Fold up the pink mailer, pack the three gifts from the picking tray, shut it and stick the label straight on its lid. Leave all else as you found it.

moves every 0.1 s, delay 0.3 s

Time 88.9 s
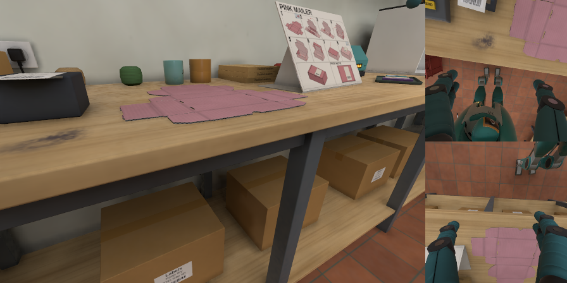C524 R561481331499600501416500445126t500425646i512574647m488574647e620446290 L462473304500600500583500555126t500575645i512426647m488426647e417424245 E466524

hold
R500496499 L501495499e499501500
R501486498501500501500e501497501 L501484498501500501500e500499500
R501478498e501495503 L501475498502500501500e504495499
R500476499501500501500e500489503 L502475499e507493498
R499481500e499480500 L501481500e509493496
R498490502499500499500e499473496 L499493502499500499500e510497496
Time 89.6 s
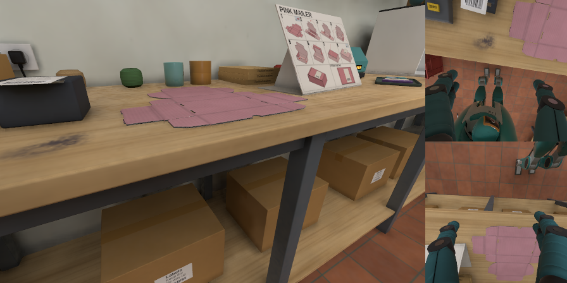C524 R562479330498600502416500445126t500425646i512574647m488574647e621449291 L463471302499600502583500555126t500575645i512426647m488426647e418427245 E466524

R498501503498500498500e498483498 L497505503498500499500e505506500
R499505502 L497508503
R500505501
hold
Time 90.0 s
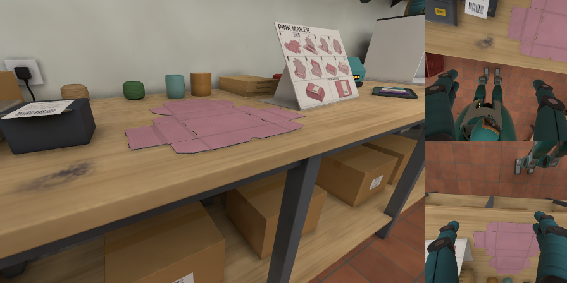C524 R562485330499600502416500445126t500425646i512574647m488574647e621451289 L463477302500600501584500555126t500575645i512426647m488426647e422437243 E466524

hold
L501499499500500500500
B500498499
B500494499
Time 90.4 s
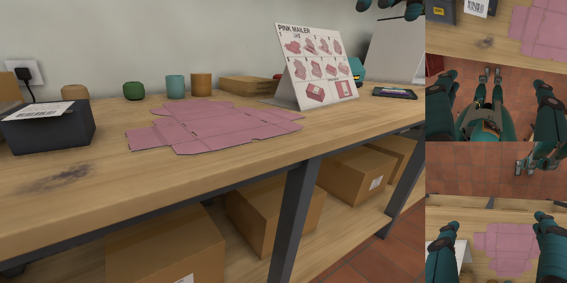C524 R562485330500600501416500445126t500425646i512574647m488574647e621451290 L462478303500600500583500555126t500575645i512426647m488426647e421438244 E466524

B499489498
B499485497
B498482496
B498478495
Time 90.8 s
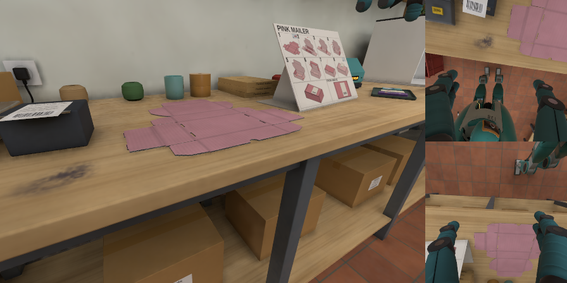C524 R562485330500600501416500445126t500425646i512574647m488574647e621451290 L463478303500600500583500555126t500575645i512426647m488426647e422438244 E466524

B498475495
B498472494
B498470493
B498467493
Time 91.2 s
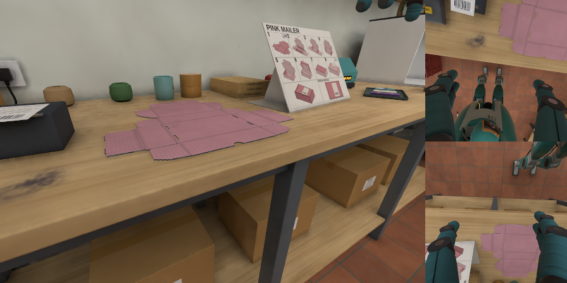C524 R562485330500600501416500445126t500425646i512574647m488574647e620451289 L463478303500600500583500555126t500575645i512426647m488426647e420438243 E466524

B497465493
B497464492
B497463492
B497462492
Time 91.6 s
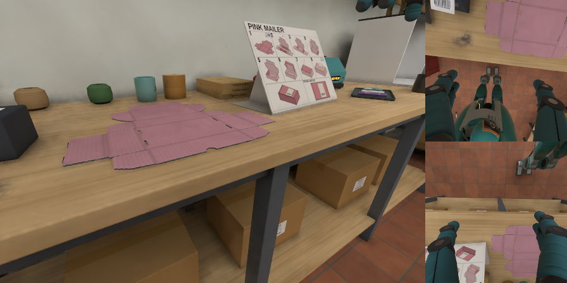C524 R562485330500600501416500445126t500425646i512574647m488574647e621451290 L463478303500600500583500555126t500575645i512426647m488426647e422438244 E466524

B497462492
B497463492
B497464492
B497464492
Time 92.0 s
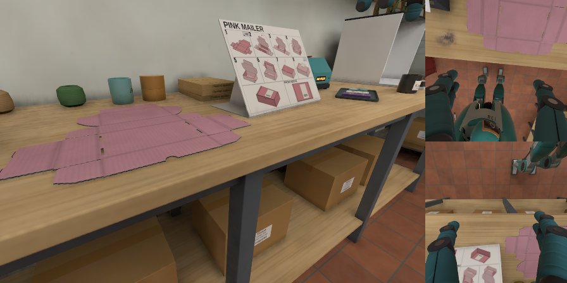C524 R562485330500600501416500445126t500425646i512574647m488574647e621451290 L463478303500600500583500555126t500575645i512426647m488426647e421438244 E466524

B497466493
B497468494
B498471494
B498474494
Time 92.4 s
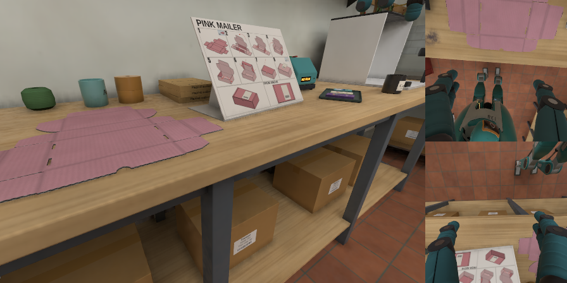C524 R562485330500600501416500445126t500425646i512574647m488574647e619451289 L463478303500600500583500555126t500575645i512426647m488426647e420438243 E466524

B498477495
B499480496
B499483496
B499487497
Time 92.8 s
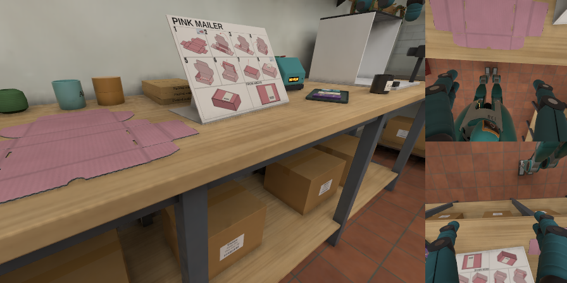C524 R562485330500600501416500445126t500425646i512574647m488574647e619451289 L463478303500600500583500555126t500575645i512426647m488426647e420438243 E466524

B499492498
B500496499
hold
hold
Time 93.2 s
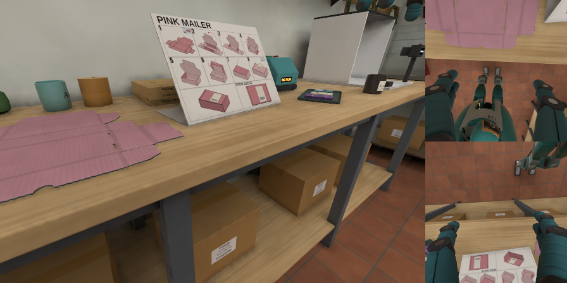C524 R562485330499600501416500445126t500425646i512574647m488574647e620451290 L463478303500600500583500555126t500575645i512426647m488426647e421438243 E466524

hold
hold
E502499
E519495
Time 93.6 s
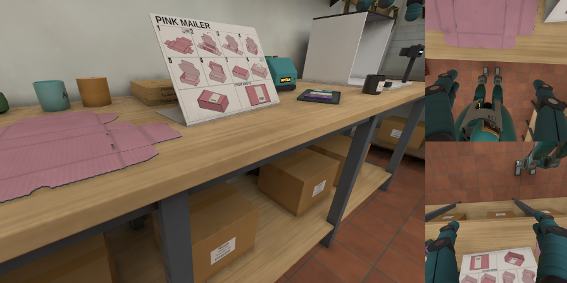C524 R562485330500600501416500445126t500425646i512574647m488574647e621451290 L463478303500600500583500555126t500575645i512426647m488426647e421438244 E466524

E548487
E581478
E604472
E609471
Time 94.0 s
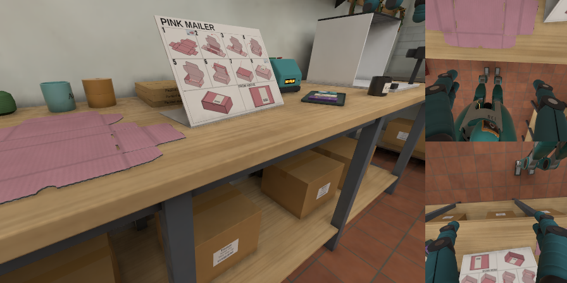C523 R569486325500600501413500452126t500425646i512574647m488574647e625452281 L468478305500600500587500549126t500575645i512426647m488426647e423438249 E471523

E594475
E563483
hold
hold
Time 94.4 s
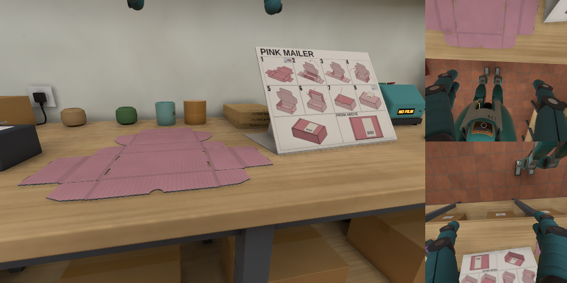C516 R604488285500600501400500494126t500425646i512574647m488574647e636455221 L504481310500600500600500507126t500575645i512426647m488426647e439441279 E496516

hold
hold
hold
hold
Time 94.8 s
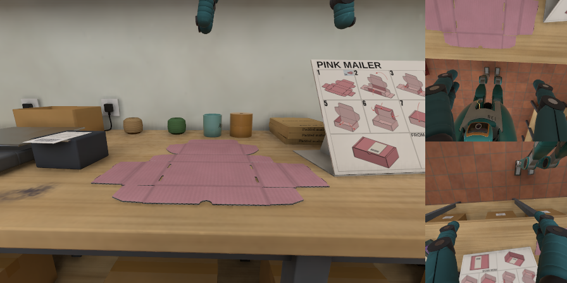C514 R610489272500600501400500505126t500425646i512574647m488574647e634455205 L514482309500600500600500495126t500575645i512426647m488426647e446441286 E503514

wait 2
R500501502501501500500
R499503504502502501500
R499505507503504502500
R499506509505505502500
R498507512506506502500
R496508515507508503500e503509501
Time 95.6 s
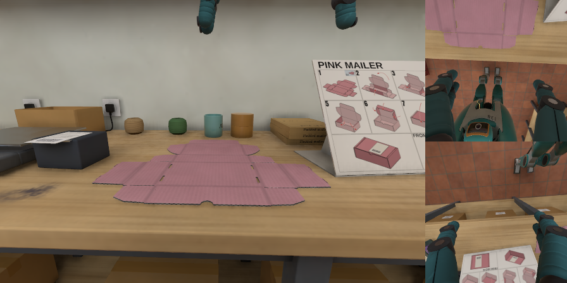C514 R610490274499600504400499509126t500425646i512574647m488574647e634456205 L514482309500600500600500495126t500575645i512426647m488426647e446441286 E503514

R495508517508509504500
R495509520509509505500
R493510522510510507500e503512502
R491510524511511508500e504517503
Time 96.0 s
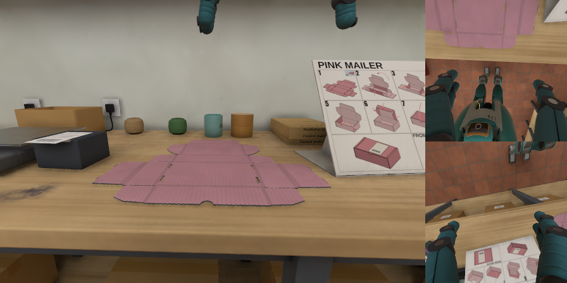C514 R608493281496599515402493519126t500425646i512574647m488574647e635459205 L514482309500600500600500495126t500575645i512426647m488426647e446441286 E503514

R489509527513512509500e504519503
R487509529513512510500e503517504
R483507531513512512500e503516505
R479506532513512515500e503519507
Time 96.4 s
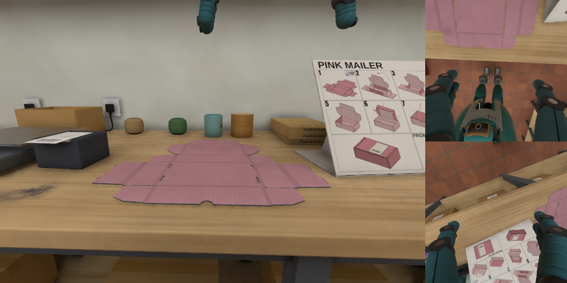C514 R605498292488594532408478533126t500425646i512574647m488574647e636464206 L514482309500600500600500495126t500575645i512426647m488426647e446441285 E503514

R474503533514511517500e502521508 Le500500500
R471501533514510518500e501522510
R465496533514509520500e500521513
R459494531513507523500e499521515
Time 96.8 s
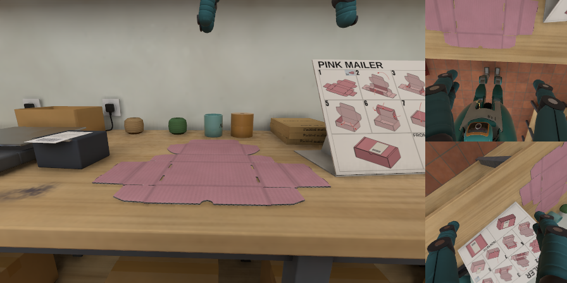C514 R597499304479584549420456541126t500425646i512574647m488574647e637469208 L514481309500600500600500495126t500575645i512426647m488426647e446441286 E503514

R453490529513505526500e498520516
R448485525512503527500e496520520
R443483520511500528500e495520522
R441481516512497529500e493520523
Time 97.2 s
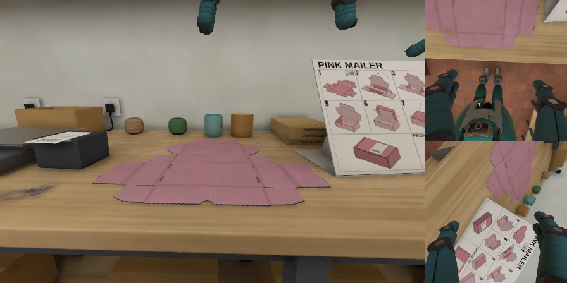C514 R578497320460559570448422536126t500425646i512574647m488574647e637480216 L514482309500600500600500495126t500575645i512426647m488426647e446442285 E503514

R446484513513496525500e492521523
R459494511513496516500e491522520
R473505509513496508500e492521515
R481510507514497502500e493519510
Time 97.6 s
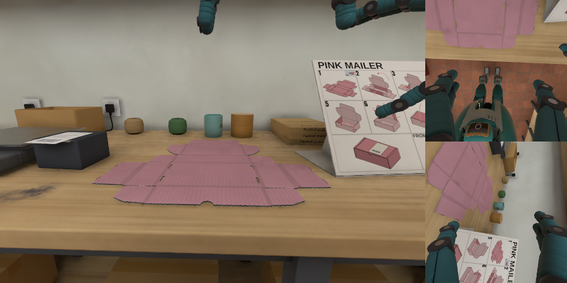C514 R554488328440526576483404520126t500425646i512574647m488574647e634488226 L514482309500600500600500495126t500575645i512426647m488426647e446442286 E503514

R484516505513498498500e493520508
R482514502514497497500e492519508
R478517499513495497500e491519508
R475518495513493496500e491519508
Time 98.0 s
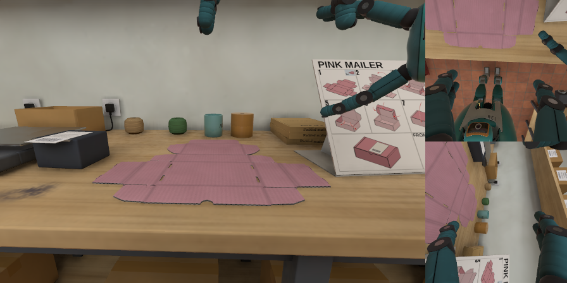C514 R544492331435508576487401500126t500425646i512574647m488574647e630497232 L514481309500600500600500495126t500575645i512426647m488426647e446441286 E503514

R471517490513492495500e490517507
R467517485513490495500e490516508
R461509479515486496500
R452500472516481496500
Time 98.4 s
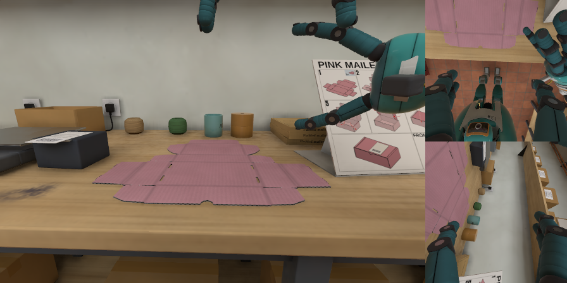C514 R532499329428498570482404479126t500425646i512574647m488574647e626505235 L514482309500600500600500495126t500575645i512426647m488426647e446442286 E503514

R444484463519476495500e487494528
R442476455520471493500e486484533
R449478451518470491500e487475534
R457484449516471489500e487470532
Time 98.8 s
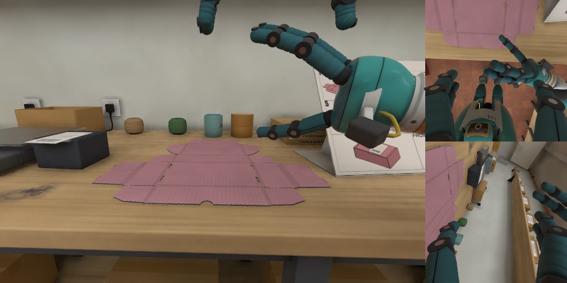C514 R515500319414489550485412455126t500425646i512574647m488574647e622508240 L514482309500600500600500495126t500575645i512426647m488426647e446442286 E503514

R465494450515472486500e486469530
R473501452515474484500e486467527
R482510457514476482500e486466524
R490516462514478479500e485465521
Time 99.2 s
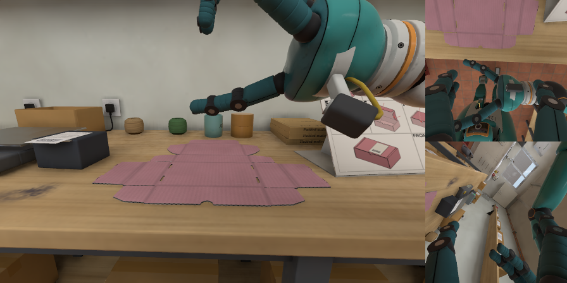C514 R491492294400498501500431428126t500425646i512574647m488574647e615497257 L514482309500600500600500495126t500575645i512426647m488426647e446442286 E503514

R496520469514481477500e485465519
R502523477514483477500e485465516
R508525485514486476500e485466513
R513522492515488476500e485465510
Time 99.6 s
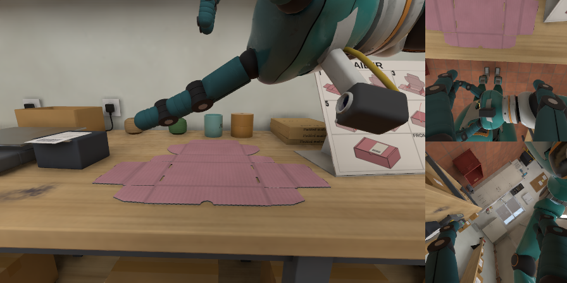C514 R486500276409531472507447416126t500425646i512574647m488574647e609482267 L514481309500600500600500495126t500575645i512426647m488426647e446441286 E503514

R516521499515491476500e486466508
R519519505515494476500
R521516510515495477500
R521511514515497479500
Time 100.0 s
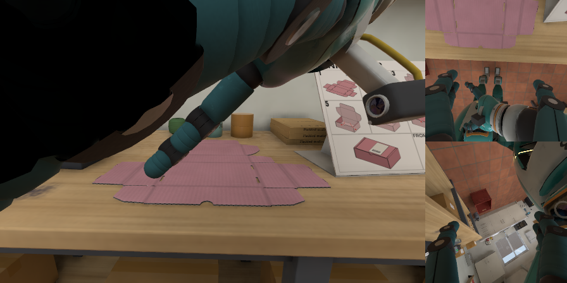C514 R490510272429563468507461408126t500425646i512574647m488574647e604471270 L514482309500600500600500495126t500575645i512426647m488426647e446442286 E503514

R521507516515499480500
R522504518515500481500
R521500520514501483500
R520497520514501485500
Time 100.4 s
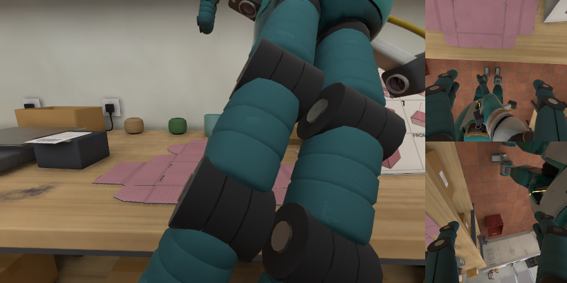C514 R501517278460590484502484401126t500425646i512574647m488574647e597454272 L514482309500600500600500495126t500575645i512426647m488426647e446442286 E503514

R518495520513502486500
R516494518512503488500
R514492517511502490500e493482496
R513492515510502491500
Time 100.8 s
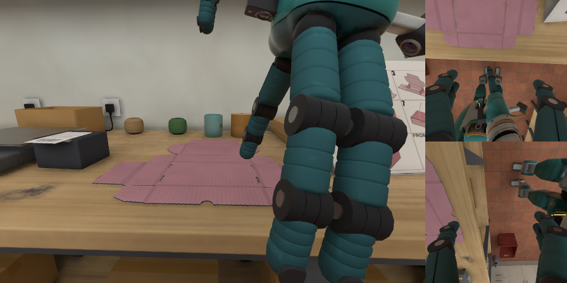C514 R511516287482598504498504400126t500425646i512574647m488574647e593445271 L514482309500600500600500495126t500575645i512426647m488426647e446442286 E503514

R511492513509502493500
R509492510507502494500
R507494508505502495500
R504496506504501497500
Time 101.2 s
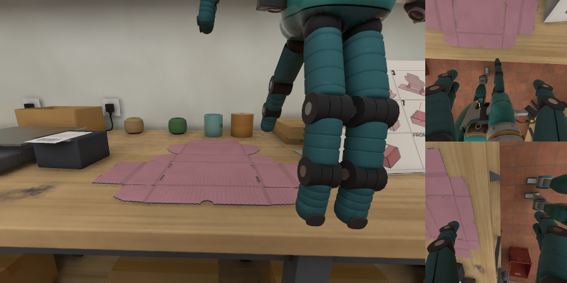C514 R517512294495598520497520402126t500425646i512574647m488574647e591439270 L514481309500600500600500495126t500575645i512426647m488426647e446441286 E503514

R503498503503500498500
R502499501501500499500
hold
hold
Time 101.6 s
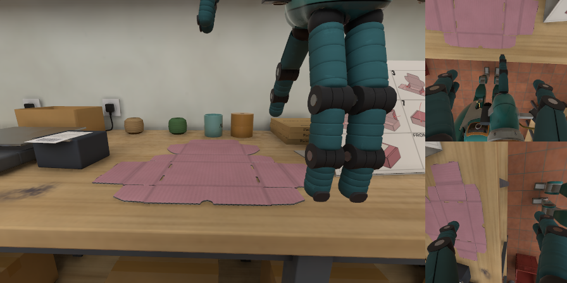C514 R519510297501597526496526403126t500425646i512574647m488574647e590437269 L514481309500600500600500495126t500575645i512426647m488426647e446441286 E503514

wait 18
R491519495504500500500t500502500i500498500m500498500 L488508515
R483539491509500500500t500511500i500489500m500489500e476509516 L476516529
R480548489510500499500t500512500i500488500m500488500 L470520536
R481542490510500499500t500510499i500489499m500489499 L470518536
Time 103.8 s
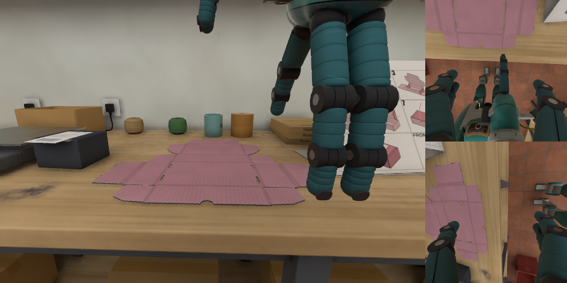C514 R519511297501596527496527404126t500425646i512574647m488574647e588438270 L514482309500600500600500495126t500575645i512426647m488426647e445442286 E503514

R489525493506500500500t500507499i500490499m500490499 L472519534
R497508497t500506500i500489500m500489500 L472518533
Rt500506500i500488500m500488500 L472518534
Rt500506500i500487498m500487498 L472519534
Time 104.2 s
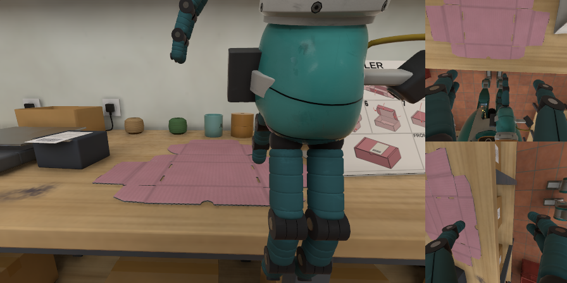C514 R511530293502592540496540408104t500438645i512560647m488560647e576444278 L501490325500600500600500495126t500575645i512426647m488426647e438449289 E503514

Rt500508500i500488493m500488493 L473520534500500501500
Rt500508500i500487487m500487487 L476521532
Rt500509499i500488487m500488487 L482525527
Rt500509495i500496493m500496493 L487528524
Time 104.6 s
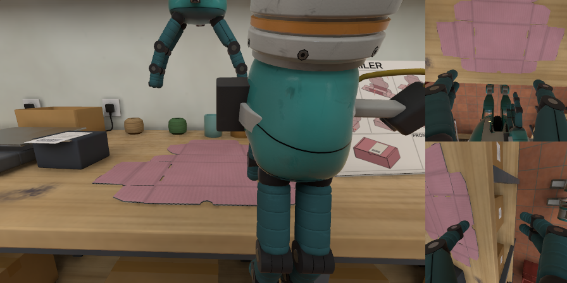C514 R511530293502591541496541409081t500446645i512544645m488544645e576445278 L488498340500600499600500495126t500575645i512426647m488426647e436454290 E503514

Rt500510491i500497496m500497496 L494533520
Rt500510488 L500536516
Rt500511492i500499499m500499499 L506540511
Rt500511498i500492497m500492497 L510539508
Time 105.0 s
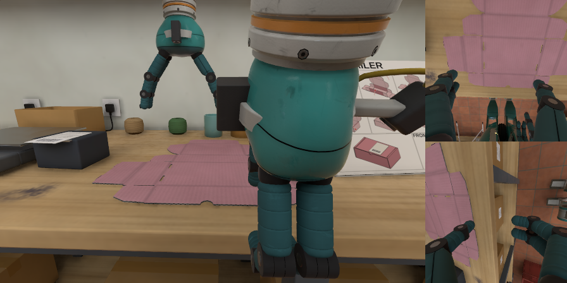C514 R511530293502591541496541409059t500455644i512532632m488532632e576445278 L481508350499600499600501495126t500575645i512426647m488426647e438459291 E503514

Rt500498501i500499500m500499500 L507525504
Rt500499496i500501500m500501500 L503508501
Rt500499496i500502501m500502501 L500500500501499500500
Rt500507497i500495498m500495498 L500500500
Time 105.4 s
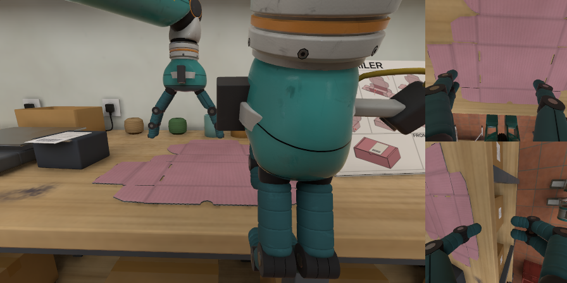C514 R511530293502591541496541409043t500469633i512529630m488529630e576445278 L483525356499600499600501495126t500575645i512426647m488426647e446469292 E503514

Rt500499500i500501500m500501500
Rt500499499
hold
L500507500
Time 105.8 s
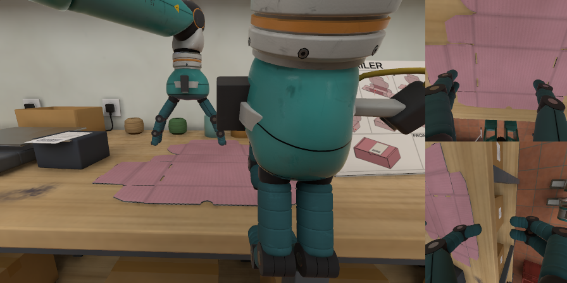C514 R511530293502591541496541409038t500471630i512527630m488527630e576445278 L484527356499600500600501496126t500575645i512426647m488426647e446470292 E503514

L500521502
L500532502
L500535502
L500526502
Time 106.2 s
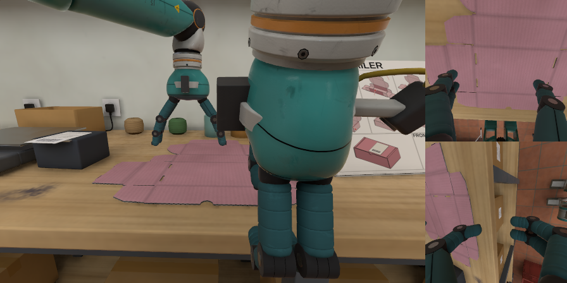C514 R511530293502591541496541409043t500469629i512530630m488530630e576445278 L484529356499600500600501496126t500575645i512426647m488426647e447472292 E503514

L500512501
hold
L500500500
hold
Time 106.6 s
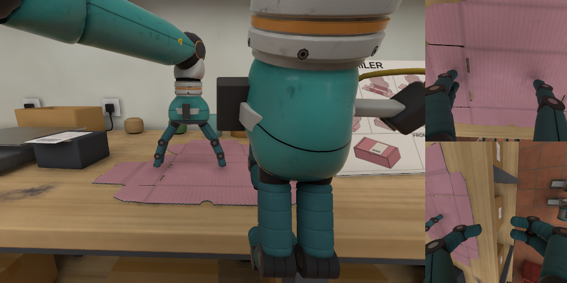C514 R511530293502591541496541409044t500469629i512530630m488530630e576445278 L484542357499600500600501496126t500575645i512426647m488426647e449478292 E503514

L500502500
L500504500
L500506500
L500507500
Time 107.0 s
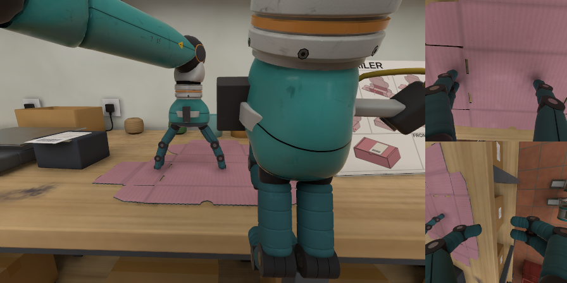C514 R511530293502591541496541409044t500469629i512530630m488530630e576445278 L484542357499600500600501496126t500575645i512426647m488426647e449478292 E503514

L499508494
L498511483
L497513473
L496514469t500497501i500502501m500502501
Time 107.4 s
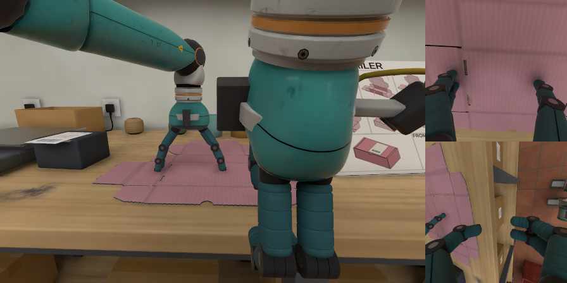C514 R511530293502591541496541409044t500469629i512530630m488530630e576445279 L484543357499600500600501496126t500576645i512426646m488425646e449479292 E503514

L496515468t500496502m500503501
L496516467i500503501
L495516467t500495503m500504502
L495517466t500494503i500504502m500505503
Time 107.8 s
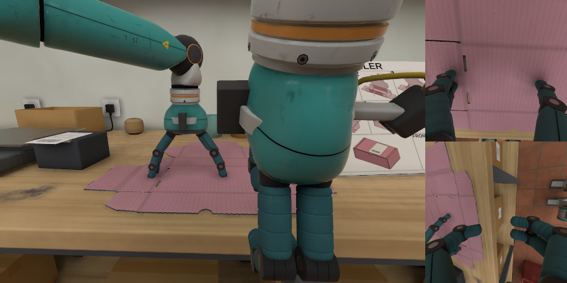C514 R511531293502591540496540409044t500469629i512530630m488530630e576445279 L483544346499600502600501496126t500578644i512424646m488423645e432477293 E503514

L495517466
L494517465t500493502m500506502
L494517471i500505502m500507502
L496517482t500492503m500507503
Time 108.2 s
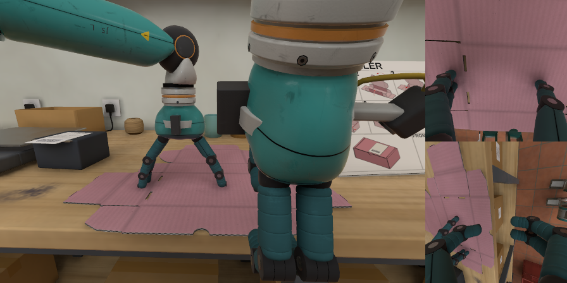C514 R511531293502591540496540409044t500469629i512530630m488530630e576445279 L482544335499600502600501496126t500578645i512424646m488423646e422476291 E503514

Li500506502m500508503
Lt500491504
Lt500490504i500507503m500509504
R502507504503500500500
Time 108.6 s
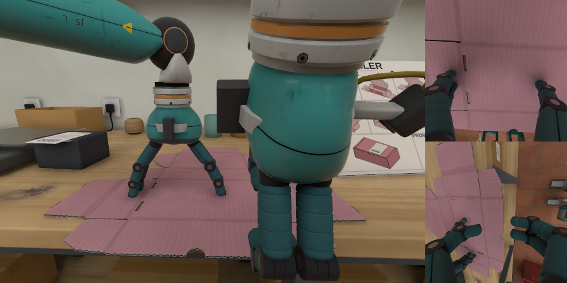C514 R511531293502591540496540409044t500469629i512530630m488530630e576445279 L481544329499600502600501496126t500578644i512424646m488423645e418475291 E503514

R506521509508500500500 Lt500489504i500508503m500510504
R507531510510500500500e493522509 Lt500489505
R504534508510500500500e489526510 Lt500488505m500511504
R500527507508500500500e489523509 Li500509503
R500517510505500500500 Lm500512504
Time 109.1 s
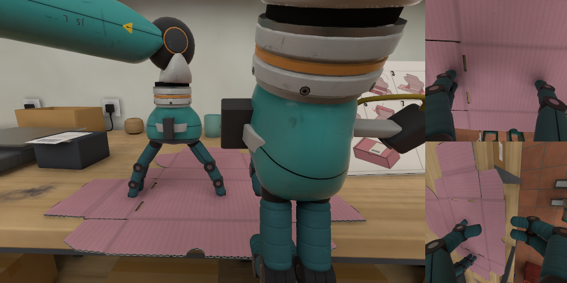C514 R512537296502588547496547412044t500469629i512530630m488530630e575451281 L481544329499600502600501496126t500578644i512424646m488423646e418475291 E503514

R501507515 Lt500487504
R501500518500500500500 Lt500487505m500513505
R500496517495500500500 Lt500486505i500509504
R500491512489500500500 Lm500514505
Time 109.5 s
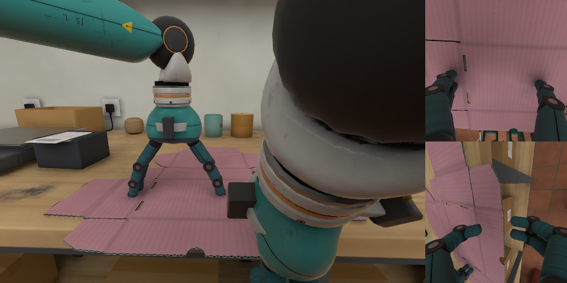C514 R513547300502583555496555417044t500469629i512530630m488530630e573458284 L481543329499600502600501496126t500578645i512425646m488424646e418475291 E503514

R500486508485500500500 Lt500485505i500510504
R500482507483500501500e509481492
R499479509485500503500 Lm500515505
R499476513490499505500i500497499m500497499 Lt500484506i500511504
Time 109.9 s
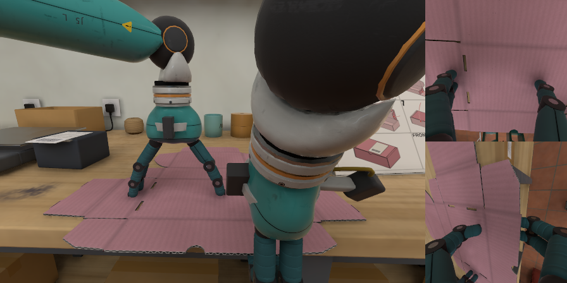C514 R514545305503589546496546411045t500469629i512531631m488531631e576454282 L481543329499600502600501496126t500577645i512425646m488424646e418475291 E503514

R499478517494498508500i500496499m500496499
R500482520495497510500m500495498 Lm500516505
R500488522494496510500i500495498 Lt500483505
R499493524494494509500i500495498m500494498 Li500511503m500516505
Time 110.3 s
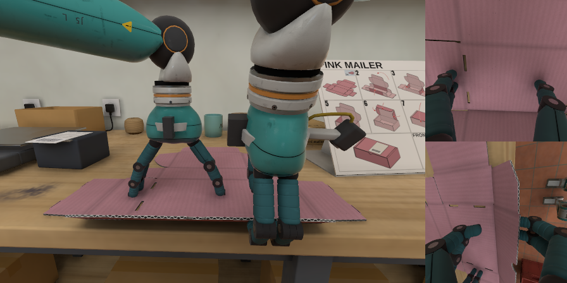C514 R514537309497596529495529404047t500469629i512533632m488533632e582449278 L481543329499600502600501496126t500577645i512425646m488424646e418475291 E503514

R499498524492493508500i500495498 Li500512503m500517505
R500503524491493508500i500495498 Lt500483505
R500507522490495506500i500494498m500497499 Lt500482506
R500510520489498503500m500499499 Li500511504m500517505
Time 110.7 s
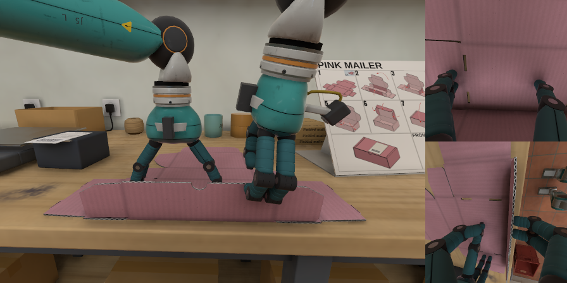C514 R513532316484596521498521402045t500469629i512532631m488531631e587452277 L481543329499600502600501496126t500577645i512425646m488424646e418475291 E503514

R500506507493496504500m500502500
R501498488500490510500i500493498m500503501 Lt500482506
R506496473506484516500i500493498e541507480 Lm500517505
R513502467510479520500 Lt500481506i500510504m500517505
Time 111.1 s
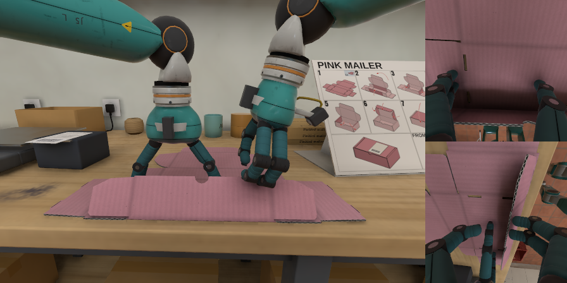C514 R513534325474596505504506400044t500469629i512532631m488527630e586460280 L481543329499600502600501496126t500576645i512426646m488425646e418475291 E503514

R515507470512478519500
R514508479511482515500i500499500 Lm500518506
R512506486510486513500i500500501
R512505489509487512500i500502501
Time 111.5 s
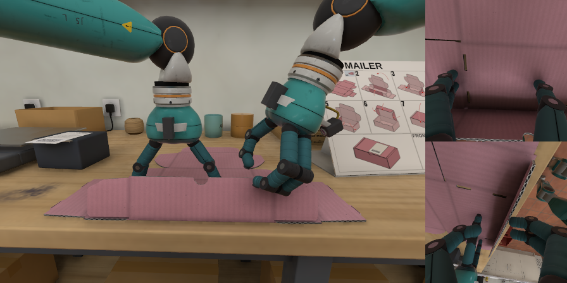C514 R516534314450587504527519406042t500469629i512526629m488530630e606468269 L481544329499600502600501496126t500576645i512426647m488425646e418475291 E503514

R512502487512485512500i500502501
R512495484517483515500i500503501
R510493486515486513500i500503501
R505496493507493507500
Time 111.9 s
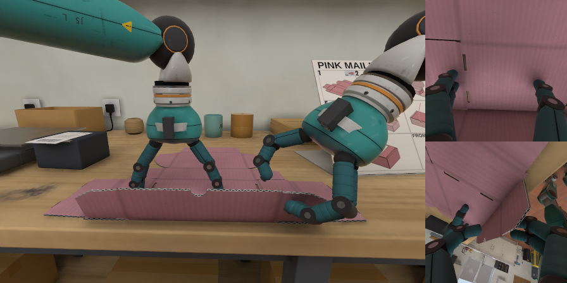C514 R521535308434575504541540418042t500469629i512527630m488530630e617476259 L481543329499600502600501496126t500575645i512426647m488425647e418475291 E503514

hold
R499501501500499500500 Lm500519505
R499501501
hold
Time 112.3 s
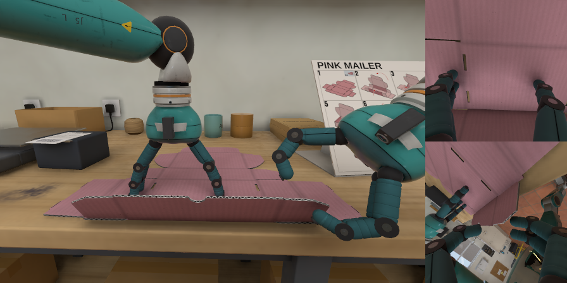C514 R524533303423564504546559433043t500469629i512529631m488530630e623480251 L481543329499600502600501496126t500575645i512426647m488425647e418475291 E503514

Li500510503
Lt500481505
R499501501
hold
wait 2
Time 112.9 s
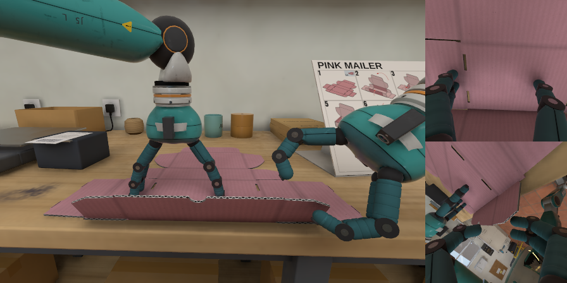C514 R524533303423564504546559434044t500469629i512530631m488530630e622480252 L481543329499600502600501496126t500575645i512426647m488426646e418475291 E503514

R499506500
R498510501499500500500
R502503512
R505494526 Lm500519506
R502493536 Lt500482506
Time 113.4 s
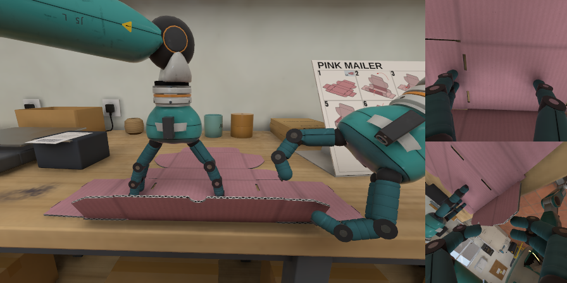C514 R524535302423564504546559434044t500469629i512530631m488530630e622481252 L481543329499600502600501496126t500575645i512426647m488426646e418475291 E503514

R495497540 Li500509503
R486501536
R479502528502500499500i500499499
R477501516509497492500e481488520
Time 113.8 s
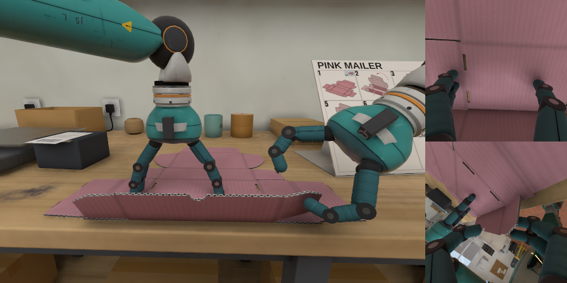C514 R525533314423564503546559433044t500469629i512531631m488530631e617484259 L481543329499600502600501496126t500575646i512427647m488426647e418475291 E503514

R479500504515495486500
R480499498518494483500
R481501496517494483500m500499500
R480503494511496490500m500499500 Li500508503
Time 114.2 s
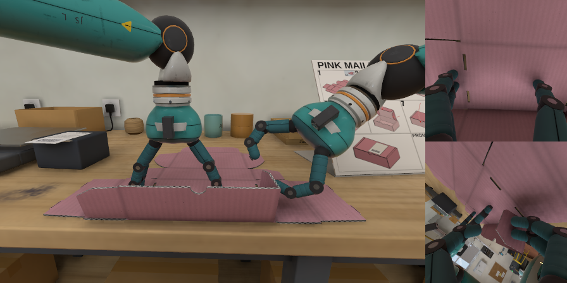C514 R516533324428570506553560440044t500469629i512530630m488531631e608480267 L481543329500600502600501496126t500575646i512427647m488426647e418475291 E503514

R481505493 Lt500483505
R484506492500500499500m500499500
R489503495
R506495504
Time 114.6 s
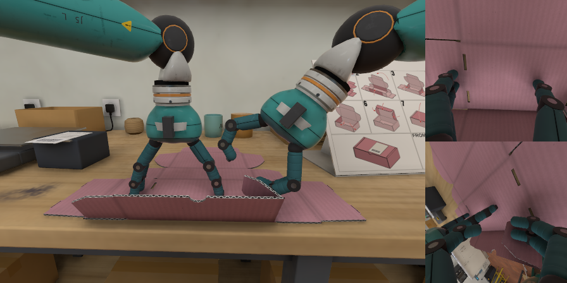C514 R508534322442579517568559456044t500469629i512530630m488530630e603473272 L481543329500600502600501496126t500575646i512427647m488426647e418475291 E503514

R526487514498501502500
R540486515489504511500
R545489512480507518500 Lt500484505i500507503m500519505
R539494515484502511500m500501500 Lt500484504
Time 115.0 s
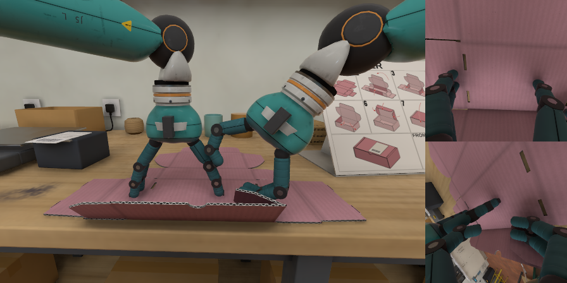C514 R508533321442580517568559456044t500469629i512530630m488529630e604472271 L482543329499600502600501496126t500575646i512427647m488426647e418475291 E503514

R527498520494493498500
R515503525504485485500 L497518495t500485504i500507502m500519505
R509507529512480476500
R506512531514478473500 Lt500485505
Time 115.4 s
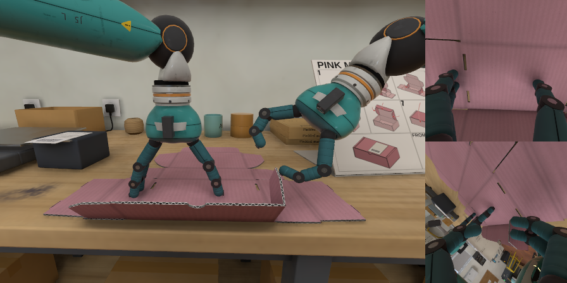C514 R525529327430572503557558442044t500469629i512530630m488530630e609478267 L481543329500600502600500496126t500574646i512426647m488426647e418475291 E503514

R505517531513478474500
R503527532511478476500
R501532531508480479500 Li500506502
R500522520505488487500 Lm500518505
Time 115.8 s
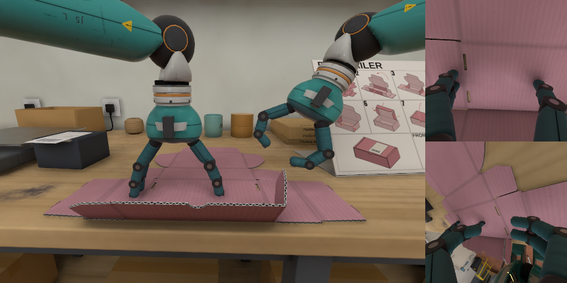C514 R530532339457590499587540471044t500469629i512530630m488530630e592474278 L481543329499600502600501496126t500575645i512427647m488427647e418475291 E503514

Li500505502
R501502502501500498500
Lt500485505m500517505
hold
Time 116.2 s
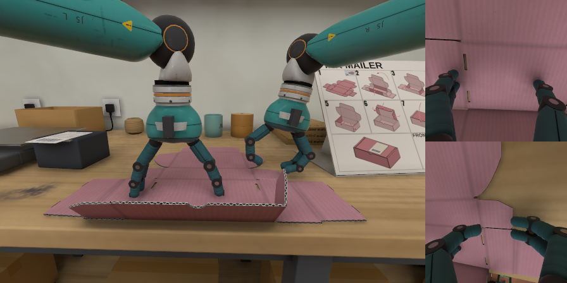C514 R532542348480598500598520495044t500469629i512530630m488530630e579475284 L481543329499600501600501496126t500575645i512427647m488427647e419475291 E503514

R499501501 Li500505502
hold
R500502501
R501504501
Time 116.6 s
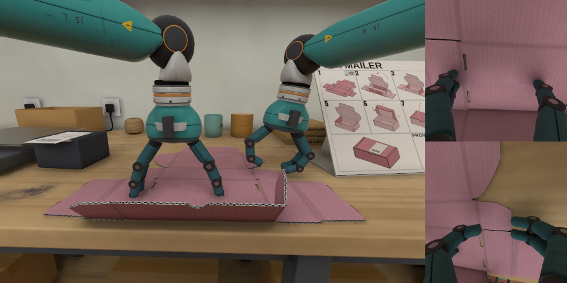C514 R532542349481598500598519495044t500469629i512530630m488530630e578475284 L481543329499600502600501496126t500575645i512427647m488427647e418475291 E503514

R501506501500500501500 Lt500486505i500504501
R501507501
R501506501 Lm500517505
R501506501
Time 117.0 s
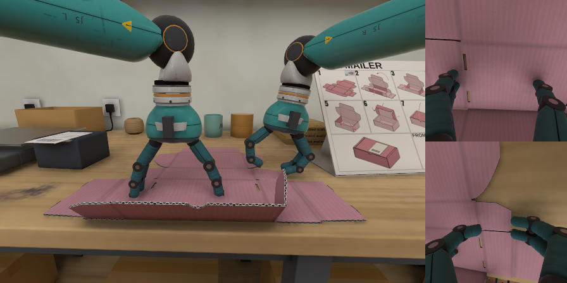C514 R532543349481598501598519495044t500469629i512530630m488530630e578476284 L481543329499600502600501496126t500575645i512427647m488427647e418475291 E503514

R500506501
R500506501 Lt500487505
R500506501 Li500503502m500516506
R499500501i500500501 Lt500487504
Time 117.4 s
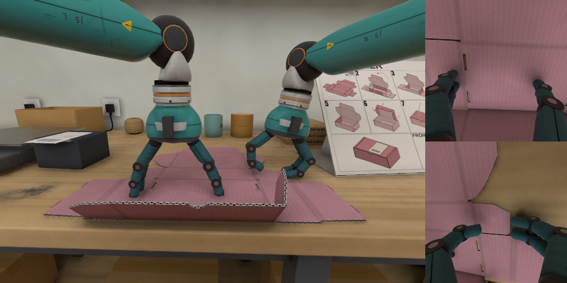C514 R532546349480598501598520495044t500469629i512530630m488530630e579477284 L481543329499600501600501496126t500575646i512427647m488427647e418475291 E503514

Ri500501501 Lt500488504m500516505
hold
hold
R500501501 Lt500489504i500503501
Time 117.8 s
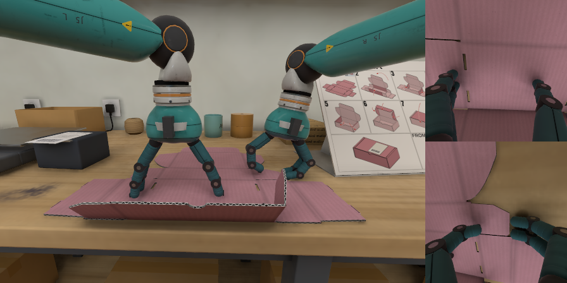C514 R532546349481598501598519495044t500469629i512530630m488530630e579477284 L481543329499600501600501496126t500574646i512426647m488426647e418475291 E503514

hold
R498501501 Lt500490503
R495501501 Lm500515504
R492502501 Lt500490503
R491502501501500499500 Li500502500
R490501501i500498500m500498500
R491500501 Lt500490503
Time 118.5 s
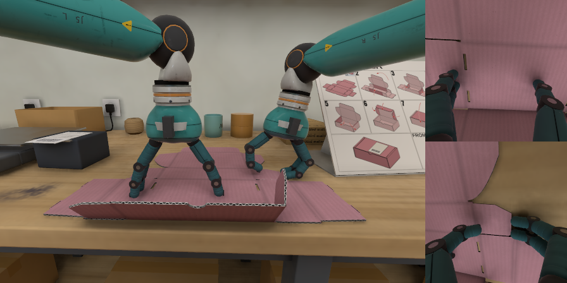C514 R531546349481598501598519495045t500469629i512531631m488531630e578477284 L481543329499600502600501496126t500575646i512427647m488427647e418475291 E503514

R493498501i500495500m500494500
R493495501i500493499m500493499 Lt500491503
R493492501i500492498m500491498
R492489500i500490498m500490498 Lm500515505
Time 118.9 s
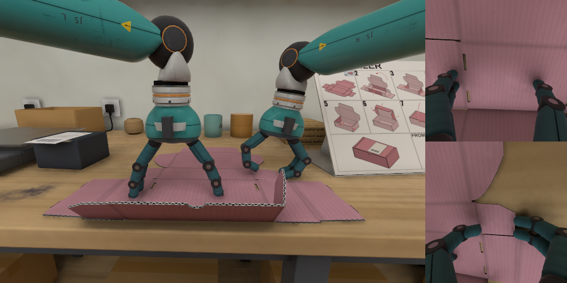C514 R530545349482598502598518495049t500469629i512535631m488535631e576477284 L481543329499600501600501496126t500575645i512426646m488426647e418475291 E503514

R490488500m500489498
R488489500i500489497m500489498 Lt500491504
R486490500i500489497m500489497
R484491501i500489497m500488497 Li500502502
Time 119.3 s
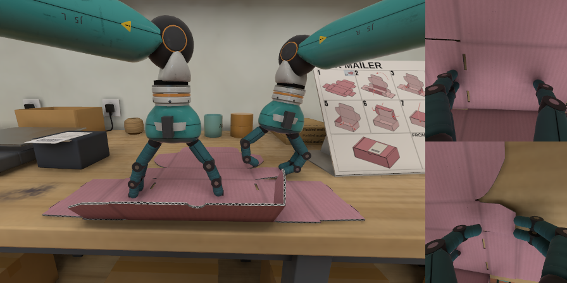C514 R529541349482598502598518495048t500469629i512534632m488535632e577474284 L481543329499600501600501496126t500575645i512426646m488426647e418475291 E503514

R481492501i500490497
R480494501i500491498m500490499 Lt500492503
R482499501
R489503500i500498501m500497502 Lt500493503
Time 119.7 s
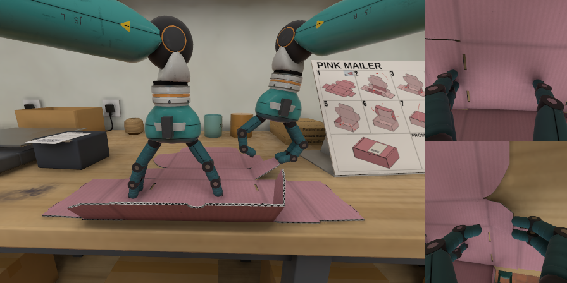C514 R526535349482598502598518495044t500469629i512530629m488530629e574472285 L481543329500600501600500497126t500574646i512426647m488426647e418475291 E503514

Ri500502503m500501504
Ri500505504m500504505 Lt500493502i500502500
R498507501i500507504m500506505 Li500502500
Ri500508505m500507506 Lm500514504
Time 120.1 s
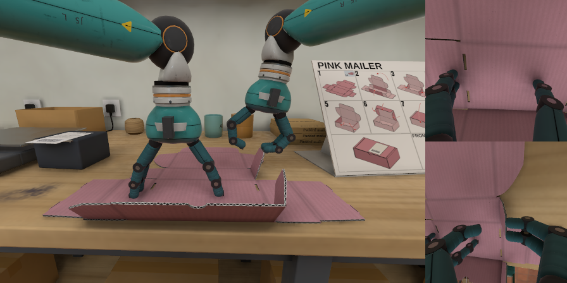C514 R522532349482598502598518495035t500469629i512521627m488521626e572471286 L481543329499600501600501497126t500575646i512426647m488427647e418475291 E503514

Ri500509505m500508506
R499508500i500509504m500508505 Lt500493503
R508508500i500508504m500507505
R519508500
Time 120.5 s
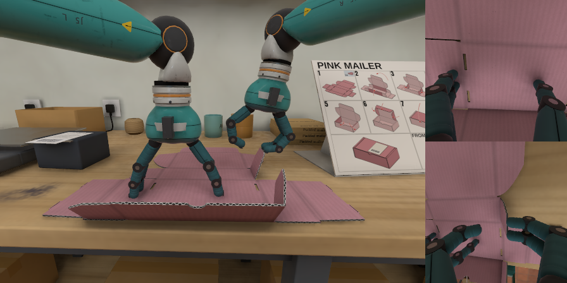C514 R522532349482598502598518495039t500469629i512525629m488525628e571470286 L481543329499600501600501497126t500575645i512426647m488427647e418475291 E503514

R524514500
R524520500500500501500i500498499m500498499
R516528500i500497498m500497497 L498517496499501500500
R507530501i500497498 Lm500513505
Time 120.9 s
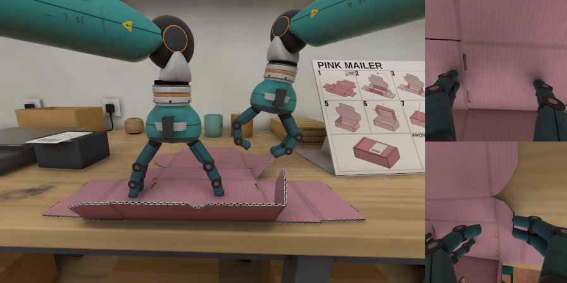C514 R527534349482598502598518496047t500469629i512533633m488533634e577471284 L481543329499600501600501497126t500575645i512427647m488427647e418475291 E503514

R499521501
R495509501 L498518496i500501501
R488502502
R482501502 Lm500512504
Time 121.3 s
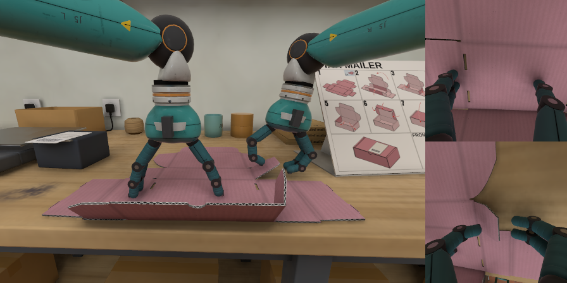C514 R533543349481598502598519496045t500469629i512531631m488531631e580476284 L481543329499600502600501497126t500575645i512427647m488427647e418475291 E503514

R483498501504500500500 Li500501500
R489494501510500500500
R490488500508500500500
R487484500503500500500 Lm500512503
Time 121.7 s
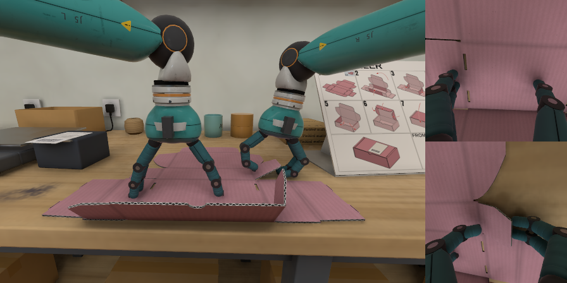C514 R528545349481598502598519496044t500469629i512531631m488530631e576477285 L481543329499600502600501497126t500575646i512426647m488427647e418475291 E503514

R482485502 Lt500494502
R479489502
R476494502i500499499 Lm500511503
R474500502m500499500
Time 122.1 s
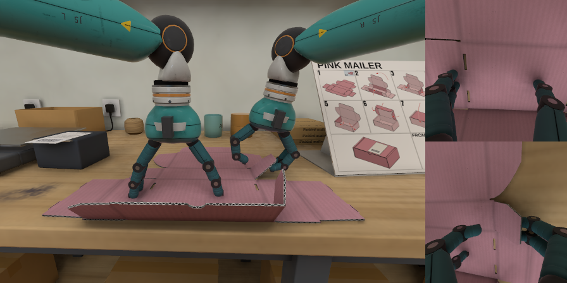C514 R522539349481598512598519498044t500469629i512531631m488530631e577473284 L481543329499600502600501497126t500575646i512426647m488427647e418475291 E503514

R473507502 Lm500511504
R475513502
R481518502m500498499 Lt500493503
R486521501 Li500501500
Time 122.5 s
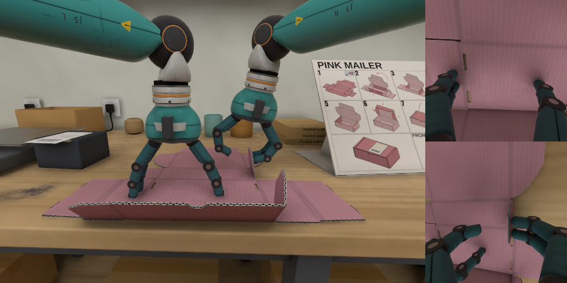C514 R511537350481598511598519498045t500469629i512530630m488531631e568473286 L481543329499600502600501497126t500576645i512426646m488427646e418475291 E503514

R492516501
hold
R499504501 Lm500511504
Rm500500502 Li500501501
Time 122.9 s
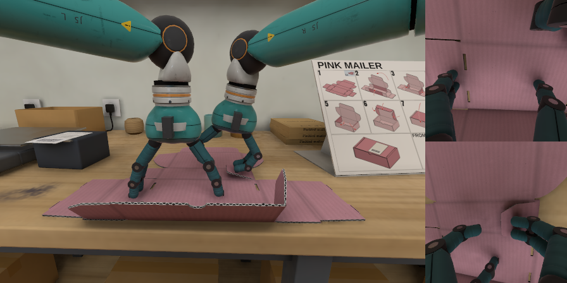C514 R504544350482598511598519498044t500469629i512530630m488530629e562477287 L481543329499600501600501497126t500575645i512426646m488426646e418475291 E503514

R499503501t500498501i500502501m500503503 L498517496t500493502i500504501m500510503
R505495501t500495506i500511512m500513515 L494501493498500500500t500488501i500513501m500514501
R513484501t500486514i500515515m500520519 L489480490498499498500t500488500m500513500
R525481500t500475514i500520512m500531516 L484465487497493491500t500489500i500511500m500511500
R531485497t500478509m500525507 L480462482495487483500t500493499i500510499m500509499
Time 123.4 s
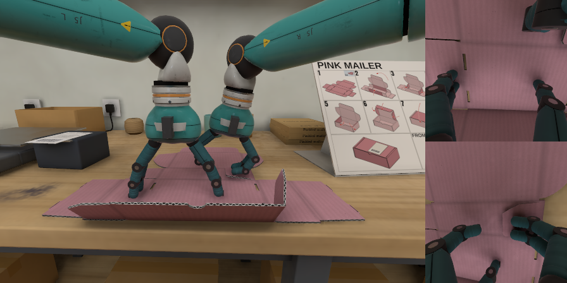C514 R504543350481598511598519498048t500467631i512534634m488530632e562476287 L480543327499600500600501497125t500572646i512430647m488430647e417474291 E503514

R524482492501500499500t500487503i500512502m500514501 L475470476492482477500t500494499i500510499m500510499
R511475487502500497500m500501499 L473475472490478473500t500494500i500510500m500510500
R497476479507501493500m500497498e511471494 L472479471489477471500t500493500i500505500m500505500
R486486471512502489500 L474486473488478470500t500492500i500504500m500503500
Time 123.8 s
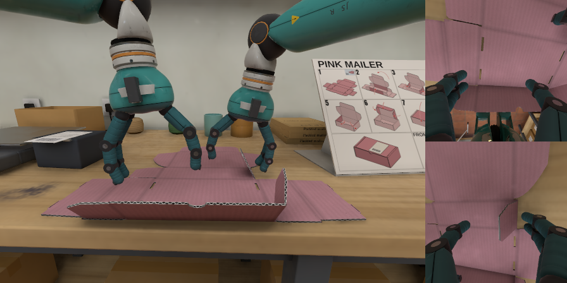C514 R514535349482598512598519497096t500443646i512552646m488560648e571472286 L474529321517598497598483510099t500560646i512444647m488444647e404470286 E503514

R480495468515502487500 L481504479486479469500t500493501i500509500m500509500
R477501468515502488500 L488523486485481470500t500502500i500501500m500501500
R479511472512502491500 L493523494489488480500t500499500
R483520477508501494500 L497511499496495492500e495506492
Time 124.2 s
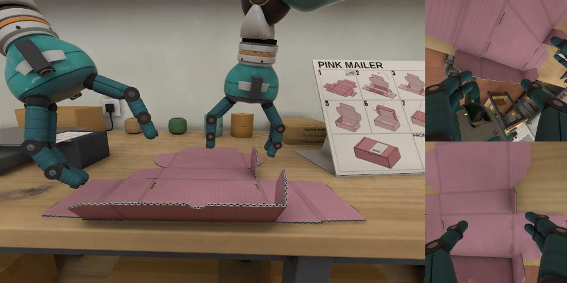C514 R511526338497595530600504497100t500441646i512558646m488558646e575458283 L463522308563578495569447550080t500551646i512453646m488453647e372474260 E503514

R490518486 L500504501i500497500
R497508495 Li500497500
hold
hold
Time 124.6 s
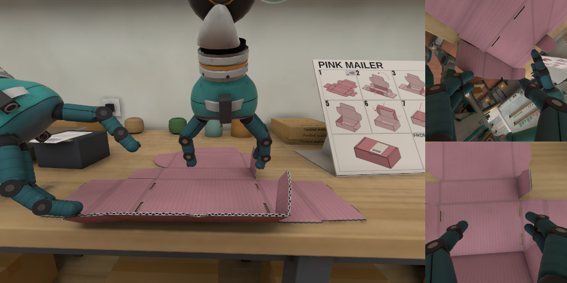C514 R503531328507590542600495496100t500441646i512558646m488558646e568456284 L462526306577564497552441562080t500550646i512453647m488452647e368478254 E503514

hold
R500502500
L500503500i500497500
R501503499 L500504500
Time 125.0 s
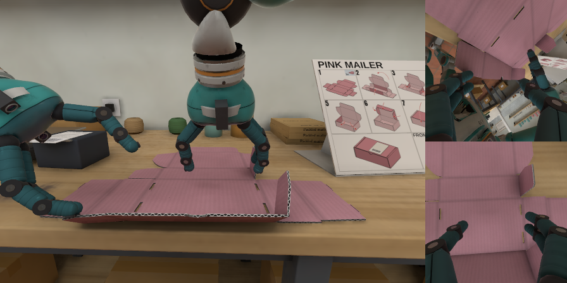C514 R503531328507590542600495496100t500441646i512558646m488558646e568456284 L462527306576564497552441562080t500550646i512453647m488452647e368478254 E503514

hold
hold
hold
R498511500500500499500 L499510496
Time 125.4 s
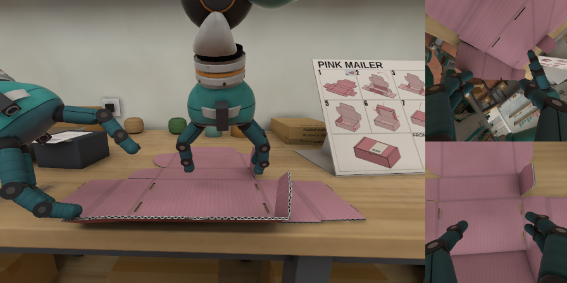C514 R503531328506591542600495496100t500441646i512558646m488558646e568456284 L462527306576564497552441562081t500550646i512452647m488452647e368478254 E503514

R497521500 L499519494499499500500
R496525500500499500500 L499515495i500498500
R497521501500499500500 L500506498500499500500
R498514500
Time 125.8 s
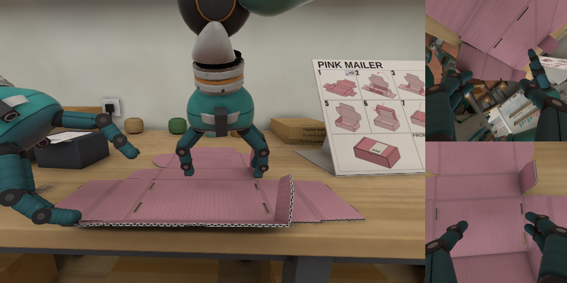C514 R503536328507591542600494496100t500441646i512558646m488558646e566459285 L462531305576564497552442562081t500550646i512452647m488452647e368480253 E503514

L500501500
hold
Rt500499500
hold
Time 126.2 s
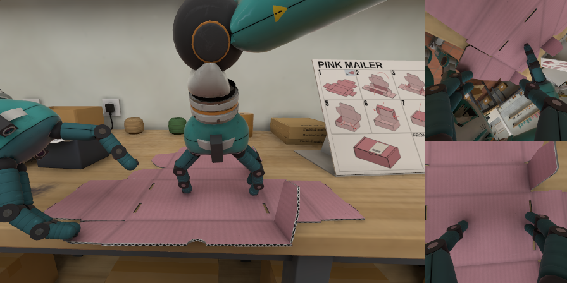C514 R502541328507590542600494497099t500442646i512558646m488558646e565462286 L461532305576565497552442563080t500550646i512452647m488452647e367480253 E503514

R500505500 Li500497500
R500508500t500498500
R501511500
R501513500
R501515500t500497500
R501516499t500496500
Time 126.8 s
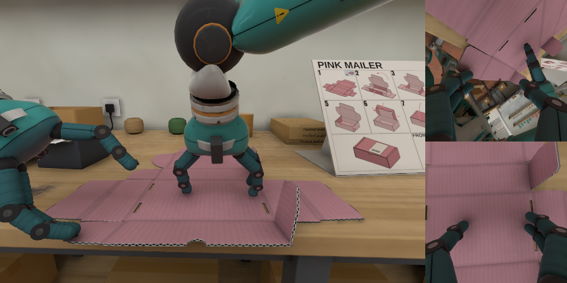C514 R501542328505590543600496497098t500443645i512558646m488558646e566463286 L461532305576565497552442563080t500550646i512452647m488452647e367480253 E503514

Rm500499501 Li500496500
Rt500495500
Rm500498502
Rt500494500
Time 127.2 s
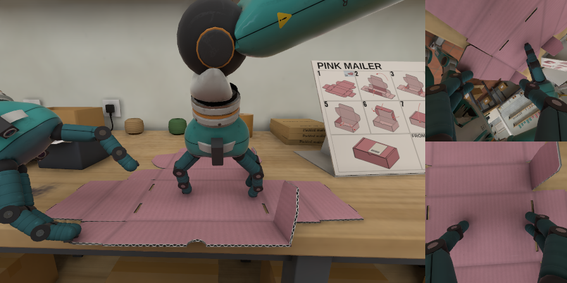C514 R501542329505590543600496497098t500443645i512558646m488559646e566464286 L461533305576565497552442563080t500550646i512453647m488452647e367481253 E503514

L500500500
R502517500t500493500 L503500490
Rm500497501 L508502480500499499500i500495500
L515509482
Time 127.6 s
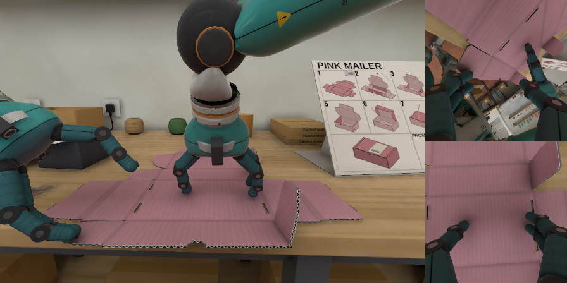C514 R501542329505590543600496497098t500443645i512558646m488559646e566463286 L461533305576565497552442563080t500550646i512453647m488452647e367480253 E503514

Rt500492500 L518515491i500499500
R501518500 L512511499i500502500
Rm500498502 L504504501i500503500
R501517500 L500500502501500500500
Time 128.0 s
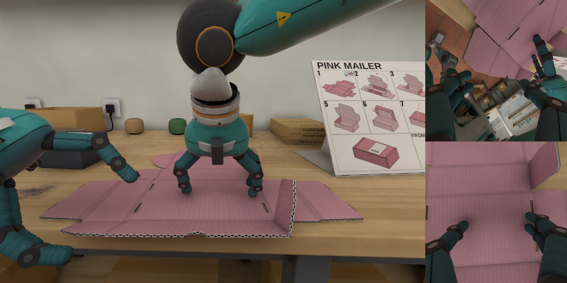C514 R502542329505590543600496497099t500442645i512558646m488558646e566463286 L466536297577564498551441563082t500550646i512449647m488452647e367481253 E503514

Rt500492499
R501517500 L499500503i500501500
Rt500491499m500498501 L500500503500499501500
L503501504504494507500
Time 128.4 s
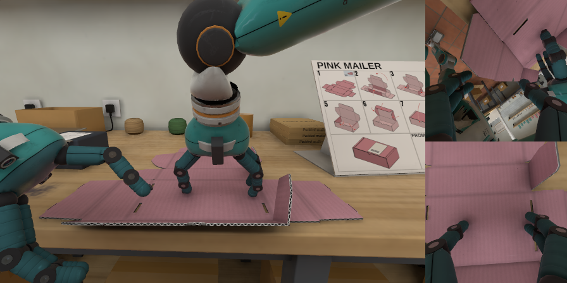C514 R502541329505590543600496497099t500442646i512558646m488558647e566463286 L468538296577564498551441563081t500550646i512451647m488452647e367482253 E503514

L507502504507489513500e506474510
Rt500491499 L509501504508487514500
L509501504508487514500
Rm500499500 L508501506509486512500
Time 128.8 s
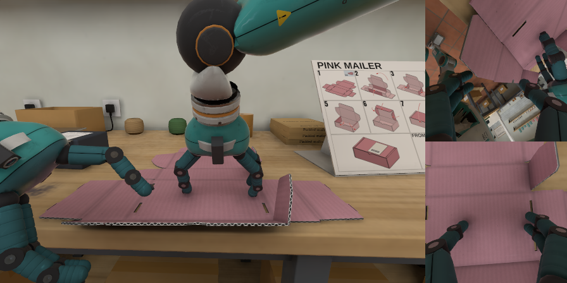C514 R502541329505590543600496497099t500442646i512558646m488558647e566463286 L469538297572569505551442563081t500550646i512452647m488452647e368477255 E503514

L508499511510484511500
L509498513511483510500
Rt500491498 L509497514512482509500
Rm500500501 L508491514510485509500
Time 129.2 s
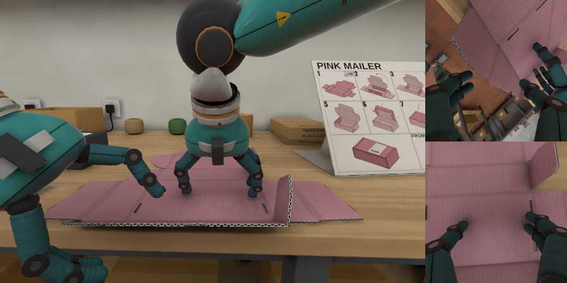C514 R502542329505590543600496497099t500441646i512558646m488557647e566463286 L472539299556579525550444565081t500550646i512452647m488452647e372474260 E503514

L507482514507489509500
L505479515
Rt500492499 L501482518497500500500
R500517499 L498487521491504494500e490481492
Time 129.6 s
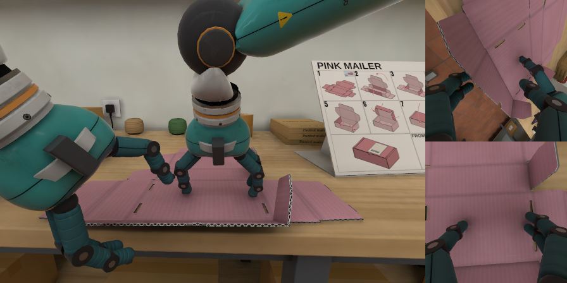C514 R502542329505590543600496496100t500440645i512558646m488558646e566463286 L476535305533579551542439567081t500550646i512452647m488452647e384479273 E503514

Rm500500501 L496490524486506490500e487484488
Rt500492500 L491498513485511488500i500504500
L483506495487518486500
Rt500493500m500500501 L476513484489521485500i500505500
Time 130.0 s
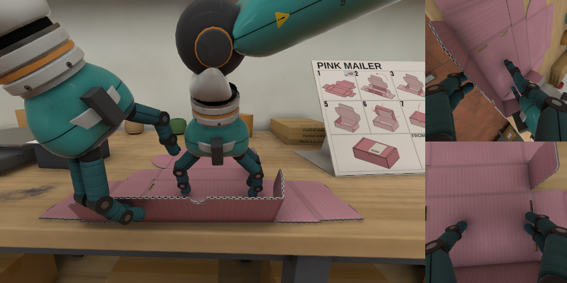C514 R502542329506590543600496496100t500440645i512558646m488558646e566463286 L477528312536582545541443571082t500550646i512449647m488452647e382473272 E503514

R500518500 L473516483491520484500e473517466
L473515487493518483500i500501500e478528469
Rm500500501 L476511495495515484500i500499500e486527478
L481506502497512487500
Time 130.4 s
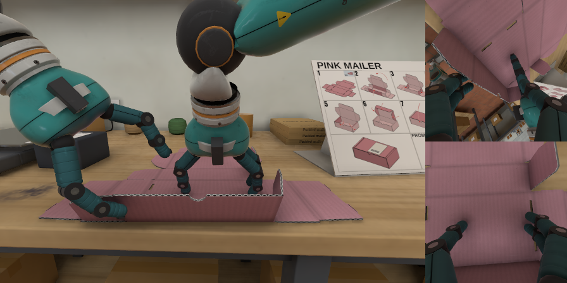C514 R502542329505590543600496496100t500440646i512558646m488558646e566463286 L470530308560578517549448570080t500550646i512453647m488452647e371475259 E503514

L490502504499507492500
Li500499500
hold
hold
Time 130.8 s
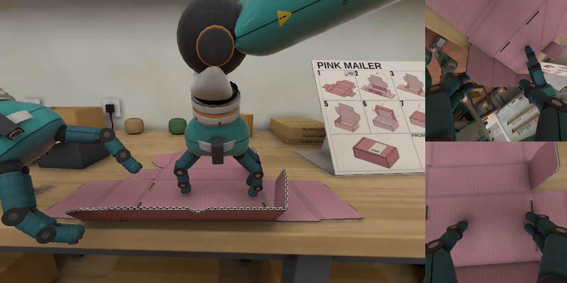C514 R502541329505590543600496497100t500441646i512558646m488558647e566463286 L461533305576565498551442563080t500550646i512453647m488452647e367484252 E503514

Rt500492498
hold
L500501503
L500501504
Rt500493499 L499501504
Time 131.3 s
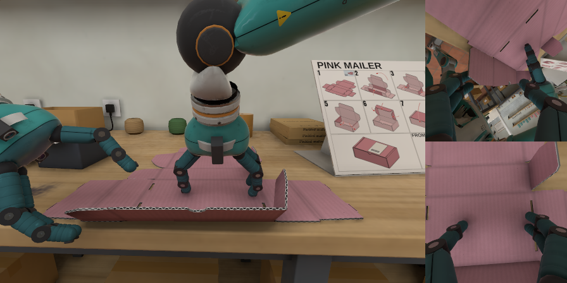C514 R501541329505590543600496496100t500441646i512558646m488558647e566463286 L461533305577564498551441563080t500550646i512452647m488452647e367484252 E503514

Rm500499501
hold
hold
Rt500493500 L502503498499499501500
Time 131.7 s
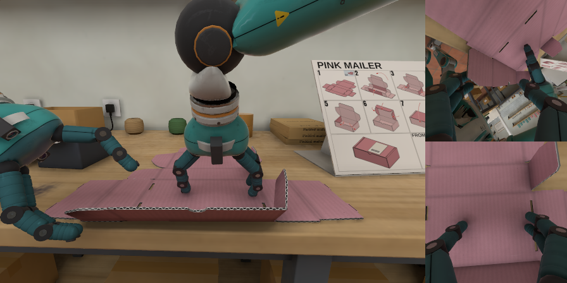C514 R501541329506590543600496496100t500441645i512558646m488558647e565463286 L461533306577564498551441563080t500550646i512452647m488452647e367484253 E503514

L502503497499497501500
L497495513500498500500
L492487531
L497487540
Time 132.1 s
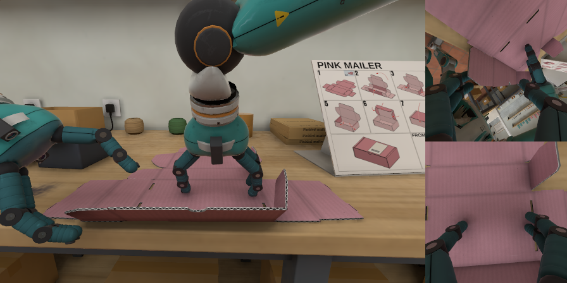C514 R501541329505590543600496496100t500441645i512558646m488558647e566463286 L462533305576565499550442564080t500550646i512452647m488452647e367484252 E503514

L506492540
L516496534
L524499526
L528502515m500502500
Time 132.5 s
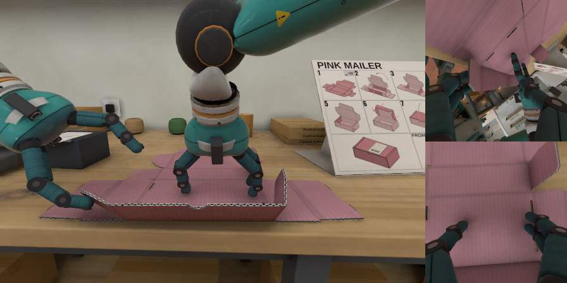C514 R501541329505590543600496496100t500441645i512558646m488558647e566463286 L461528319577564499550442564082t500550646i512451646m488451647e372486260 E503514

Rm500498501 L529504506
L526507498m500503500
L522510493m500503500
Rt500494499 L517511489
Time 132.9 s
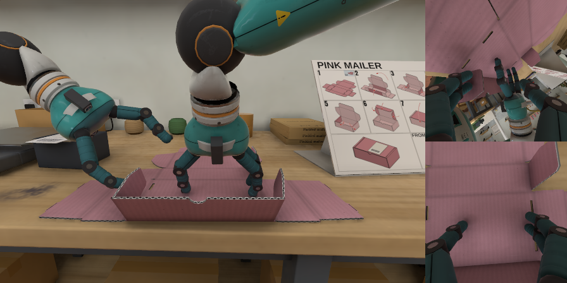C514 R501541329505590543600496496100t500441645i512558646m488558647e566463286 L473528325577564499550442564081t500550646i512452647m488450646e381488269 E503514

L510510490
Rt500494500 L492497504
L473481520
L466480520
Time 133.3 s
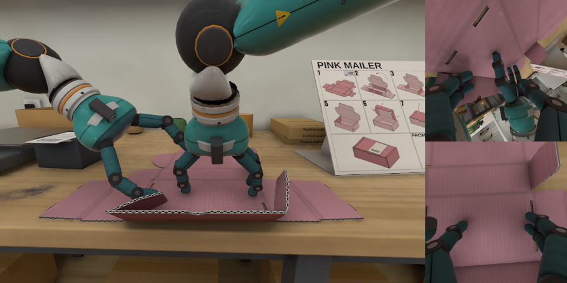C514 R501541329505590543600496496100t500441645i512558646m488558646e566463286 L480532321576564499550442564080t500550646i512452647m488453646e382490270 E503514

L468487510m500499500
L469491505
Rt500494499 L472491505
L483495504m500499500
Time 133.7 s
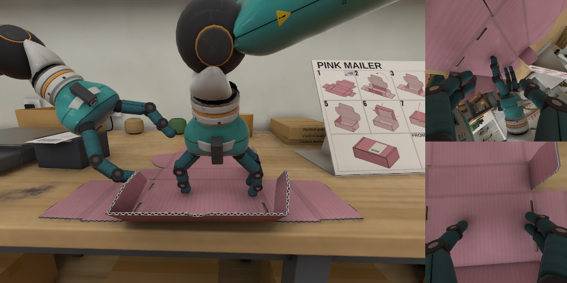C514 R501541329505590543600496497100t500441646i512558646m488558646e566463286 L468525326577564499550441564080t500550646i512452647m488453646e379486268 E503514

hold
Rm500497501 L499502502
hold
Rt500495500 L500502503500501501500t500496500i500504500m500505499
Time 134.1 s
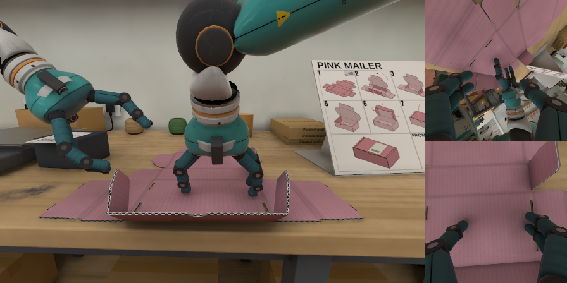C514 R501541329505590543600496496100t500441645i512558646m488559646e566463286 L460522327577564500550441564080t500550646i512452647m488453646e376485265 E503514

L499505508503504506500t500490493i500512490m500512489
L498508513506508510500t500489490i500512489m500513487
L497510516507511512500t500491489i500512486m500511487
L497511516507511513500t500491489i500504493m500503493
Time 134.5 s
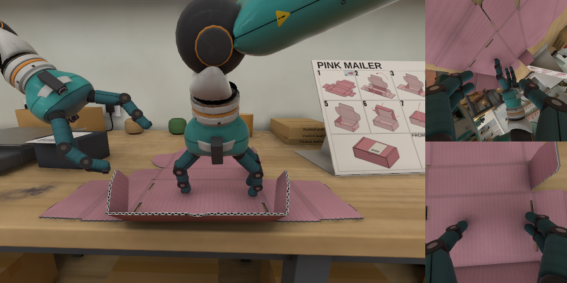C514 R501541329505590543600496496100t500441645i512558646m488559646e566463286 L460522328574567499554442561070t500545645i512457645m488459644e377484266 E503514

Rt500495500m500497502 L498510515507510513500i500503496m500503497
L498510515507510513500t500495500i500500501m500501500
L497510515508511513500t500495505i500507498m500507498
L497511515508511513500t500504504i500502499m500501500
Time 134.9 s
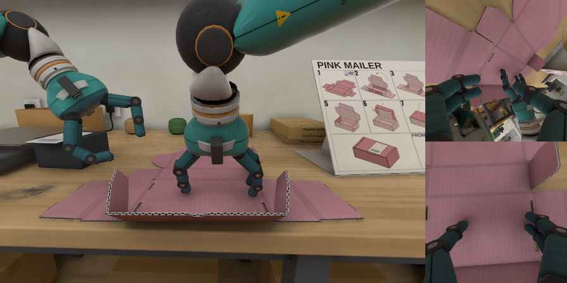C514 R501541329505590543600496496100t500441645i512558646m488559646e566463286 L459526334560580496572448545047t500532631i512468632m488469631e384482273 E503514

Rm500496501 L498511515507511513500t500500497i500499499m500501499
L498512516507511513500t500501495i500498499m500498500
L499516517506511512500
L500520519506512512500
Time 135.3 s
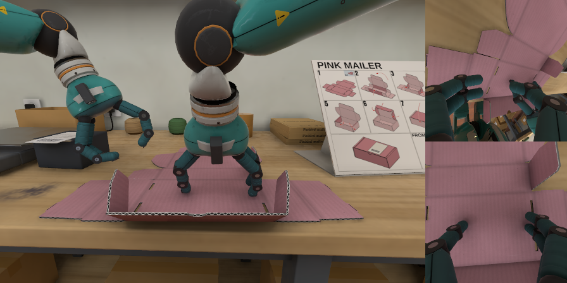C514 R501541329505590543600496496100t500441646i512558646m488559647e566463286 L457530339545589497586458528043t500532634i512472631m488472630e390481278 E503514

L500525521505512512500
Rm500496501 L500526520504511512500
Rt500496499 L501517513502507508500
L500506506
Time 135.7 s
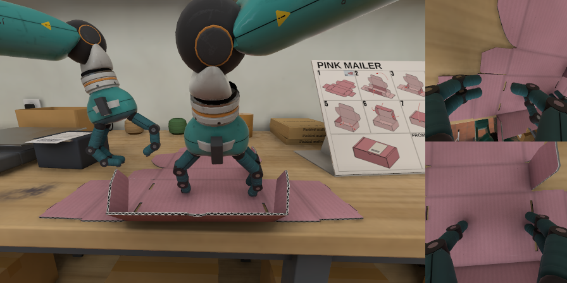C514 R501541329505590543600496496100t500441646i512558646m488558647e566463286 L457539347525597499597475506044t500531630i512470630m488471630e402481285 E503514

hold
Rt500496500
L500502502
Rt500496501m500495502 L500504502
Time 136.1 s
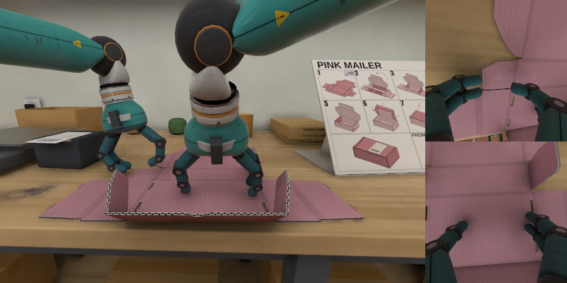C514 R501542329506590543600496496100t500441645i512558646m488559646e566463286 L457543350519598500598481500044t500531630i512470630m488471630e407482287 E503514

L500506502
L499507503500501499500
L499507503
Rt500496500 L499507503
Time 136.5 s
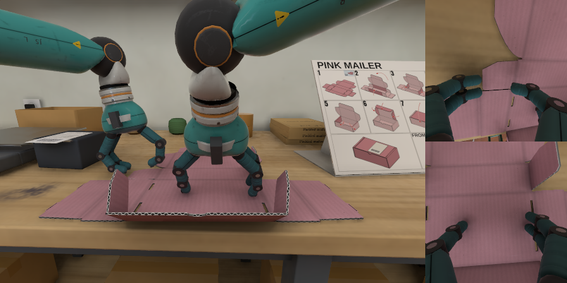C514 R501541329505590543600496496100t500441645i512558646m488559647e566463286 L457544350519598500598481500044t500531630i512470630m488471630e407482287 E503514

L499507503
Rm500494501 L500507502
L500507501
L500501502i500500501m500499501
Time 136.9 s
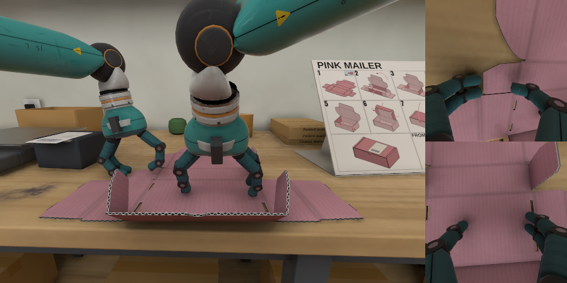C514 R501541329505590543600496496100t500441646i512558646m488559647e566463286 L456546351519598500598481499044t500531630i512470630m488471630e407483287 E503514

hold
hold
Rt500497500
Rm500494502
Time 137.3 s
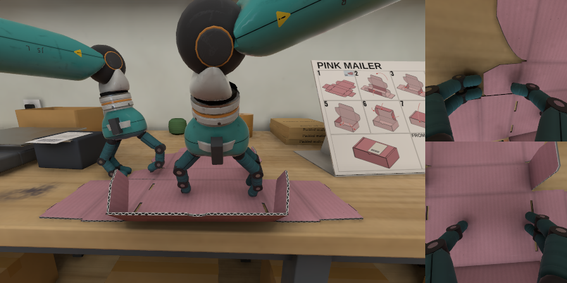C514 R501541329505590543600496497100t500441645i512558646m488558646e566463286 L456546351519598500598481499044t500531629i512470630m488470630e407483287 E503514

hold
L501502501
L505502501
L508503502
L509503502
L508502502
Rm500493502 L507501502
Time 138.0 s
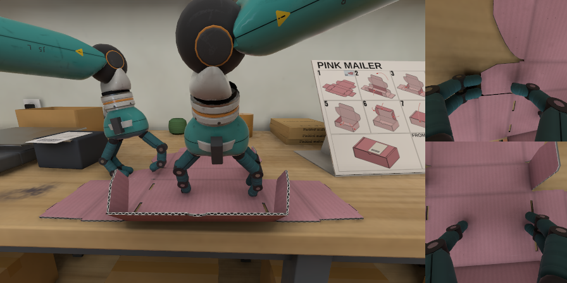C514 R501541329505590543600496496100t500441645i512558646m488559647e566463286 L458546350519598500598481499045t500531629i512469631m488469631e408483288 E503514

L506498502i500504500m500504500
L506495501i500505500m500505500
L507492501500500499500i500507499m500506499
Rm500492501 L507490502i500508498m500508498
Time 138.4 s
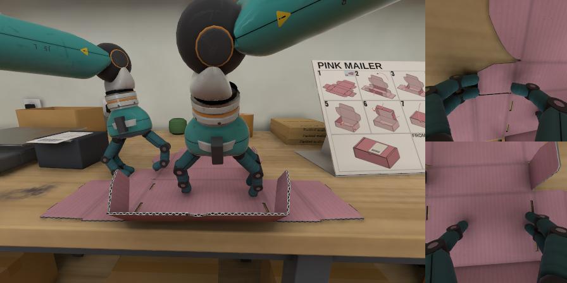C514 R502541329505590543600496496100t500441645i512558646m488559647e566463286 L459545350519598500598481499048t500531630i512466632m488466632e409483288 E503514

L509490502i500509498m500509498
L511489501i500510497m500510497
L513489501i500510497m500510497
L515491501i500511497m500511497
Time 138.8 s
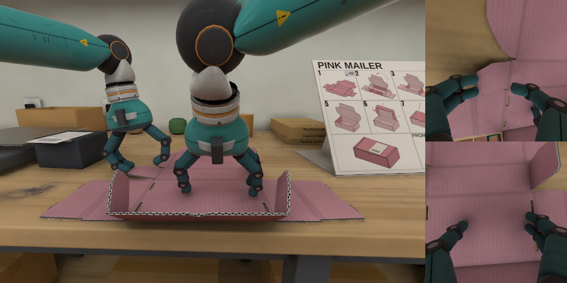C514 R502541329505590543600496496100t500441645i512558646m488559646e566463286 L460541350518598500598482500049t500531630i512465632m488465632e409481288 E503514

Rm500491502 L517493501i500510497m500510498
L519495501i500509498m500510499
L516500502m500507500
L510505502i500504501m500504502
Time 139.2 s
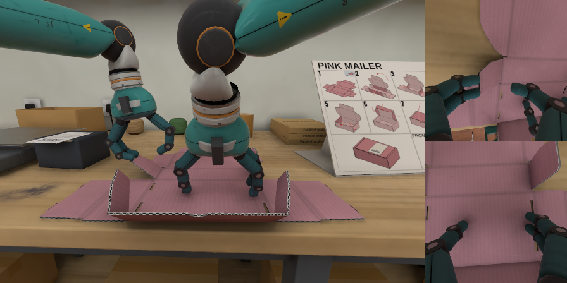C514 R502542329505590543600496496100t500441645i512558646m488559646e566463286 L463534351518598501598482500043t500531629i512471629m488471629e411478289 E503514

Li500500503m500500503
Li500497504m500497504
Li500494505m500494505
L499508502i500492506m500492506
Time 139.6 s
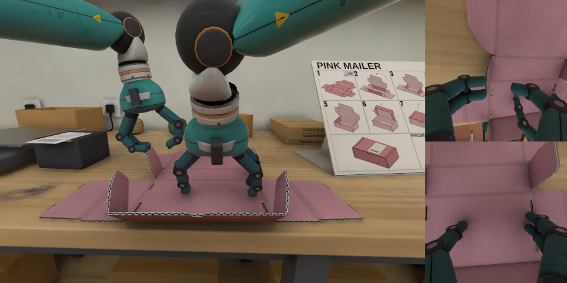C514 R501542329505590543600496496100t500441645i512558646m488558646e566463286 L467532351519598500598481499035t500531630i512479626m488479626e414477290 E503514

L489507502i500491506m500491506
Rt500498501 L478508502i500491505m500491506
R501518499 L475516502i500493503m500493504
Rm500491502 L476522502i500498500m500498500
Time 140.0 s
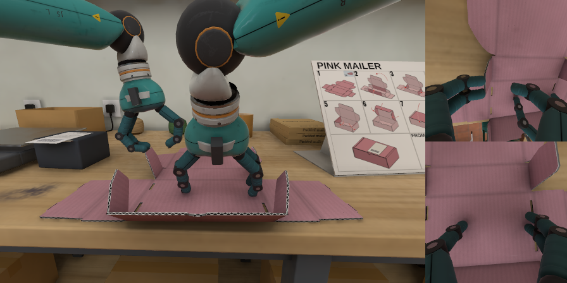C514 R501542329505590543600496496100t500441645i512558646m488558646e566463286 L465532351519598500598481499041t500531630i512473630m488473630e412477290 E503514

L484529502i500501498m500501498
Rt500498500 L494529502i500502498m500502497
L501521502m500502498
L504510502
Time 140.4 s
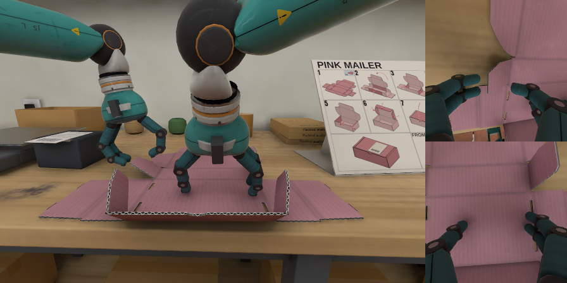C514 R502541329505590543600496496100t500441646i512558646m488558647e566463286 L456541350519598500598481499046t500531629i512468632m488468633e406481287 E503514

L512503502
L518501501
Rt500499500 L516497501505500500500
L510493501510500500500
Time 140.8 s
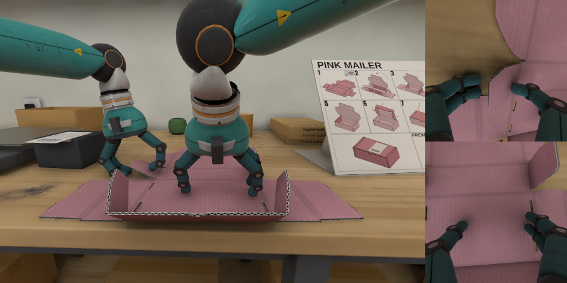C514 R502541329505590543600496496100t500440646i512558646m488558647e566463286 L457546350519598500598481499044t500531629i512470631m488470631e407483287 E503514

Rm500492502 L509488501508500500500
L512485501
L518485502
R501519499 L522489502
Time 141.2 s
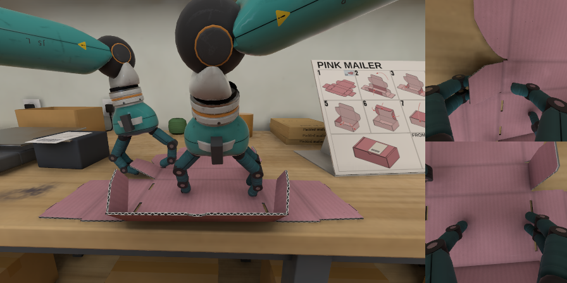C514 R502541329506590543600496496100t500441645i512558646m488558647e566463286 L464542350519598510598481497044t500531629i512470631m488470631e407481287 E503514

L525496502i500501499
L525501502
Rt500499501m500491502 L525508501
L523514501
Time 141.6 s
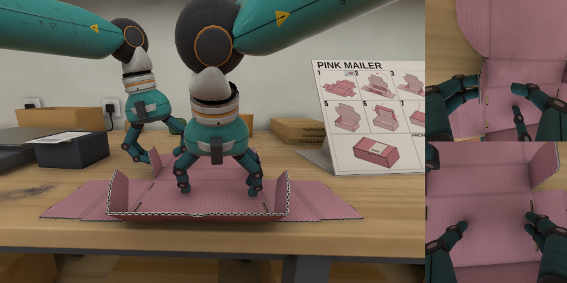C514 R501541329506590543600496496100t500441645i512558646m488558647e566463286 L473537350519598510598481497045t500531629i512469631m488470631e413479289 E503514

L519519502
L513521502
L506515502
Rm500490502 L502507502m500501500
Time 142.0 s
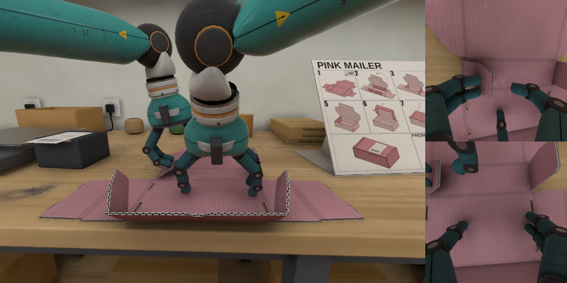C514 R501541329505590543600496496100t500441646i512558646m488559647e566463286 L483541350519598510598481497044t500531629i512470630m488469631e420481291 E503514

hold
hold
L493493502t500494500i500505501m500504502
L484483502
L474481503t500495500i500505500m500504501
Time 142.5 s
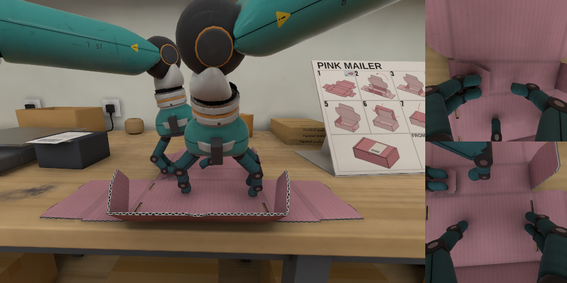C514 R501542329505590544600496496100t500441646i512558646m488559647e566463286 L485544350519598510598482497044t500531629i512470630m488470629e422483292 E503514

R501518499 L469488502499500500500t500497500i500505500m500505500
L472499504496500502500i500505500m500505500
L479507507494499505500t500498500i500505500m500505500
L483511508493500507500t500497500i500505500m500505500
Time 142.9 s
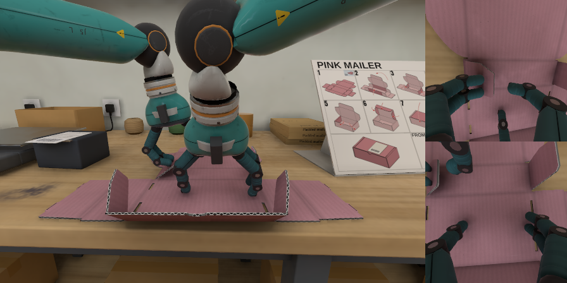C514 R501541329505590543600496496100t500441646i512558646m488558647e566463286 L479538350519598510598481497035t500526630i512475631m488474631e417480291 E503514

L484511508493500507500t500497500i500505500m500505500
Rm500490501 L490508505t500496500i500505500m500505500
L496503503499500502500t500496500i500505500m500505500
L499502502t500496500i500505500m500505500
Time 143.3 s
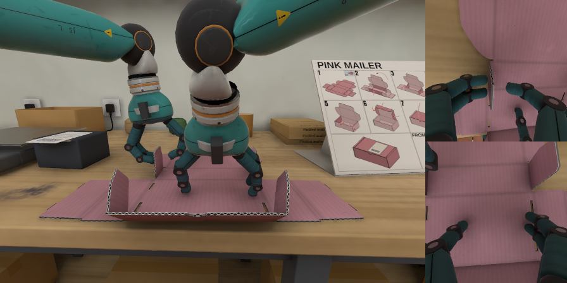C514 R501541329505590543600496496100t500441646i512558646m488558647e566463286 L467539352512599502599488499025t500523630i512481631m488481631e418479291 E503514

Lt500496500i500505500m500505500
Rt500499500m500489502 Lt500496500i500505500m500505500
Lt500496500i500505500m500505500
Lt500495500i500505500m500505500
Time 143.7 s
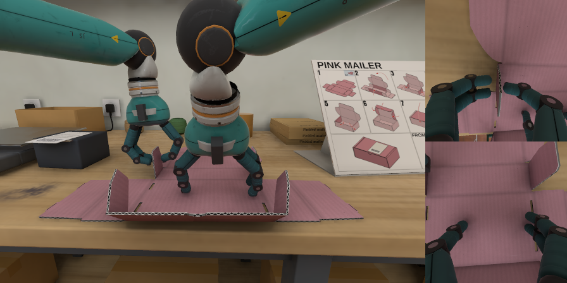C514 R501541329505590543600496496100t500441646i512558646m488558646e566463286 L466540353509600500600491499015t500518630i512487631m488486631e419479291 E503514

R501518499 Lt500495500i500505500m500505500
Lt500495500i500504500m500505500
L499503501t500495500m500503500
Lt500498497i500503498m500502498
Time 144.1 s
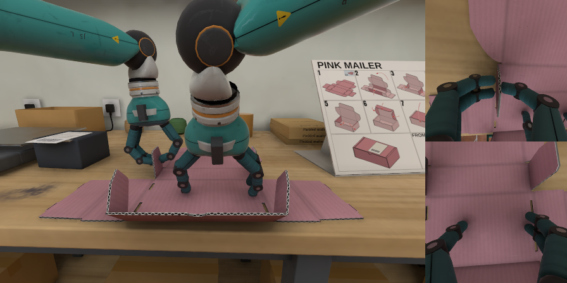C514 R502541329505590543600496496100t500441645i512558646m488558646e566463286 L466540353509600500600491499004t500513630i512493631m488492631e419479291 E503514

Lt500494494i500506495m500506495
Rt500500501 Lt500489491i500510493m500509493
hold
Lt500489493m500509495
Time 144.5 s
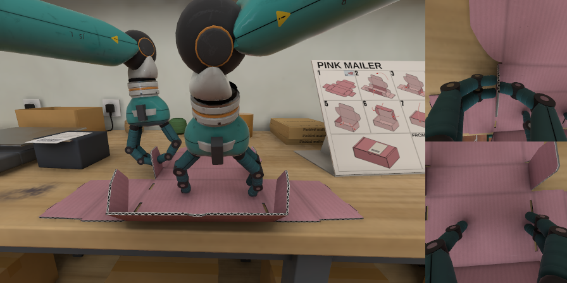C514 R502542329505590543600496496100t500440645i512558646m488558646e566463286 L466540353509600500600491499000t500511630i512494631m488494631e419479291 E503514

hold
Li500510495
Rt500500501
Rm500490503
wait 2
L500499499503500499500
L500497496507500499500
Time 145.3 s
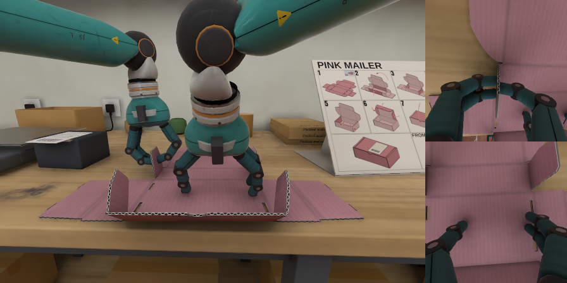C514 R502541329505590543600496496100t500441646i512558646m488558647e566463286 L466541353509600500600491499000t500510629i512495630m488495630e419479291 E503514

L500496493510500498500
Rm500489501 L500496491511500498500
L500497488513500498500
L501498486514501498500
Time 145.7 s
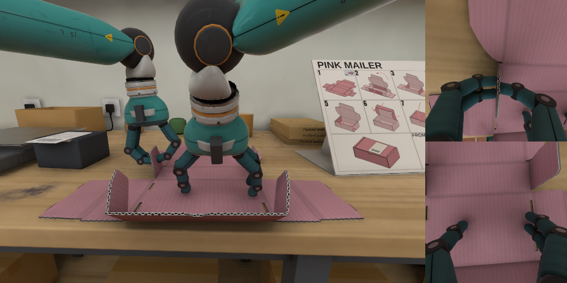C514 R501541328506590543600496496100t500441646i512558646m488558647e566463286 L466540351509599508600491499000t500510629i512495630m488495630e412478289 E503514

L501500483514501497500
L501502482514501497500
L501505482514501498500
L501508483514502498500t500489493m500511492
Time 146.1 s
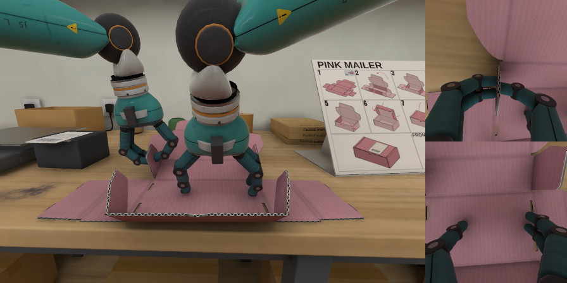C514 R501541328505590543600496497100t500441646i512558646m488558647e566463286 L465538347512595528599489496000t500510629i512495630m488495631e399477284 E503514

L501511483514502497500
L501513484512501497500
L502515485506501498500
L502515488501502498500
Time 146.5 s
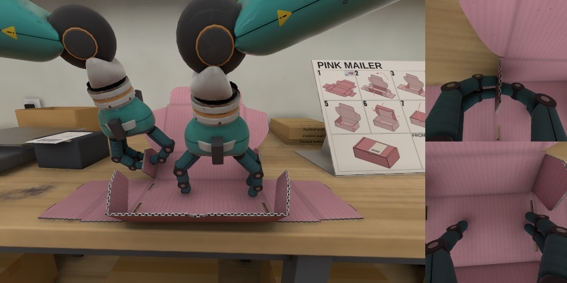C514 R502541329505590543600496497100t500441646i512558646m488558647e566463286 L465538342515586549599487492000t500510629i512495630m488494631e390479278 E503514

Rt500501500 L501515491e496504496
L500515493498501498500e497503497
L500512495
hold
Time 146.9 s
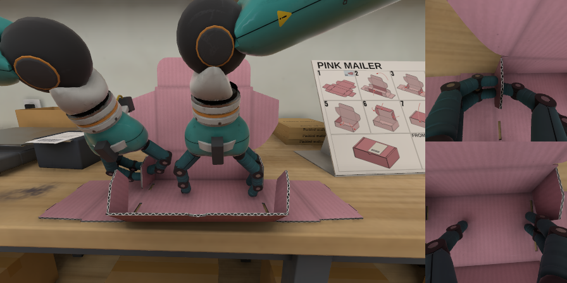C514 R502541329505590543600496497100t500441646i512558646m488558647e566463286 L466541337518580557598486489000t500510629i512495630m488494631e387482276 E503514

Lt500488492m500511493
hold
R500499501499500499500t500497501i500504500m500493502
R500488498498500498500t500487501i500512500m500503503
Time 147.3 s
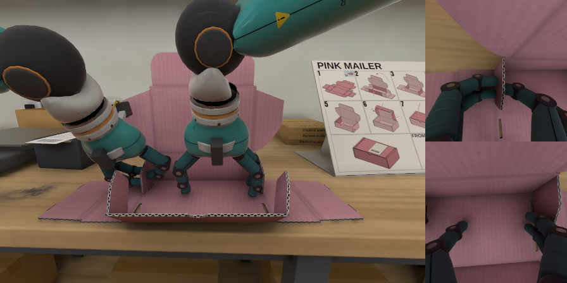C514 R501542329505590543600496497100t500441645i512558646m488558646e566463286 L466542336519580557598484489000t500511629i512495630m488494631e387482275 E503514

R501475494499499499500t500484500i500515500m500511503
R505466491500495501500t500489500m500516500
R511466492500489503500i500506500m500512498
R518475494500480506500m500507497
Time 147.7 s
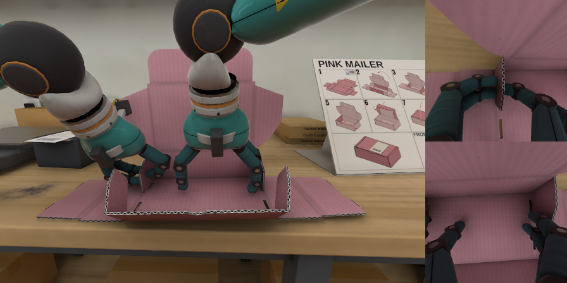C514 R502536327506591542600495498119t500429646i512568647m488561649e567459285 L466542335520580557598484489000t500511629i512495629m488494631e387481275 E503514

R526486495500473508500
R530492495499468509500
R530494496500466510500
R528497497502467511500
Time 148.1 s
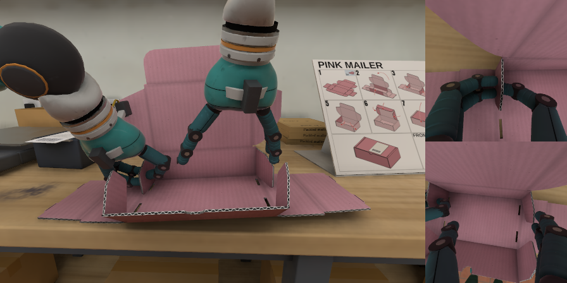C514 R509524324487590542597502525126t500425646i512575647m488573647e586454278 L466542335520580557598484489000t500511628i512495629m488495631e387482275 E503514

R525499499503470511500
R524502501505472511500
R523505503507473511500e529536478
R523507503508472512500e524549481
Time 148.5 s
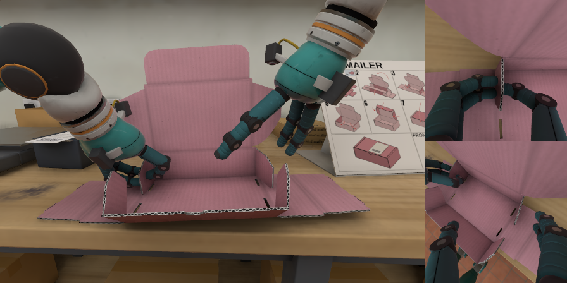C514 R519522322459586532576513564126t500425646i512575647m488574647e604458269 L466542335520580557598484489000t500511628i512495630m488495631e387482275 E503514

R524510504510472514500e517555483
R524512506512473515500e509560486
R523513507514473516500e498561491
R522515506513474516500
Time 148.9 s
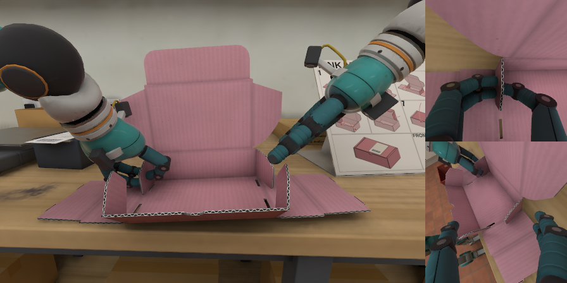C514 R529523322435574518541514590126t500425646i512575647m488574647e617472259 L466542335520580557598484489000t500511628i512495629m488495631e387482275 E503514

R513510504508484511500
hold
R499501500501499500500
R499501500
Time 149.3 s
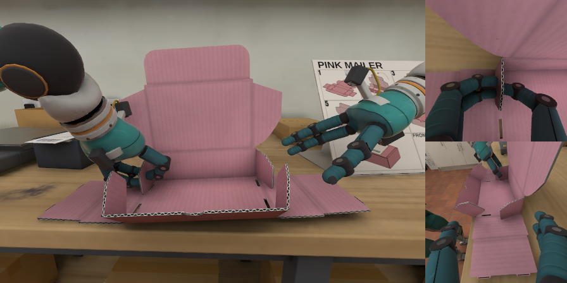C514 R539527324415553501502501600126t500425646i512575647m488574647e617498255 L466542335519580557598484489000t500511628i512495629m488495631e387482275 E503514

hold
Rt500495497i500505498m500506498
Rt500485491i500515492m500515492
Rt500478484i500523486m500523486
Rt500479482i500522484m500522484
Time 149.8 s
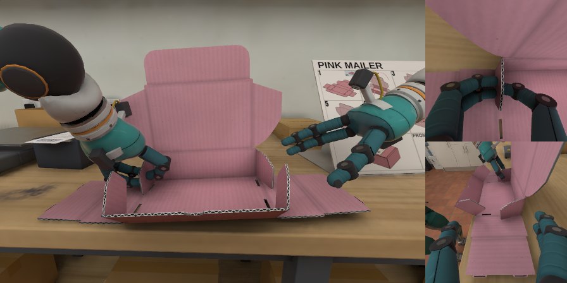C514 R539527324415553501501500600126t500425646i512575647m488574646e617498255 L466542335520580557598484489000t500511628i512495629m488495631e387482275 E503514

hold
Rt500493494m500508494
R500501501i500503497
Rt500499499
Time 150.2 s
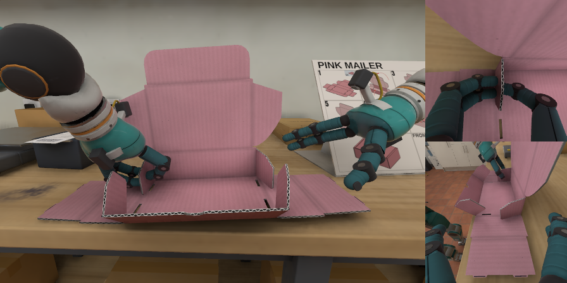C514 R538528324415553501501500600126t500402629i512597633m488597633e617498255 L466542335520580557598484489000t500511628i512495629m488495631e387482275 E503514

R497504499
R484515495
R472525491499501499500
R468525491
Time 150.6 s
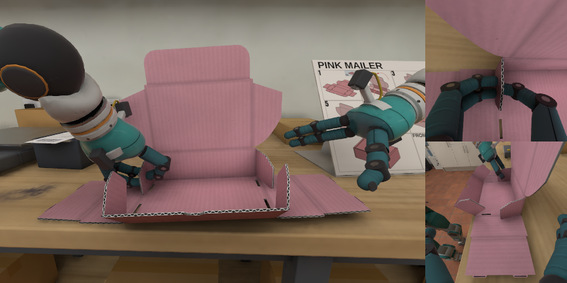C514 R538528324415553501501500600126t500398626i512600630m488603628e617498255 L466542335520580557598484489000t500511628i512495629m488495631e387482275 E503514

R469518494500501499500
R470512497
R473507499
R485504500
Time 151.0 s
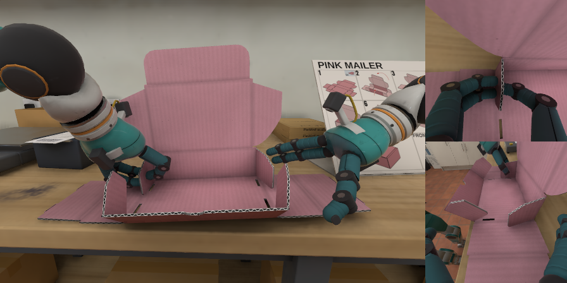C514 R525538320416554502502500600126t500399626i512600630m488603629e613504256 L466542335520580557598484489000t500511628i512495629m488495631e387482275 E503514

hold
hold
R499500501t500505505i500501500m500494504
R499499502500499499500t500512510i500500501m500486508
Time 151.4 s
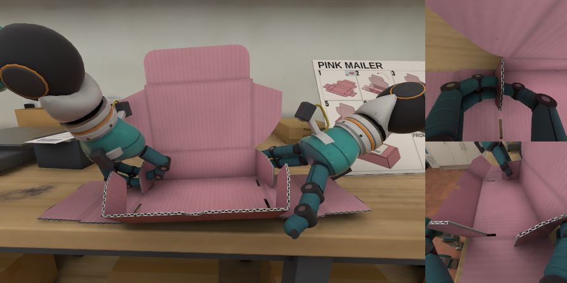C514 R518539320416555502503500600126t500399626i512600630m488603629e610505259 L466542335519580557598484489000t500511628i512495629m488495631e387482275 E503514

R499499503500499498500t500512510i500499500
R499499503t500512509i500499500m500490506
R499499502500500499500t500499499m500502499
R499499503500500498500t500507503i500493505m500494503
Rt500519508i500485510m500483508
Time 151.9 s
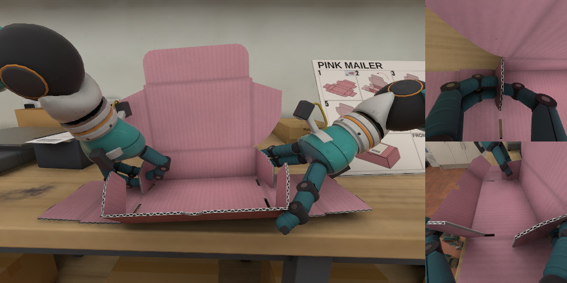C514 R518539321417556502502500600126t500408634i512601630m488592635e610505260 L466542335520580557598484489000t500511628i512495629m488495631e387482275 E503514

R499500503t500534513i500476514m500473511
R499499503499500499500t500529510i500480511
R498499502499500498500t500527507i500477508m500473509
R497500502t500530506i500473508m500467510 Lt500489494i500510495
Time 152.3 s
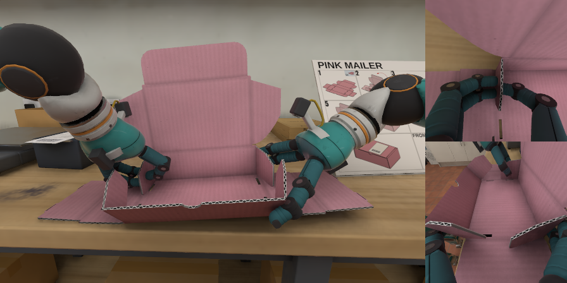C514 R518538322418557502502500600126t500420640i512592636m488585639e609503261 L466542335520580557598484489000t500510628i512495629m488495630e387482275 E503514

Rt500532506i500476508m500466510
R496501502t500539505i500475509m500461509
R495500502t500540504
R495500502t500541504i500477508
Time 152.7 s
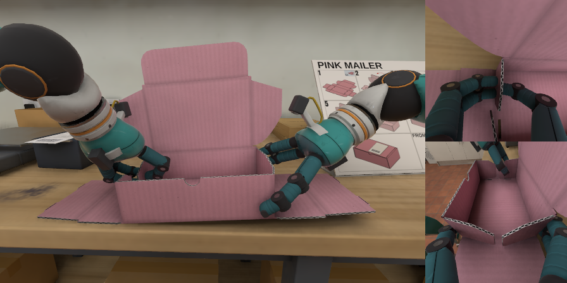C514 R518538323419559502503501600126t500430645i512577642m488576643e609502261 L466542335519580557598484489000t500510628i512495629m488494630e387482275 E503514

R494500503
R494500503t500540504i500478507m500463507
R494500503t500539505i500479507m500464508
R494500503t500537505i500481507m500466508
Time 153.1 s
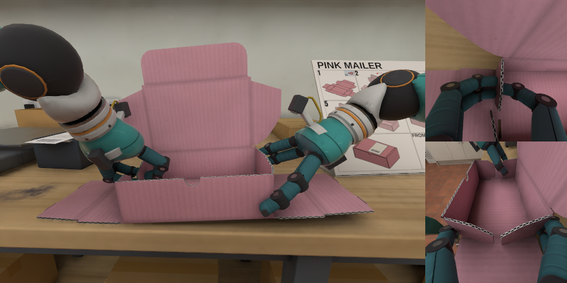C514 R518538323419559502503500600126t500429646i512576644m488575645e608502262 L465542335519580557598484489000t500510628i512495629m488494630e386482275 E503514

R494500503t500535505i500483506m500467507
R494500503t500533505i500484506m500468507
hold
Ri500485505m500469507
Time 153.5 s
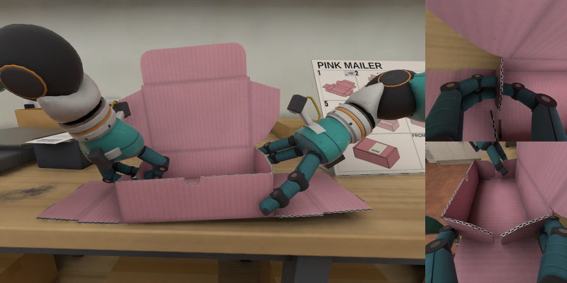C514 R518537324419559502502500600126t500428645i512577644m488575645e608502262 L465542335519580557598484489000t500510628i512495629m488494630e386482275 E503514

Rt500533506
Rt500532506i500486505m500470507 Lt500492496i500508496m500508495
Lt500497499i500503499m500503499
Lt500501500i500499500m500499500
Rt500531506i500488505 Lt500502500i500498500m500498500
Lt500504500i500497500m500497500
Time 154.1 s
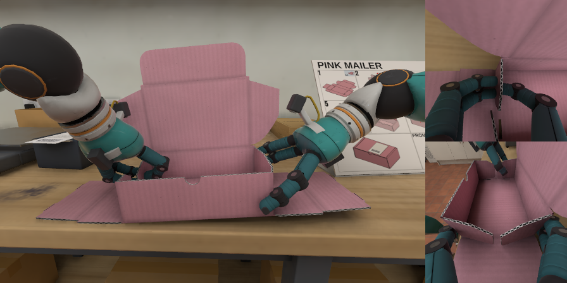C514 R518537324419559501502500600126t500427645i512576644m488575645e607502263 L465542335519580557598484489000t500510628i512495629m488494630e386482275 E503514

Lt500505500i500497500m500497500
Rt500537505i500483506m500465507 Lt500512501i500486500m500485500
Rt500542505i500480506m500462507 Lt500518502i500477500m500480499
Rt500543504m500461507 Li500476499m500476498
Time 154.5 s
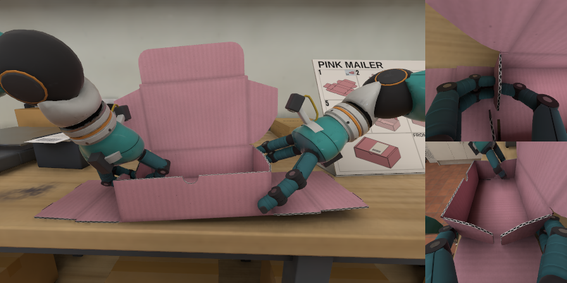C514 R517537324419559501502500600126t500428645i512577644m488575645e607502263 L466544335520581556598484489007t500514628i512490630m488490631e387482275 E503514

Ri500480506m500460507 Lt500508501i500488500m500478499
Rt500539505i500483506m500463507 L499502500i500498501m500482500
Rt500536505i500486505m500467507 L499500499
Rt500534506i500488505m500469508 L498498499t500500499m500492502
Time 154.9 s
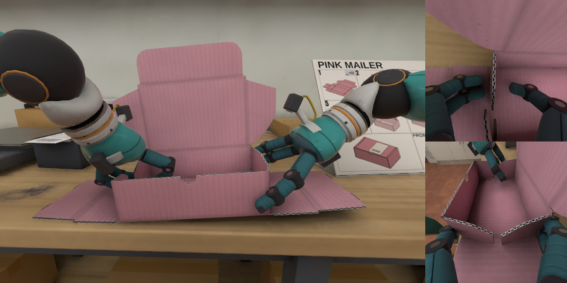C514 R517537324419559501502500600126t500428645i512576644m488575645e607502263 L466544335520580556598484488045t500531630i512467630m488470628e387483275 E503514

R500503501500500501500t500532505i500489504m500469507 L498496498m500496503
R501505501500500502500t500531505i500490504m500468507 L499492497i500501500m500500503
R502506500500501503500t500539504i500483506m500461507 L497479492499501499500m500506502
R502506500500501503500t500541504i500481506m500459507 L492467488497502497500m500510501
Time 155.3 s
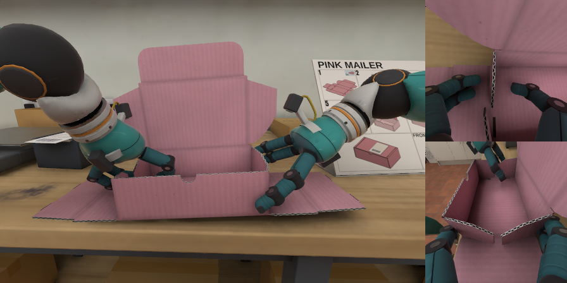C514 R517537325419558501502500600126t500429645i512578643m488576645e607503263 L466542334520581556598484489050t500531629i512469631m488459629e387482274 E503514

R501506499500500503500t500542504m500458507 L482469488492503493500m500509500
R500505499500500503500 L471478491487504489500
Rt500540505i500484506m500462508 L462488495484506486500e470491465
R500502500t500535505i500487505m500466507 L456495498482507483500e473507466
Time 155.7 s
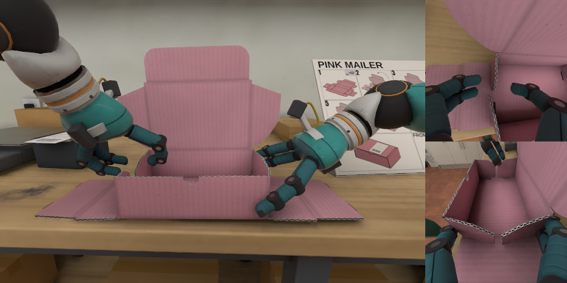C514 R517540325416554502502500600126t500429645i512577644m488575645e607506261 L462531329525582551597478487046t500531629i512470631m488467631e380474269 E503514

Ri500488505m500463507 L451500500480508481500m500501500e480519473
Rt500539505i500484506m500460508 L449501499478509479500e489522483
Rt500541504i500483506m500458507 L465500498484507484500e496516493
Rt500542504i500482506m500457507 L487499499494503492500
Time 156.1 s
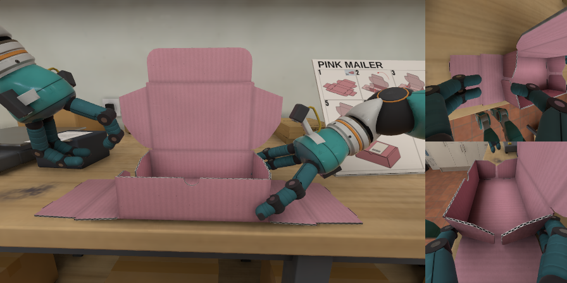C514 R517540324415553502502500600126t500429646i512577643m488576645e607507261 L447527327545584529589456487044t500531629i512470631m488469631e371472258 E503514

hold
hold
Ri500483506
hold
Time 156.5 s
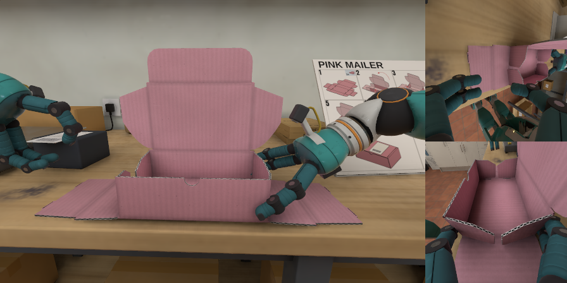C514 R517540324415553502502500600126t500429646i512577643m488576645e607507261 L435527326562578510578438490044t500531629i512470631m488470631e368479253 E503514

R500500500 L500500499
R500499500t500541504i500484506
L500500499
hold
hold
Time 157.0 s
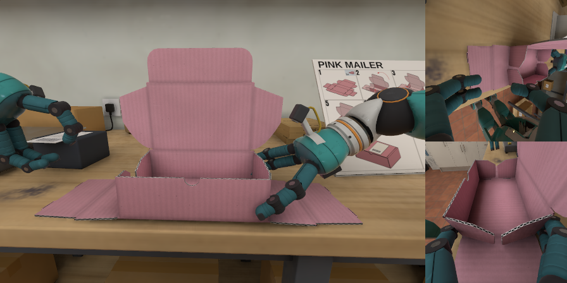C514 R517540324415553502502500600126t500429646i512577643m488576645e607507261 L435527326562578510578439490044t500531629i512470631m488470631e368479253 E503514

R501494500500500503500t500542504m500456507 L498507503500502500500
R502488500500500506500 L496514506500503500500
R502487500500500507500 L495518508499503500500
R502486500500500508500 L496517508500503501500
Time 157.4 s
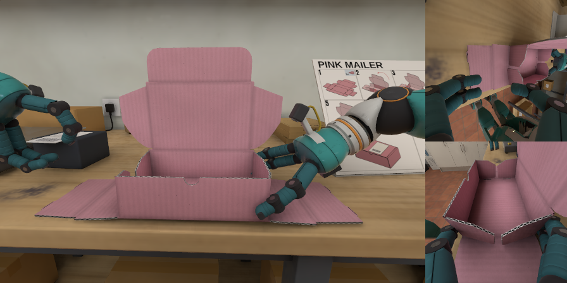C514 R517539325414552502502500600126t500429646i512577643m488576645e607507261 L435528327562578510578439489044t500531629i512470631m488470631e368479253 E503514

R502486500500500508500 L501515504
R502487500501500507500e502501497 L506512500
R501492500501500505500i500485505m500455507 L505507499
L502503500
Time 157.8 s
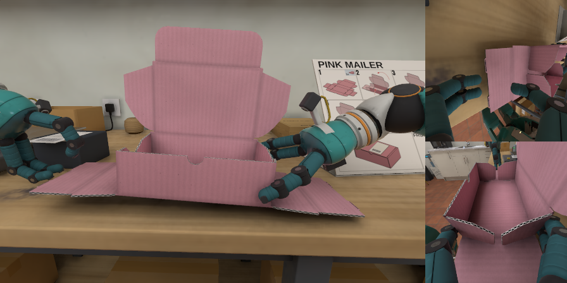C514 R518532324409542502502500600126t500429646i512577644m488576645e608509259 L434535329562578507578439486044t500531629i512470631m488470631e370484256 E503514

hold
hold
Rt500541504i500487505
hold
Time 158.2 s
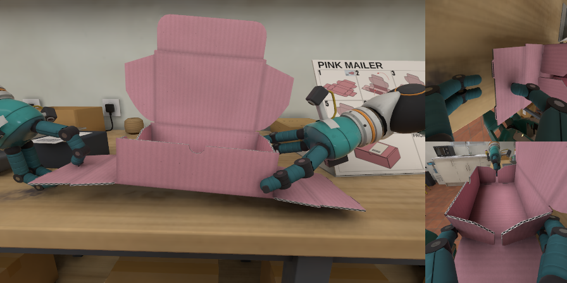C514 R518531324408538502502499600126t500430646i512577644m488576645e609509258 L435537329562578507578439486044t500531629i512470631m488470631e370485257 E503514

hold
Rt500540504i500488504 L500499500
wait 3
L513501499
R500501500500500500500i500490504 L526498498
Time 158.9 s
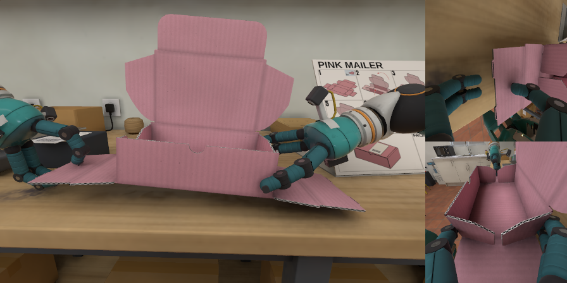C514 R518531324408538502502499600126t500430646i512577644m488576645e609509258 L435537329562578507578439486044t500531629i512470631m488470631e370485257 E503514

R500506500500500497500 L527486496
R499511500500500494500 L524473495
R498513500499500493500 L526469496504499503500
R497514500499500493500 L532471497508499507500
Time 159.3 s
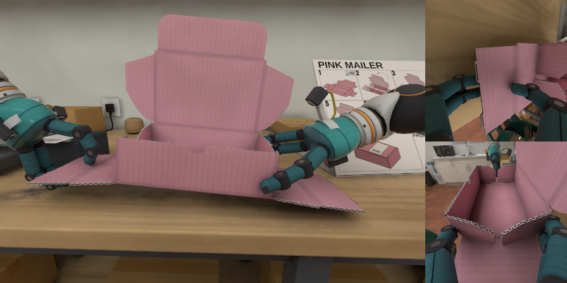C514 R518532324408540502502499600126t500430646i512577643m488576645e608509258 L443534328562578507578439486044t500531629i512470631m488470631e372484259 E503514

R498514500500500492500t500541504m500453507 L538476497508498508500
R497513500500500493500 L544482496507498507500i500504499
R497509500500500495500 L545489496506499506500i500506498
Rt500542504i500486506m500451507 L537494497504499505500i500505498
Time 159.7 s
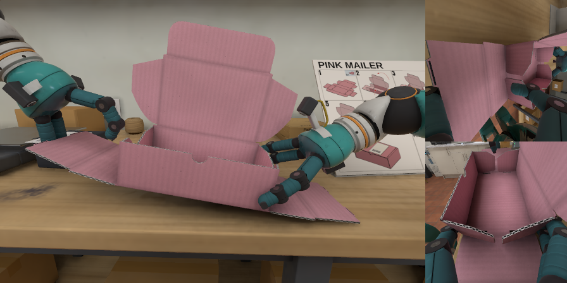C514 R518538325413549502502500600126t500429645i512580642m488577645e608507260 L456522327555582515584448483047t500531629i512466632m488469631e375478263 E503514

L510498498501500502500i500505498
L482501500499500499500m500502499
L467502500499500498500i500501500e482496481
L465502499499501497500i500499501m500501500e482495479
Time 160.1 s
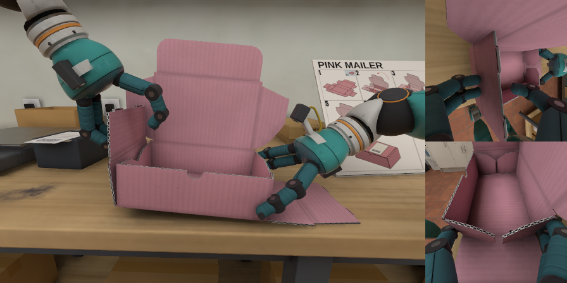C514 R517540324415553502502500600126t500430646i512579643m488576645e607506261 L469519326549585521587455481044t500531629i512471630m488469631e381476270 E503514

L465502500i500498501m500500501
R500500500 L463502501499501498500
Ri500488505m500450507 L462502500499501498500m500499500
L461503500500500498500
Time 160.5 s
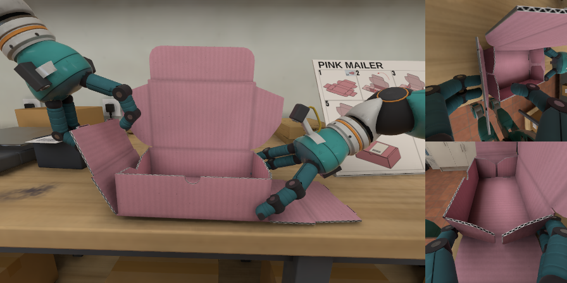C514 R517540325415553502502500600126t500430646i512579643m488576645e607506261 L454520326552584519585452482043t500531629i512471630m488471631e373475261 E503514

L465505500
L470508500
L473509501
L474509501500500500500
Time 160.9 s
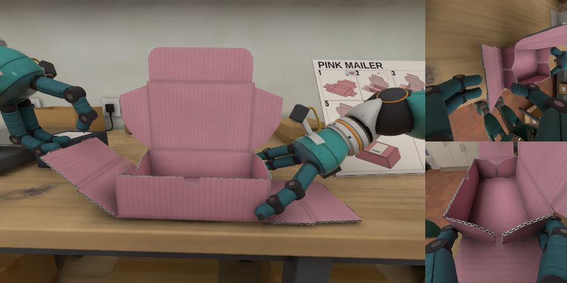C514 R517540324415553502502500600126t500430646i512579643m488576645e607506261 L438521326554582519584449481044t500531629i512470630m488470631e367474252 E503514

L483506500
hold
hold
Rm500449507
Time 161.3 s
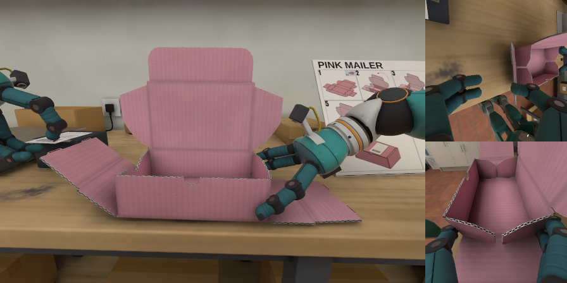C514 R517540324415553502502500600126t500430646i512579643m488576645e607506261 L428525326554582518584449481044t500531629i512470630m488470631e365474248 E503514

Rt500538504i500490504m500453507 L500502500
Rt500530505i500493503m500460508 L499513499500499501500
Rt500522505i500495503m500469508 L499525498500499502500
Rt500518504i500496502m500474507 L504527498500499502500
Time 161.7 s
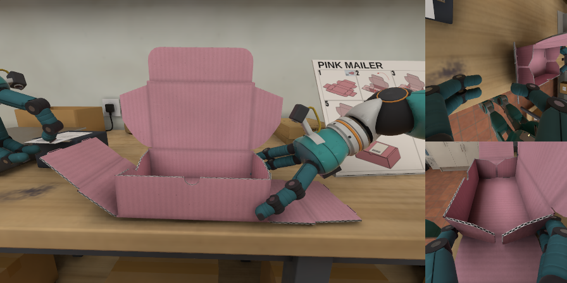C514 R517540324415553502502500600126t500430646i512579643m488576645e607506261 L428525326554582519584449481044t500531629i512470630m488470631e365474248 E503514

Rt500515504i500496502m500478506 L511521498501499502500
Rt500514504i500497502m500481506 L524509498502499501500
Rt500512504m500482506 L536501495503500501500
Rt500512504m500484506 L543496495505500503500t500503503e506497512
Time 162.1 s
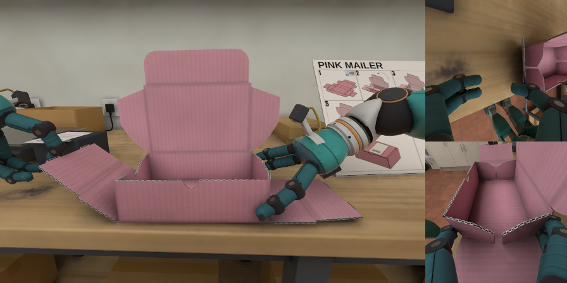C514 R517540325415553502502500600126t500429645i512580643m488576645e607506261 L429534326552583520585451482044t500531629i512470630m488470631e365477248 E503514

Rt500512504i500497501m500485505 L542491496507499504500t500503503
Rt500511504i500498501m500486505 L538492496507499504500
L536495496507499504500
Rm500487504 L534498496506499503500
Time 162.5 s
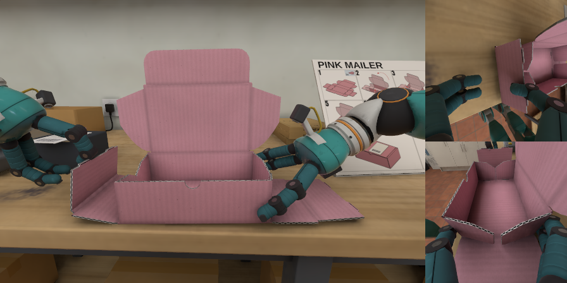C514 R517540324415553502502500600126t500427645i512580643m488576646e607506261 L445533324549583527587455480044t500531630i512470630m488470631e368477253 E503514

Rt500511503 L533501497505499502500
L529505497504499502500
L526507497503499501500
Rm500488504 L521509497503499503500t500500499
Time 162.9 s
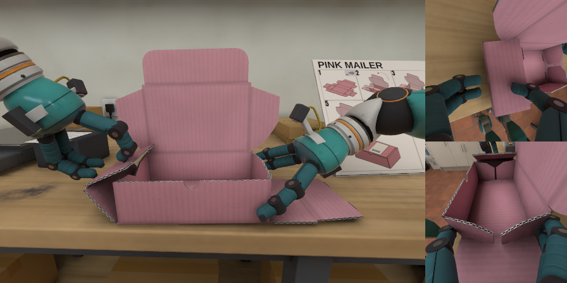C514 R517540324415553501501500600126t500427645i512580643m488576646e607506261 L460531323545582535589461477044t500532630i512470630m488470631e373479261 E503514

L515510498503498506500
L510509499503495510500
L507508500503492514500
L505509500502491516500t500500501m500501500
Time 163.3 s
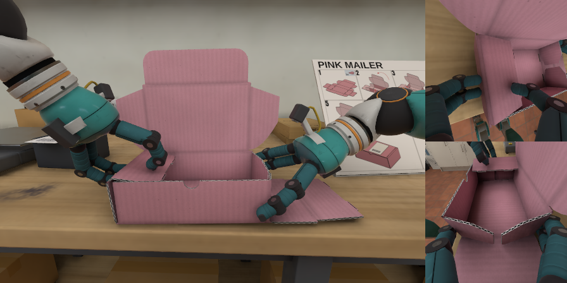C514 R517540324415553502502500600126t500427645i512580643m488576645e607506261 L469535322540583540592466478045t500532629i512469630m488470631e379483267 E503514

L504509501502492516500i500503500m500502500
L503508501503492516500t500499501
L503507501503492515500i500504500m500503500
L502505500502494510500
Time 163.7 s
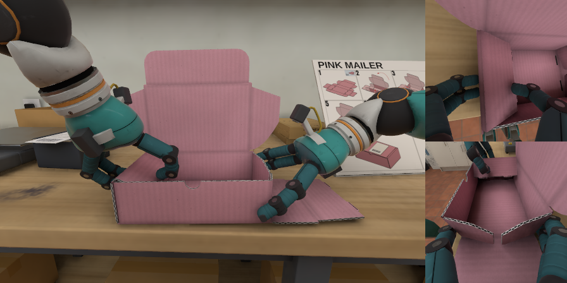C514 R518540324415553502502500600126t500427645i512580643m488576645e607506261 L470538322516587547599488489047t500532629i512468630m488468631e389484276 E503514

Li500505500m500504500
Li500506500
Lm500505499
Lt500496499i500504499m500503499
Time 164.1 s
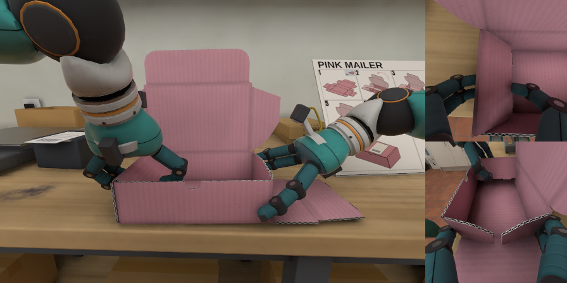C514 R518540324415553501502500600126t500427645i512580643m488576645e607506261 L470539323499586551600503497046t500531630i512467631m488468631e397485282 E503514

L500505499500501498500t500489497i500508498m500507498
L498507498502503496500t500484494i500512496m500512496
L497508497503503496500t500485494i500514495m500514496
L497507497502503496500t500489496i500514495m500514496
L498506497501504494500t500493499i500513496e487500491
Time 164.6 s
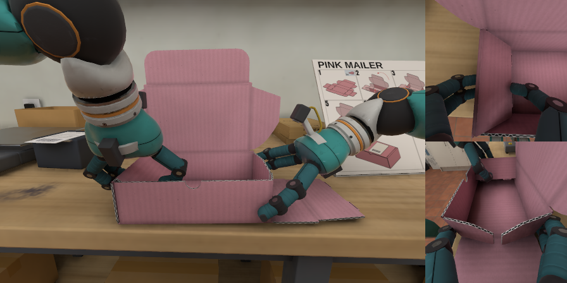C514 R518540324415553501501500600126t500427645i512580643m488576645e607506261 L470540323501586552600502496039t500526628i512469631m488470630e395486280 E503514

L499504498501504493500t500495500i500511497m500510497e485499489
L499504498500505493500t500495499i500510498m500509498
L499503498499505493500t500494499i500510498m500509498
R497501500499501500500 L499503498500505493500t500494498i500510498m500509498
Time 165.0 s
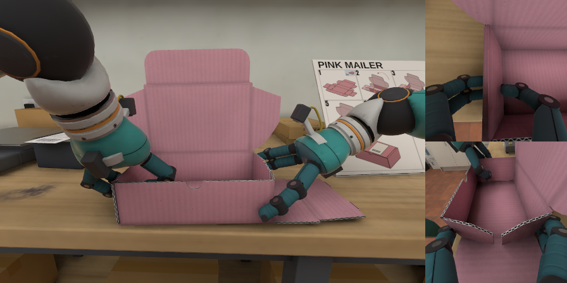C514 R518540324415553501501500600126t500427645i512580643m488576645e607506261 L468541322509583555599495491017t500514625i512479627m488480627e389486276 E503514

L499502499500505493500t500493498i500510498m500509498
L499502499499507490500t500493497i500511497m500509498
L500501499499509488500t500492496m500509498
L500500499499510486500t500491495i500511497m500510498
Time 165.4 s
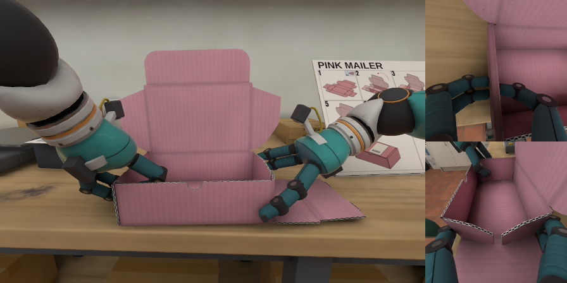C514 R518540324415553501501500600126t500427645i512580643m488576645e607506261 L467542322521581554598485485010t500511626i512483627m488484627e383486271 E503514

L501500499499510486500t500490494
L501499500499508489500t500489493
L502499500499506492500t500488491
L503499500500505493500
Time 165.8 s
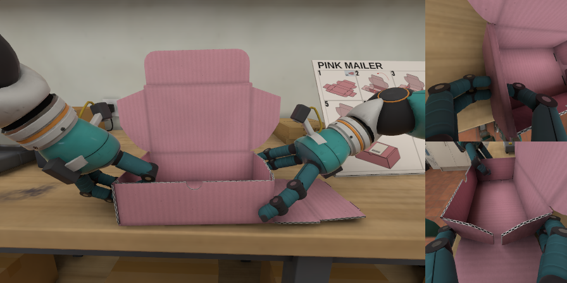C514 R518540324415553501502500600126t500427645i512580643m488576645e607506261 L466541322540577550591469474009t500512629i512485628m488486628e375485263 E503514

L503499500500504493500
L503499500500503495500
Lt500486488i500510497m500509497
hold
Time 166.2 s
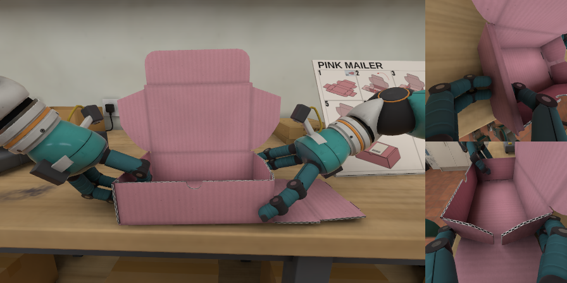C514 R518540324415553501502500600126t500427645i512580643m488576645e607506261 L466541322552572546585459468010t500513630i512485628m488486628e372484259 E503514

hold
L503500499500498505500
L503501499500493511500
L504502499500491514500i500509498m500508498
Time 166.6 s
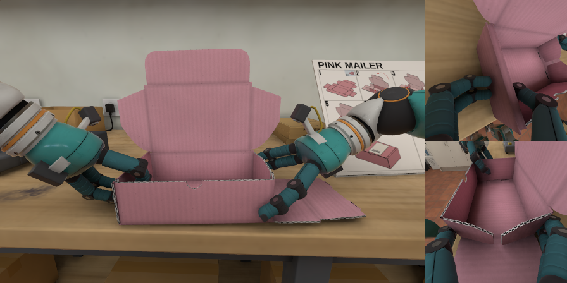C514 R518540324415553501502500600126t500427645i512580643m488576645e607506261 L466541322554571545584457467010t500513630i512485628m488486628e372484259 E503514

L503502499500491515500
L502502499500491515500
L502503499501491514500
L502503499500491515500t500490492i500510496m500509497e527501524
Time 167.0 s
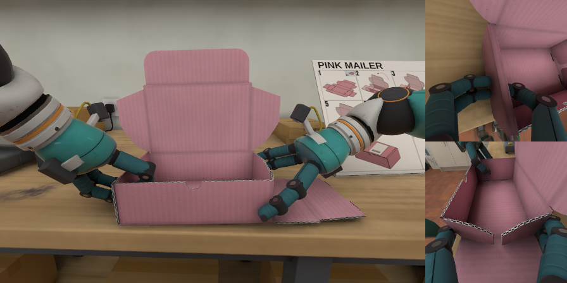C514 R518540324415553502502500600126t500427645i512580643m488576645e607506261 L466541322532579552595476479008t500510628i512485629m488486629e378486266 E503514

L501503499500490515500
L501503499500491514500t500489493i500512495m500511496
L501503499500491513500
L501503499500493511500
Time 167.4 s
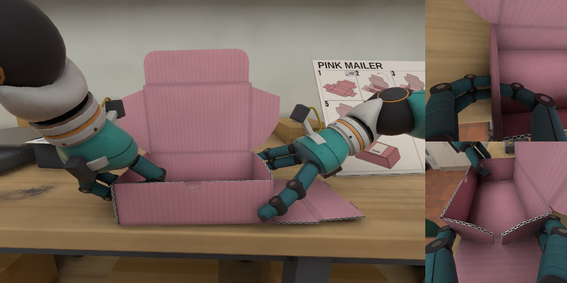C514 R518540324415553501502500600126t500427645i512580643m488576645e607506261 L466542322505583556600498494005t500508626i512485630m488486629e390487276 E503514

L500504499500495509500
L500504499499495508500t500491495i500513493m500512494
L500504499499496507500
hold
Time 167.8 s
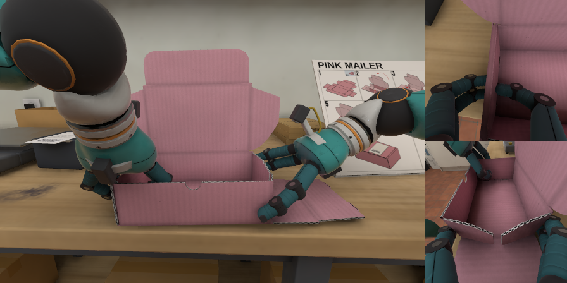C514 R518540324415553501502500600126t500427645i512580643m488576645e607506261 L466542322486581557599514505005t500507625i512485631m488486630e400487283 E503514

hold
L499504499499503496500t500493497i500512493m500511494
L499504499499507491500t500495499i500510495m500509496
L499503499499509489500t500496500i500509495m500508496
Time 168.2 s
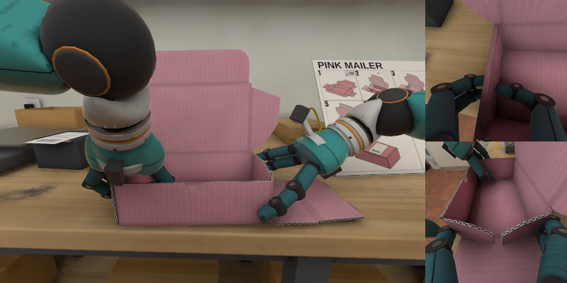C514 R518540324415553501502500600126t500427645i512580643m488576645e607506261 L465542322480580556598519508005t500508625i512485631m488486631e404487284 E503514

L500503499498509489500t500497500
L500503500498508488500t500498500i500508496
L501502500499508488500i500507497m500506498
Lt500498500
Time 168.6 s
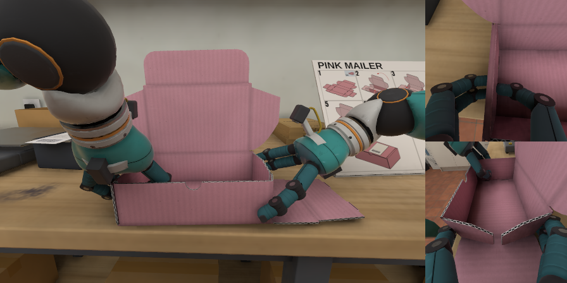C514 R518540324415553501502500600126t500427645i512580643m488576645e607506261 L466542322496582556600506499005t500508627i512485630m488486630e396487281 E503514

Lm500505498
L502503500500501499500t500498499i500506498
hold
hold
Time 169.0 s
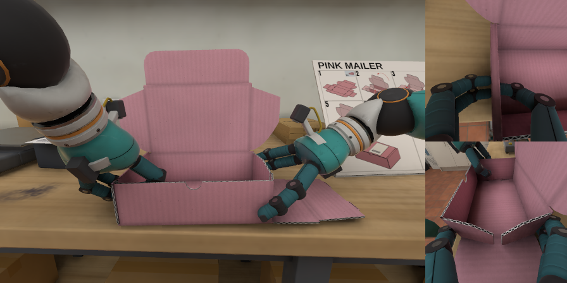C514 R518540325415553501502500600126t500427645i512580643m488576645e607506261 L466542322510583556599494491005t500509628i512486630m488487630e388487275 E503514

Rt500508503i500498501m500491503 L501503500499501500500i500505498
Rt500503501i500499500m500497501
Rt500499500i500501500m500501500
Rt500498500i500502499m500502499
Rt500497499i500504498m500503498
Rt500497499i500504497m500504498
Rt500485490i500512491m500512492
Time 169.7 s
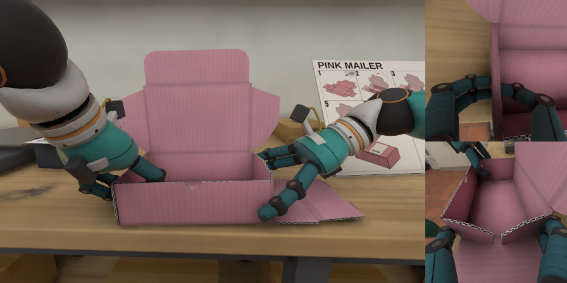C514 R517540325415553502502500600126t500425644i512582642m488578645e607506261 L466542322511582556599493490006t500509628i512486630m488487629e387487274 E503514

Rt500484489i500509493m500509494
Rt500490493i500504496
Rt500498498i500498501
Rt500501501
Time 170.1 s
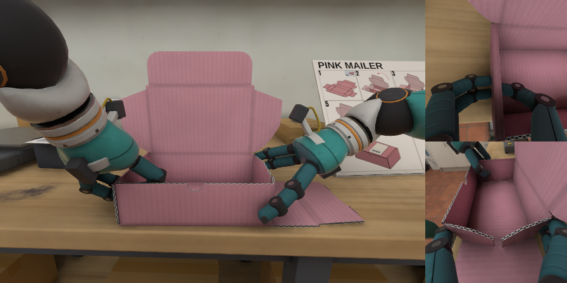C514 R517540324415553502502500600126t500419642i512587639m488583642e607506261 L466542322511582556599493490006t500510628i512486629m488487629e387487274 E503514

hold
R503498500
R517490499
R532480497
R536472495 L501502499t500498500m500504499
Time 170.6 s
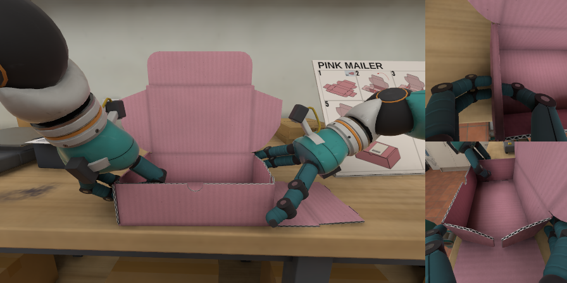C514 R517540324415553502502500600126t500410635i512589636m488589637e607506261 L466542322511582556599493490006t500510628i512486629m488487629e387487274 E503514

R530470493
R517481495
R506494499 Lt500497499
hold
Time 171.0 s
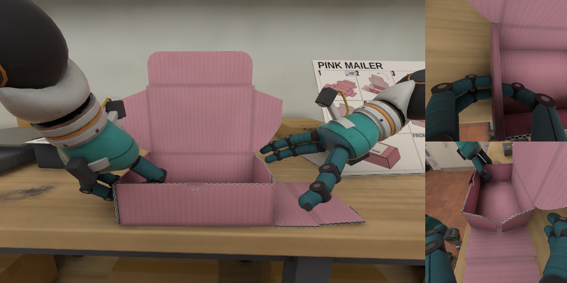C514 R530530323415553502502500600126t500410636i512589637m488589637e615500255 L466542322511582556599493490006t500510628i512487629m488487629e387487274 E503514

hold
hold
hold
Rt500501501i500499501
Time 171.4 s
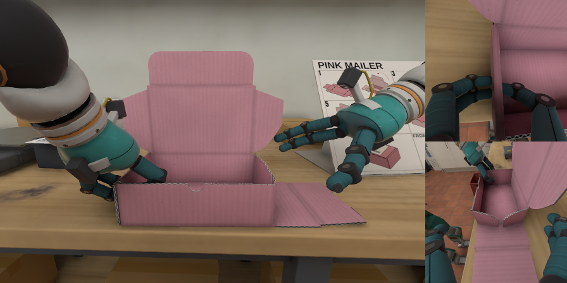C514 R533527322415553502502500600126t500410636i512589637m488589637e616499255 L466542322511582556599493490006t500510628i512487629m488488629e387487274 E503514

Rt500504504i500495504m500496503
Rt500510507i500490507m500491506
R500500500t500513508i500487508m500487508
Rt500511507i500489507m500489507
Rt500507504i500493504
hold
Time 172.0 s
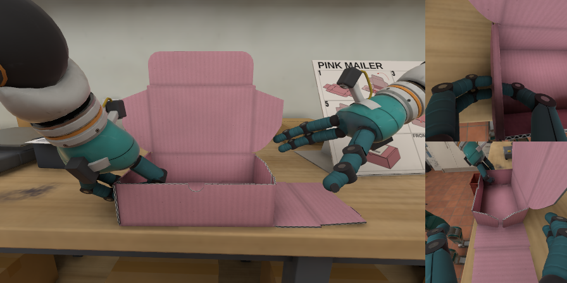C514 R533527322415553502502500600126t500416641i512583641m488583641e616499255 L466542322511582556599493490006t500510628i512487629m488488629e387487274 E503514

Rt500501500
Rm500499500
R496495498497506497500t500508500i500491500m500491500
R488486495492518492500t500512500i500488500m500488500e512470497
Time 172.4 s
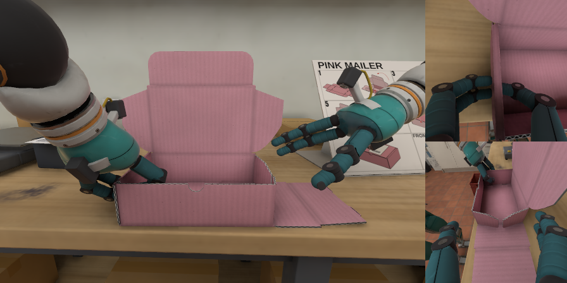C514 R533527322415553502502500600126t500425646i512575646m488575647e616499255 L466542322511582556599493490006t500510628i512487629m488488629e387487274 E503514

R482480493489525489500t500511500i500489500m500489500e512454500
R481480493488526489500t500508499i500489499m500490499
R482482495488526490500t500506500i500489500m500490500
R481485497487527491500t500506500i500489500m500489500
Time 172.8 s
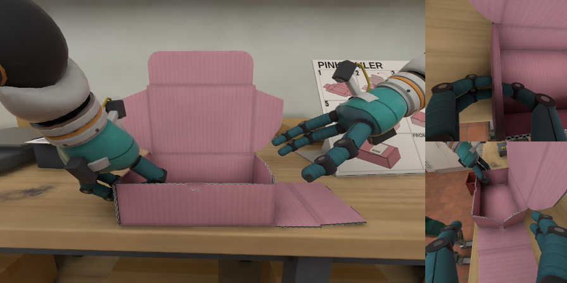C514 R529523321421560512520507598112t500435646i512564647m488564647e620487254 L466541322511582556599493490006t500510628i512487629m488488629e387487274 E503514

R479489499487528491500t500506500i500488500m500488500
R477493501487529492500t500507499i500488496m500489497
R475496504487532493500t500508499i500488491m500489492
R473499506486534494500t500508500i500487485m500487486
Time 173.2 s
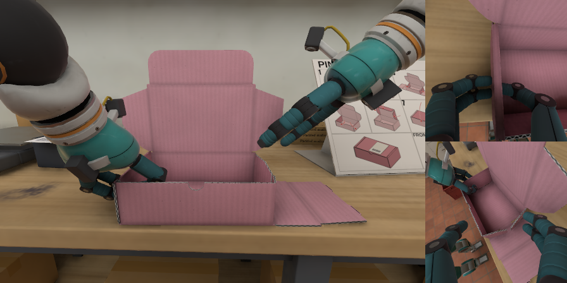C514 R521516319439574528558518580091t500443646i512551647m488552647e615472261 L466541322511582556599493490006t500510628i512487629m488487630e387487275 E503514

R471502508486536495500t500509497i500490488m500488487
R470504510486536495500t500509493i500497493m500496493
R470505510487536496500t500509490i500498498m500497497
R471505510488534496500t500512487
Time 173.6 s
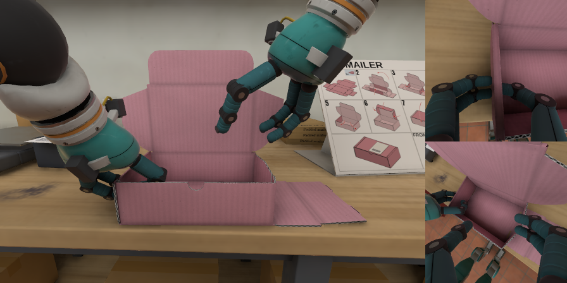C514 R512515321460584535586522546068t500451645i512536638m488537639e604467271 L466541322511582556599493490006t500510628i512487629m488487630e387487275 E503514

R472507509489530496500t500511496i500497499m500497498
R472508508492524497500t500497502i500499499m500499499
R473510506495515498500t500498500
R474512505497508499500t500500495
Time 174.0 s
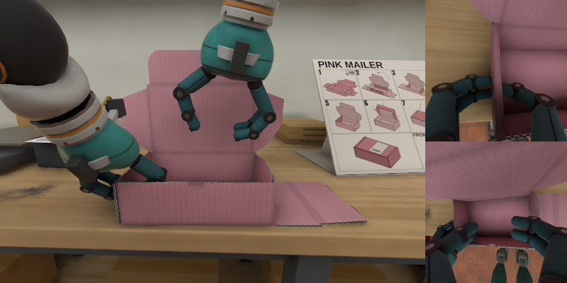C514 R498517326486594531597519485047t500467633i512531631m488530631e573463284 L466541322511582556599493490006t500510628i512487629m488487630e387487275 E503514

R475513504t500505496i500497499m500497499
R475514503t500511496i500491497m500492497
R475514503t500500499i500500501m500501500
R479512503t500498499
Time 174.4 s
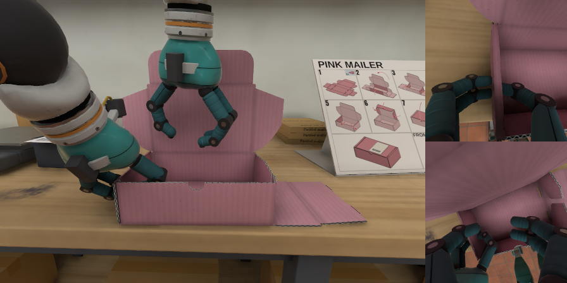C514 R488521328495596526592515464046t500466633i512530630m488529630e560465286 L466541322511582556599493490006t500510628i512487629m488487630e387487275 E503514

R489506501i500505502m500505502
hold
hold
hold
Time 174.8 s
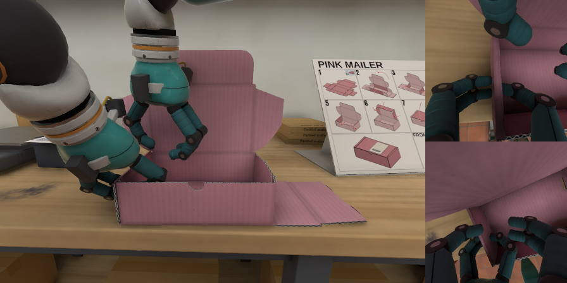C514 R477527330495597526592515464040t500470630i512527630m488528630e549468287 L466541322511582556599493490006t500510628i512487629m488488629e387487275 E503514

hold
R501507501
R501513501
R501513500
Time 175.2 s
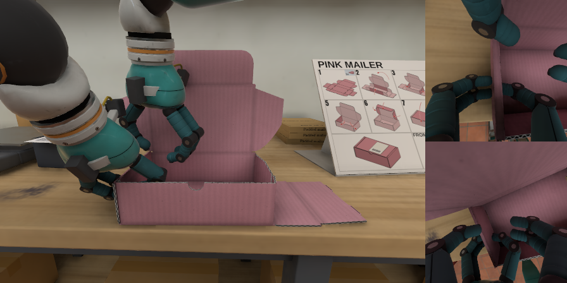C514 R477527330495596526592515464044t500469629i512529631m488530631e549468287 L466541322511582556599493490006t500510628i512487629m488488629e387487275 E503514

R501509500
R501507500
R502508500500501500500
R502510500
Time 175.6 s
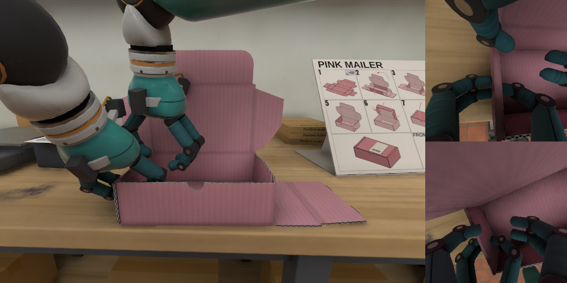C514 R477532330494596526592515464043t500469629i512529631m488530631e549471287 L466541322511582556599493490006t500510628i512487629m488488630e387487275 E503514

R502512500
R502514500t500500502
R503516500t500500503
Rt500500504
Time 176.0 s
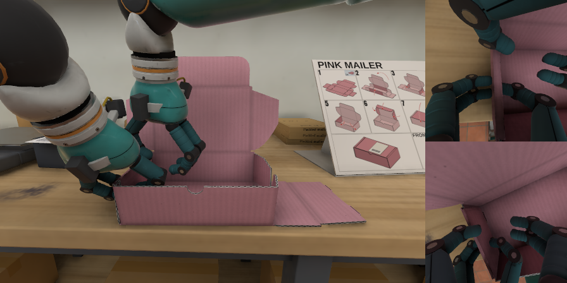C514 R477533330493596527591517463043t500469628i512529631m488530631e550472287 L466541322511582556599493490006t500510628i512487630m488488630e387487275 E503514

Rt500500505
R502515500
Rt500501506
hold
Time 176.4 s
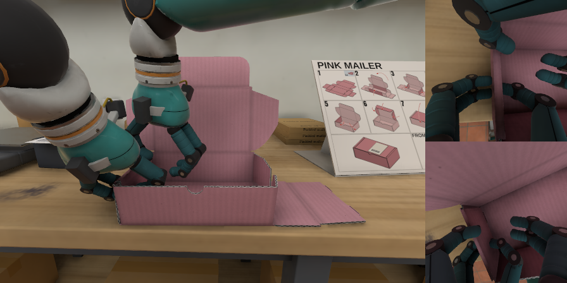C514 R477533330491596528591519464044t500468627i512529631m488530631e552472287 L466542322511582556599493490006t500510628i512487629m488488630e387487275 E503514

R503516500t500501506
R503517500t500500506
R503518500
R503519500t500500506
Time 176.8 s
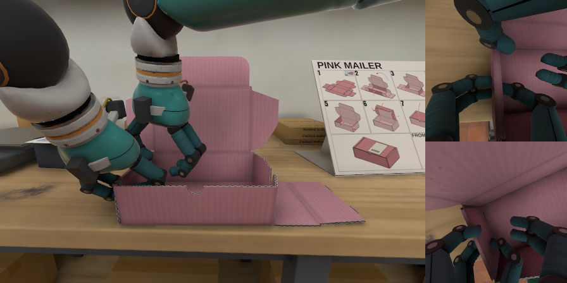C514 R477533330490595528591520464043t500469628i512529631m488530631e552472287 L466542322511582556599493490006t500510628i512487629m488488630e387487275 E503514

hold
hold
L500502501t500492496i500507498m500507497
Lt500490494i500509496m500509495
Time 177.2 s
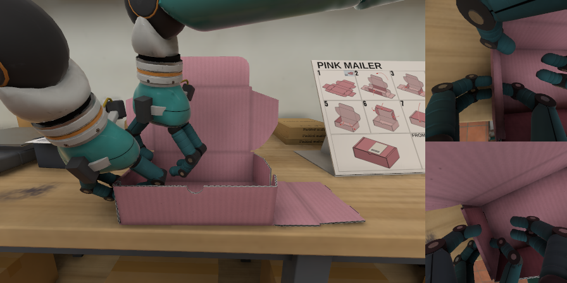C514 R477533330490595529591521464043t500469629i512529631m488530631e552472287 L466542322511582556599493490006t500510629i512487629m488488630e387487275 E503514

R503520500497500494500
L501502501t500490494m500510495
L501502501499499502500
L501502501499498504500i500510496
L500502501500497505500
L500502500500497505500
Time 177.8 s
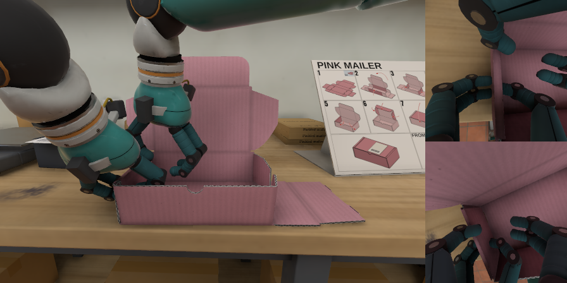C514 R477533330489595529591521464043t500469630i512529631m488530631e553473288 L466542322511582556599493491005t500509628i512487630m488487630e387487275 E503514

R502519500 L500502501499497505500
L500503501499498504500
L500503501500499503500
hold
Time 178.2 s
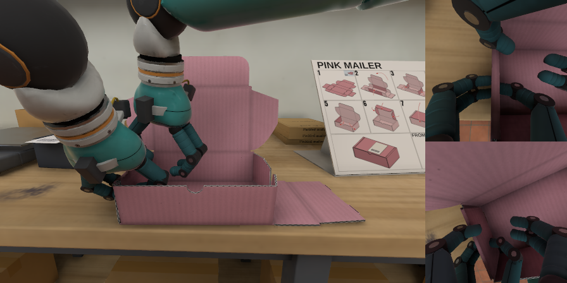C514 R477533330489595529591521464043t500469630i512529631m488530631e553472287 L466542322501582557600501496004t500509628i512487630m488488630e392487279 E503514

L500502500499500500500
hold
Lt500492496i500508496m500508496
Rt500499504 L500503501499503497500t500495497i500506497m500507497
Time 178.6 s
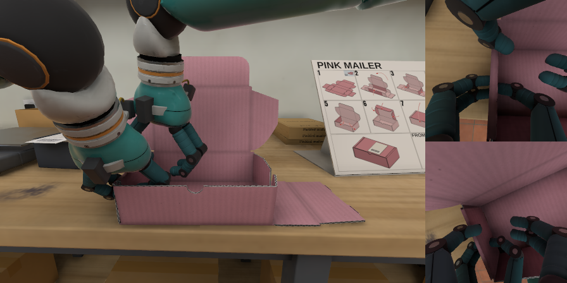C514 R477533330489595529591521464043t500469630i512529631m488530631e553472287 L466542322498582557600504498004t500509628i512487630m488488630e394487280 E503514

L499502501499505494500t500496498i500505498m500505498e486496490
L499502501499506492500t500497499i500504498
L499502501498506492500t500498499m500504498
L500502501498506491500i500504498m500503498
Rt500500503 L500502501499505492500t500498499
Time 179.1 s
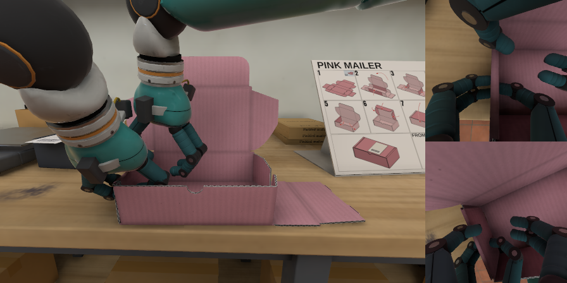C514 R477533330490595529591521464043t500469630i512529631m488530631e553473287 L466542322505582556600498493005t500509629i512487630m488487630e389487276 E503514

L500502501500504495500t500498499i500503499
hold
Lm500503499
hold
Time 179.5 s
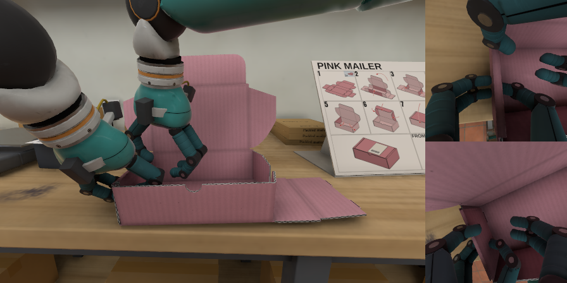C514 R477533330489595529591521464044t500468630i512529631m488530631e553473287 L466542322519582555598487486006t500510629i512486630m488487630e383486272 E503514

Lt500498499
R502520500
R503521500
R503522500t500501502
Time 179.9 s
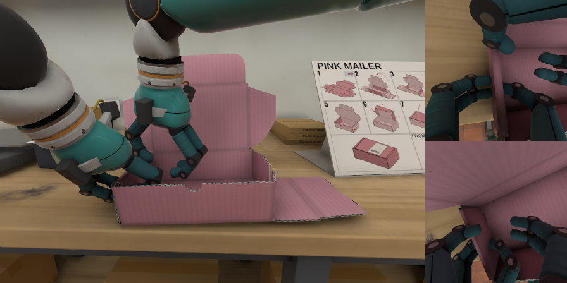C514 R477533330489595529591521464044t500468630i512529631m488530631e553473287 L466542322520581555598486485007t500510629i512486630m488487630e383486271 E503514

R503522500
hold
Rt500503502 Lt500499499m500502499
Rt500501500 Li500505499
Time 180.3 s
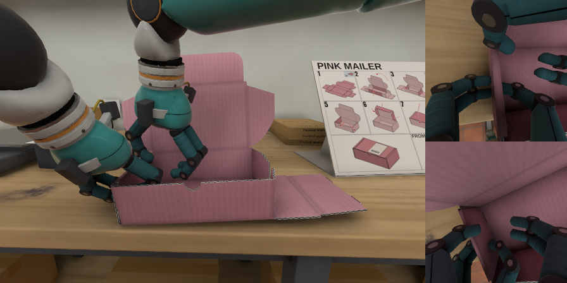C514 R478534331489595529591521464045t500468630i512529631m488530631e553474287 L466542322519581555598486485007t500510629i512485630m488487630e383486271 E503514

hold
Rt500499499
Rt500498499 L501502501499499501500t500495497i500509496m500503499
L501502501499498503500t500491494i500513494m500506497
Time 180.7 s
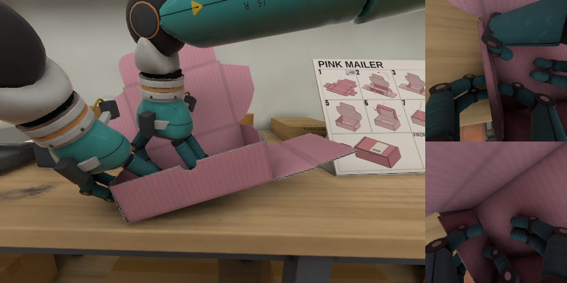C514 R479538330493596527591517463041t500471632i512529631m488530631e551474287 L466542321520581555598486485007t500511630i512483631m488489629e383486271 E503514

Rt500497499 L501501501500498504500t500489492i500514493m500508496
L501501500500498505500
Rt500497500 L501502500500497506500i500515493
Rt500497500 L502502500500496506500
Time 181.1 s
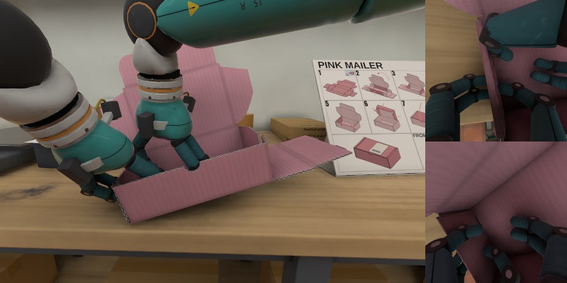C514 R479538330494596527592516463042t500471630i512529631m488530631e551475287 L466542322516582555599489488006t500510629i512484631m488489629e385486273 E503514

Rt500497500 L502502500500496507500
Rt500497500 L501502500500496508500
Rt500497500 L501503500500496508500
Rt500497500 L501503500500496507500
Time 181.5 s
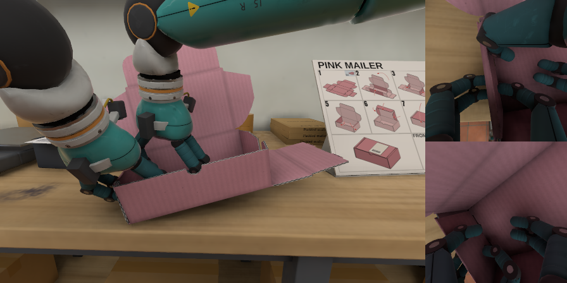C514 R479539330494596527592516463042t500470629i512529631m488530631e551475287 L466542322508583556600495493006t500510629i512484632m488489629e389487275 E503514

L501503500500497506500
hold
Rt500497501
Lt500490494i500516491
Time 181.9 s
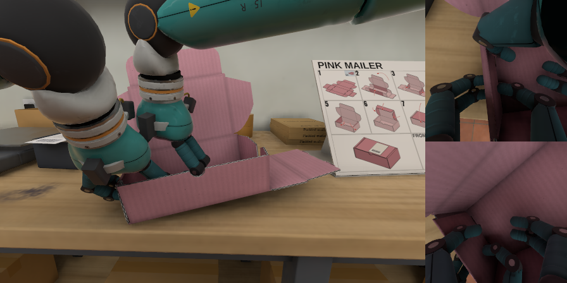C514 R479539330494596526592516463043t500469629i512529631m488530631e551475287 L466542322494582556600507501006t500510629i512483632m488489629e396487280 E503514

hold
R499497499 L501502500499501500500t500485490i500520488m500513493
R503488499 L501502500499502499500t500484488i500521486m500514492
R500476499 L501502500500503499500t500483488i500522486
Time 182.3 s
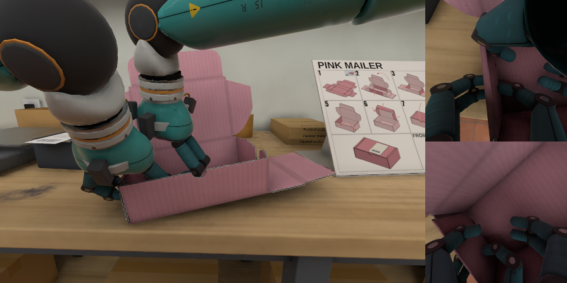C514 R479539330494596526592516463044t500469629i512529631m488530631e551475287 L466542322492582557600508502006t500510629i512483632m488489629e397487281 E503514

R492468498500499499500t500498501 L500502500500502498500t500482487
R489473498t500500501 L499502500499502498500i500518488m500515491
R493488499t500502500 L498501500499502498500i500516489
R498498500 L499501500500502498500
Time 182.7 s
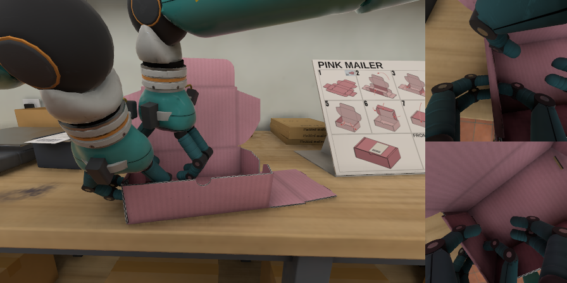C514 R479532330494596526592516463046t500467630i512529631m488530631e551470286 L466542322495582556600506499004t500510629i512488631m488489629e395487280 E503514

L500501500500502498500
Rt500501499
hold
hold
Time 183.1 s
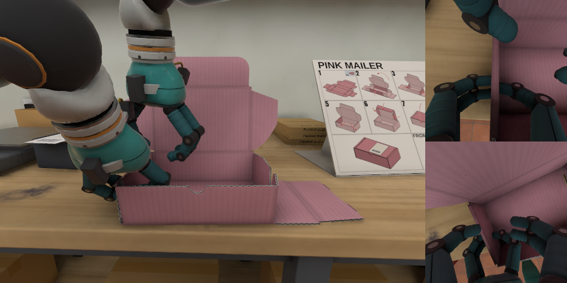C514 R477527329495596526592515464044t500468630i512529631m488530631e549468286 L466542322500583556600502497004t500509629i512488630m488489629e393487278 E503514

R500510500
R499518501
R499517501
R499512499
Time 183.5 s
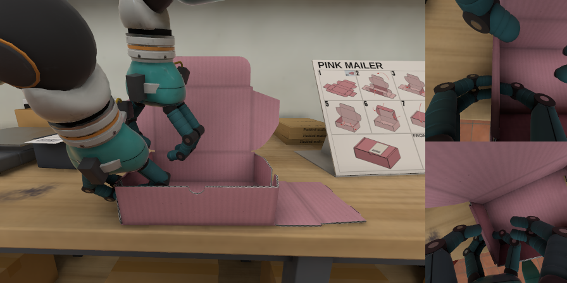C514 R477526329495596526592515464043t500469629i512529631m488530631e549468286 L466542322501583556600502496004t500509629i512488630m488489629e393487278 E503514

R500509499
R500510498 L500501500500499502500
R501512498t500500502 L500501500500499503500
R501514498 L500501500499499503500
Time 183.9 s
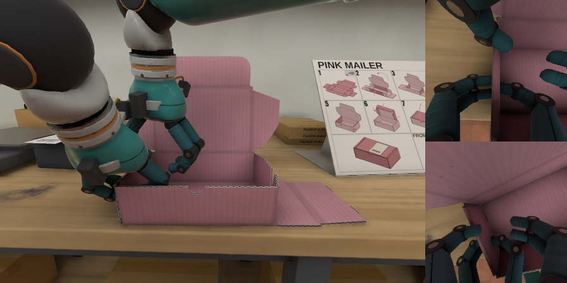C514 R477532330494596526592516464043t500469629i512529631m488530631e549471286 L466542322501583556600501496004t500509629i512488630m488489629e392487278 E503514

R501516498 L500501501499499503500
R501518498t500500504 L500501501499499503500
R501518498 L500501501499499502500
hold
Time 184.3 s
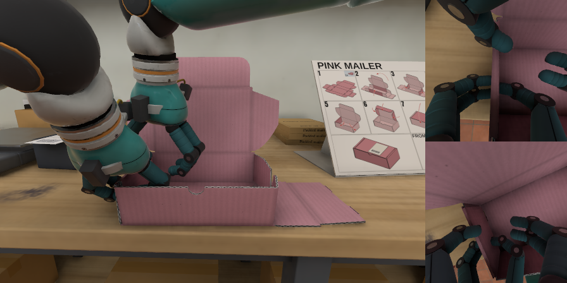C514 R477533330491596527591518464043t500469627i512529631m488530631e550472287 L466542322498582557600504498004t500509629i512488630m488489629e394488279 E503514

Rt500499506
hold
Rt500499507
L500501501499499503500
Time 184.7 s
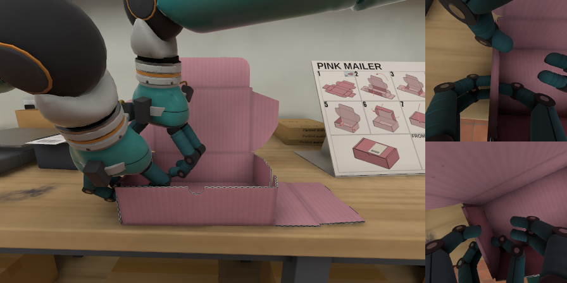C514 R477533330490596527591520464043t500469627i512529631m488530631e551473287 L466542322497582557600505499004t500509629i512488630m488489629e394488280 E503514

Rt500499507 L500501500499497505500
Rt500499507 L500501501499497506500
L500501501499497507500i500515490m500516490
L499502501499497507500
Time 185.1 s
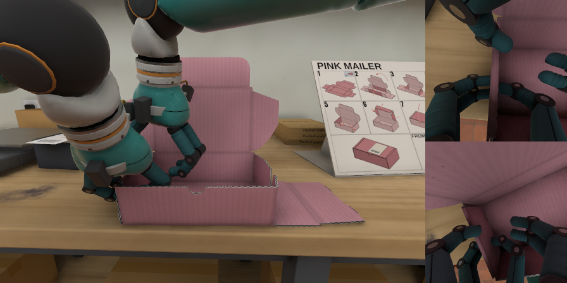C514 R477533330489596527591520464043t500469628i512529631m488530631e551473287 L466542322495582557600506500004t500510629i512488630m488489629e395488280 E503514

Rt500499506 L500502501498497507500
L499502501498498507500
hold
Rt500499505
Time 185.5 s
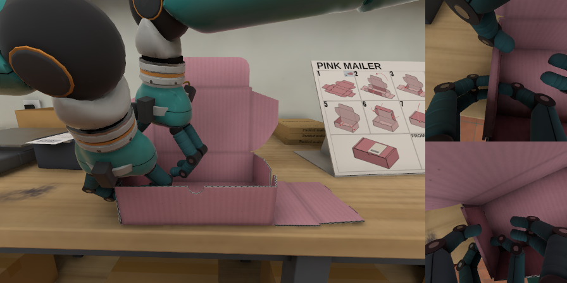C514 R477533331488595527591522464043t500469630i512529631m488530631e553473287 L466542322488581557599511505004t500510629i512488631m488488630e399488282 E503514

L499502501
hold
R498517497t500498504 L499502501497501501500
L499502501497503499500
R499517497 L499501501497503497500
R501517497 L499501501498504496500
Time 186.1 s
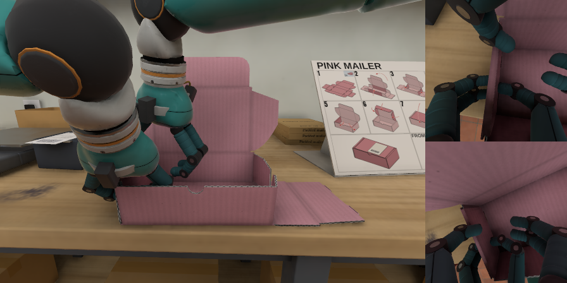C514 R477533331488595527591522464043t500470630i512529631m488530631e553473287 L466542322488581558599512505004t500510629i512488631m488488630e398488282 E503514

hold
Rt500498503
Rt500499503
hold
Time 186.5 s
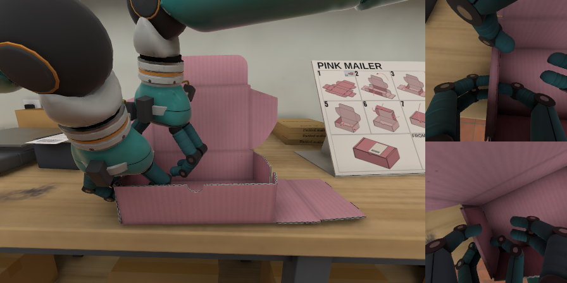C514 R478533330490596528591520464044t500469631i512529631m488530631e552473287 L466542322496582557600505499004t500510629i512488631m488489629e394488280 E503514

R500517498 Lt500484488i500514491m500514490
Rt500500503 Lt500487491i500511493m500512492
Lt500491494i500508495m500509494
Rt500500502 Lt500494497i500506497m500507496
Lt500495498i500504498m500505497
Lt500497498i500504498
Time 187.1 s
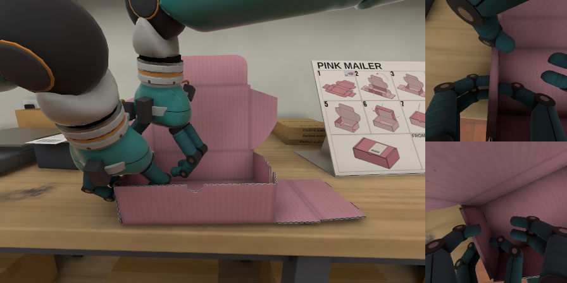C514 R478533330490595528591520464044t500468630i512529631m488530631e552472287 L466542322496582556600506499004t500510629i512488631m488489629e395488280 E503514

Rt500501502 Lt500497498i500503498m500504497
Lt500498499m500504498
Rt500502503 Lm500503498
Rt500502503 Li500502499
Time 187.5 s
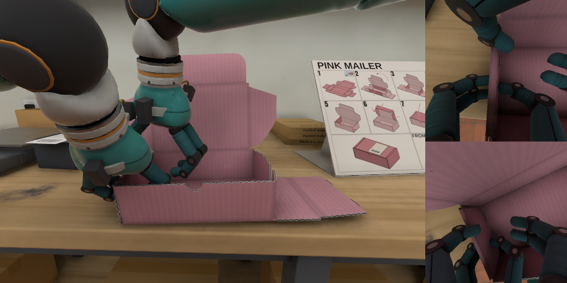C514 R478533330490595528591520464045t500468630i512529631m488530631e552473287 L466542322496582556600506499005t500510630i512487631m488488629e395488280 E503514

Lt500498499
Rt500502503
R500511498
R500507498t500502503
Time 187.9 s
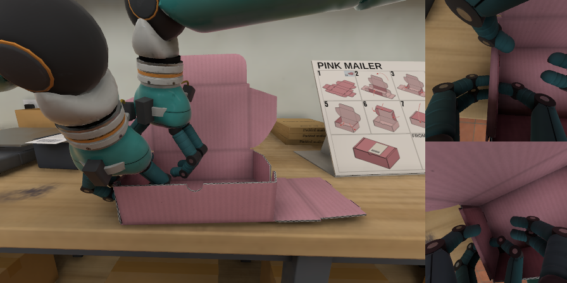C514 R478533330490595528591520464044t500468629i512529631m488530631e552473287 L466542322496582556600506499006t500510630i512487631m488488629e395488280 E503514

R499502498t500502503 Lt500499500
R499498498 Lm500503499
R498494498t500501501
R498491498 Li500501500
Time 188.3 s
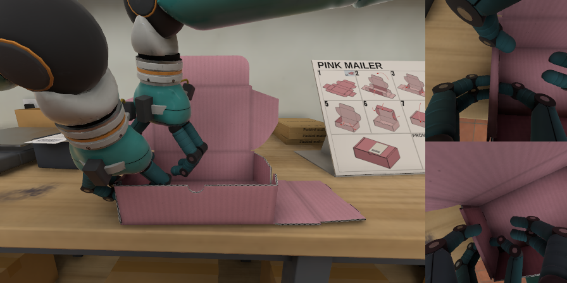C514 R478532330492596527591518464043t500469631i512529631m488530631e551472287 L466542322496582556600506499006t500511630i512487631m488488629e395488280 E503514

R498494499t500499498
hold
Rt500499498
hold
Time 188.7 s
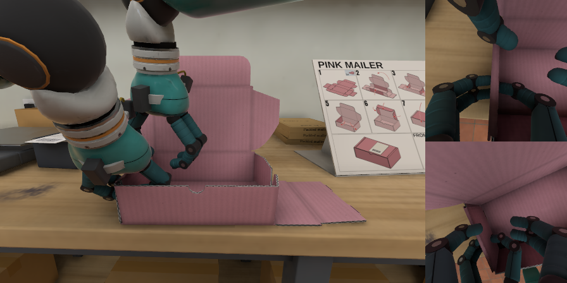C514 R478529330494596526592516464042t500470632i512529631m488530631e550470286 L466542322496582557600506499006t500511630i512487631m488488630e395487280 E503514

Lm500502499
Lt500499500i500501500m500501500
Lt500501500i500499500m500499500
Lt500503500i500498500m500498500
Lt500503500i500497500m500497500
hold
Lt500501500
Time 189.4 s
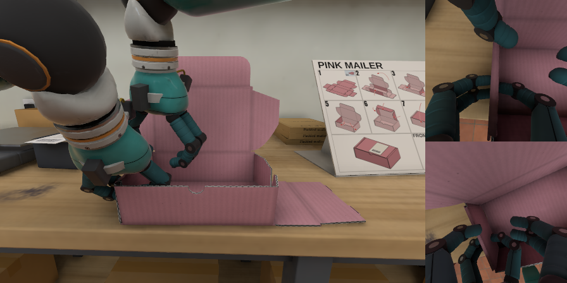C514 R478529330494596526592515464043t500469630i512529631m488530631e550470286 L466542322496582557600505499008t500512630i512486631m488487630e395488279 E503514

hold
hold
hold
hold
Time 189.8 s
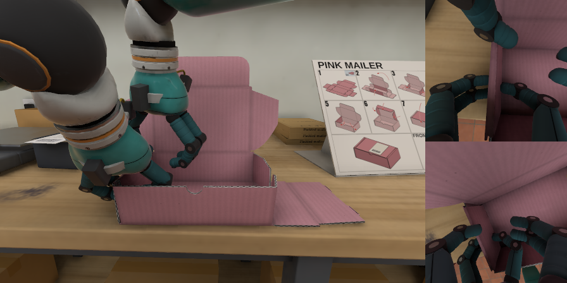C514 R478530330494596526592515464043t500469630i512529631m488530631e550470286 L466542322496582557600505499013t500515630i512484631m488485630e395488279 E503514

hold
R499500501504493497500 Lt500500499i500506499m500504500
R499500503508487495500
R499500503509484495500 Lt500499499i500501499m500499500
R499500503509484495500 Lt500496498i500500498m500500499
R499501503510483494500 Lt500494497i500502498m500502498
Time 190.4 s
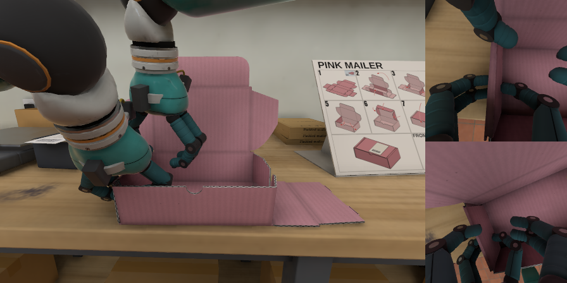C514 R478529330494596527593515468043t500469630i512529631m488530631e550469286 L466542322496582557600506499013t500515630i512484631m488485630e395488279 E503514

R499501502511483494500 Lt500493497i500504498m500504498
R499501502512483495500 Lt500495498
R499502501511484495500 Li500504498m500503499
R498502500508490496500 Lt500497499i500504499
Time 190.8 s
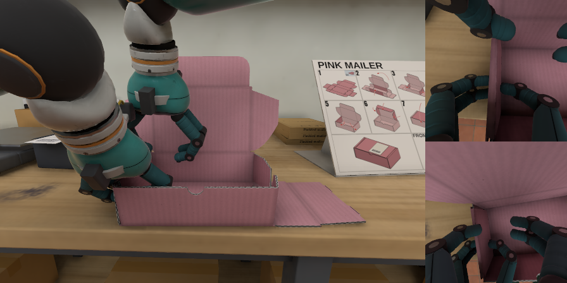C514 R478528333493592538599510494043t500469630i512529631m488530631e552467286 L466543321496581559600506498009t500513628i512486630m488487629e395488279 E503514

R498502499 Lm500503499
R498502498 Lt500496498
Li500504499m500503499
R498502498
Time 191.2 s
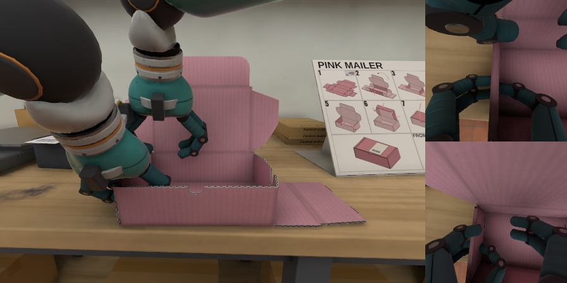C514 R478528334490589545599505512043t500469630i512529631m488530631e554467286 L466543321497581559600505499006t500511628i512488629m488488629e394488279 E503514

R497506498503499498500 Lm500504499
R497511497 Lt500495498
R498512498 L502499501
R499509499502500498500 L502499501498500502500
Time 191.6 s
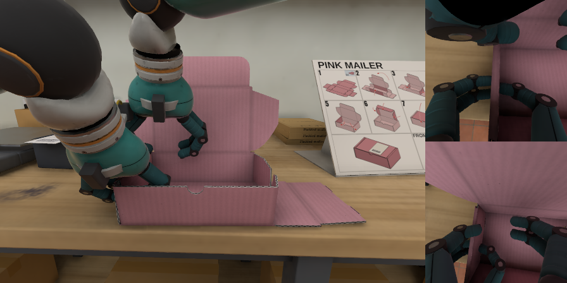C514 R478528335490588546599505513043t500469630i512529631m488530631e554467286 L466543321497582558600505499005t500511628i512488630m488489629e394488279 E503514

R500509499
R500512499
R501514499t500499501
R501516499 L502499501
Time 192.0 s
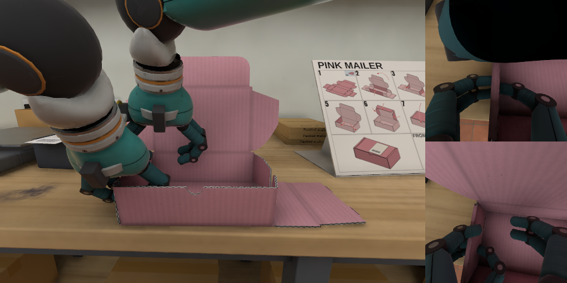C514 R477531334489587548599505514043t500469629i512529631m488530631e555468287 L465543322497582557600504499005t500511629i512488630m488489630e394488279 E503514

R502518499
R502519498t500499503
R502519498t500499504
Rt500499505
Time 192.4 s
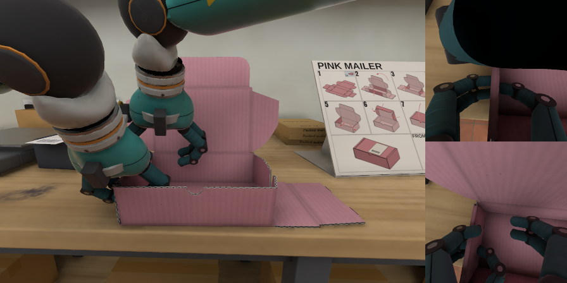C514 R477532335487586549599507514043t500469627i512529631m488530631e556469287 L465543322497583556600505499005t500511629i512488630m488489630e394488279 E503514

Rt500498506 Lt500495497i500505499m500505498
hold
Rt500498507
R502520499
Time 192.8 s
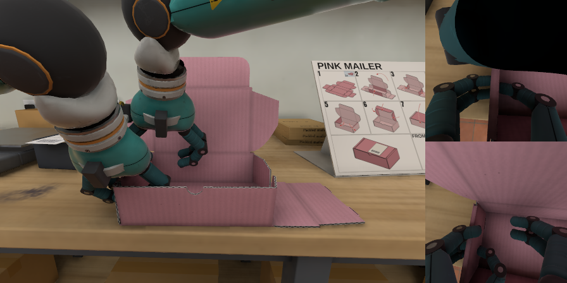C514 R477532335486586549599508514043t500470627i512529631m488530631e556470287 L465543322496583556600505499005t500511629i512488630m488489630e394488280 E503514

R503521499
R503522499t500497507
R503523499
hold
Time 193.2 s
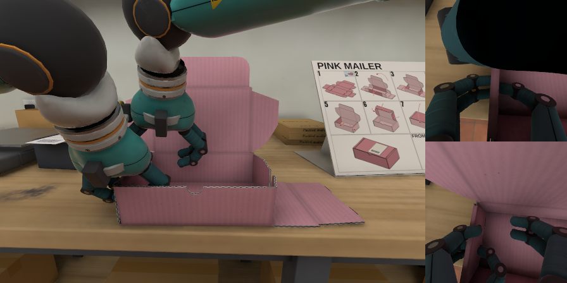C514 R477532335485586549599509514042t500470628i512529631m488530631e556470287 L465543322496583556600505499005t500511629i512488631m488489630e394488280 E503514

Rt500496507
R503524499
hold
R503523499t500492508i500504503m500504503
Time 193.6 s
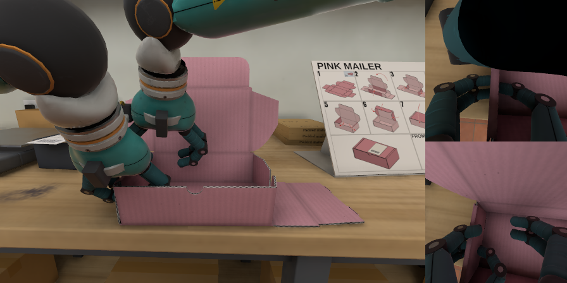C514 R477532335485586549599509514043t500470629i512529631m488530631e557470287 L465543322496583556600506499005t500511629i512488631m488489630e394488280 E503514

R503518499t500485515i500513514m500513514
R502512499t500470518i500515514m500515514
R501508499t500462513i500524511m500524511 Lm500506496
R501499500500501494500t500463502i500522504m500521504
R509484497498505497500t500462492i500522502m500529502
R519474491495510501500t500467489m500518500
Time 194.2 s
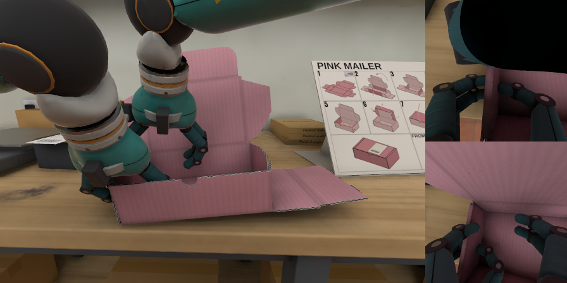C514 R479532334487587548599507513073t500453645i512544644m488543644e557469287 L465543322495583556600506499008t500511629i512482633m488488631e394488280 E503514

R528475483490518505500t500475489i500511499m500512499
R535484479487523507500t500492496e528489496 Lt500495497i500512494m500504497
R536491481488518507500t500508504m500502500e535493494 Li500507496m500504498
R533494484491508506500t500512506
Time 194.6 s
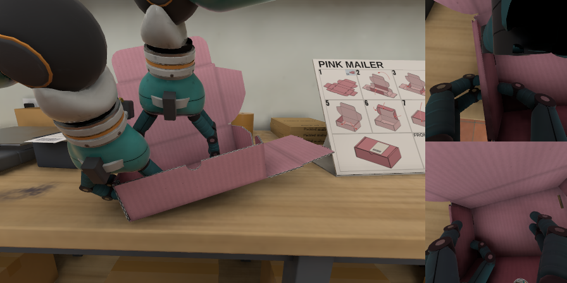C514 R485524331493589544600507502126t500417642i512569647m488571647e563463286 L466542322496583556600505499006t500511629i512486632m488490629e395487280 E503514

R531496487497493505500
R530499490502479504500m500499500
R528500493506471503500t500502501
R527500495508467503500
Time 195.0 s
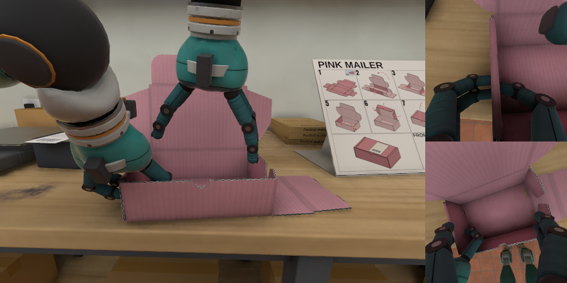C514 R500520323490594533597516482126t500422644i512574646m488575647e579462282 L466542322496583556600506499005t500511629i512488631m488490629e395487280 E503514

R527501496509466503500
R526502496509466503500
R526503497510466504500
R526505499511467506500
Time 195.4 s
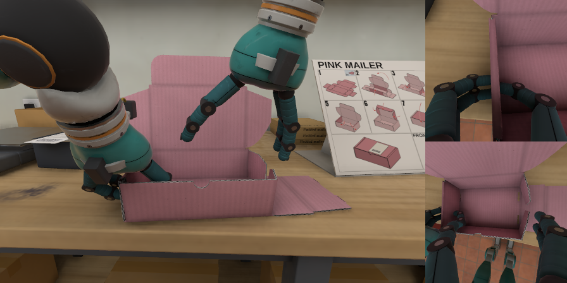C514 R511519319471590534594520528126t500425645i512574646m488574647e600465272 L466542322496583556600506499005t500511629i512488631m488490629e395487280 E503514

R526507500512468508500
R525509502513470510500e526529473
R524511504514472512500e520543476
R523513505514473513500e511553480
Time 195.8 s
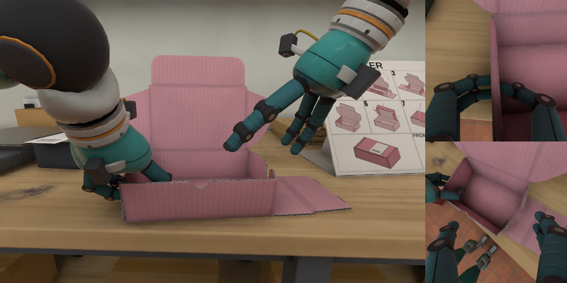C514 R522520318450582528567517572126t500425645i512574646m488574647e616471260 L466542322496583556600506499005t500511629i512488631m488490629e395487280 E503514

R523514506514472514500e501560485
R523514506514472515500e493555492
R517513504510480512500 Lm500503499
R506505501505492506500
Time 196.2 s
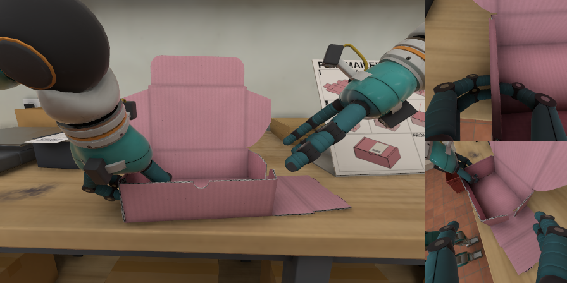C514 R532524319427566516528508596126t500425645i512574646m488574647e621493251 L466542322496583556600506499005t500511629i512488631m488490629e395487280 E503514

R500501500502498501500
hold
hold
R500501500t500497499i500503499m500503499
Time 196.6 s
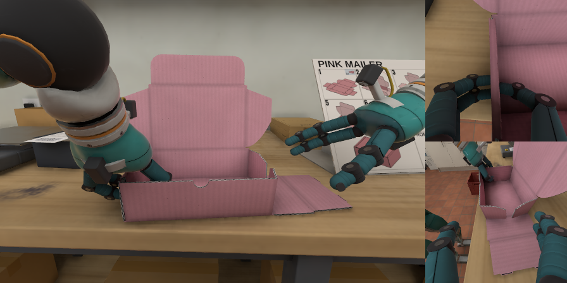C514 R538527320416553505505498600126t500425645i512574646m488574647e619502250 L466542322496583556600506499005t500511629i512488631m488490629e395487280 E503514

Rt500489494i500511495m500511495
Rt500480487i500521488m500521488
Rt500478482i500524484m500524484
Rt500483486i500518487m500518487
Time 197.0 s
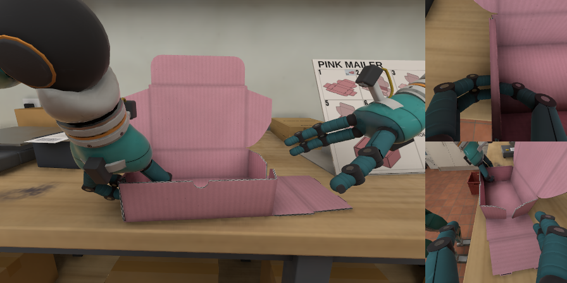C514 R538527320416554505505498600126t500421644i512577645m488577645e619502250 L466542322496583556600506499005t500511629i512488631m488490629e395487280 E503514

Rm500510492
R500500500
hold
Rt500502501i500498501m500499501 Li500507495m500503499
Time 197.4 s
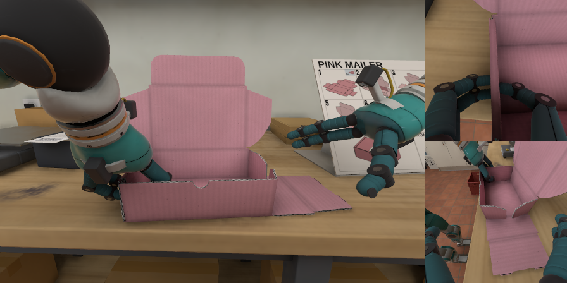C514 R538527320416554505505498600126t500400628i512600631m488600631e619502250 L466542322496583556600506499005t500511629i512488631m488490629e395487280 E503514

R492509507500498500500t500510508i500489507m500489507
R482520516499495500500t500512510i500487509m500487508
R475524519498493500500t500508507i500497502m500494504
R474523517499493500500t500508505i500493504m500495503
R475517512500496500500t500503502i500497502
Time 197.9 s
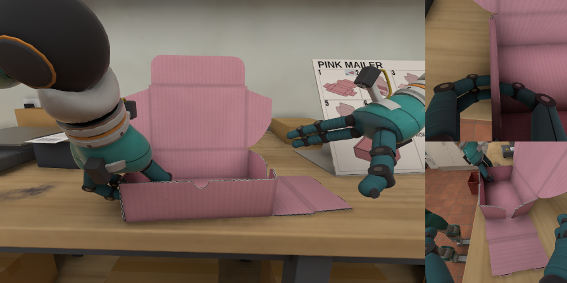C514 R535530322416554503502498600126t500403630i512595633m488596633e614504255 L466542322496583556600506499005t500511629i512488631m488490629e395487280 E503514

R476512506500498500500
R477506503
R478504500500500500500i500499500
R484502499
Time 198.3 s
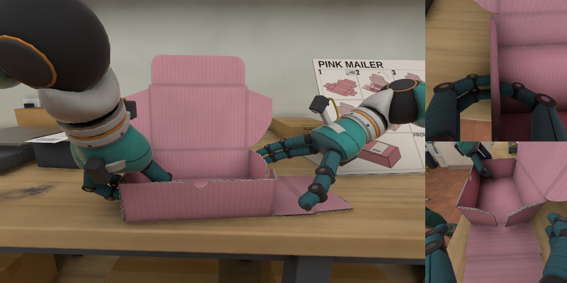C514 R524538328415553495494500600126t500411637i512589638m488589637e603508264 L466542322496583556600506499005t500511629i512488631m488490629e395487280 E503514

hold
R499500500
hold
Rt500501501i500501500m500498502
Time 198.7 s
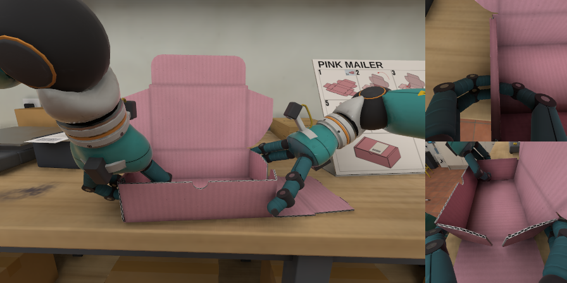C514 R517540329415553494494500600126t500411637i512588637m488589638e600510265 L466542322496583556600506499005t500511629i512488631m488489629e395487280 E503514

Rt500510507m500489507
Rt500512508m500487508
Rt500506504i500499500m500486507
Rt500503501i500496502m500499500
Rt500505502i500493504m500497501
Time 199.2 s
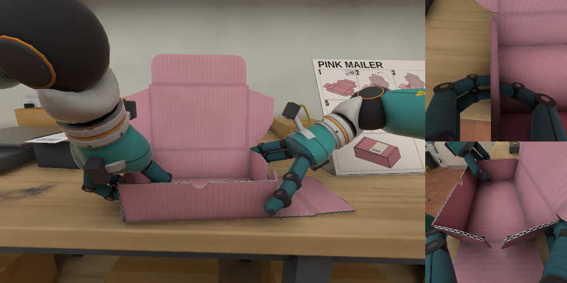C514 R517540329415553494494500600126t500415640i512590637m488583641e599510265 L466542322496583556600506499005t500511629i512488631m488489629e395487280 E503514

Rt500507503
Rm500496502
Rm500496502
R499501498500501500500t500504502m500496502
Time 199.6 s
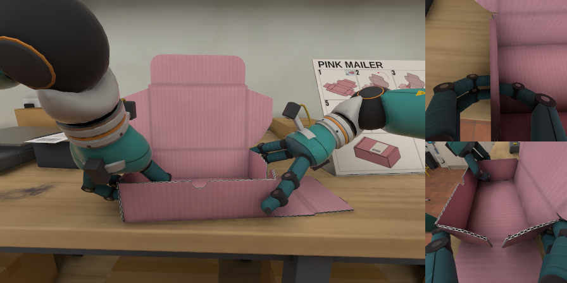C514 R517540329415553494493500600126t500418641i512588638m488580643e599510266 L466542322496583556600506499005t500511629i512488631m488489629e395487280 E503514

R499501495500502500500
R500501494500503500500
R499501494500503500500
R499501494500503500500
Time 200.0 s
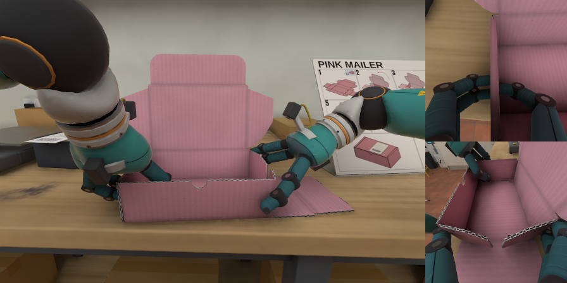C514 R517540328415553496495500600126t500419642i512587639m488579644e601510265 L466542322496583556600506499005t500510629i512488631m488489629e395487280 E503514

R499501494500503500500
R499501494500503500500
R499501493500503500500 Lt500496499
R499501495
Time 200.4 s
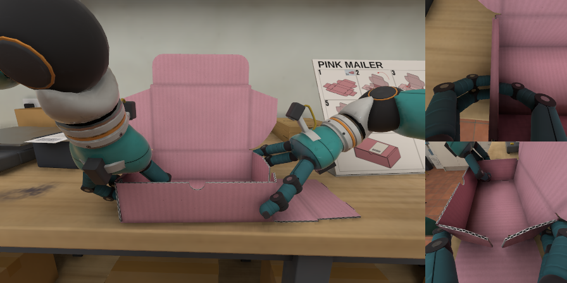C514 R517540326415553499500500600126t500419642i512587639m488579644e604510262 L466542322496583556600506499005t500510629i512488631m488489629e395487280 E503514

R499501498501501500500i500498501m500496502
hold
hold
hold
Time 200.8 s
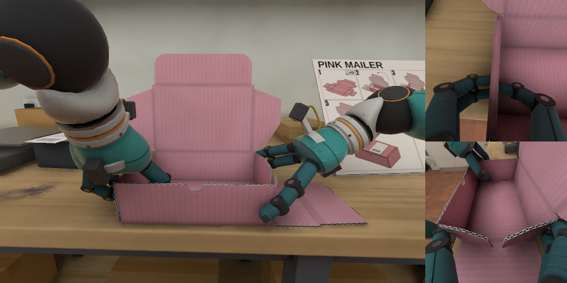C514 R517540324415553502503500600126t500419642i512587639m488579644e606511260 L466542322496583556600506499005t500510629i512488631m488488630e395487280 E503514

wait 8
Rt500502501i500499501m500498501
Rt500501500i500500501m500500501
Rt500498499i500501499m500502499
Rt500497498i500502498m500502498
Rt500498499
hold
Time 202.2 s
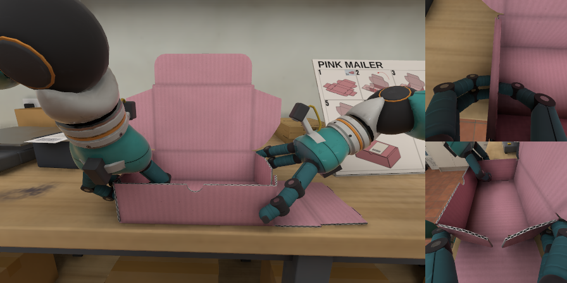C514 R517540324415553503503500600126t500418641i512589638m488581643e606511260 L466542322496583556600506499005t500510629i512488631m488488630e395487280 E503514

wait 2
Rt500499500m500493505
Rm500489505
Rt500501500m500500499
Rt500515507i500490505m500493502
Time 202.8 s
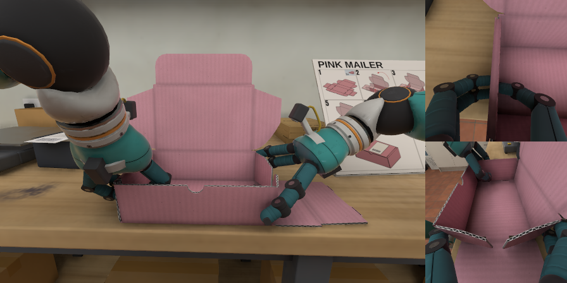C514 R517540324415553503503500600126t500415640i512591636m488582642e606511260 L466542322496583556600506499005t500510629i512488631m488488630e395487280 E503514

Rt500530510i500480509m500484505
Rt500539510i500473510m500472508
Ri500478508m500473507 Lm500506497
Rt500539507i500476509m500462508
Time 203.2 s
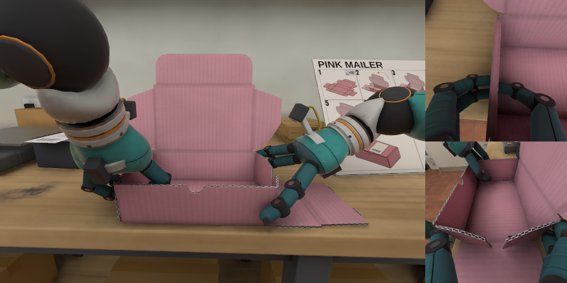C514 R517540324415553503503500600126t500420642i512587638m488579643e606511260 L466542322496583556600506499005t500510629i512488631m488488630e395487280 E503514

R499502501500501500500m500461508
Rt500540506
Ri500478507
hold
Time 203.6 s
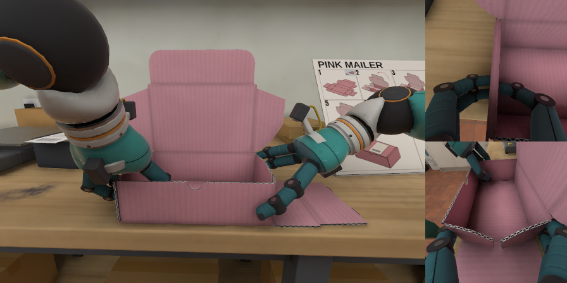C514 R517540324415553502502500600126t500427645i512576643m488574645e606511260 L466542322496583556600506499005t500510629i512488631m488488630e395487280 E503514

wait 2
Rt500532507i500484506m500470507 L501499499500503494500
Rt500526507i500489505m500475507 L501498499500507489500
R498502500t500522506i500492504m500478506 L501498500500508487500
Rt500520506i500493504m500479506 L501498500499508486500e476495480
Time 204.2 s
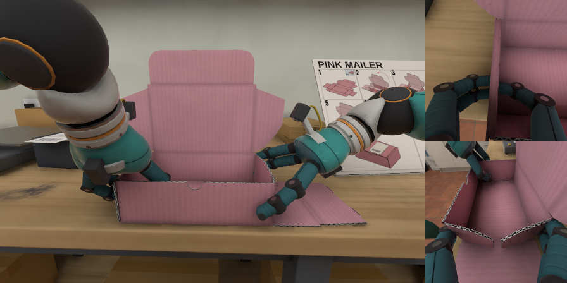C514 R517540324415553502502500600126t500427645i512576643m488574645e606511260 L466542322497583556600505498005t500510629i512488631m488488630e393487278 E503514

Rt500517506i500494503m500481506 L502498499499509486500
Rt500516506i500494503 L502498499500509486500
Rt500515506i500494503m500482506 L502499499500509486500t500494496
Rt500515505i500495502 L502497500500508486500
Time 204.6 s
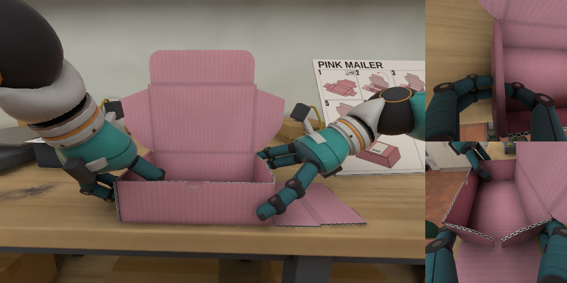C514 R517540324415553502503500600126t500426645i512580643m488575645e606511259 L466542322519582554598486487006t500511631i512488630m488488630e382486270 E503514

Ri500496502 L503498500500505491500
Rt500515505
Rt500514505 Lt500492494i500506498
hold
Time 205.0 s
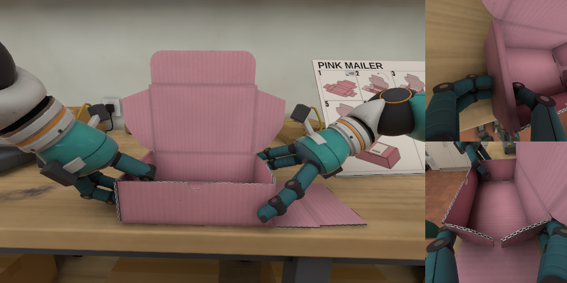C514 R518540324415553502503500600126t500425645i512580642m488575645e606511259 L466542322540577550592468476007t500512632i512488630m488488629e375486263 E503514

Rt500513505i500496502 Lt500490492i500508497m500508497
Lt500484487i500513494m500513494
Ri500497502m500481506 L503499500500500500500t500480482i500516491m500516491
L504499499500496505500t500480482
L504500499500492511500t500480482
L504500499500491514500m500516492
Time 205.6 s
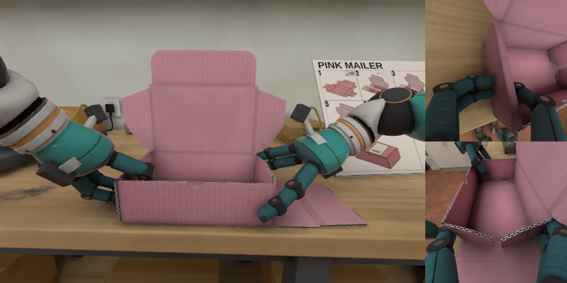C514 R518540324415553502503500600126t500424645i512581642m488575645e606511259 L466542322540577550592468476007t500512632i512488630m488488629e375486263 E503514

L503500500500490514500t500481484
L503500500500490513500
L502501500501491513500
L502501499501491513500
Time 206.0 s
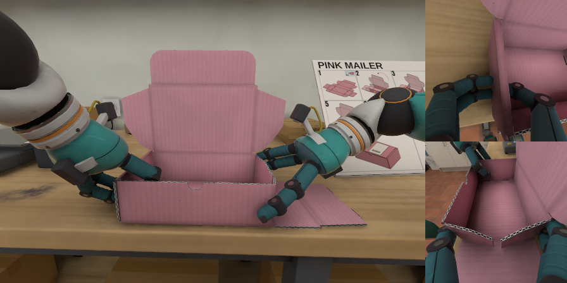C514 R517540324415553502503500600126t500424645i512581642m488575646e606511259 L466542322517582554598487488005t500510630i512488630m488488629e384487272 E503514

L502501500500492512500t500484487i500517491m500517490
L501501500500495508500
hold
Rm500480506
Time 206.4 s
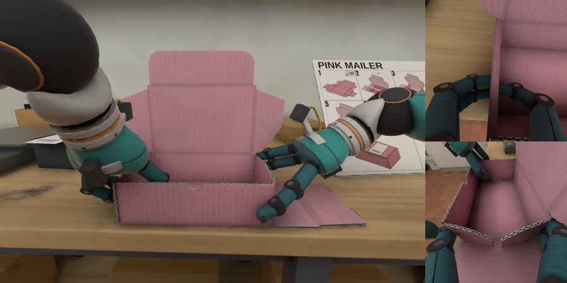C514 R517540324415553502503500600126t500424645i512581642m488575646e606511260 L466543322494583556600506501004t500508628i512487631m488487630e396488280 E503514

hold
R500500500500500500500
hold
hold
hold
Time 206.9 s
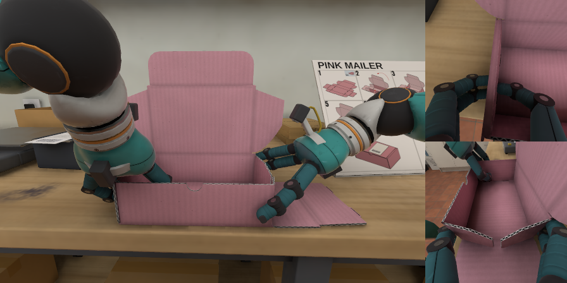C514 R517540324415553502502500600126t500424645i512581642m488575646e606511260 L466543322492582556600508502004t500508628i512487631m488487630e397488281 E503514

Rt500512504i500497501m500484505 L500500500500501499500
Rt500505502i500499501m500493503 L500499500500502497500
Rt500499500i500501500m500501500 L500499500500502496500t500485489i500517490m500518489
R502499500t500498499i500502499m500502500 L501500500500502496500
R515491499t500497498i500502498m500502499 L501500500500502497500
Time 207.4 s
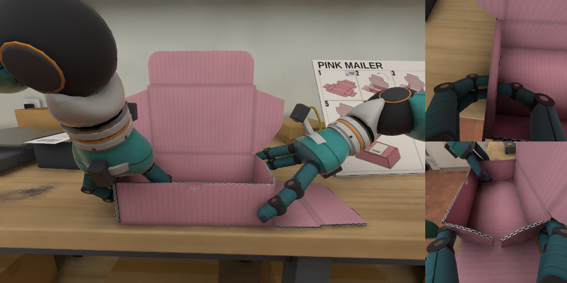C514 R517540324415553502502500600126t500424645i512581642m488575646e606511259 L466543322494583556600507501004t500508628i512488631m488487630e396488280 E503514

R530481497t500497498i500503497m500502498
R536473495t500490493i500510493m500511492
R531471494t500490493i500507494 L500500500
R518480496t500492495i500503498
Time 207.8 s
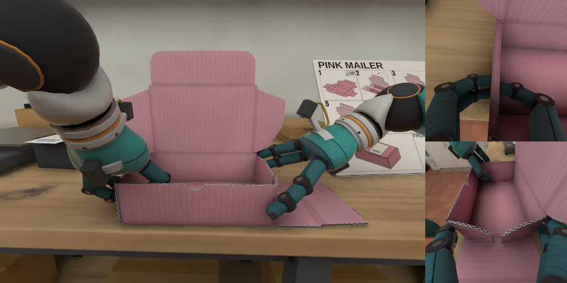C514 R524536323415553502503500600126t500421643i512584640m488578644e610508257 L466542322500583556600501498004t500509629i512488631m488488630e393488278 E503514

Ri500499501
hold
hold
hold
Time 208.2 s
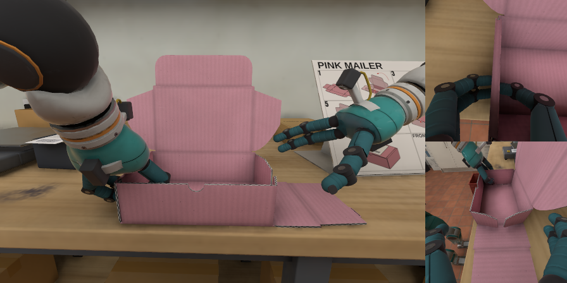C514 R532528322415553502503500600126t500410636i512590636m488589637e615504254 L466542322500583556600501498004t500509629i512488631m488488630e393488278 E503514

Rt500502502i500497502m500498502
Rt500507505i500493505m500493505
Rt500512508i500488508m500488508
Rt500512507i500487508m500487508
hold
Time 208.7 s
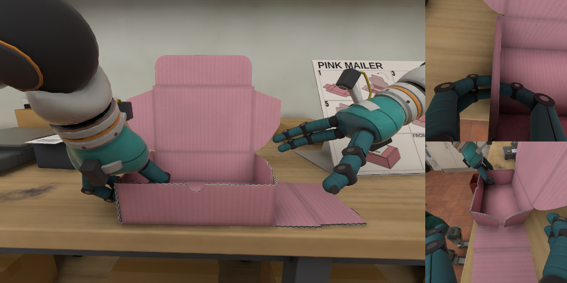C514 R532528322415553502502500600126t500412638i512587639m488587639e615504254 L466542322500583556600501498004t500509629i512488631m488488630e393488278 E503514

Rt500505502
Rt500502501
hold
R499498499499502499500t500504500i500496500m500495500
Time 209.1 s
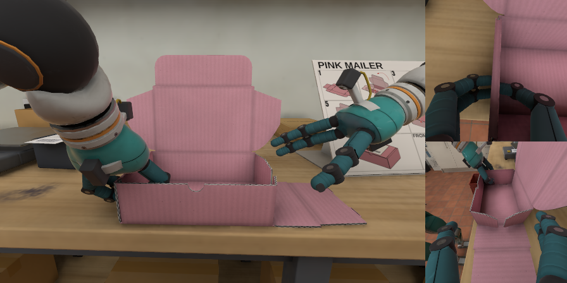C514 R532528322415553502502500600126t500425645i512574647m488575646e615504254 L466542322500583556600502498004t500509629i512488631m488488630e393488278 E503514

R493490497494512494500t500512500i500488500m500488500
R485481494489522489500m500489500e514462499
R482478492488526488500t500510499i500490499m500489499e511454503 Lm500518488
R481480493487527489500t500507500i500490500m500489500
R481484495487527490500t500506500i500489500m500489500
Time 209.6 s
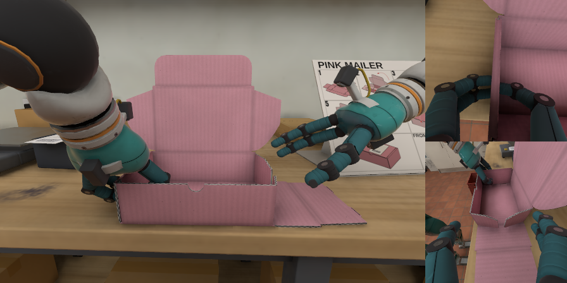C514 R530525321419558509515505599115t500433646i512565647m488566647e618496254 L466542322500583556600502498004t500509629i512488631m488488630e393488278 E503514

R479486498487528490500t500506500i500488500m500488500
R476489500486531491500t500506500i500489499m500489498
R474495503486533493500t500507500i500489494m500488493
R472498505486534494500t500508500i500488489m500487487
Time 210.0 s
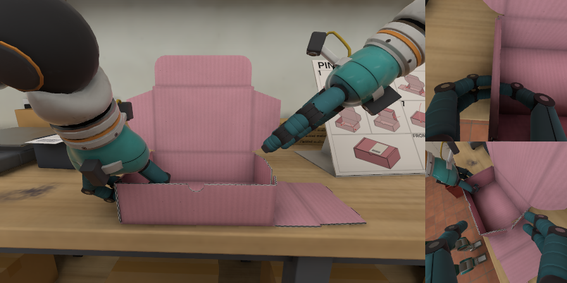C514 R522517319438574526554517582093t500442646i512553647m488552647e616480260 L466542322500583556600502498004t500509629i512488631m488488630e393488278 E503514

R472502508486535494500t500509498i500487485m500488486
R471504509487536495500t500509495i500494492m500496494
R470505509487536495500t500509491i500497494m500497496
R470505509487535495500t500510488i500498498
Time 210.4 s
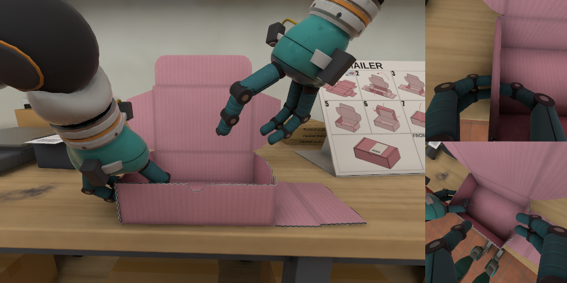C514 R511515321461586534588523542068t500451646i512537639m488535637e599473274 L466542322500583556600502498004t500509629i512488631m488488630e393488278 E503514

R471506508489530496500t500512492i500499499m500499499
R472508508492525497500t500512498i500492497m500492497
R474510507495516498500t500498500i500499500m500500499
R474511505497509499500t500498496m500501500
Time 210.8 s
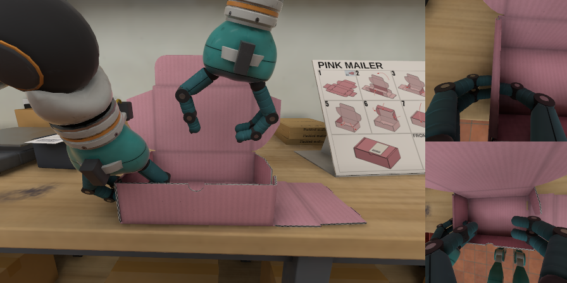C514 R500517325483593532598520494051t500463637i512531631m488531631e580471283 L466542322500583556600502498004t500509629i512488631m488488630e393488278 E503514

R474513504t500498496m500503501
R475514504t500505499i500495499m500495499
R476513504t500499500i500501500m500501500
R477512503t500504498i500498499m500498499
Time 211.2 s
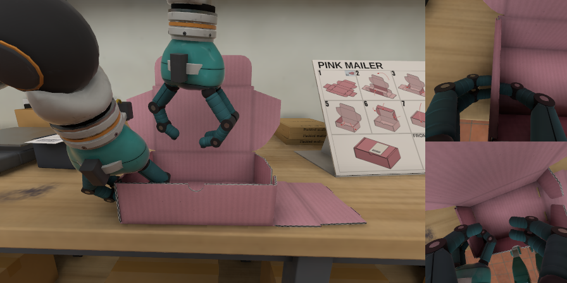C514 R489522328494597525593515466043t500468633i512528630m488528630e561471286 L466542322500583556600502498004t500509629i512488631m488488630e393488278 E503514

R486507502t500499499i500503501m500503501 Lt500485490m500518487
Rt500499499i500502500
R501500500
hold
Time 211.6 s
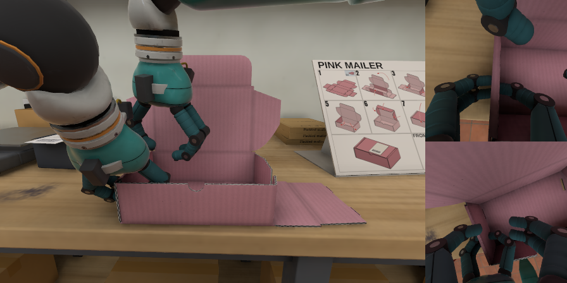C514 R477528329494597525593514466040t500471630i512527630m488528630e549474286 L466542322500583556600502498004t500509629i512488631m488488630e393488278 E503514

R500502500i500501500
R499508499
R499514499501500500500
R500513499
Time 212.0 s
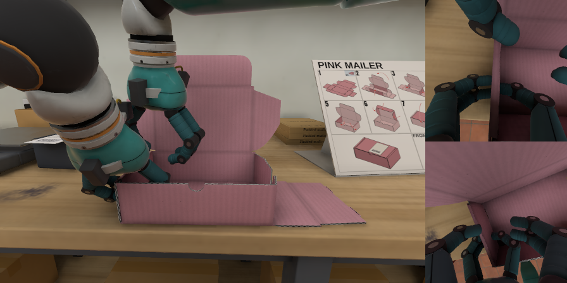C514 R477528330494596526593515466043t500469629i512529630m488530631e549474286 L466542322500583556600501498004t500509629i512488631m488488630e393488278 E503514

R500511498
R500509499 L501500501499499503500
R501511498 L501501501499498504500
R501514498t500500502 L501502501499497505500
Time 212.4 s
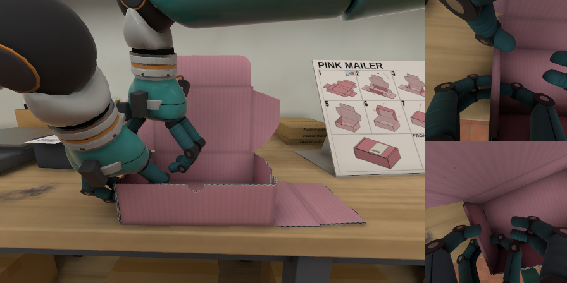C514 R477532330493596526593516466043t500469629i512530630m488530631e550477286 L466543322500583556600501498004t500509629i512488631m488488630e393488278 E503514

R501516498 L500503500499497505500
R501518498499500497500 L500504501499497505500
R501520498t500501504 L501504501498497506500
hold
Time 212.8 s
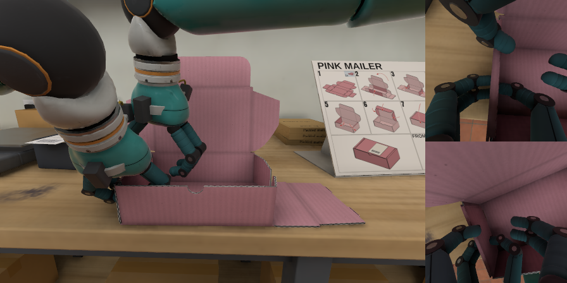C514 R477533330491596527592519466044t500468627i512530630m488530631e552478287 L466543322495582557600505501004t500509629i512489631m488488630e395489280 E503514

Rt500501505
R500518498t500501506 L500504501
hold
Rt500501507
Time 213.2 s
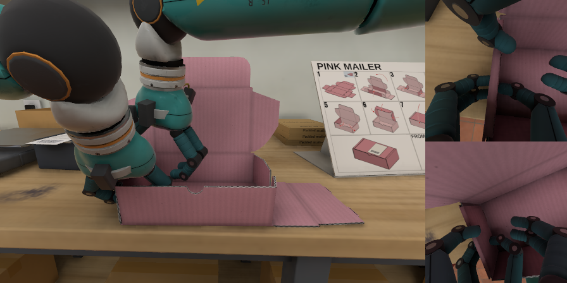C514 R477534330488595527592521466044t500468627i512530630m488530631e553479287 L466543322491582557600508504004t500510629i512489631m488488629e397489281 E503514

hold
hold
Rt500501507
R502513497
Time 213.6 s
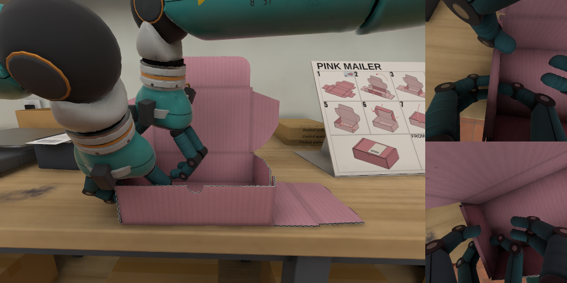C514 R477534330487595528591522466044t500468628i512530630m488530631e553479287 L466543322491582557600508504004t500510629i512489631m488488629e397489281 E503514

R506496495t500501507
R512480493 L500503501498499502500
R525469493t500501501 L500503500498501500500
R539471492501498498500t500500496 L500502500499502498500
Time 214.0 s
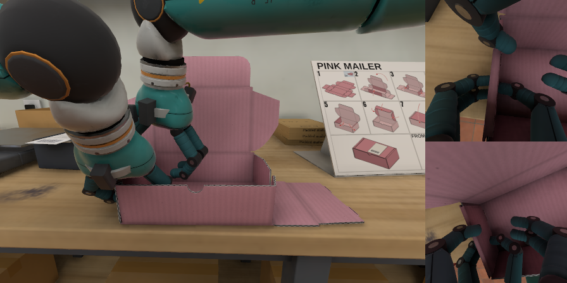C514 R478533330489596527592520465044t500469632i512530630m488530631e554478287 L466543322491582557600508503004t500510629i512489631m488488629e397489281 E503514

R547480492500495501500t500499495 L500502500499502497500
R550484493500491504500t500499496 L500501500499502496500
R550488493500487506500 L500500500499502496500
R552490492500485508500 L500500500500502497500
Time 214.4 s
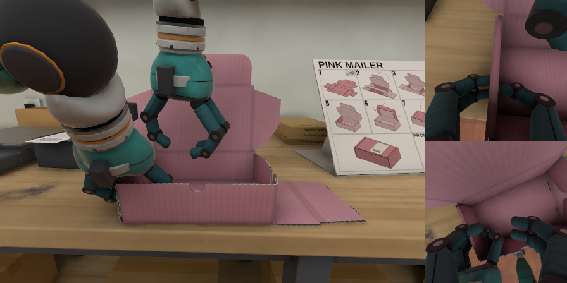C514 R491522326491596527593518468043t500470633i512530630m488530631e570471286 L466543322495582556600506501004t500510630i512489630m488489629e395489280 E503514

R551493493500485510500
R551497496500485510500 L500501500500501499500
R550503499500487511500 L500502500
R549509501499490512500
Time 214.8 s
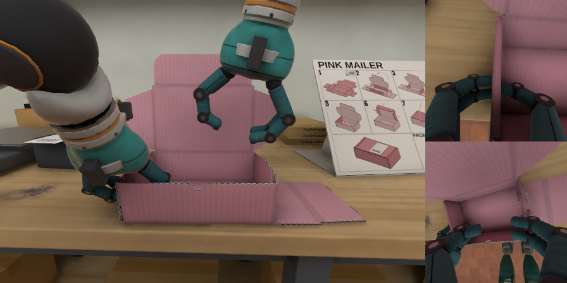C514 R510517322479594526595526484044t500469630i512530630m488530631e591472279 L466542322500583556600501498004t500510630i512489630m488489629e393488278 E503514

R547515503498492513500
R547520505497494514500
R547524507497496515500
R541523507497498513500
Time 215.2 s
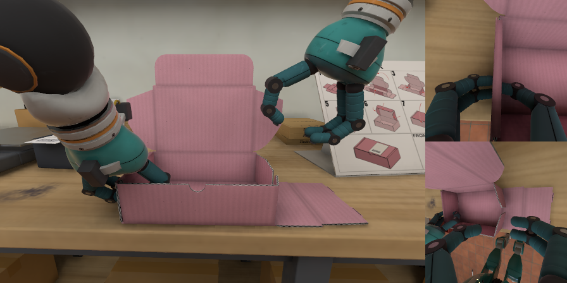C514 R532517321459589520591541502044t500469630i512530630m488530631e613477263 L466543322502583556600500497004t500510630i512489630m488489629e392489278 E503514

R523515504499499507500
R506505501
hold
Lt500483488i500515491
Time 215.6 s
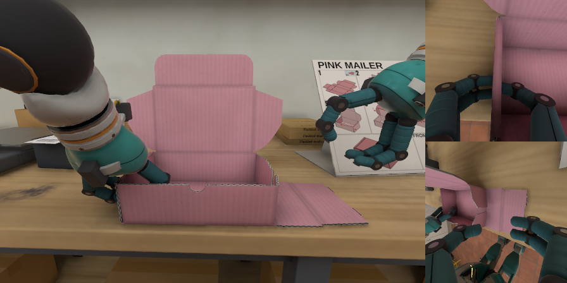C514 R552526323439578514579561506044t500469630i512530630m488530631e623486250 L466543322502583556600500497004t500510630i512489630m488489629e392489278 E503514

hold
hold
hold
R499501500 L500502500
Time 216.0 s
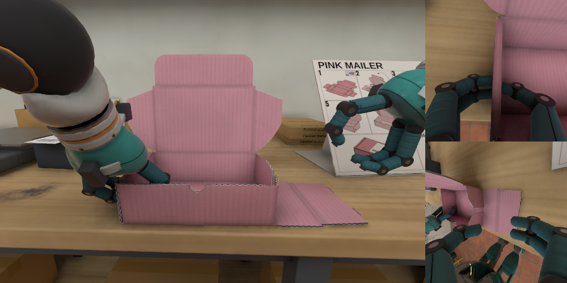C514 R553526323439578514579561506044t500469630i512530630m488530631e623486250 L466543322502583556600500497004t500510630i512489630m488489629e392489277 E503514

hold
hold
R500508501499500500500 L500502499499500497500
R500516502 L499501499499500494500
R500519502499499500500 L498501500500500493500
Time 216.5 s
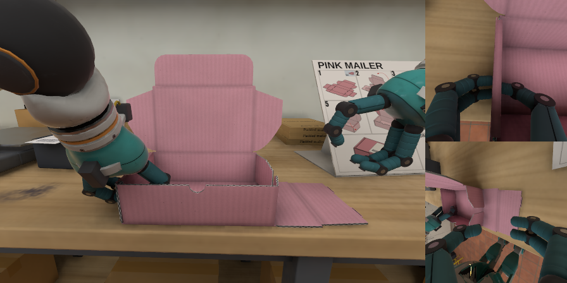C514 R552527323439578514579561507044t500469630i512530630m488530631e623486250 L466543322502583556600500497004t500510630i512489630m488489629e392489278 E503514

R500517501 L498501500500500492500
R496515500 L498501500500500492500
R493513500 L498501500499500493500
R495507501
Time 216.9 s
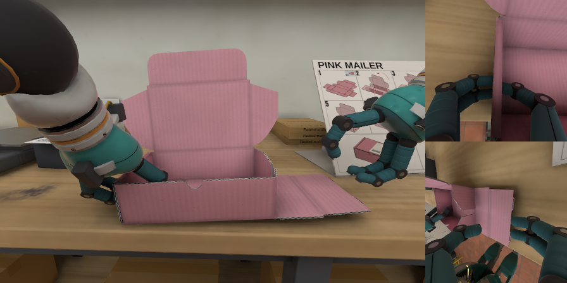C514 R552533324439578512579561506044t500469630i512530630m488530631e622489251 L466543322508582556600492497004t500510630i512489630m488489629e389489275 E503514

L500501500500500498500
R500500500 L500501500
hold
R498501500
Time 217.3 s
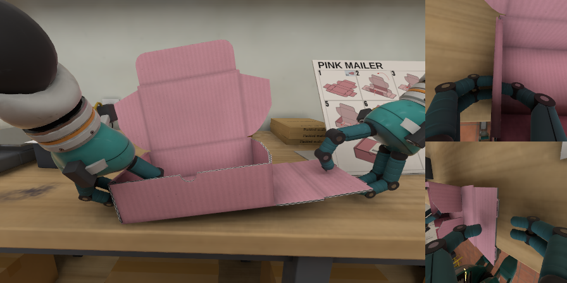C514 R551537324439578512579561506044t500469630i512530630m488530631e621491251 L466543322515582555599484497004t500510630i512489630m488489629e385489272 E503514

R486501500
R474498500 L500501500500500501500
R474486499 L501501500500500503500
R478473497 L501501500500500505500
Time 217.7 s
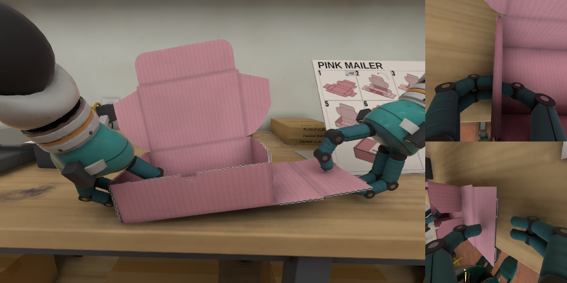C514 R548537324439578512579561506044t500469630i512530630m488530631e620492252 L465543322515582556599484497004t500510630i512489630m488489629e385490272 E503514

R473468497504501496500 L502502500500500507500
R467472499507501493500 L502502500500500508500
R461478500508501491500 L502502500500500508500
R458483500507502491500i500498500 L502502500500500507500
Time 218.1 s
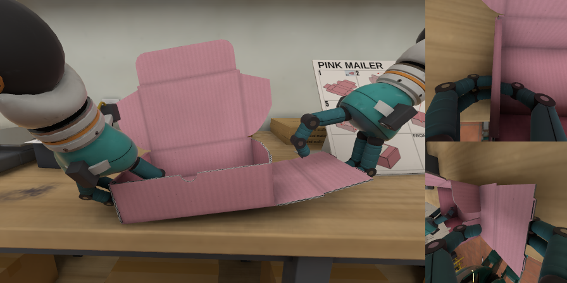C514 R537528323441579514581559507044t500469630i512531631m488530631e617488257 L466543322509582556600491498004t500510630i512489630m488489629e388489274 E503514

R457488500505502493500i500496500e473486526 L503502500500501505500
R463494500503501495500
R490498499501500498500
R519501498499500501500i500497499m500499499
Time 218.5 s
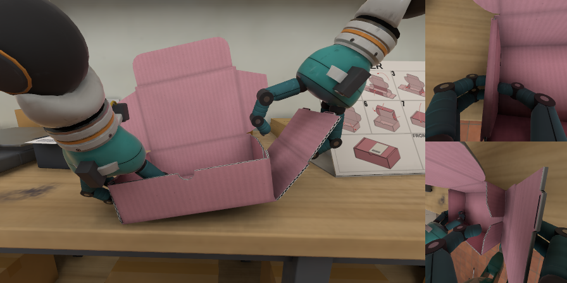C514 R520520324452584524587547510045t500469630i512532631m488531631e608481267 L466543322502583556600499497004t500510629i512487631m488489629e392489277 E503514

R533502497499499503500
R534502498499499503500
R535502498499499502500
R537502498500500502500
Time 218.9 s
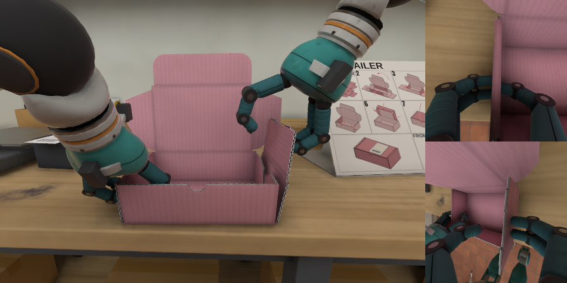C514 R523520323452584524587547511043t500469630i512529631m488530630e610481265 L466543322501583556600500497004t500510630i512489630m488489629e392489278 E503514

R538502497500500502500i500501500
R538503497500499502500 Lt500483487i500514492m500516489
R534505499
R531508499
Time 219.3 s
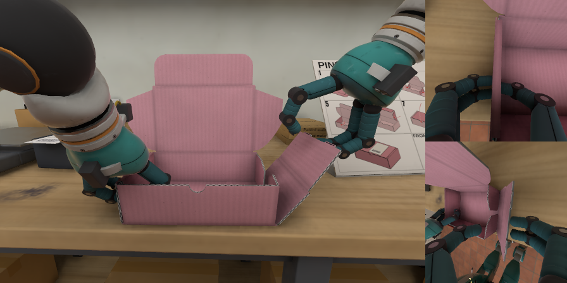C514 R539521322449583523586550511043t500469630i512529630m488530630e620481255 L466543322501583556600500497004t500510630i512489630m488489629e392489278 E503514

R528509499
R526510499
R516506499
R505502500
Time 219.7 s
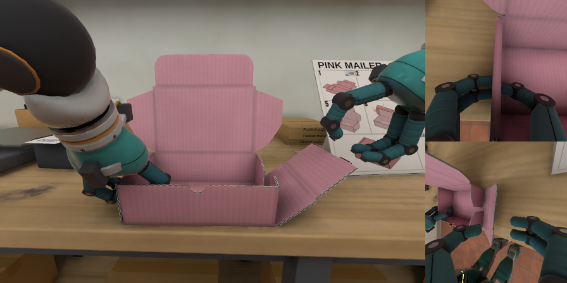C514 R553524321448582523585551512043t500469630i512529630m488530630e626481246 L466543322501583556600501497004t500510630i512489630m488489629e392489278 E503514

hold
R500500500
R501502500
R505512500500501500500
R507523500500501499500
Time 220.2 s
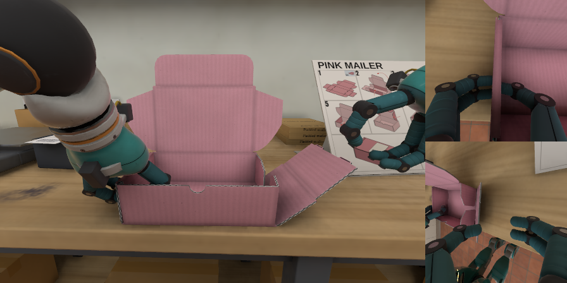C514 R557525320448582523585551512043t500469630i512529630m488530630e627481244 L466543322501583556600501497004t500510630i512489630m488489629e392489278 E503514

R501525500500501498500
R490521500501501498500
R476509499502501499500
R464501497503500499500e492501514
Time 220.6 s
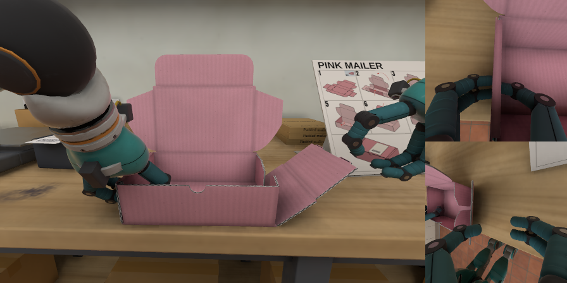C514 R559530320448583523586550511043t500469630i512529630m488530630e628482243 L466543322501583556600501497004t500510630i512489630m488489629e392489278 E503514

R455499497504500496500
R458491500507501495500t500498501
R463490499507501495500
R465494498507502495500t500499500
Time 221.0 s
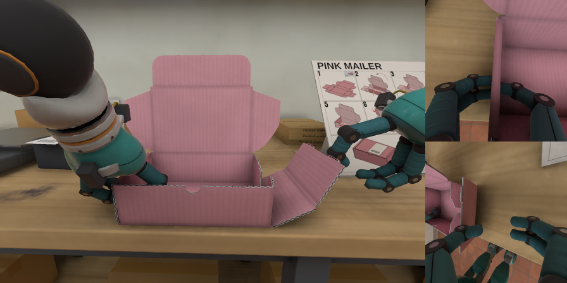C514 R548535320450582526587549512043t500470629i512529630m488530630e624485249 L466543322501583556600501497004t500510630i512489630m488488629e392489278 E503514

R466498499506502496500
R468501499505501497500
R470504499504500499500
R472507499502500499500 L501501500
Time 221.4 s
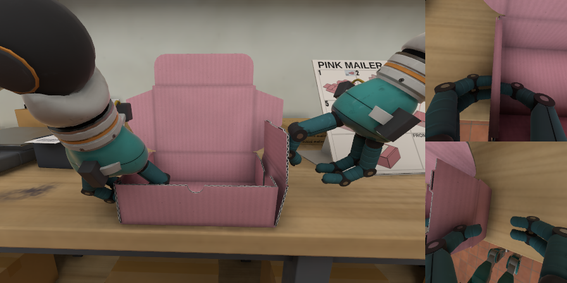C514 R532531320457582537590541514043t500469630i512529630m488530630e617485258 L466543322501583556600501497004t500510630i512489630m488488629e392489278 E503514

R477510498502501497500t500496502
R483512499502503494500
R489511500502505489500
R495510501501507485500t500498502
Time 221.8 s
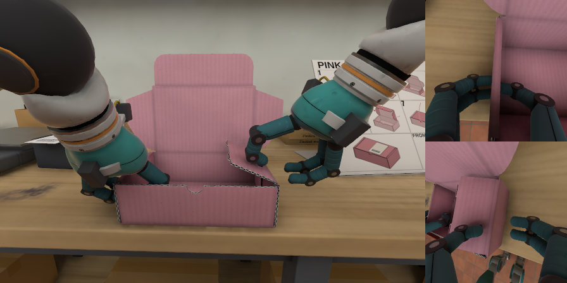C514 R521532320458581541591539516041t500472627i512529630m488530630e612488263 L466543322501583556600501497004t500510630i512489630m488488629e392489278 E503514

R497508501502509483500
R498508501502509483500
R499507502502509483500
R501506502502509484500
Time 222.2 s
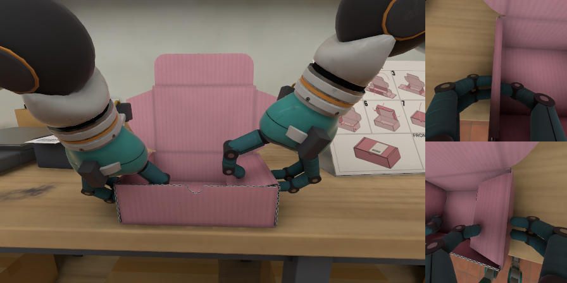C514 R516536320474585545596525510045t500467630i512529630m488530630e602490271 L466543322501583556600501497004t500510630i512489630m488488629e392489278 E503514

R501504501501505490500t500503499i500497499m500498499
Rt500504499 Lt500483486
Rm500498500
Ri500498500
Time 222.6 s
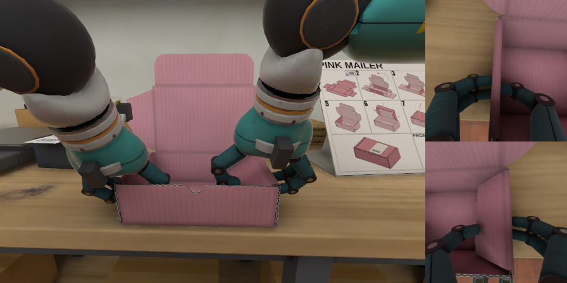C514 R516539321503587550600499496046t500466630i512530630m488530630e587488279 L466543322501583556600501497004t500510630i512489630m488489629e392489278 E503514

Rm500498500
R501502500501500501500t500504499i500497500m500497500
R502505499502499502500i500496500m500496500
R504507498503498503500t500505498i500496499
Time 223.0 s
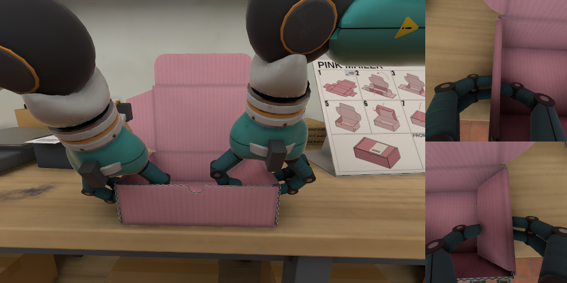C514 R516539321504587550600497496043t500468630i512528630m488528630e587488279 L466543322501583556600501497004t500510630i512489630m488489629e392489278 E503514

R504507497503497504500t500505498i500496499m500496499
R504505498503497505500t500505499i500496499
R504503499502496506500t500503500i500498500m500498500
R504502499501496506500
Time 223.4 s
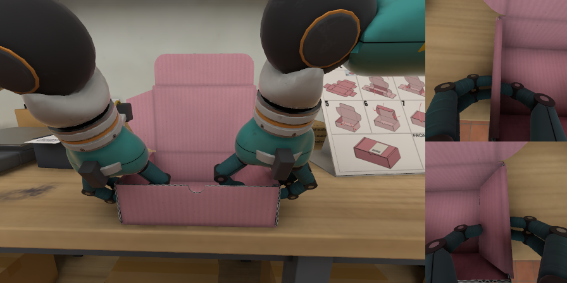C514 R518541320499585553600502498036t500472629i512524629m488524630e591490277 L466543322501583556600501497004t500510630i512489630m488489629e392489278 E503514

R504501499501496506500t500503499i500499500m500498500
R504500500501496506500t500504499i500498500m500498500
R504500500501496505500t500505499i500497500m500497500
R503500500500498503500t500506499i500497500m500497500
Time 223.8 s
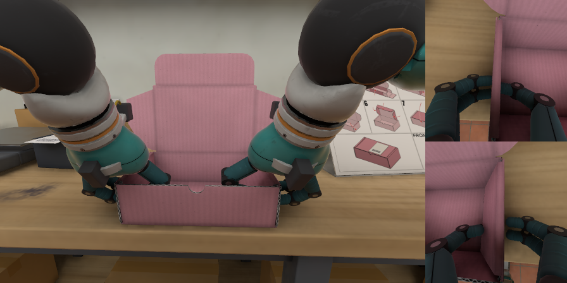C514 R519542320489583555599511504032t500473629i512522629m488522629e598491273 L466543322501583556600500497004t500510630i512489630m488489629e392489278 E503514

R501500500t500506498i500496500m500497500
Rt500506497i500496499m500496499
R500500500t500507497i500496499m500496499 L500500500
Rt500507497i500496499m500496499
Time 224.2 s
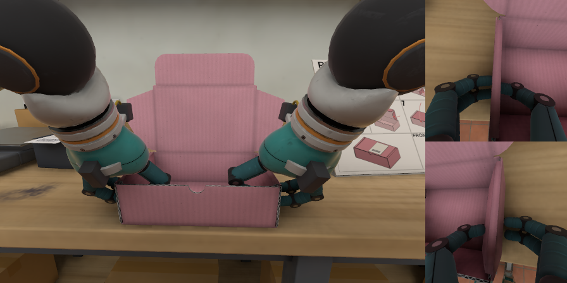C514 R519542320483582555599516507026t500476629i512519629m488519629e602492271 L466543322501583556600500497004t500510630i512489630m488489629e392489278 E503514

Rt500507498i500496499m500496499
Rt500507498i500495499m500495499
Rt500508497i500494498m500494498
Rt500509497i500493498m500493498
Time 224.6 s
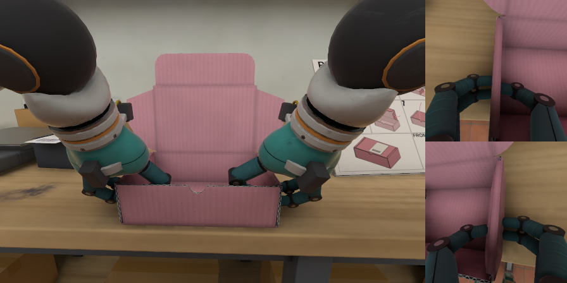C514 R519542319483582555599515507020t500480629i512517629m488516629e602492271 L467543321501583556600501497004t500510630i512489630m488489629e393489278 E503514

R500501500500501498500t500510496i500492497
Rt500510495i500491496m500492496
R501502500500498501500t500510495i500490496m500491496
R502502500501496505500
R503501500501493509500t500511494i500489495
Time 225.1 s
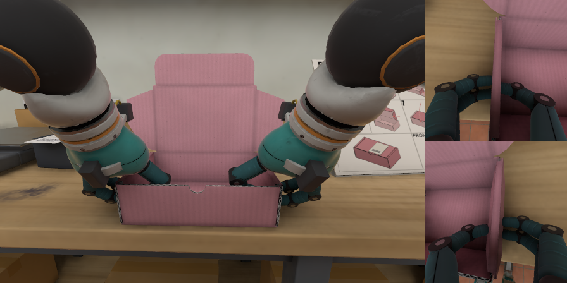C514 R519542319485582555599514506018t500481629i512516630m488516630e601492271 L467543321501583556600501497004t500510630i512489630m488489629e393489278 E503514

R502500500500491512500
R502499500500491514500t500514492m500491496
R501498500500491513500
R500497499501492510500t500516490m500491496
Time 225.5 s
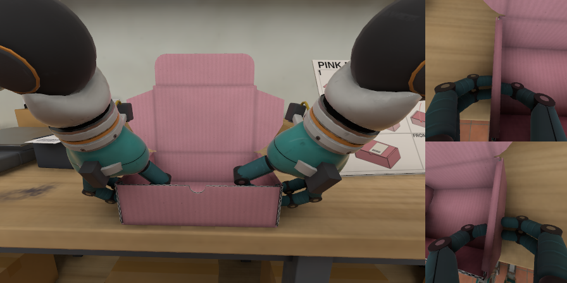C514 R520542320471579554596526515018t500480631i512515630m488514630e608493266 L467543321501583556600500497004t500510630i512489630m488489629e392489278 E503514

R500497499501494508500 Lt500482485i500514493m500516490
R499497499500495507500t500518487i500490496
R499498500500496506500
R500498500500497504500t500519485m500491497
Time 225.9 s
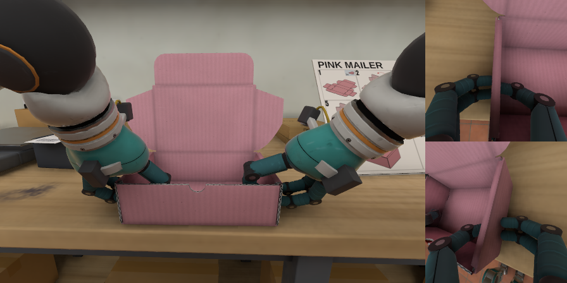C514 R520541319455574551589538523019t500478632i512515629m488514629e613493260 L466543321501583556600500497004t500510630i512489630m488489629e392489278 E503514

hold
hold
R499500499
R499500499500498502500
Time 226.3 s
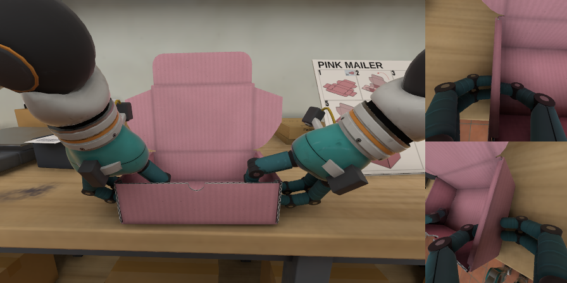C514 R520540320450571549586543526019t500478633i512514628m488514628e616493258 L466543321501583556600500497004t500510630i512489630m488489629e392489278 E503514

R499499499500497504500t500520484i500490497m500491498
R500499499500496506500
R500498499501495506500
R499498499501495506500
R499499500500495507500
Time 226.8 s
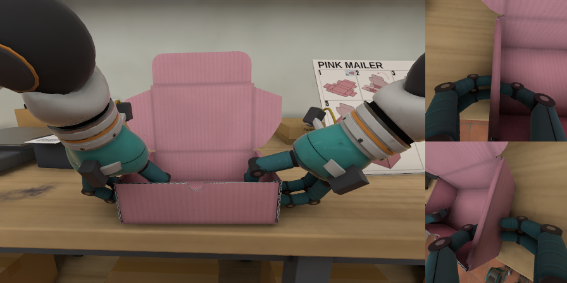C514 R520540319446569548584546528017t500479632i512514628m488514628e617493257 L466543321501583556600500497004t500510630i512489631m488489629e392489278 E503514

R499499500500496506500t500516487i500489498m500490499
hold
hold
R498499499500499502500
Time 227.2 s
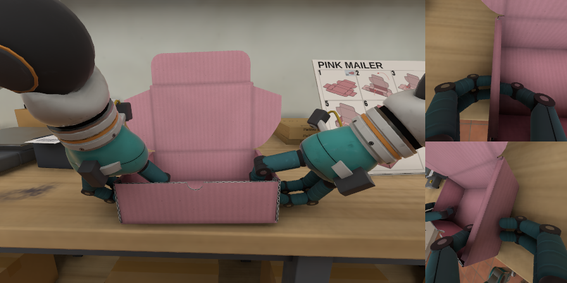C514 R520540319438565545579552533012t500483630i512513628m488513628e619492255 L466543321501583556600500497004t500510629i512489631m488489629e392489278 E503514

Rt500518484m500491498
hold
R498500499500500500500
R498501499499504494500
R498502499499507488500
R498502499500509486500
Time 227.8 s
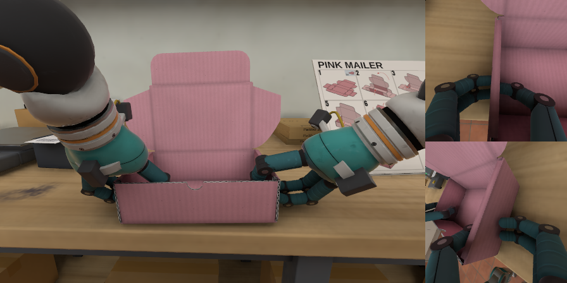C514 R520540319438564545579552533012t500483631i512512628m488512628e619492255 L466543321501583556600500497004t500510629i512489631m488489629e392489278 E503514

R498503500500510486500e482499520
R499502500500510485500
R499502500500510485500
R500501500500510485500t500513489i500489495m500490496
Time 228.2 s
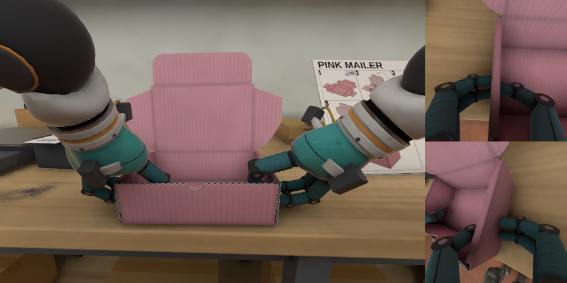C514 R520541319457574551590537523010t500485629i512513630m488512630e612493261 L466543321501583556600501497004t500510630i512489631m488489629e392489278 E503514

R500501500500510485500
R500502500500510484500
R501502501499510484500t500511492m500490495
R501502501499510485500
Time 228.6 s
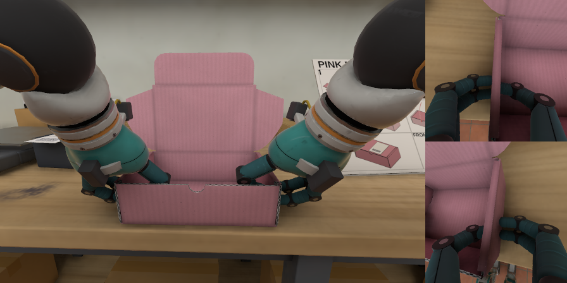C514 R520541319483581556598516508006t500488626i512512630m488512630e601492271 L466542321501583556600501497004t500510630i512489631m488489629e393489278 E503514

R501502500500509487500t500512494i500487494m500488495
R502502500500507489500
R502503500500506491500
R502503500500505492500t500511495i500486492m500487493e484495506
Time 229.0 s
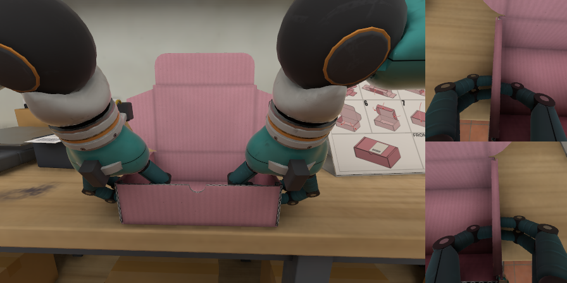C514 R521542320509583555600494493005t500490624i512512630m488511630e588490279 L467543321501583556600501497004t500510630i512489631m488489629e393489278 E503514

R503504500500504494500
R503504500500502496500i500485491m500486491
hold
Rt500510496
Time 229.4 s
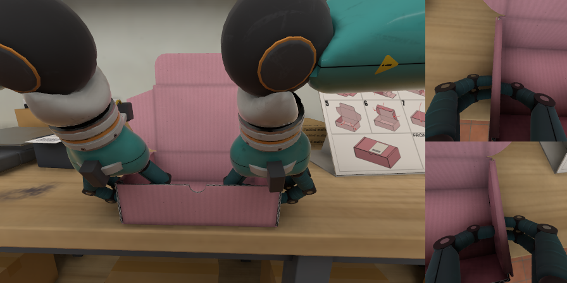C514 R521542319523581554597482485005t500490624i512512631m488511632e581489282 L467543321501583556600501497004t500510630i512489631m488489629e393489278 E503514

Re500498501 Lt500482484m500516491
hold
Rt500510498i500485490
R503503500500500501500t500512496i500482488m500483489
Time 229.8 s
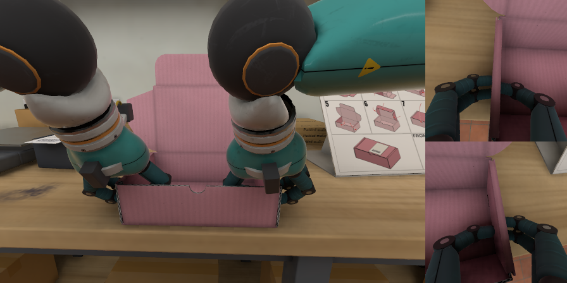C514 R521542319525581554597481485005t500489624i512512631m488511631e580488282 L467543321501583556600501497004t500510630i512489631m488489629e393489278 E503514

R503503500500496505500t500513495i500481487m500482487
R503503500500493509500
R502503500500492512500
R502502500500493511500t500514494
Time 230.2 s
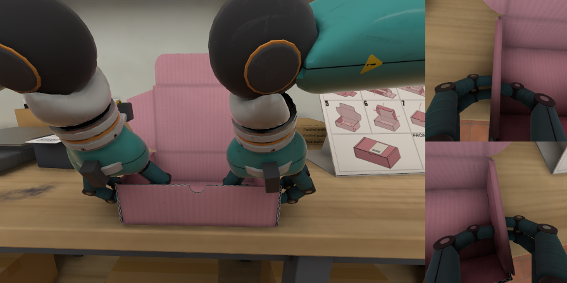C514 R521542319522581554597483486005t500489625i512511631m488511631e583488281 L467543321501583556600501497004t500510630i512489630m488489629e393489278 E503514

hold
R501502501500499501500
hold
hold
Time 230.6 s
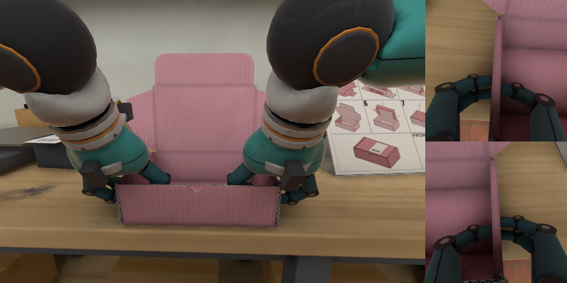C514 R521541319503583556600499496004t500489626i512510631m488510631e592488277 L466543321501583556600501497004t500510630i512489631m488489629e392489278 E503514

Lt500487490i500510496m500511495
Lt500497498i500503499m500503499
Rt500514493i500482486m500483487 Lt500501500i500499500m500499500
Lt500503500i500498500m500498500
Lt500503500i500497500m500496500
Lt500507500i500495500m500495500
Lt500516499i500486499m500486500
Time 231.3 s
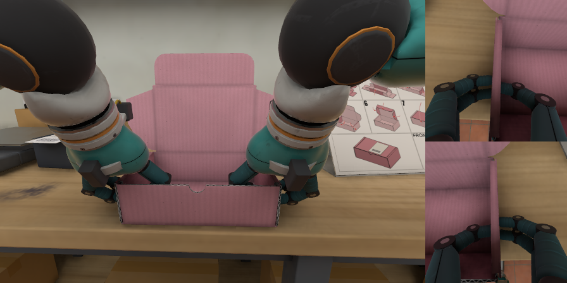C514 R521541320503583556600499497004t500489627i512510631m488510631e593488277 L466543321501583556600501497007t500512630i512487631m488487630e392489278 E503514

Rt500514495 Lt500517500i500484500m500484501
Li500488500m500489501
Lt500505500
hold
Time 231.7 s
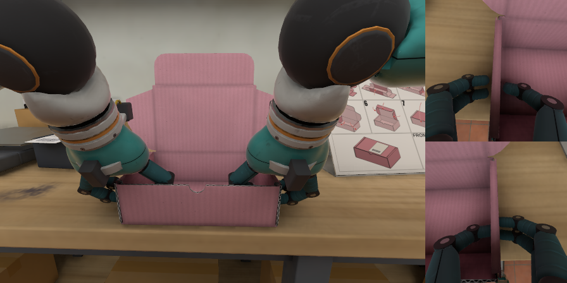C514 R521541320503583556600499497004t500489627i512510631m488510631e593488277 L466543321501583556600500497027t500523630i512479630m488478630e392489278 E503514

Lm500499500
L500494500
L500476499
L501460499
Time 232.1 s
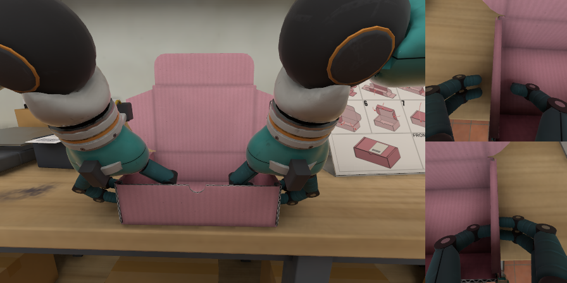C514 R521541320503583556600499497004t500489627i512510631m488510631e593488277 L466543321501583556600500497043t500531630i512470631m488471630e392489278 E503514

Ri500482485m500482486 L504456499498499499500
L510462501496497498500
L522472505492493496500
L533482507488490494500
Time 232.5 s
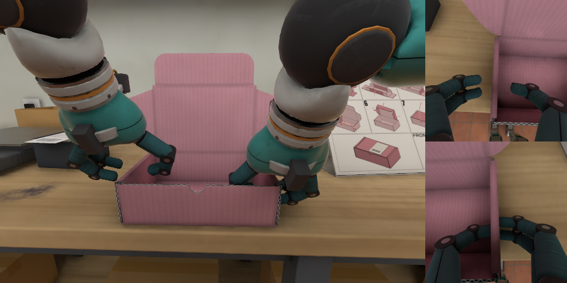C514 R521541320503583556600499497004t500489627i512510631m488510631e593488277 L467528321502583555600500498044t500531630i512470631m488470630e393481279 E503514

L541490509485488492500
Rt500513495 L544496510485487491500
L544501510487489492500
L541506507490492494500
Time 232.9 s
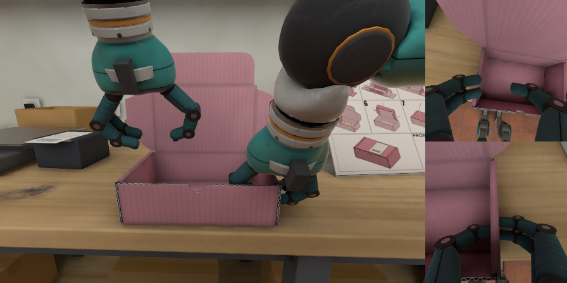C514 R521541320503583556600499497004t500489628i512510630m488510631e593488277 L480520323503591541599492512044t500531630i512470631m488470630e406478287 E503514

L539511505494494496500
L537514504497497498500
L536517503499499499500
L530516502
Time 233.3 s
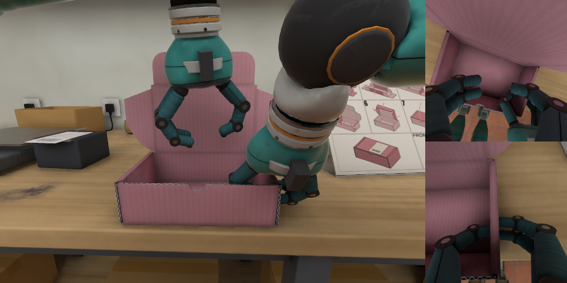C514 R521541320503583556600499497004t500488628i512510630m488510630e593488277 L499522326506596527595486528044t500531630i512470631m488470630e425480292 E503514

L516510500
L504503500
hold
hold
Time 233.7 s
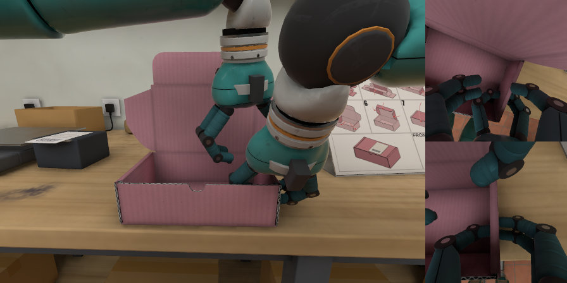C514 R521541320503583556600499497004t500488628i512510630m488509630e593488277 L511528327507596526595486529044t500531630i512470631m488470630e436482292 E503514

Rt500513495i500482484m500482485
hold
hold
R500502500 L500500501
hold
hold
R500500500500500500500
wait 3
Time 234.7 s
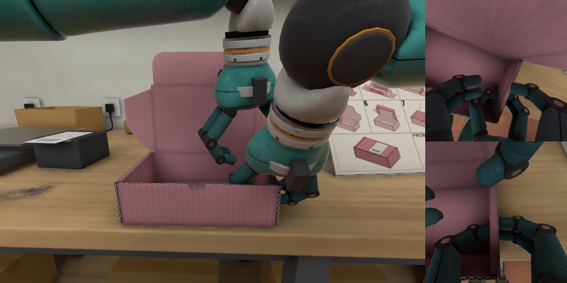C514 R521542320502583556600499497004t500488628i512510630m488509630e593488277 L511528327507596526595485528044t500531630i512470631m488470630e436483292 E503514

hold
Rt500507498i500490493m500491493 L481493498
Rt500500499i500500501m500500501 L461486496499500499500
Rt500499499i500502500m500502500 L453483495499499498500
Rt500497500i500503500m500503500 L453484494499499497500
Rt500496500i500504499m500504499 L452486493499499496500
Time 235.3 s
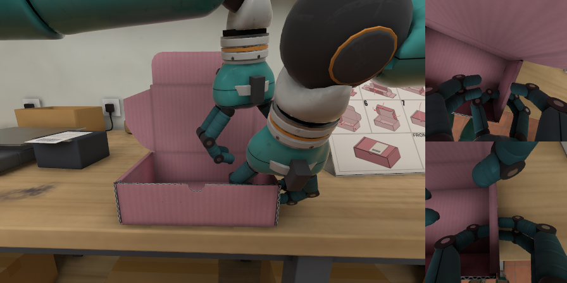C514 R521541319502583556600500497004t500488629i512509629m488509630e593488277 L505525326507596526595485528044t500531630i512470631m488470630e427481292 E503514

Rt500492501i500509500m500509500 L452489492499499495500
Rt500484502i500516500m500517500 L452491492499499494500
R500497500t500486501i500515501m500515501 L452492493499499493500
R500481498500500499500 L455493495499498493500
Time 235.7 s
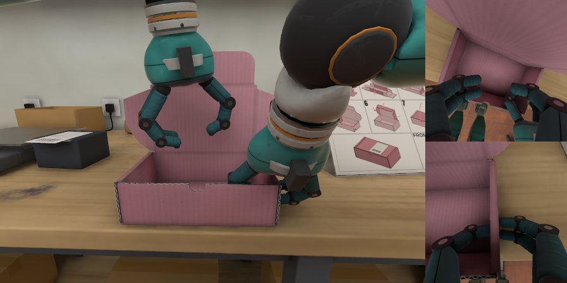C514 R521542320502583556600499497012t500484628i512513630m488513630e593488277 L485519324512596526593480530044t500531630i512470631m488470630e406480286 E503514

R498465497 L458494497498496493500
R489463499498500500500m500502500 L464497501497493493500
R478473504496500501500 L470500506497491494500
R467487509495499501500 L475503511497489495500
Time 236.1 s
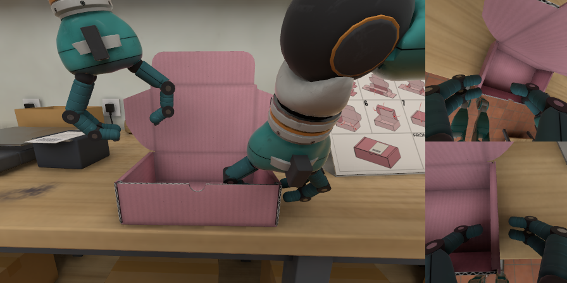C514 R521536319503583556600499497042t500469629i512529630m488528631e593484277 L465515321522594525590471533044t500531630i512470631m488470630e385480274 E503514

R460500513495499501500 L481505515496487495500
R459511515495500500500 L486506518495485495500
R464517514496500500500 L489507520495485495500
R478513509 L490508521496484495500
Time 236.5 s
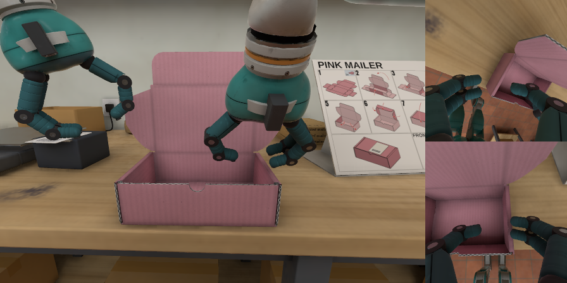C514 R510527321501586551600500498044t500469629i512529631m488530631e580481283 L452515324527593524581465547044t500531630i512470631m488470630e378481267 E503514

R493505503 L490508521496484496500
L490507520495484496500
L491507519495485496500
L495505512498490497500
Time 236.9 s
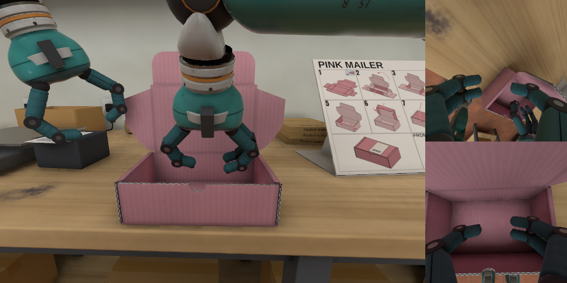C514 R498532326502589546600499497044t500469629i512529631m488530631e570483285 L448518331528593524567463565044t500531630i512470631m488470630e379482268 E503514

L498501504
hold
hold
hold
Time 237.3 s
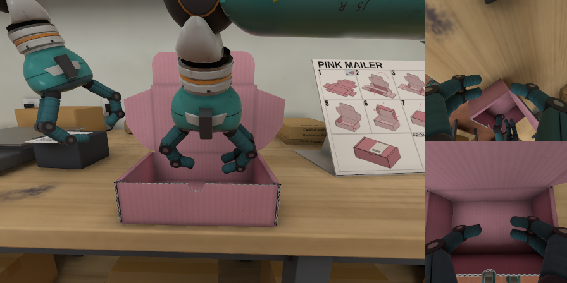C514 R497532326501588547600500498044t500469629i512529631m488530631e570483285 L444521339529593524550464579044t500531630i512470631m488470630e381484269 E503514

hold
R499512502500501500500
R498524504
R498530505500502500500
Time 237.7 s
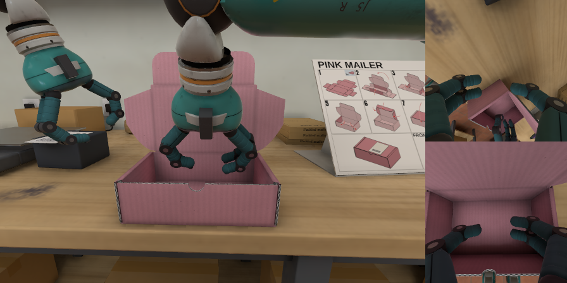C514 R497532326501588547600500498044t500469629i512529631m488530631e570483285 L444521339529593525550464579044t500531630i512470631m488470630e381484269 E503514

R498527505
R499517502500501500500
hold
R500501500
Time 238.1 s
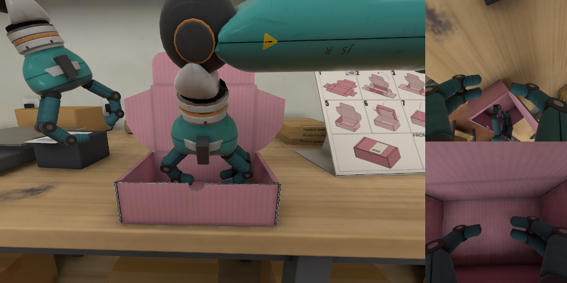C514 R497542328502588547600500495044t500469629i512529631m488530631e568487285 L444521339528593525550464579044t500531630i512470631m488470630e381484269 E503514

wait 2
R500504500
R500506500
R500509499
R499511499m500501502
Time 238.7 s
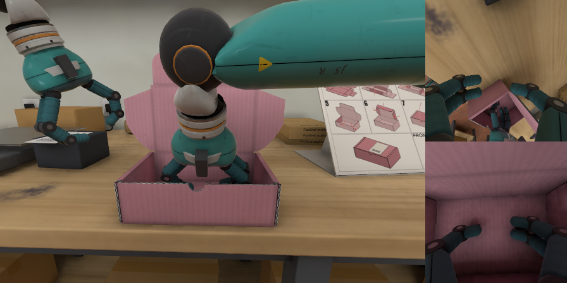C514 R497545328503588547600500495044t500469629i512529631m488530630e568490285 L444521339529593525550464579044t500531630i512470631m488470630e381484269 E503514

R499512499
R499512498
Rm500502506
hold
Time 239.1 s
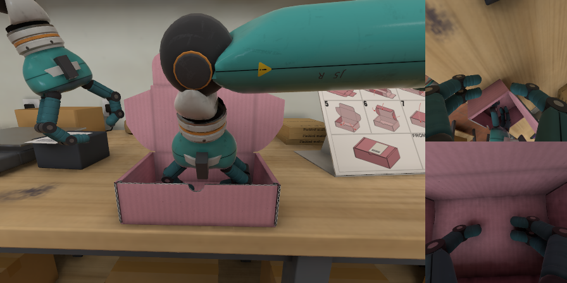C514 R497546329503588547600499495044t500469629i512529631m488529627e567490285 L444521339528593525550464579044t500531630i512470631m488470630e381484269 E503514

Rm500503508
hold
Rm500504509 L501499503
R499513498m500504509 L505499513500501501500
Rm500504509 L512499522499503501500
Rm500505509 L524499516
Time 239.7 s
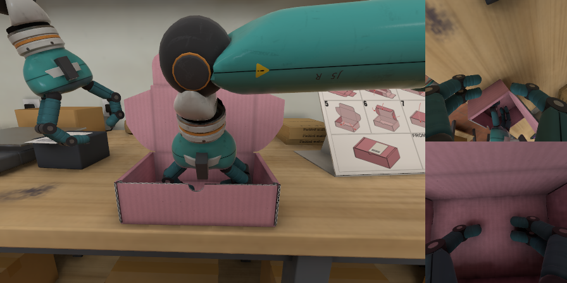C514 R497546329504588547600499495043t500469629i512529631m488529627e567490285 L444521339528593524550464579044t500531630i512470631m488470630e381484269 E503514

Rm500505510 L531500502501501500500
Rm500506510 L518500484506500500500
Rm500507511 L502501471509500499500
R498513499 L499502468509502499500
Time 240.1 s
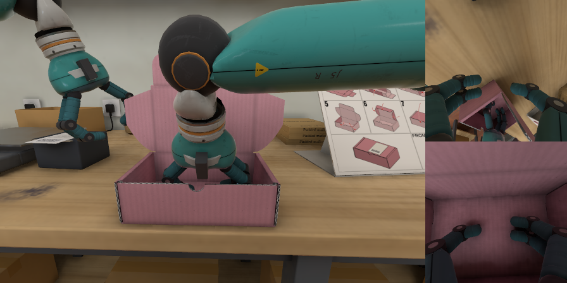C514 R497545329504588547600498495043t500469629i512529631m488529628e567490285 L452521345528593523552465578044t500531630i512470631m488470630e389485277 E503514

Rm500508510 L505504470508505499500
L508504479511512500500
Rm500507509 L510502488514518503500t500499499
R500514500m500508509 L517497493506514505500
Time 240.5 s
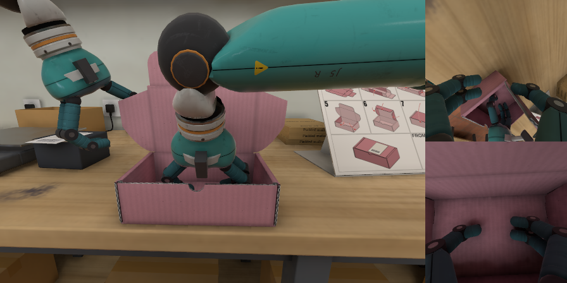C514 R497545329504588547600498495044t500469629i512529631m488530630e567490285 L455522333529590533554456572045t500532630i512470631m488470630e380486268 E503514

L527493497496507505500
R501514500 L532493506493499502500
R501514500 L528497515494493500500
L525498519494491499500
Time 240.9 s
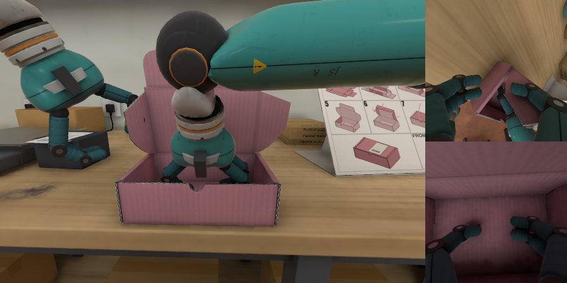C514 R497545329504588547600498495044t500469629i512529631m488531631e567490285 L460522328532587537567451555042t500530629i512470631m488470630e382486270 E503514

L522498518495491498500t500502500
Rm500508508 L514499511497495499500
L505500505t500502500
hold
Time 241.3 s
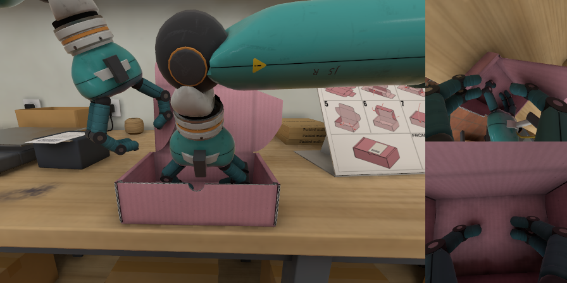C514 R496545329504588547600498495044t500469629i512529631m488530631e566490285 L471521332529590532563456565042t500530629i512470631m488470630e391487278 E503514

Rm500509507 L499500501t500502501
L495498493
L490496484
L488495480
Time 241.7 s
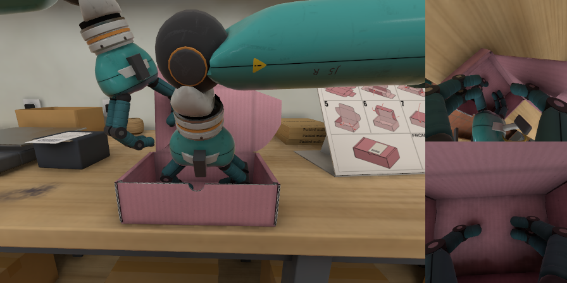C514 R496545329504588547600498495044t500469629i512529631m488530631e566490285 L474520334529590531559457568044t500531629i512470631m488470630e395487280 E503514

L487495480500502500500
L484497485504514499500
L480499490509527499500
Rm500508506 L477501492511532500500t500499500
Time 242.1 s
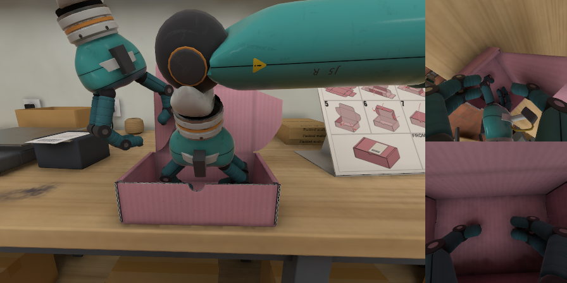C514 R496545329504588547600498495044t500469629i512529631m488531631e566490285 L471519328529590532559457568045t500532630i512470631m488470630e390486277 E503514

L477500493511533500500
L477500493511534499500
L478501493512534499500
L480502495513533499500
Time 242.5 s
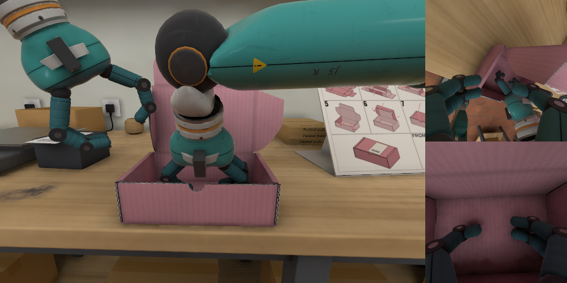C514 R496545329504588547600498495044t500469629i512529631m488531631e567490285 L462517321541586530579450535045t500532630i512470631m488470630e376485264 E503514

L483504498515532498500
L487506501517531497500
R501515500 L490508503518530497500
Rm500507507 L494510505519529496500
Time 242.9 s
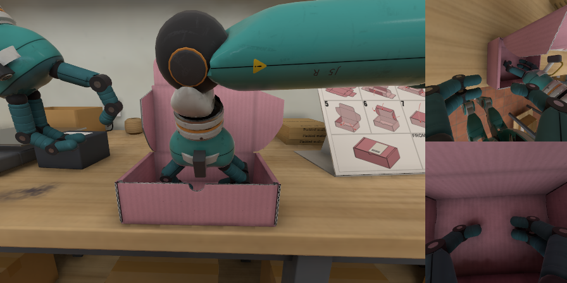C514 R496545329504588547600498495044t500469629i512529631m488531630e566490285 L453517318556581521583447483044t500531630i512470631m488470630e369487254 E503514

L496512507521528494500
L498513509522527493500
L500514511522526493500
L501514511522526493500
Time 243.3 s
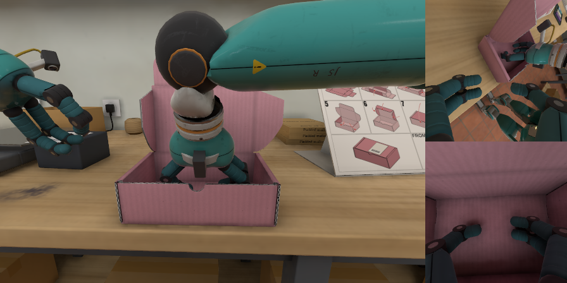C514 R496545329504588547600498495044t500469629i512529631m488531630e566490285 L450521319568572514561454435044t500531630i512470631m488470630e368495251 E503514

L501514511523527493500
L500514511523527493500
L501513511521525494500
L501508507513515496500
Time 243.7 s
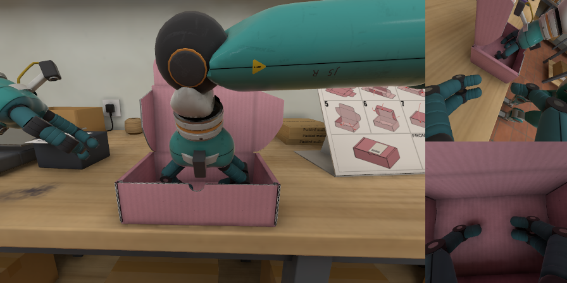C514 R496545329504588547600498495044t500469629i512529631m488531630e566490285 L450526322580560506524476406044t500531630i512470631m488470630e374507253 E503514

hold
L499501501501501500500
hold
hold
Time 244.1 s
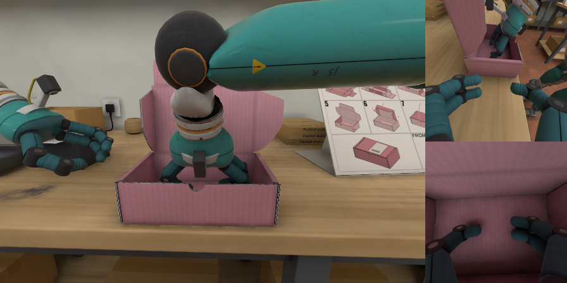C514 R496545329504588547600498495044t500469629i512529631m488531630e566490285 L450529325585553496495500400044t500531630i512470631m488470630e380512258 E503514

Rm500507508
hold
L500501502
L500501503
Rm500507508
hold
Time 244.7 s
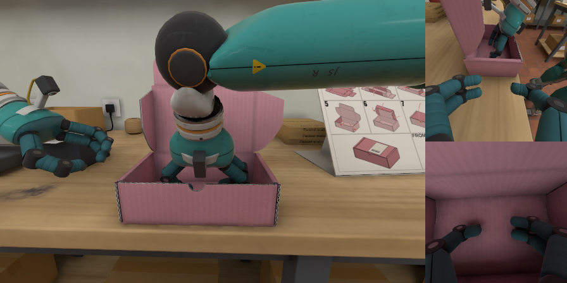C514 R496545329504588547600498495044t500469629i512529631m488531630e566490285 L450529325585553495495500400044t500531630i512470631m488470630e380512258 E503514

hold
Lt500503502i500497502m500497502
Lt500519508i500481509m500480509
Lt500544507i500454509m500453509
Lt500559497i500438498m500438498
Lt500550488i500448488m500449488
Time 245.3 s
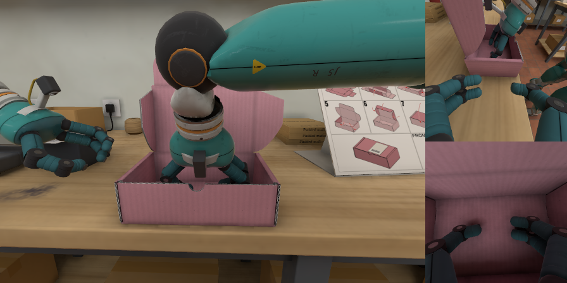C514 R496545329504588547600498495044t500469629i512529631m488531630e566490285 L450530325585553495495500400048t500533631i512468632m488468632e380512258 E503514

hold
Lt500512492
hold
Lm500497498
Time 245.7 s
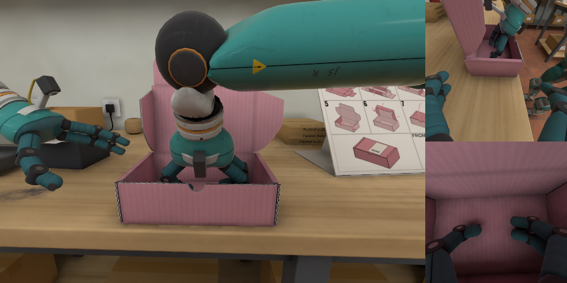C514 R496545329504588547600498495044t500469629i512529631m488531630e566490285 L450530325585553495495500400126t500590633i512408636m488408635e380512258 E503514

L507508502500499500500t500492508i500509505m500510506
L520521502500498500500t500488510i500513508m500513508
L529526502499498500500t500488510i500513508m500512508
L529521502t500497503i500503502m500502501
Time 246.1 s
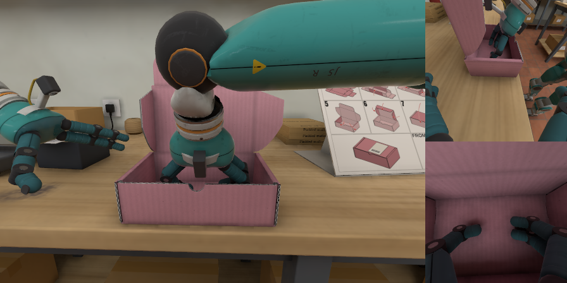C514 R496545329504588547600498495044t500469629i512529631m488531630e566490285 L450530326585553496495500400126t500601626i512398629m488399629e380512258 E503514

L526513502500499500500t500486507i500511506m500510505
L525508501t500497502i500503502m500504502
L519504501t500489506i500510505m500511506
Lt500505498i500498499m500497499
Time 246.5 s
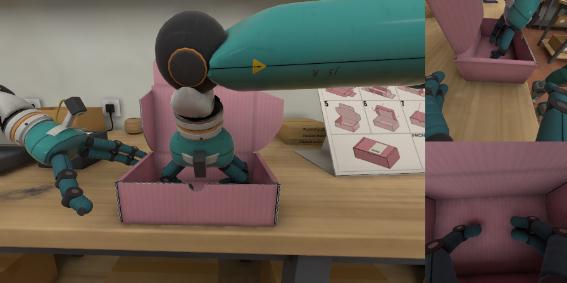C514 R496545329504588547600498495044t500469629i512529631m488530630e566490285 L462539326585553497497500400126t500590636i512410637m488411637e385518259 E503514

hold
L500501501
Rm500508508 L500501501
Lt500491506i500507505m500509506
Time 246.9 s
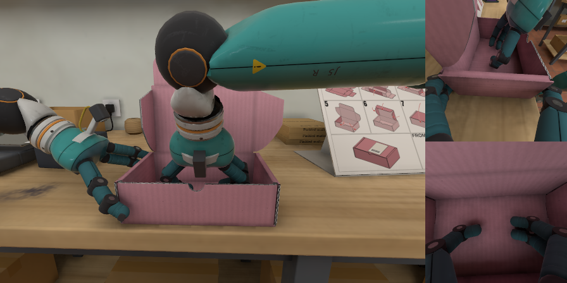C514 R496545329504588547600498495044t500469629i512529631m488530630e566490285 L468540326585553498497500400126t500584640i512416640m488417641e387519260 E503514

Lt500487508i500510507m500512508
Lt500487507i500511507m500513507
Lt500494502i500501501m500509503
Li500506502m500504501
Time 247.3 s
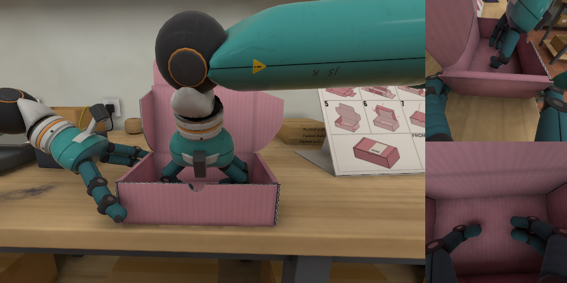C514 R496545329504588547600498495044t500469629i512529631m488530630e566490285 L468540326585553498497500400126t500583641i512416641m488417642e387519260 E503514

Lt500497501m500502500
Lt500497502i500507503m500503501
Lt500496502
hold
Rm500508509
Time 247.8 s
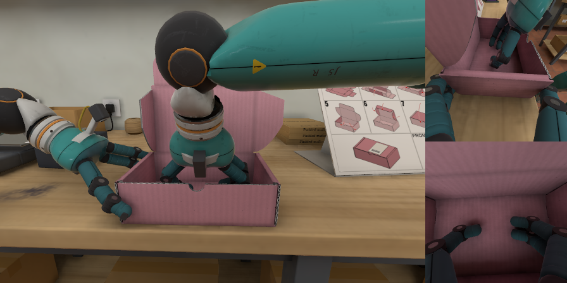C514 R496545329504588547600498495044t500469629i512529631m488531630e566490285 L468540326585553498498500400126t500578643i512419642m488423645e387519260 E503514

hold
Lm500504502
R501515500m500508508 Lt500495502i500507503m500505502
hold
Lt500494503m500507503
Lt500493503i500508503m500507503
hold
Lt500491503m500508503
Lt500490504i500508504m500510504
hold
Lt500489504i500510504m500512504
hold
Lt500487505i500512505m500513504
Rm500508507
Lt500485505i500512505m500514505
hold
Lt500483505i500514505m500515505
Lm500517505
Lt500483506i500515506m500518506
Lt500482506i500515506m500519506
Lt500480506i500516506
Rm500507507
R504493499 Lt500478507i500517506m500521506
R510479496
R515466496m500503502 Lt500476507i500518506m500522506
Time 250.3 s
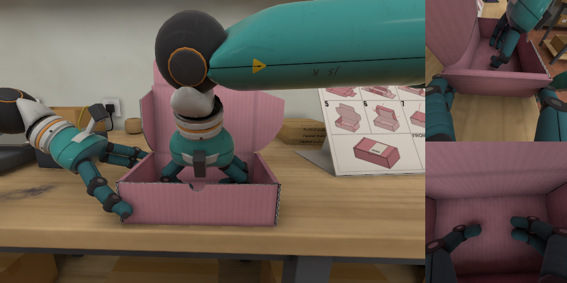C514 R496545329504588547600498495044t500469629i512529631m488531630e566490285 L468540326585553498497500400126t500575644i512422644m488425646e387519260 E503514

R517459493m500495495
R523462492m500493494 Lt500474506i500519506m500524506
R532472492 Lt500473506i500519506m500525506
R542483492m500498498 Lt500472506i500520506
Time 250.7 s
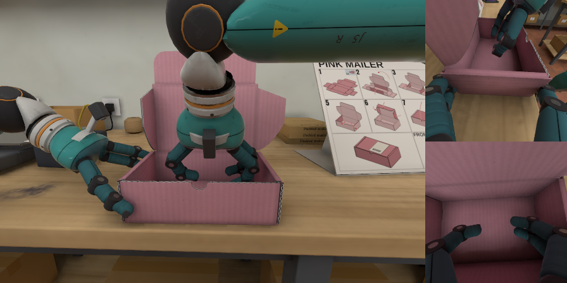C514 R501534326503588547600500495047t500469629i512529631m488536637e573482285 L468539326585553498497500400126t500575644i512423644m488425646e387519260 E503514

R547489491 Lt500471506i500521506m500526506
R548493492499502501500 Lm500527506
R546494494498504503500 Lt500469507i500521507m500528507
R539496499496508506500
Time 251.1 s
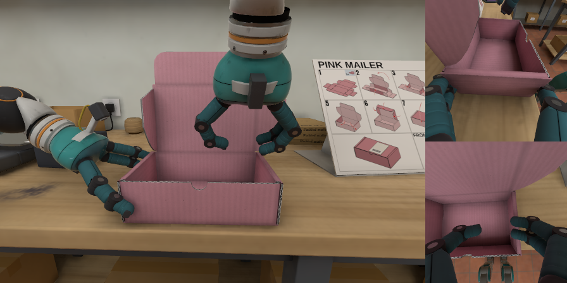C514 R516522322502588547600500495044t500469629i512529631m488530631e590477279 L468540326585553498498500400126t500575644i512424644m488426646e387519260 E503514

R529497506493514510500
R520500512491521515500
R514502517489526518500
R510502520489528520500 Lt500468507i500523506m500529506
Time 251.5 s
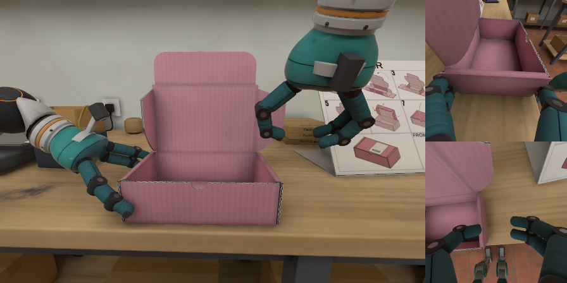C514 R534519321500590544599507486044t500469629i512529631m488530631e605476270 L468540326585553498498500400126t500575644i512424644m488426646e387519260 E503514

R508502520489529521500
R508502520489529521500
R509503520488529522500 Li500521506
R507503515491523517500
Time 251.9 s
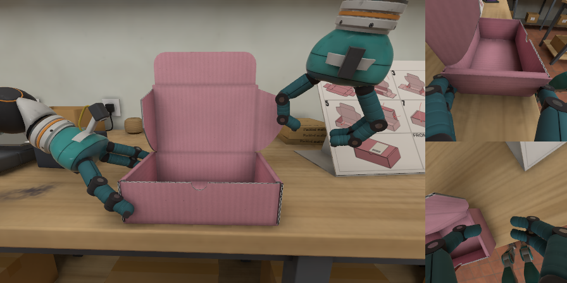C514 R540519326491594533584525452044t500469629i512529631m488530631e607478268 L468540326585553498498500400126t500575644i512424644m488426646e387519260 E503514

R503502507496510508500 Lt500469507i500519506m500528506
Lt500470507m500527506
hold
Lt500471507i500518506
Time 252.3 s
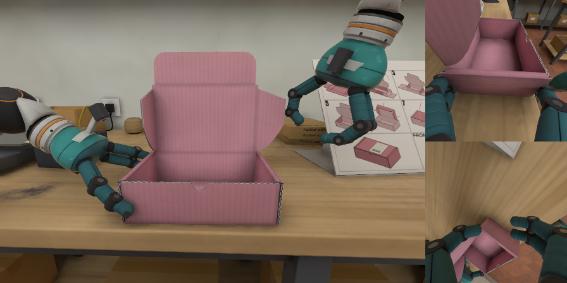C514 R543519334474593526548536420044t500469629i512529631m488530631e608483267 L468540326585553498498500400126t500575644i512425644m488426646e387519260 E503514

R499502508500501499500
R498505521500502499500
R489505523500502499500
R474504512
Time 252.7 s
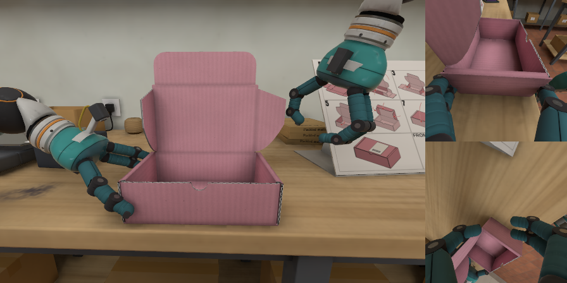C514 R543519335473593526546536419044t500469629i512529631m488530631e609483267 L468540326585553498498500400126t500575644i512425644m488426646e387519260 E503514

R472502495504500499500
R487503476508500499500
R497503467509499500500
R495505466508497501500
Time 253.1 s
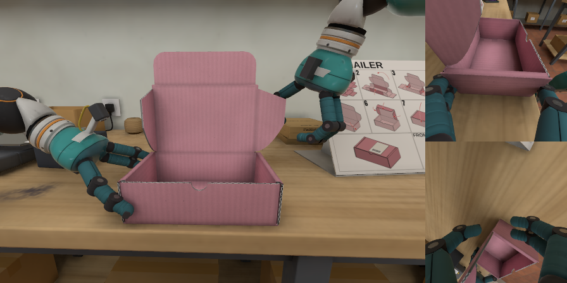C514 R535521341475593528545537418044t500469629i512529631m488530631e601484273 L468540326585553498497500400126t500575644i512425644m488426646e387519260 E503514

R490506474509492500500 Lt500470507m500528506
R489505483513484497500t500501500
R485501491510483495500
R477497495500489494500
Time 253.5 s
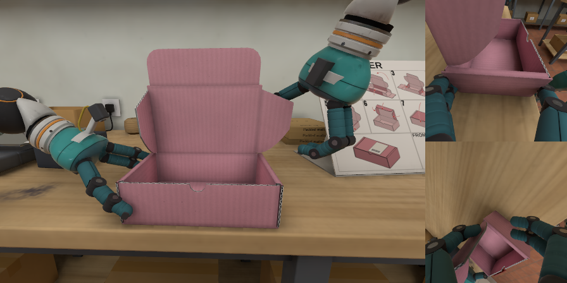C514 R533522329474589538547546425044t500468629i512529631m488530631e608485267 L468540325585553497497500400126t500575644i512425644m488426646e387519260 E503514

R471496502493497496500
R470498511492504499500
R474498518494508501500
R477498520494509502500
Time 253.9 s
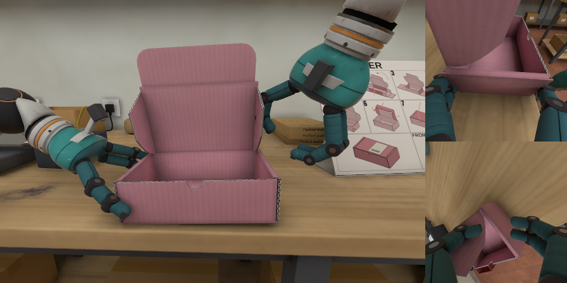C514 R524522326472588539562547437042t500470629i512529631m488530631e604485270 L467540326585553498497500400126t500575644i512425644m488426646e387519260 E503514

R482498516496507502500t500498501
R491499508 L501501499500501501500
R498500503t500497501
hold
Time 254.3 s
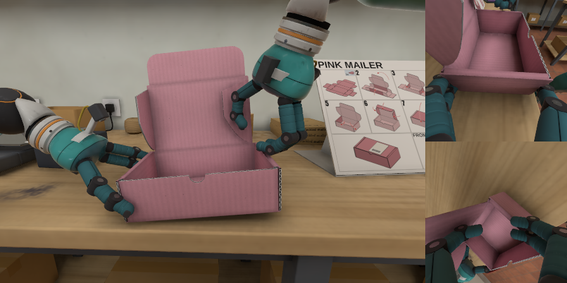C514 R514521333474590535552543427042t500471629i512529631m488530631e593485277 L468540326585553499499500400126t500574644i512424644m488426646e387519260 E503514

R502499496
R506496486t500497500 Li500520506m500530506
R509495479
R510495477499501500500
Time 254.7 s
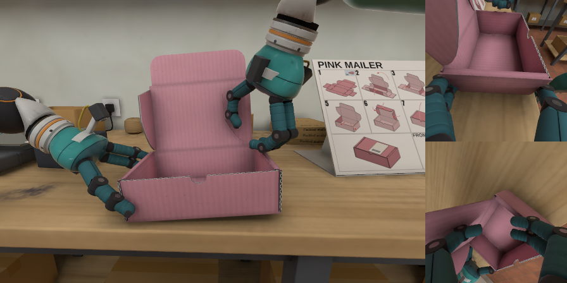C514 R514521333474590535552544426043t500469630i512529631m488530631e593485277 L468540326585553499499500400126t500574645i512424644m488426646e387519260 E503514

R516492478500497498500
R527487479502489494500
R534484479503485491500
R536484479503484490500t500501500 Li500518506
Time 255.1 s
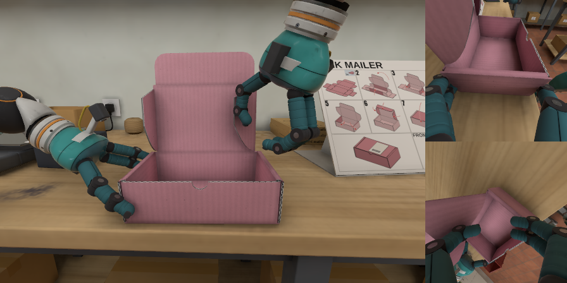C514 R518518324475590535552543426045t500467630i512529631m488530631e597484275 L468540326585553498498500400126t500574645i512425644m488426646e387519260 E503514

R537484479504483490500t500502500
R537484480504483491500
R529487484502487493500
R513494492
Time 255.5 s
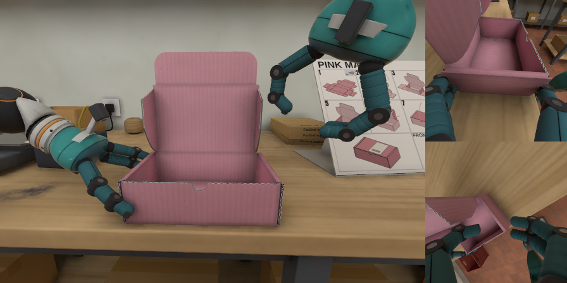C514 R535510314479591535575538445045t500468630i512529631m488530631e612477264 L468540326585553498498500400126t500574645i512425644m488426646e387519260 E503514

R502499499500499499500
hold
hold
hold
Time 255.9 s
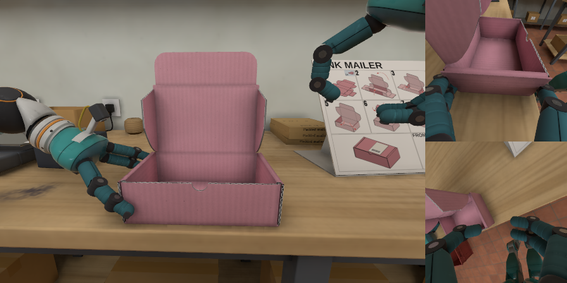C514 R542507309481592535583534455044t500469630i512529631m488530631e618473258 L468540326585553498498500400126t500574645i512424644m488426646e387519260 E503514

hold
R500500501
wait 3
R513500500499494495500 L500490498
R527500500499488490500 L500479494
R532500500499485489500 L500475489
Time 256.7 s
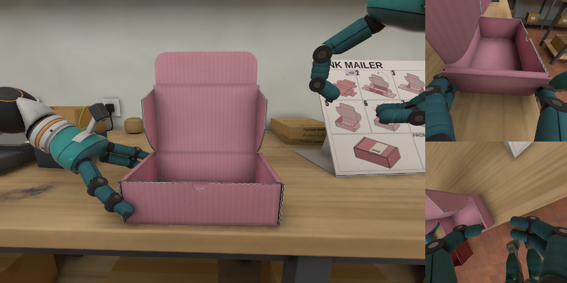C514 R542507310481592535583534455044t500469630i512529631m488530631e618473258 L468540326585553498498500400126t500574645i512425644m488426646e387519260 E503514

R531502500498485489500 L500481485i500517506m500531507
R531502500498486488500 L500490489
R531501500499486488500 L500497496
R531501501499486489500 Lt500470507i500518505m500533507
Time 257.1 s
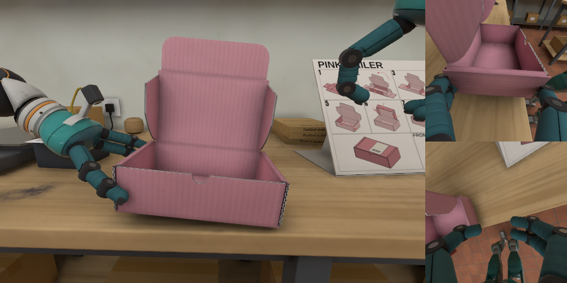C514 R555507310489595530594519473044t500469630i512530631m488530631e621471253 L468531321584554498498500400126t500574645i512425645m488426646e383516258 E503514

R529502500498486489500 Lt500469506m500534507
R518501500499491493500
R506500500
hold
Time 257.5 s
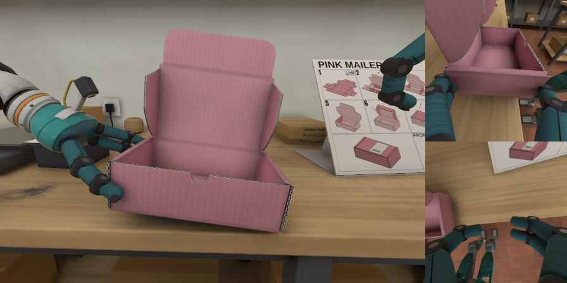C514 R569508309500597526600502494044t500469630i512529631m488530631e625469248 L468531320584554498498500400126t500574645i512425645m488426646e383515258 E503514

hold
Lt500471507i500516505m500533507
hold
L500499499
Lt500472507i500514505m500532507
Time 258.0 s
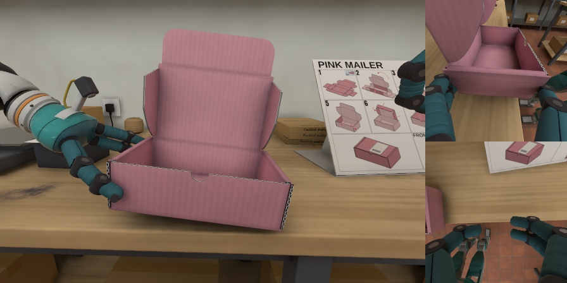C514 R570508309501597526600500496044t500469630i512529631m488530631e625468247 L468531320584553498498500400126t500574644i512425645m488426646e383515258 E503514

hold
Lt500470507i500516505m500533507
Lt500469507i500517505m500534507
L500500500500500498500t500467507i500518505m500536507
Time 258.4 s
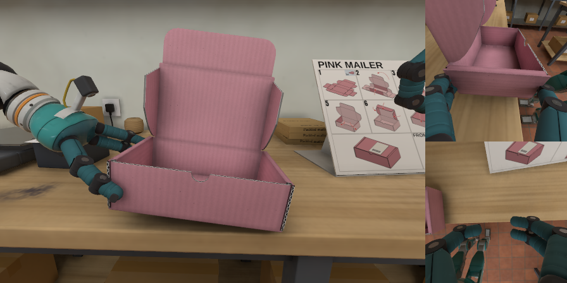C514 R570508309501597526600500496044t500469630i512529631m488530631e625468247 L468530320584553498498500400126t500575645i512425645m488426646e382515258 E503514

L498498500500500493500
L496497500500500488500
L497498500500500491500
L499499500500500496500
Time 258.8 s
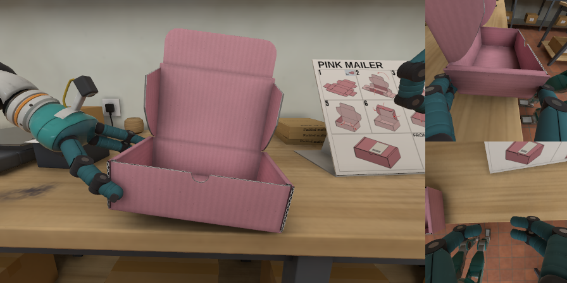C514 R570508309501597526600500496044t500469630i512529631m488530631e625468247 L468530320585553498498500400126t500574645i512425645m488426646e383516258 E503514

hold
Lt500468507i500516505
hold
B500499500
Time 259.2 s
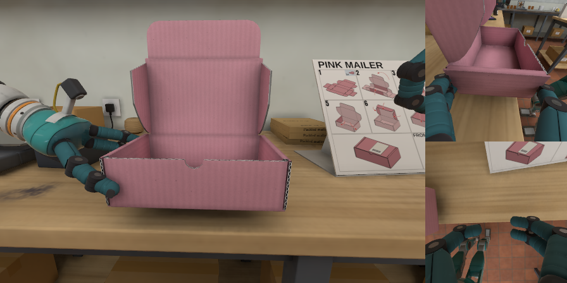C514 R570508309501597526600500496044t500469630i512529631m488530631e625468247 L467529320591542498498500400126t500574645i512425645m488426646e383519255 E503514

B500497500
B500495500
B500492500
B500490500
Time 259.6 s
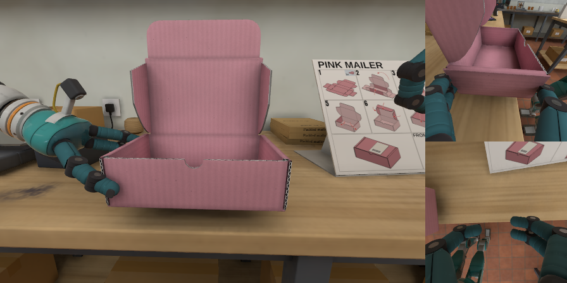C514 R570508309501597526600500496044t500469630i512529631m488530631e625468247 L467529320591542498498500400126t500574645i512425645m488426646e383519255 E503514

B500488500
B500486500
B500485500
B501483500
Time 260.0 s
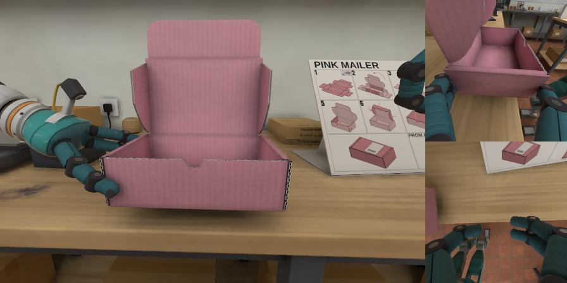C514 R570508309501597526600500496044t500469630i512529631m488530631e625468247 L467529320591542498498500400126t500574645i512425645m488426646e383519255 E503514

B501480500
Li500515505m500537507 B500478500
B500477500
B500475499
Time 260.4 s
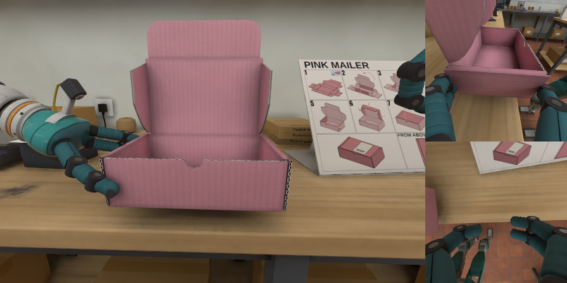C514 R570508309501597526600500496044t500469630i512529631m488530631e626468247 L467529320591542498498500400126t500574645i512425645m488426646e384519255 E503514

B500473499
B500472500
B501470500
B501468500
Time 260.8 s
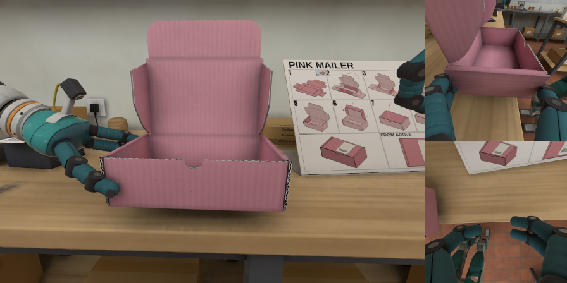C514 R570508309501597526600500496044t500469630i512529631m488530631e627468247 L467529320591542498498500400126t500574645i512425645m488426646e385519255 E503514

B501467500
B500467500
B500465500
Lm500538507 B500464500
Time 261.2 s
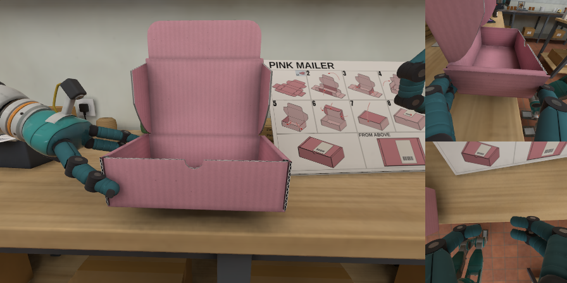C514 R570508309501597526600500496044t500469630i512529631m488530631e625468247 L467529320591542498498500400126t500574645i512425645m488426646e383519255 E503514

B501463500
B501462499
B500462499
B500461500
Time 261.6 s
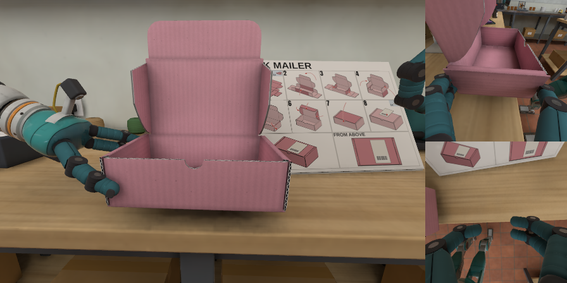C514 R570508309501597526600500496044t500469630i512529631m488530631e627468247 L467529320591542498498500400126t500574645i512425645m488426646e385520255 E503514

B501461500
B501460500
Li500514505m500539507 B500460500
B500460500
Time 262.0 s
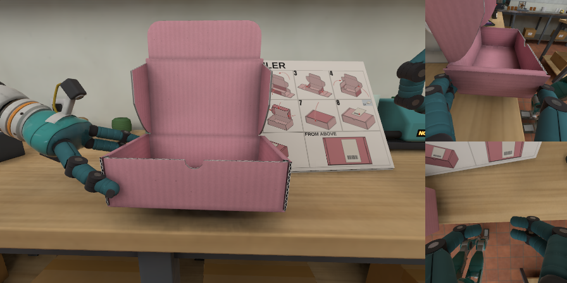C514 R570508309501597526600500496044t500469630i512529631m488530631e625468247 L467529320591542498498500400126t500574645i512425645m488426646e383519255 E503514

B501460499
B501460499
Lt500466506i500515504m500541506 B500460500
B500460500
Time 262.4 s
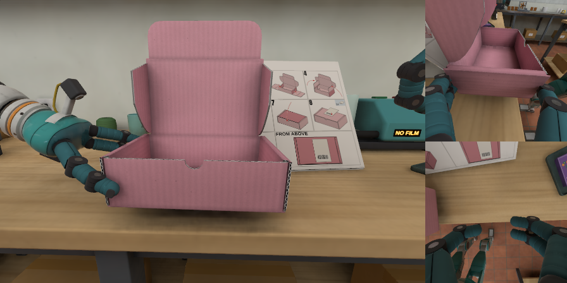C514 R570508309501597526600500496044t500469630i512529631m488530631e627468247 L467529320591542498498500400126t500574645i512425645m488426646e385520255 E503514

B501461500
Lt500467507m500541507 B501461500
Lt500469507i500513505m500540507 B500462500
B500463500
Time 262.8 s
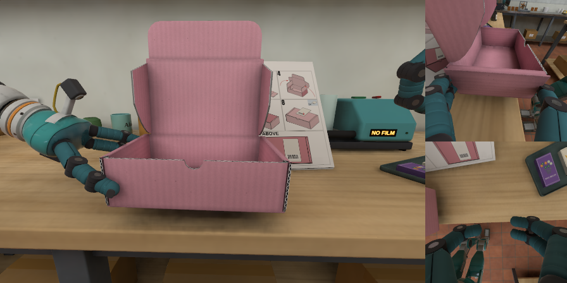C514 R570508309501597526600500496044t500469630i512530631m488530631e627468247 L467529320591542498498500400126t500574645i512425644m488426646e385519255 E503514

Lt500471507i500512504m500539507 B500464500
B501465499
Lt500469507i500513504m500540507 B501466499
Lt500467507 B501467500
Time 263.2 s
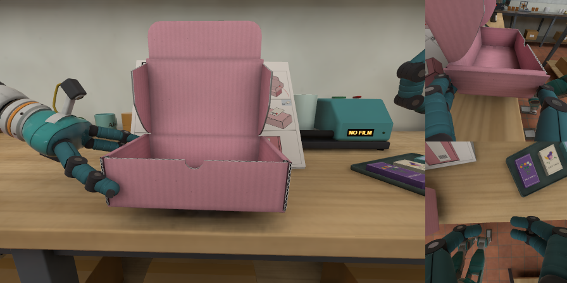C514 R570508309501597526600500496044t500469630i512530631m488530631e627468247 L467529320591542498498500400126t500574645i512425645m488426646e385519255 E503514

B500469500
B500470500
B500471500
B500473500
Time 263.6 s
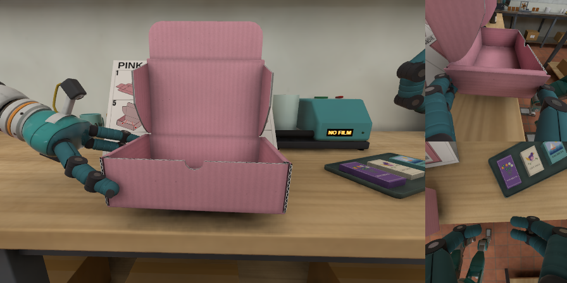C514 R570508309501597526600500496044t500469630i512529631m488530631e626468247 L467529320591542498498500400126t500575645i512425645m488426646e385519255 E503514

B500475500
B501476500
B501478500
B500480500
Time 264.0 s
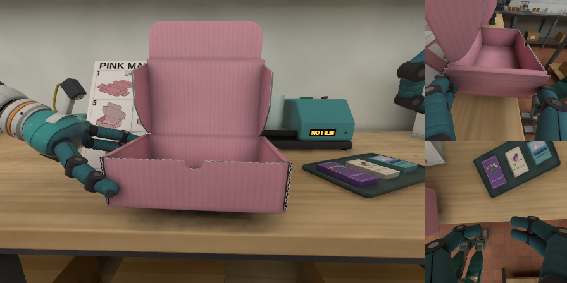C514 R570508309501597526600500496044t500469630i512530631m488530631e626468247 L467529320591542498498500400126t500575645i512425645m488426646e384519255 E503514

B500482499
B500484499
B500487500
Li500512504m500541507 B500489500
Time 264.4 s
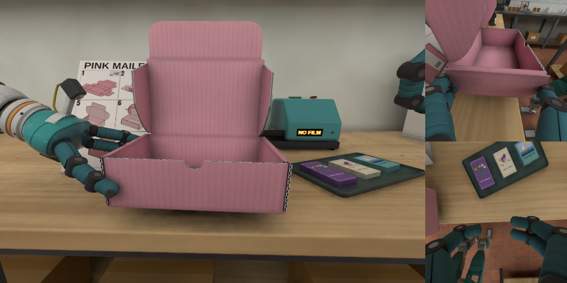C514 R570508309501597526600500496044t500469630i512529631m488530631e626468247 L467529320591542498498500400126t500575645i512425645m488426646e384519255 E503514

B500490500
B500492500
B500494500
hold
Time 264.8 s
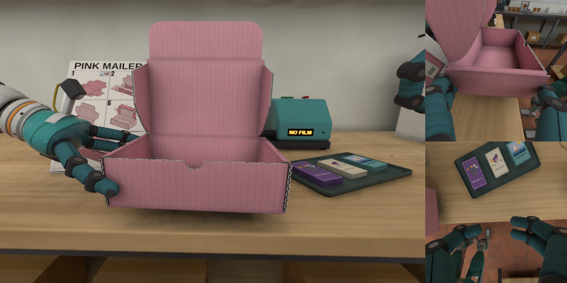C514 R570508309501597526600500496044t500469630i512529631m488530631e626468247 L467529320591542498498500400126t500575644i512425645m488426646e384519255 E503514

hold
Lt500466506m500542506
hold
hold
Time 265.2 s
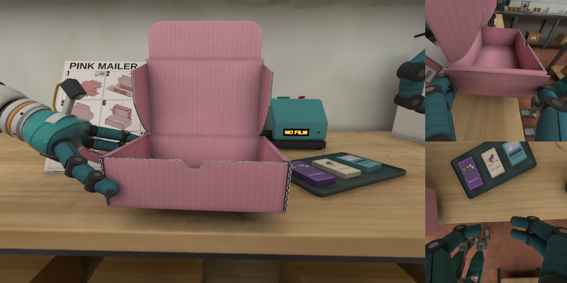C514 R570508309501597526600500496044t500469630i512529631m488530631e625468247 L467529320590542498498500400126t500575644i512425645m488426646e383519255 E503514

R501501504 L500502501
R500504522 L500514507500500501500t500468507i500511504
R500508541 L501525512500500503500
R501510551 L503525511500500507500t500470506i500510503m500541506
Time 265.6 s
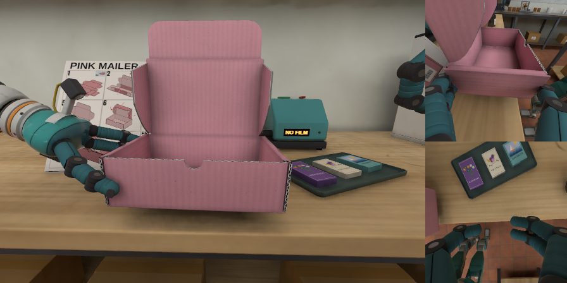C514 R570508309501597526600500496044t500469630i512529631m488530631e625468247 L467529320591542498498500400126t500574644i512425645m488426646e383519255 E503514

R502510551 L503517507501500510500
R501509550 L502508503501500507500
R501509547 L500503500500500503500
R501505530 Lt500471506i500509503m500539506
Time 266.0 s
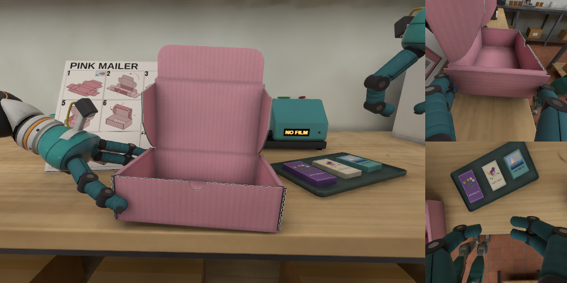C514 R571511327501597525600500496044t500469630i512529631m488530631e617473259 L468538324587549498497500400126t500574644i512425644m488426646e386520258 E503514

R500502511 Lt500472507i500508503
Lt500473507
R500500499 Li500507503m500538507
L500500500
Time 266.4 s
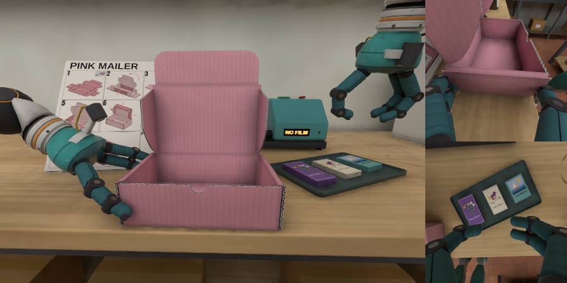C514 R572514343501597525600500496044t500469630i512530631m488530631e609475266 L468540324585553498497500400126t500574644i512425644m488426646e386519259 E503514

hold
Rt500498502i500502502m500502502 Lt500471506i500509503m500540506
Rt500490509i500511510m500511510
Rt500478516i500527516m500527516
Rt500465513i500533513m500532513
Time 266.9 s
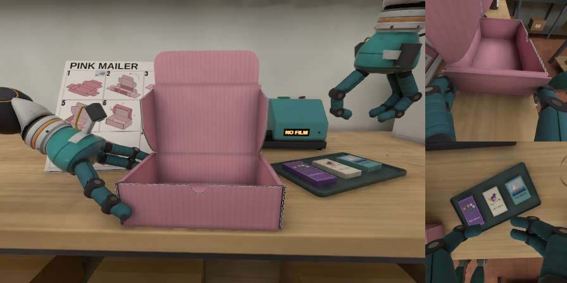C514 R571514343501597526600500496044t500469630i512530631m488530631e610475266 L468540324585553498497500400126t500574645i512424644m488426646e386519259 E503514

Rt500467506i500527506m500527506
hold
Rt500491499i500510499m500510499
Rm500505499
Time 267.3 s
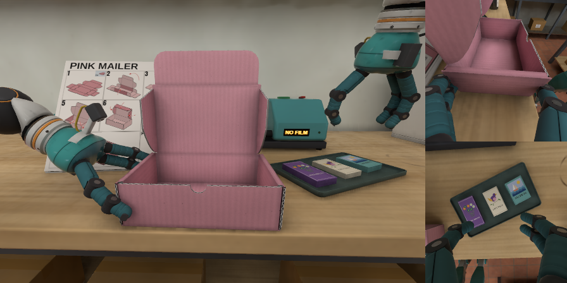C514 R571514343501597526600500496104t500439646i512561647m488561647e610475266 L468540324585553498497500400126t500574645i512424644m488426646e386519259 E503514

hold
R500502501500498500500t500509500i500490500m500491500
R500506504499496499500t500512500i500487500m500488500
R500509505497494499500t500511500i500488500m500489500
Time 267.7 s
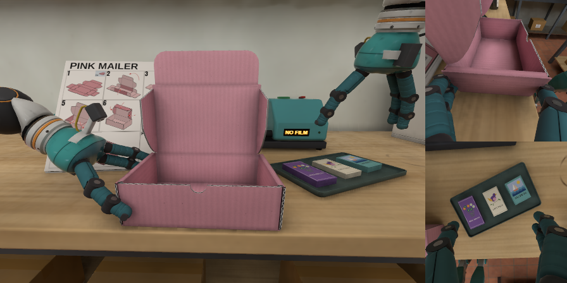C514 R571514343501597526600500496126t500425646i512573646m488573647e610475266 L468540324585553498497500400126t500574645i512424644m488426646e386519259 E503514

R500509506497493500500t500508500i500489500m500490500
R500508506498494500500t500507500i500488500m500489500 Lt500473506i500508503
R500509505498494499500t500506500i500488500m500489500
R500508505498493499500t500506500i500488500m500489500
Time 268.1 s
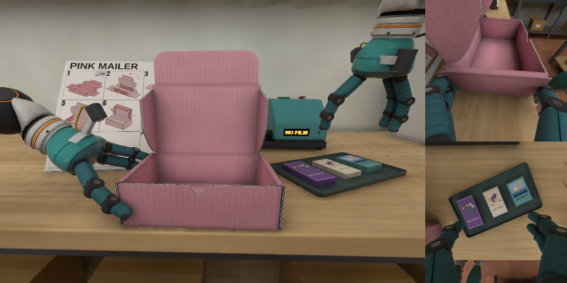C514 R571517344500597523600499503106t500437646i512561647m488561647e608476268 L468540324585553498497500400126t500574645i512424644m488426646e386519259 E503514

R500508506498493500500t500507500i500489500m500489500
R500509506498494500500t500508500i500495500m500490500
R500510506497494499500t500508500i500495500m500496500
R500509505497494499500t500509500m500497500
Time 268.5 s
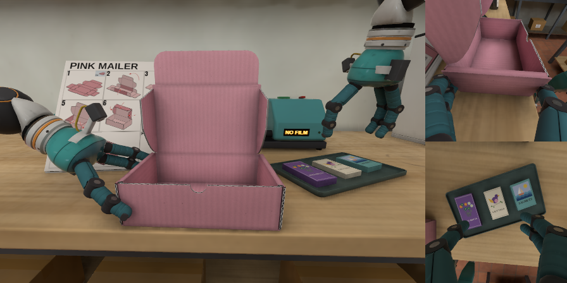C514 R571521346498598520599499513085t500445646i512546647m488548647e605477270 L468540324585553498497500400126t500574645i512424644m488426646e386519259 E503514

R500509505498493499500t500498500i500499500
R501508505498493499500t500506499i500492499m500491499
R500509506498494500500t500501499i500499500m500499500
R500509506498494500500t500503499i500501500m500501500
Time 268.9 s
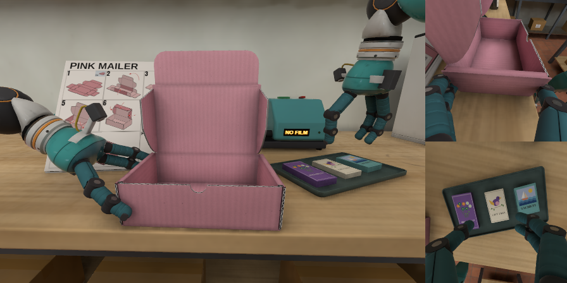C514 R571524348497599516598499521070t500454646i512541647m488541647e602478272 L468540324585553498497500400126t500574645i512424644m488426646e386519259 E503514

R500509505497494499500t500503500
R500506504498495499500
hold
hold
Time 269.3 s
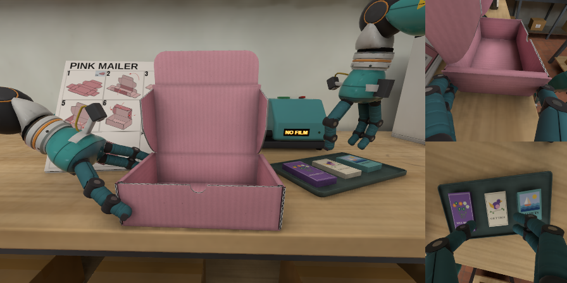C514 R572529351496599511595500532065t500457645i512539647m488538647e598480275 L468540324585553498497500400126t500574645i512424644m488426646e386519259 E503514

hold
R500516500500500500500
R499530500500499500500
R499531500
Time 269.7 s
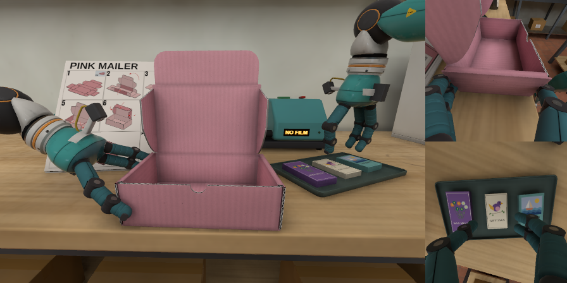C514 R572530352497599510594500535063t500459646i512540646m488539647e597480276 L468540324585553498497500400126t500574645i512424644m488426646e386519259 E503514

R500521500
R500512500
R500504500
hold
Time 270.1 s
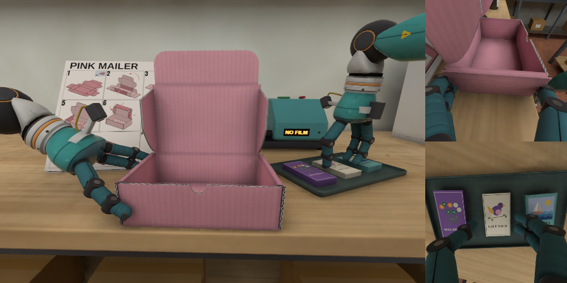C514 R571539352497599510593500536063t500459646i512540646m488539647e596484275 L468540324585553498497500400126t500574644i512424644m488426646e386519259 E503514

hold
Rt500505500i500495500m500495500
hold
Rt500505500i500495500
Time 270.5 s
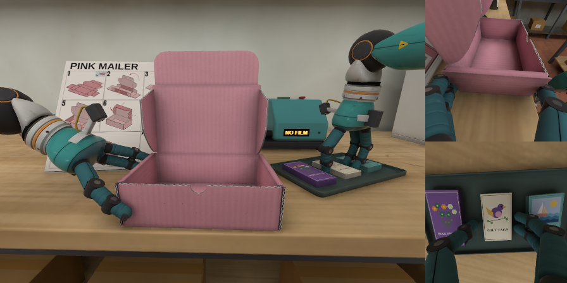C514 R571542352497599510593499536063t500459646i512540646m488539646e596486275 L468540324585553498498500400126t500574645i512424644m488426646e386519259 E503514

Rt500505500i500495500m500495500
Rt500505500i500495500
Rt500505500i500495500m500500501
Rt500505500i500495500
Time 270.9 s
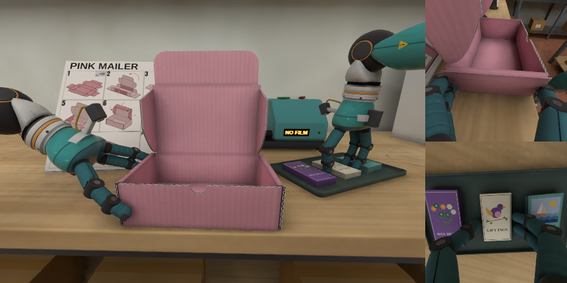C514 R572542352497599510593499536054t500465646i512534647m488538646e596486275 L468540324585553498497500400126t500574645i512424644m488426646e386519259 E503514

Rt500504499i500497499m500496500
Rt500507498i500494499m500492500
Rt500510497i500491498m500489499
R500497500
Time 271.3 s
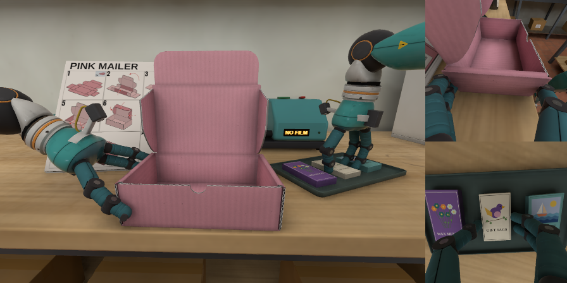C514 R571542352497599510593499536050t500468646i512532647m488539646e596486275 L468540324585553498497500400126t500574645i512424644m488426646e386519259 E503514

R499487500t500510498i500488498
R500477500t500511498i500487498m500495500
R500474500
R500481500i500488498
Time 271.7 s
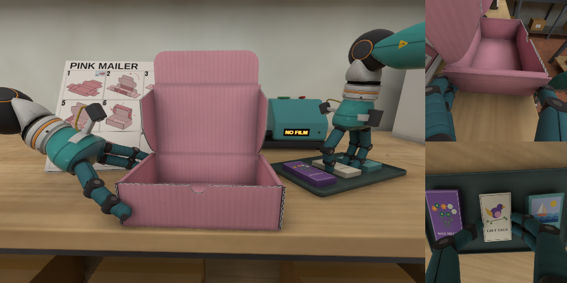C514 R571540352497599510593499536045t500470645i512532647m488533646e596484275 L468540324585553498497500400126t500574644i512424644m488426646e386519259 E503514

R500491500
hold
hold
hold
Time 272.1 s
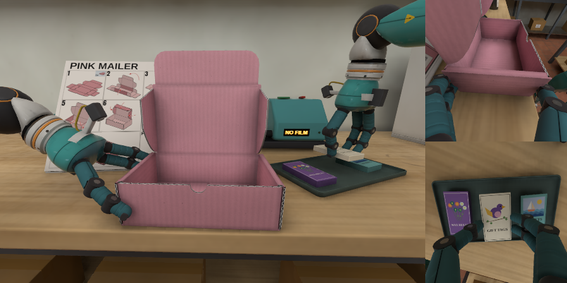C514 R571532352497599510593500536045t500470645i512532647m488533646e597481276 L468540324585553498497500400126t500574644i512424644m488426646e386519259 E503514

R489496481500505500500
R478491462501510501500
R475489455502511501500
R474490455502511501500
R474490455501511500500
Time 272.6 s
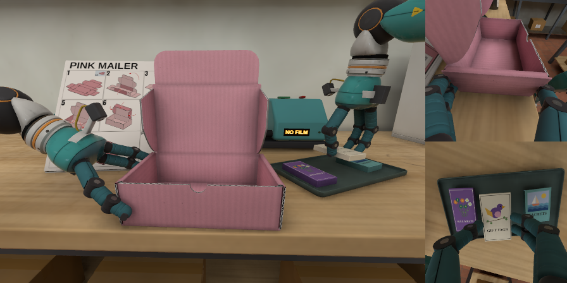C514 R567530344497599511596499529045t500470645i512532647m488533646e603480272 L468540324585553498497500400126t500574644i512424644m488426646e386519259 E503514

R474489455501511500500
R473489456501511501500
R472491458500511501500
R469492466500510501500
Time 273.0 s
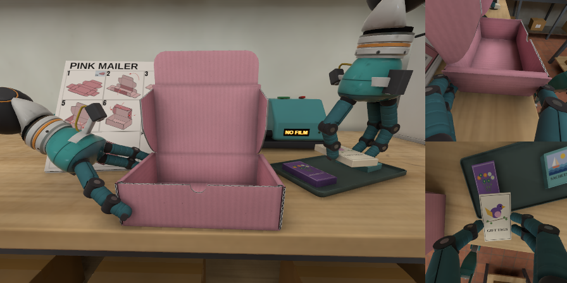C514 R555525325499599516599499513045t500470645i512532647m488533646e610479266 L468540324585553498497500400126t500574644i512424644m488426646e386519259 E503514

R465493473500508501500
R460495482500505500500
R456497490500503500500
R452498497
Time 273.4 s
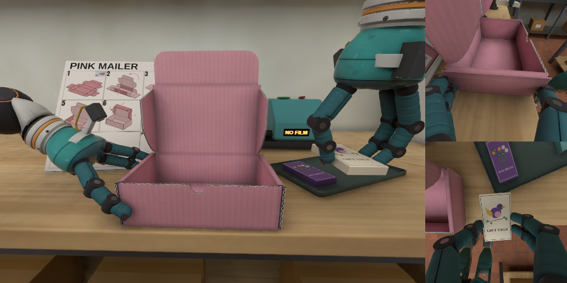C514 R542521310501598517600500498045t500470645i512532647m488533646e607478268 L468540324585553498497500400126t500574644i512424644m488426646e386519259 E503514

R450500503e458490523
R450502509e456488521 Li500507503
R451502513e455494518
R455506517
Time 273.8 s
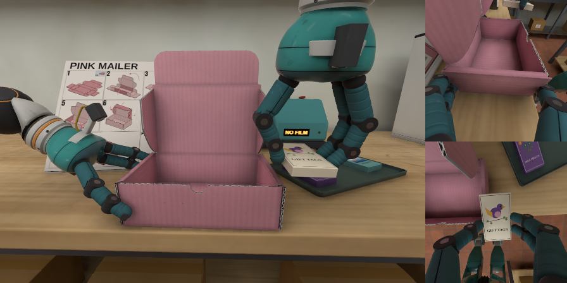C514 R521520308501598517600499495045t500470645i512532647m488533646e591477279 L468540324585553498497500400126t500574644i512424644m488426646e386519259 E503514

R458510520
R467521516
R478532510
R488538505
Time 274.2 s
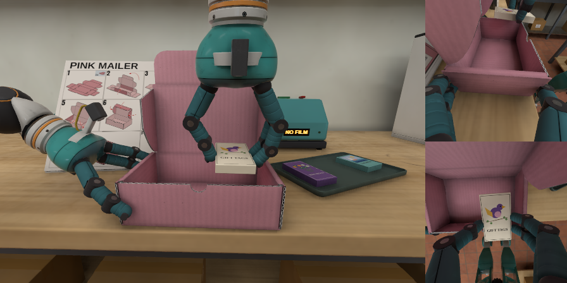C514 R501523315501599517600499495045t500470645i512532647m488533646e571476285 L468540324585553498497500400126t500574645i512424644m488426646e386519259 E503514

R495536502
R498528501
R499518500
R500509500
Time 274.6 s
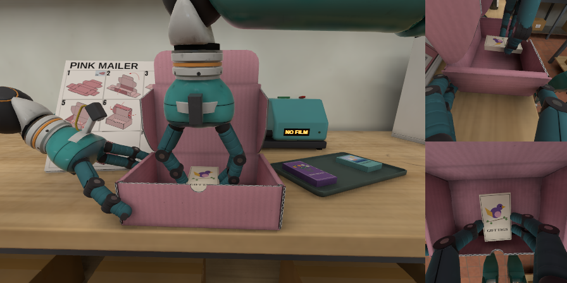C514 R495538318501599517600500495045t500470645i512532647m488533646e565483286 L468540324585553498497500400126t500574645i512424644m488426646e386519259 E503514

hold
hold
R500502500t500505499i500494499m500497500
R500499500t500501500i500500501m500500501
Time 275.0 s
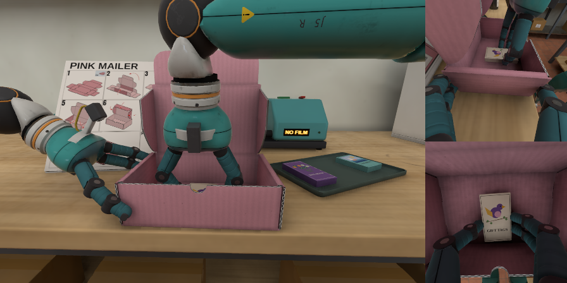C514 R494542319501598517600499495045t500470645i512532647m488533646e564485286 L468540324585553498497500400126t500574645i512424644m488426646e386519259 E503514

R501493500t500499500i500502500m500502500 Li500508503m500541506
R501484500t500497500i500503500m500503500
R501475499t500496500i500503500m500504500
R502471498t500494500i500504500m500504500
R503468498i500502499m500502500
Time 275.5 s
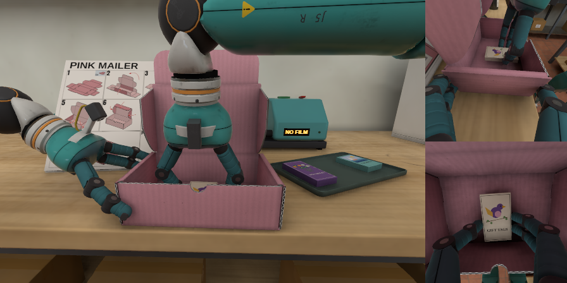C514 R494540319501599517600499495048t500469646i512534647m488534646e564485286 L468540324585553498497500400126t500574645i512424644m488426646e386519259 E503514

R503467498m500499500
R502479498m500499500
R500493499t500499500
hold
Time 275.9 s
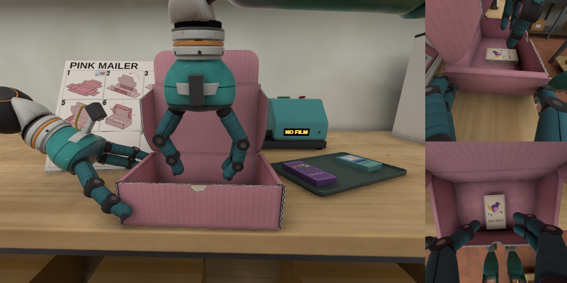C514 R495525318501598517600500495057t500463646i512537647m488538646e566476286 L468540324585553498497500400126t500574645i512424644m488426646e386519259 E503514

hold
R519497491t500496500i500504500m500504500
R539494483t500494500i500505500m500505500
R548494482t500495500
R548495484
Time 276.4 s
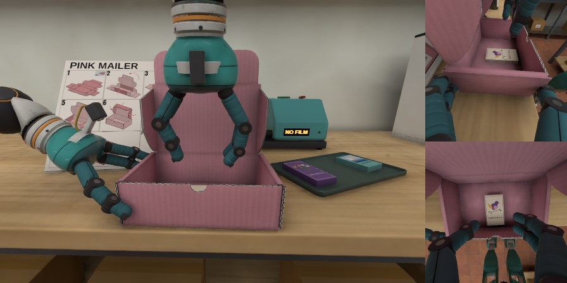C514 R496523317501598517600500495058t500462646i512537646m488537646e569475286 L468540324585553498497500400126t500574645i512424644m488426646e386519259 E503514

R548497488
R548498492i500501500
R549500496
R548501501499499500500
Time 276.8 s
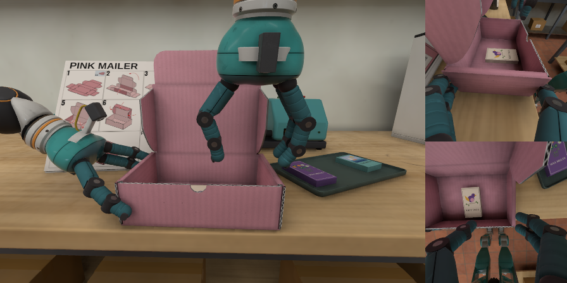C514 R514520310501598518600500495067t500457646i512541646m488542646e585475282 L468540324585553498497500400126t500574645i512424644m488426646e386519259 E503514

R545502507499498500500
R542503514499496499500
R539505522499494499500
R536505529499493500500
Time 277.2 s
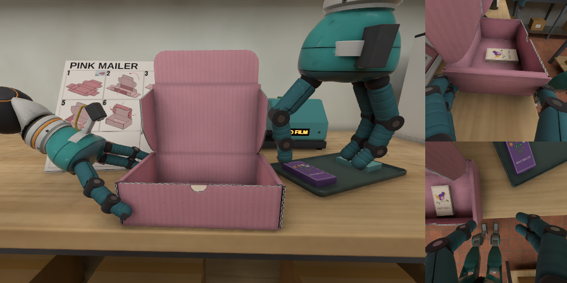C514 R535520308500598518600500496068t500456646i512542646m488542646e603474271 L468540324585553498497500400126t500574645i512424644m488426646e386519259 E503514

R534506535499492500500
R532506538499491499500
R532507539499491499500
R532507539500491499500
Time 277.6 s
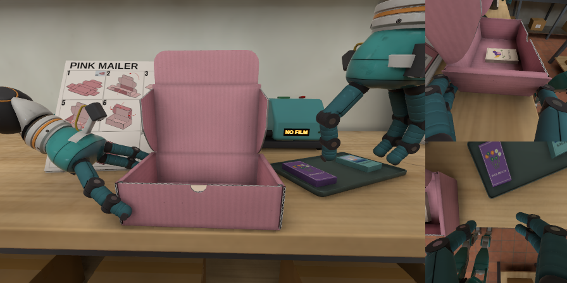C514 R555522318499599515600500506068t500456646i512542646m488542646e613475263 L468540324585553498497500400126t500574644i512424644m488426646e386519259 E503514

R532508539500491499500
R531507539499491499500
R532507539499491499500
R531506538500491499500
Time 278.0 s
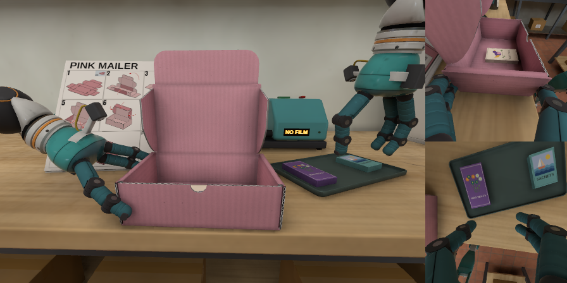C514 R569525335498599513598500519068t500456646i512542646m488542646e610476266 L468540324585553498497500400126t500574644i512424644m488426646e386519259 E503514

R526505533500492499500
R520504527500494499500
R518504524500495499500
R513502517501496499500
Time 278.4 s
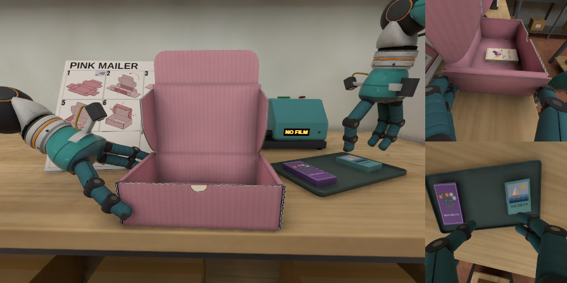C514 R583528351496599510595500532068t500456646i512542646m488542646e600477274 L468540324585553498497500400126t500574644i512424644m488426646e386519259 E503514

R505500508
hold
hold
R500503500t500501500
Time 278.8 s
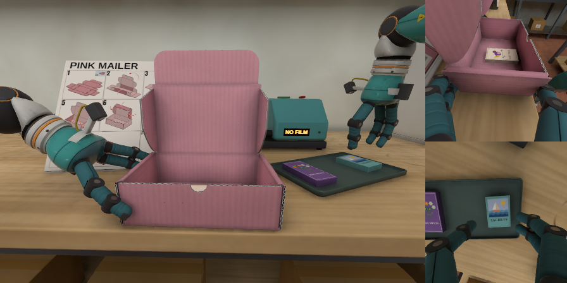C514 R590530359496599510592500539068t500456646i512542646m488542646e590476279 L468540324585553498497500400126t500574644i512424644m488426646e386519259 E503514

R500516501500499500500
R499528501
R499529500500499500500
R499522500
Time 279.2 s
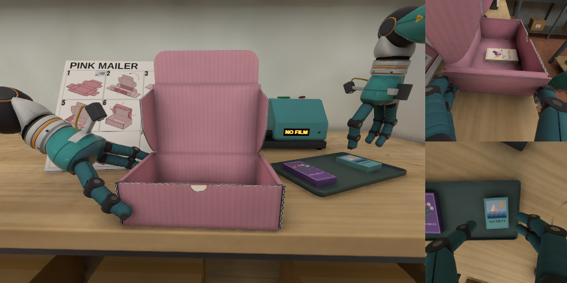C514 R590531360496599510592500539068t500457646i512542646m488542646e590477279 L468540324585553498497500400126t500574645i512424644m488426646e386519259 E503514

R500512500
hold
hold
Rt500505500i500495500m500495501
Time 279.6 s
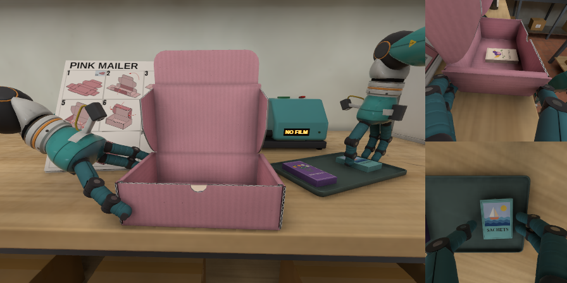C514 R589542360496599510592500540068t500457646i512542646m488542646e589482279 L468540324585553498497500400126t500574645i512424644m488426646e386519259 E503514

hold
Rt500505500i500495500
Rt500505500i500495500m500495500
Rt500505500i500495500
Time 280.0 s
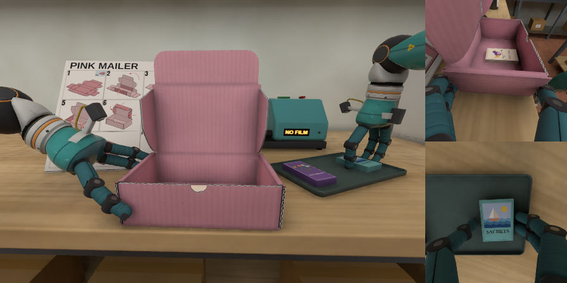C514 R590542360497599510592499540062t500460646i512539646m488541647e589482279 L468540324585553498497500400126t500574645i512424644m488426646e386519259 E503514

Rt500505500i500495500m500499500
Rt500501500i500500501
R499501500t500504499i500497500m500496500
Rt500508499i500493499m500493500
Rt500511498i500490498m500490499
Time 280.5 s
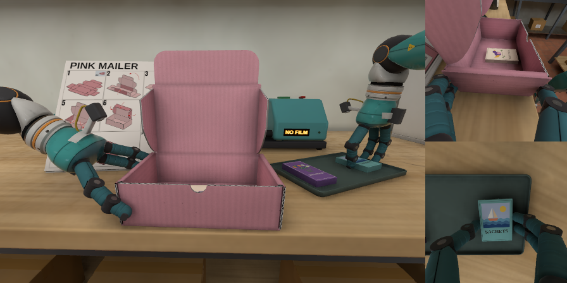C514 R590542360497599510592499540055t500465646i512535647m488540646e589482279 L468540324585553498497500400126t500574645i512424644m488426646e386519259 E503514

R499496500i500490498
R499486500t500511497i500487497m500492499
R500477501i500487498
R500474500
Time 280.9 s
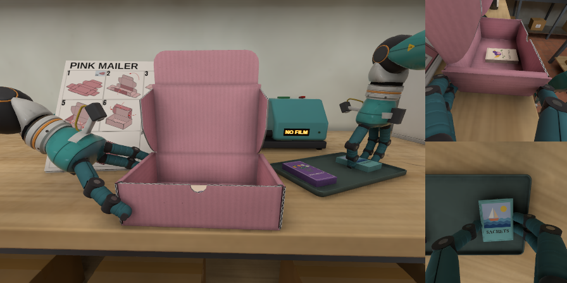C514 R590541360496599510592499540050t500468645i512535647m488535646e589482279 L468540324585553498497500400126t500574644i512424644m488426646e386519259 E503514

R500481499i500488498
hold
R500499500
hold
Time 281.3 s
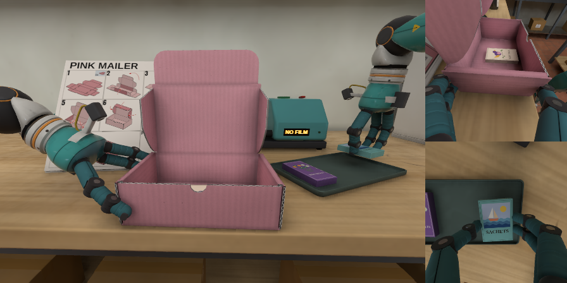C514 R589532360496599510592500540050t500468645i512534647m488535646e590477279 L468539324585553498497500400126t500574645i512424644m488426646e386519259 E503514

hold
R492498491500502500500
R484497481500504500500
R482496476500505500500
R479495473501507501500
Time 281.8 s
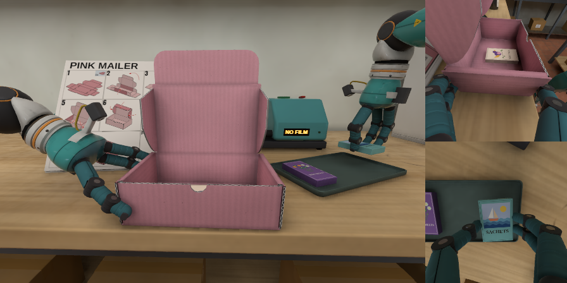C514 R589531359496599510592500540050t500468645i512534647m488535646e593477278 L468540324585553498497500400126t500574644i512424644m488426646e386519259 E503514

R473493467501508501500
R469493461501509501500
R467492459501510501500
R467492459500510501500
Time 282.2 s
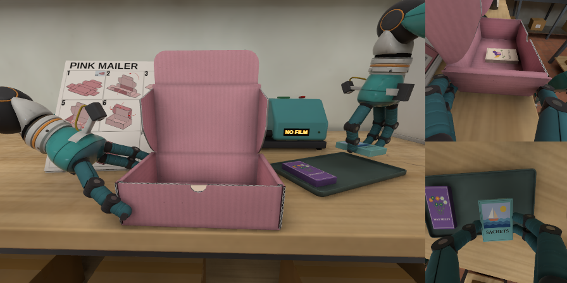C514 R580529349497599512595499531050t500468645i512534647m488535646e605477270 L468540324585553498497500400126t500574644i512424644m488426646e386519259 E503514

R467491460500510502500
R467492460500510502500
R467492459500509501500
R466492461500509500500
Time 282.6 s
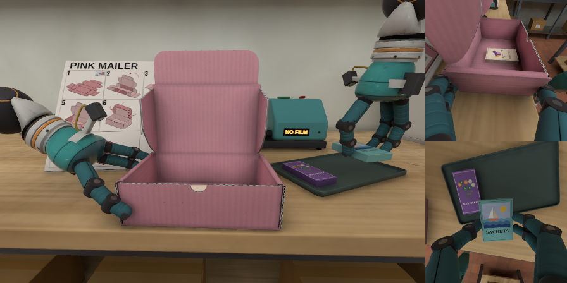C514 R566525331499599515599498517050t500468645i512534647m488535646e612476264 L468540324585553498497500400126t500574645i512424644m488426646e386519259 E503514

R464492466501508500500
R462494473501507501500
R459495480500506501500
R455497488499504500500
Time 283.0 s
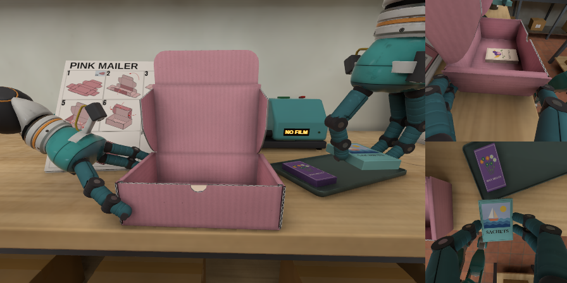C514 R553522316500599516600499504050t500468645i512534647m488535646e613474264 L468540324585553498497500400126t500574645i512424644m488426646e386519259 E503514

R452498496
R450500502
R449501506
R451502511
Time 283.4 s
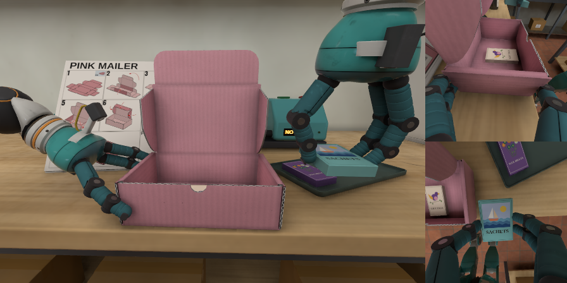C514 R532520307501598517600499495050t500468645i512534647m488535646e599474275 L468540324585553498497500400126t500574645i512424644m488426646e386519259 E503514

R452504517
R456509519
R461516518501500501500
R472524514
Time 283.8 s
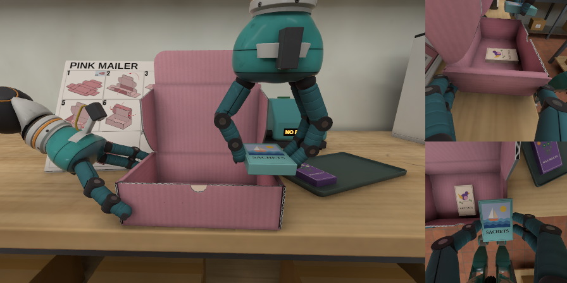C514 R510521311502599517600499495050t500468645i512534647m488535646e578475284 L468540324585553498497500400126t500574645i512424644m488426646e386519259 E503514

R484532508
R494532502
R498525500
R499515500
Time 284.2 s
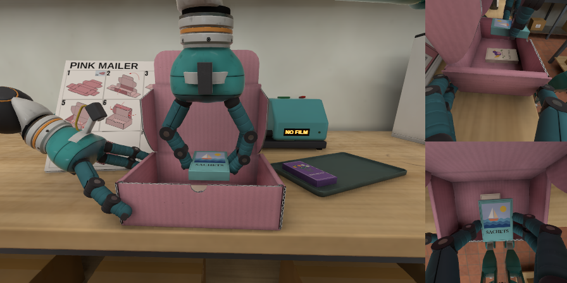C514 R496529318501599517600499495050t500468645i512534647m488535646e565480286 L468540324585553498497500400126t500574645i512424644m488426646e386519259 E503514

hold
R501501500
hold
hold
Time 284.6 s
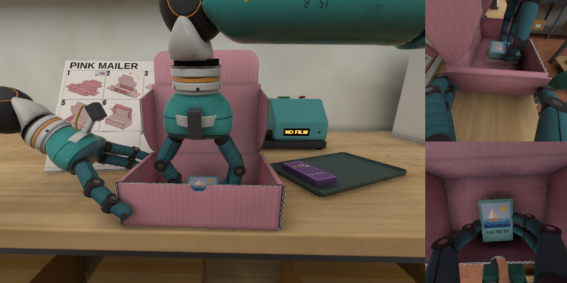C514 R494538318501599517600500495050t500468645i512534647m488535646e565484286 L468540324585553498497500400126t500574645i512424644m488426646e386519259 E503514

R500501500
R500503500
R500505500
R500506500
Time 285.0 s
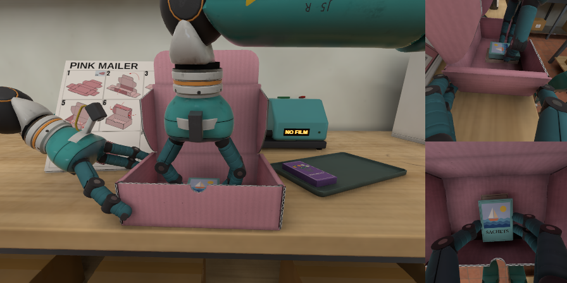C514 R495538318501598517600500495050t500468645i512534647m488535646e565484286 L468540324585553498497500400126t500574644i512424644m488426646e386519259 E503514

R500500500
R500499500
hold
hold
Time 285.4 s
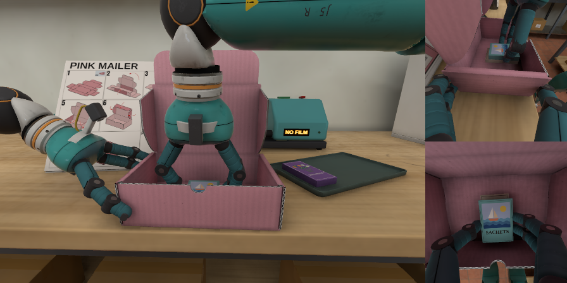C514 R495539318501598518600500495050t500468645i512534646m488535646e565484286 L468540324585553498497500400126t500574645i512424644m488426646e386519259 E503514

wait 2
R500500499t500508499i500491499m500496500
R500498499500501500500t500503500i500497500m500499500
R500489499t500499500i500501500m500501500
R501477499t500498500i500502500m500502500
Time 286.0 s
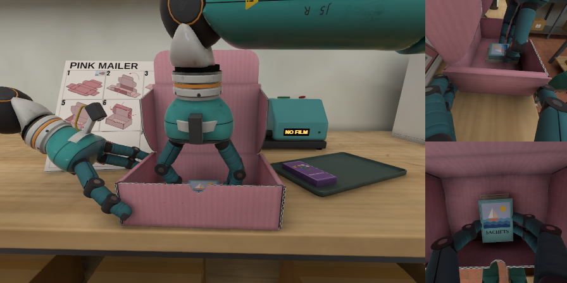C514 R495539318501598517600500495050t500467645i512534647m488535646e565484286 L468540324585553498497500400126t500574644i512424644m488426646e386519259 E503514

R503465498t500497500i500503500m500503500
R504461497t500496500i500504500m500504500
R503473498t500494500m500504500
Rm500502500
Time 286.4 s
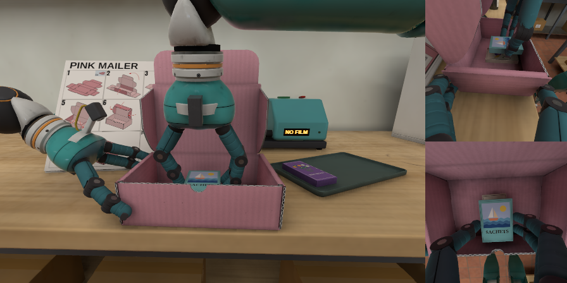C514 R495532318501598517600500494054t500465645i512536647m488537646e565481286 L468540324585553498497500400126t500574645i512424644m488426646e386519259 E503514

R500500500
hold
R503499499t500501500i500499500m500499500
R519497491
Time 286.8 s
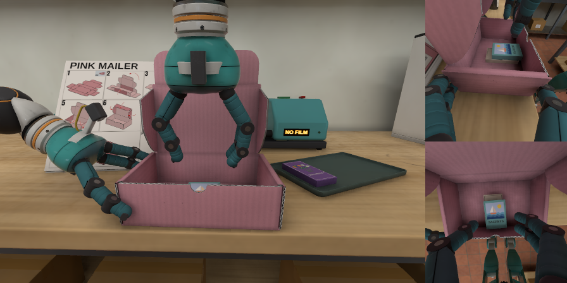C514 R496523317501598517600500494063t500459645i512539647m488540646e566475286 L468540324585553498497500400126t500574644i512424644m488426646e386519259 E503514

R536494484
R546494482
R548495484
R548497488
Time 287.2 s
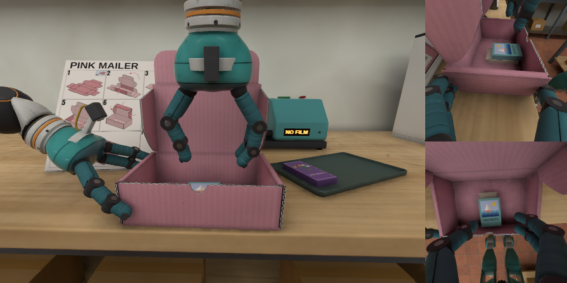C514 R504522313501598518600500494062t500460645i512539647m488539646e575475285 L468540324585553498497500400126t500574644i512424644m488426646e386519259 E503514

R549498493
R547501497499499500500
R544502502499498500500
R538504510499496499500
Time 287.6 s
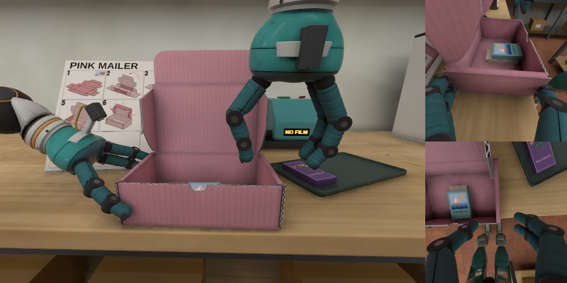C514 R525520308501598518600500494062t500460645i512539647m488539646e595474277 L468540324585553498497500400126t500574645i512424644m488426646e386519259 E503514

R531505519499494499500
R524508529498491499500
R518510537498489500500
R513512543498488500500
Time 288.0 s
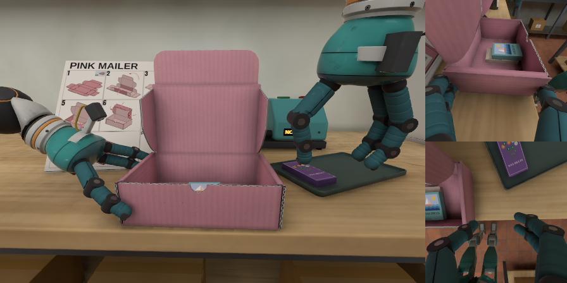C514 R542521312500599517600500500062t500460645i512539647m488539646e607475268 L468540324585553498498500400126t500574645i512424644m488426646e386519259 E503514

R510513547498487499500
R508513548498486499500
R507512545499486499500
R504507528
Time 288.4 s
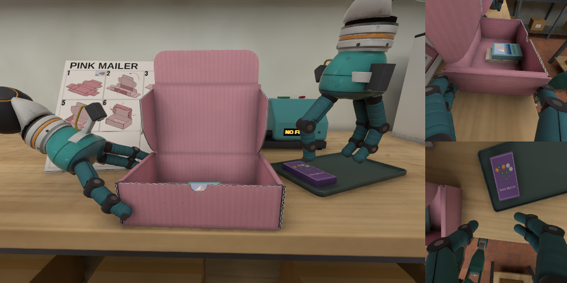C514 R549527329498599512598500518062t500460645i512539647m488539646e603477271 L468540324585553498497500400126t500574644i512424644m488426646e386519259 E503514

R502502510501497500500
hold
hold
R499500500
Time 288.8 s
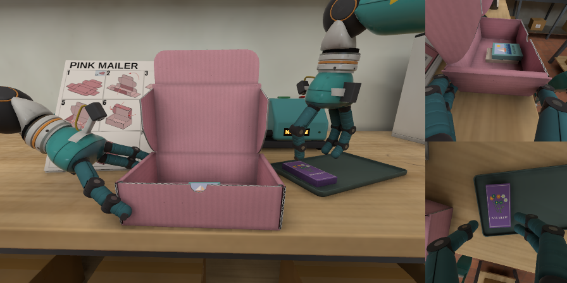C514 R551530342497599510595500531062t500460645i512539647m488539646e596479276 L468540324585553498497500400126t500574645i512424644m488426646e386519259 E503514

hold
R499500500
R499500500
hold
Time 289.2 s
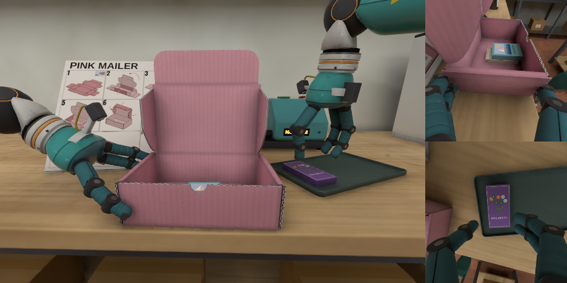C514 R551530342497599510595500531062t500460645i512539647m488539646e597479276 L468540324585553498497500400126t500574644i512424644m488426646e386519259 E503514

hold
hold
R503515502t500498500i500502500m500501500
R506529503
R506531502
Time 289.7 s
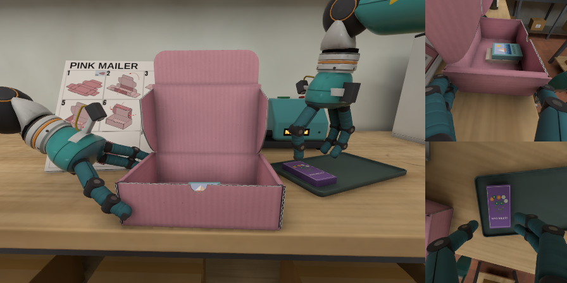C514 R551530342497599510595500531062t500460645i512539647m488539646e596479276 L468540324585553498497500400126t500574645i512424644m488426646e386519259 E503514

R503521502
R501512501
hold
hold
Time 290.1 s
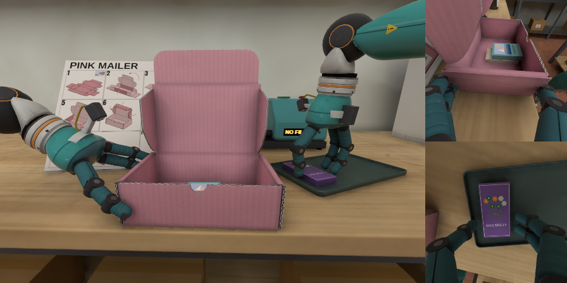C514 R553541343497599510595500531064t500459645i512540647m488540646e597484275 L468540324585553498497500400126t500574644i512424644m488426646e386519259 E503514

Rt500505500i500495500m500495501
hold
Rt500505500i500495500
Rt500505500i500495500m500495500
Rt500505500i500495500
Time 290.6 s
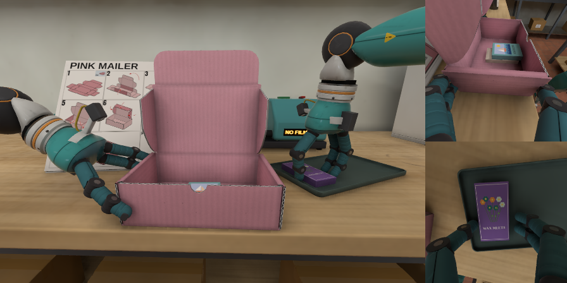C514 R553542343497599511595499531063t500460645i512540647m488540646e597484275 L468540324585553498498500400126t500574645i512424644m488426646e386519259 E503514

Rt500505500i500495500m500499500
Rt500501500i500495500
Rt500503499i500498499m500497500
Rt500507499i500494499m500493500
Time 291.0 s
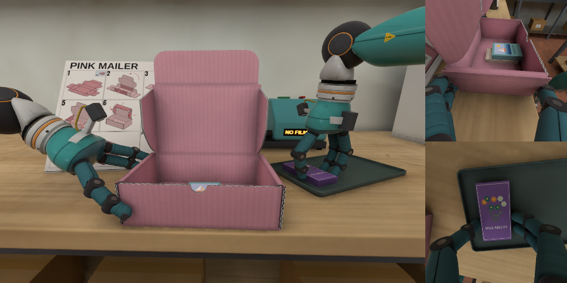C514 R553542343498599511595499531052t500467646i512533647m488538646e597484275 L468540324585553498497500400126t500574645i512424644m488426646e386519259 E503514

Rt500511497i500492498m500490499
R499497499i500491498
R499487499t500511498i500488498m500492500
R499477500m500494500
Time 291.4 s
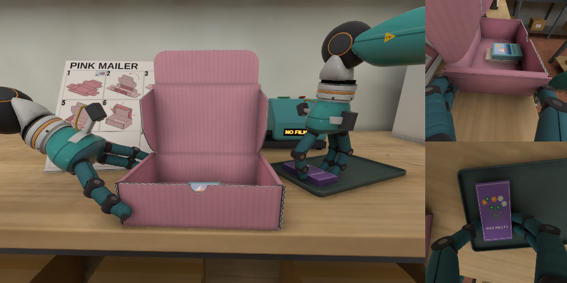C514 R553542343497599511595499531049t500469645i512533647m488536646e597484275 L468540324585553498497500400126t500574645i512424644m488426646e386519259 E503514

R500474500
R500481500
R500491500
hold
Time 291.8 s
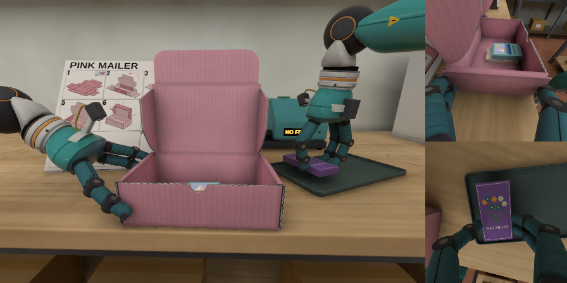C514 R553534343497599511595500531047t500469645i512532647m488534646e597481275 L468540324585553498497500400126t500574645i512424644m488426646e386519259 E503514

hold
hold
hold
R501501500
hold
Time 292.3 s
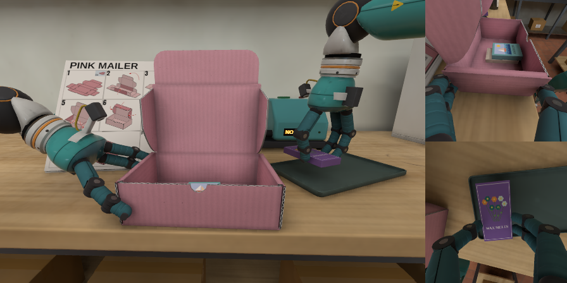C514 R553532343497599510595500531047t500469645i512532647m488534646e597479276 L468540324585553498497500400126t500574645i512424644m488426646e386519259 E503514

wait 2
R495493479501506500500
R490487457502512500500
R489484449502514500500
R489485449502514501500
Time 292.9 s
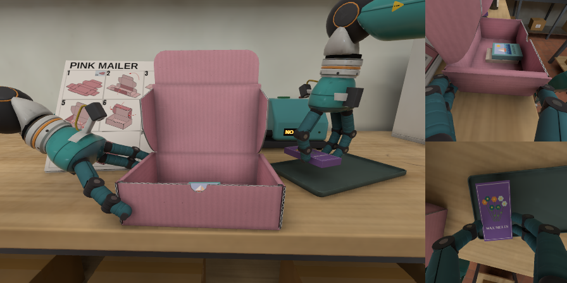C514 R553531342497599511595500530047t500469645i512532647m488534646e599479274 L468540324585553498497500400126t500574644i512424644m488426646e386519259 E503514

R487486453502513501500
R483487457501512501500
R477489466501510500500
R470491475500508500500
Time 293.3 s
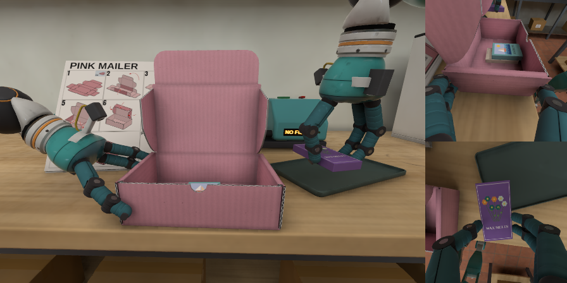C514 R548525321499599516599499510047t500469645i512532647m488534646e608476268 L468540324585553498498500400126t500574644i512424644m488426646e386519259 E503514

R462495486500505500500
R456497494500503500500
R452499502
R450500507
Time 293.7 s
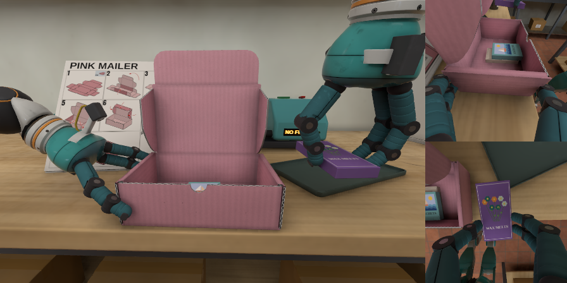C514 R538521308501598518600500497047t500469645i512532647m488534646e606475270 L468540324585553498498500400126t500574645i512424644m488426646e386519259 E503514

R450502512
R452504516
R455509519
R461514519
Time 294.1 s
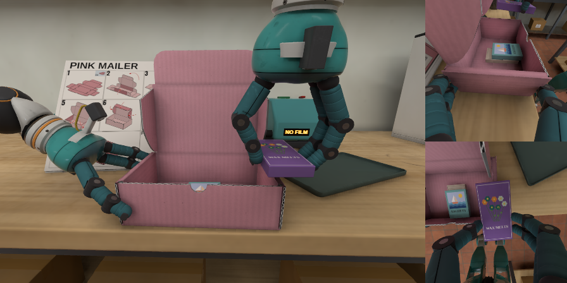C514 R515520309501598517600500495047t500469645i512532647m488534646e583475282 L468540324585553498497500400126t500574645i512424644m488426646e386519259 E503514

R474524513
R486531506
R495528502
R499519501
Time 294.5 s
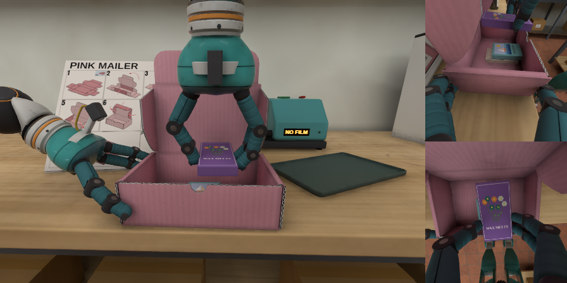C514 R497525317502599517600499495047t500469645i512532647m488534646e566478286 L468540324585553498497500400126t500574645i512424644m488426646e386519259 E503514

R501509500
hold
hold
R500501500t500508498i500491498m500496499
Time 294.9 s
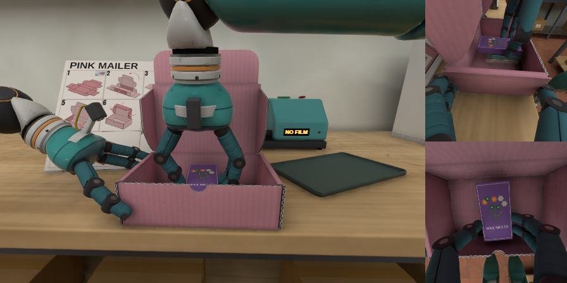C514 R494535318501598517600500495047t500469645i512532647m488534646e565482286 L468540324585553498497500400126t500574645i512424644m488426646e386519259 E503514

R500499500t500503500i500497500m500499500
R501492499t500499500i500501500m500501500
R502482499t500498500i500502500m500502500
R503472498t500497500i500503500m500503500
R504468497t500496500i500504500m500504500
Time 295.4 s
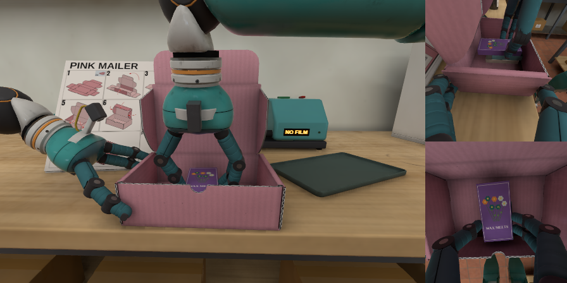C514 R495534318501598517600500495049t500468646i512533647m488535646e565482286 L468540324585553498497500400126t500574644i512424644m488426646e386519259 E503514

R503479498t500494500i500504500m500503500
R501493499m500501500
hold
hold
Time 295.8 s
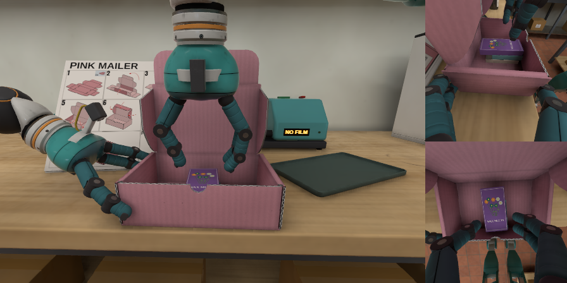C514 R496523317501598518600500495057t500463646i512537647m488538646e566476286 L468540324585553498497500400126t500574645i512424644m488426646e386519259 E503514

R500481496503516504500t500504500i500496500m500496500
R501461493505532507500t500512500i500488500m500488500
R501453494505538508500t500512500i500488500m500488500e502468498
R501455497504538508500t500504500i500497500m500497500e500462496
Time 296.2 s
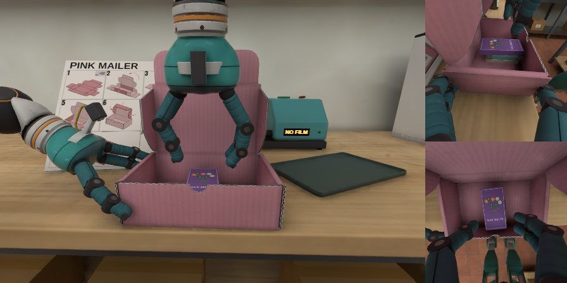C514 R496520316500598519599503485059t500461646i512538647m488538646e567474286 L468540324585553498497500400126t500574644i512424644m488426646e386519259 E503514

R501454502504538509500t500505499i500496499m500496500e498457494
R500454506503538509500t500504500i500496500m500497500e495462493
R500456509501538509500t500504499i500496499e492463492
R500455513500538510500t500509497i500492498m500493498e491465491
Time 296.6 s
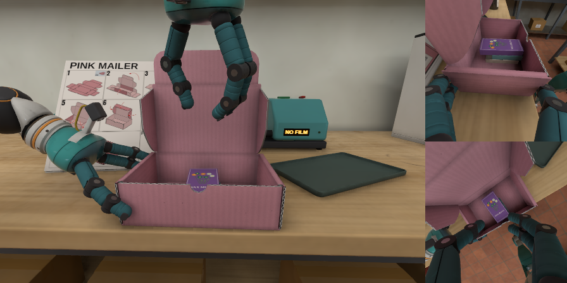C514 R496502315501597526579515440041t500471646i512529647m488529647e567463285 L468540324585553498497500400126t500574645i512424644m488426646e386519259 E503514

R500458518500536510500t500502500i500498500m500499500e488473492
R500465523500532509500t500506499i500496499m500496499
R501479533500524507500t500496502i500502501m500501501
R501496541500516504500
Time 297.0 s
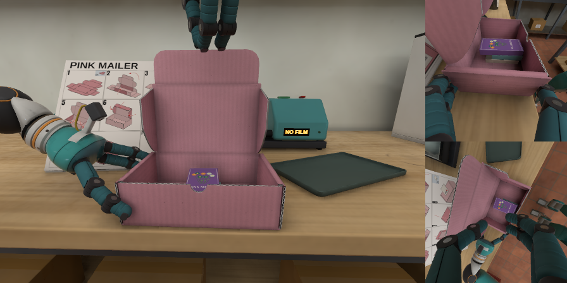C514 R496482319502596527531525408027t500478644i512522646m488523646e564446282 L468539324585553498497500400126t500574645i512424644m488426646e386519259 E503514

R501510538501509502500
R500519529501504501500
R501527515501502501500
R500529504
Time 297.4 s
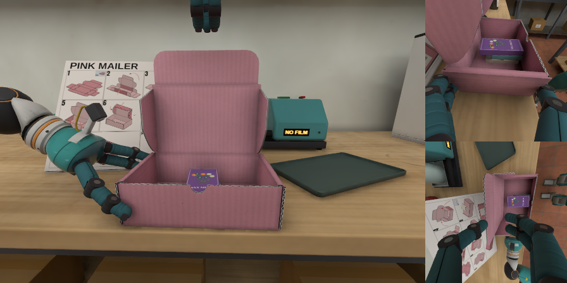C514 R497476336502597525496525403031t500476646i512523646m488524646e554443281 L468540324585553498497500400126t500574644i512424644m488426646e386519259 E503514

R500519500
R500507499
hold
hold
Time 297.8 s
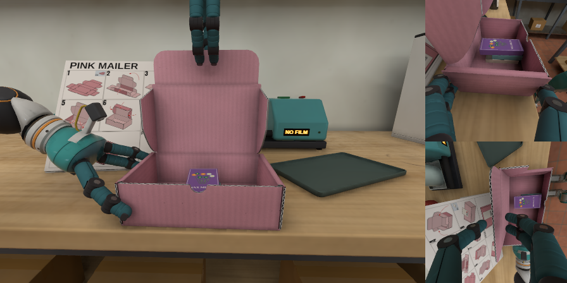C514 R497487339501597526494526404031t500475646i512524646m488524646e555448283 L468540324585553498497500400126t500574644i512424644m488426646e386519259 E503514

Rt500505500i500496500m500496500
Ri500495500m500495500
Rt500506500
Rt500505500i500495500m500495500
Rt500505500i500495500m500495500
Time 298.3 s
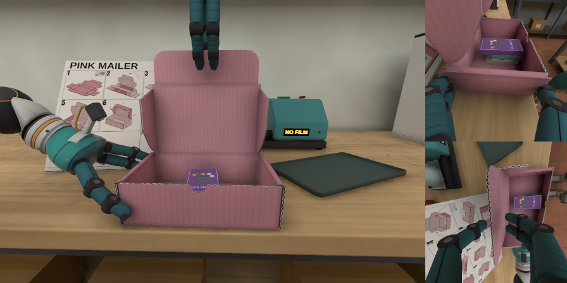C514 R497487339501597526494526404030t500476646i512523646m488523646e556449283 L468540324585553498497500400126t500574644i512424644m488426646e386519259 E503514

Rt500505500i500495500m500495500
Rt500505500i500495500m500495500
Rt500505500i500495500m500495500
Rt500505500i500495500m500495500
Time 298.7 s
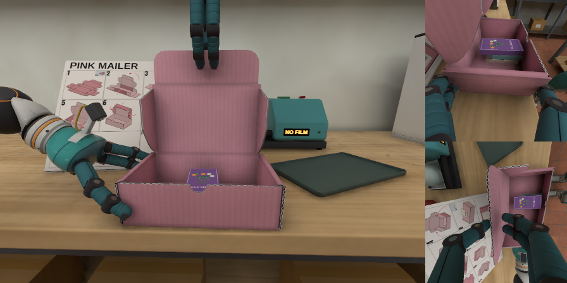C514 R497487339501597526494526404015t500484646i512516647m488516647e556449283 L468540324585553498497500400126t500574645i512424644m488426646e386519259 E503514

Rt500505500i500495500m500495500
Rt500505500i500495500m500495500
Rt500501500i500498500m500495500
Rt500504498i500497499m500498499
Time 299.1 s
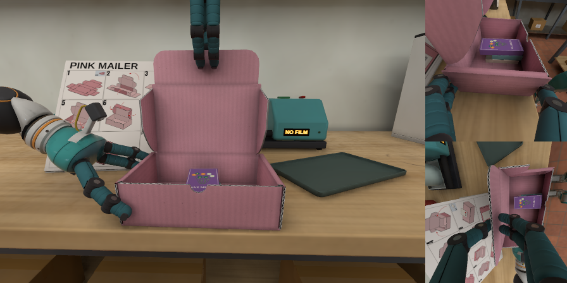C514 R497487339501597526494526404005t500489646i512511647m488511647e556449283 L468540324585553498497500400126t500574644i512424644m488426646e386519259 E503514

Rt500510495i500493497m500494497
Rt500515492i500489495m500490495
Rt500516492i500489495m500489495
Ri500488495m500489495
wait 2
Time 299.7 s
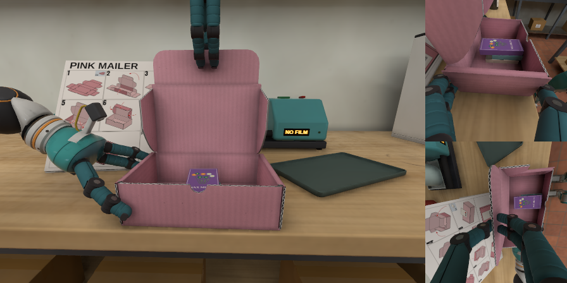C514 R497487339501597526494526404000t500492645i512508647m488508646e556449283 L468540324585553498497500400126t500574645i512424644m488426646e386519259 E503514

hold
hold
R500499501
hold
Lt500474506
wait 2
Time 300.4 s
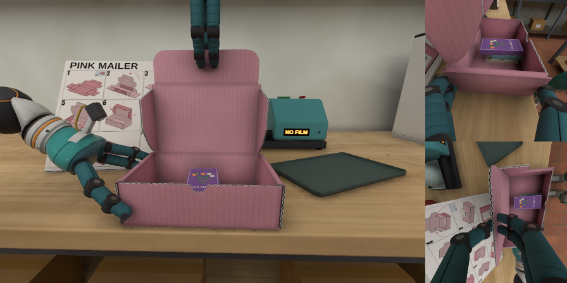C514 R497487340501597526494526404000t500493645i512508647m488508646e555449283 L468540324585553498498500400126t500574644i512424644m488426646e386519259 E503514

R500500493510499499500
R499501486520499499500
R500504483526499499500
R500507484530500499500
R500511486531500499500
R500515491530499498500
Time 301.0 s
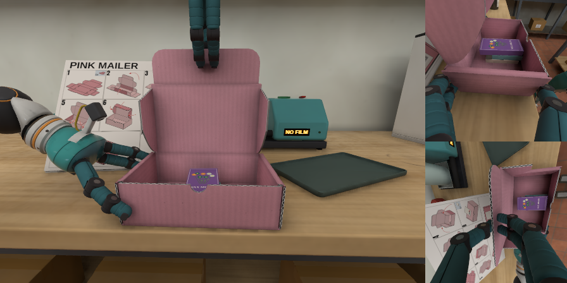C514 R497487337502592540496540409000t500492645i512508647m488508646e562448282 L468540324585553498498500400126t500574644i512424644m488426646e386519259 E503514

R501518494525500498500
R501522494520500499500i500491496m500492497
R501524501517500499500
R501525513513500499500i500495498m500496498
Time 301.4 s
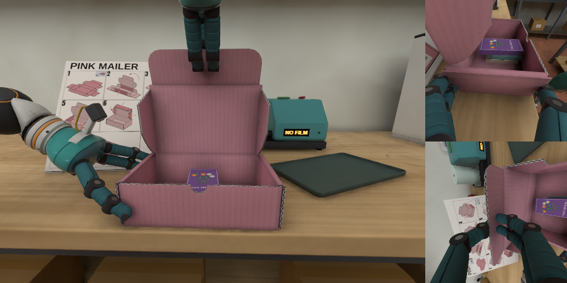C514 R496490332504560580497580440000t500490646i512506646m488506645e568449282 L468540324585553498498500400126t500574645i512424644m488426646e386519259 E503514

R501524521509500499500
R501521524505500499500
R501519522503500499500i500492496m500492497
R501519518
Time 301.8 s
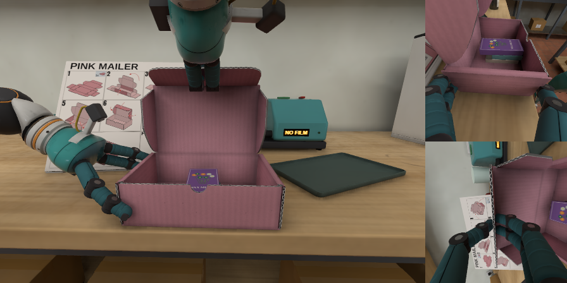C514 R497496334504538592498593462000t500491646i512506645m488506645e566455284 L468540324585553498498500400126t500574645i512424644m488426646e386519259 E503514

R501515511
Ri500489495m500489495
hold
hold
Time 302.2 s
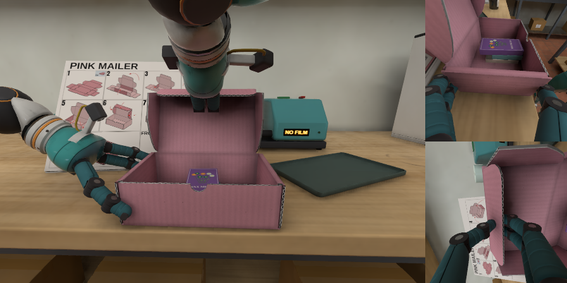C514 R497502342504533594498594467000t500492645i512508646m488508647e565459285 L468540324585553498498500400126t500574644i512424644m488426646e386519259 E503514

R500496491496501499500t500511495i500492496m500492496
R500486482494501499500t500503499i500498499m500498499e501484497
R500483482493500499500t500499500i500501500m500501500e502481496
R500485488492500499500t500497500i500502500m500503500
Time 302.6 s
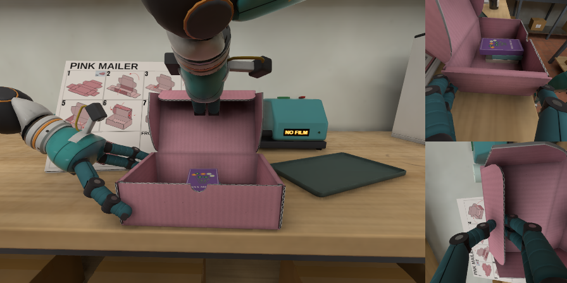C514 R497502342504533594498594467000t500492645i512509647m488509647e565459285 L468540324585553498498500400126t500574644i512424644m488426646e386519259 E503514

R500486491492501500500t500496500i500504500m500504500
R500485489491501500500t500495500i500505500m500505500
R500476481486500500500t500488500i500512500m500512500
R499466475480500500500t500482500i500518500m500518500
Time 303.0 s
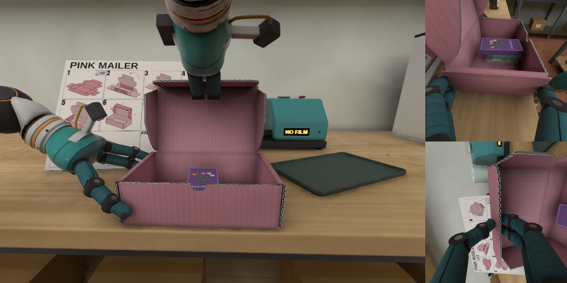C514 R497495335504542591498591458003t500490645i512510647m488510647e567452283 L468539324585553498498500400126t500574645i512424644m488426646e386519259 E503514

R499465489474501501500m500515500
R500469510470501501500t500491500
R500483527474500501500
R500499534480499501500
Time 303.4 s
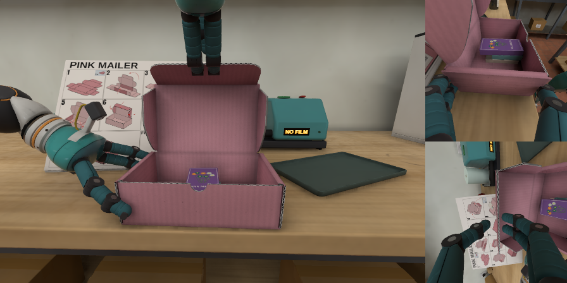C514 R496484326504563578498578437032t500475645i512524647m488524647e568443280 L468539324585553498498500400126t500574645i512424644m488426646e386519259 E503514

R501511539484500501500
R502516539488500501500
R502512525494500500500
R501505509
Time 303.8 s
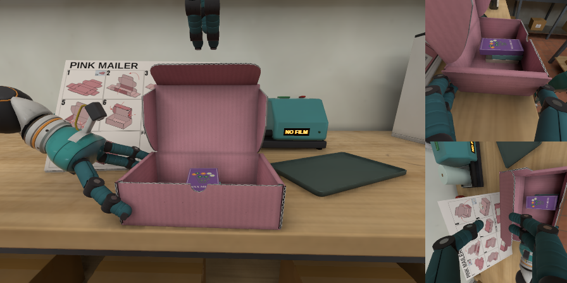C514 R497479335503585553497553415043t500469645i512530647m488530647e564443281 L468539324585553498498500400126t500574644i512424644m488426646e386519259 E503514

hold
hold
hold
hold
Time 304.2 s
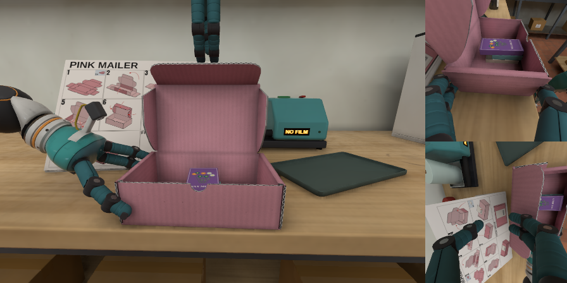C514 R497483346502591542496542409043t500469645i512530647m488530647e557447283 L468539324585553498497500400126t500574644i512424644m488426646e386519259 E503514

hold
R500501501
hold
hold
R500500500
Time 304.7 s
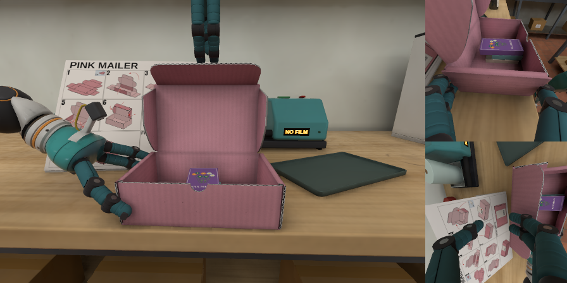C514 R497483346502590543496543410043t500469645i512530647m488530647e557447283 L468539324585553498497500400126t500574644i512424644m488426646e386519259 E503514

hold
R500504496499500500500
R500511488499501501500
R500515476497501501500
R500515463494500500500
R499517457489500500500
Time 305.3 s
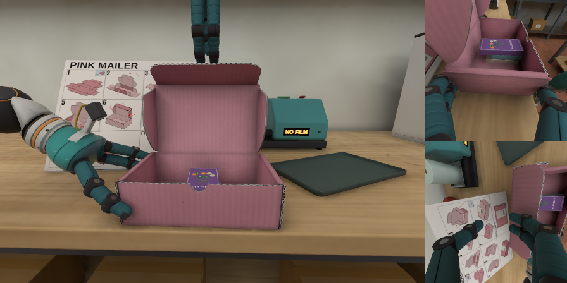C514 R497485345502591542496542409043t500469645i512530647m488530647e559448283 L468539324585553498498500400126t500574644i512424644m488426646e386519259 E503514

R498521459485501501500
R498519471486500501500
R499510487492500500500
R500503497
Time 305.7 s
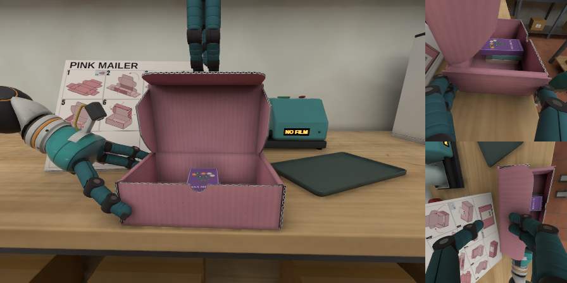C514 R497492329501595532495532405043t500469645i512529646m488529647e564451283 L468539324585553498497501400126t500574644i512424644m488426646e386519259 E503514

hold
hold
R500511492495500500500
R500522483489500500500
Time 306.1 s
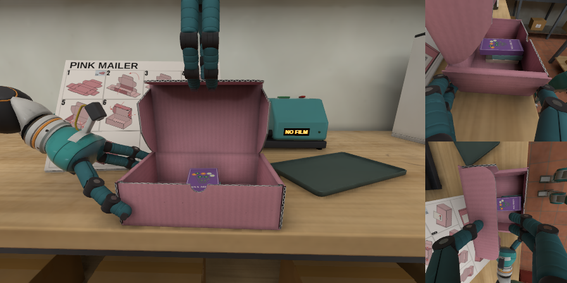C514 R496496323501598522494522403044t500469645i512530647m488530647e564452284 L468539324585553498498500400126t500574644i512424644m488426646e386519259 E503514

R500531483484500501500
R500536487483500501500t500499501
R500530490496500500500t500498501
R500522493512500499500
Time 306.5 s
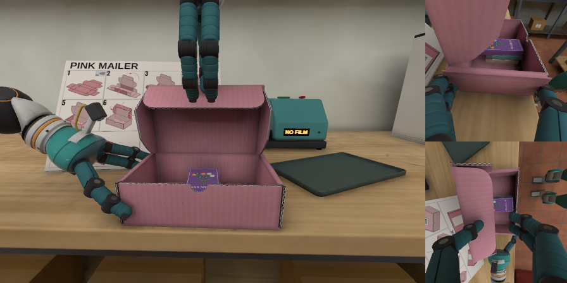C514 R496503317500600509495509401042t500470645i512530647m488530647e564457285 L468540324585553498498500400126t500574644i512424644m488426646e386519259 E503514

R500518496517500499500
R500518498515500500500
R499515498511500500500
R500512498507500500500
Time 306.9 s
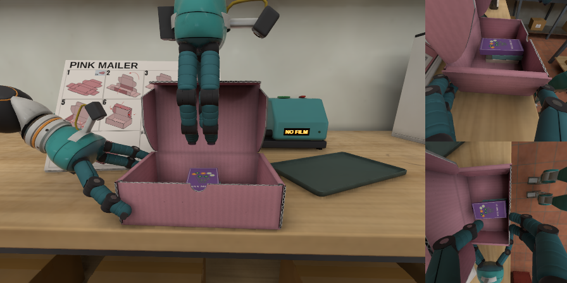C514 R496513314501599514495514401044t500469646i512530647m488530647e566461285 L468539324585553498498500400126t500574644i512424644m488426646e386519259 E503514

R500510497505500500500
R500509496505500500500
R500508495505500500500
R500508495
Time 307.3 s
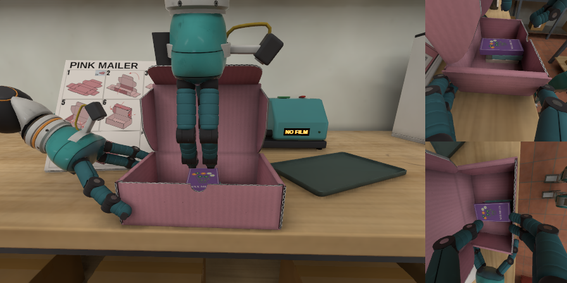C514 R496519314502596529495529404044t500469646i512530647m488530647e568463285 L468539324585553498498500400126t500574644i512424644m488426646e386519259 E503514

R500510492499500500500
R499511488495500500500
R499510489492500500500
R500507492491500500500e500502500
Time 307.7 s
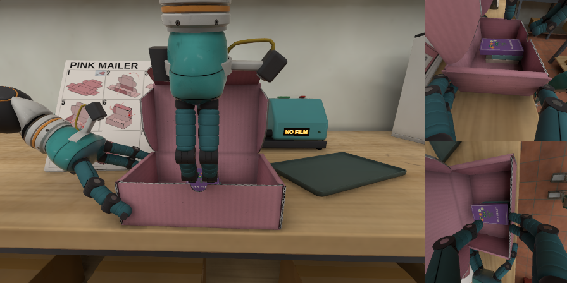C514 R496524311502594534495534406044t500469646i512530647m488530647e569465286 L468539324585553498498500400126t500574644i512424644m488426646e386519259 E503514

R500505494491500500500
R500504495492500501500
R500505495494500501500
R500505497
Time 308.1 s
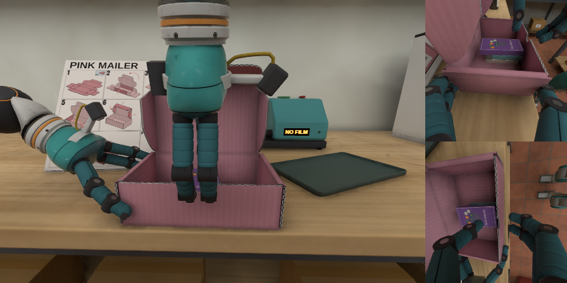C514 R495527307502598522495522403044t500469646i512530647m488530647e568467286 L468539324585553498498500400126t500574644i512424644m488426646e386519259 E503514

hold
hold
hold
hold
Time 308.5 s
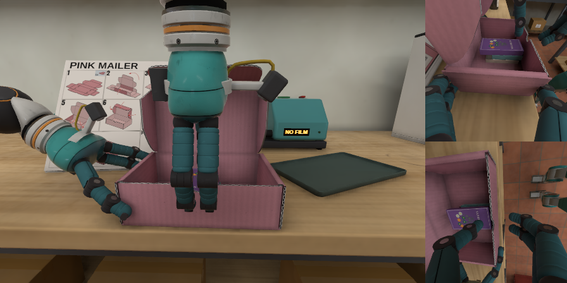C514 R495529305501599516494516402044t500469646i512530647m488530647e569468286 L468539324585553498498500400126t500574644i512424644m488426646e386519259 E503514

hold
hold
R500500499
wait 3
R500478502502500500500 L500500500500500499500
R500457505503499499500 L499500500500500498500
R500448506504499499500 L499500500499500498500
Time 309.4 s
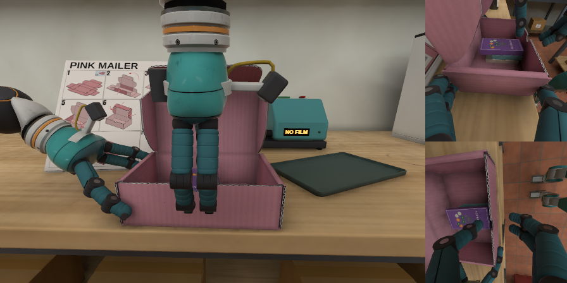C514 R495529305501599517494517402044t500469646i512530647m488530647e568468286 L468539324585553498498500400126t500574644i512424644m488426646e386519259 E503514

R500450507504500499500 L499500500499500498500
R500451509504500500500 L500500500500500498500
R500451512504500500500 L500500500500500498500
R500451514505500500500 L499500500499500498500
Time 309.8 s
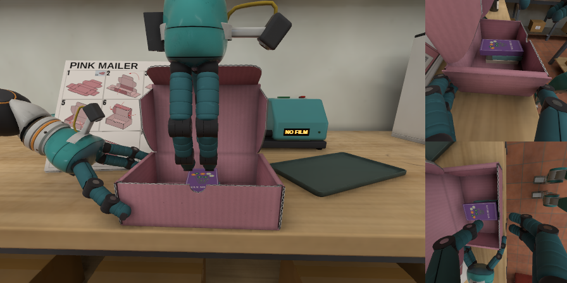C514 R495511307501598521495521402044t500469646i512530647m488530647e568457284 L468539324586550498498500400126t500574644i512424644m488426646e386520258 E503514

R501455516506500499500 L499500500499500498500
R501464524507500499500 L499500500500500498500
R501474533508500500500
R501487540508500500500 L500500500
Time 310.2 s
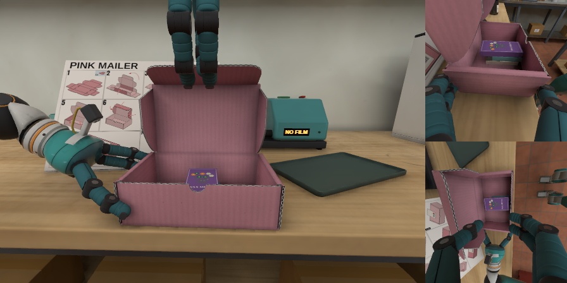C514 R495490312501596528495528404044t500469646i512530647m488530647e566446281 L467539324588548498498500400126t500574644i512424644m488426646e387521258 E503514

R501498544507500500500
R501513544506500500500
R502521539504500500500
R501516523
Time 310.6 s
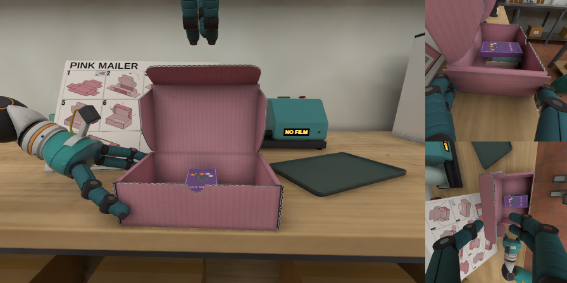C514 R496480328502592538496538408044t500469646i512530647m488530647e562444281 L467539324588547498498500400126t500574644i512424644m488426646e387521257 E503514

R500506507502500500500
R500501500
hold
R500501500
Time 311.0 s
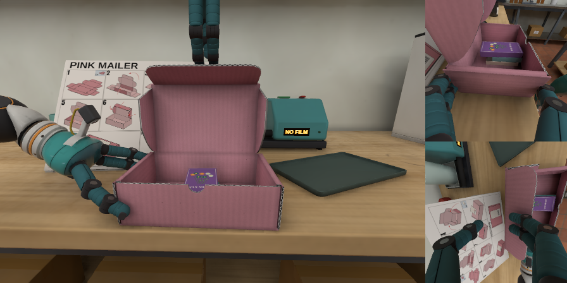C514 R497486341502591542496542409044t500469646i512530647m488530647e560448283 L467539324588547498497500400126t500574644i512424644m488426646e387521257 E503514

R499507499
R499512495499500500500
R499513484496501500500
R499512474492501501500
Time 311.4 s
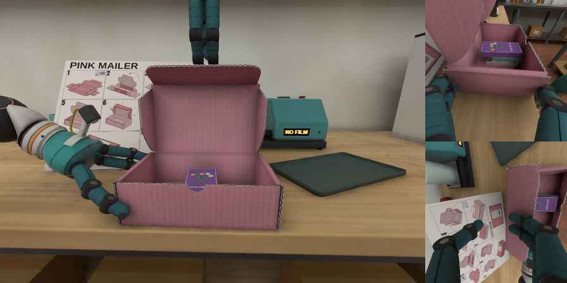C514 R497487341502590543496543410044t500469646i512530647m488530647e561449283 L467539324588547498498500400126t500574644i512424644m488426646e387521257 E503514

R499516470487500501500
R499519471484500500500
R499513482489500500500
hold
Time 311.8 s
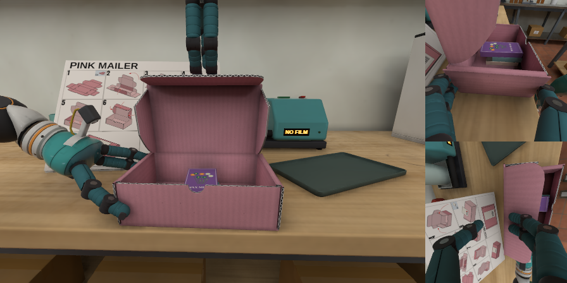C514 R496492333502594535495535406043t500469646i512529646m488529646e563451283 L467539324588547498497501400126t500574644i512424644m488426646e387521257 E503514

Ri500502501m500503501
Ri500503501
R500502500499500500500
R500505498496500500500m500503500
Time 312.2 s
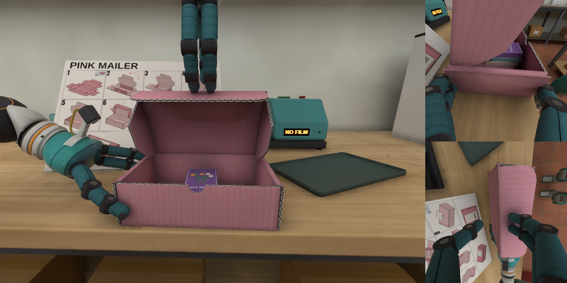C514 R496496326501597523495523403043t500469646i512529646m488528646e562453284 L467539324588547498497501400126t500574644i512424644m488426646e387521257 E503514

R500508495494500500500
R500510494493500500500
R499510495493500500500m500500499
R499507497495500500500m500499500
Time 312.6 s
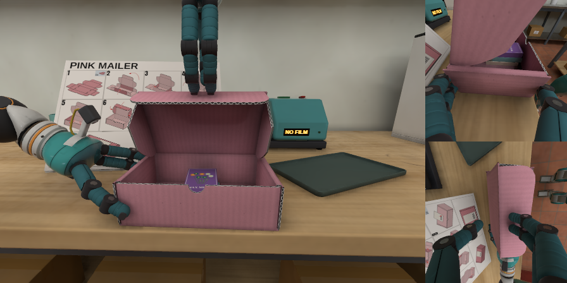C514 R496498325501598519495519402044t500469646i512529647m488530647e562454284 L467539324588547498497501400126t500574644i512424644m488426646e387521257 E503514

hold
Ri500502500m500499500
Rm500499500 L500500500499500500500
R500501500499500501500
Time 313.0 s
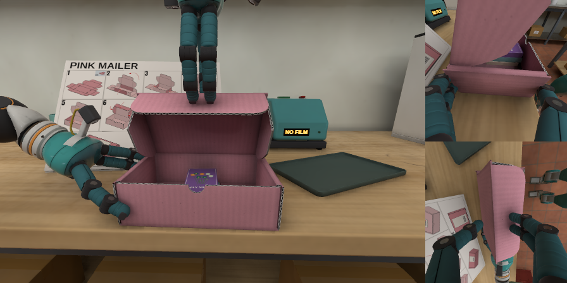C514 R496501323501599510495510401045t500469646i512530647m488531646e561456285 L467539324588547498497501400126t500574644i512424644m488426646e387521257 E503514

R500504501492500501500
R500506502485500501500i500499500
R500507503482500500500
R500506503482500500500
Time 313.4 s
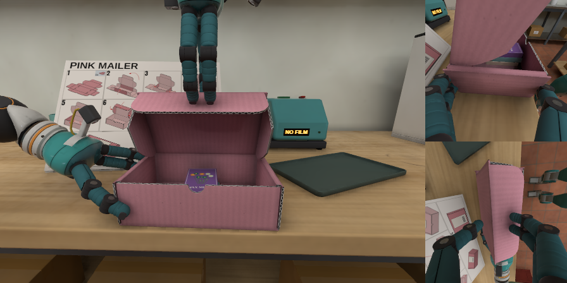C514 R496501323501600510495510401045t500469646i512531647m488530646e561456285 L467539324588547498497500400126t500574644i512424644m488426646e387521257 E503514

R500507502482500501500e472503499
R500507502483500501500e470501497
R500505500492500500500i500499500e485501499
R499505496501500499500t500501500
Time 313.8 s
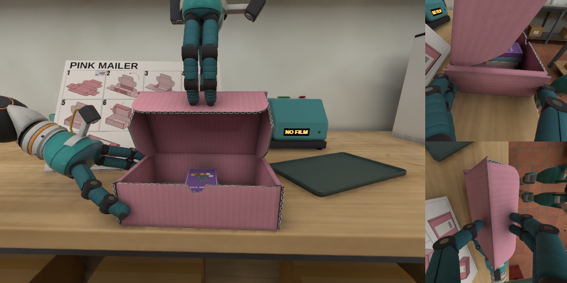C514 R496504323499598481495481402045t500469646i512531647m488530646e549460285 L467539324588547498497500400126t500574644i512424644m488426646e387521257 E503514

R500504494505500500500
R500505494505500500500m500498500
R500505494505500500500t500502499i500498499
R499504494505500500500
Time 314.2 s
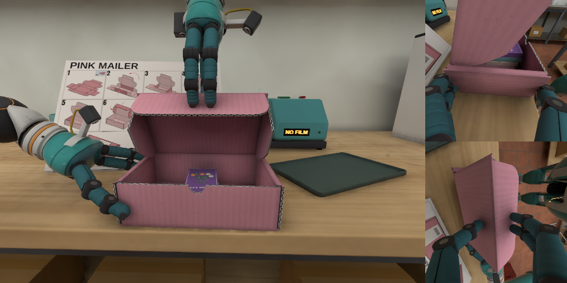C514 R496505323499596472495472404046t500468646i512531647m488531647e546460285 L467540324588547498497500400126t500574644i512424644m488426646e387521257 E503514

R500504495504500500500i500497499
Rt500501500i500499500
Rt500505499i500498500m500496499
Rt500506499i500497500m500495499
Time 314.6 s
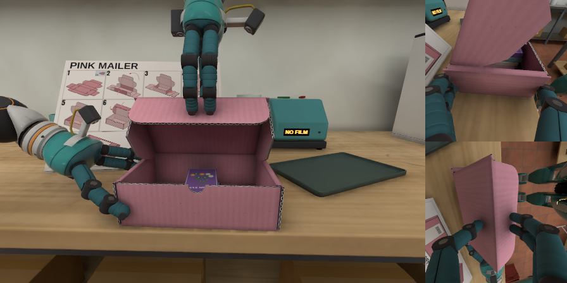C514 R495507320499598480495480402046t500468645i512530646m488531647e554459286 L467539324588547498497500400126t500574644i512424644m488426646e387521257 E503514

hold
R500503497504500500500i500496499
R499508490512500499500
R500513485519500499500
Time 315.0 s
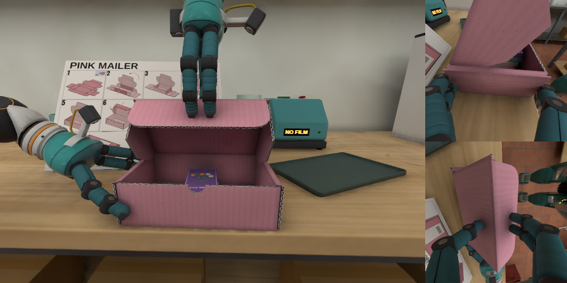C514 R495507320499598481495481402044t500469645i512530646m488530646e554459286 L467539324588547498497500400126t500574644i512424644m488426646e387521257 E503514

R500515486520499499500i500498500
R500515490519500499500
R500517494518500499500t500503500m500498500
R500517496515500500500t500502500i500499500
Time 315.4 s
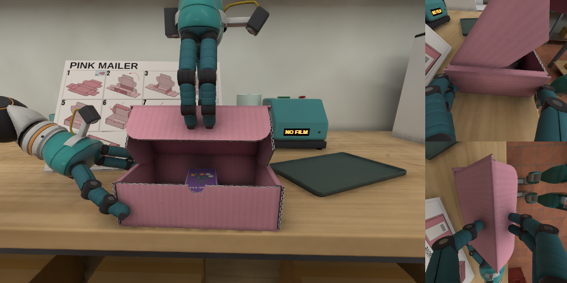C514 R495510317500600498494498400042t500469645i512529646m488529646e561458285 L467539324588547498497500400126t500574644i512424644m488426646e387521257 E503514

R500514498509500500500t500500501m500499500
R500513499505500500500t500499501i500499500
R500512498505500500500t500498501m500499500
R501511497505500500500i500499500
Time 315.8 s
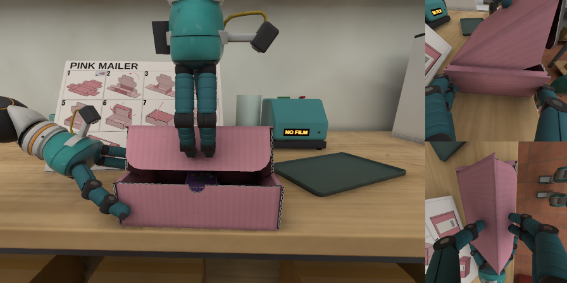C514 R495517314501597525495525403040t500472645i512529646m488529647e567457284 L467540324588547498498500400126t500574644i512424644m488426646e387521257 E503514

R501509497504500499500t500499500
R500510498502500499500
R500509499t500502500
Rt500506500i500497500m500497500
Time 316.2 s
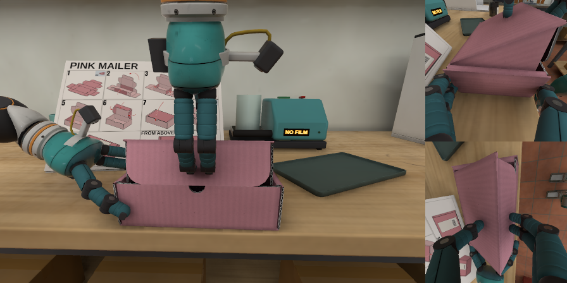C514 R495521313501594535495535406044t500469645i512530646m488530647e568458284 L467540324588547498498500400126t500574644i512424644m488426646e387521257 E503514

Rt500508499m500497499
hold
R501506501497500500500
R501502503494500500500
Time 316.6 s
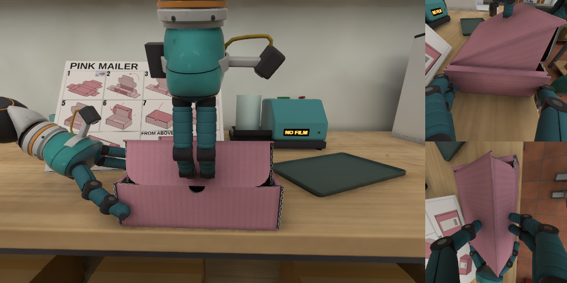C514 R495521312502593537495537407045t500467645i512529646m488529646e567458285 L467540324588547498498500400126t500574644i512424644m488426646e387521257 E503514

R501498505491500499500
R501494506491500499500
R500494506493500500500i500496499m500496500
R500497507497500500500t500503500
R501502506501500500500m500496500
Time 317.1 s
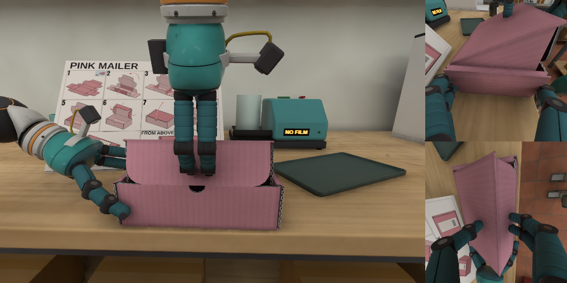C514 R495520313502595532495532405043t500469645i512530647m488529646e567458285 L467539324588547498498500400126t500574644i512424644m488426646e387521257 E503514

R501507503505500500500t500500501i500497499m500497499
R500510499507500499500t500498501i500498500m500498500
R500511496505500499500i500499500m500499500
R500509496503500500500
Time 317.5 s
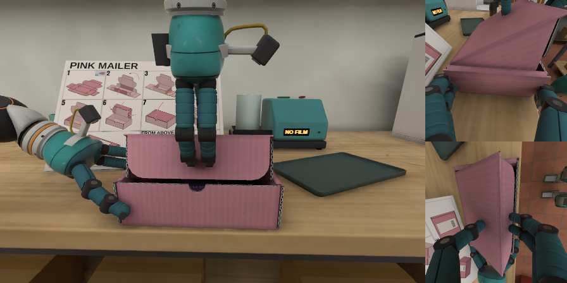C514 R495519315501596528495528404039t500473644i512529647m488529647e567458285 L467539324588547498498500400126t500574644i512424644m488426646e387521257 E503514

Rt500499501
Rt500499500
hold
R500502501m500499500
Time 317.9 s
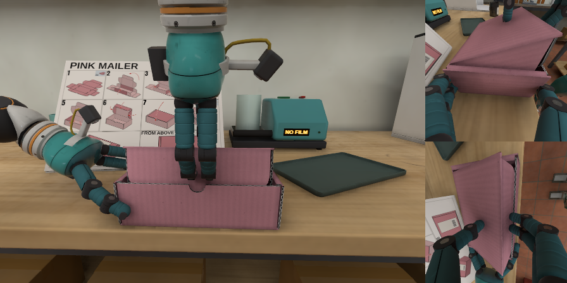C514 R495522313502593536496536407042t500471645i512530647m488530647e568459285 L467539324588547498498500400126t500574644i512424644m488426646e387521257 E503514

R500503499498500500500i500499500
R500507493495500500500
R500510488492500500500
R499510489490500500500t500500501i500501500m500501500
R499507493491500500500t500502500
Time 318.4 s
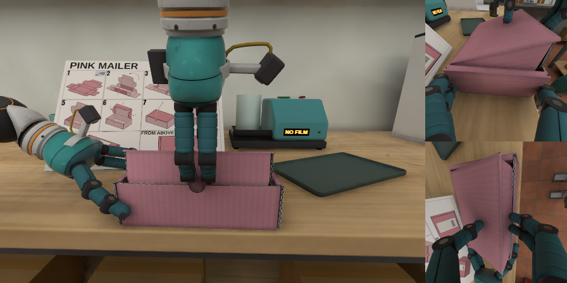C514 R495524312501594534495534406044t500468645i512529647m488529647e568460285 L467539324588547498498500400126t500574644i512424644m488426646e387521257 E503514

R500504496494500500500
R500503498
Rt500504500
R500500500500500500500 L500500500
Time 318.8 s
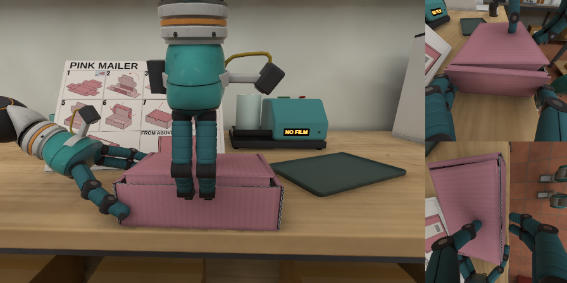C514 R495527308501597523495523403046t500466646i512530647m488530647e568462285 L467539324588547498497500400126t500574644i512425644m488426646e387521257 E503514

Rt500505499
Rt500505499
Rt500505499
hold
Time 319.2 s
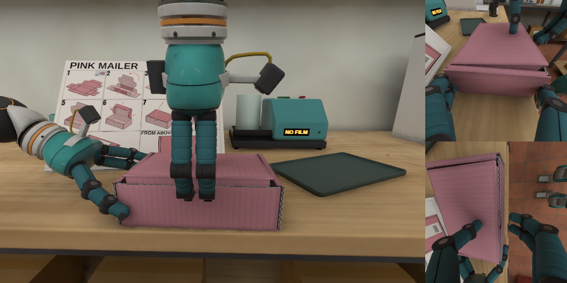C514 R495526308501597523495523403045t500467646i512530647m488530647e568462285 L467539324588547498497500400126t500575644i512425644m488426646e387521257 E503514

R500502499498500500500
R500505496495500500500
R500508495494500500500
R500510496
R501509497
hold
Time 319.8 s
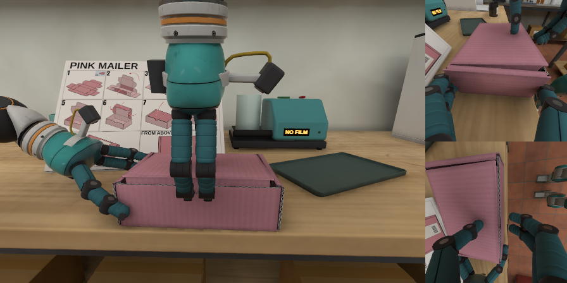C514 R495527307501598519495519402045t500468646i512530647m488530647e567463285 L467540324588547498497500400126t500575644i512425644m488426646e387521257 E503514

hold
R500485498499498500500t500501500i500503500m500503500
R500468498499495500500t500500499
R499464504501487500500t500497500
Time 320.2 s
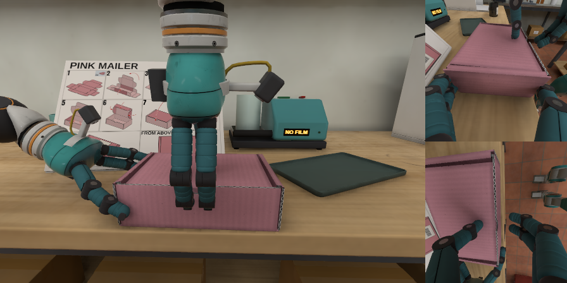C514 R495529306501598518495518402044t500468645i512530647m488530647e568464285 L467540324588547498497500400126t500575644i512425644m488426646e387521257 E503514

R499473508502478501500t500496500 L500500499
R499481511503471501500 L500499495
R499486514503467502500 L500499491
R498489515503466502500 L499498489
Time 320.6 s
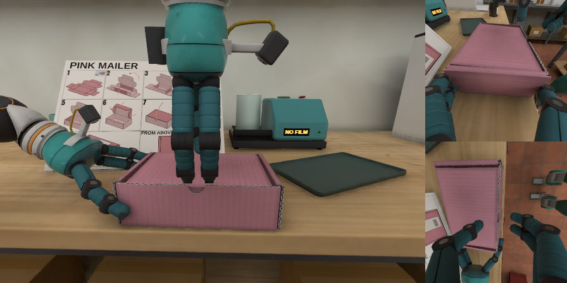C514 R494517307498598518509519402047t500468645i512533647m488532647e570458284 L467539324588547498497500400126t500575644i512425644m488426646e387521257 E503514

R499489516504465502500 L499498489
R498488516504464501500 L499499493
R499488516504464501500 L500500497
R499488516504464502500
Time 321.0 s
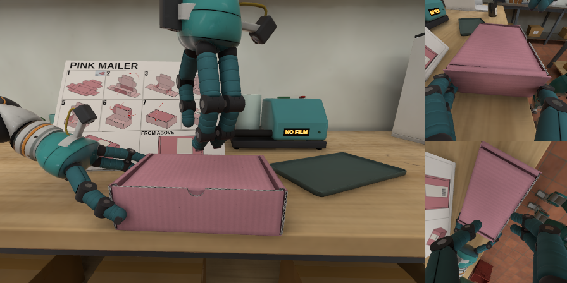C514 R494511313486597519554524419049t500466645i512533647m488533647e574459283 L467539320588547498498500400126t500575644i512425644m488426646e384522254 E503514

R498489516504465502500
R498488516504464502500
R498489515503466501500
R499494509502479501500
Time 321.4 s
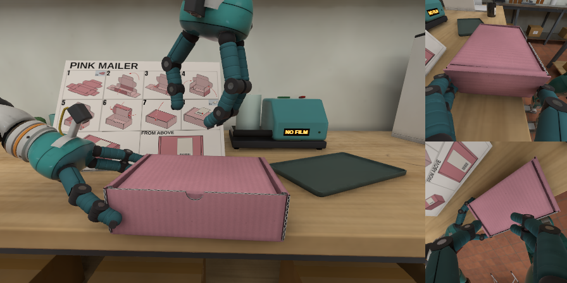C514 R493505320475596514587529460049t500466645i512533647m488533647e575461283 L467539319588547498498500400126t500575644i512425644m488426646e384522254 E503514

hold
hold
hold
R500500500
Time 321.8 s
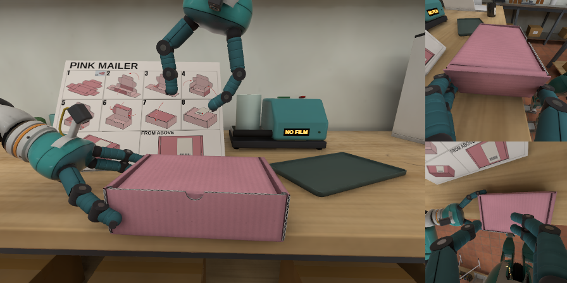C514 R492502324469595506595531497049t500466645i512533647m488533647e573462284 L467539319588547498498500400126t500575644i512425644m488426646e384522253 E503514

B500502500
B500504500
B500506500
B500508500
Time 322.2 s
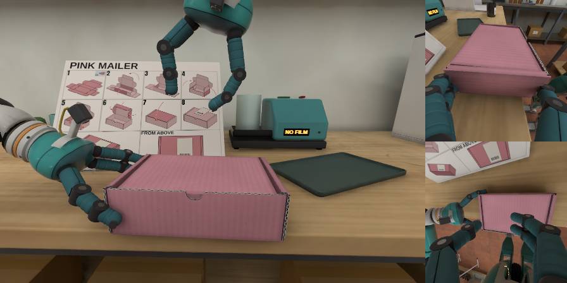C514 R492502324469595506595531497049t500466645i512533647m488533647e573462284 L467539319588547498498500400126t500575644i512425644m488426646e383522254 E503514

B500510500
B500512500
B499514501
B499517501
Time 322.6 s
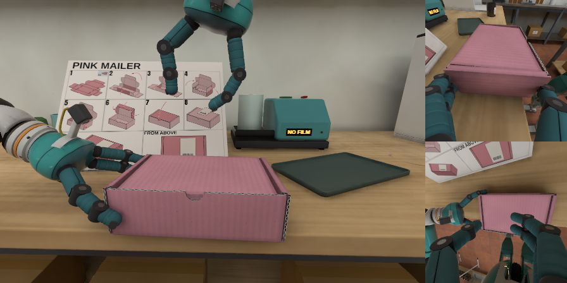C514 R492502324469595506595531496049t500466645i512533647m488533647e572462284 L467539319588547498497500400126t500575644i512425644m488426646e383522254 E503514

B500518500
B500520500
L500500501500500500500 B499521500
B499523501
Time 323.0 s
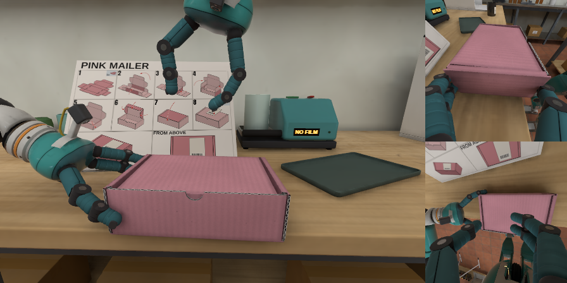C514 R492502324469595506595531496049t500466645i512533647m488533647e573462284 L467539319588547498497500400126t500575644i512425644m488426646e383522254 E503514

B500525501
B500527500
B499528500
B499529501
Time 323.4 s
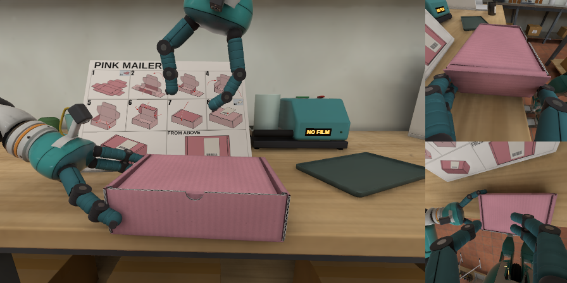C514 R492502324469595506595531496049t500466645i512533647m488533647e571462284 L467539319588547498497500400126t500575644i512425644m488426646e382522254 E503514

B499531501
B499532500
B499533500
B500534501
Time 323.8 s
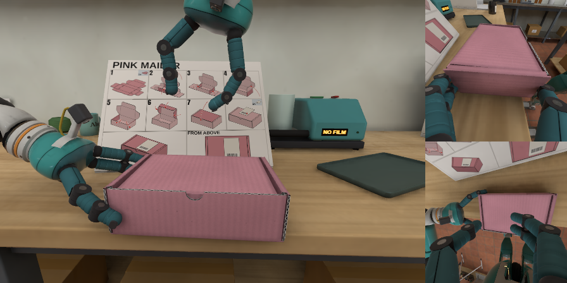C514 R492502324469595506595531496049t500466645i512533647m488533647e573462284 L467539319588547498497500400126t500575644i512425644m488426646e384522254 E503514

B500535501
B499536501
B499538501
B499539501
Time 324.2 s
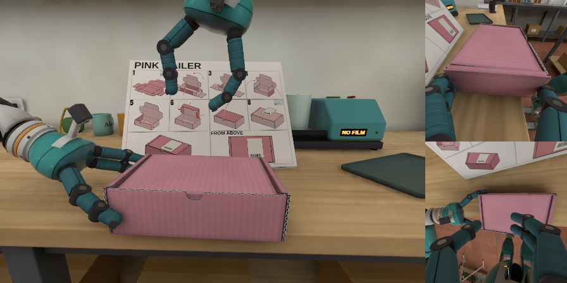C514 R492502324469595506595531496049t500466645i512533647m488533647e571462284 L467539319588547498497500400126t500575644i512425644m488426646e382522254 E503514

B499539500
B499539500
B499539501
B499540501
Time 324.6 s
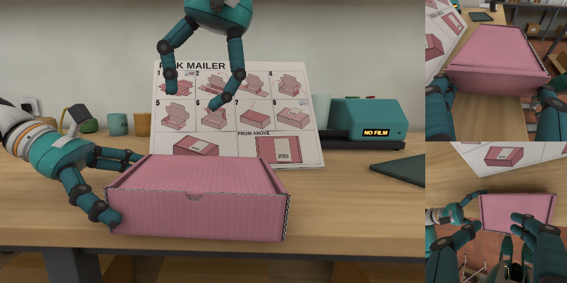C514 R492502324469595506595531496049t500466645i512533647m488533647e571462284 L467539319588547498497500400126t500575644i512425644m488426646e382522254 E503514

B499540501
B499541501
B499540501
B499540501
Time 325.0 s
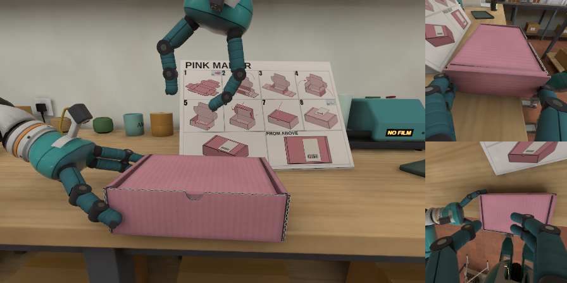C514 R492502324469595506595531496049t500466645i512533647m488533647e571462284 L467539319588547498497500400126t500575644i512425644m488426646e381522254 E503514

B499540501
B499540500
B499539500
B500539501
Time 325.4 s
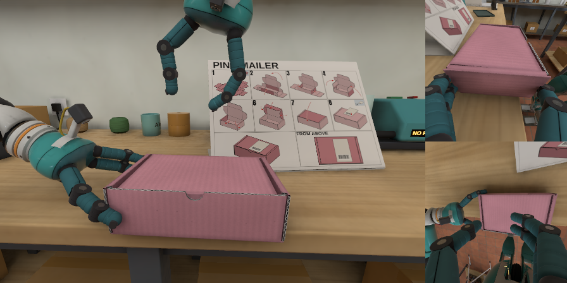C514 R492502324469595506595531496049t500466645i512533647m488533647e571462284 L467539319588547498497500400126t500575644i512425644m488426646e381522254 E503514

B500539501
B499537501
B499537501
B499536501
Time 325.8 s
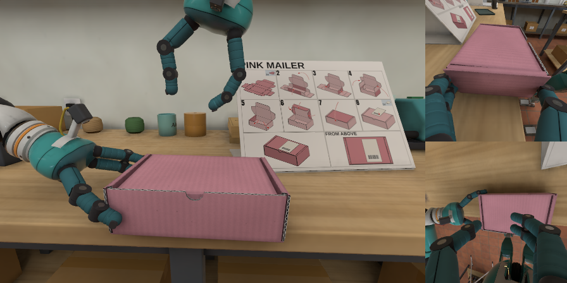C514 R492502324469595506595531496049t500466645i512533647m488533647e571462284 L467539319588547498497500400126t500575644i512425644m488426646e382522254 E503514

B499535500
B499533500
B499532501
B499531501
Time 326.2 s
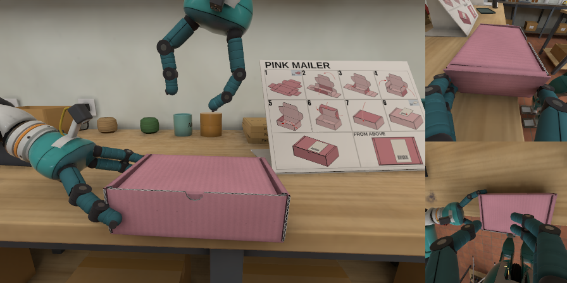C514 R492502324469595506595531496049t500466645i512533647m488533647e571462284 L467539319588547498497500400126t500575644i512425644m488426646e382522254 E503514

B500530500
B500528500
B499527501
B499525501
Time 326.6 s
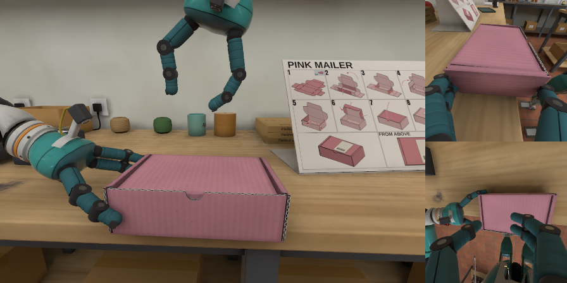C514 R492502324469595506595531496049t500466645i512533647m488533647e572462284 L467539319588547498497500400126t500575644i512425644m488426646e382522254 E503514

B500524500
B500522500
B499520501
B499518501
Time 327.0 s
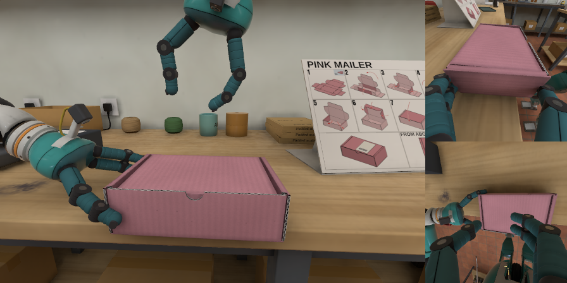C514 R492502324469595506595531496049t500466645i512533647m488533647e572462284 L467539319588547498497500400126t500575644i512425644m488426646e383522254 E503514

B500516500
B500514500
B500512500
B500511500
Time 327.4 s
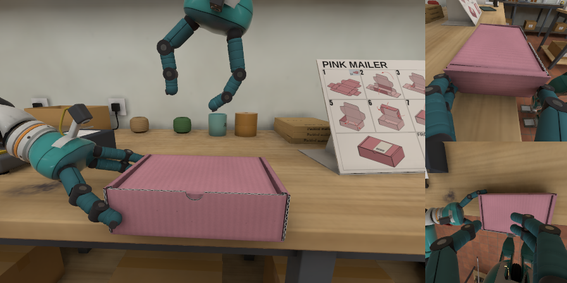C514 R492502324469595506595531496049t500466645i512533647m488533647e572462284 L467539319588547498497500400126t500575644i512425644m488426646e383522254 E503514

B500509500
B499506500
B499504500
hold
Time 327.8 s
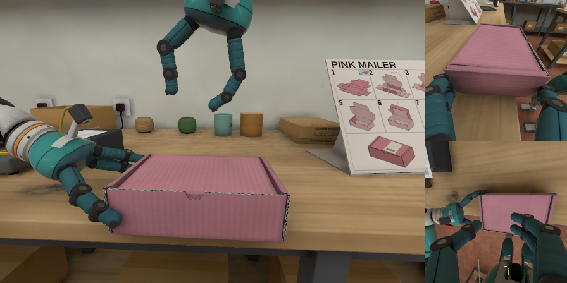C514 R492502324469595506595531496049t500466645i512533647m488533647e573462284 L467539319588547498497500400126t500575644i512425644m488426646e383522254 E503514

hold
hold
R520500510 L512500507
R540500519 L524500513
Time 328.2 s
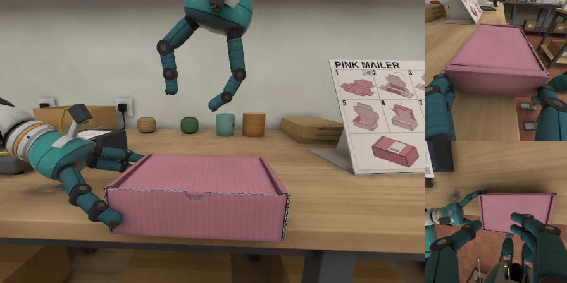C514 R492502324469595506595531496049t500466645i512533647m488533647e573462284 L467539319588547498497500400126t500575644i512425644m488426646e384522254 E503514

R550500523 L530500516
R549500523 L530500516
R547499523 L529500516
R547499522 L528500515
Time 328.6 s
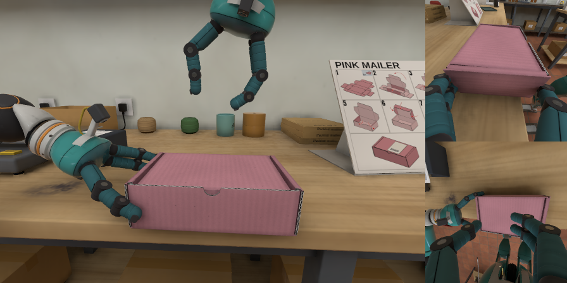C514 R504502330469595506595531496049t500466645i512533647m488533647e578463283 L474539323588547498497500400126t500575644i512425644m488426646e387522257 E503514

R548500522 L528500515
R545500521 L529500516
R527500513 L529500516
R509500505 L528501515
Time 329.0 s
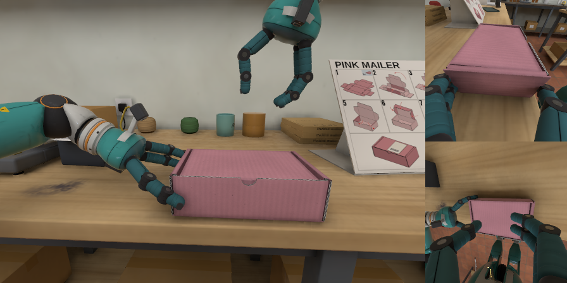C514 R527502340469595506595531496049t500466645i512533647m488533647e589464279 L488539330588547497497500400126t500575644i512425644m488426646e400522268 E503514

R500500500501500499500 L527501515
L526500514
L516500508
L506500503
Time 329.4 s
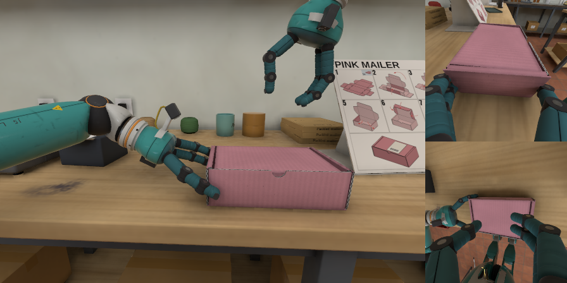C514 R535501344469595506595531497050t500466645i512533647m488533647e590464278 L500539337589546498497500400126t500575644i512425644m488426646e411520275 E503514

R499500500
L499500500
hold
hold
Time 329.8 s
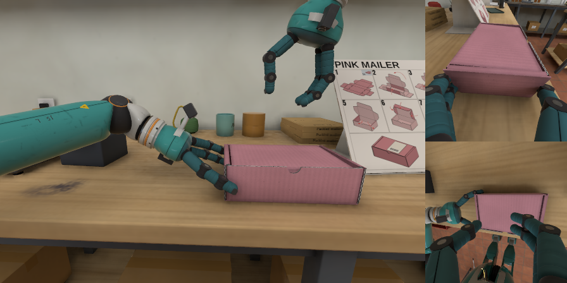C514 R535502344469595507595531497050t500466645i512533647m488533647e590464278 L505539340588547498497500400126t500575644i512425644m488426646e415519277 E503514

hold
L499500500
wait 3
Lt500487504i500503501m500520505
Lt500500501i500500501m500500501
Lt500501500i500498500m500499500
Lt500502500i500498500m500498499
Lt500502499i500497499m500498498
Lt500506497i500494497m500493496
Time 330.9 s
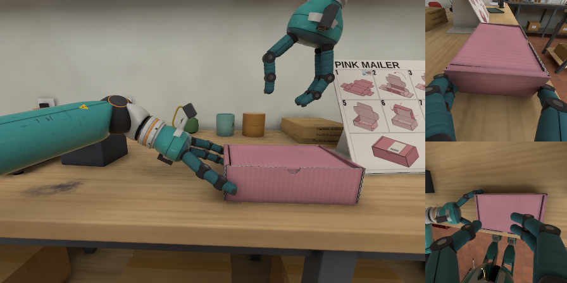C514 R534502344469595507595531497050t500466645i512533647m488533647e590464278 L504539340588547498497500400126t500577644i512423644m488424646e415519277 E503514

Lt500514490i500488492m500485490
Lt500512492i500490493m500489492
Lt500506496i500494496m500494496
Li500499499
hold
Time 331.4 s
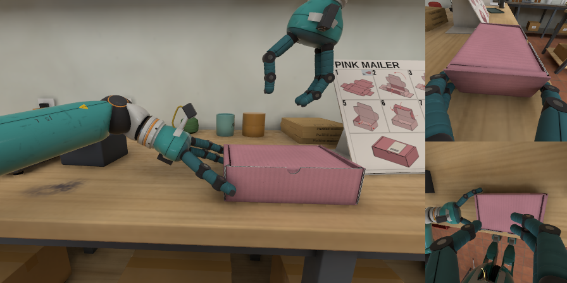C514 R534502344469595507595531497050t500466645i512533647m488533647e590464278 L504539340589546498498500400126t500587638i512414639m488414640e415519277 E503514

hold
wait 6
L492492500
L479478498
L472465495
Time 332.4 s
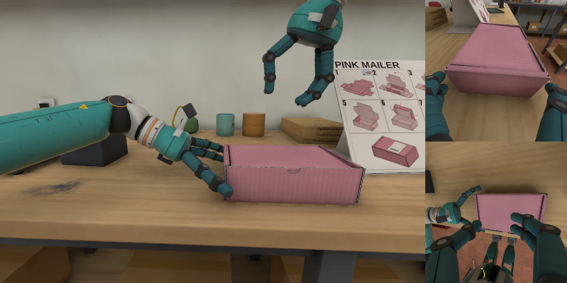C514 R534502344469595507595531497050t500466645i512533647m488533647e590464278 L504539340588547498498500400126t500590636i512411637m488411637e415519277 E503514

L475459492
L484467492
L494483496
L499496499
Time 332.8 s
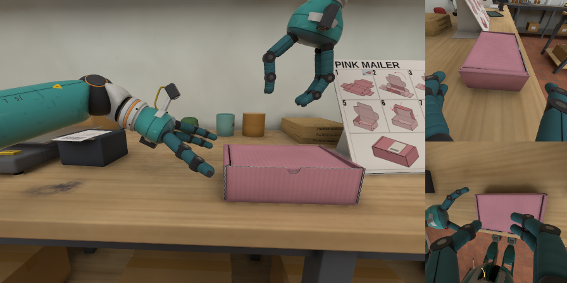C514 R534501344469595507595531497050t500466645i512533647m488533647e590464278 L496528338588547498498500400126t500590636i512411637m488411637e408516276 E503514

hold
hold
L479494494512497510500t500490507i500508506m500510507
L459488488523494520500t500487509i500512508m500514509
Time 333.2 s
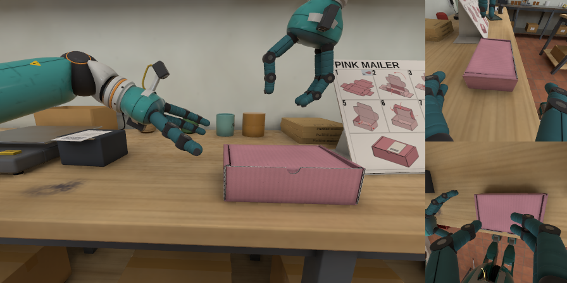C514 R534502344469595507595531497050t500466645i512533647m488533647e590464278 L493522336588547498498500400126t500590636i512411637m488411637e404513276 E503514

L451485484527492523500t500486508i500512508m500514508
L451488484527492523500t500487504i500513505m500515504
L452489488525492522500t500490502i500513503m500514502e459474471
L453491492523492521500i500511501m500512500e467478471
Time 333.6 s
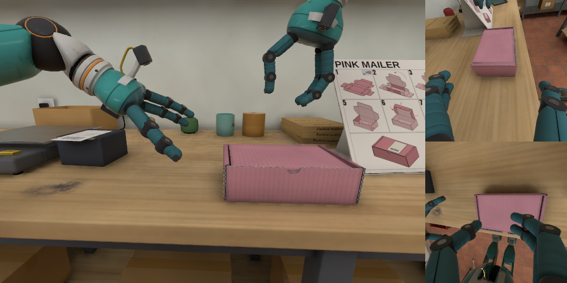C514 R534501344469595507595531497050t500466645i512533647m488533647e590464278 L478518333575564520502527404126t500579644i512421644m488422645e388505269 E503514

L453495497520492519500t500499500i500512500m500511500
L452497501518491517500t500498500i500512500m500511500
L452501506514491515500t500492500i500512500m500512500
L452503511512490513500t500490500i500512500m500511500
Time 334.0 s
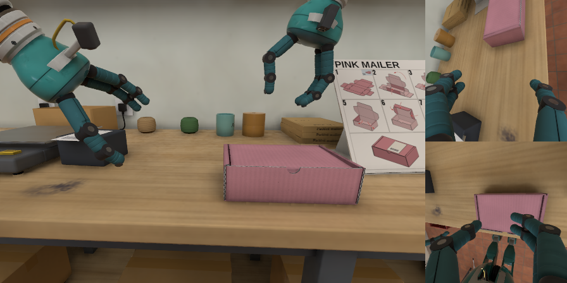C514 R534501344469595507595531497050t500466645i512533647m488533647e590464278 L456514330548570553499560420114t500569646i512436647m488439647e371495256 E503514

L452505515511490511500t500490499i500512500m500511500
L452506516510490510500t500491499i500512500m500512500
L451506517510490510500t500491500i500512500m500512500
L455506516510490509500t500490500i500512500m500512500
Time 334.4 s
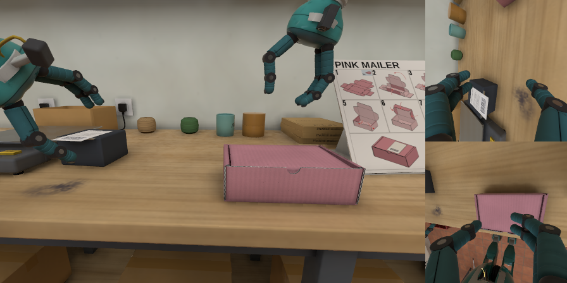C514 R534502344469595507595531497050t500466645i512533647m488533647e590464278 L435516335526565571496574433090t500559646i512451647m488453647e364489245 E503514

L473504510506493506500t500490500i500512500m500512500
L491502503t500490500i500512500m500512500
L499500500t500490500i500511500m500505500
Lt500489500i500505500m500506500
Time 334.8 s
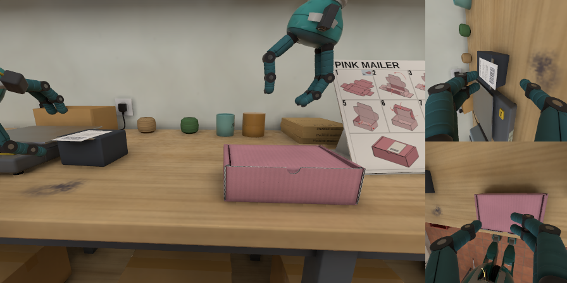C514 R534502344469595507595531497050t500466645i512533647m488533647e590464278 L417517341508557581495582443064t500548646i512466647m488467647e362488239 E503514

Lt500488500i500505500
Lt500488500
Lt500498500i500502500
L501500500t500492498i500508498m500508498
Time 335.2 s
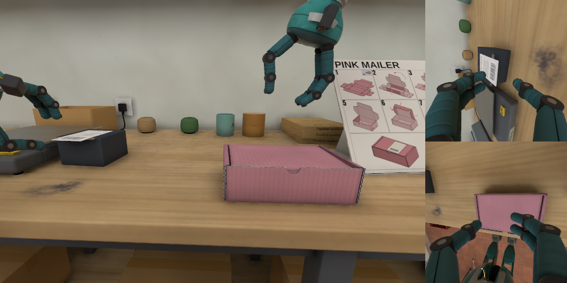C514 R535502344469595507595531497050t500466645i512533647m488533647e590464278 L417517341507557582494582443042t500535646i512475647m488475647e361488239 E503514

Lt500496500i500501500m500501500
Lt500493499i500504499m500504499
Lt500486496i500508497m500508497
Lt500499500i500497500m500497500
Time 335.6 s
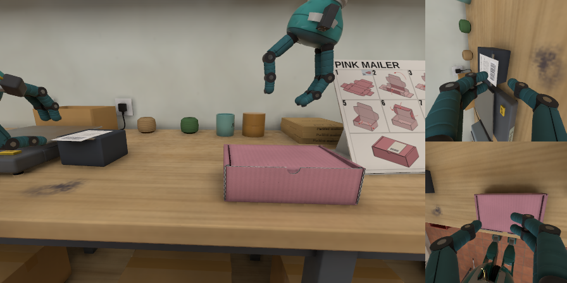C514 R534502344469595507595531497050t500466645i512533647m488533647e590464278 L417517341507557582495582443030t500527645i512480646m488480646e361488239 E503514

L499507507500501500500
L495517520500503500500i500493502
L493522528500503500500t500503501m500497501
L495519528500502500500
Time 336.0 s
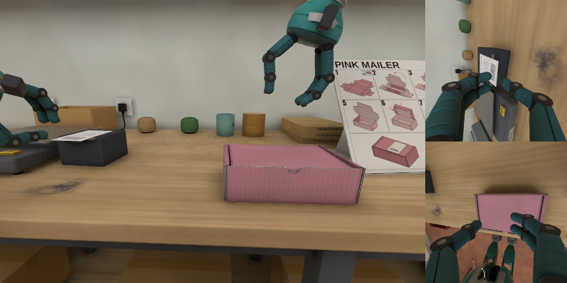C514 R534501344469595507595531497050t500466645i512533647m488533647e590464278 L417518342508557582494582443020t500519644i512482645m488482645e362489239 E503514

L498512524500502500500
L500506520
L501503514
hold
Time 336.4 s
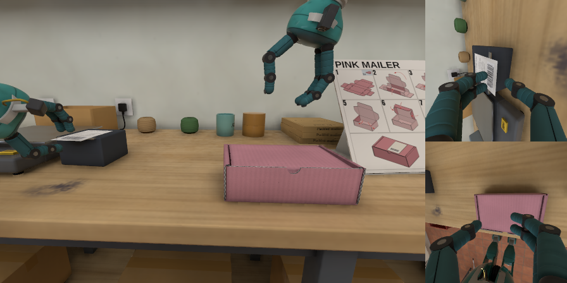C514 R534502344470595507595531497050t500466645i512533647m488533647e590464278 L415526354511558581492582443029t500524645i512477646m488477647e366495245 E503514

L500500501
hold
hold
Lt500496500i500504500m500505500
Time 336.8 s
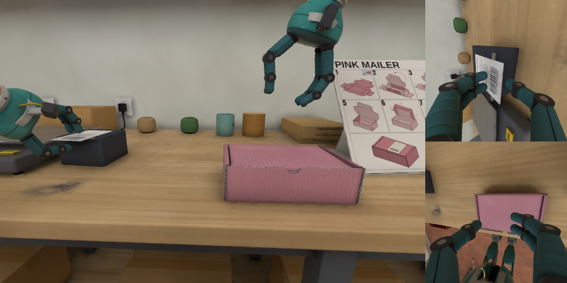C514 R534501344469595507595531497050t500466645i512533647m488533647e590464278 L415527358511558581492582443029t500524645i512477646m488477647e367497248 E503514

hold
Lt500496500i500505500m500505500
Lt500496500i500505500m500505500
Lt500496500i500504500m500505500
Lt500496500i500505500m500505500
Lt500496500i500505500m500505500
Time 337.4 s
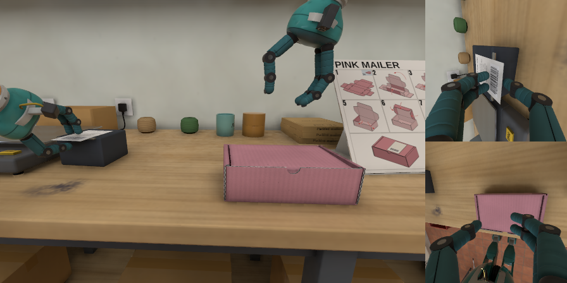C514 R534502344469595507595531497050t500466645i512533647m488533647e590464278 L415527358511558581492582443021t500520645i512482646m488482647e367497248 E503514

Lt500496500i500505500m500505500
Lt500496500i500505500m500505500
Lt500496500i500505500m500505500
Lt500496500i500505500m500505500
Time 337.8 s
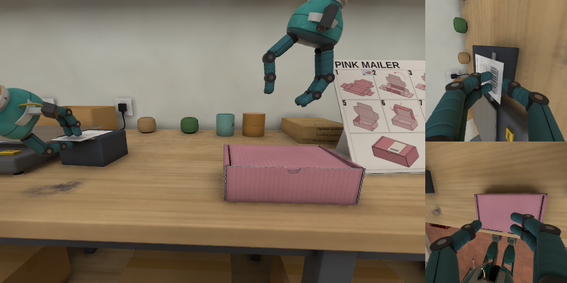C514 R534502344469595507595531497050t500466645i512533647m488533647e590464278 L415527358511558581492582443010t500515645i512487646m488488647e367497248 E503514

Lt500496500i500505500m500501500
Lt500498499i500502499m500503499
Lt500494497i500504497m500506497
Lt500491495i500507496m500509496
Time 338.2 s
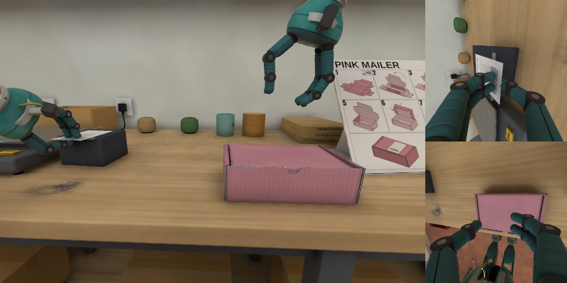C514 R534502344469595507595531497050t500466645i512533647m488533647e590464278 L415527358511558581492582443002t500511646i512492647m488492647e367497248 E503514

Lm500509496
Lt500491496i500508497m500509496
Lt500492497
Lm500509496
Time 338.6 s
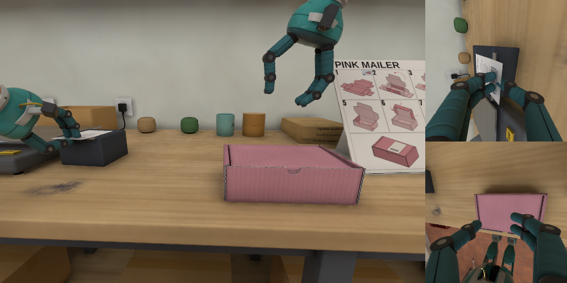C514 R534502344469595507595531497050t500466645i512533647m488533647e590464278 L415527358511557581492582443000t500509644i512492646m488492647e367497248 E503514

hold
hold
R500499499 L500493500
R501499497500501500500 L500484500i500508497
L500475499501500500500i500508497
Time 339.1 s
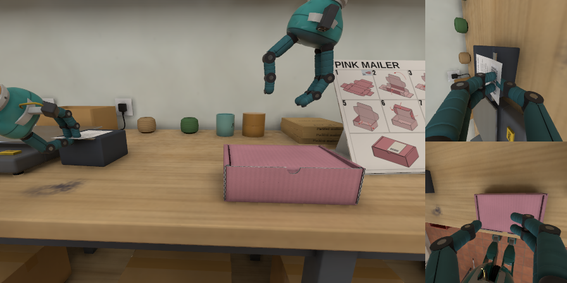C514 R534502344469595507595531497050t500466645i512533647m488533647e590464278 L415527358511557581492582443000t500508644i512493646m488492647e367497248 E503514

L500468497
L502465496502500499500
L506466496502500499500
L516475493502500500500
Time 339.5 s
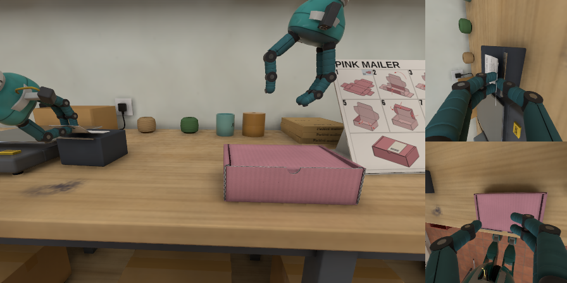C514 R535501343470595507595531496050t500466645i512533647m488533647e591464278 L415517357511557582492582444000t500508644i512494646m488494646e366492249 E503514

L527483490503499500500e505505508
L538492486503499500500e510514514
L545498485503499500500
L549501484503499499500
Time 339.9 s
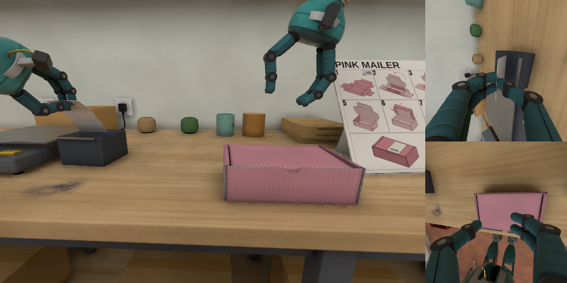C514 R535501343470595507595531496050t500466645i512533647m488533647e591464278 L420506355511554583493584446000t500508644i512494646m488494646e366488249 E503514

L550501484503499499500
L551503483503499500500
L551502483503499500500
L551502484503499500500
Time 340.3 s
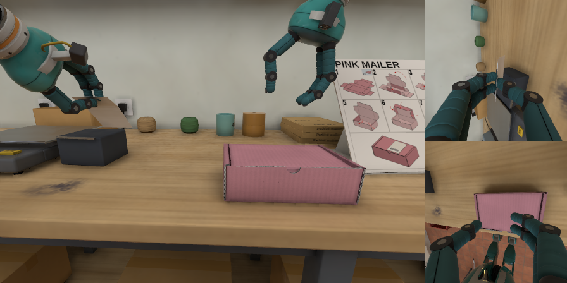C514 R535501343470595507595531496050t500466645i512533647m488533647e591464278 L443505347510550586494587451000t500508644i512494646m488494646e375496260 E503514

L550503485503499500500e542518528
L551504486503499500500e542506528
L552504488502499499500e537476532
L552503490502499499500e538456534
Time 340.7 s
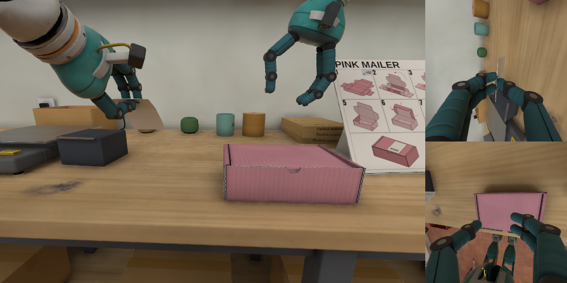C514 R535501343470595507595531496050t500466645i512533647m488533647e591464278 L462506341509546588495589454000t500508644i512494646m488494646e386502269 E503514

L551505491502499500500e544459531
L551505492502500500500e550470525
L552505492502500500500e554479519
L552505492502499500500e557484514
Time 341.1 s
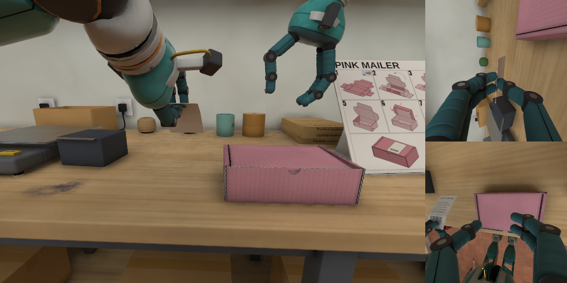C514 R535501343470595507595531496050t500466645i512533647m488533647e591464278 L484508336508542591497591458000t500508644i512494646m488494646e404495283 E503514

L552505492502499500500e557481509
L552506493502500500500e558475505
L552505493502500500500e559472499
L552506493502500500500e559474493
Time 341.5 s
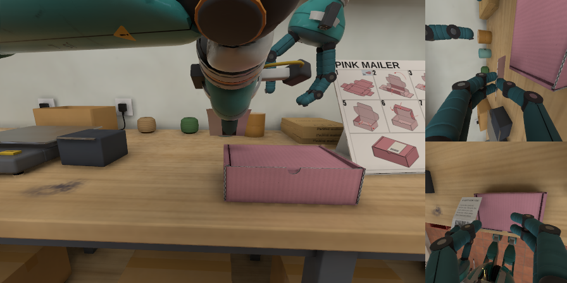C514 R535501343470595507595531496050t500466645i512533647m488533647e591464278 L507510332506538592497592462000t500508644i512494646m488494646e427484292 E503514

L548504493502500500500e556476489
L529503495e534486491
L510501498e510496497
L500499500e500498500
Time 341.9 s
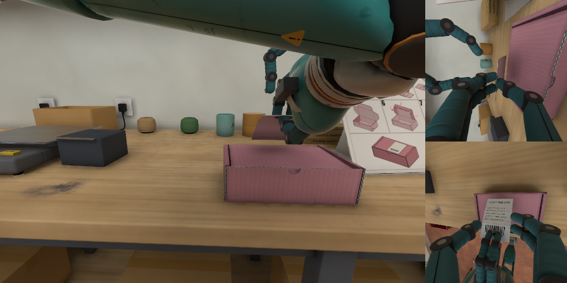C514 R535501343470595507595531496050t500466645i512533647m488533647e591464278 L530512330506534594498594466000t500508644i512494646m488494646e453473291 E503514

hold
L500501500
L500506501499500500500e502497499
L499514502498499500500e504494498
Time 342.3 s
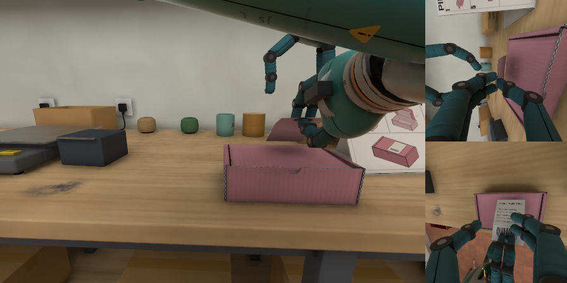C514 R535502343470595507595531496050t500466645i512533647m488533647e591464278 L535512329506534594498594466000t500508644i512494646m488494646e462469289 E503514

L499515501496499500500e505492498
L500514499496500500500e505492498
L500508499e503495498
L500502499499500500500e501497499
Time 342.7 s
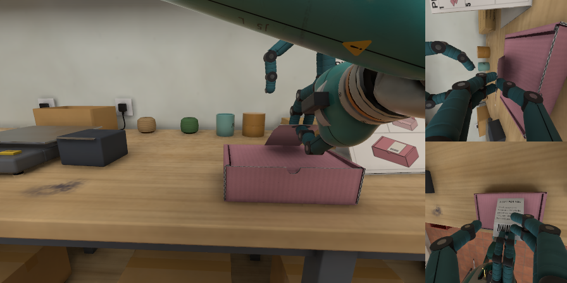C514 R535501343470595507595531496050t500466645i512533647m488533647e591464278 L534517329505537593498593463000t500508644i512494646m488494646e464467288 E503514

Lt500493497i500507497m500506498
L500501500
L501500500499500500500
L502504498497500500500
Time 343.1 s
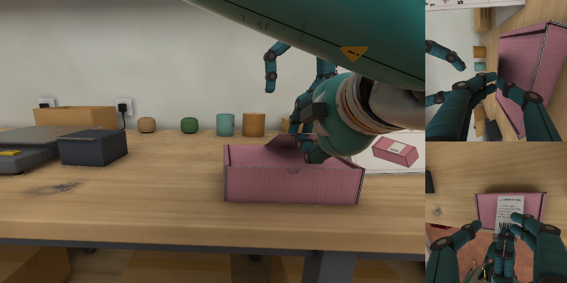C514 R535502343470595507595531496050t500466645i512533647m488533647e591464278 L534519329505539592498592461000t500508644i512494646m488494646e465466288 E503514

L503508496494500500500
L502510496492500500500
L501510497492500500500
L500506498495500500500
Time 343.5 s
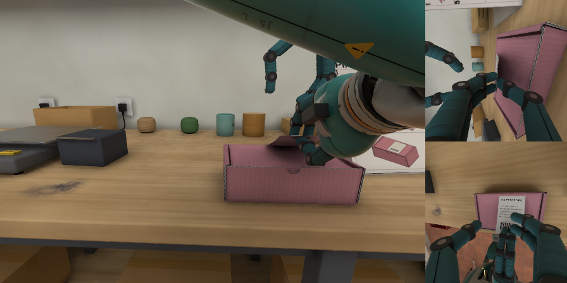C514 R535501343470595507595531496050t500466645i512533647m488533647e591464278 L535521328505543590498590457000t500508644i512495646m488494646e465467288 E503514

hold
hold
R497518501502500493500
R493536503505501486500
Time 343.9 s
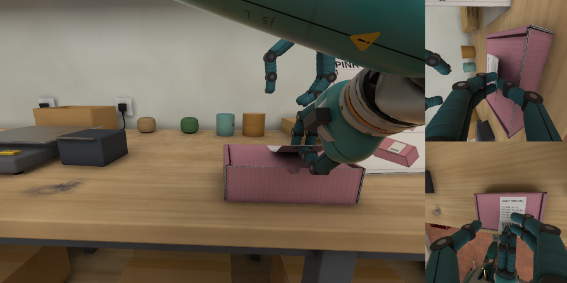C514 R535501343470595507595531496050t500466645i512533647m488533647e591464278 L535524327505550586498586450000t500508644i512495646m488494646e464468288 E503514

R491542503505501484500
R492538502504501484500
R494536501502501485500
R495532500501502487500
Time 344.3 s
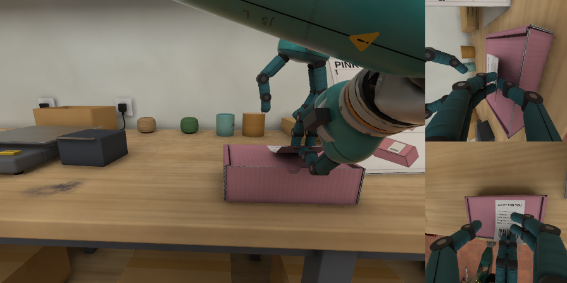C514 R533514344486598512599515496050t500466645i512533647m488533647e588467280 L535524327505550586498586450000t500508644i512495646m488494646e464468288 E503514

R498519500501501492500
hold
hold
hold
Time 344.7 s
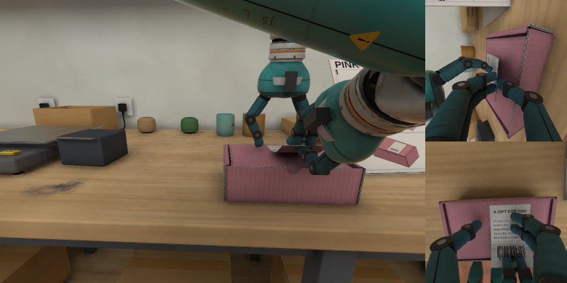C514 R531526344504599514600496494049t500466645i512533647m488533646e581469283 L535524327505550586498586450000t500508645i512495646m488494646e464468288 E503514

R500504500
R500506500m500501501
R500509500m500501501
R501511500m500501501 Lt500491496i500507497m500507497
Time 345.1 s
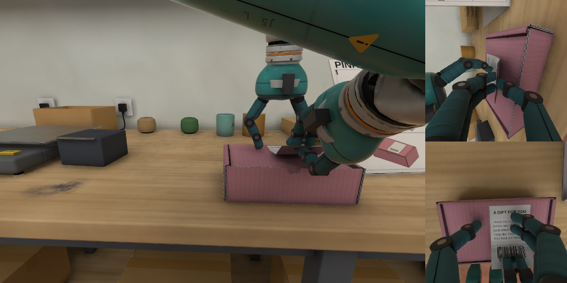C514 R531526344505599514600496494049t500466645i512533647m488532646e580469283 L535524327505550586498586450000t500508645i512495646m488494646e464468288 E503514

R501513500
hold
R501513500t500499501m500501502
hold
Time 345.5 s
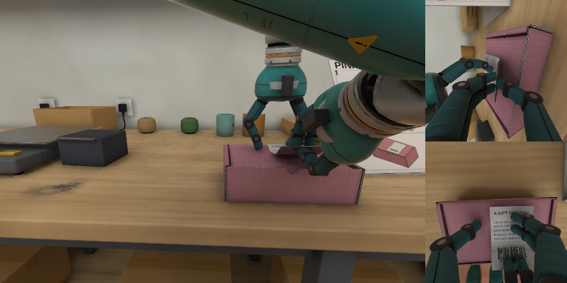C514 R531527345505599514600496494049t500466645i512533647m488533645e580470283 L535524327505550586498586450000t500508645i512495646m488494646e464468288 E503514

Rm500500503
L500501501
hold
Rt500498502
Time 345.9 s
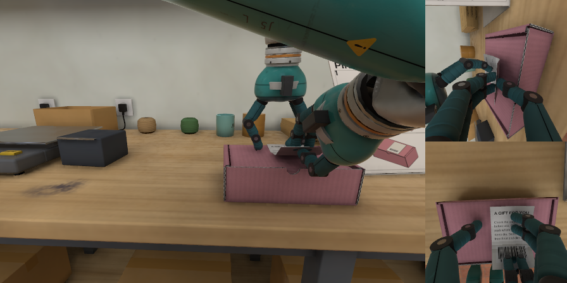C514 R531526345505599514600496494049t500467645i512533647m488534645e580470283 L535524327505550586498586450000t500508645i512495646m488494646e464468289 E503514

hold
Rt500497501 Lt500493497m500506498
R502515500 Lt500497499i500503499m500503499
R502516500t500496501m500499502 Lt500501500i500499500m500499500
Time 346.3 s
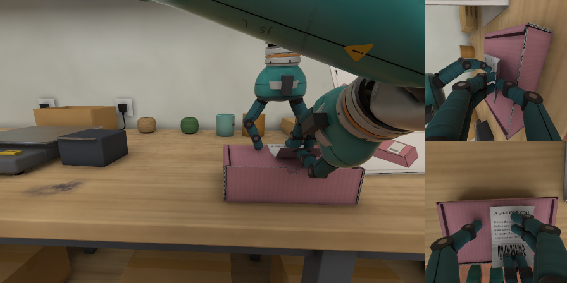C514 R531526345505599514600496494049t500467646i512533647m488534647e580470283 L535525327505550586498586450000t500508645i512495646m488494646e464468289 E503514

R501517500 Lt500502500i500498500m500498500
Lt500503500i500496500m500496500
Rt500496501 Lt500503499i500495500m500495500
Lt500506499i500492500m500492500
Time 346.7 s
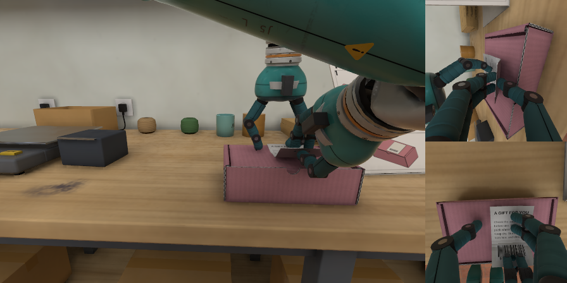C514 R531526345505599515600496494049t500467645i512533647m488533647e580470283 L535525327505550586498586450000t500510645i512494646m488494647e464468289 E503514

Lt500507499m500493500
Lt500507500i500495501
Rt500495501
Lt500505501
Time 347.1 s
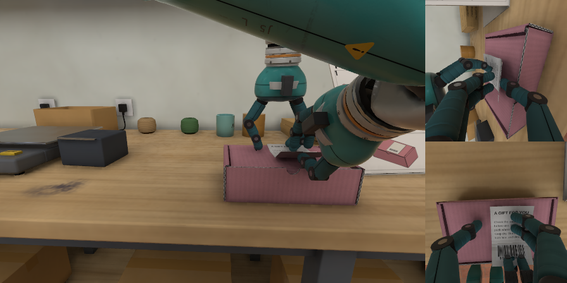C514 R531526345505599514600496494049t500467645i512533647m488533647e580470284 L535525328505550586498587450012t500516645i512487646m488487646e464468289 E503514

Lt500505501i500499500
hold
Rt500495501
hold
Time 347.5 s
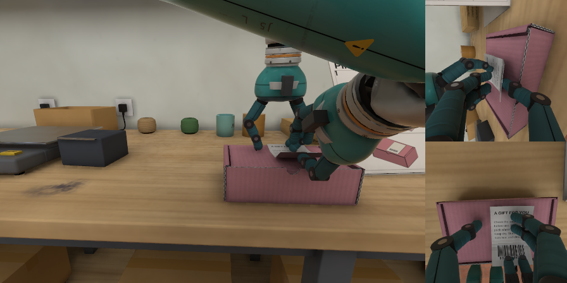C514 R531526345505599514600496494049t500467645i512533647m488533647e580470284 L535524328505550586498587450016t500518645i512485647m488484647e464468289 E503514

Lt500505502
Rt500494502 L500501499
L500500496
L500500493t500503501
Rt500494501 L500501491
Rm500500501 L500501489t500500499
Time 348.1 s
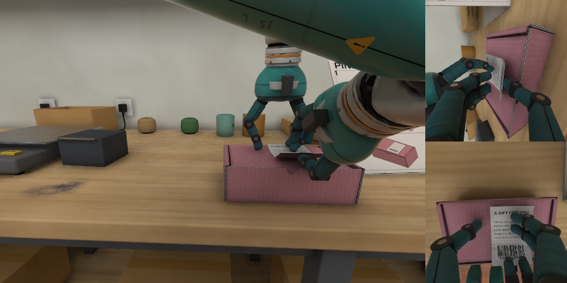C514 R531526345505599514600496494049t500467645i512533647m488533647e580470284 L535524327505550586498587450019t500520646i512484647m488484647e464468289 E503514

L500501486t500500499
Rt500494501 L501501484t500499499
L501501482t500499498
L502500481t500499498
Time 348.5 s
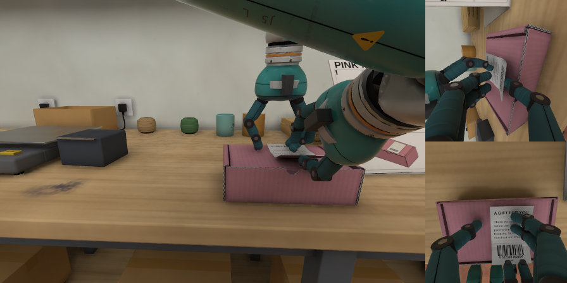C514 R531526344504599514600496494049t500466645i512533647m488533646e580470283 L535524325504549587498587451020t500521647i512484647m488484647e464467288 E503514

Rt500493502 L503499480t500499498
Rm500501502 L503499481t500498498
hold
Lt500497497
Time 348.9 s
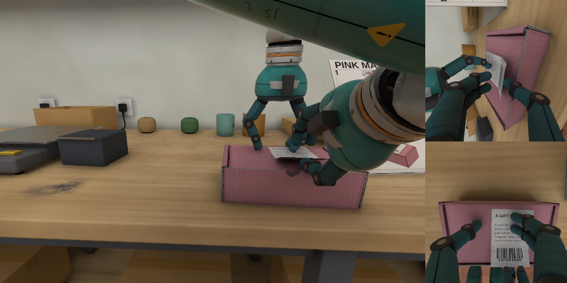C514 R531526344504599514600497495050t500466645i512533647m488532646e581470283 L534524321504549587498587451019t500520647i512484647m488484647e465467288 E503514

Rm500503502 Lt500498500
R502518501499501499500t500496501 L500501503
R502519501t500497501
Rm500504502
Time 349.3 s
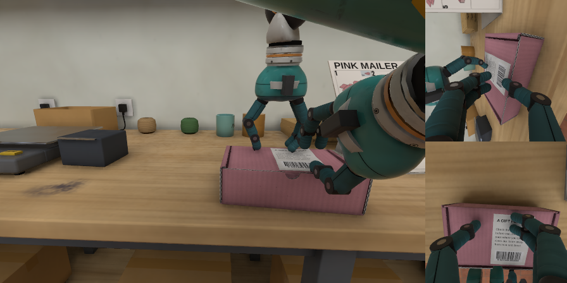C514 R531526345503599515600497495051t500464646i512533647m488531646e581470284 L535523317505550587498587450016t500518644i512484647m488484647e466467288 E503514

Rt500497501m500505503
hold
Rt500497501 L500502504
Rt500498501m500506503 L500503505
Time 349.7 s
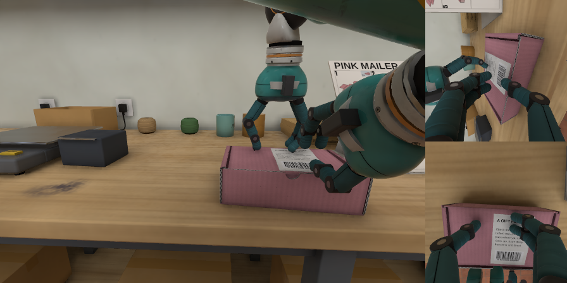C514 R531526345503599515600497495050t500464646i512533647m488531646e581470284 L535523317505550586498587450016t500517645i512484647m488484647e466467288 E503514

Rm500506502
hold
Rm500506502
Rt500498501m500506502
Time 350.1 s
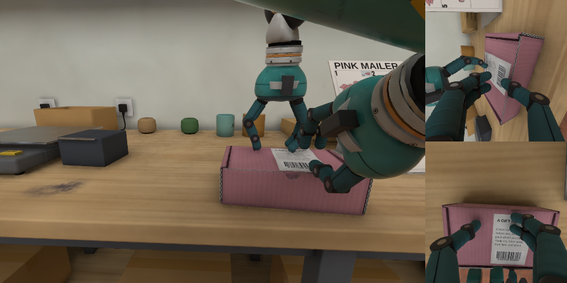C514 R531526345504599514600497495050t500465646i512533647m488532646e580470284 L535524317505550586498587450016t500517645i512484647m488484647e466467288 E503514

L499504498500502501500
Rm500506502 L494511487500506501500e497497501
L491521482500507500500e498495500
Rm500506503 L493529488499505500500
L498529495499503501500
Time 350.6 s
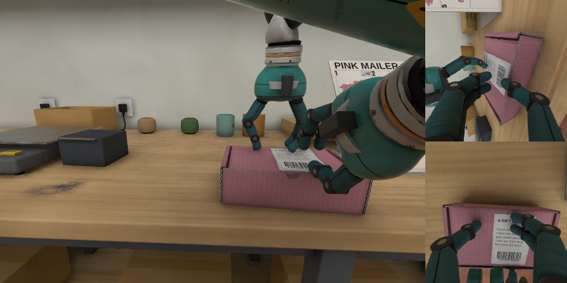C514 R531526345504599514600497495050t500466646i512533647m488532646e580470284 L534525316507550586496587450015t500517645i512484647m488484647e465467288 E503514

Rm500507503 L499518499
R504520501t500498500
hold
hold
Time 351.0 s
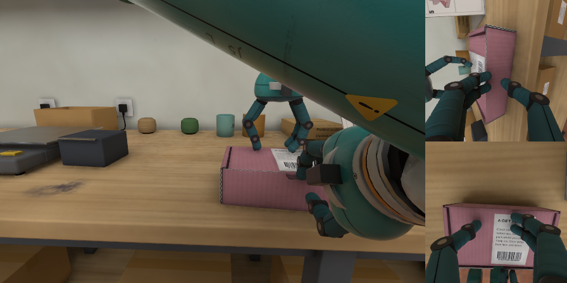C514 R531526345504599514600497494050t500466646i512533647m488532646e580470284 L532535310512550586492587451015t500517645i512484647m488484647e466470288 E503514

R503518501499501502500
R503513502498502507500
R503508502497503512500t500499501m500508503
R504506502496503514500t500501500
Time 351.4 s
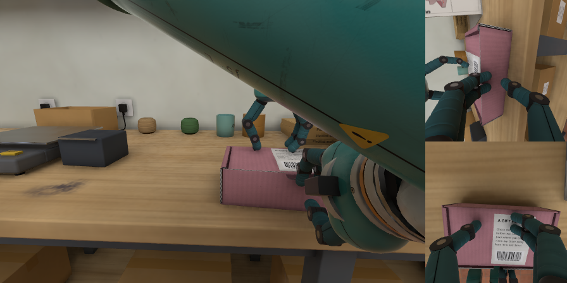C514 R531526345504599514600496494050t500465645i512533647m488532646e580470284 L532535310512550586492587450015t500517645i512484647m488484647e466470288 E503514

R504505502497503514500
R503505501497503515500
R502505497498503513500t500501500
R500507486
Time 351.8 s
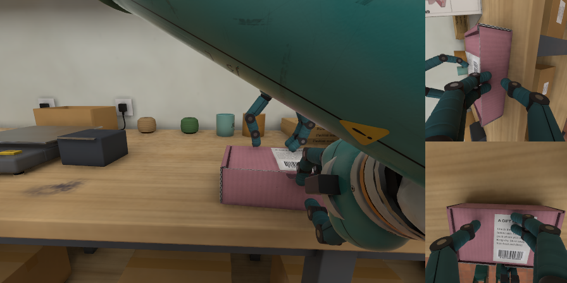C514 R531525345491599510599510490051t500465646i512533647m488533647e585472282 L532535310512550586492586450015t500517645i512484647m488484647e466469288 E503514

R497508476499500504500m500505501
R497508472 L500502500
R497507472
R497506472
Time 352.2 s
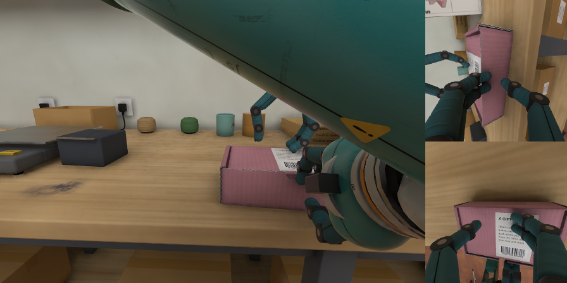C514 R531524341479597509597522487051t500466646i512533647m488534648e592474278 L532535310512550586492586450015t500517645i512484647m488484647e466469288 E503514

R496506474m500505501
R493505478
R490505485m500505500
R489505498
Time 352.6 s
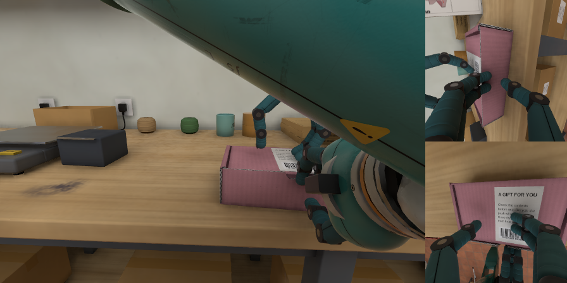C514 R529525330478597509596523487050t500466646i512533647m488534647e598474275 L532535310512550586492586450015t500517645i512484647m488484647e466469288 E503514

R490505511m500503500
R495505521m500500501
R501504526m500499501
R504504527m500499501
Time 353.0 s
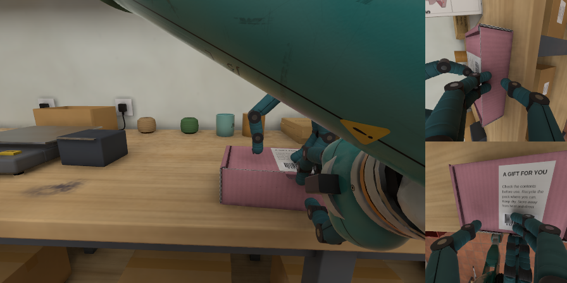C514 R525525326478597508596523487053t500466646i512533647m488538647e596474277 L532535310512550586492587451015t500517645i512484647m488484647e466469288 E503514

R507504525m500500501
R512504519
R516504511
R522504503
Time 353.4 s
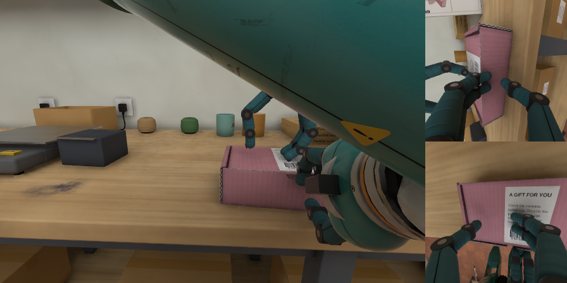C514 R526525336477597507596523487050t500466646i512533647m488533647e590474279 L532535310512550586492586450015t500517645i512484647m488484647e466469288 E503514

R522504494m500506501
R514505485m500507501
R505505479i500502500m500508501
R500505475m500509501
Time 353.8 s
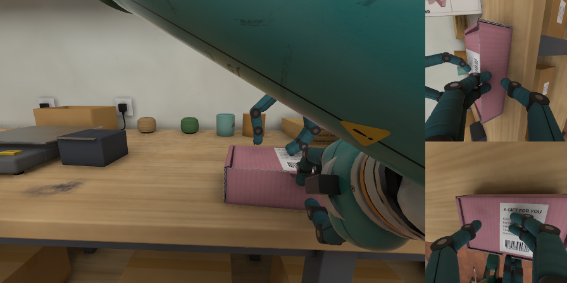C514 R533525340477597508596524487048t500466646i512532646m488529646e594475277 L532535310512550586492586450015t500517645i512484647m488484647e466469288 E503514

R498505473i500503501
R497505472m500508501
R498505476
R499505487
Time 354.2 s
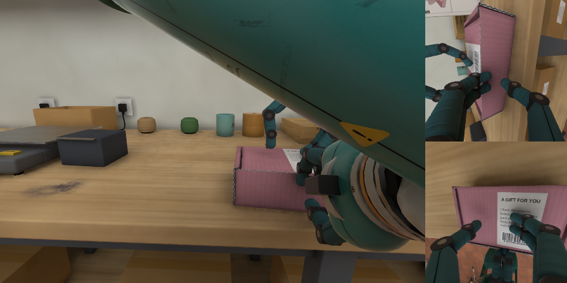C514 R534525331477597509596524487049t500466646i512532646m488532646e601474273 L532535310512550586492586450015t500517645i512484646m488484647e466469288 E503514

hold
Ri500502500
Rm500505502
R502498498t500493500i500510500m500513501 L495496500t500507500i500492500m500493500
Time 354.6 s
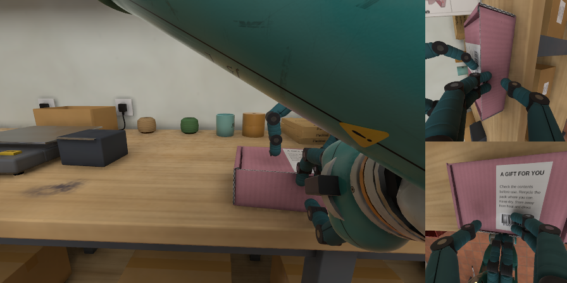C514 R533525324478597509596523487051t500466646i512533647m488534646e603474271 L532535310512550586492586450015t500517645i512484646m488484647e466469288 E503514

R507484498500501500500t500490500i500514500m500517501 L481486498499501499500t500516500i500481500m500485500
R514471499502501499500i500509500m500517500 L468478498497502498500t500516500i500483500m500484500
R520468500504500499500i500503500m500503500 L463477503495504498500i500490500
R527474499506500498500i500499500m500495499 L462480509493505497500
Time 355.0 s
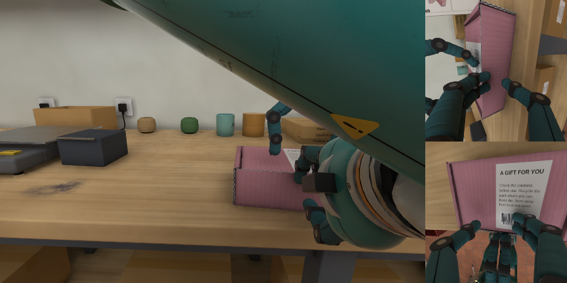C514 R534523323478597508596523487065t500460646i512541647m488544647e604473271 L528533310513551585492586450029t500523645i512477647m488478647e462467289 E503514

R532479499507500497500 L462481513491506496500
R536480500508500496500m500495500 L461481515491506496500
R536481500509500496500m500498500 L460481515491507497500
R531485499507501496500 L460481515491507497500
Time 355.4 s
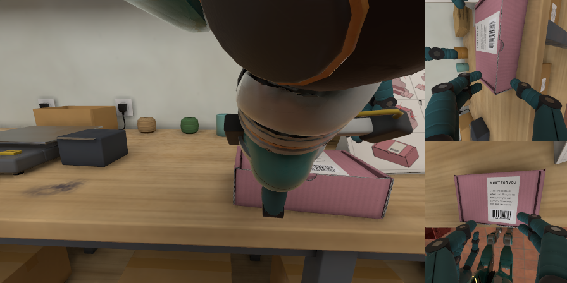C514 R546510323481597517597521488071t500456646i512544647m488545647e611466264 L512523313522558578492581442049t500534645i512467647m488467647e437456291 E503514

R517492500 L460481516491507496500
R504499501501500499500 L467485514492505497500
L482492508495503498500
hold
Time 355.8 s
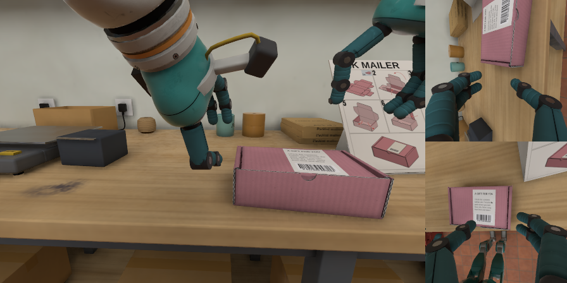C514 R558504323486595527598517489070t500456646i512543647m488543647e618463256 L494515319533566567490573433050t500534645i512467647m488467647e407448282 E503514

hold
hold
hold
hold
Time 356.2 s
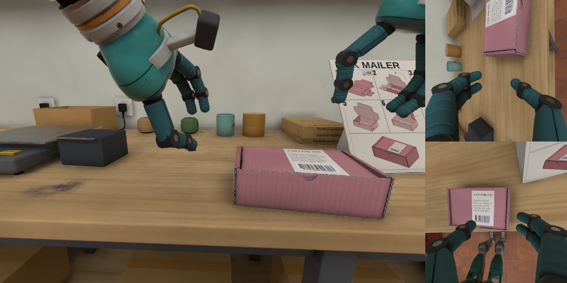C514 R558504323487595527598517490070t500456646i512543647m488543647e618463256 L490513321536569563489570430050t500534645i512467647m488467647e400446278 E503514

L500500499
R500501500 L499500498
hold
L500500499
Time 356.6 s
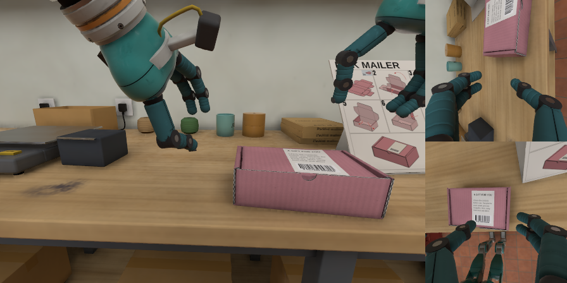C514 R558504323487595527598517490070t500456646i512543647m488543647e618463256 L490513321536569563489570430050t500534645i512467647m488467647e400446278 E503514

hold
hold
hold
hold
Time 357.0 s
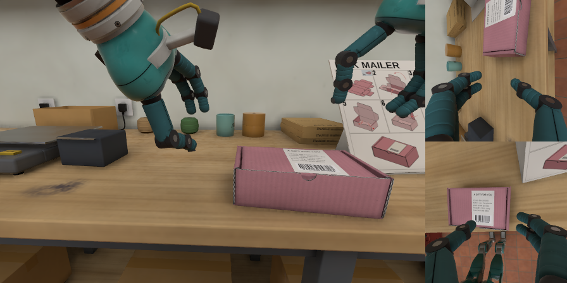C514 R558504323487595527598517490070t500456646i512543647m488543647e618463256 L490513320536569563489570430050t500534645i512467647m488467647e400446278 E503514

hold
hold
hold
hold
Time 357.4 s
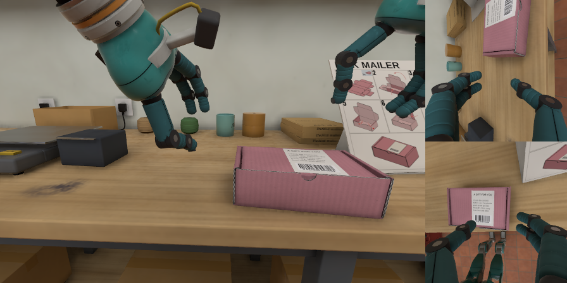C514 R558504323487595527598517490070t500456646i512543647m488543647e618463256 L490513320536569563489570430050t500534645i512467647m488467647e400446278 E503514

hold
hold
hold
hold
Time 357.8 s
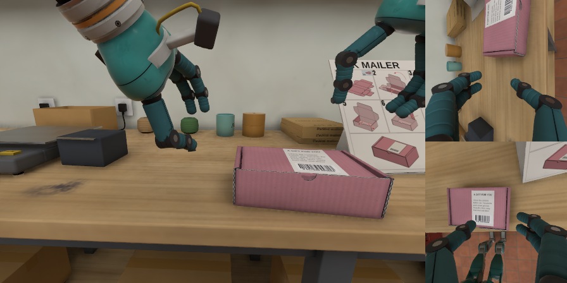C514 R558504323487595527598517490070t500456646i512543647m488543647e618463256 L490513320536569563489570430050t500534645i512467647m488467647e400446278 E503514

done
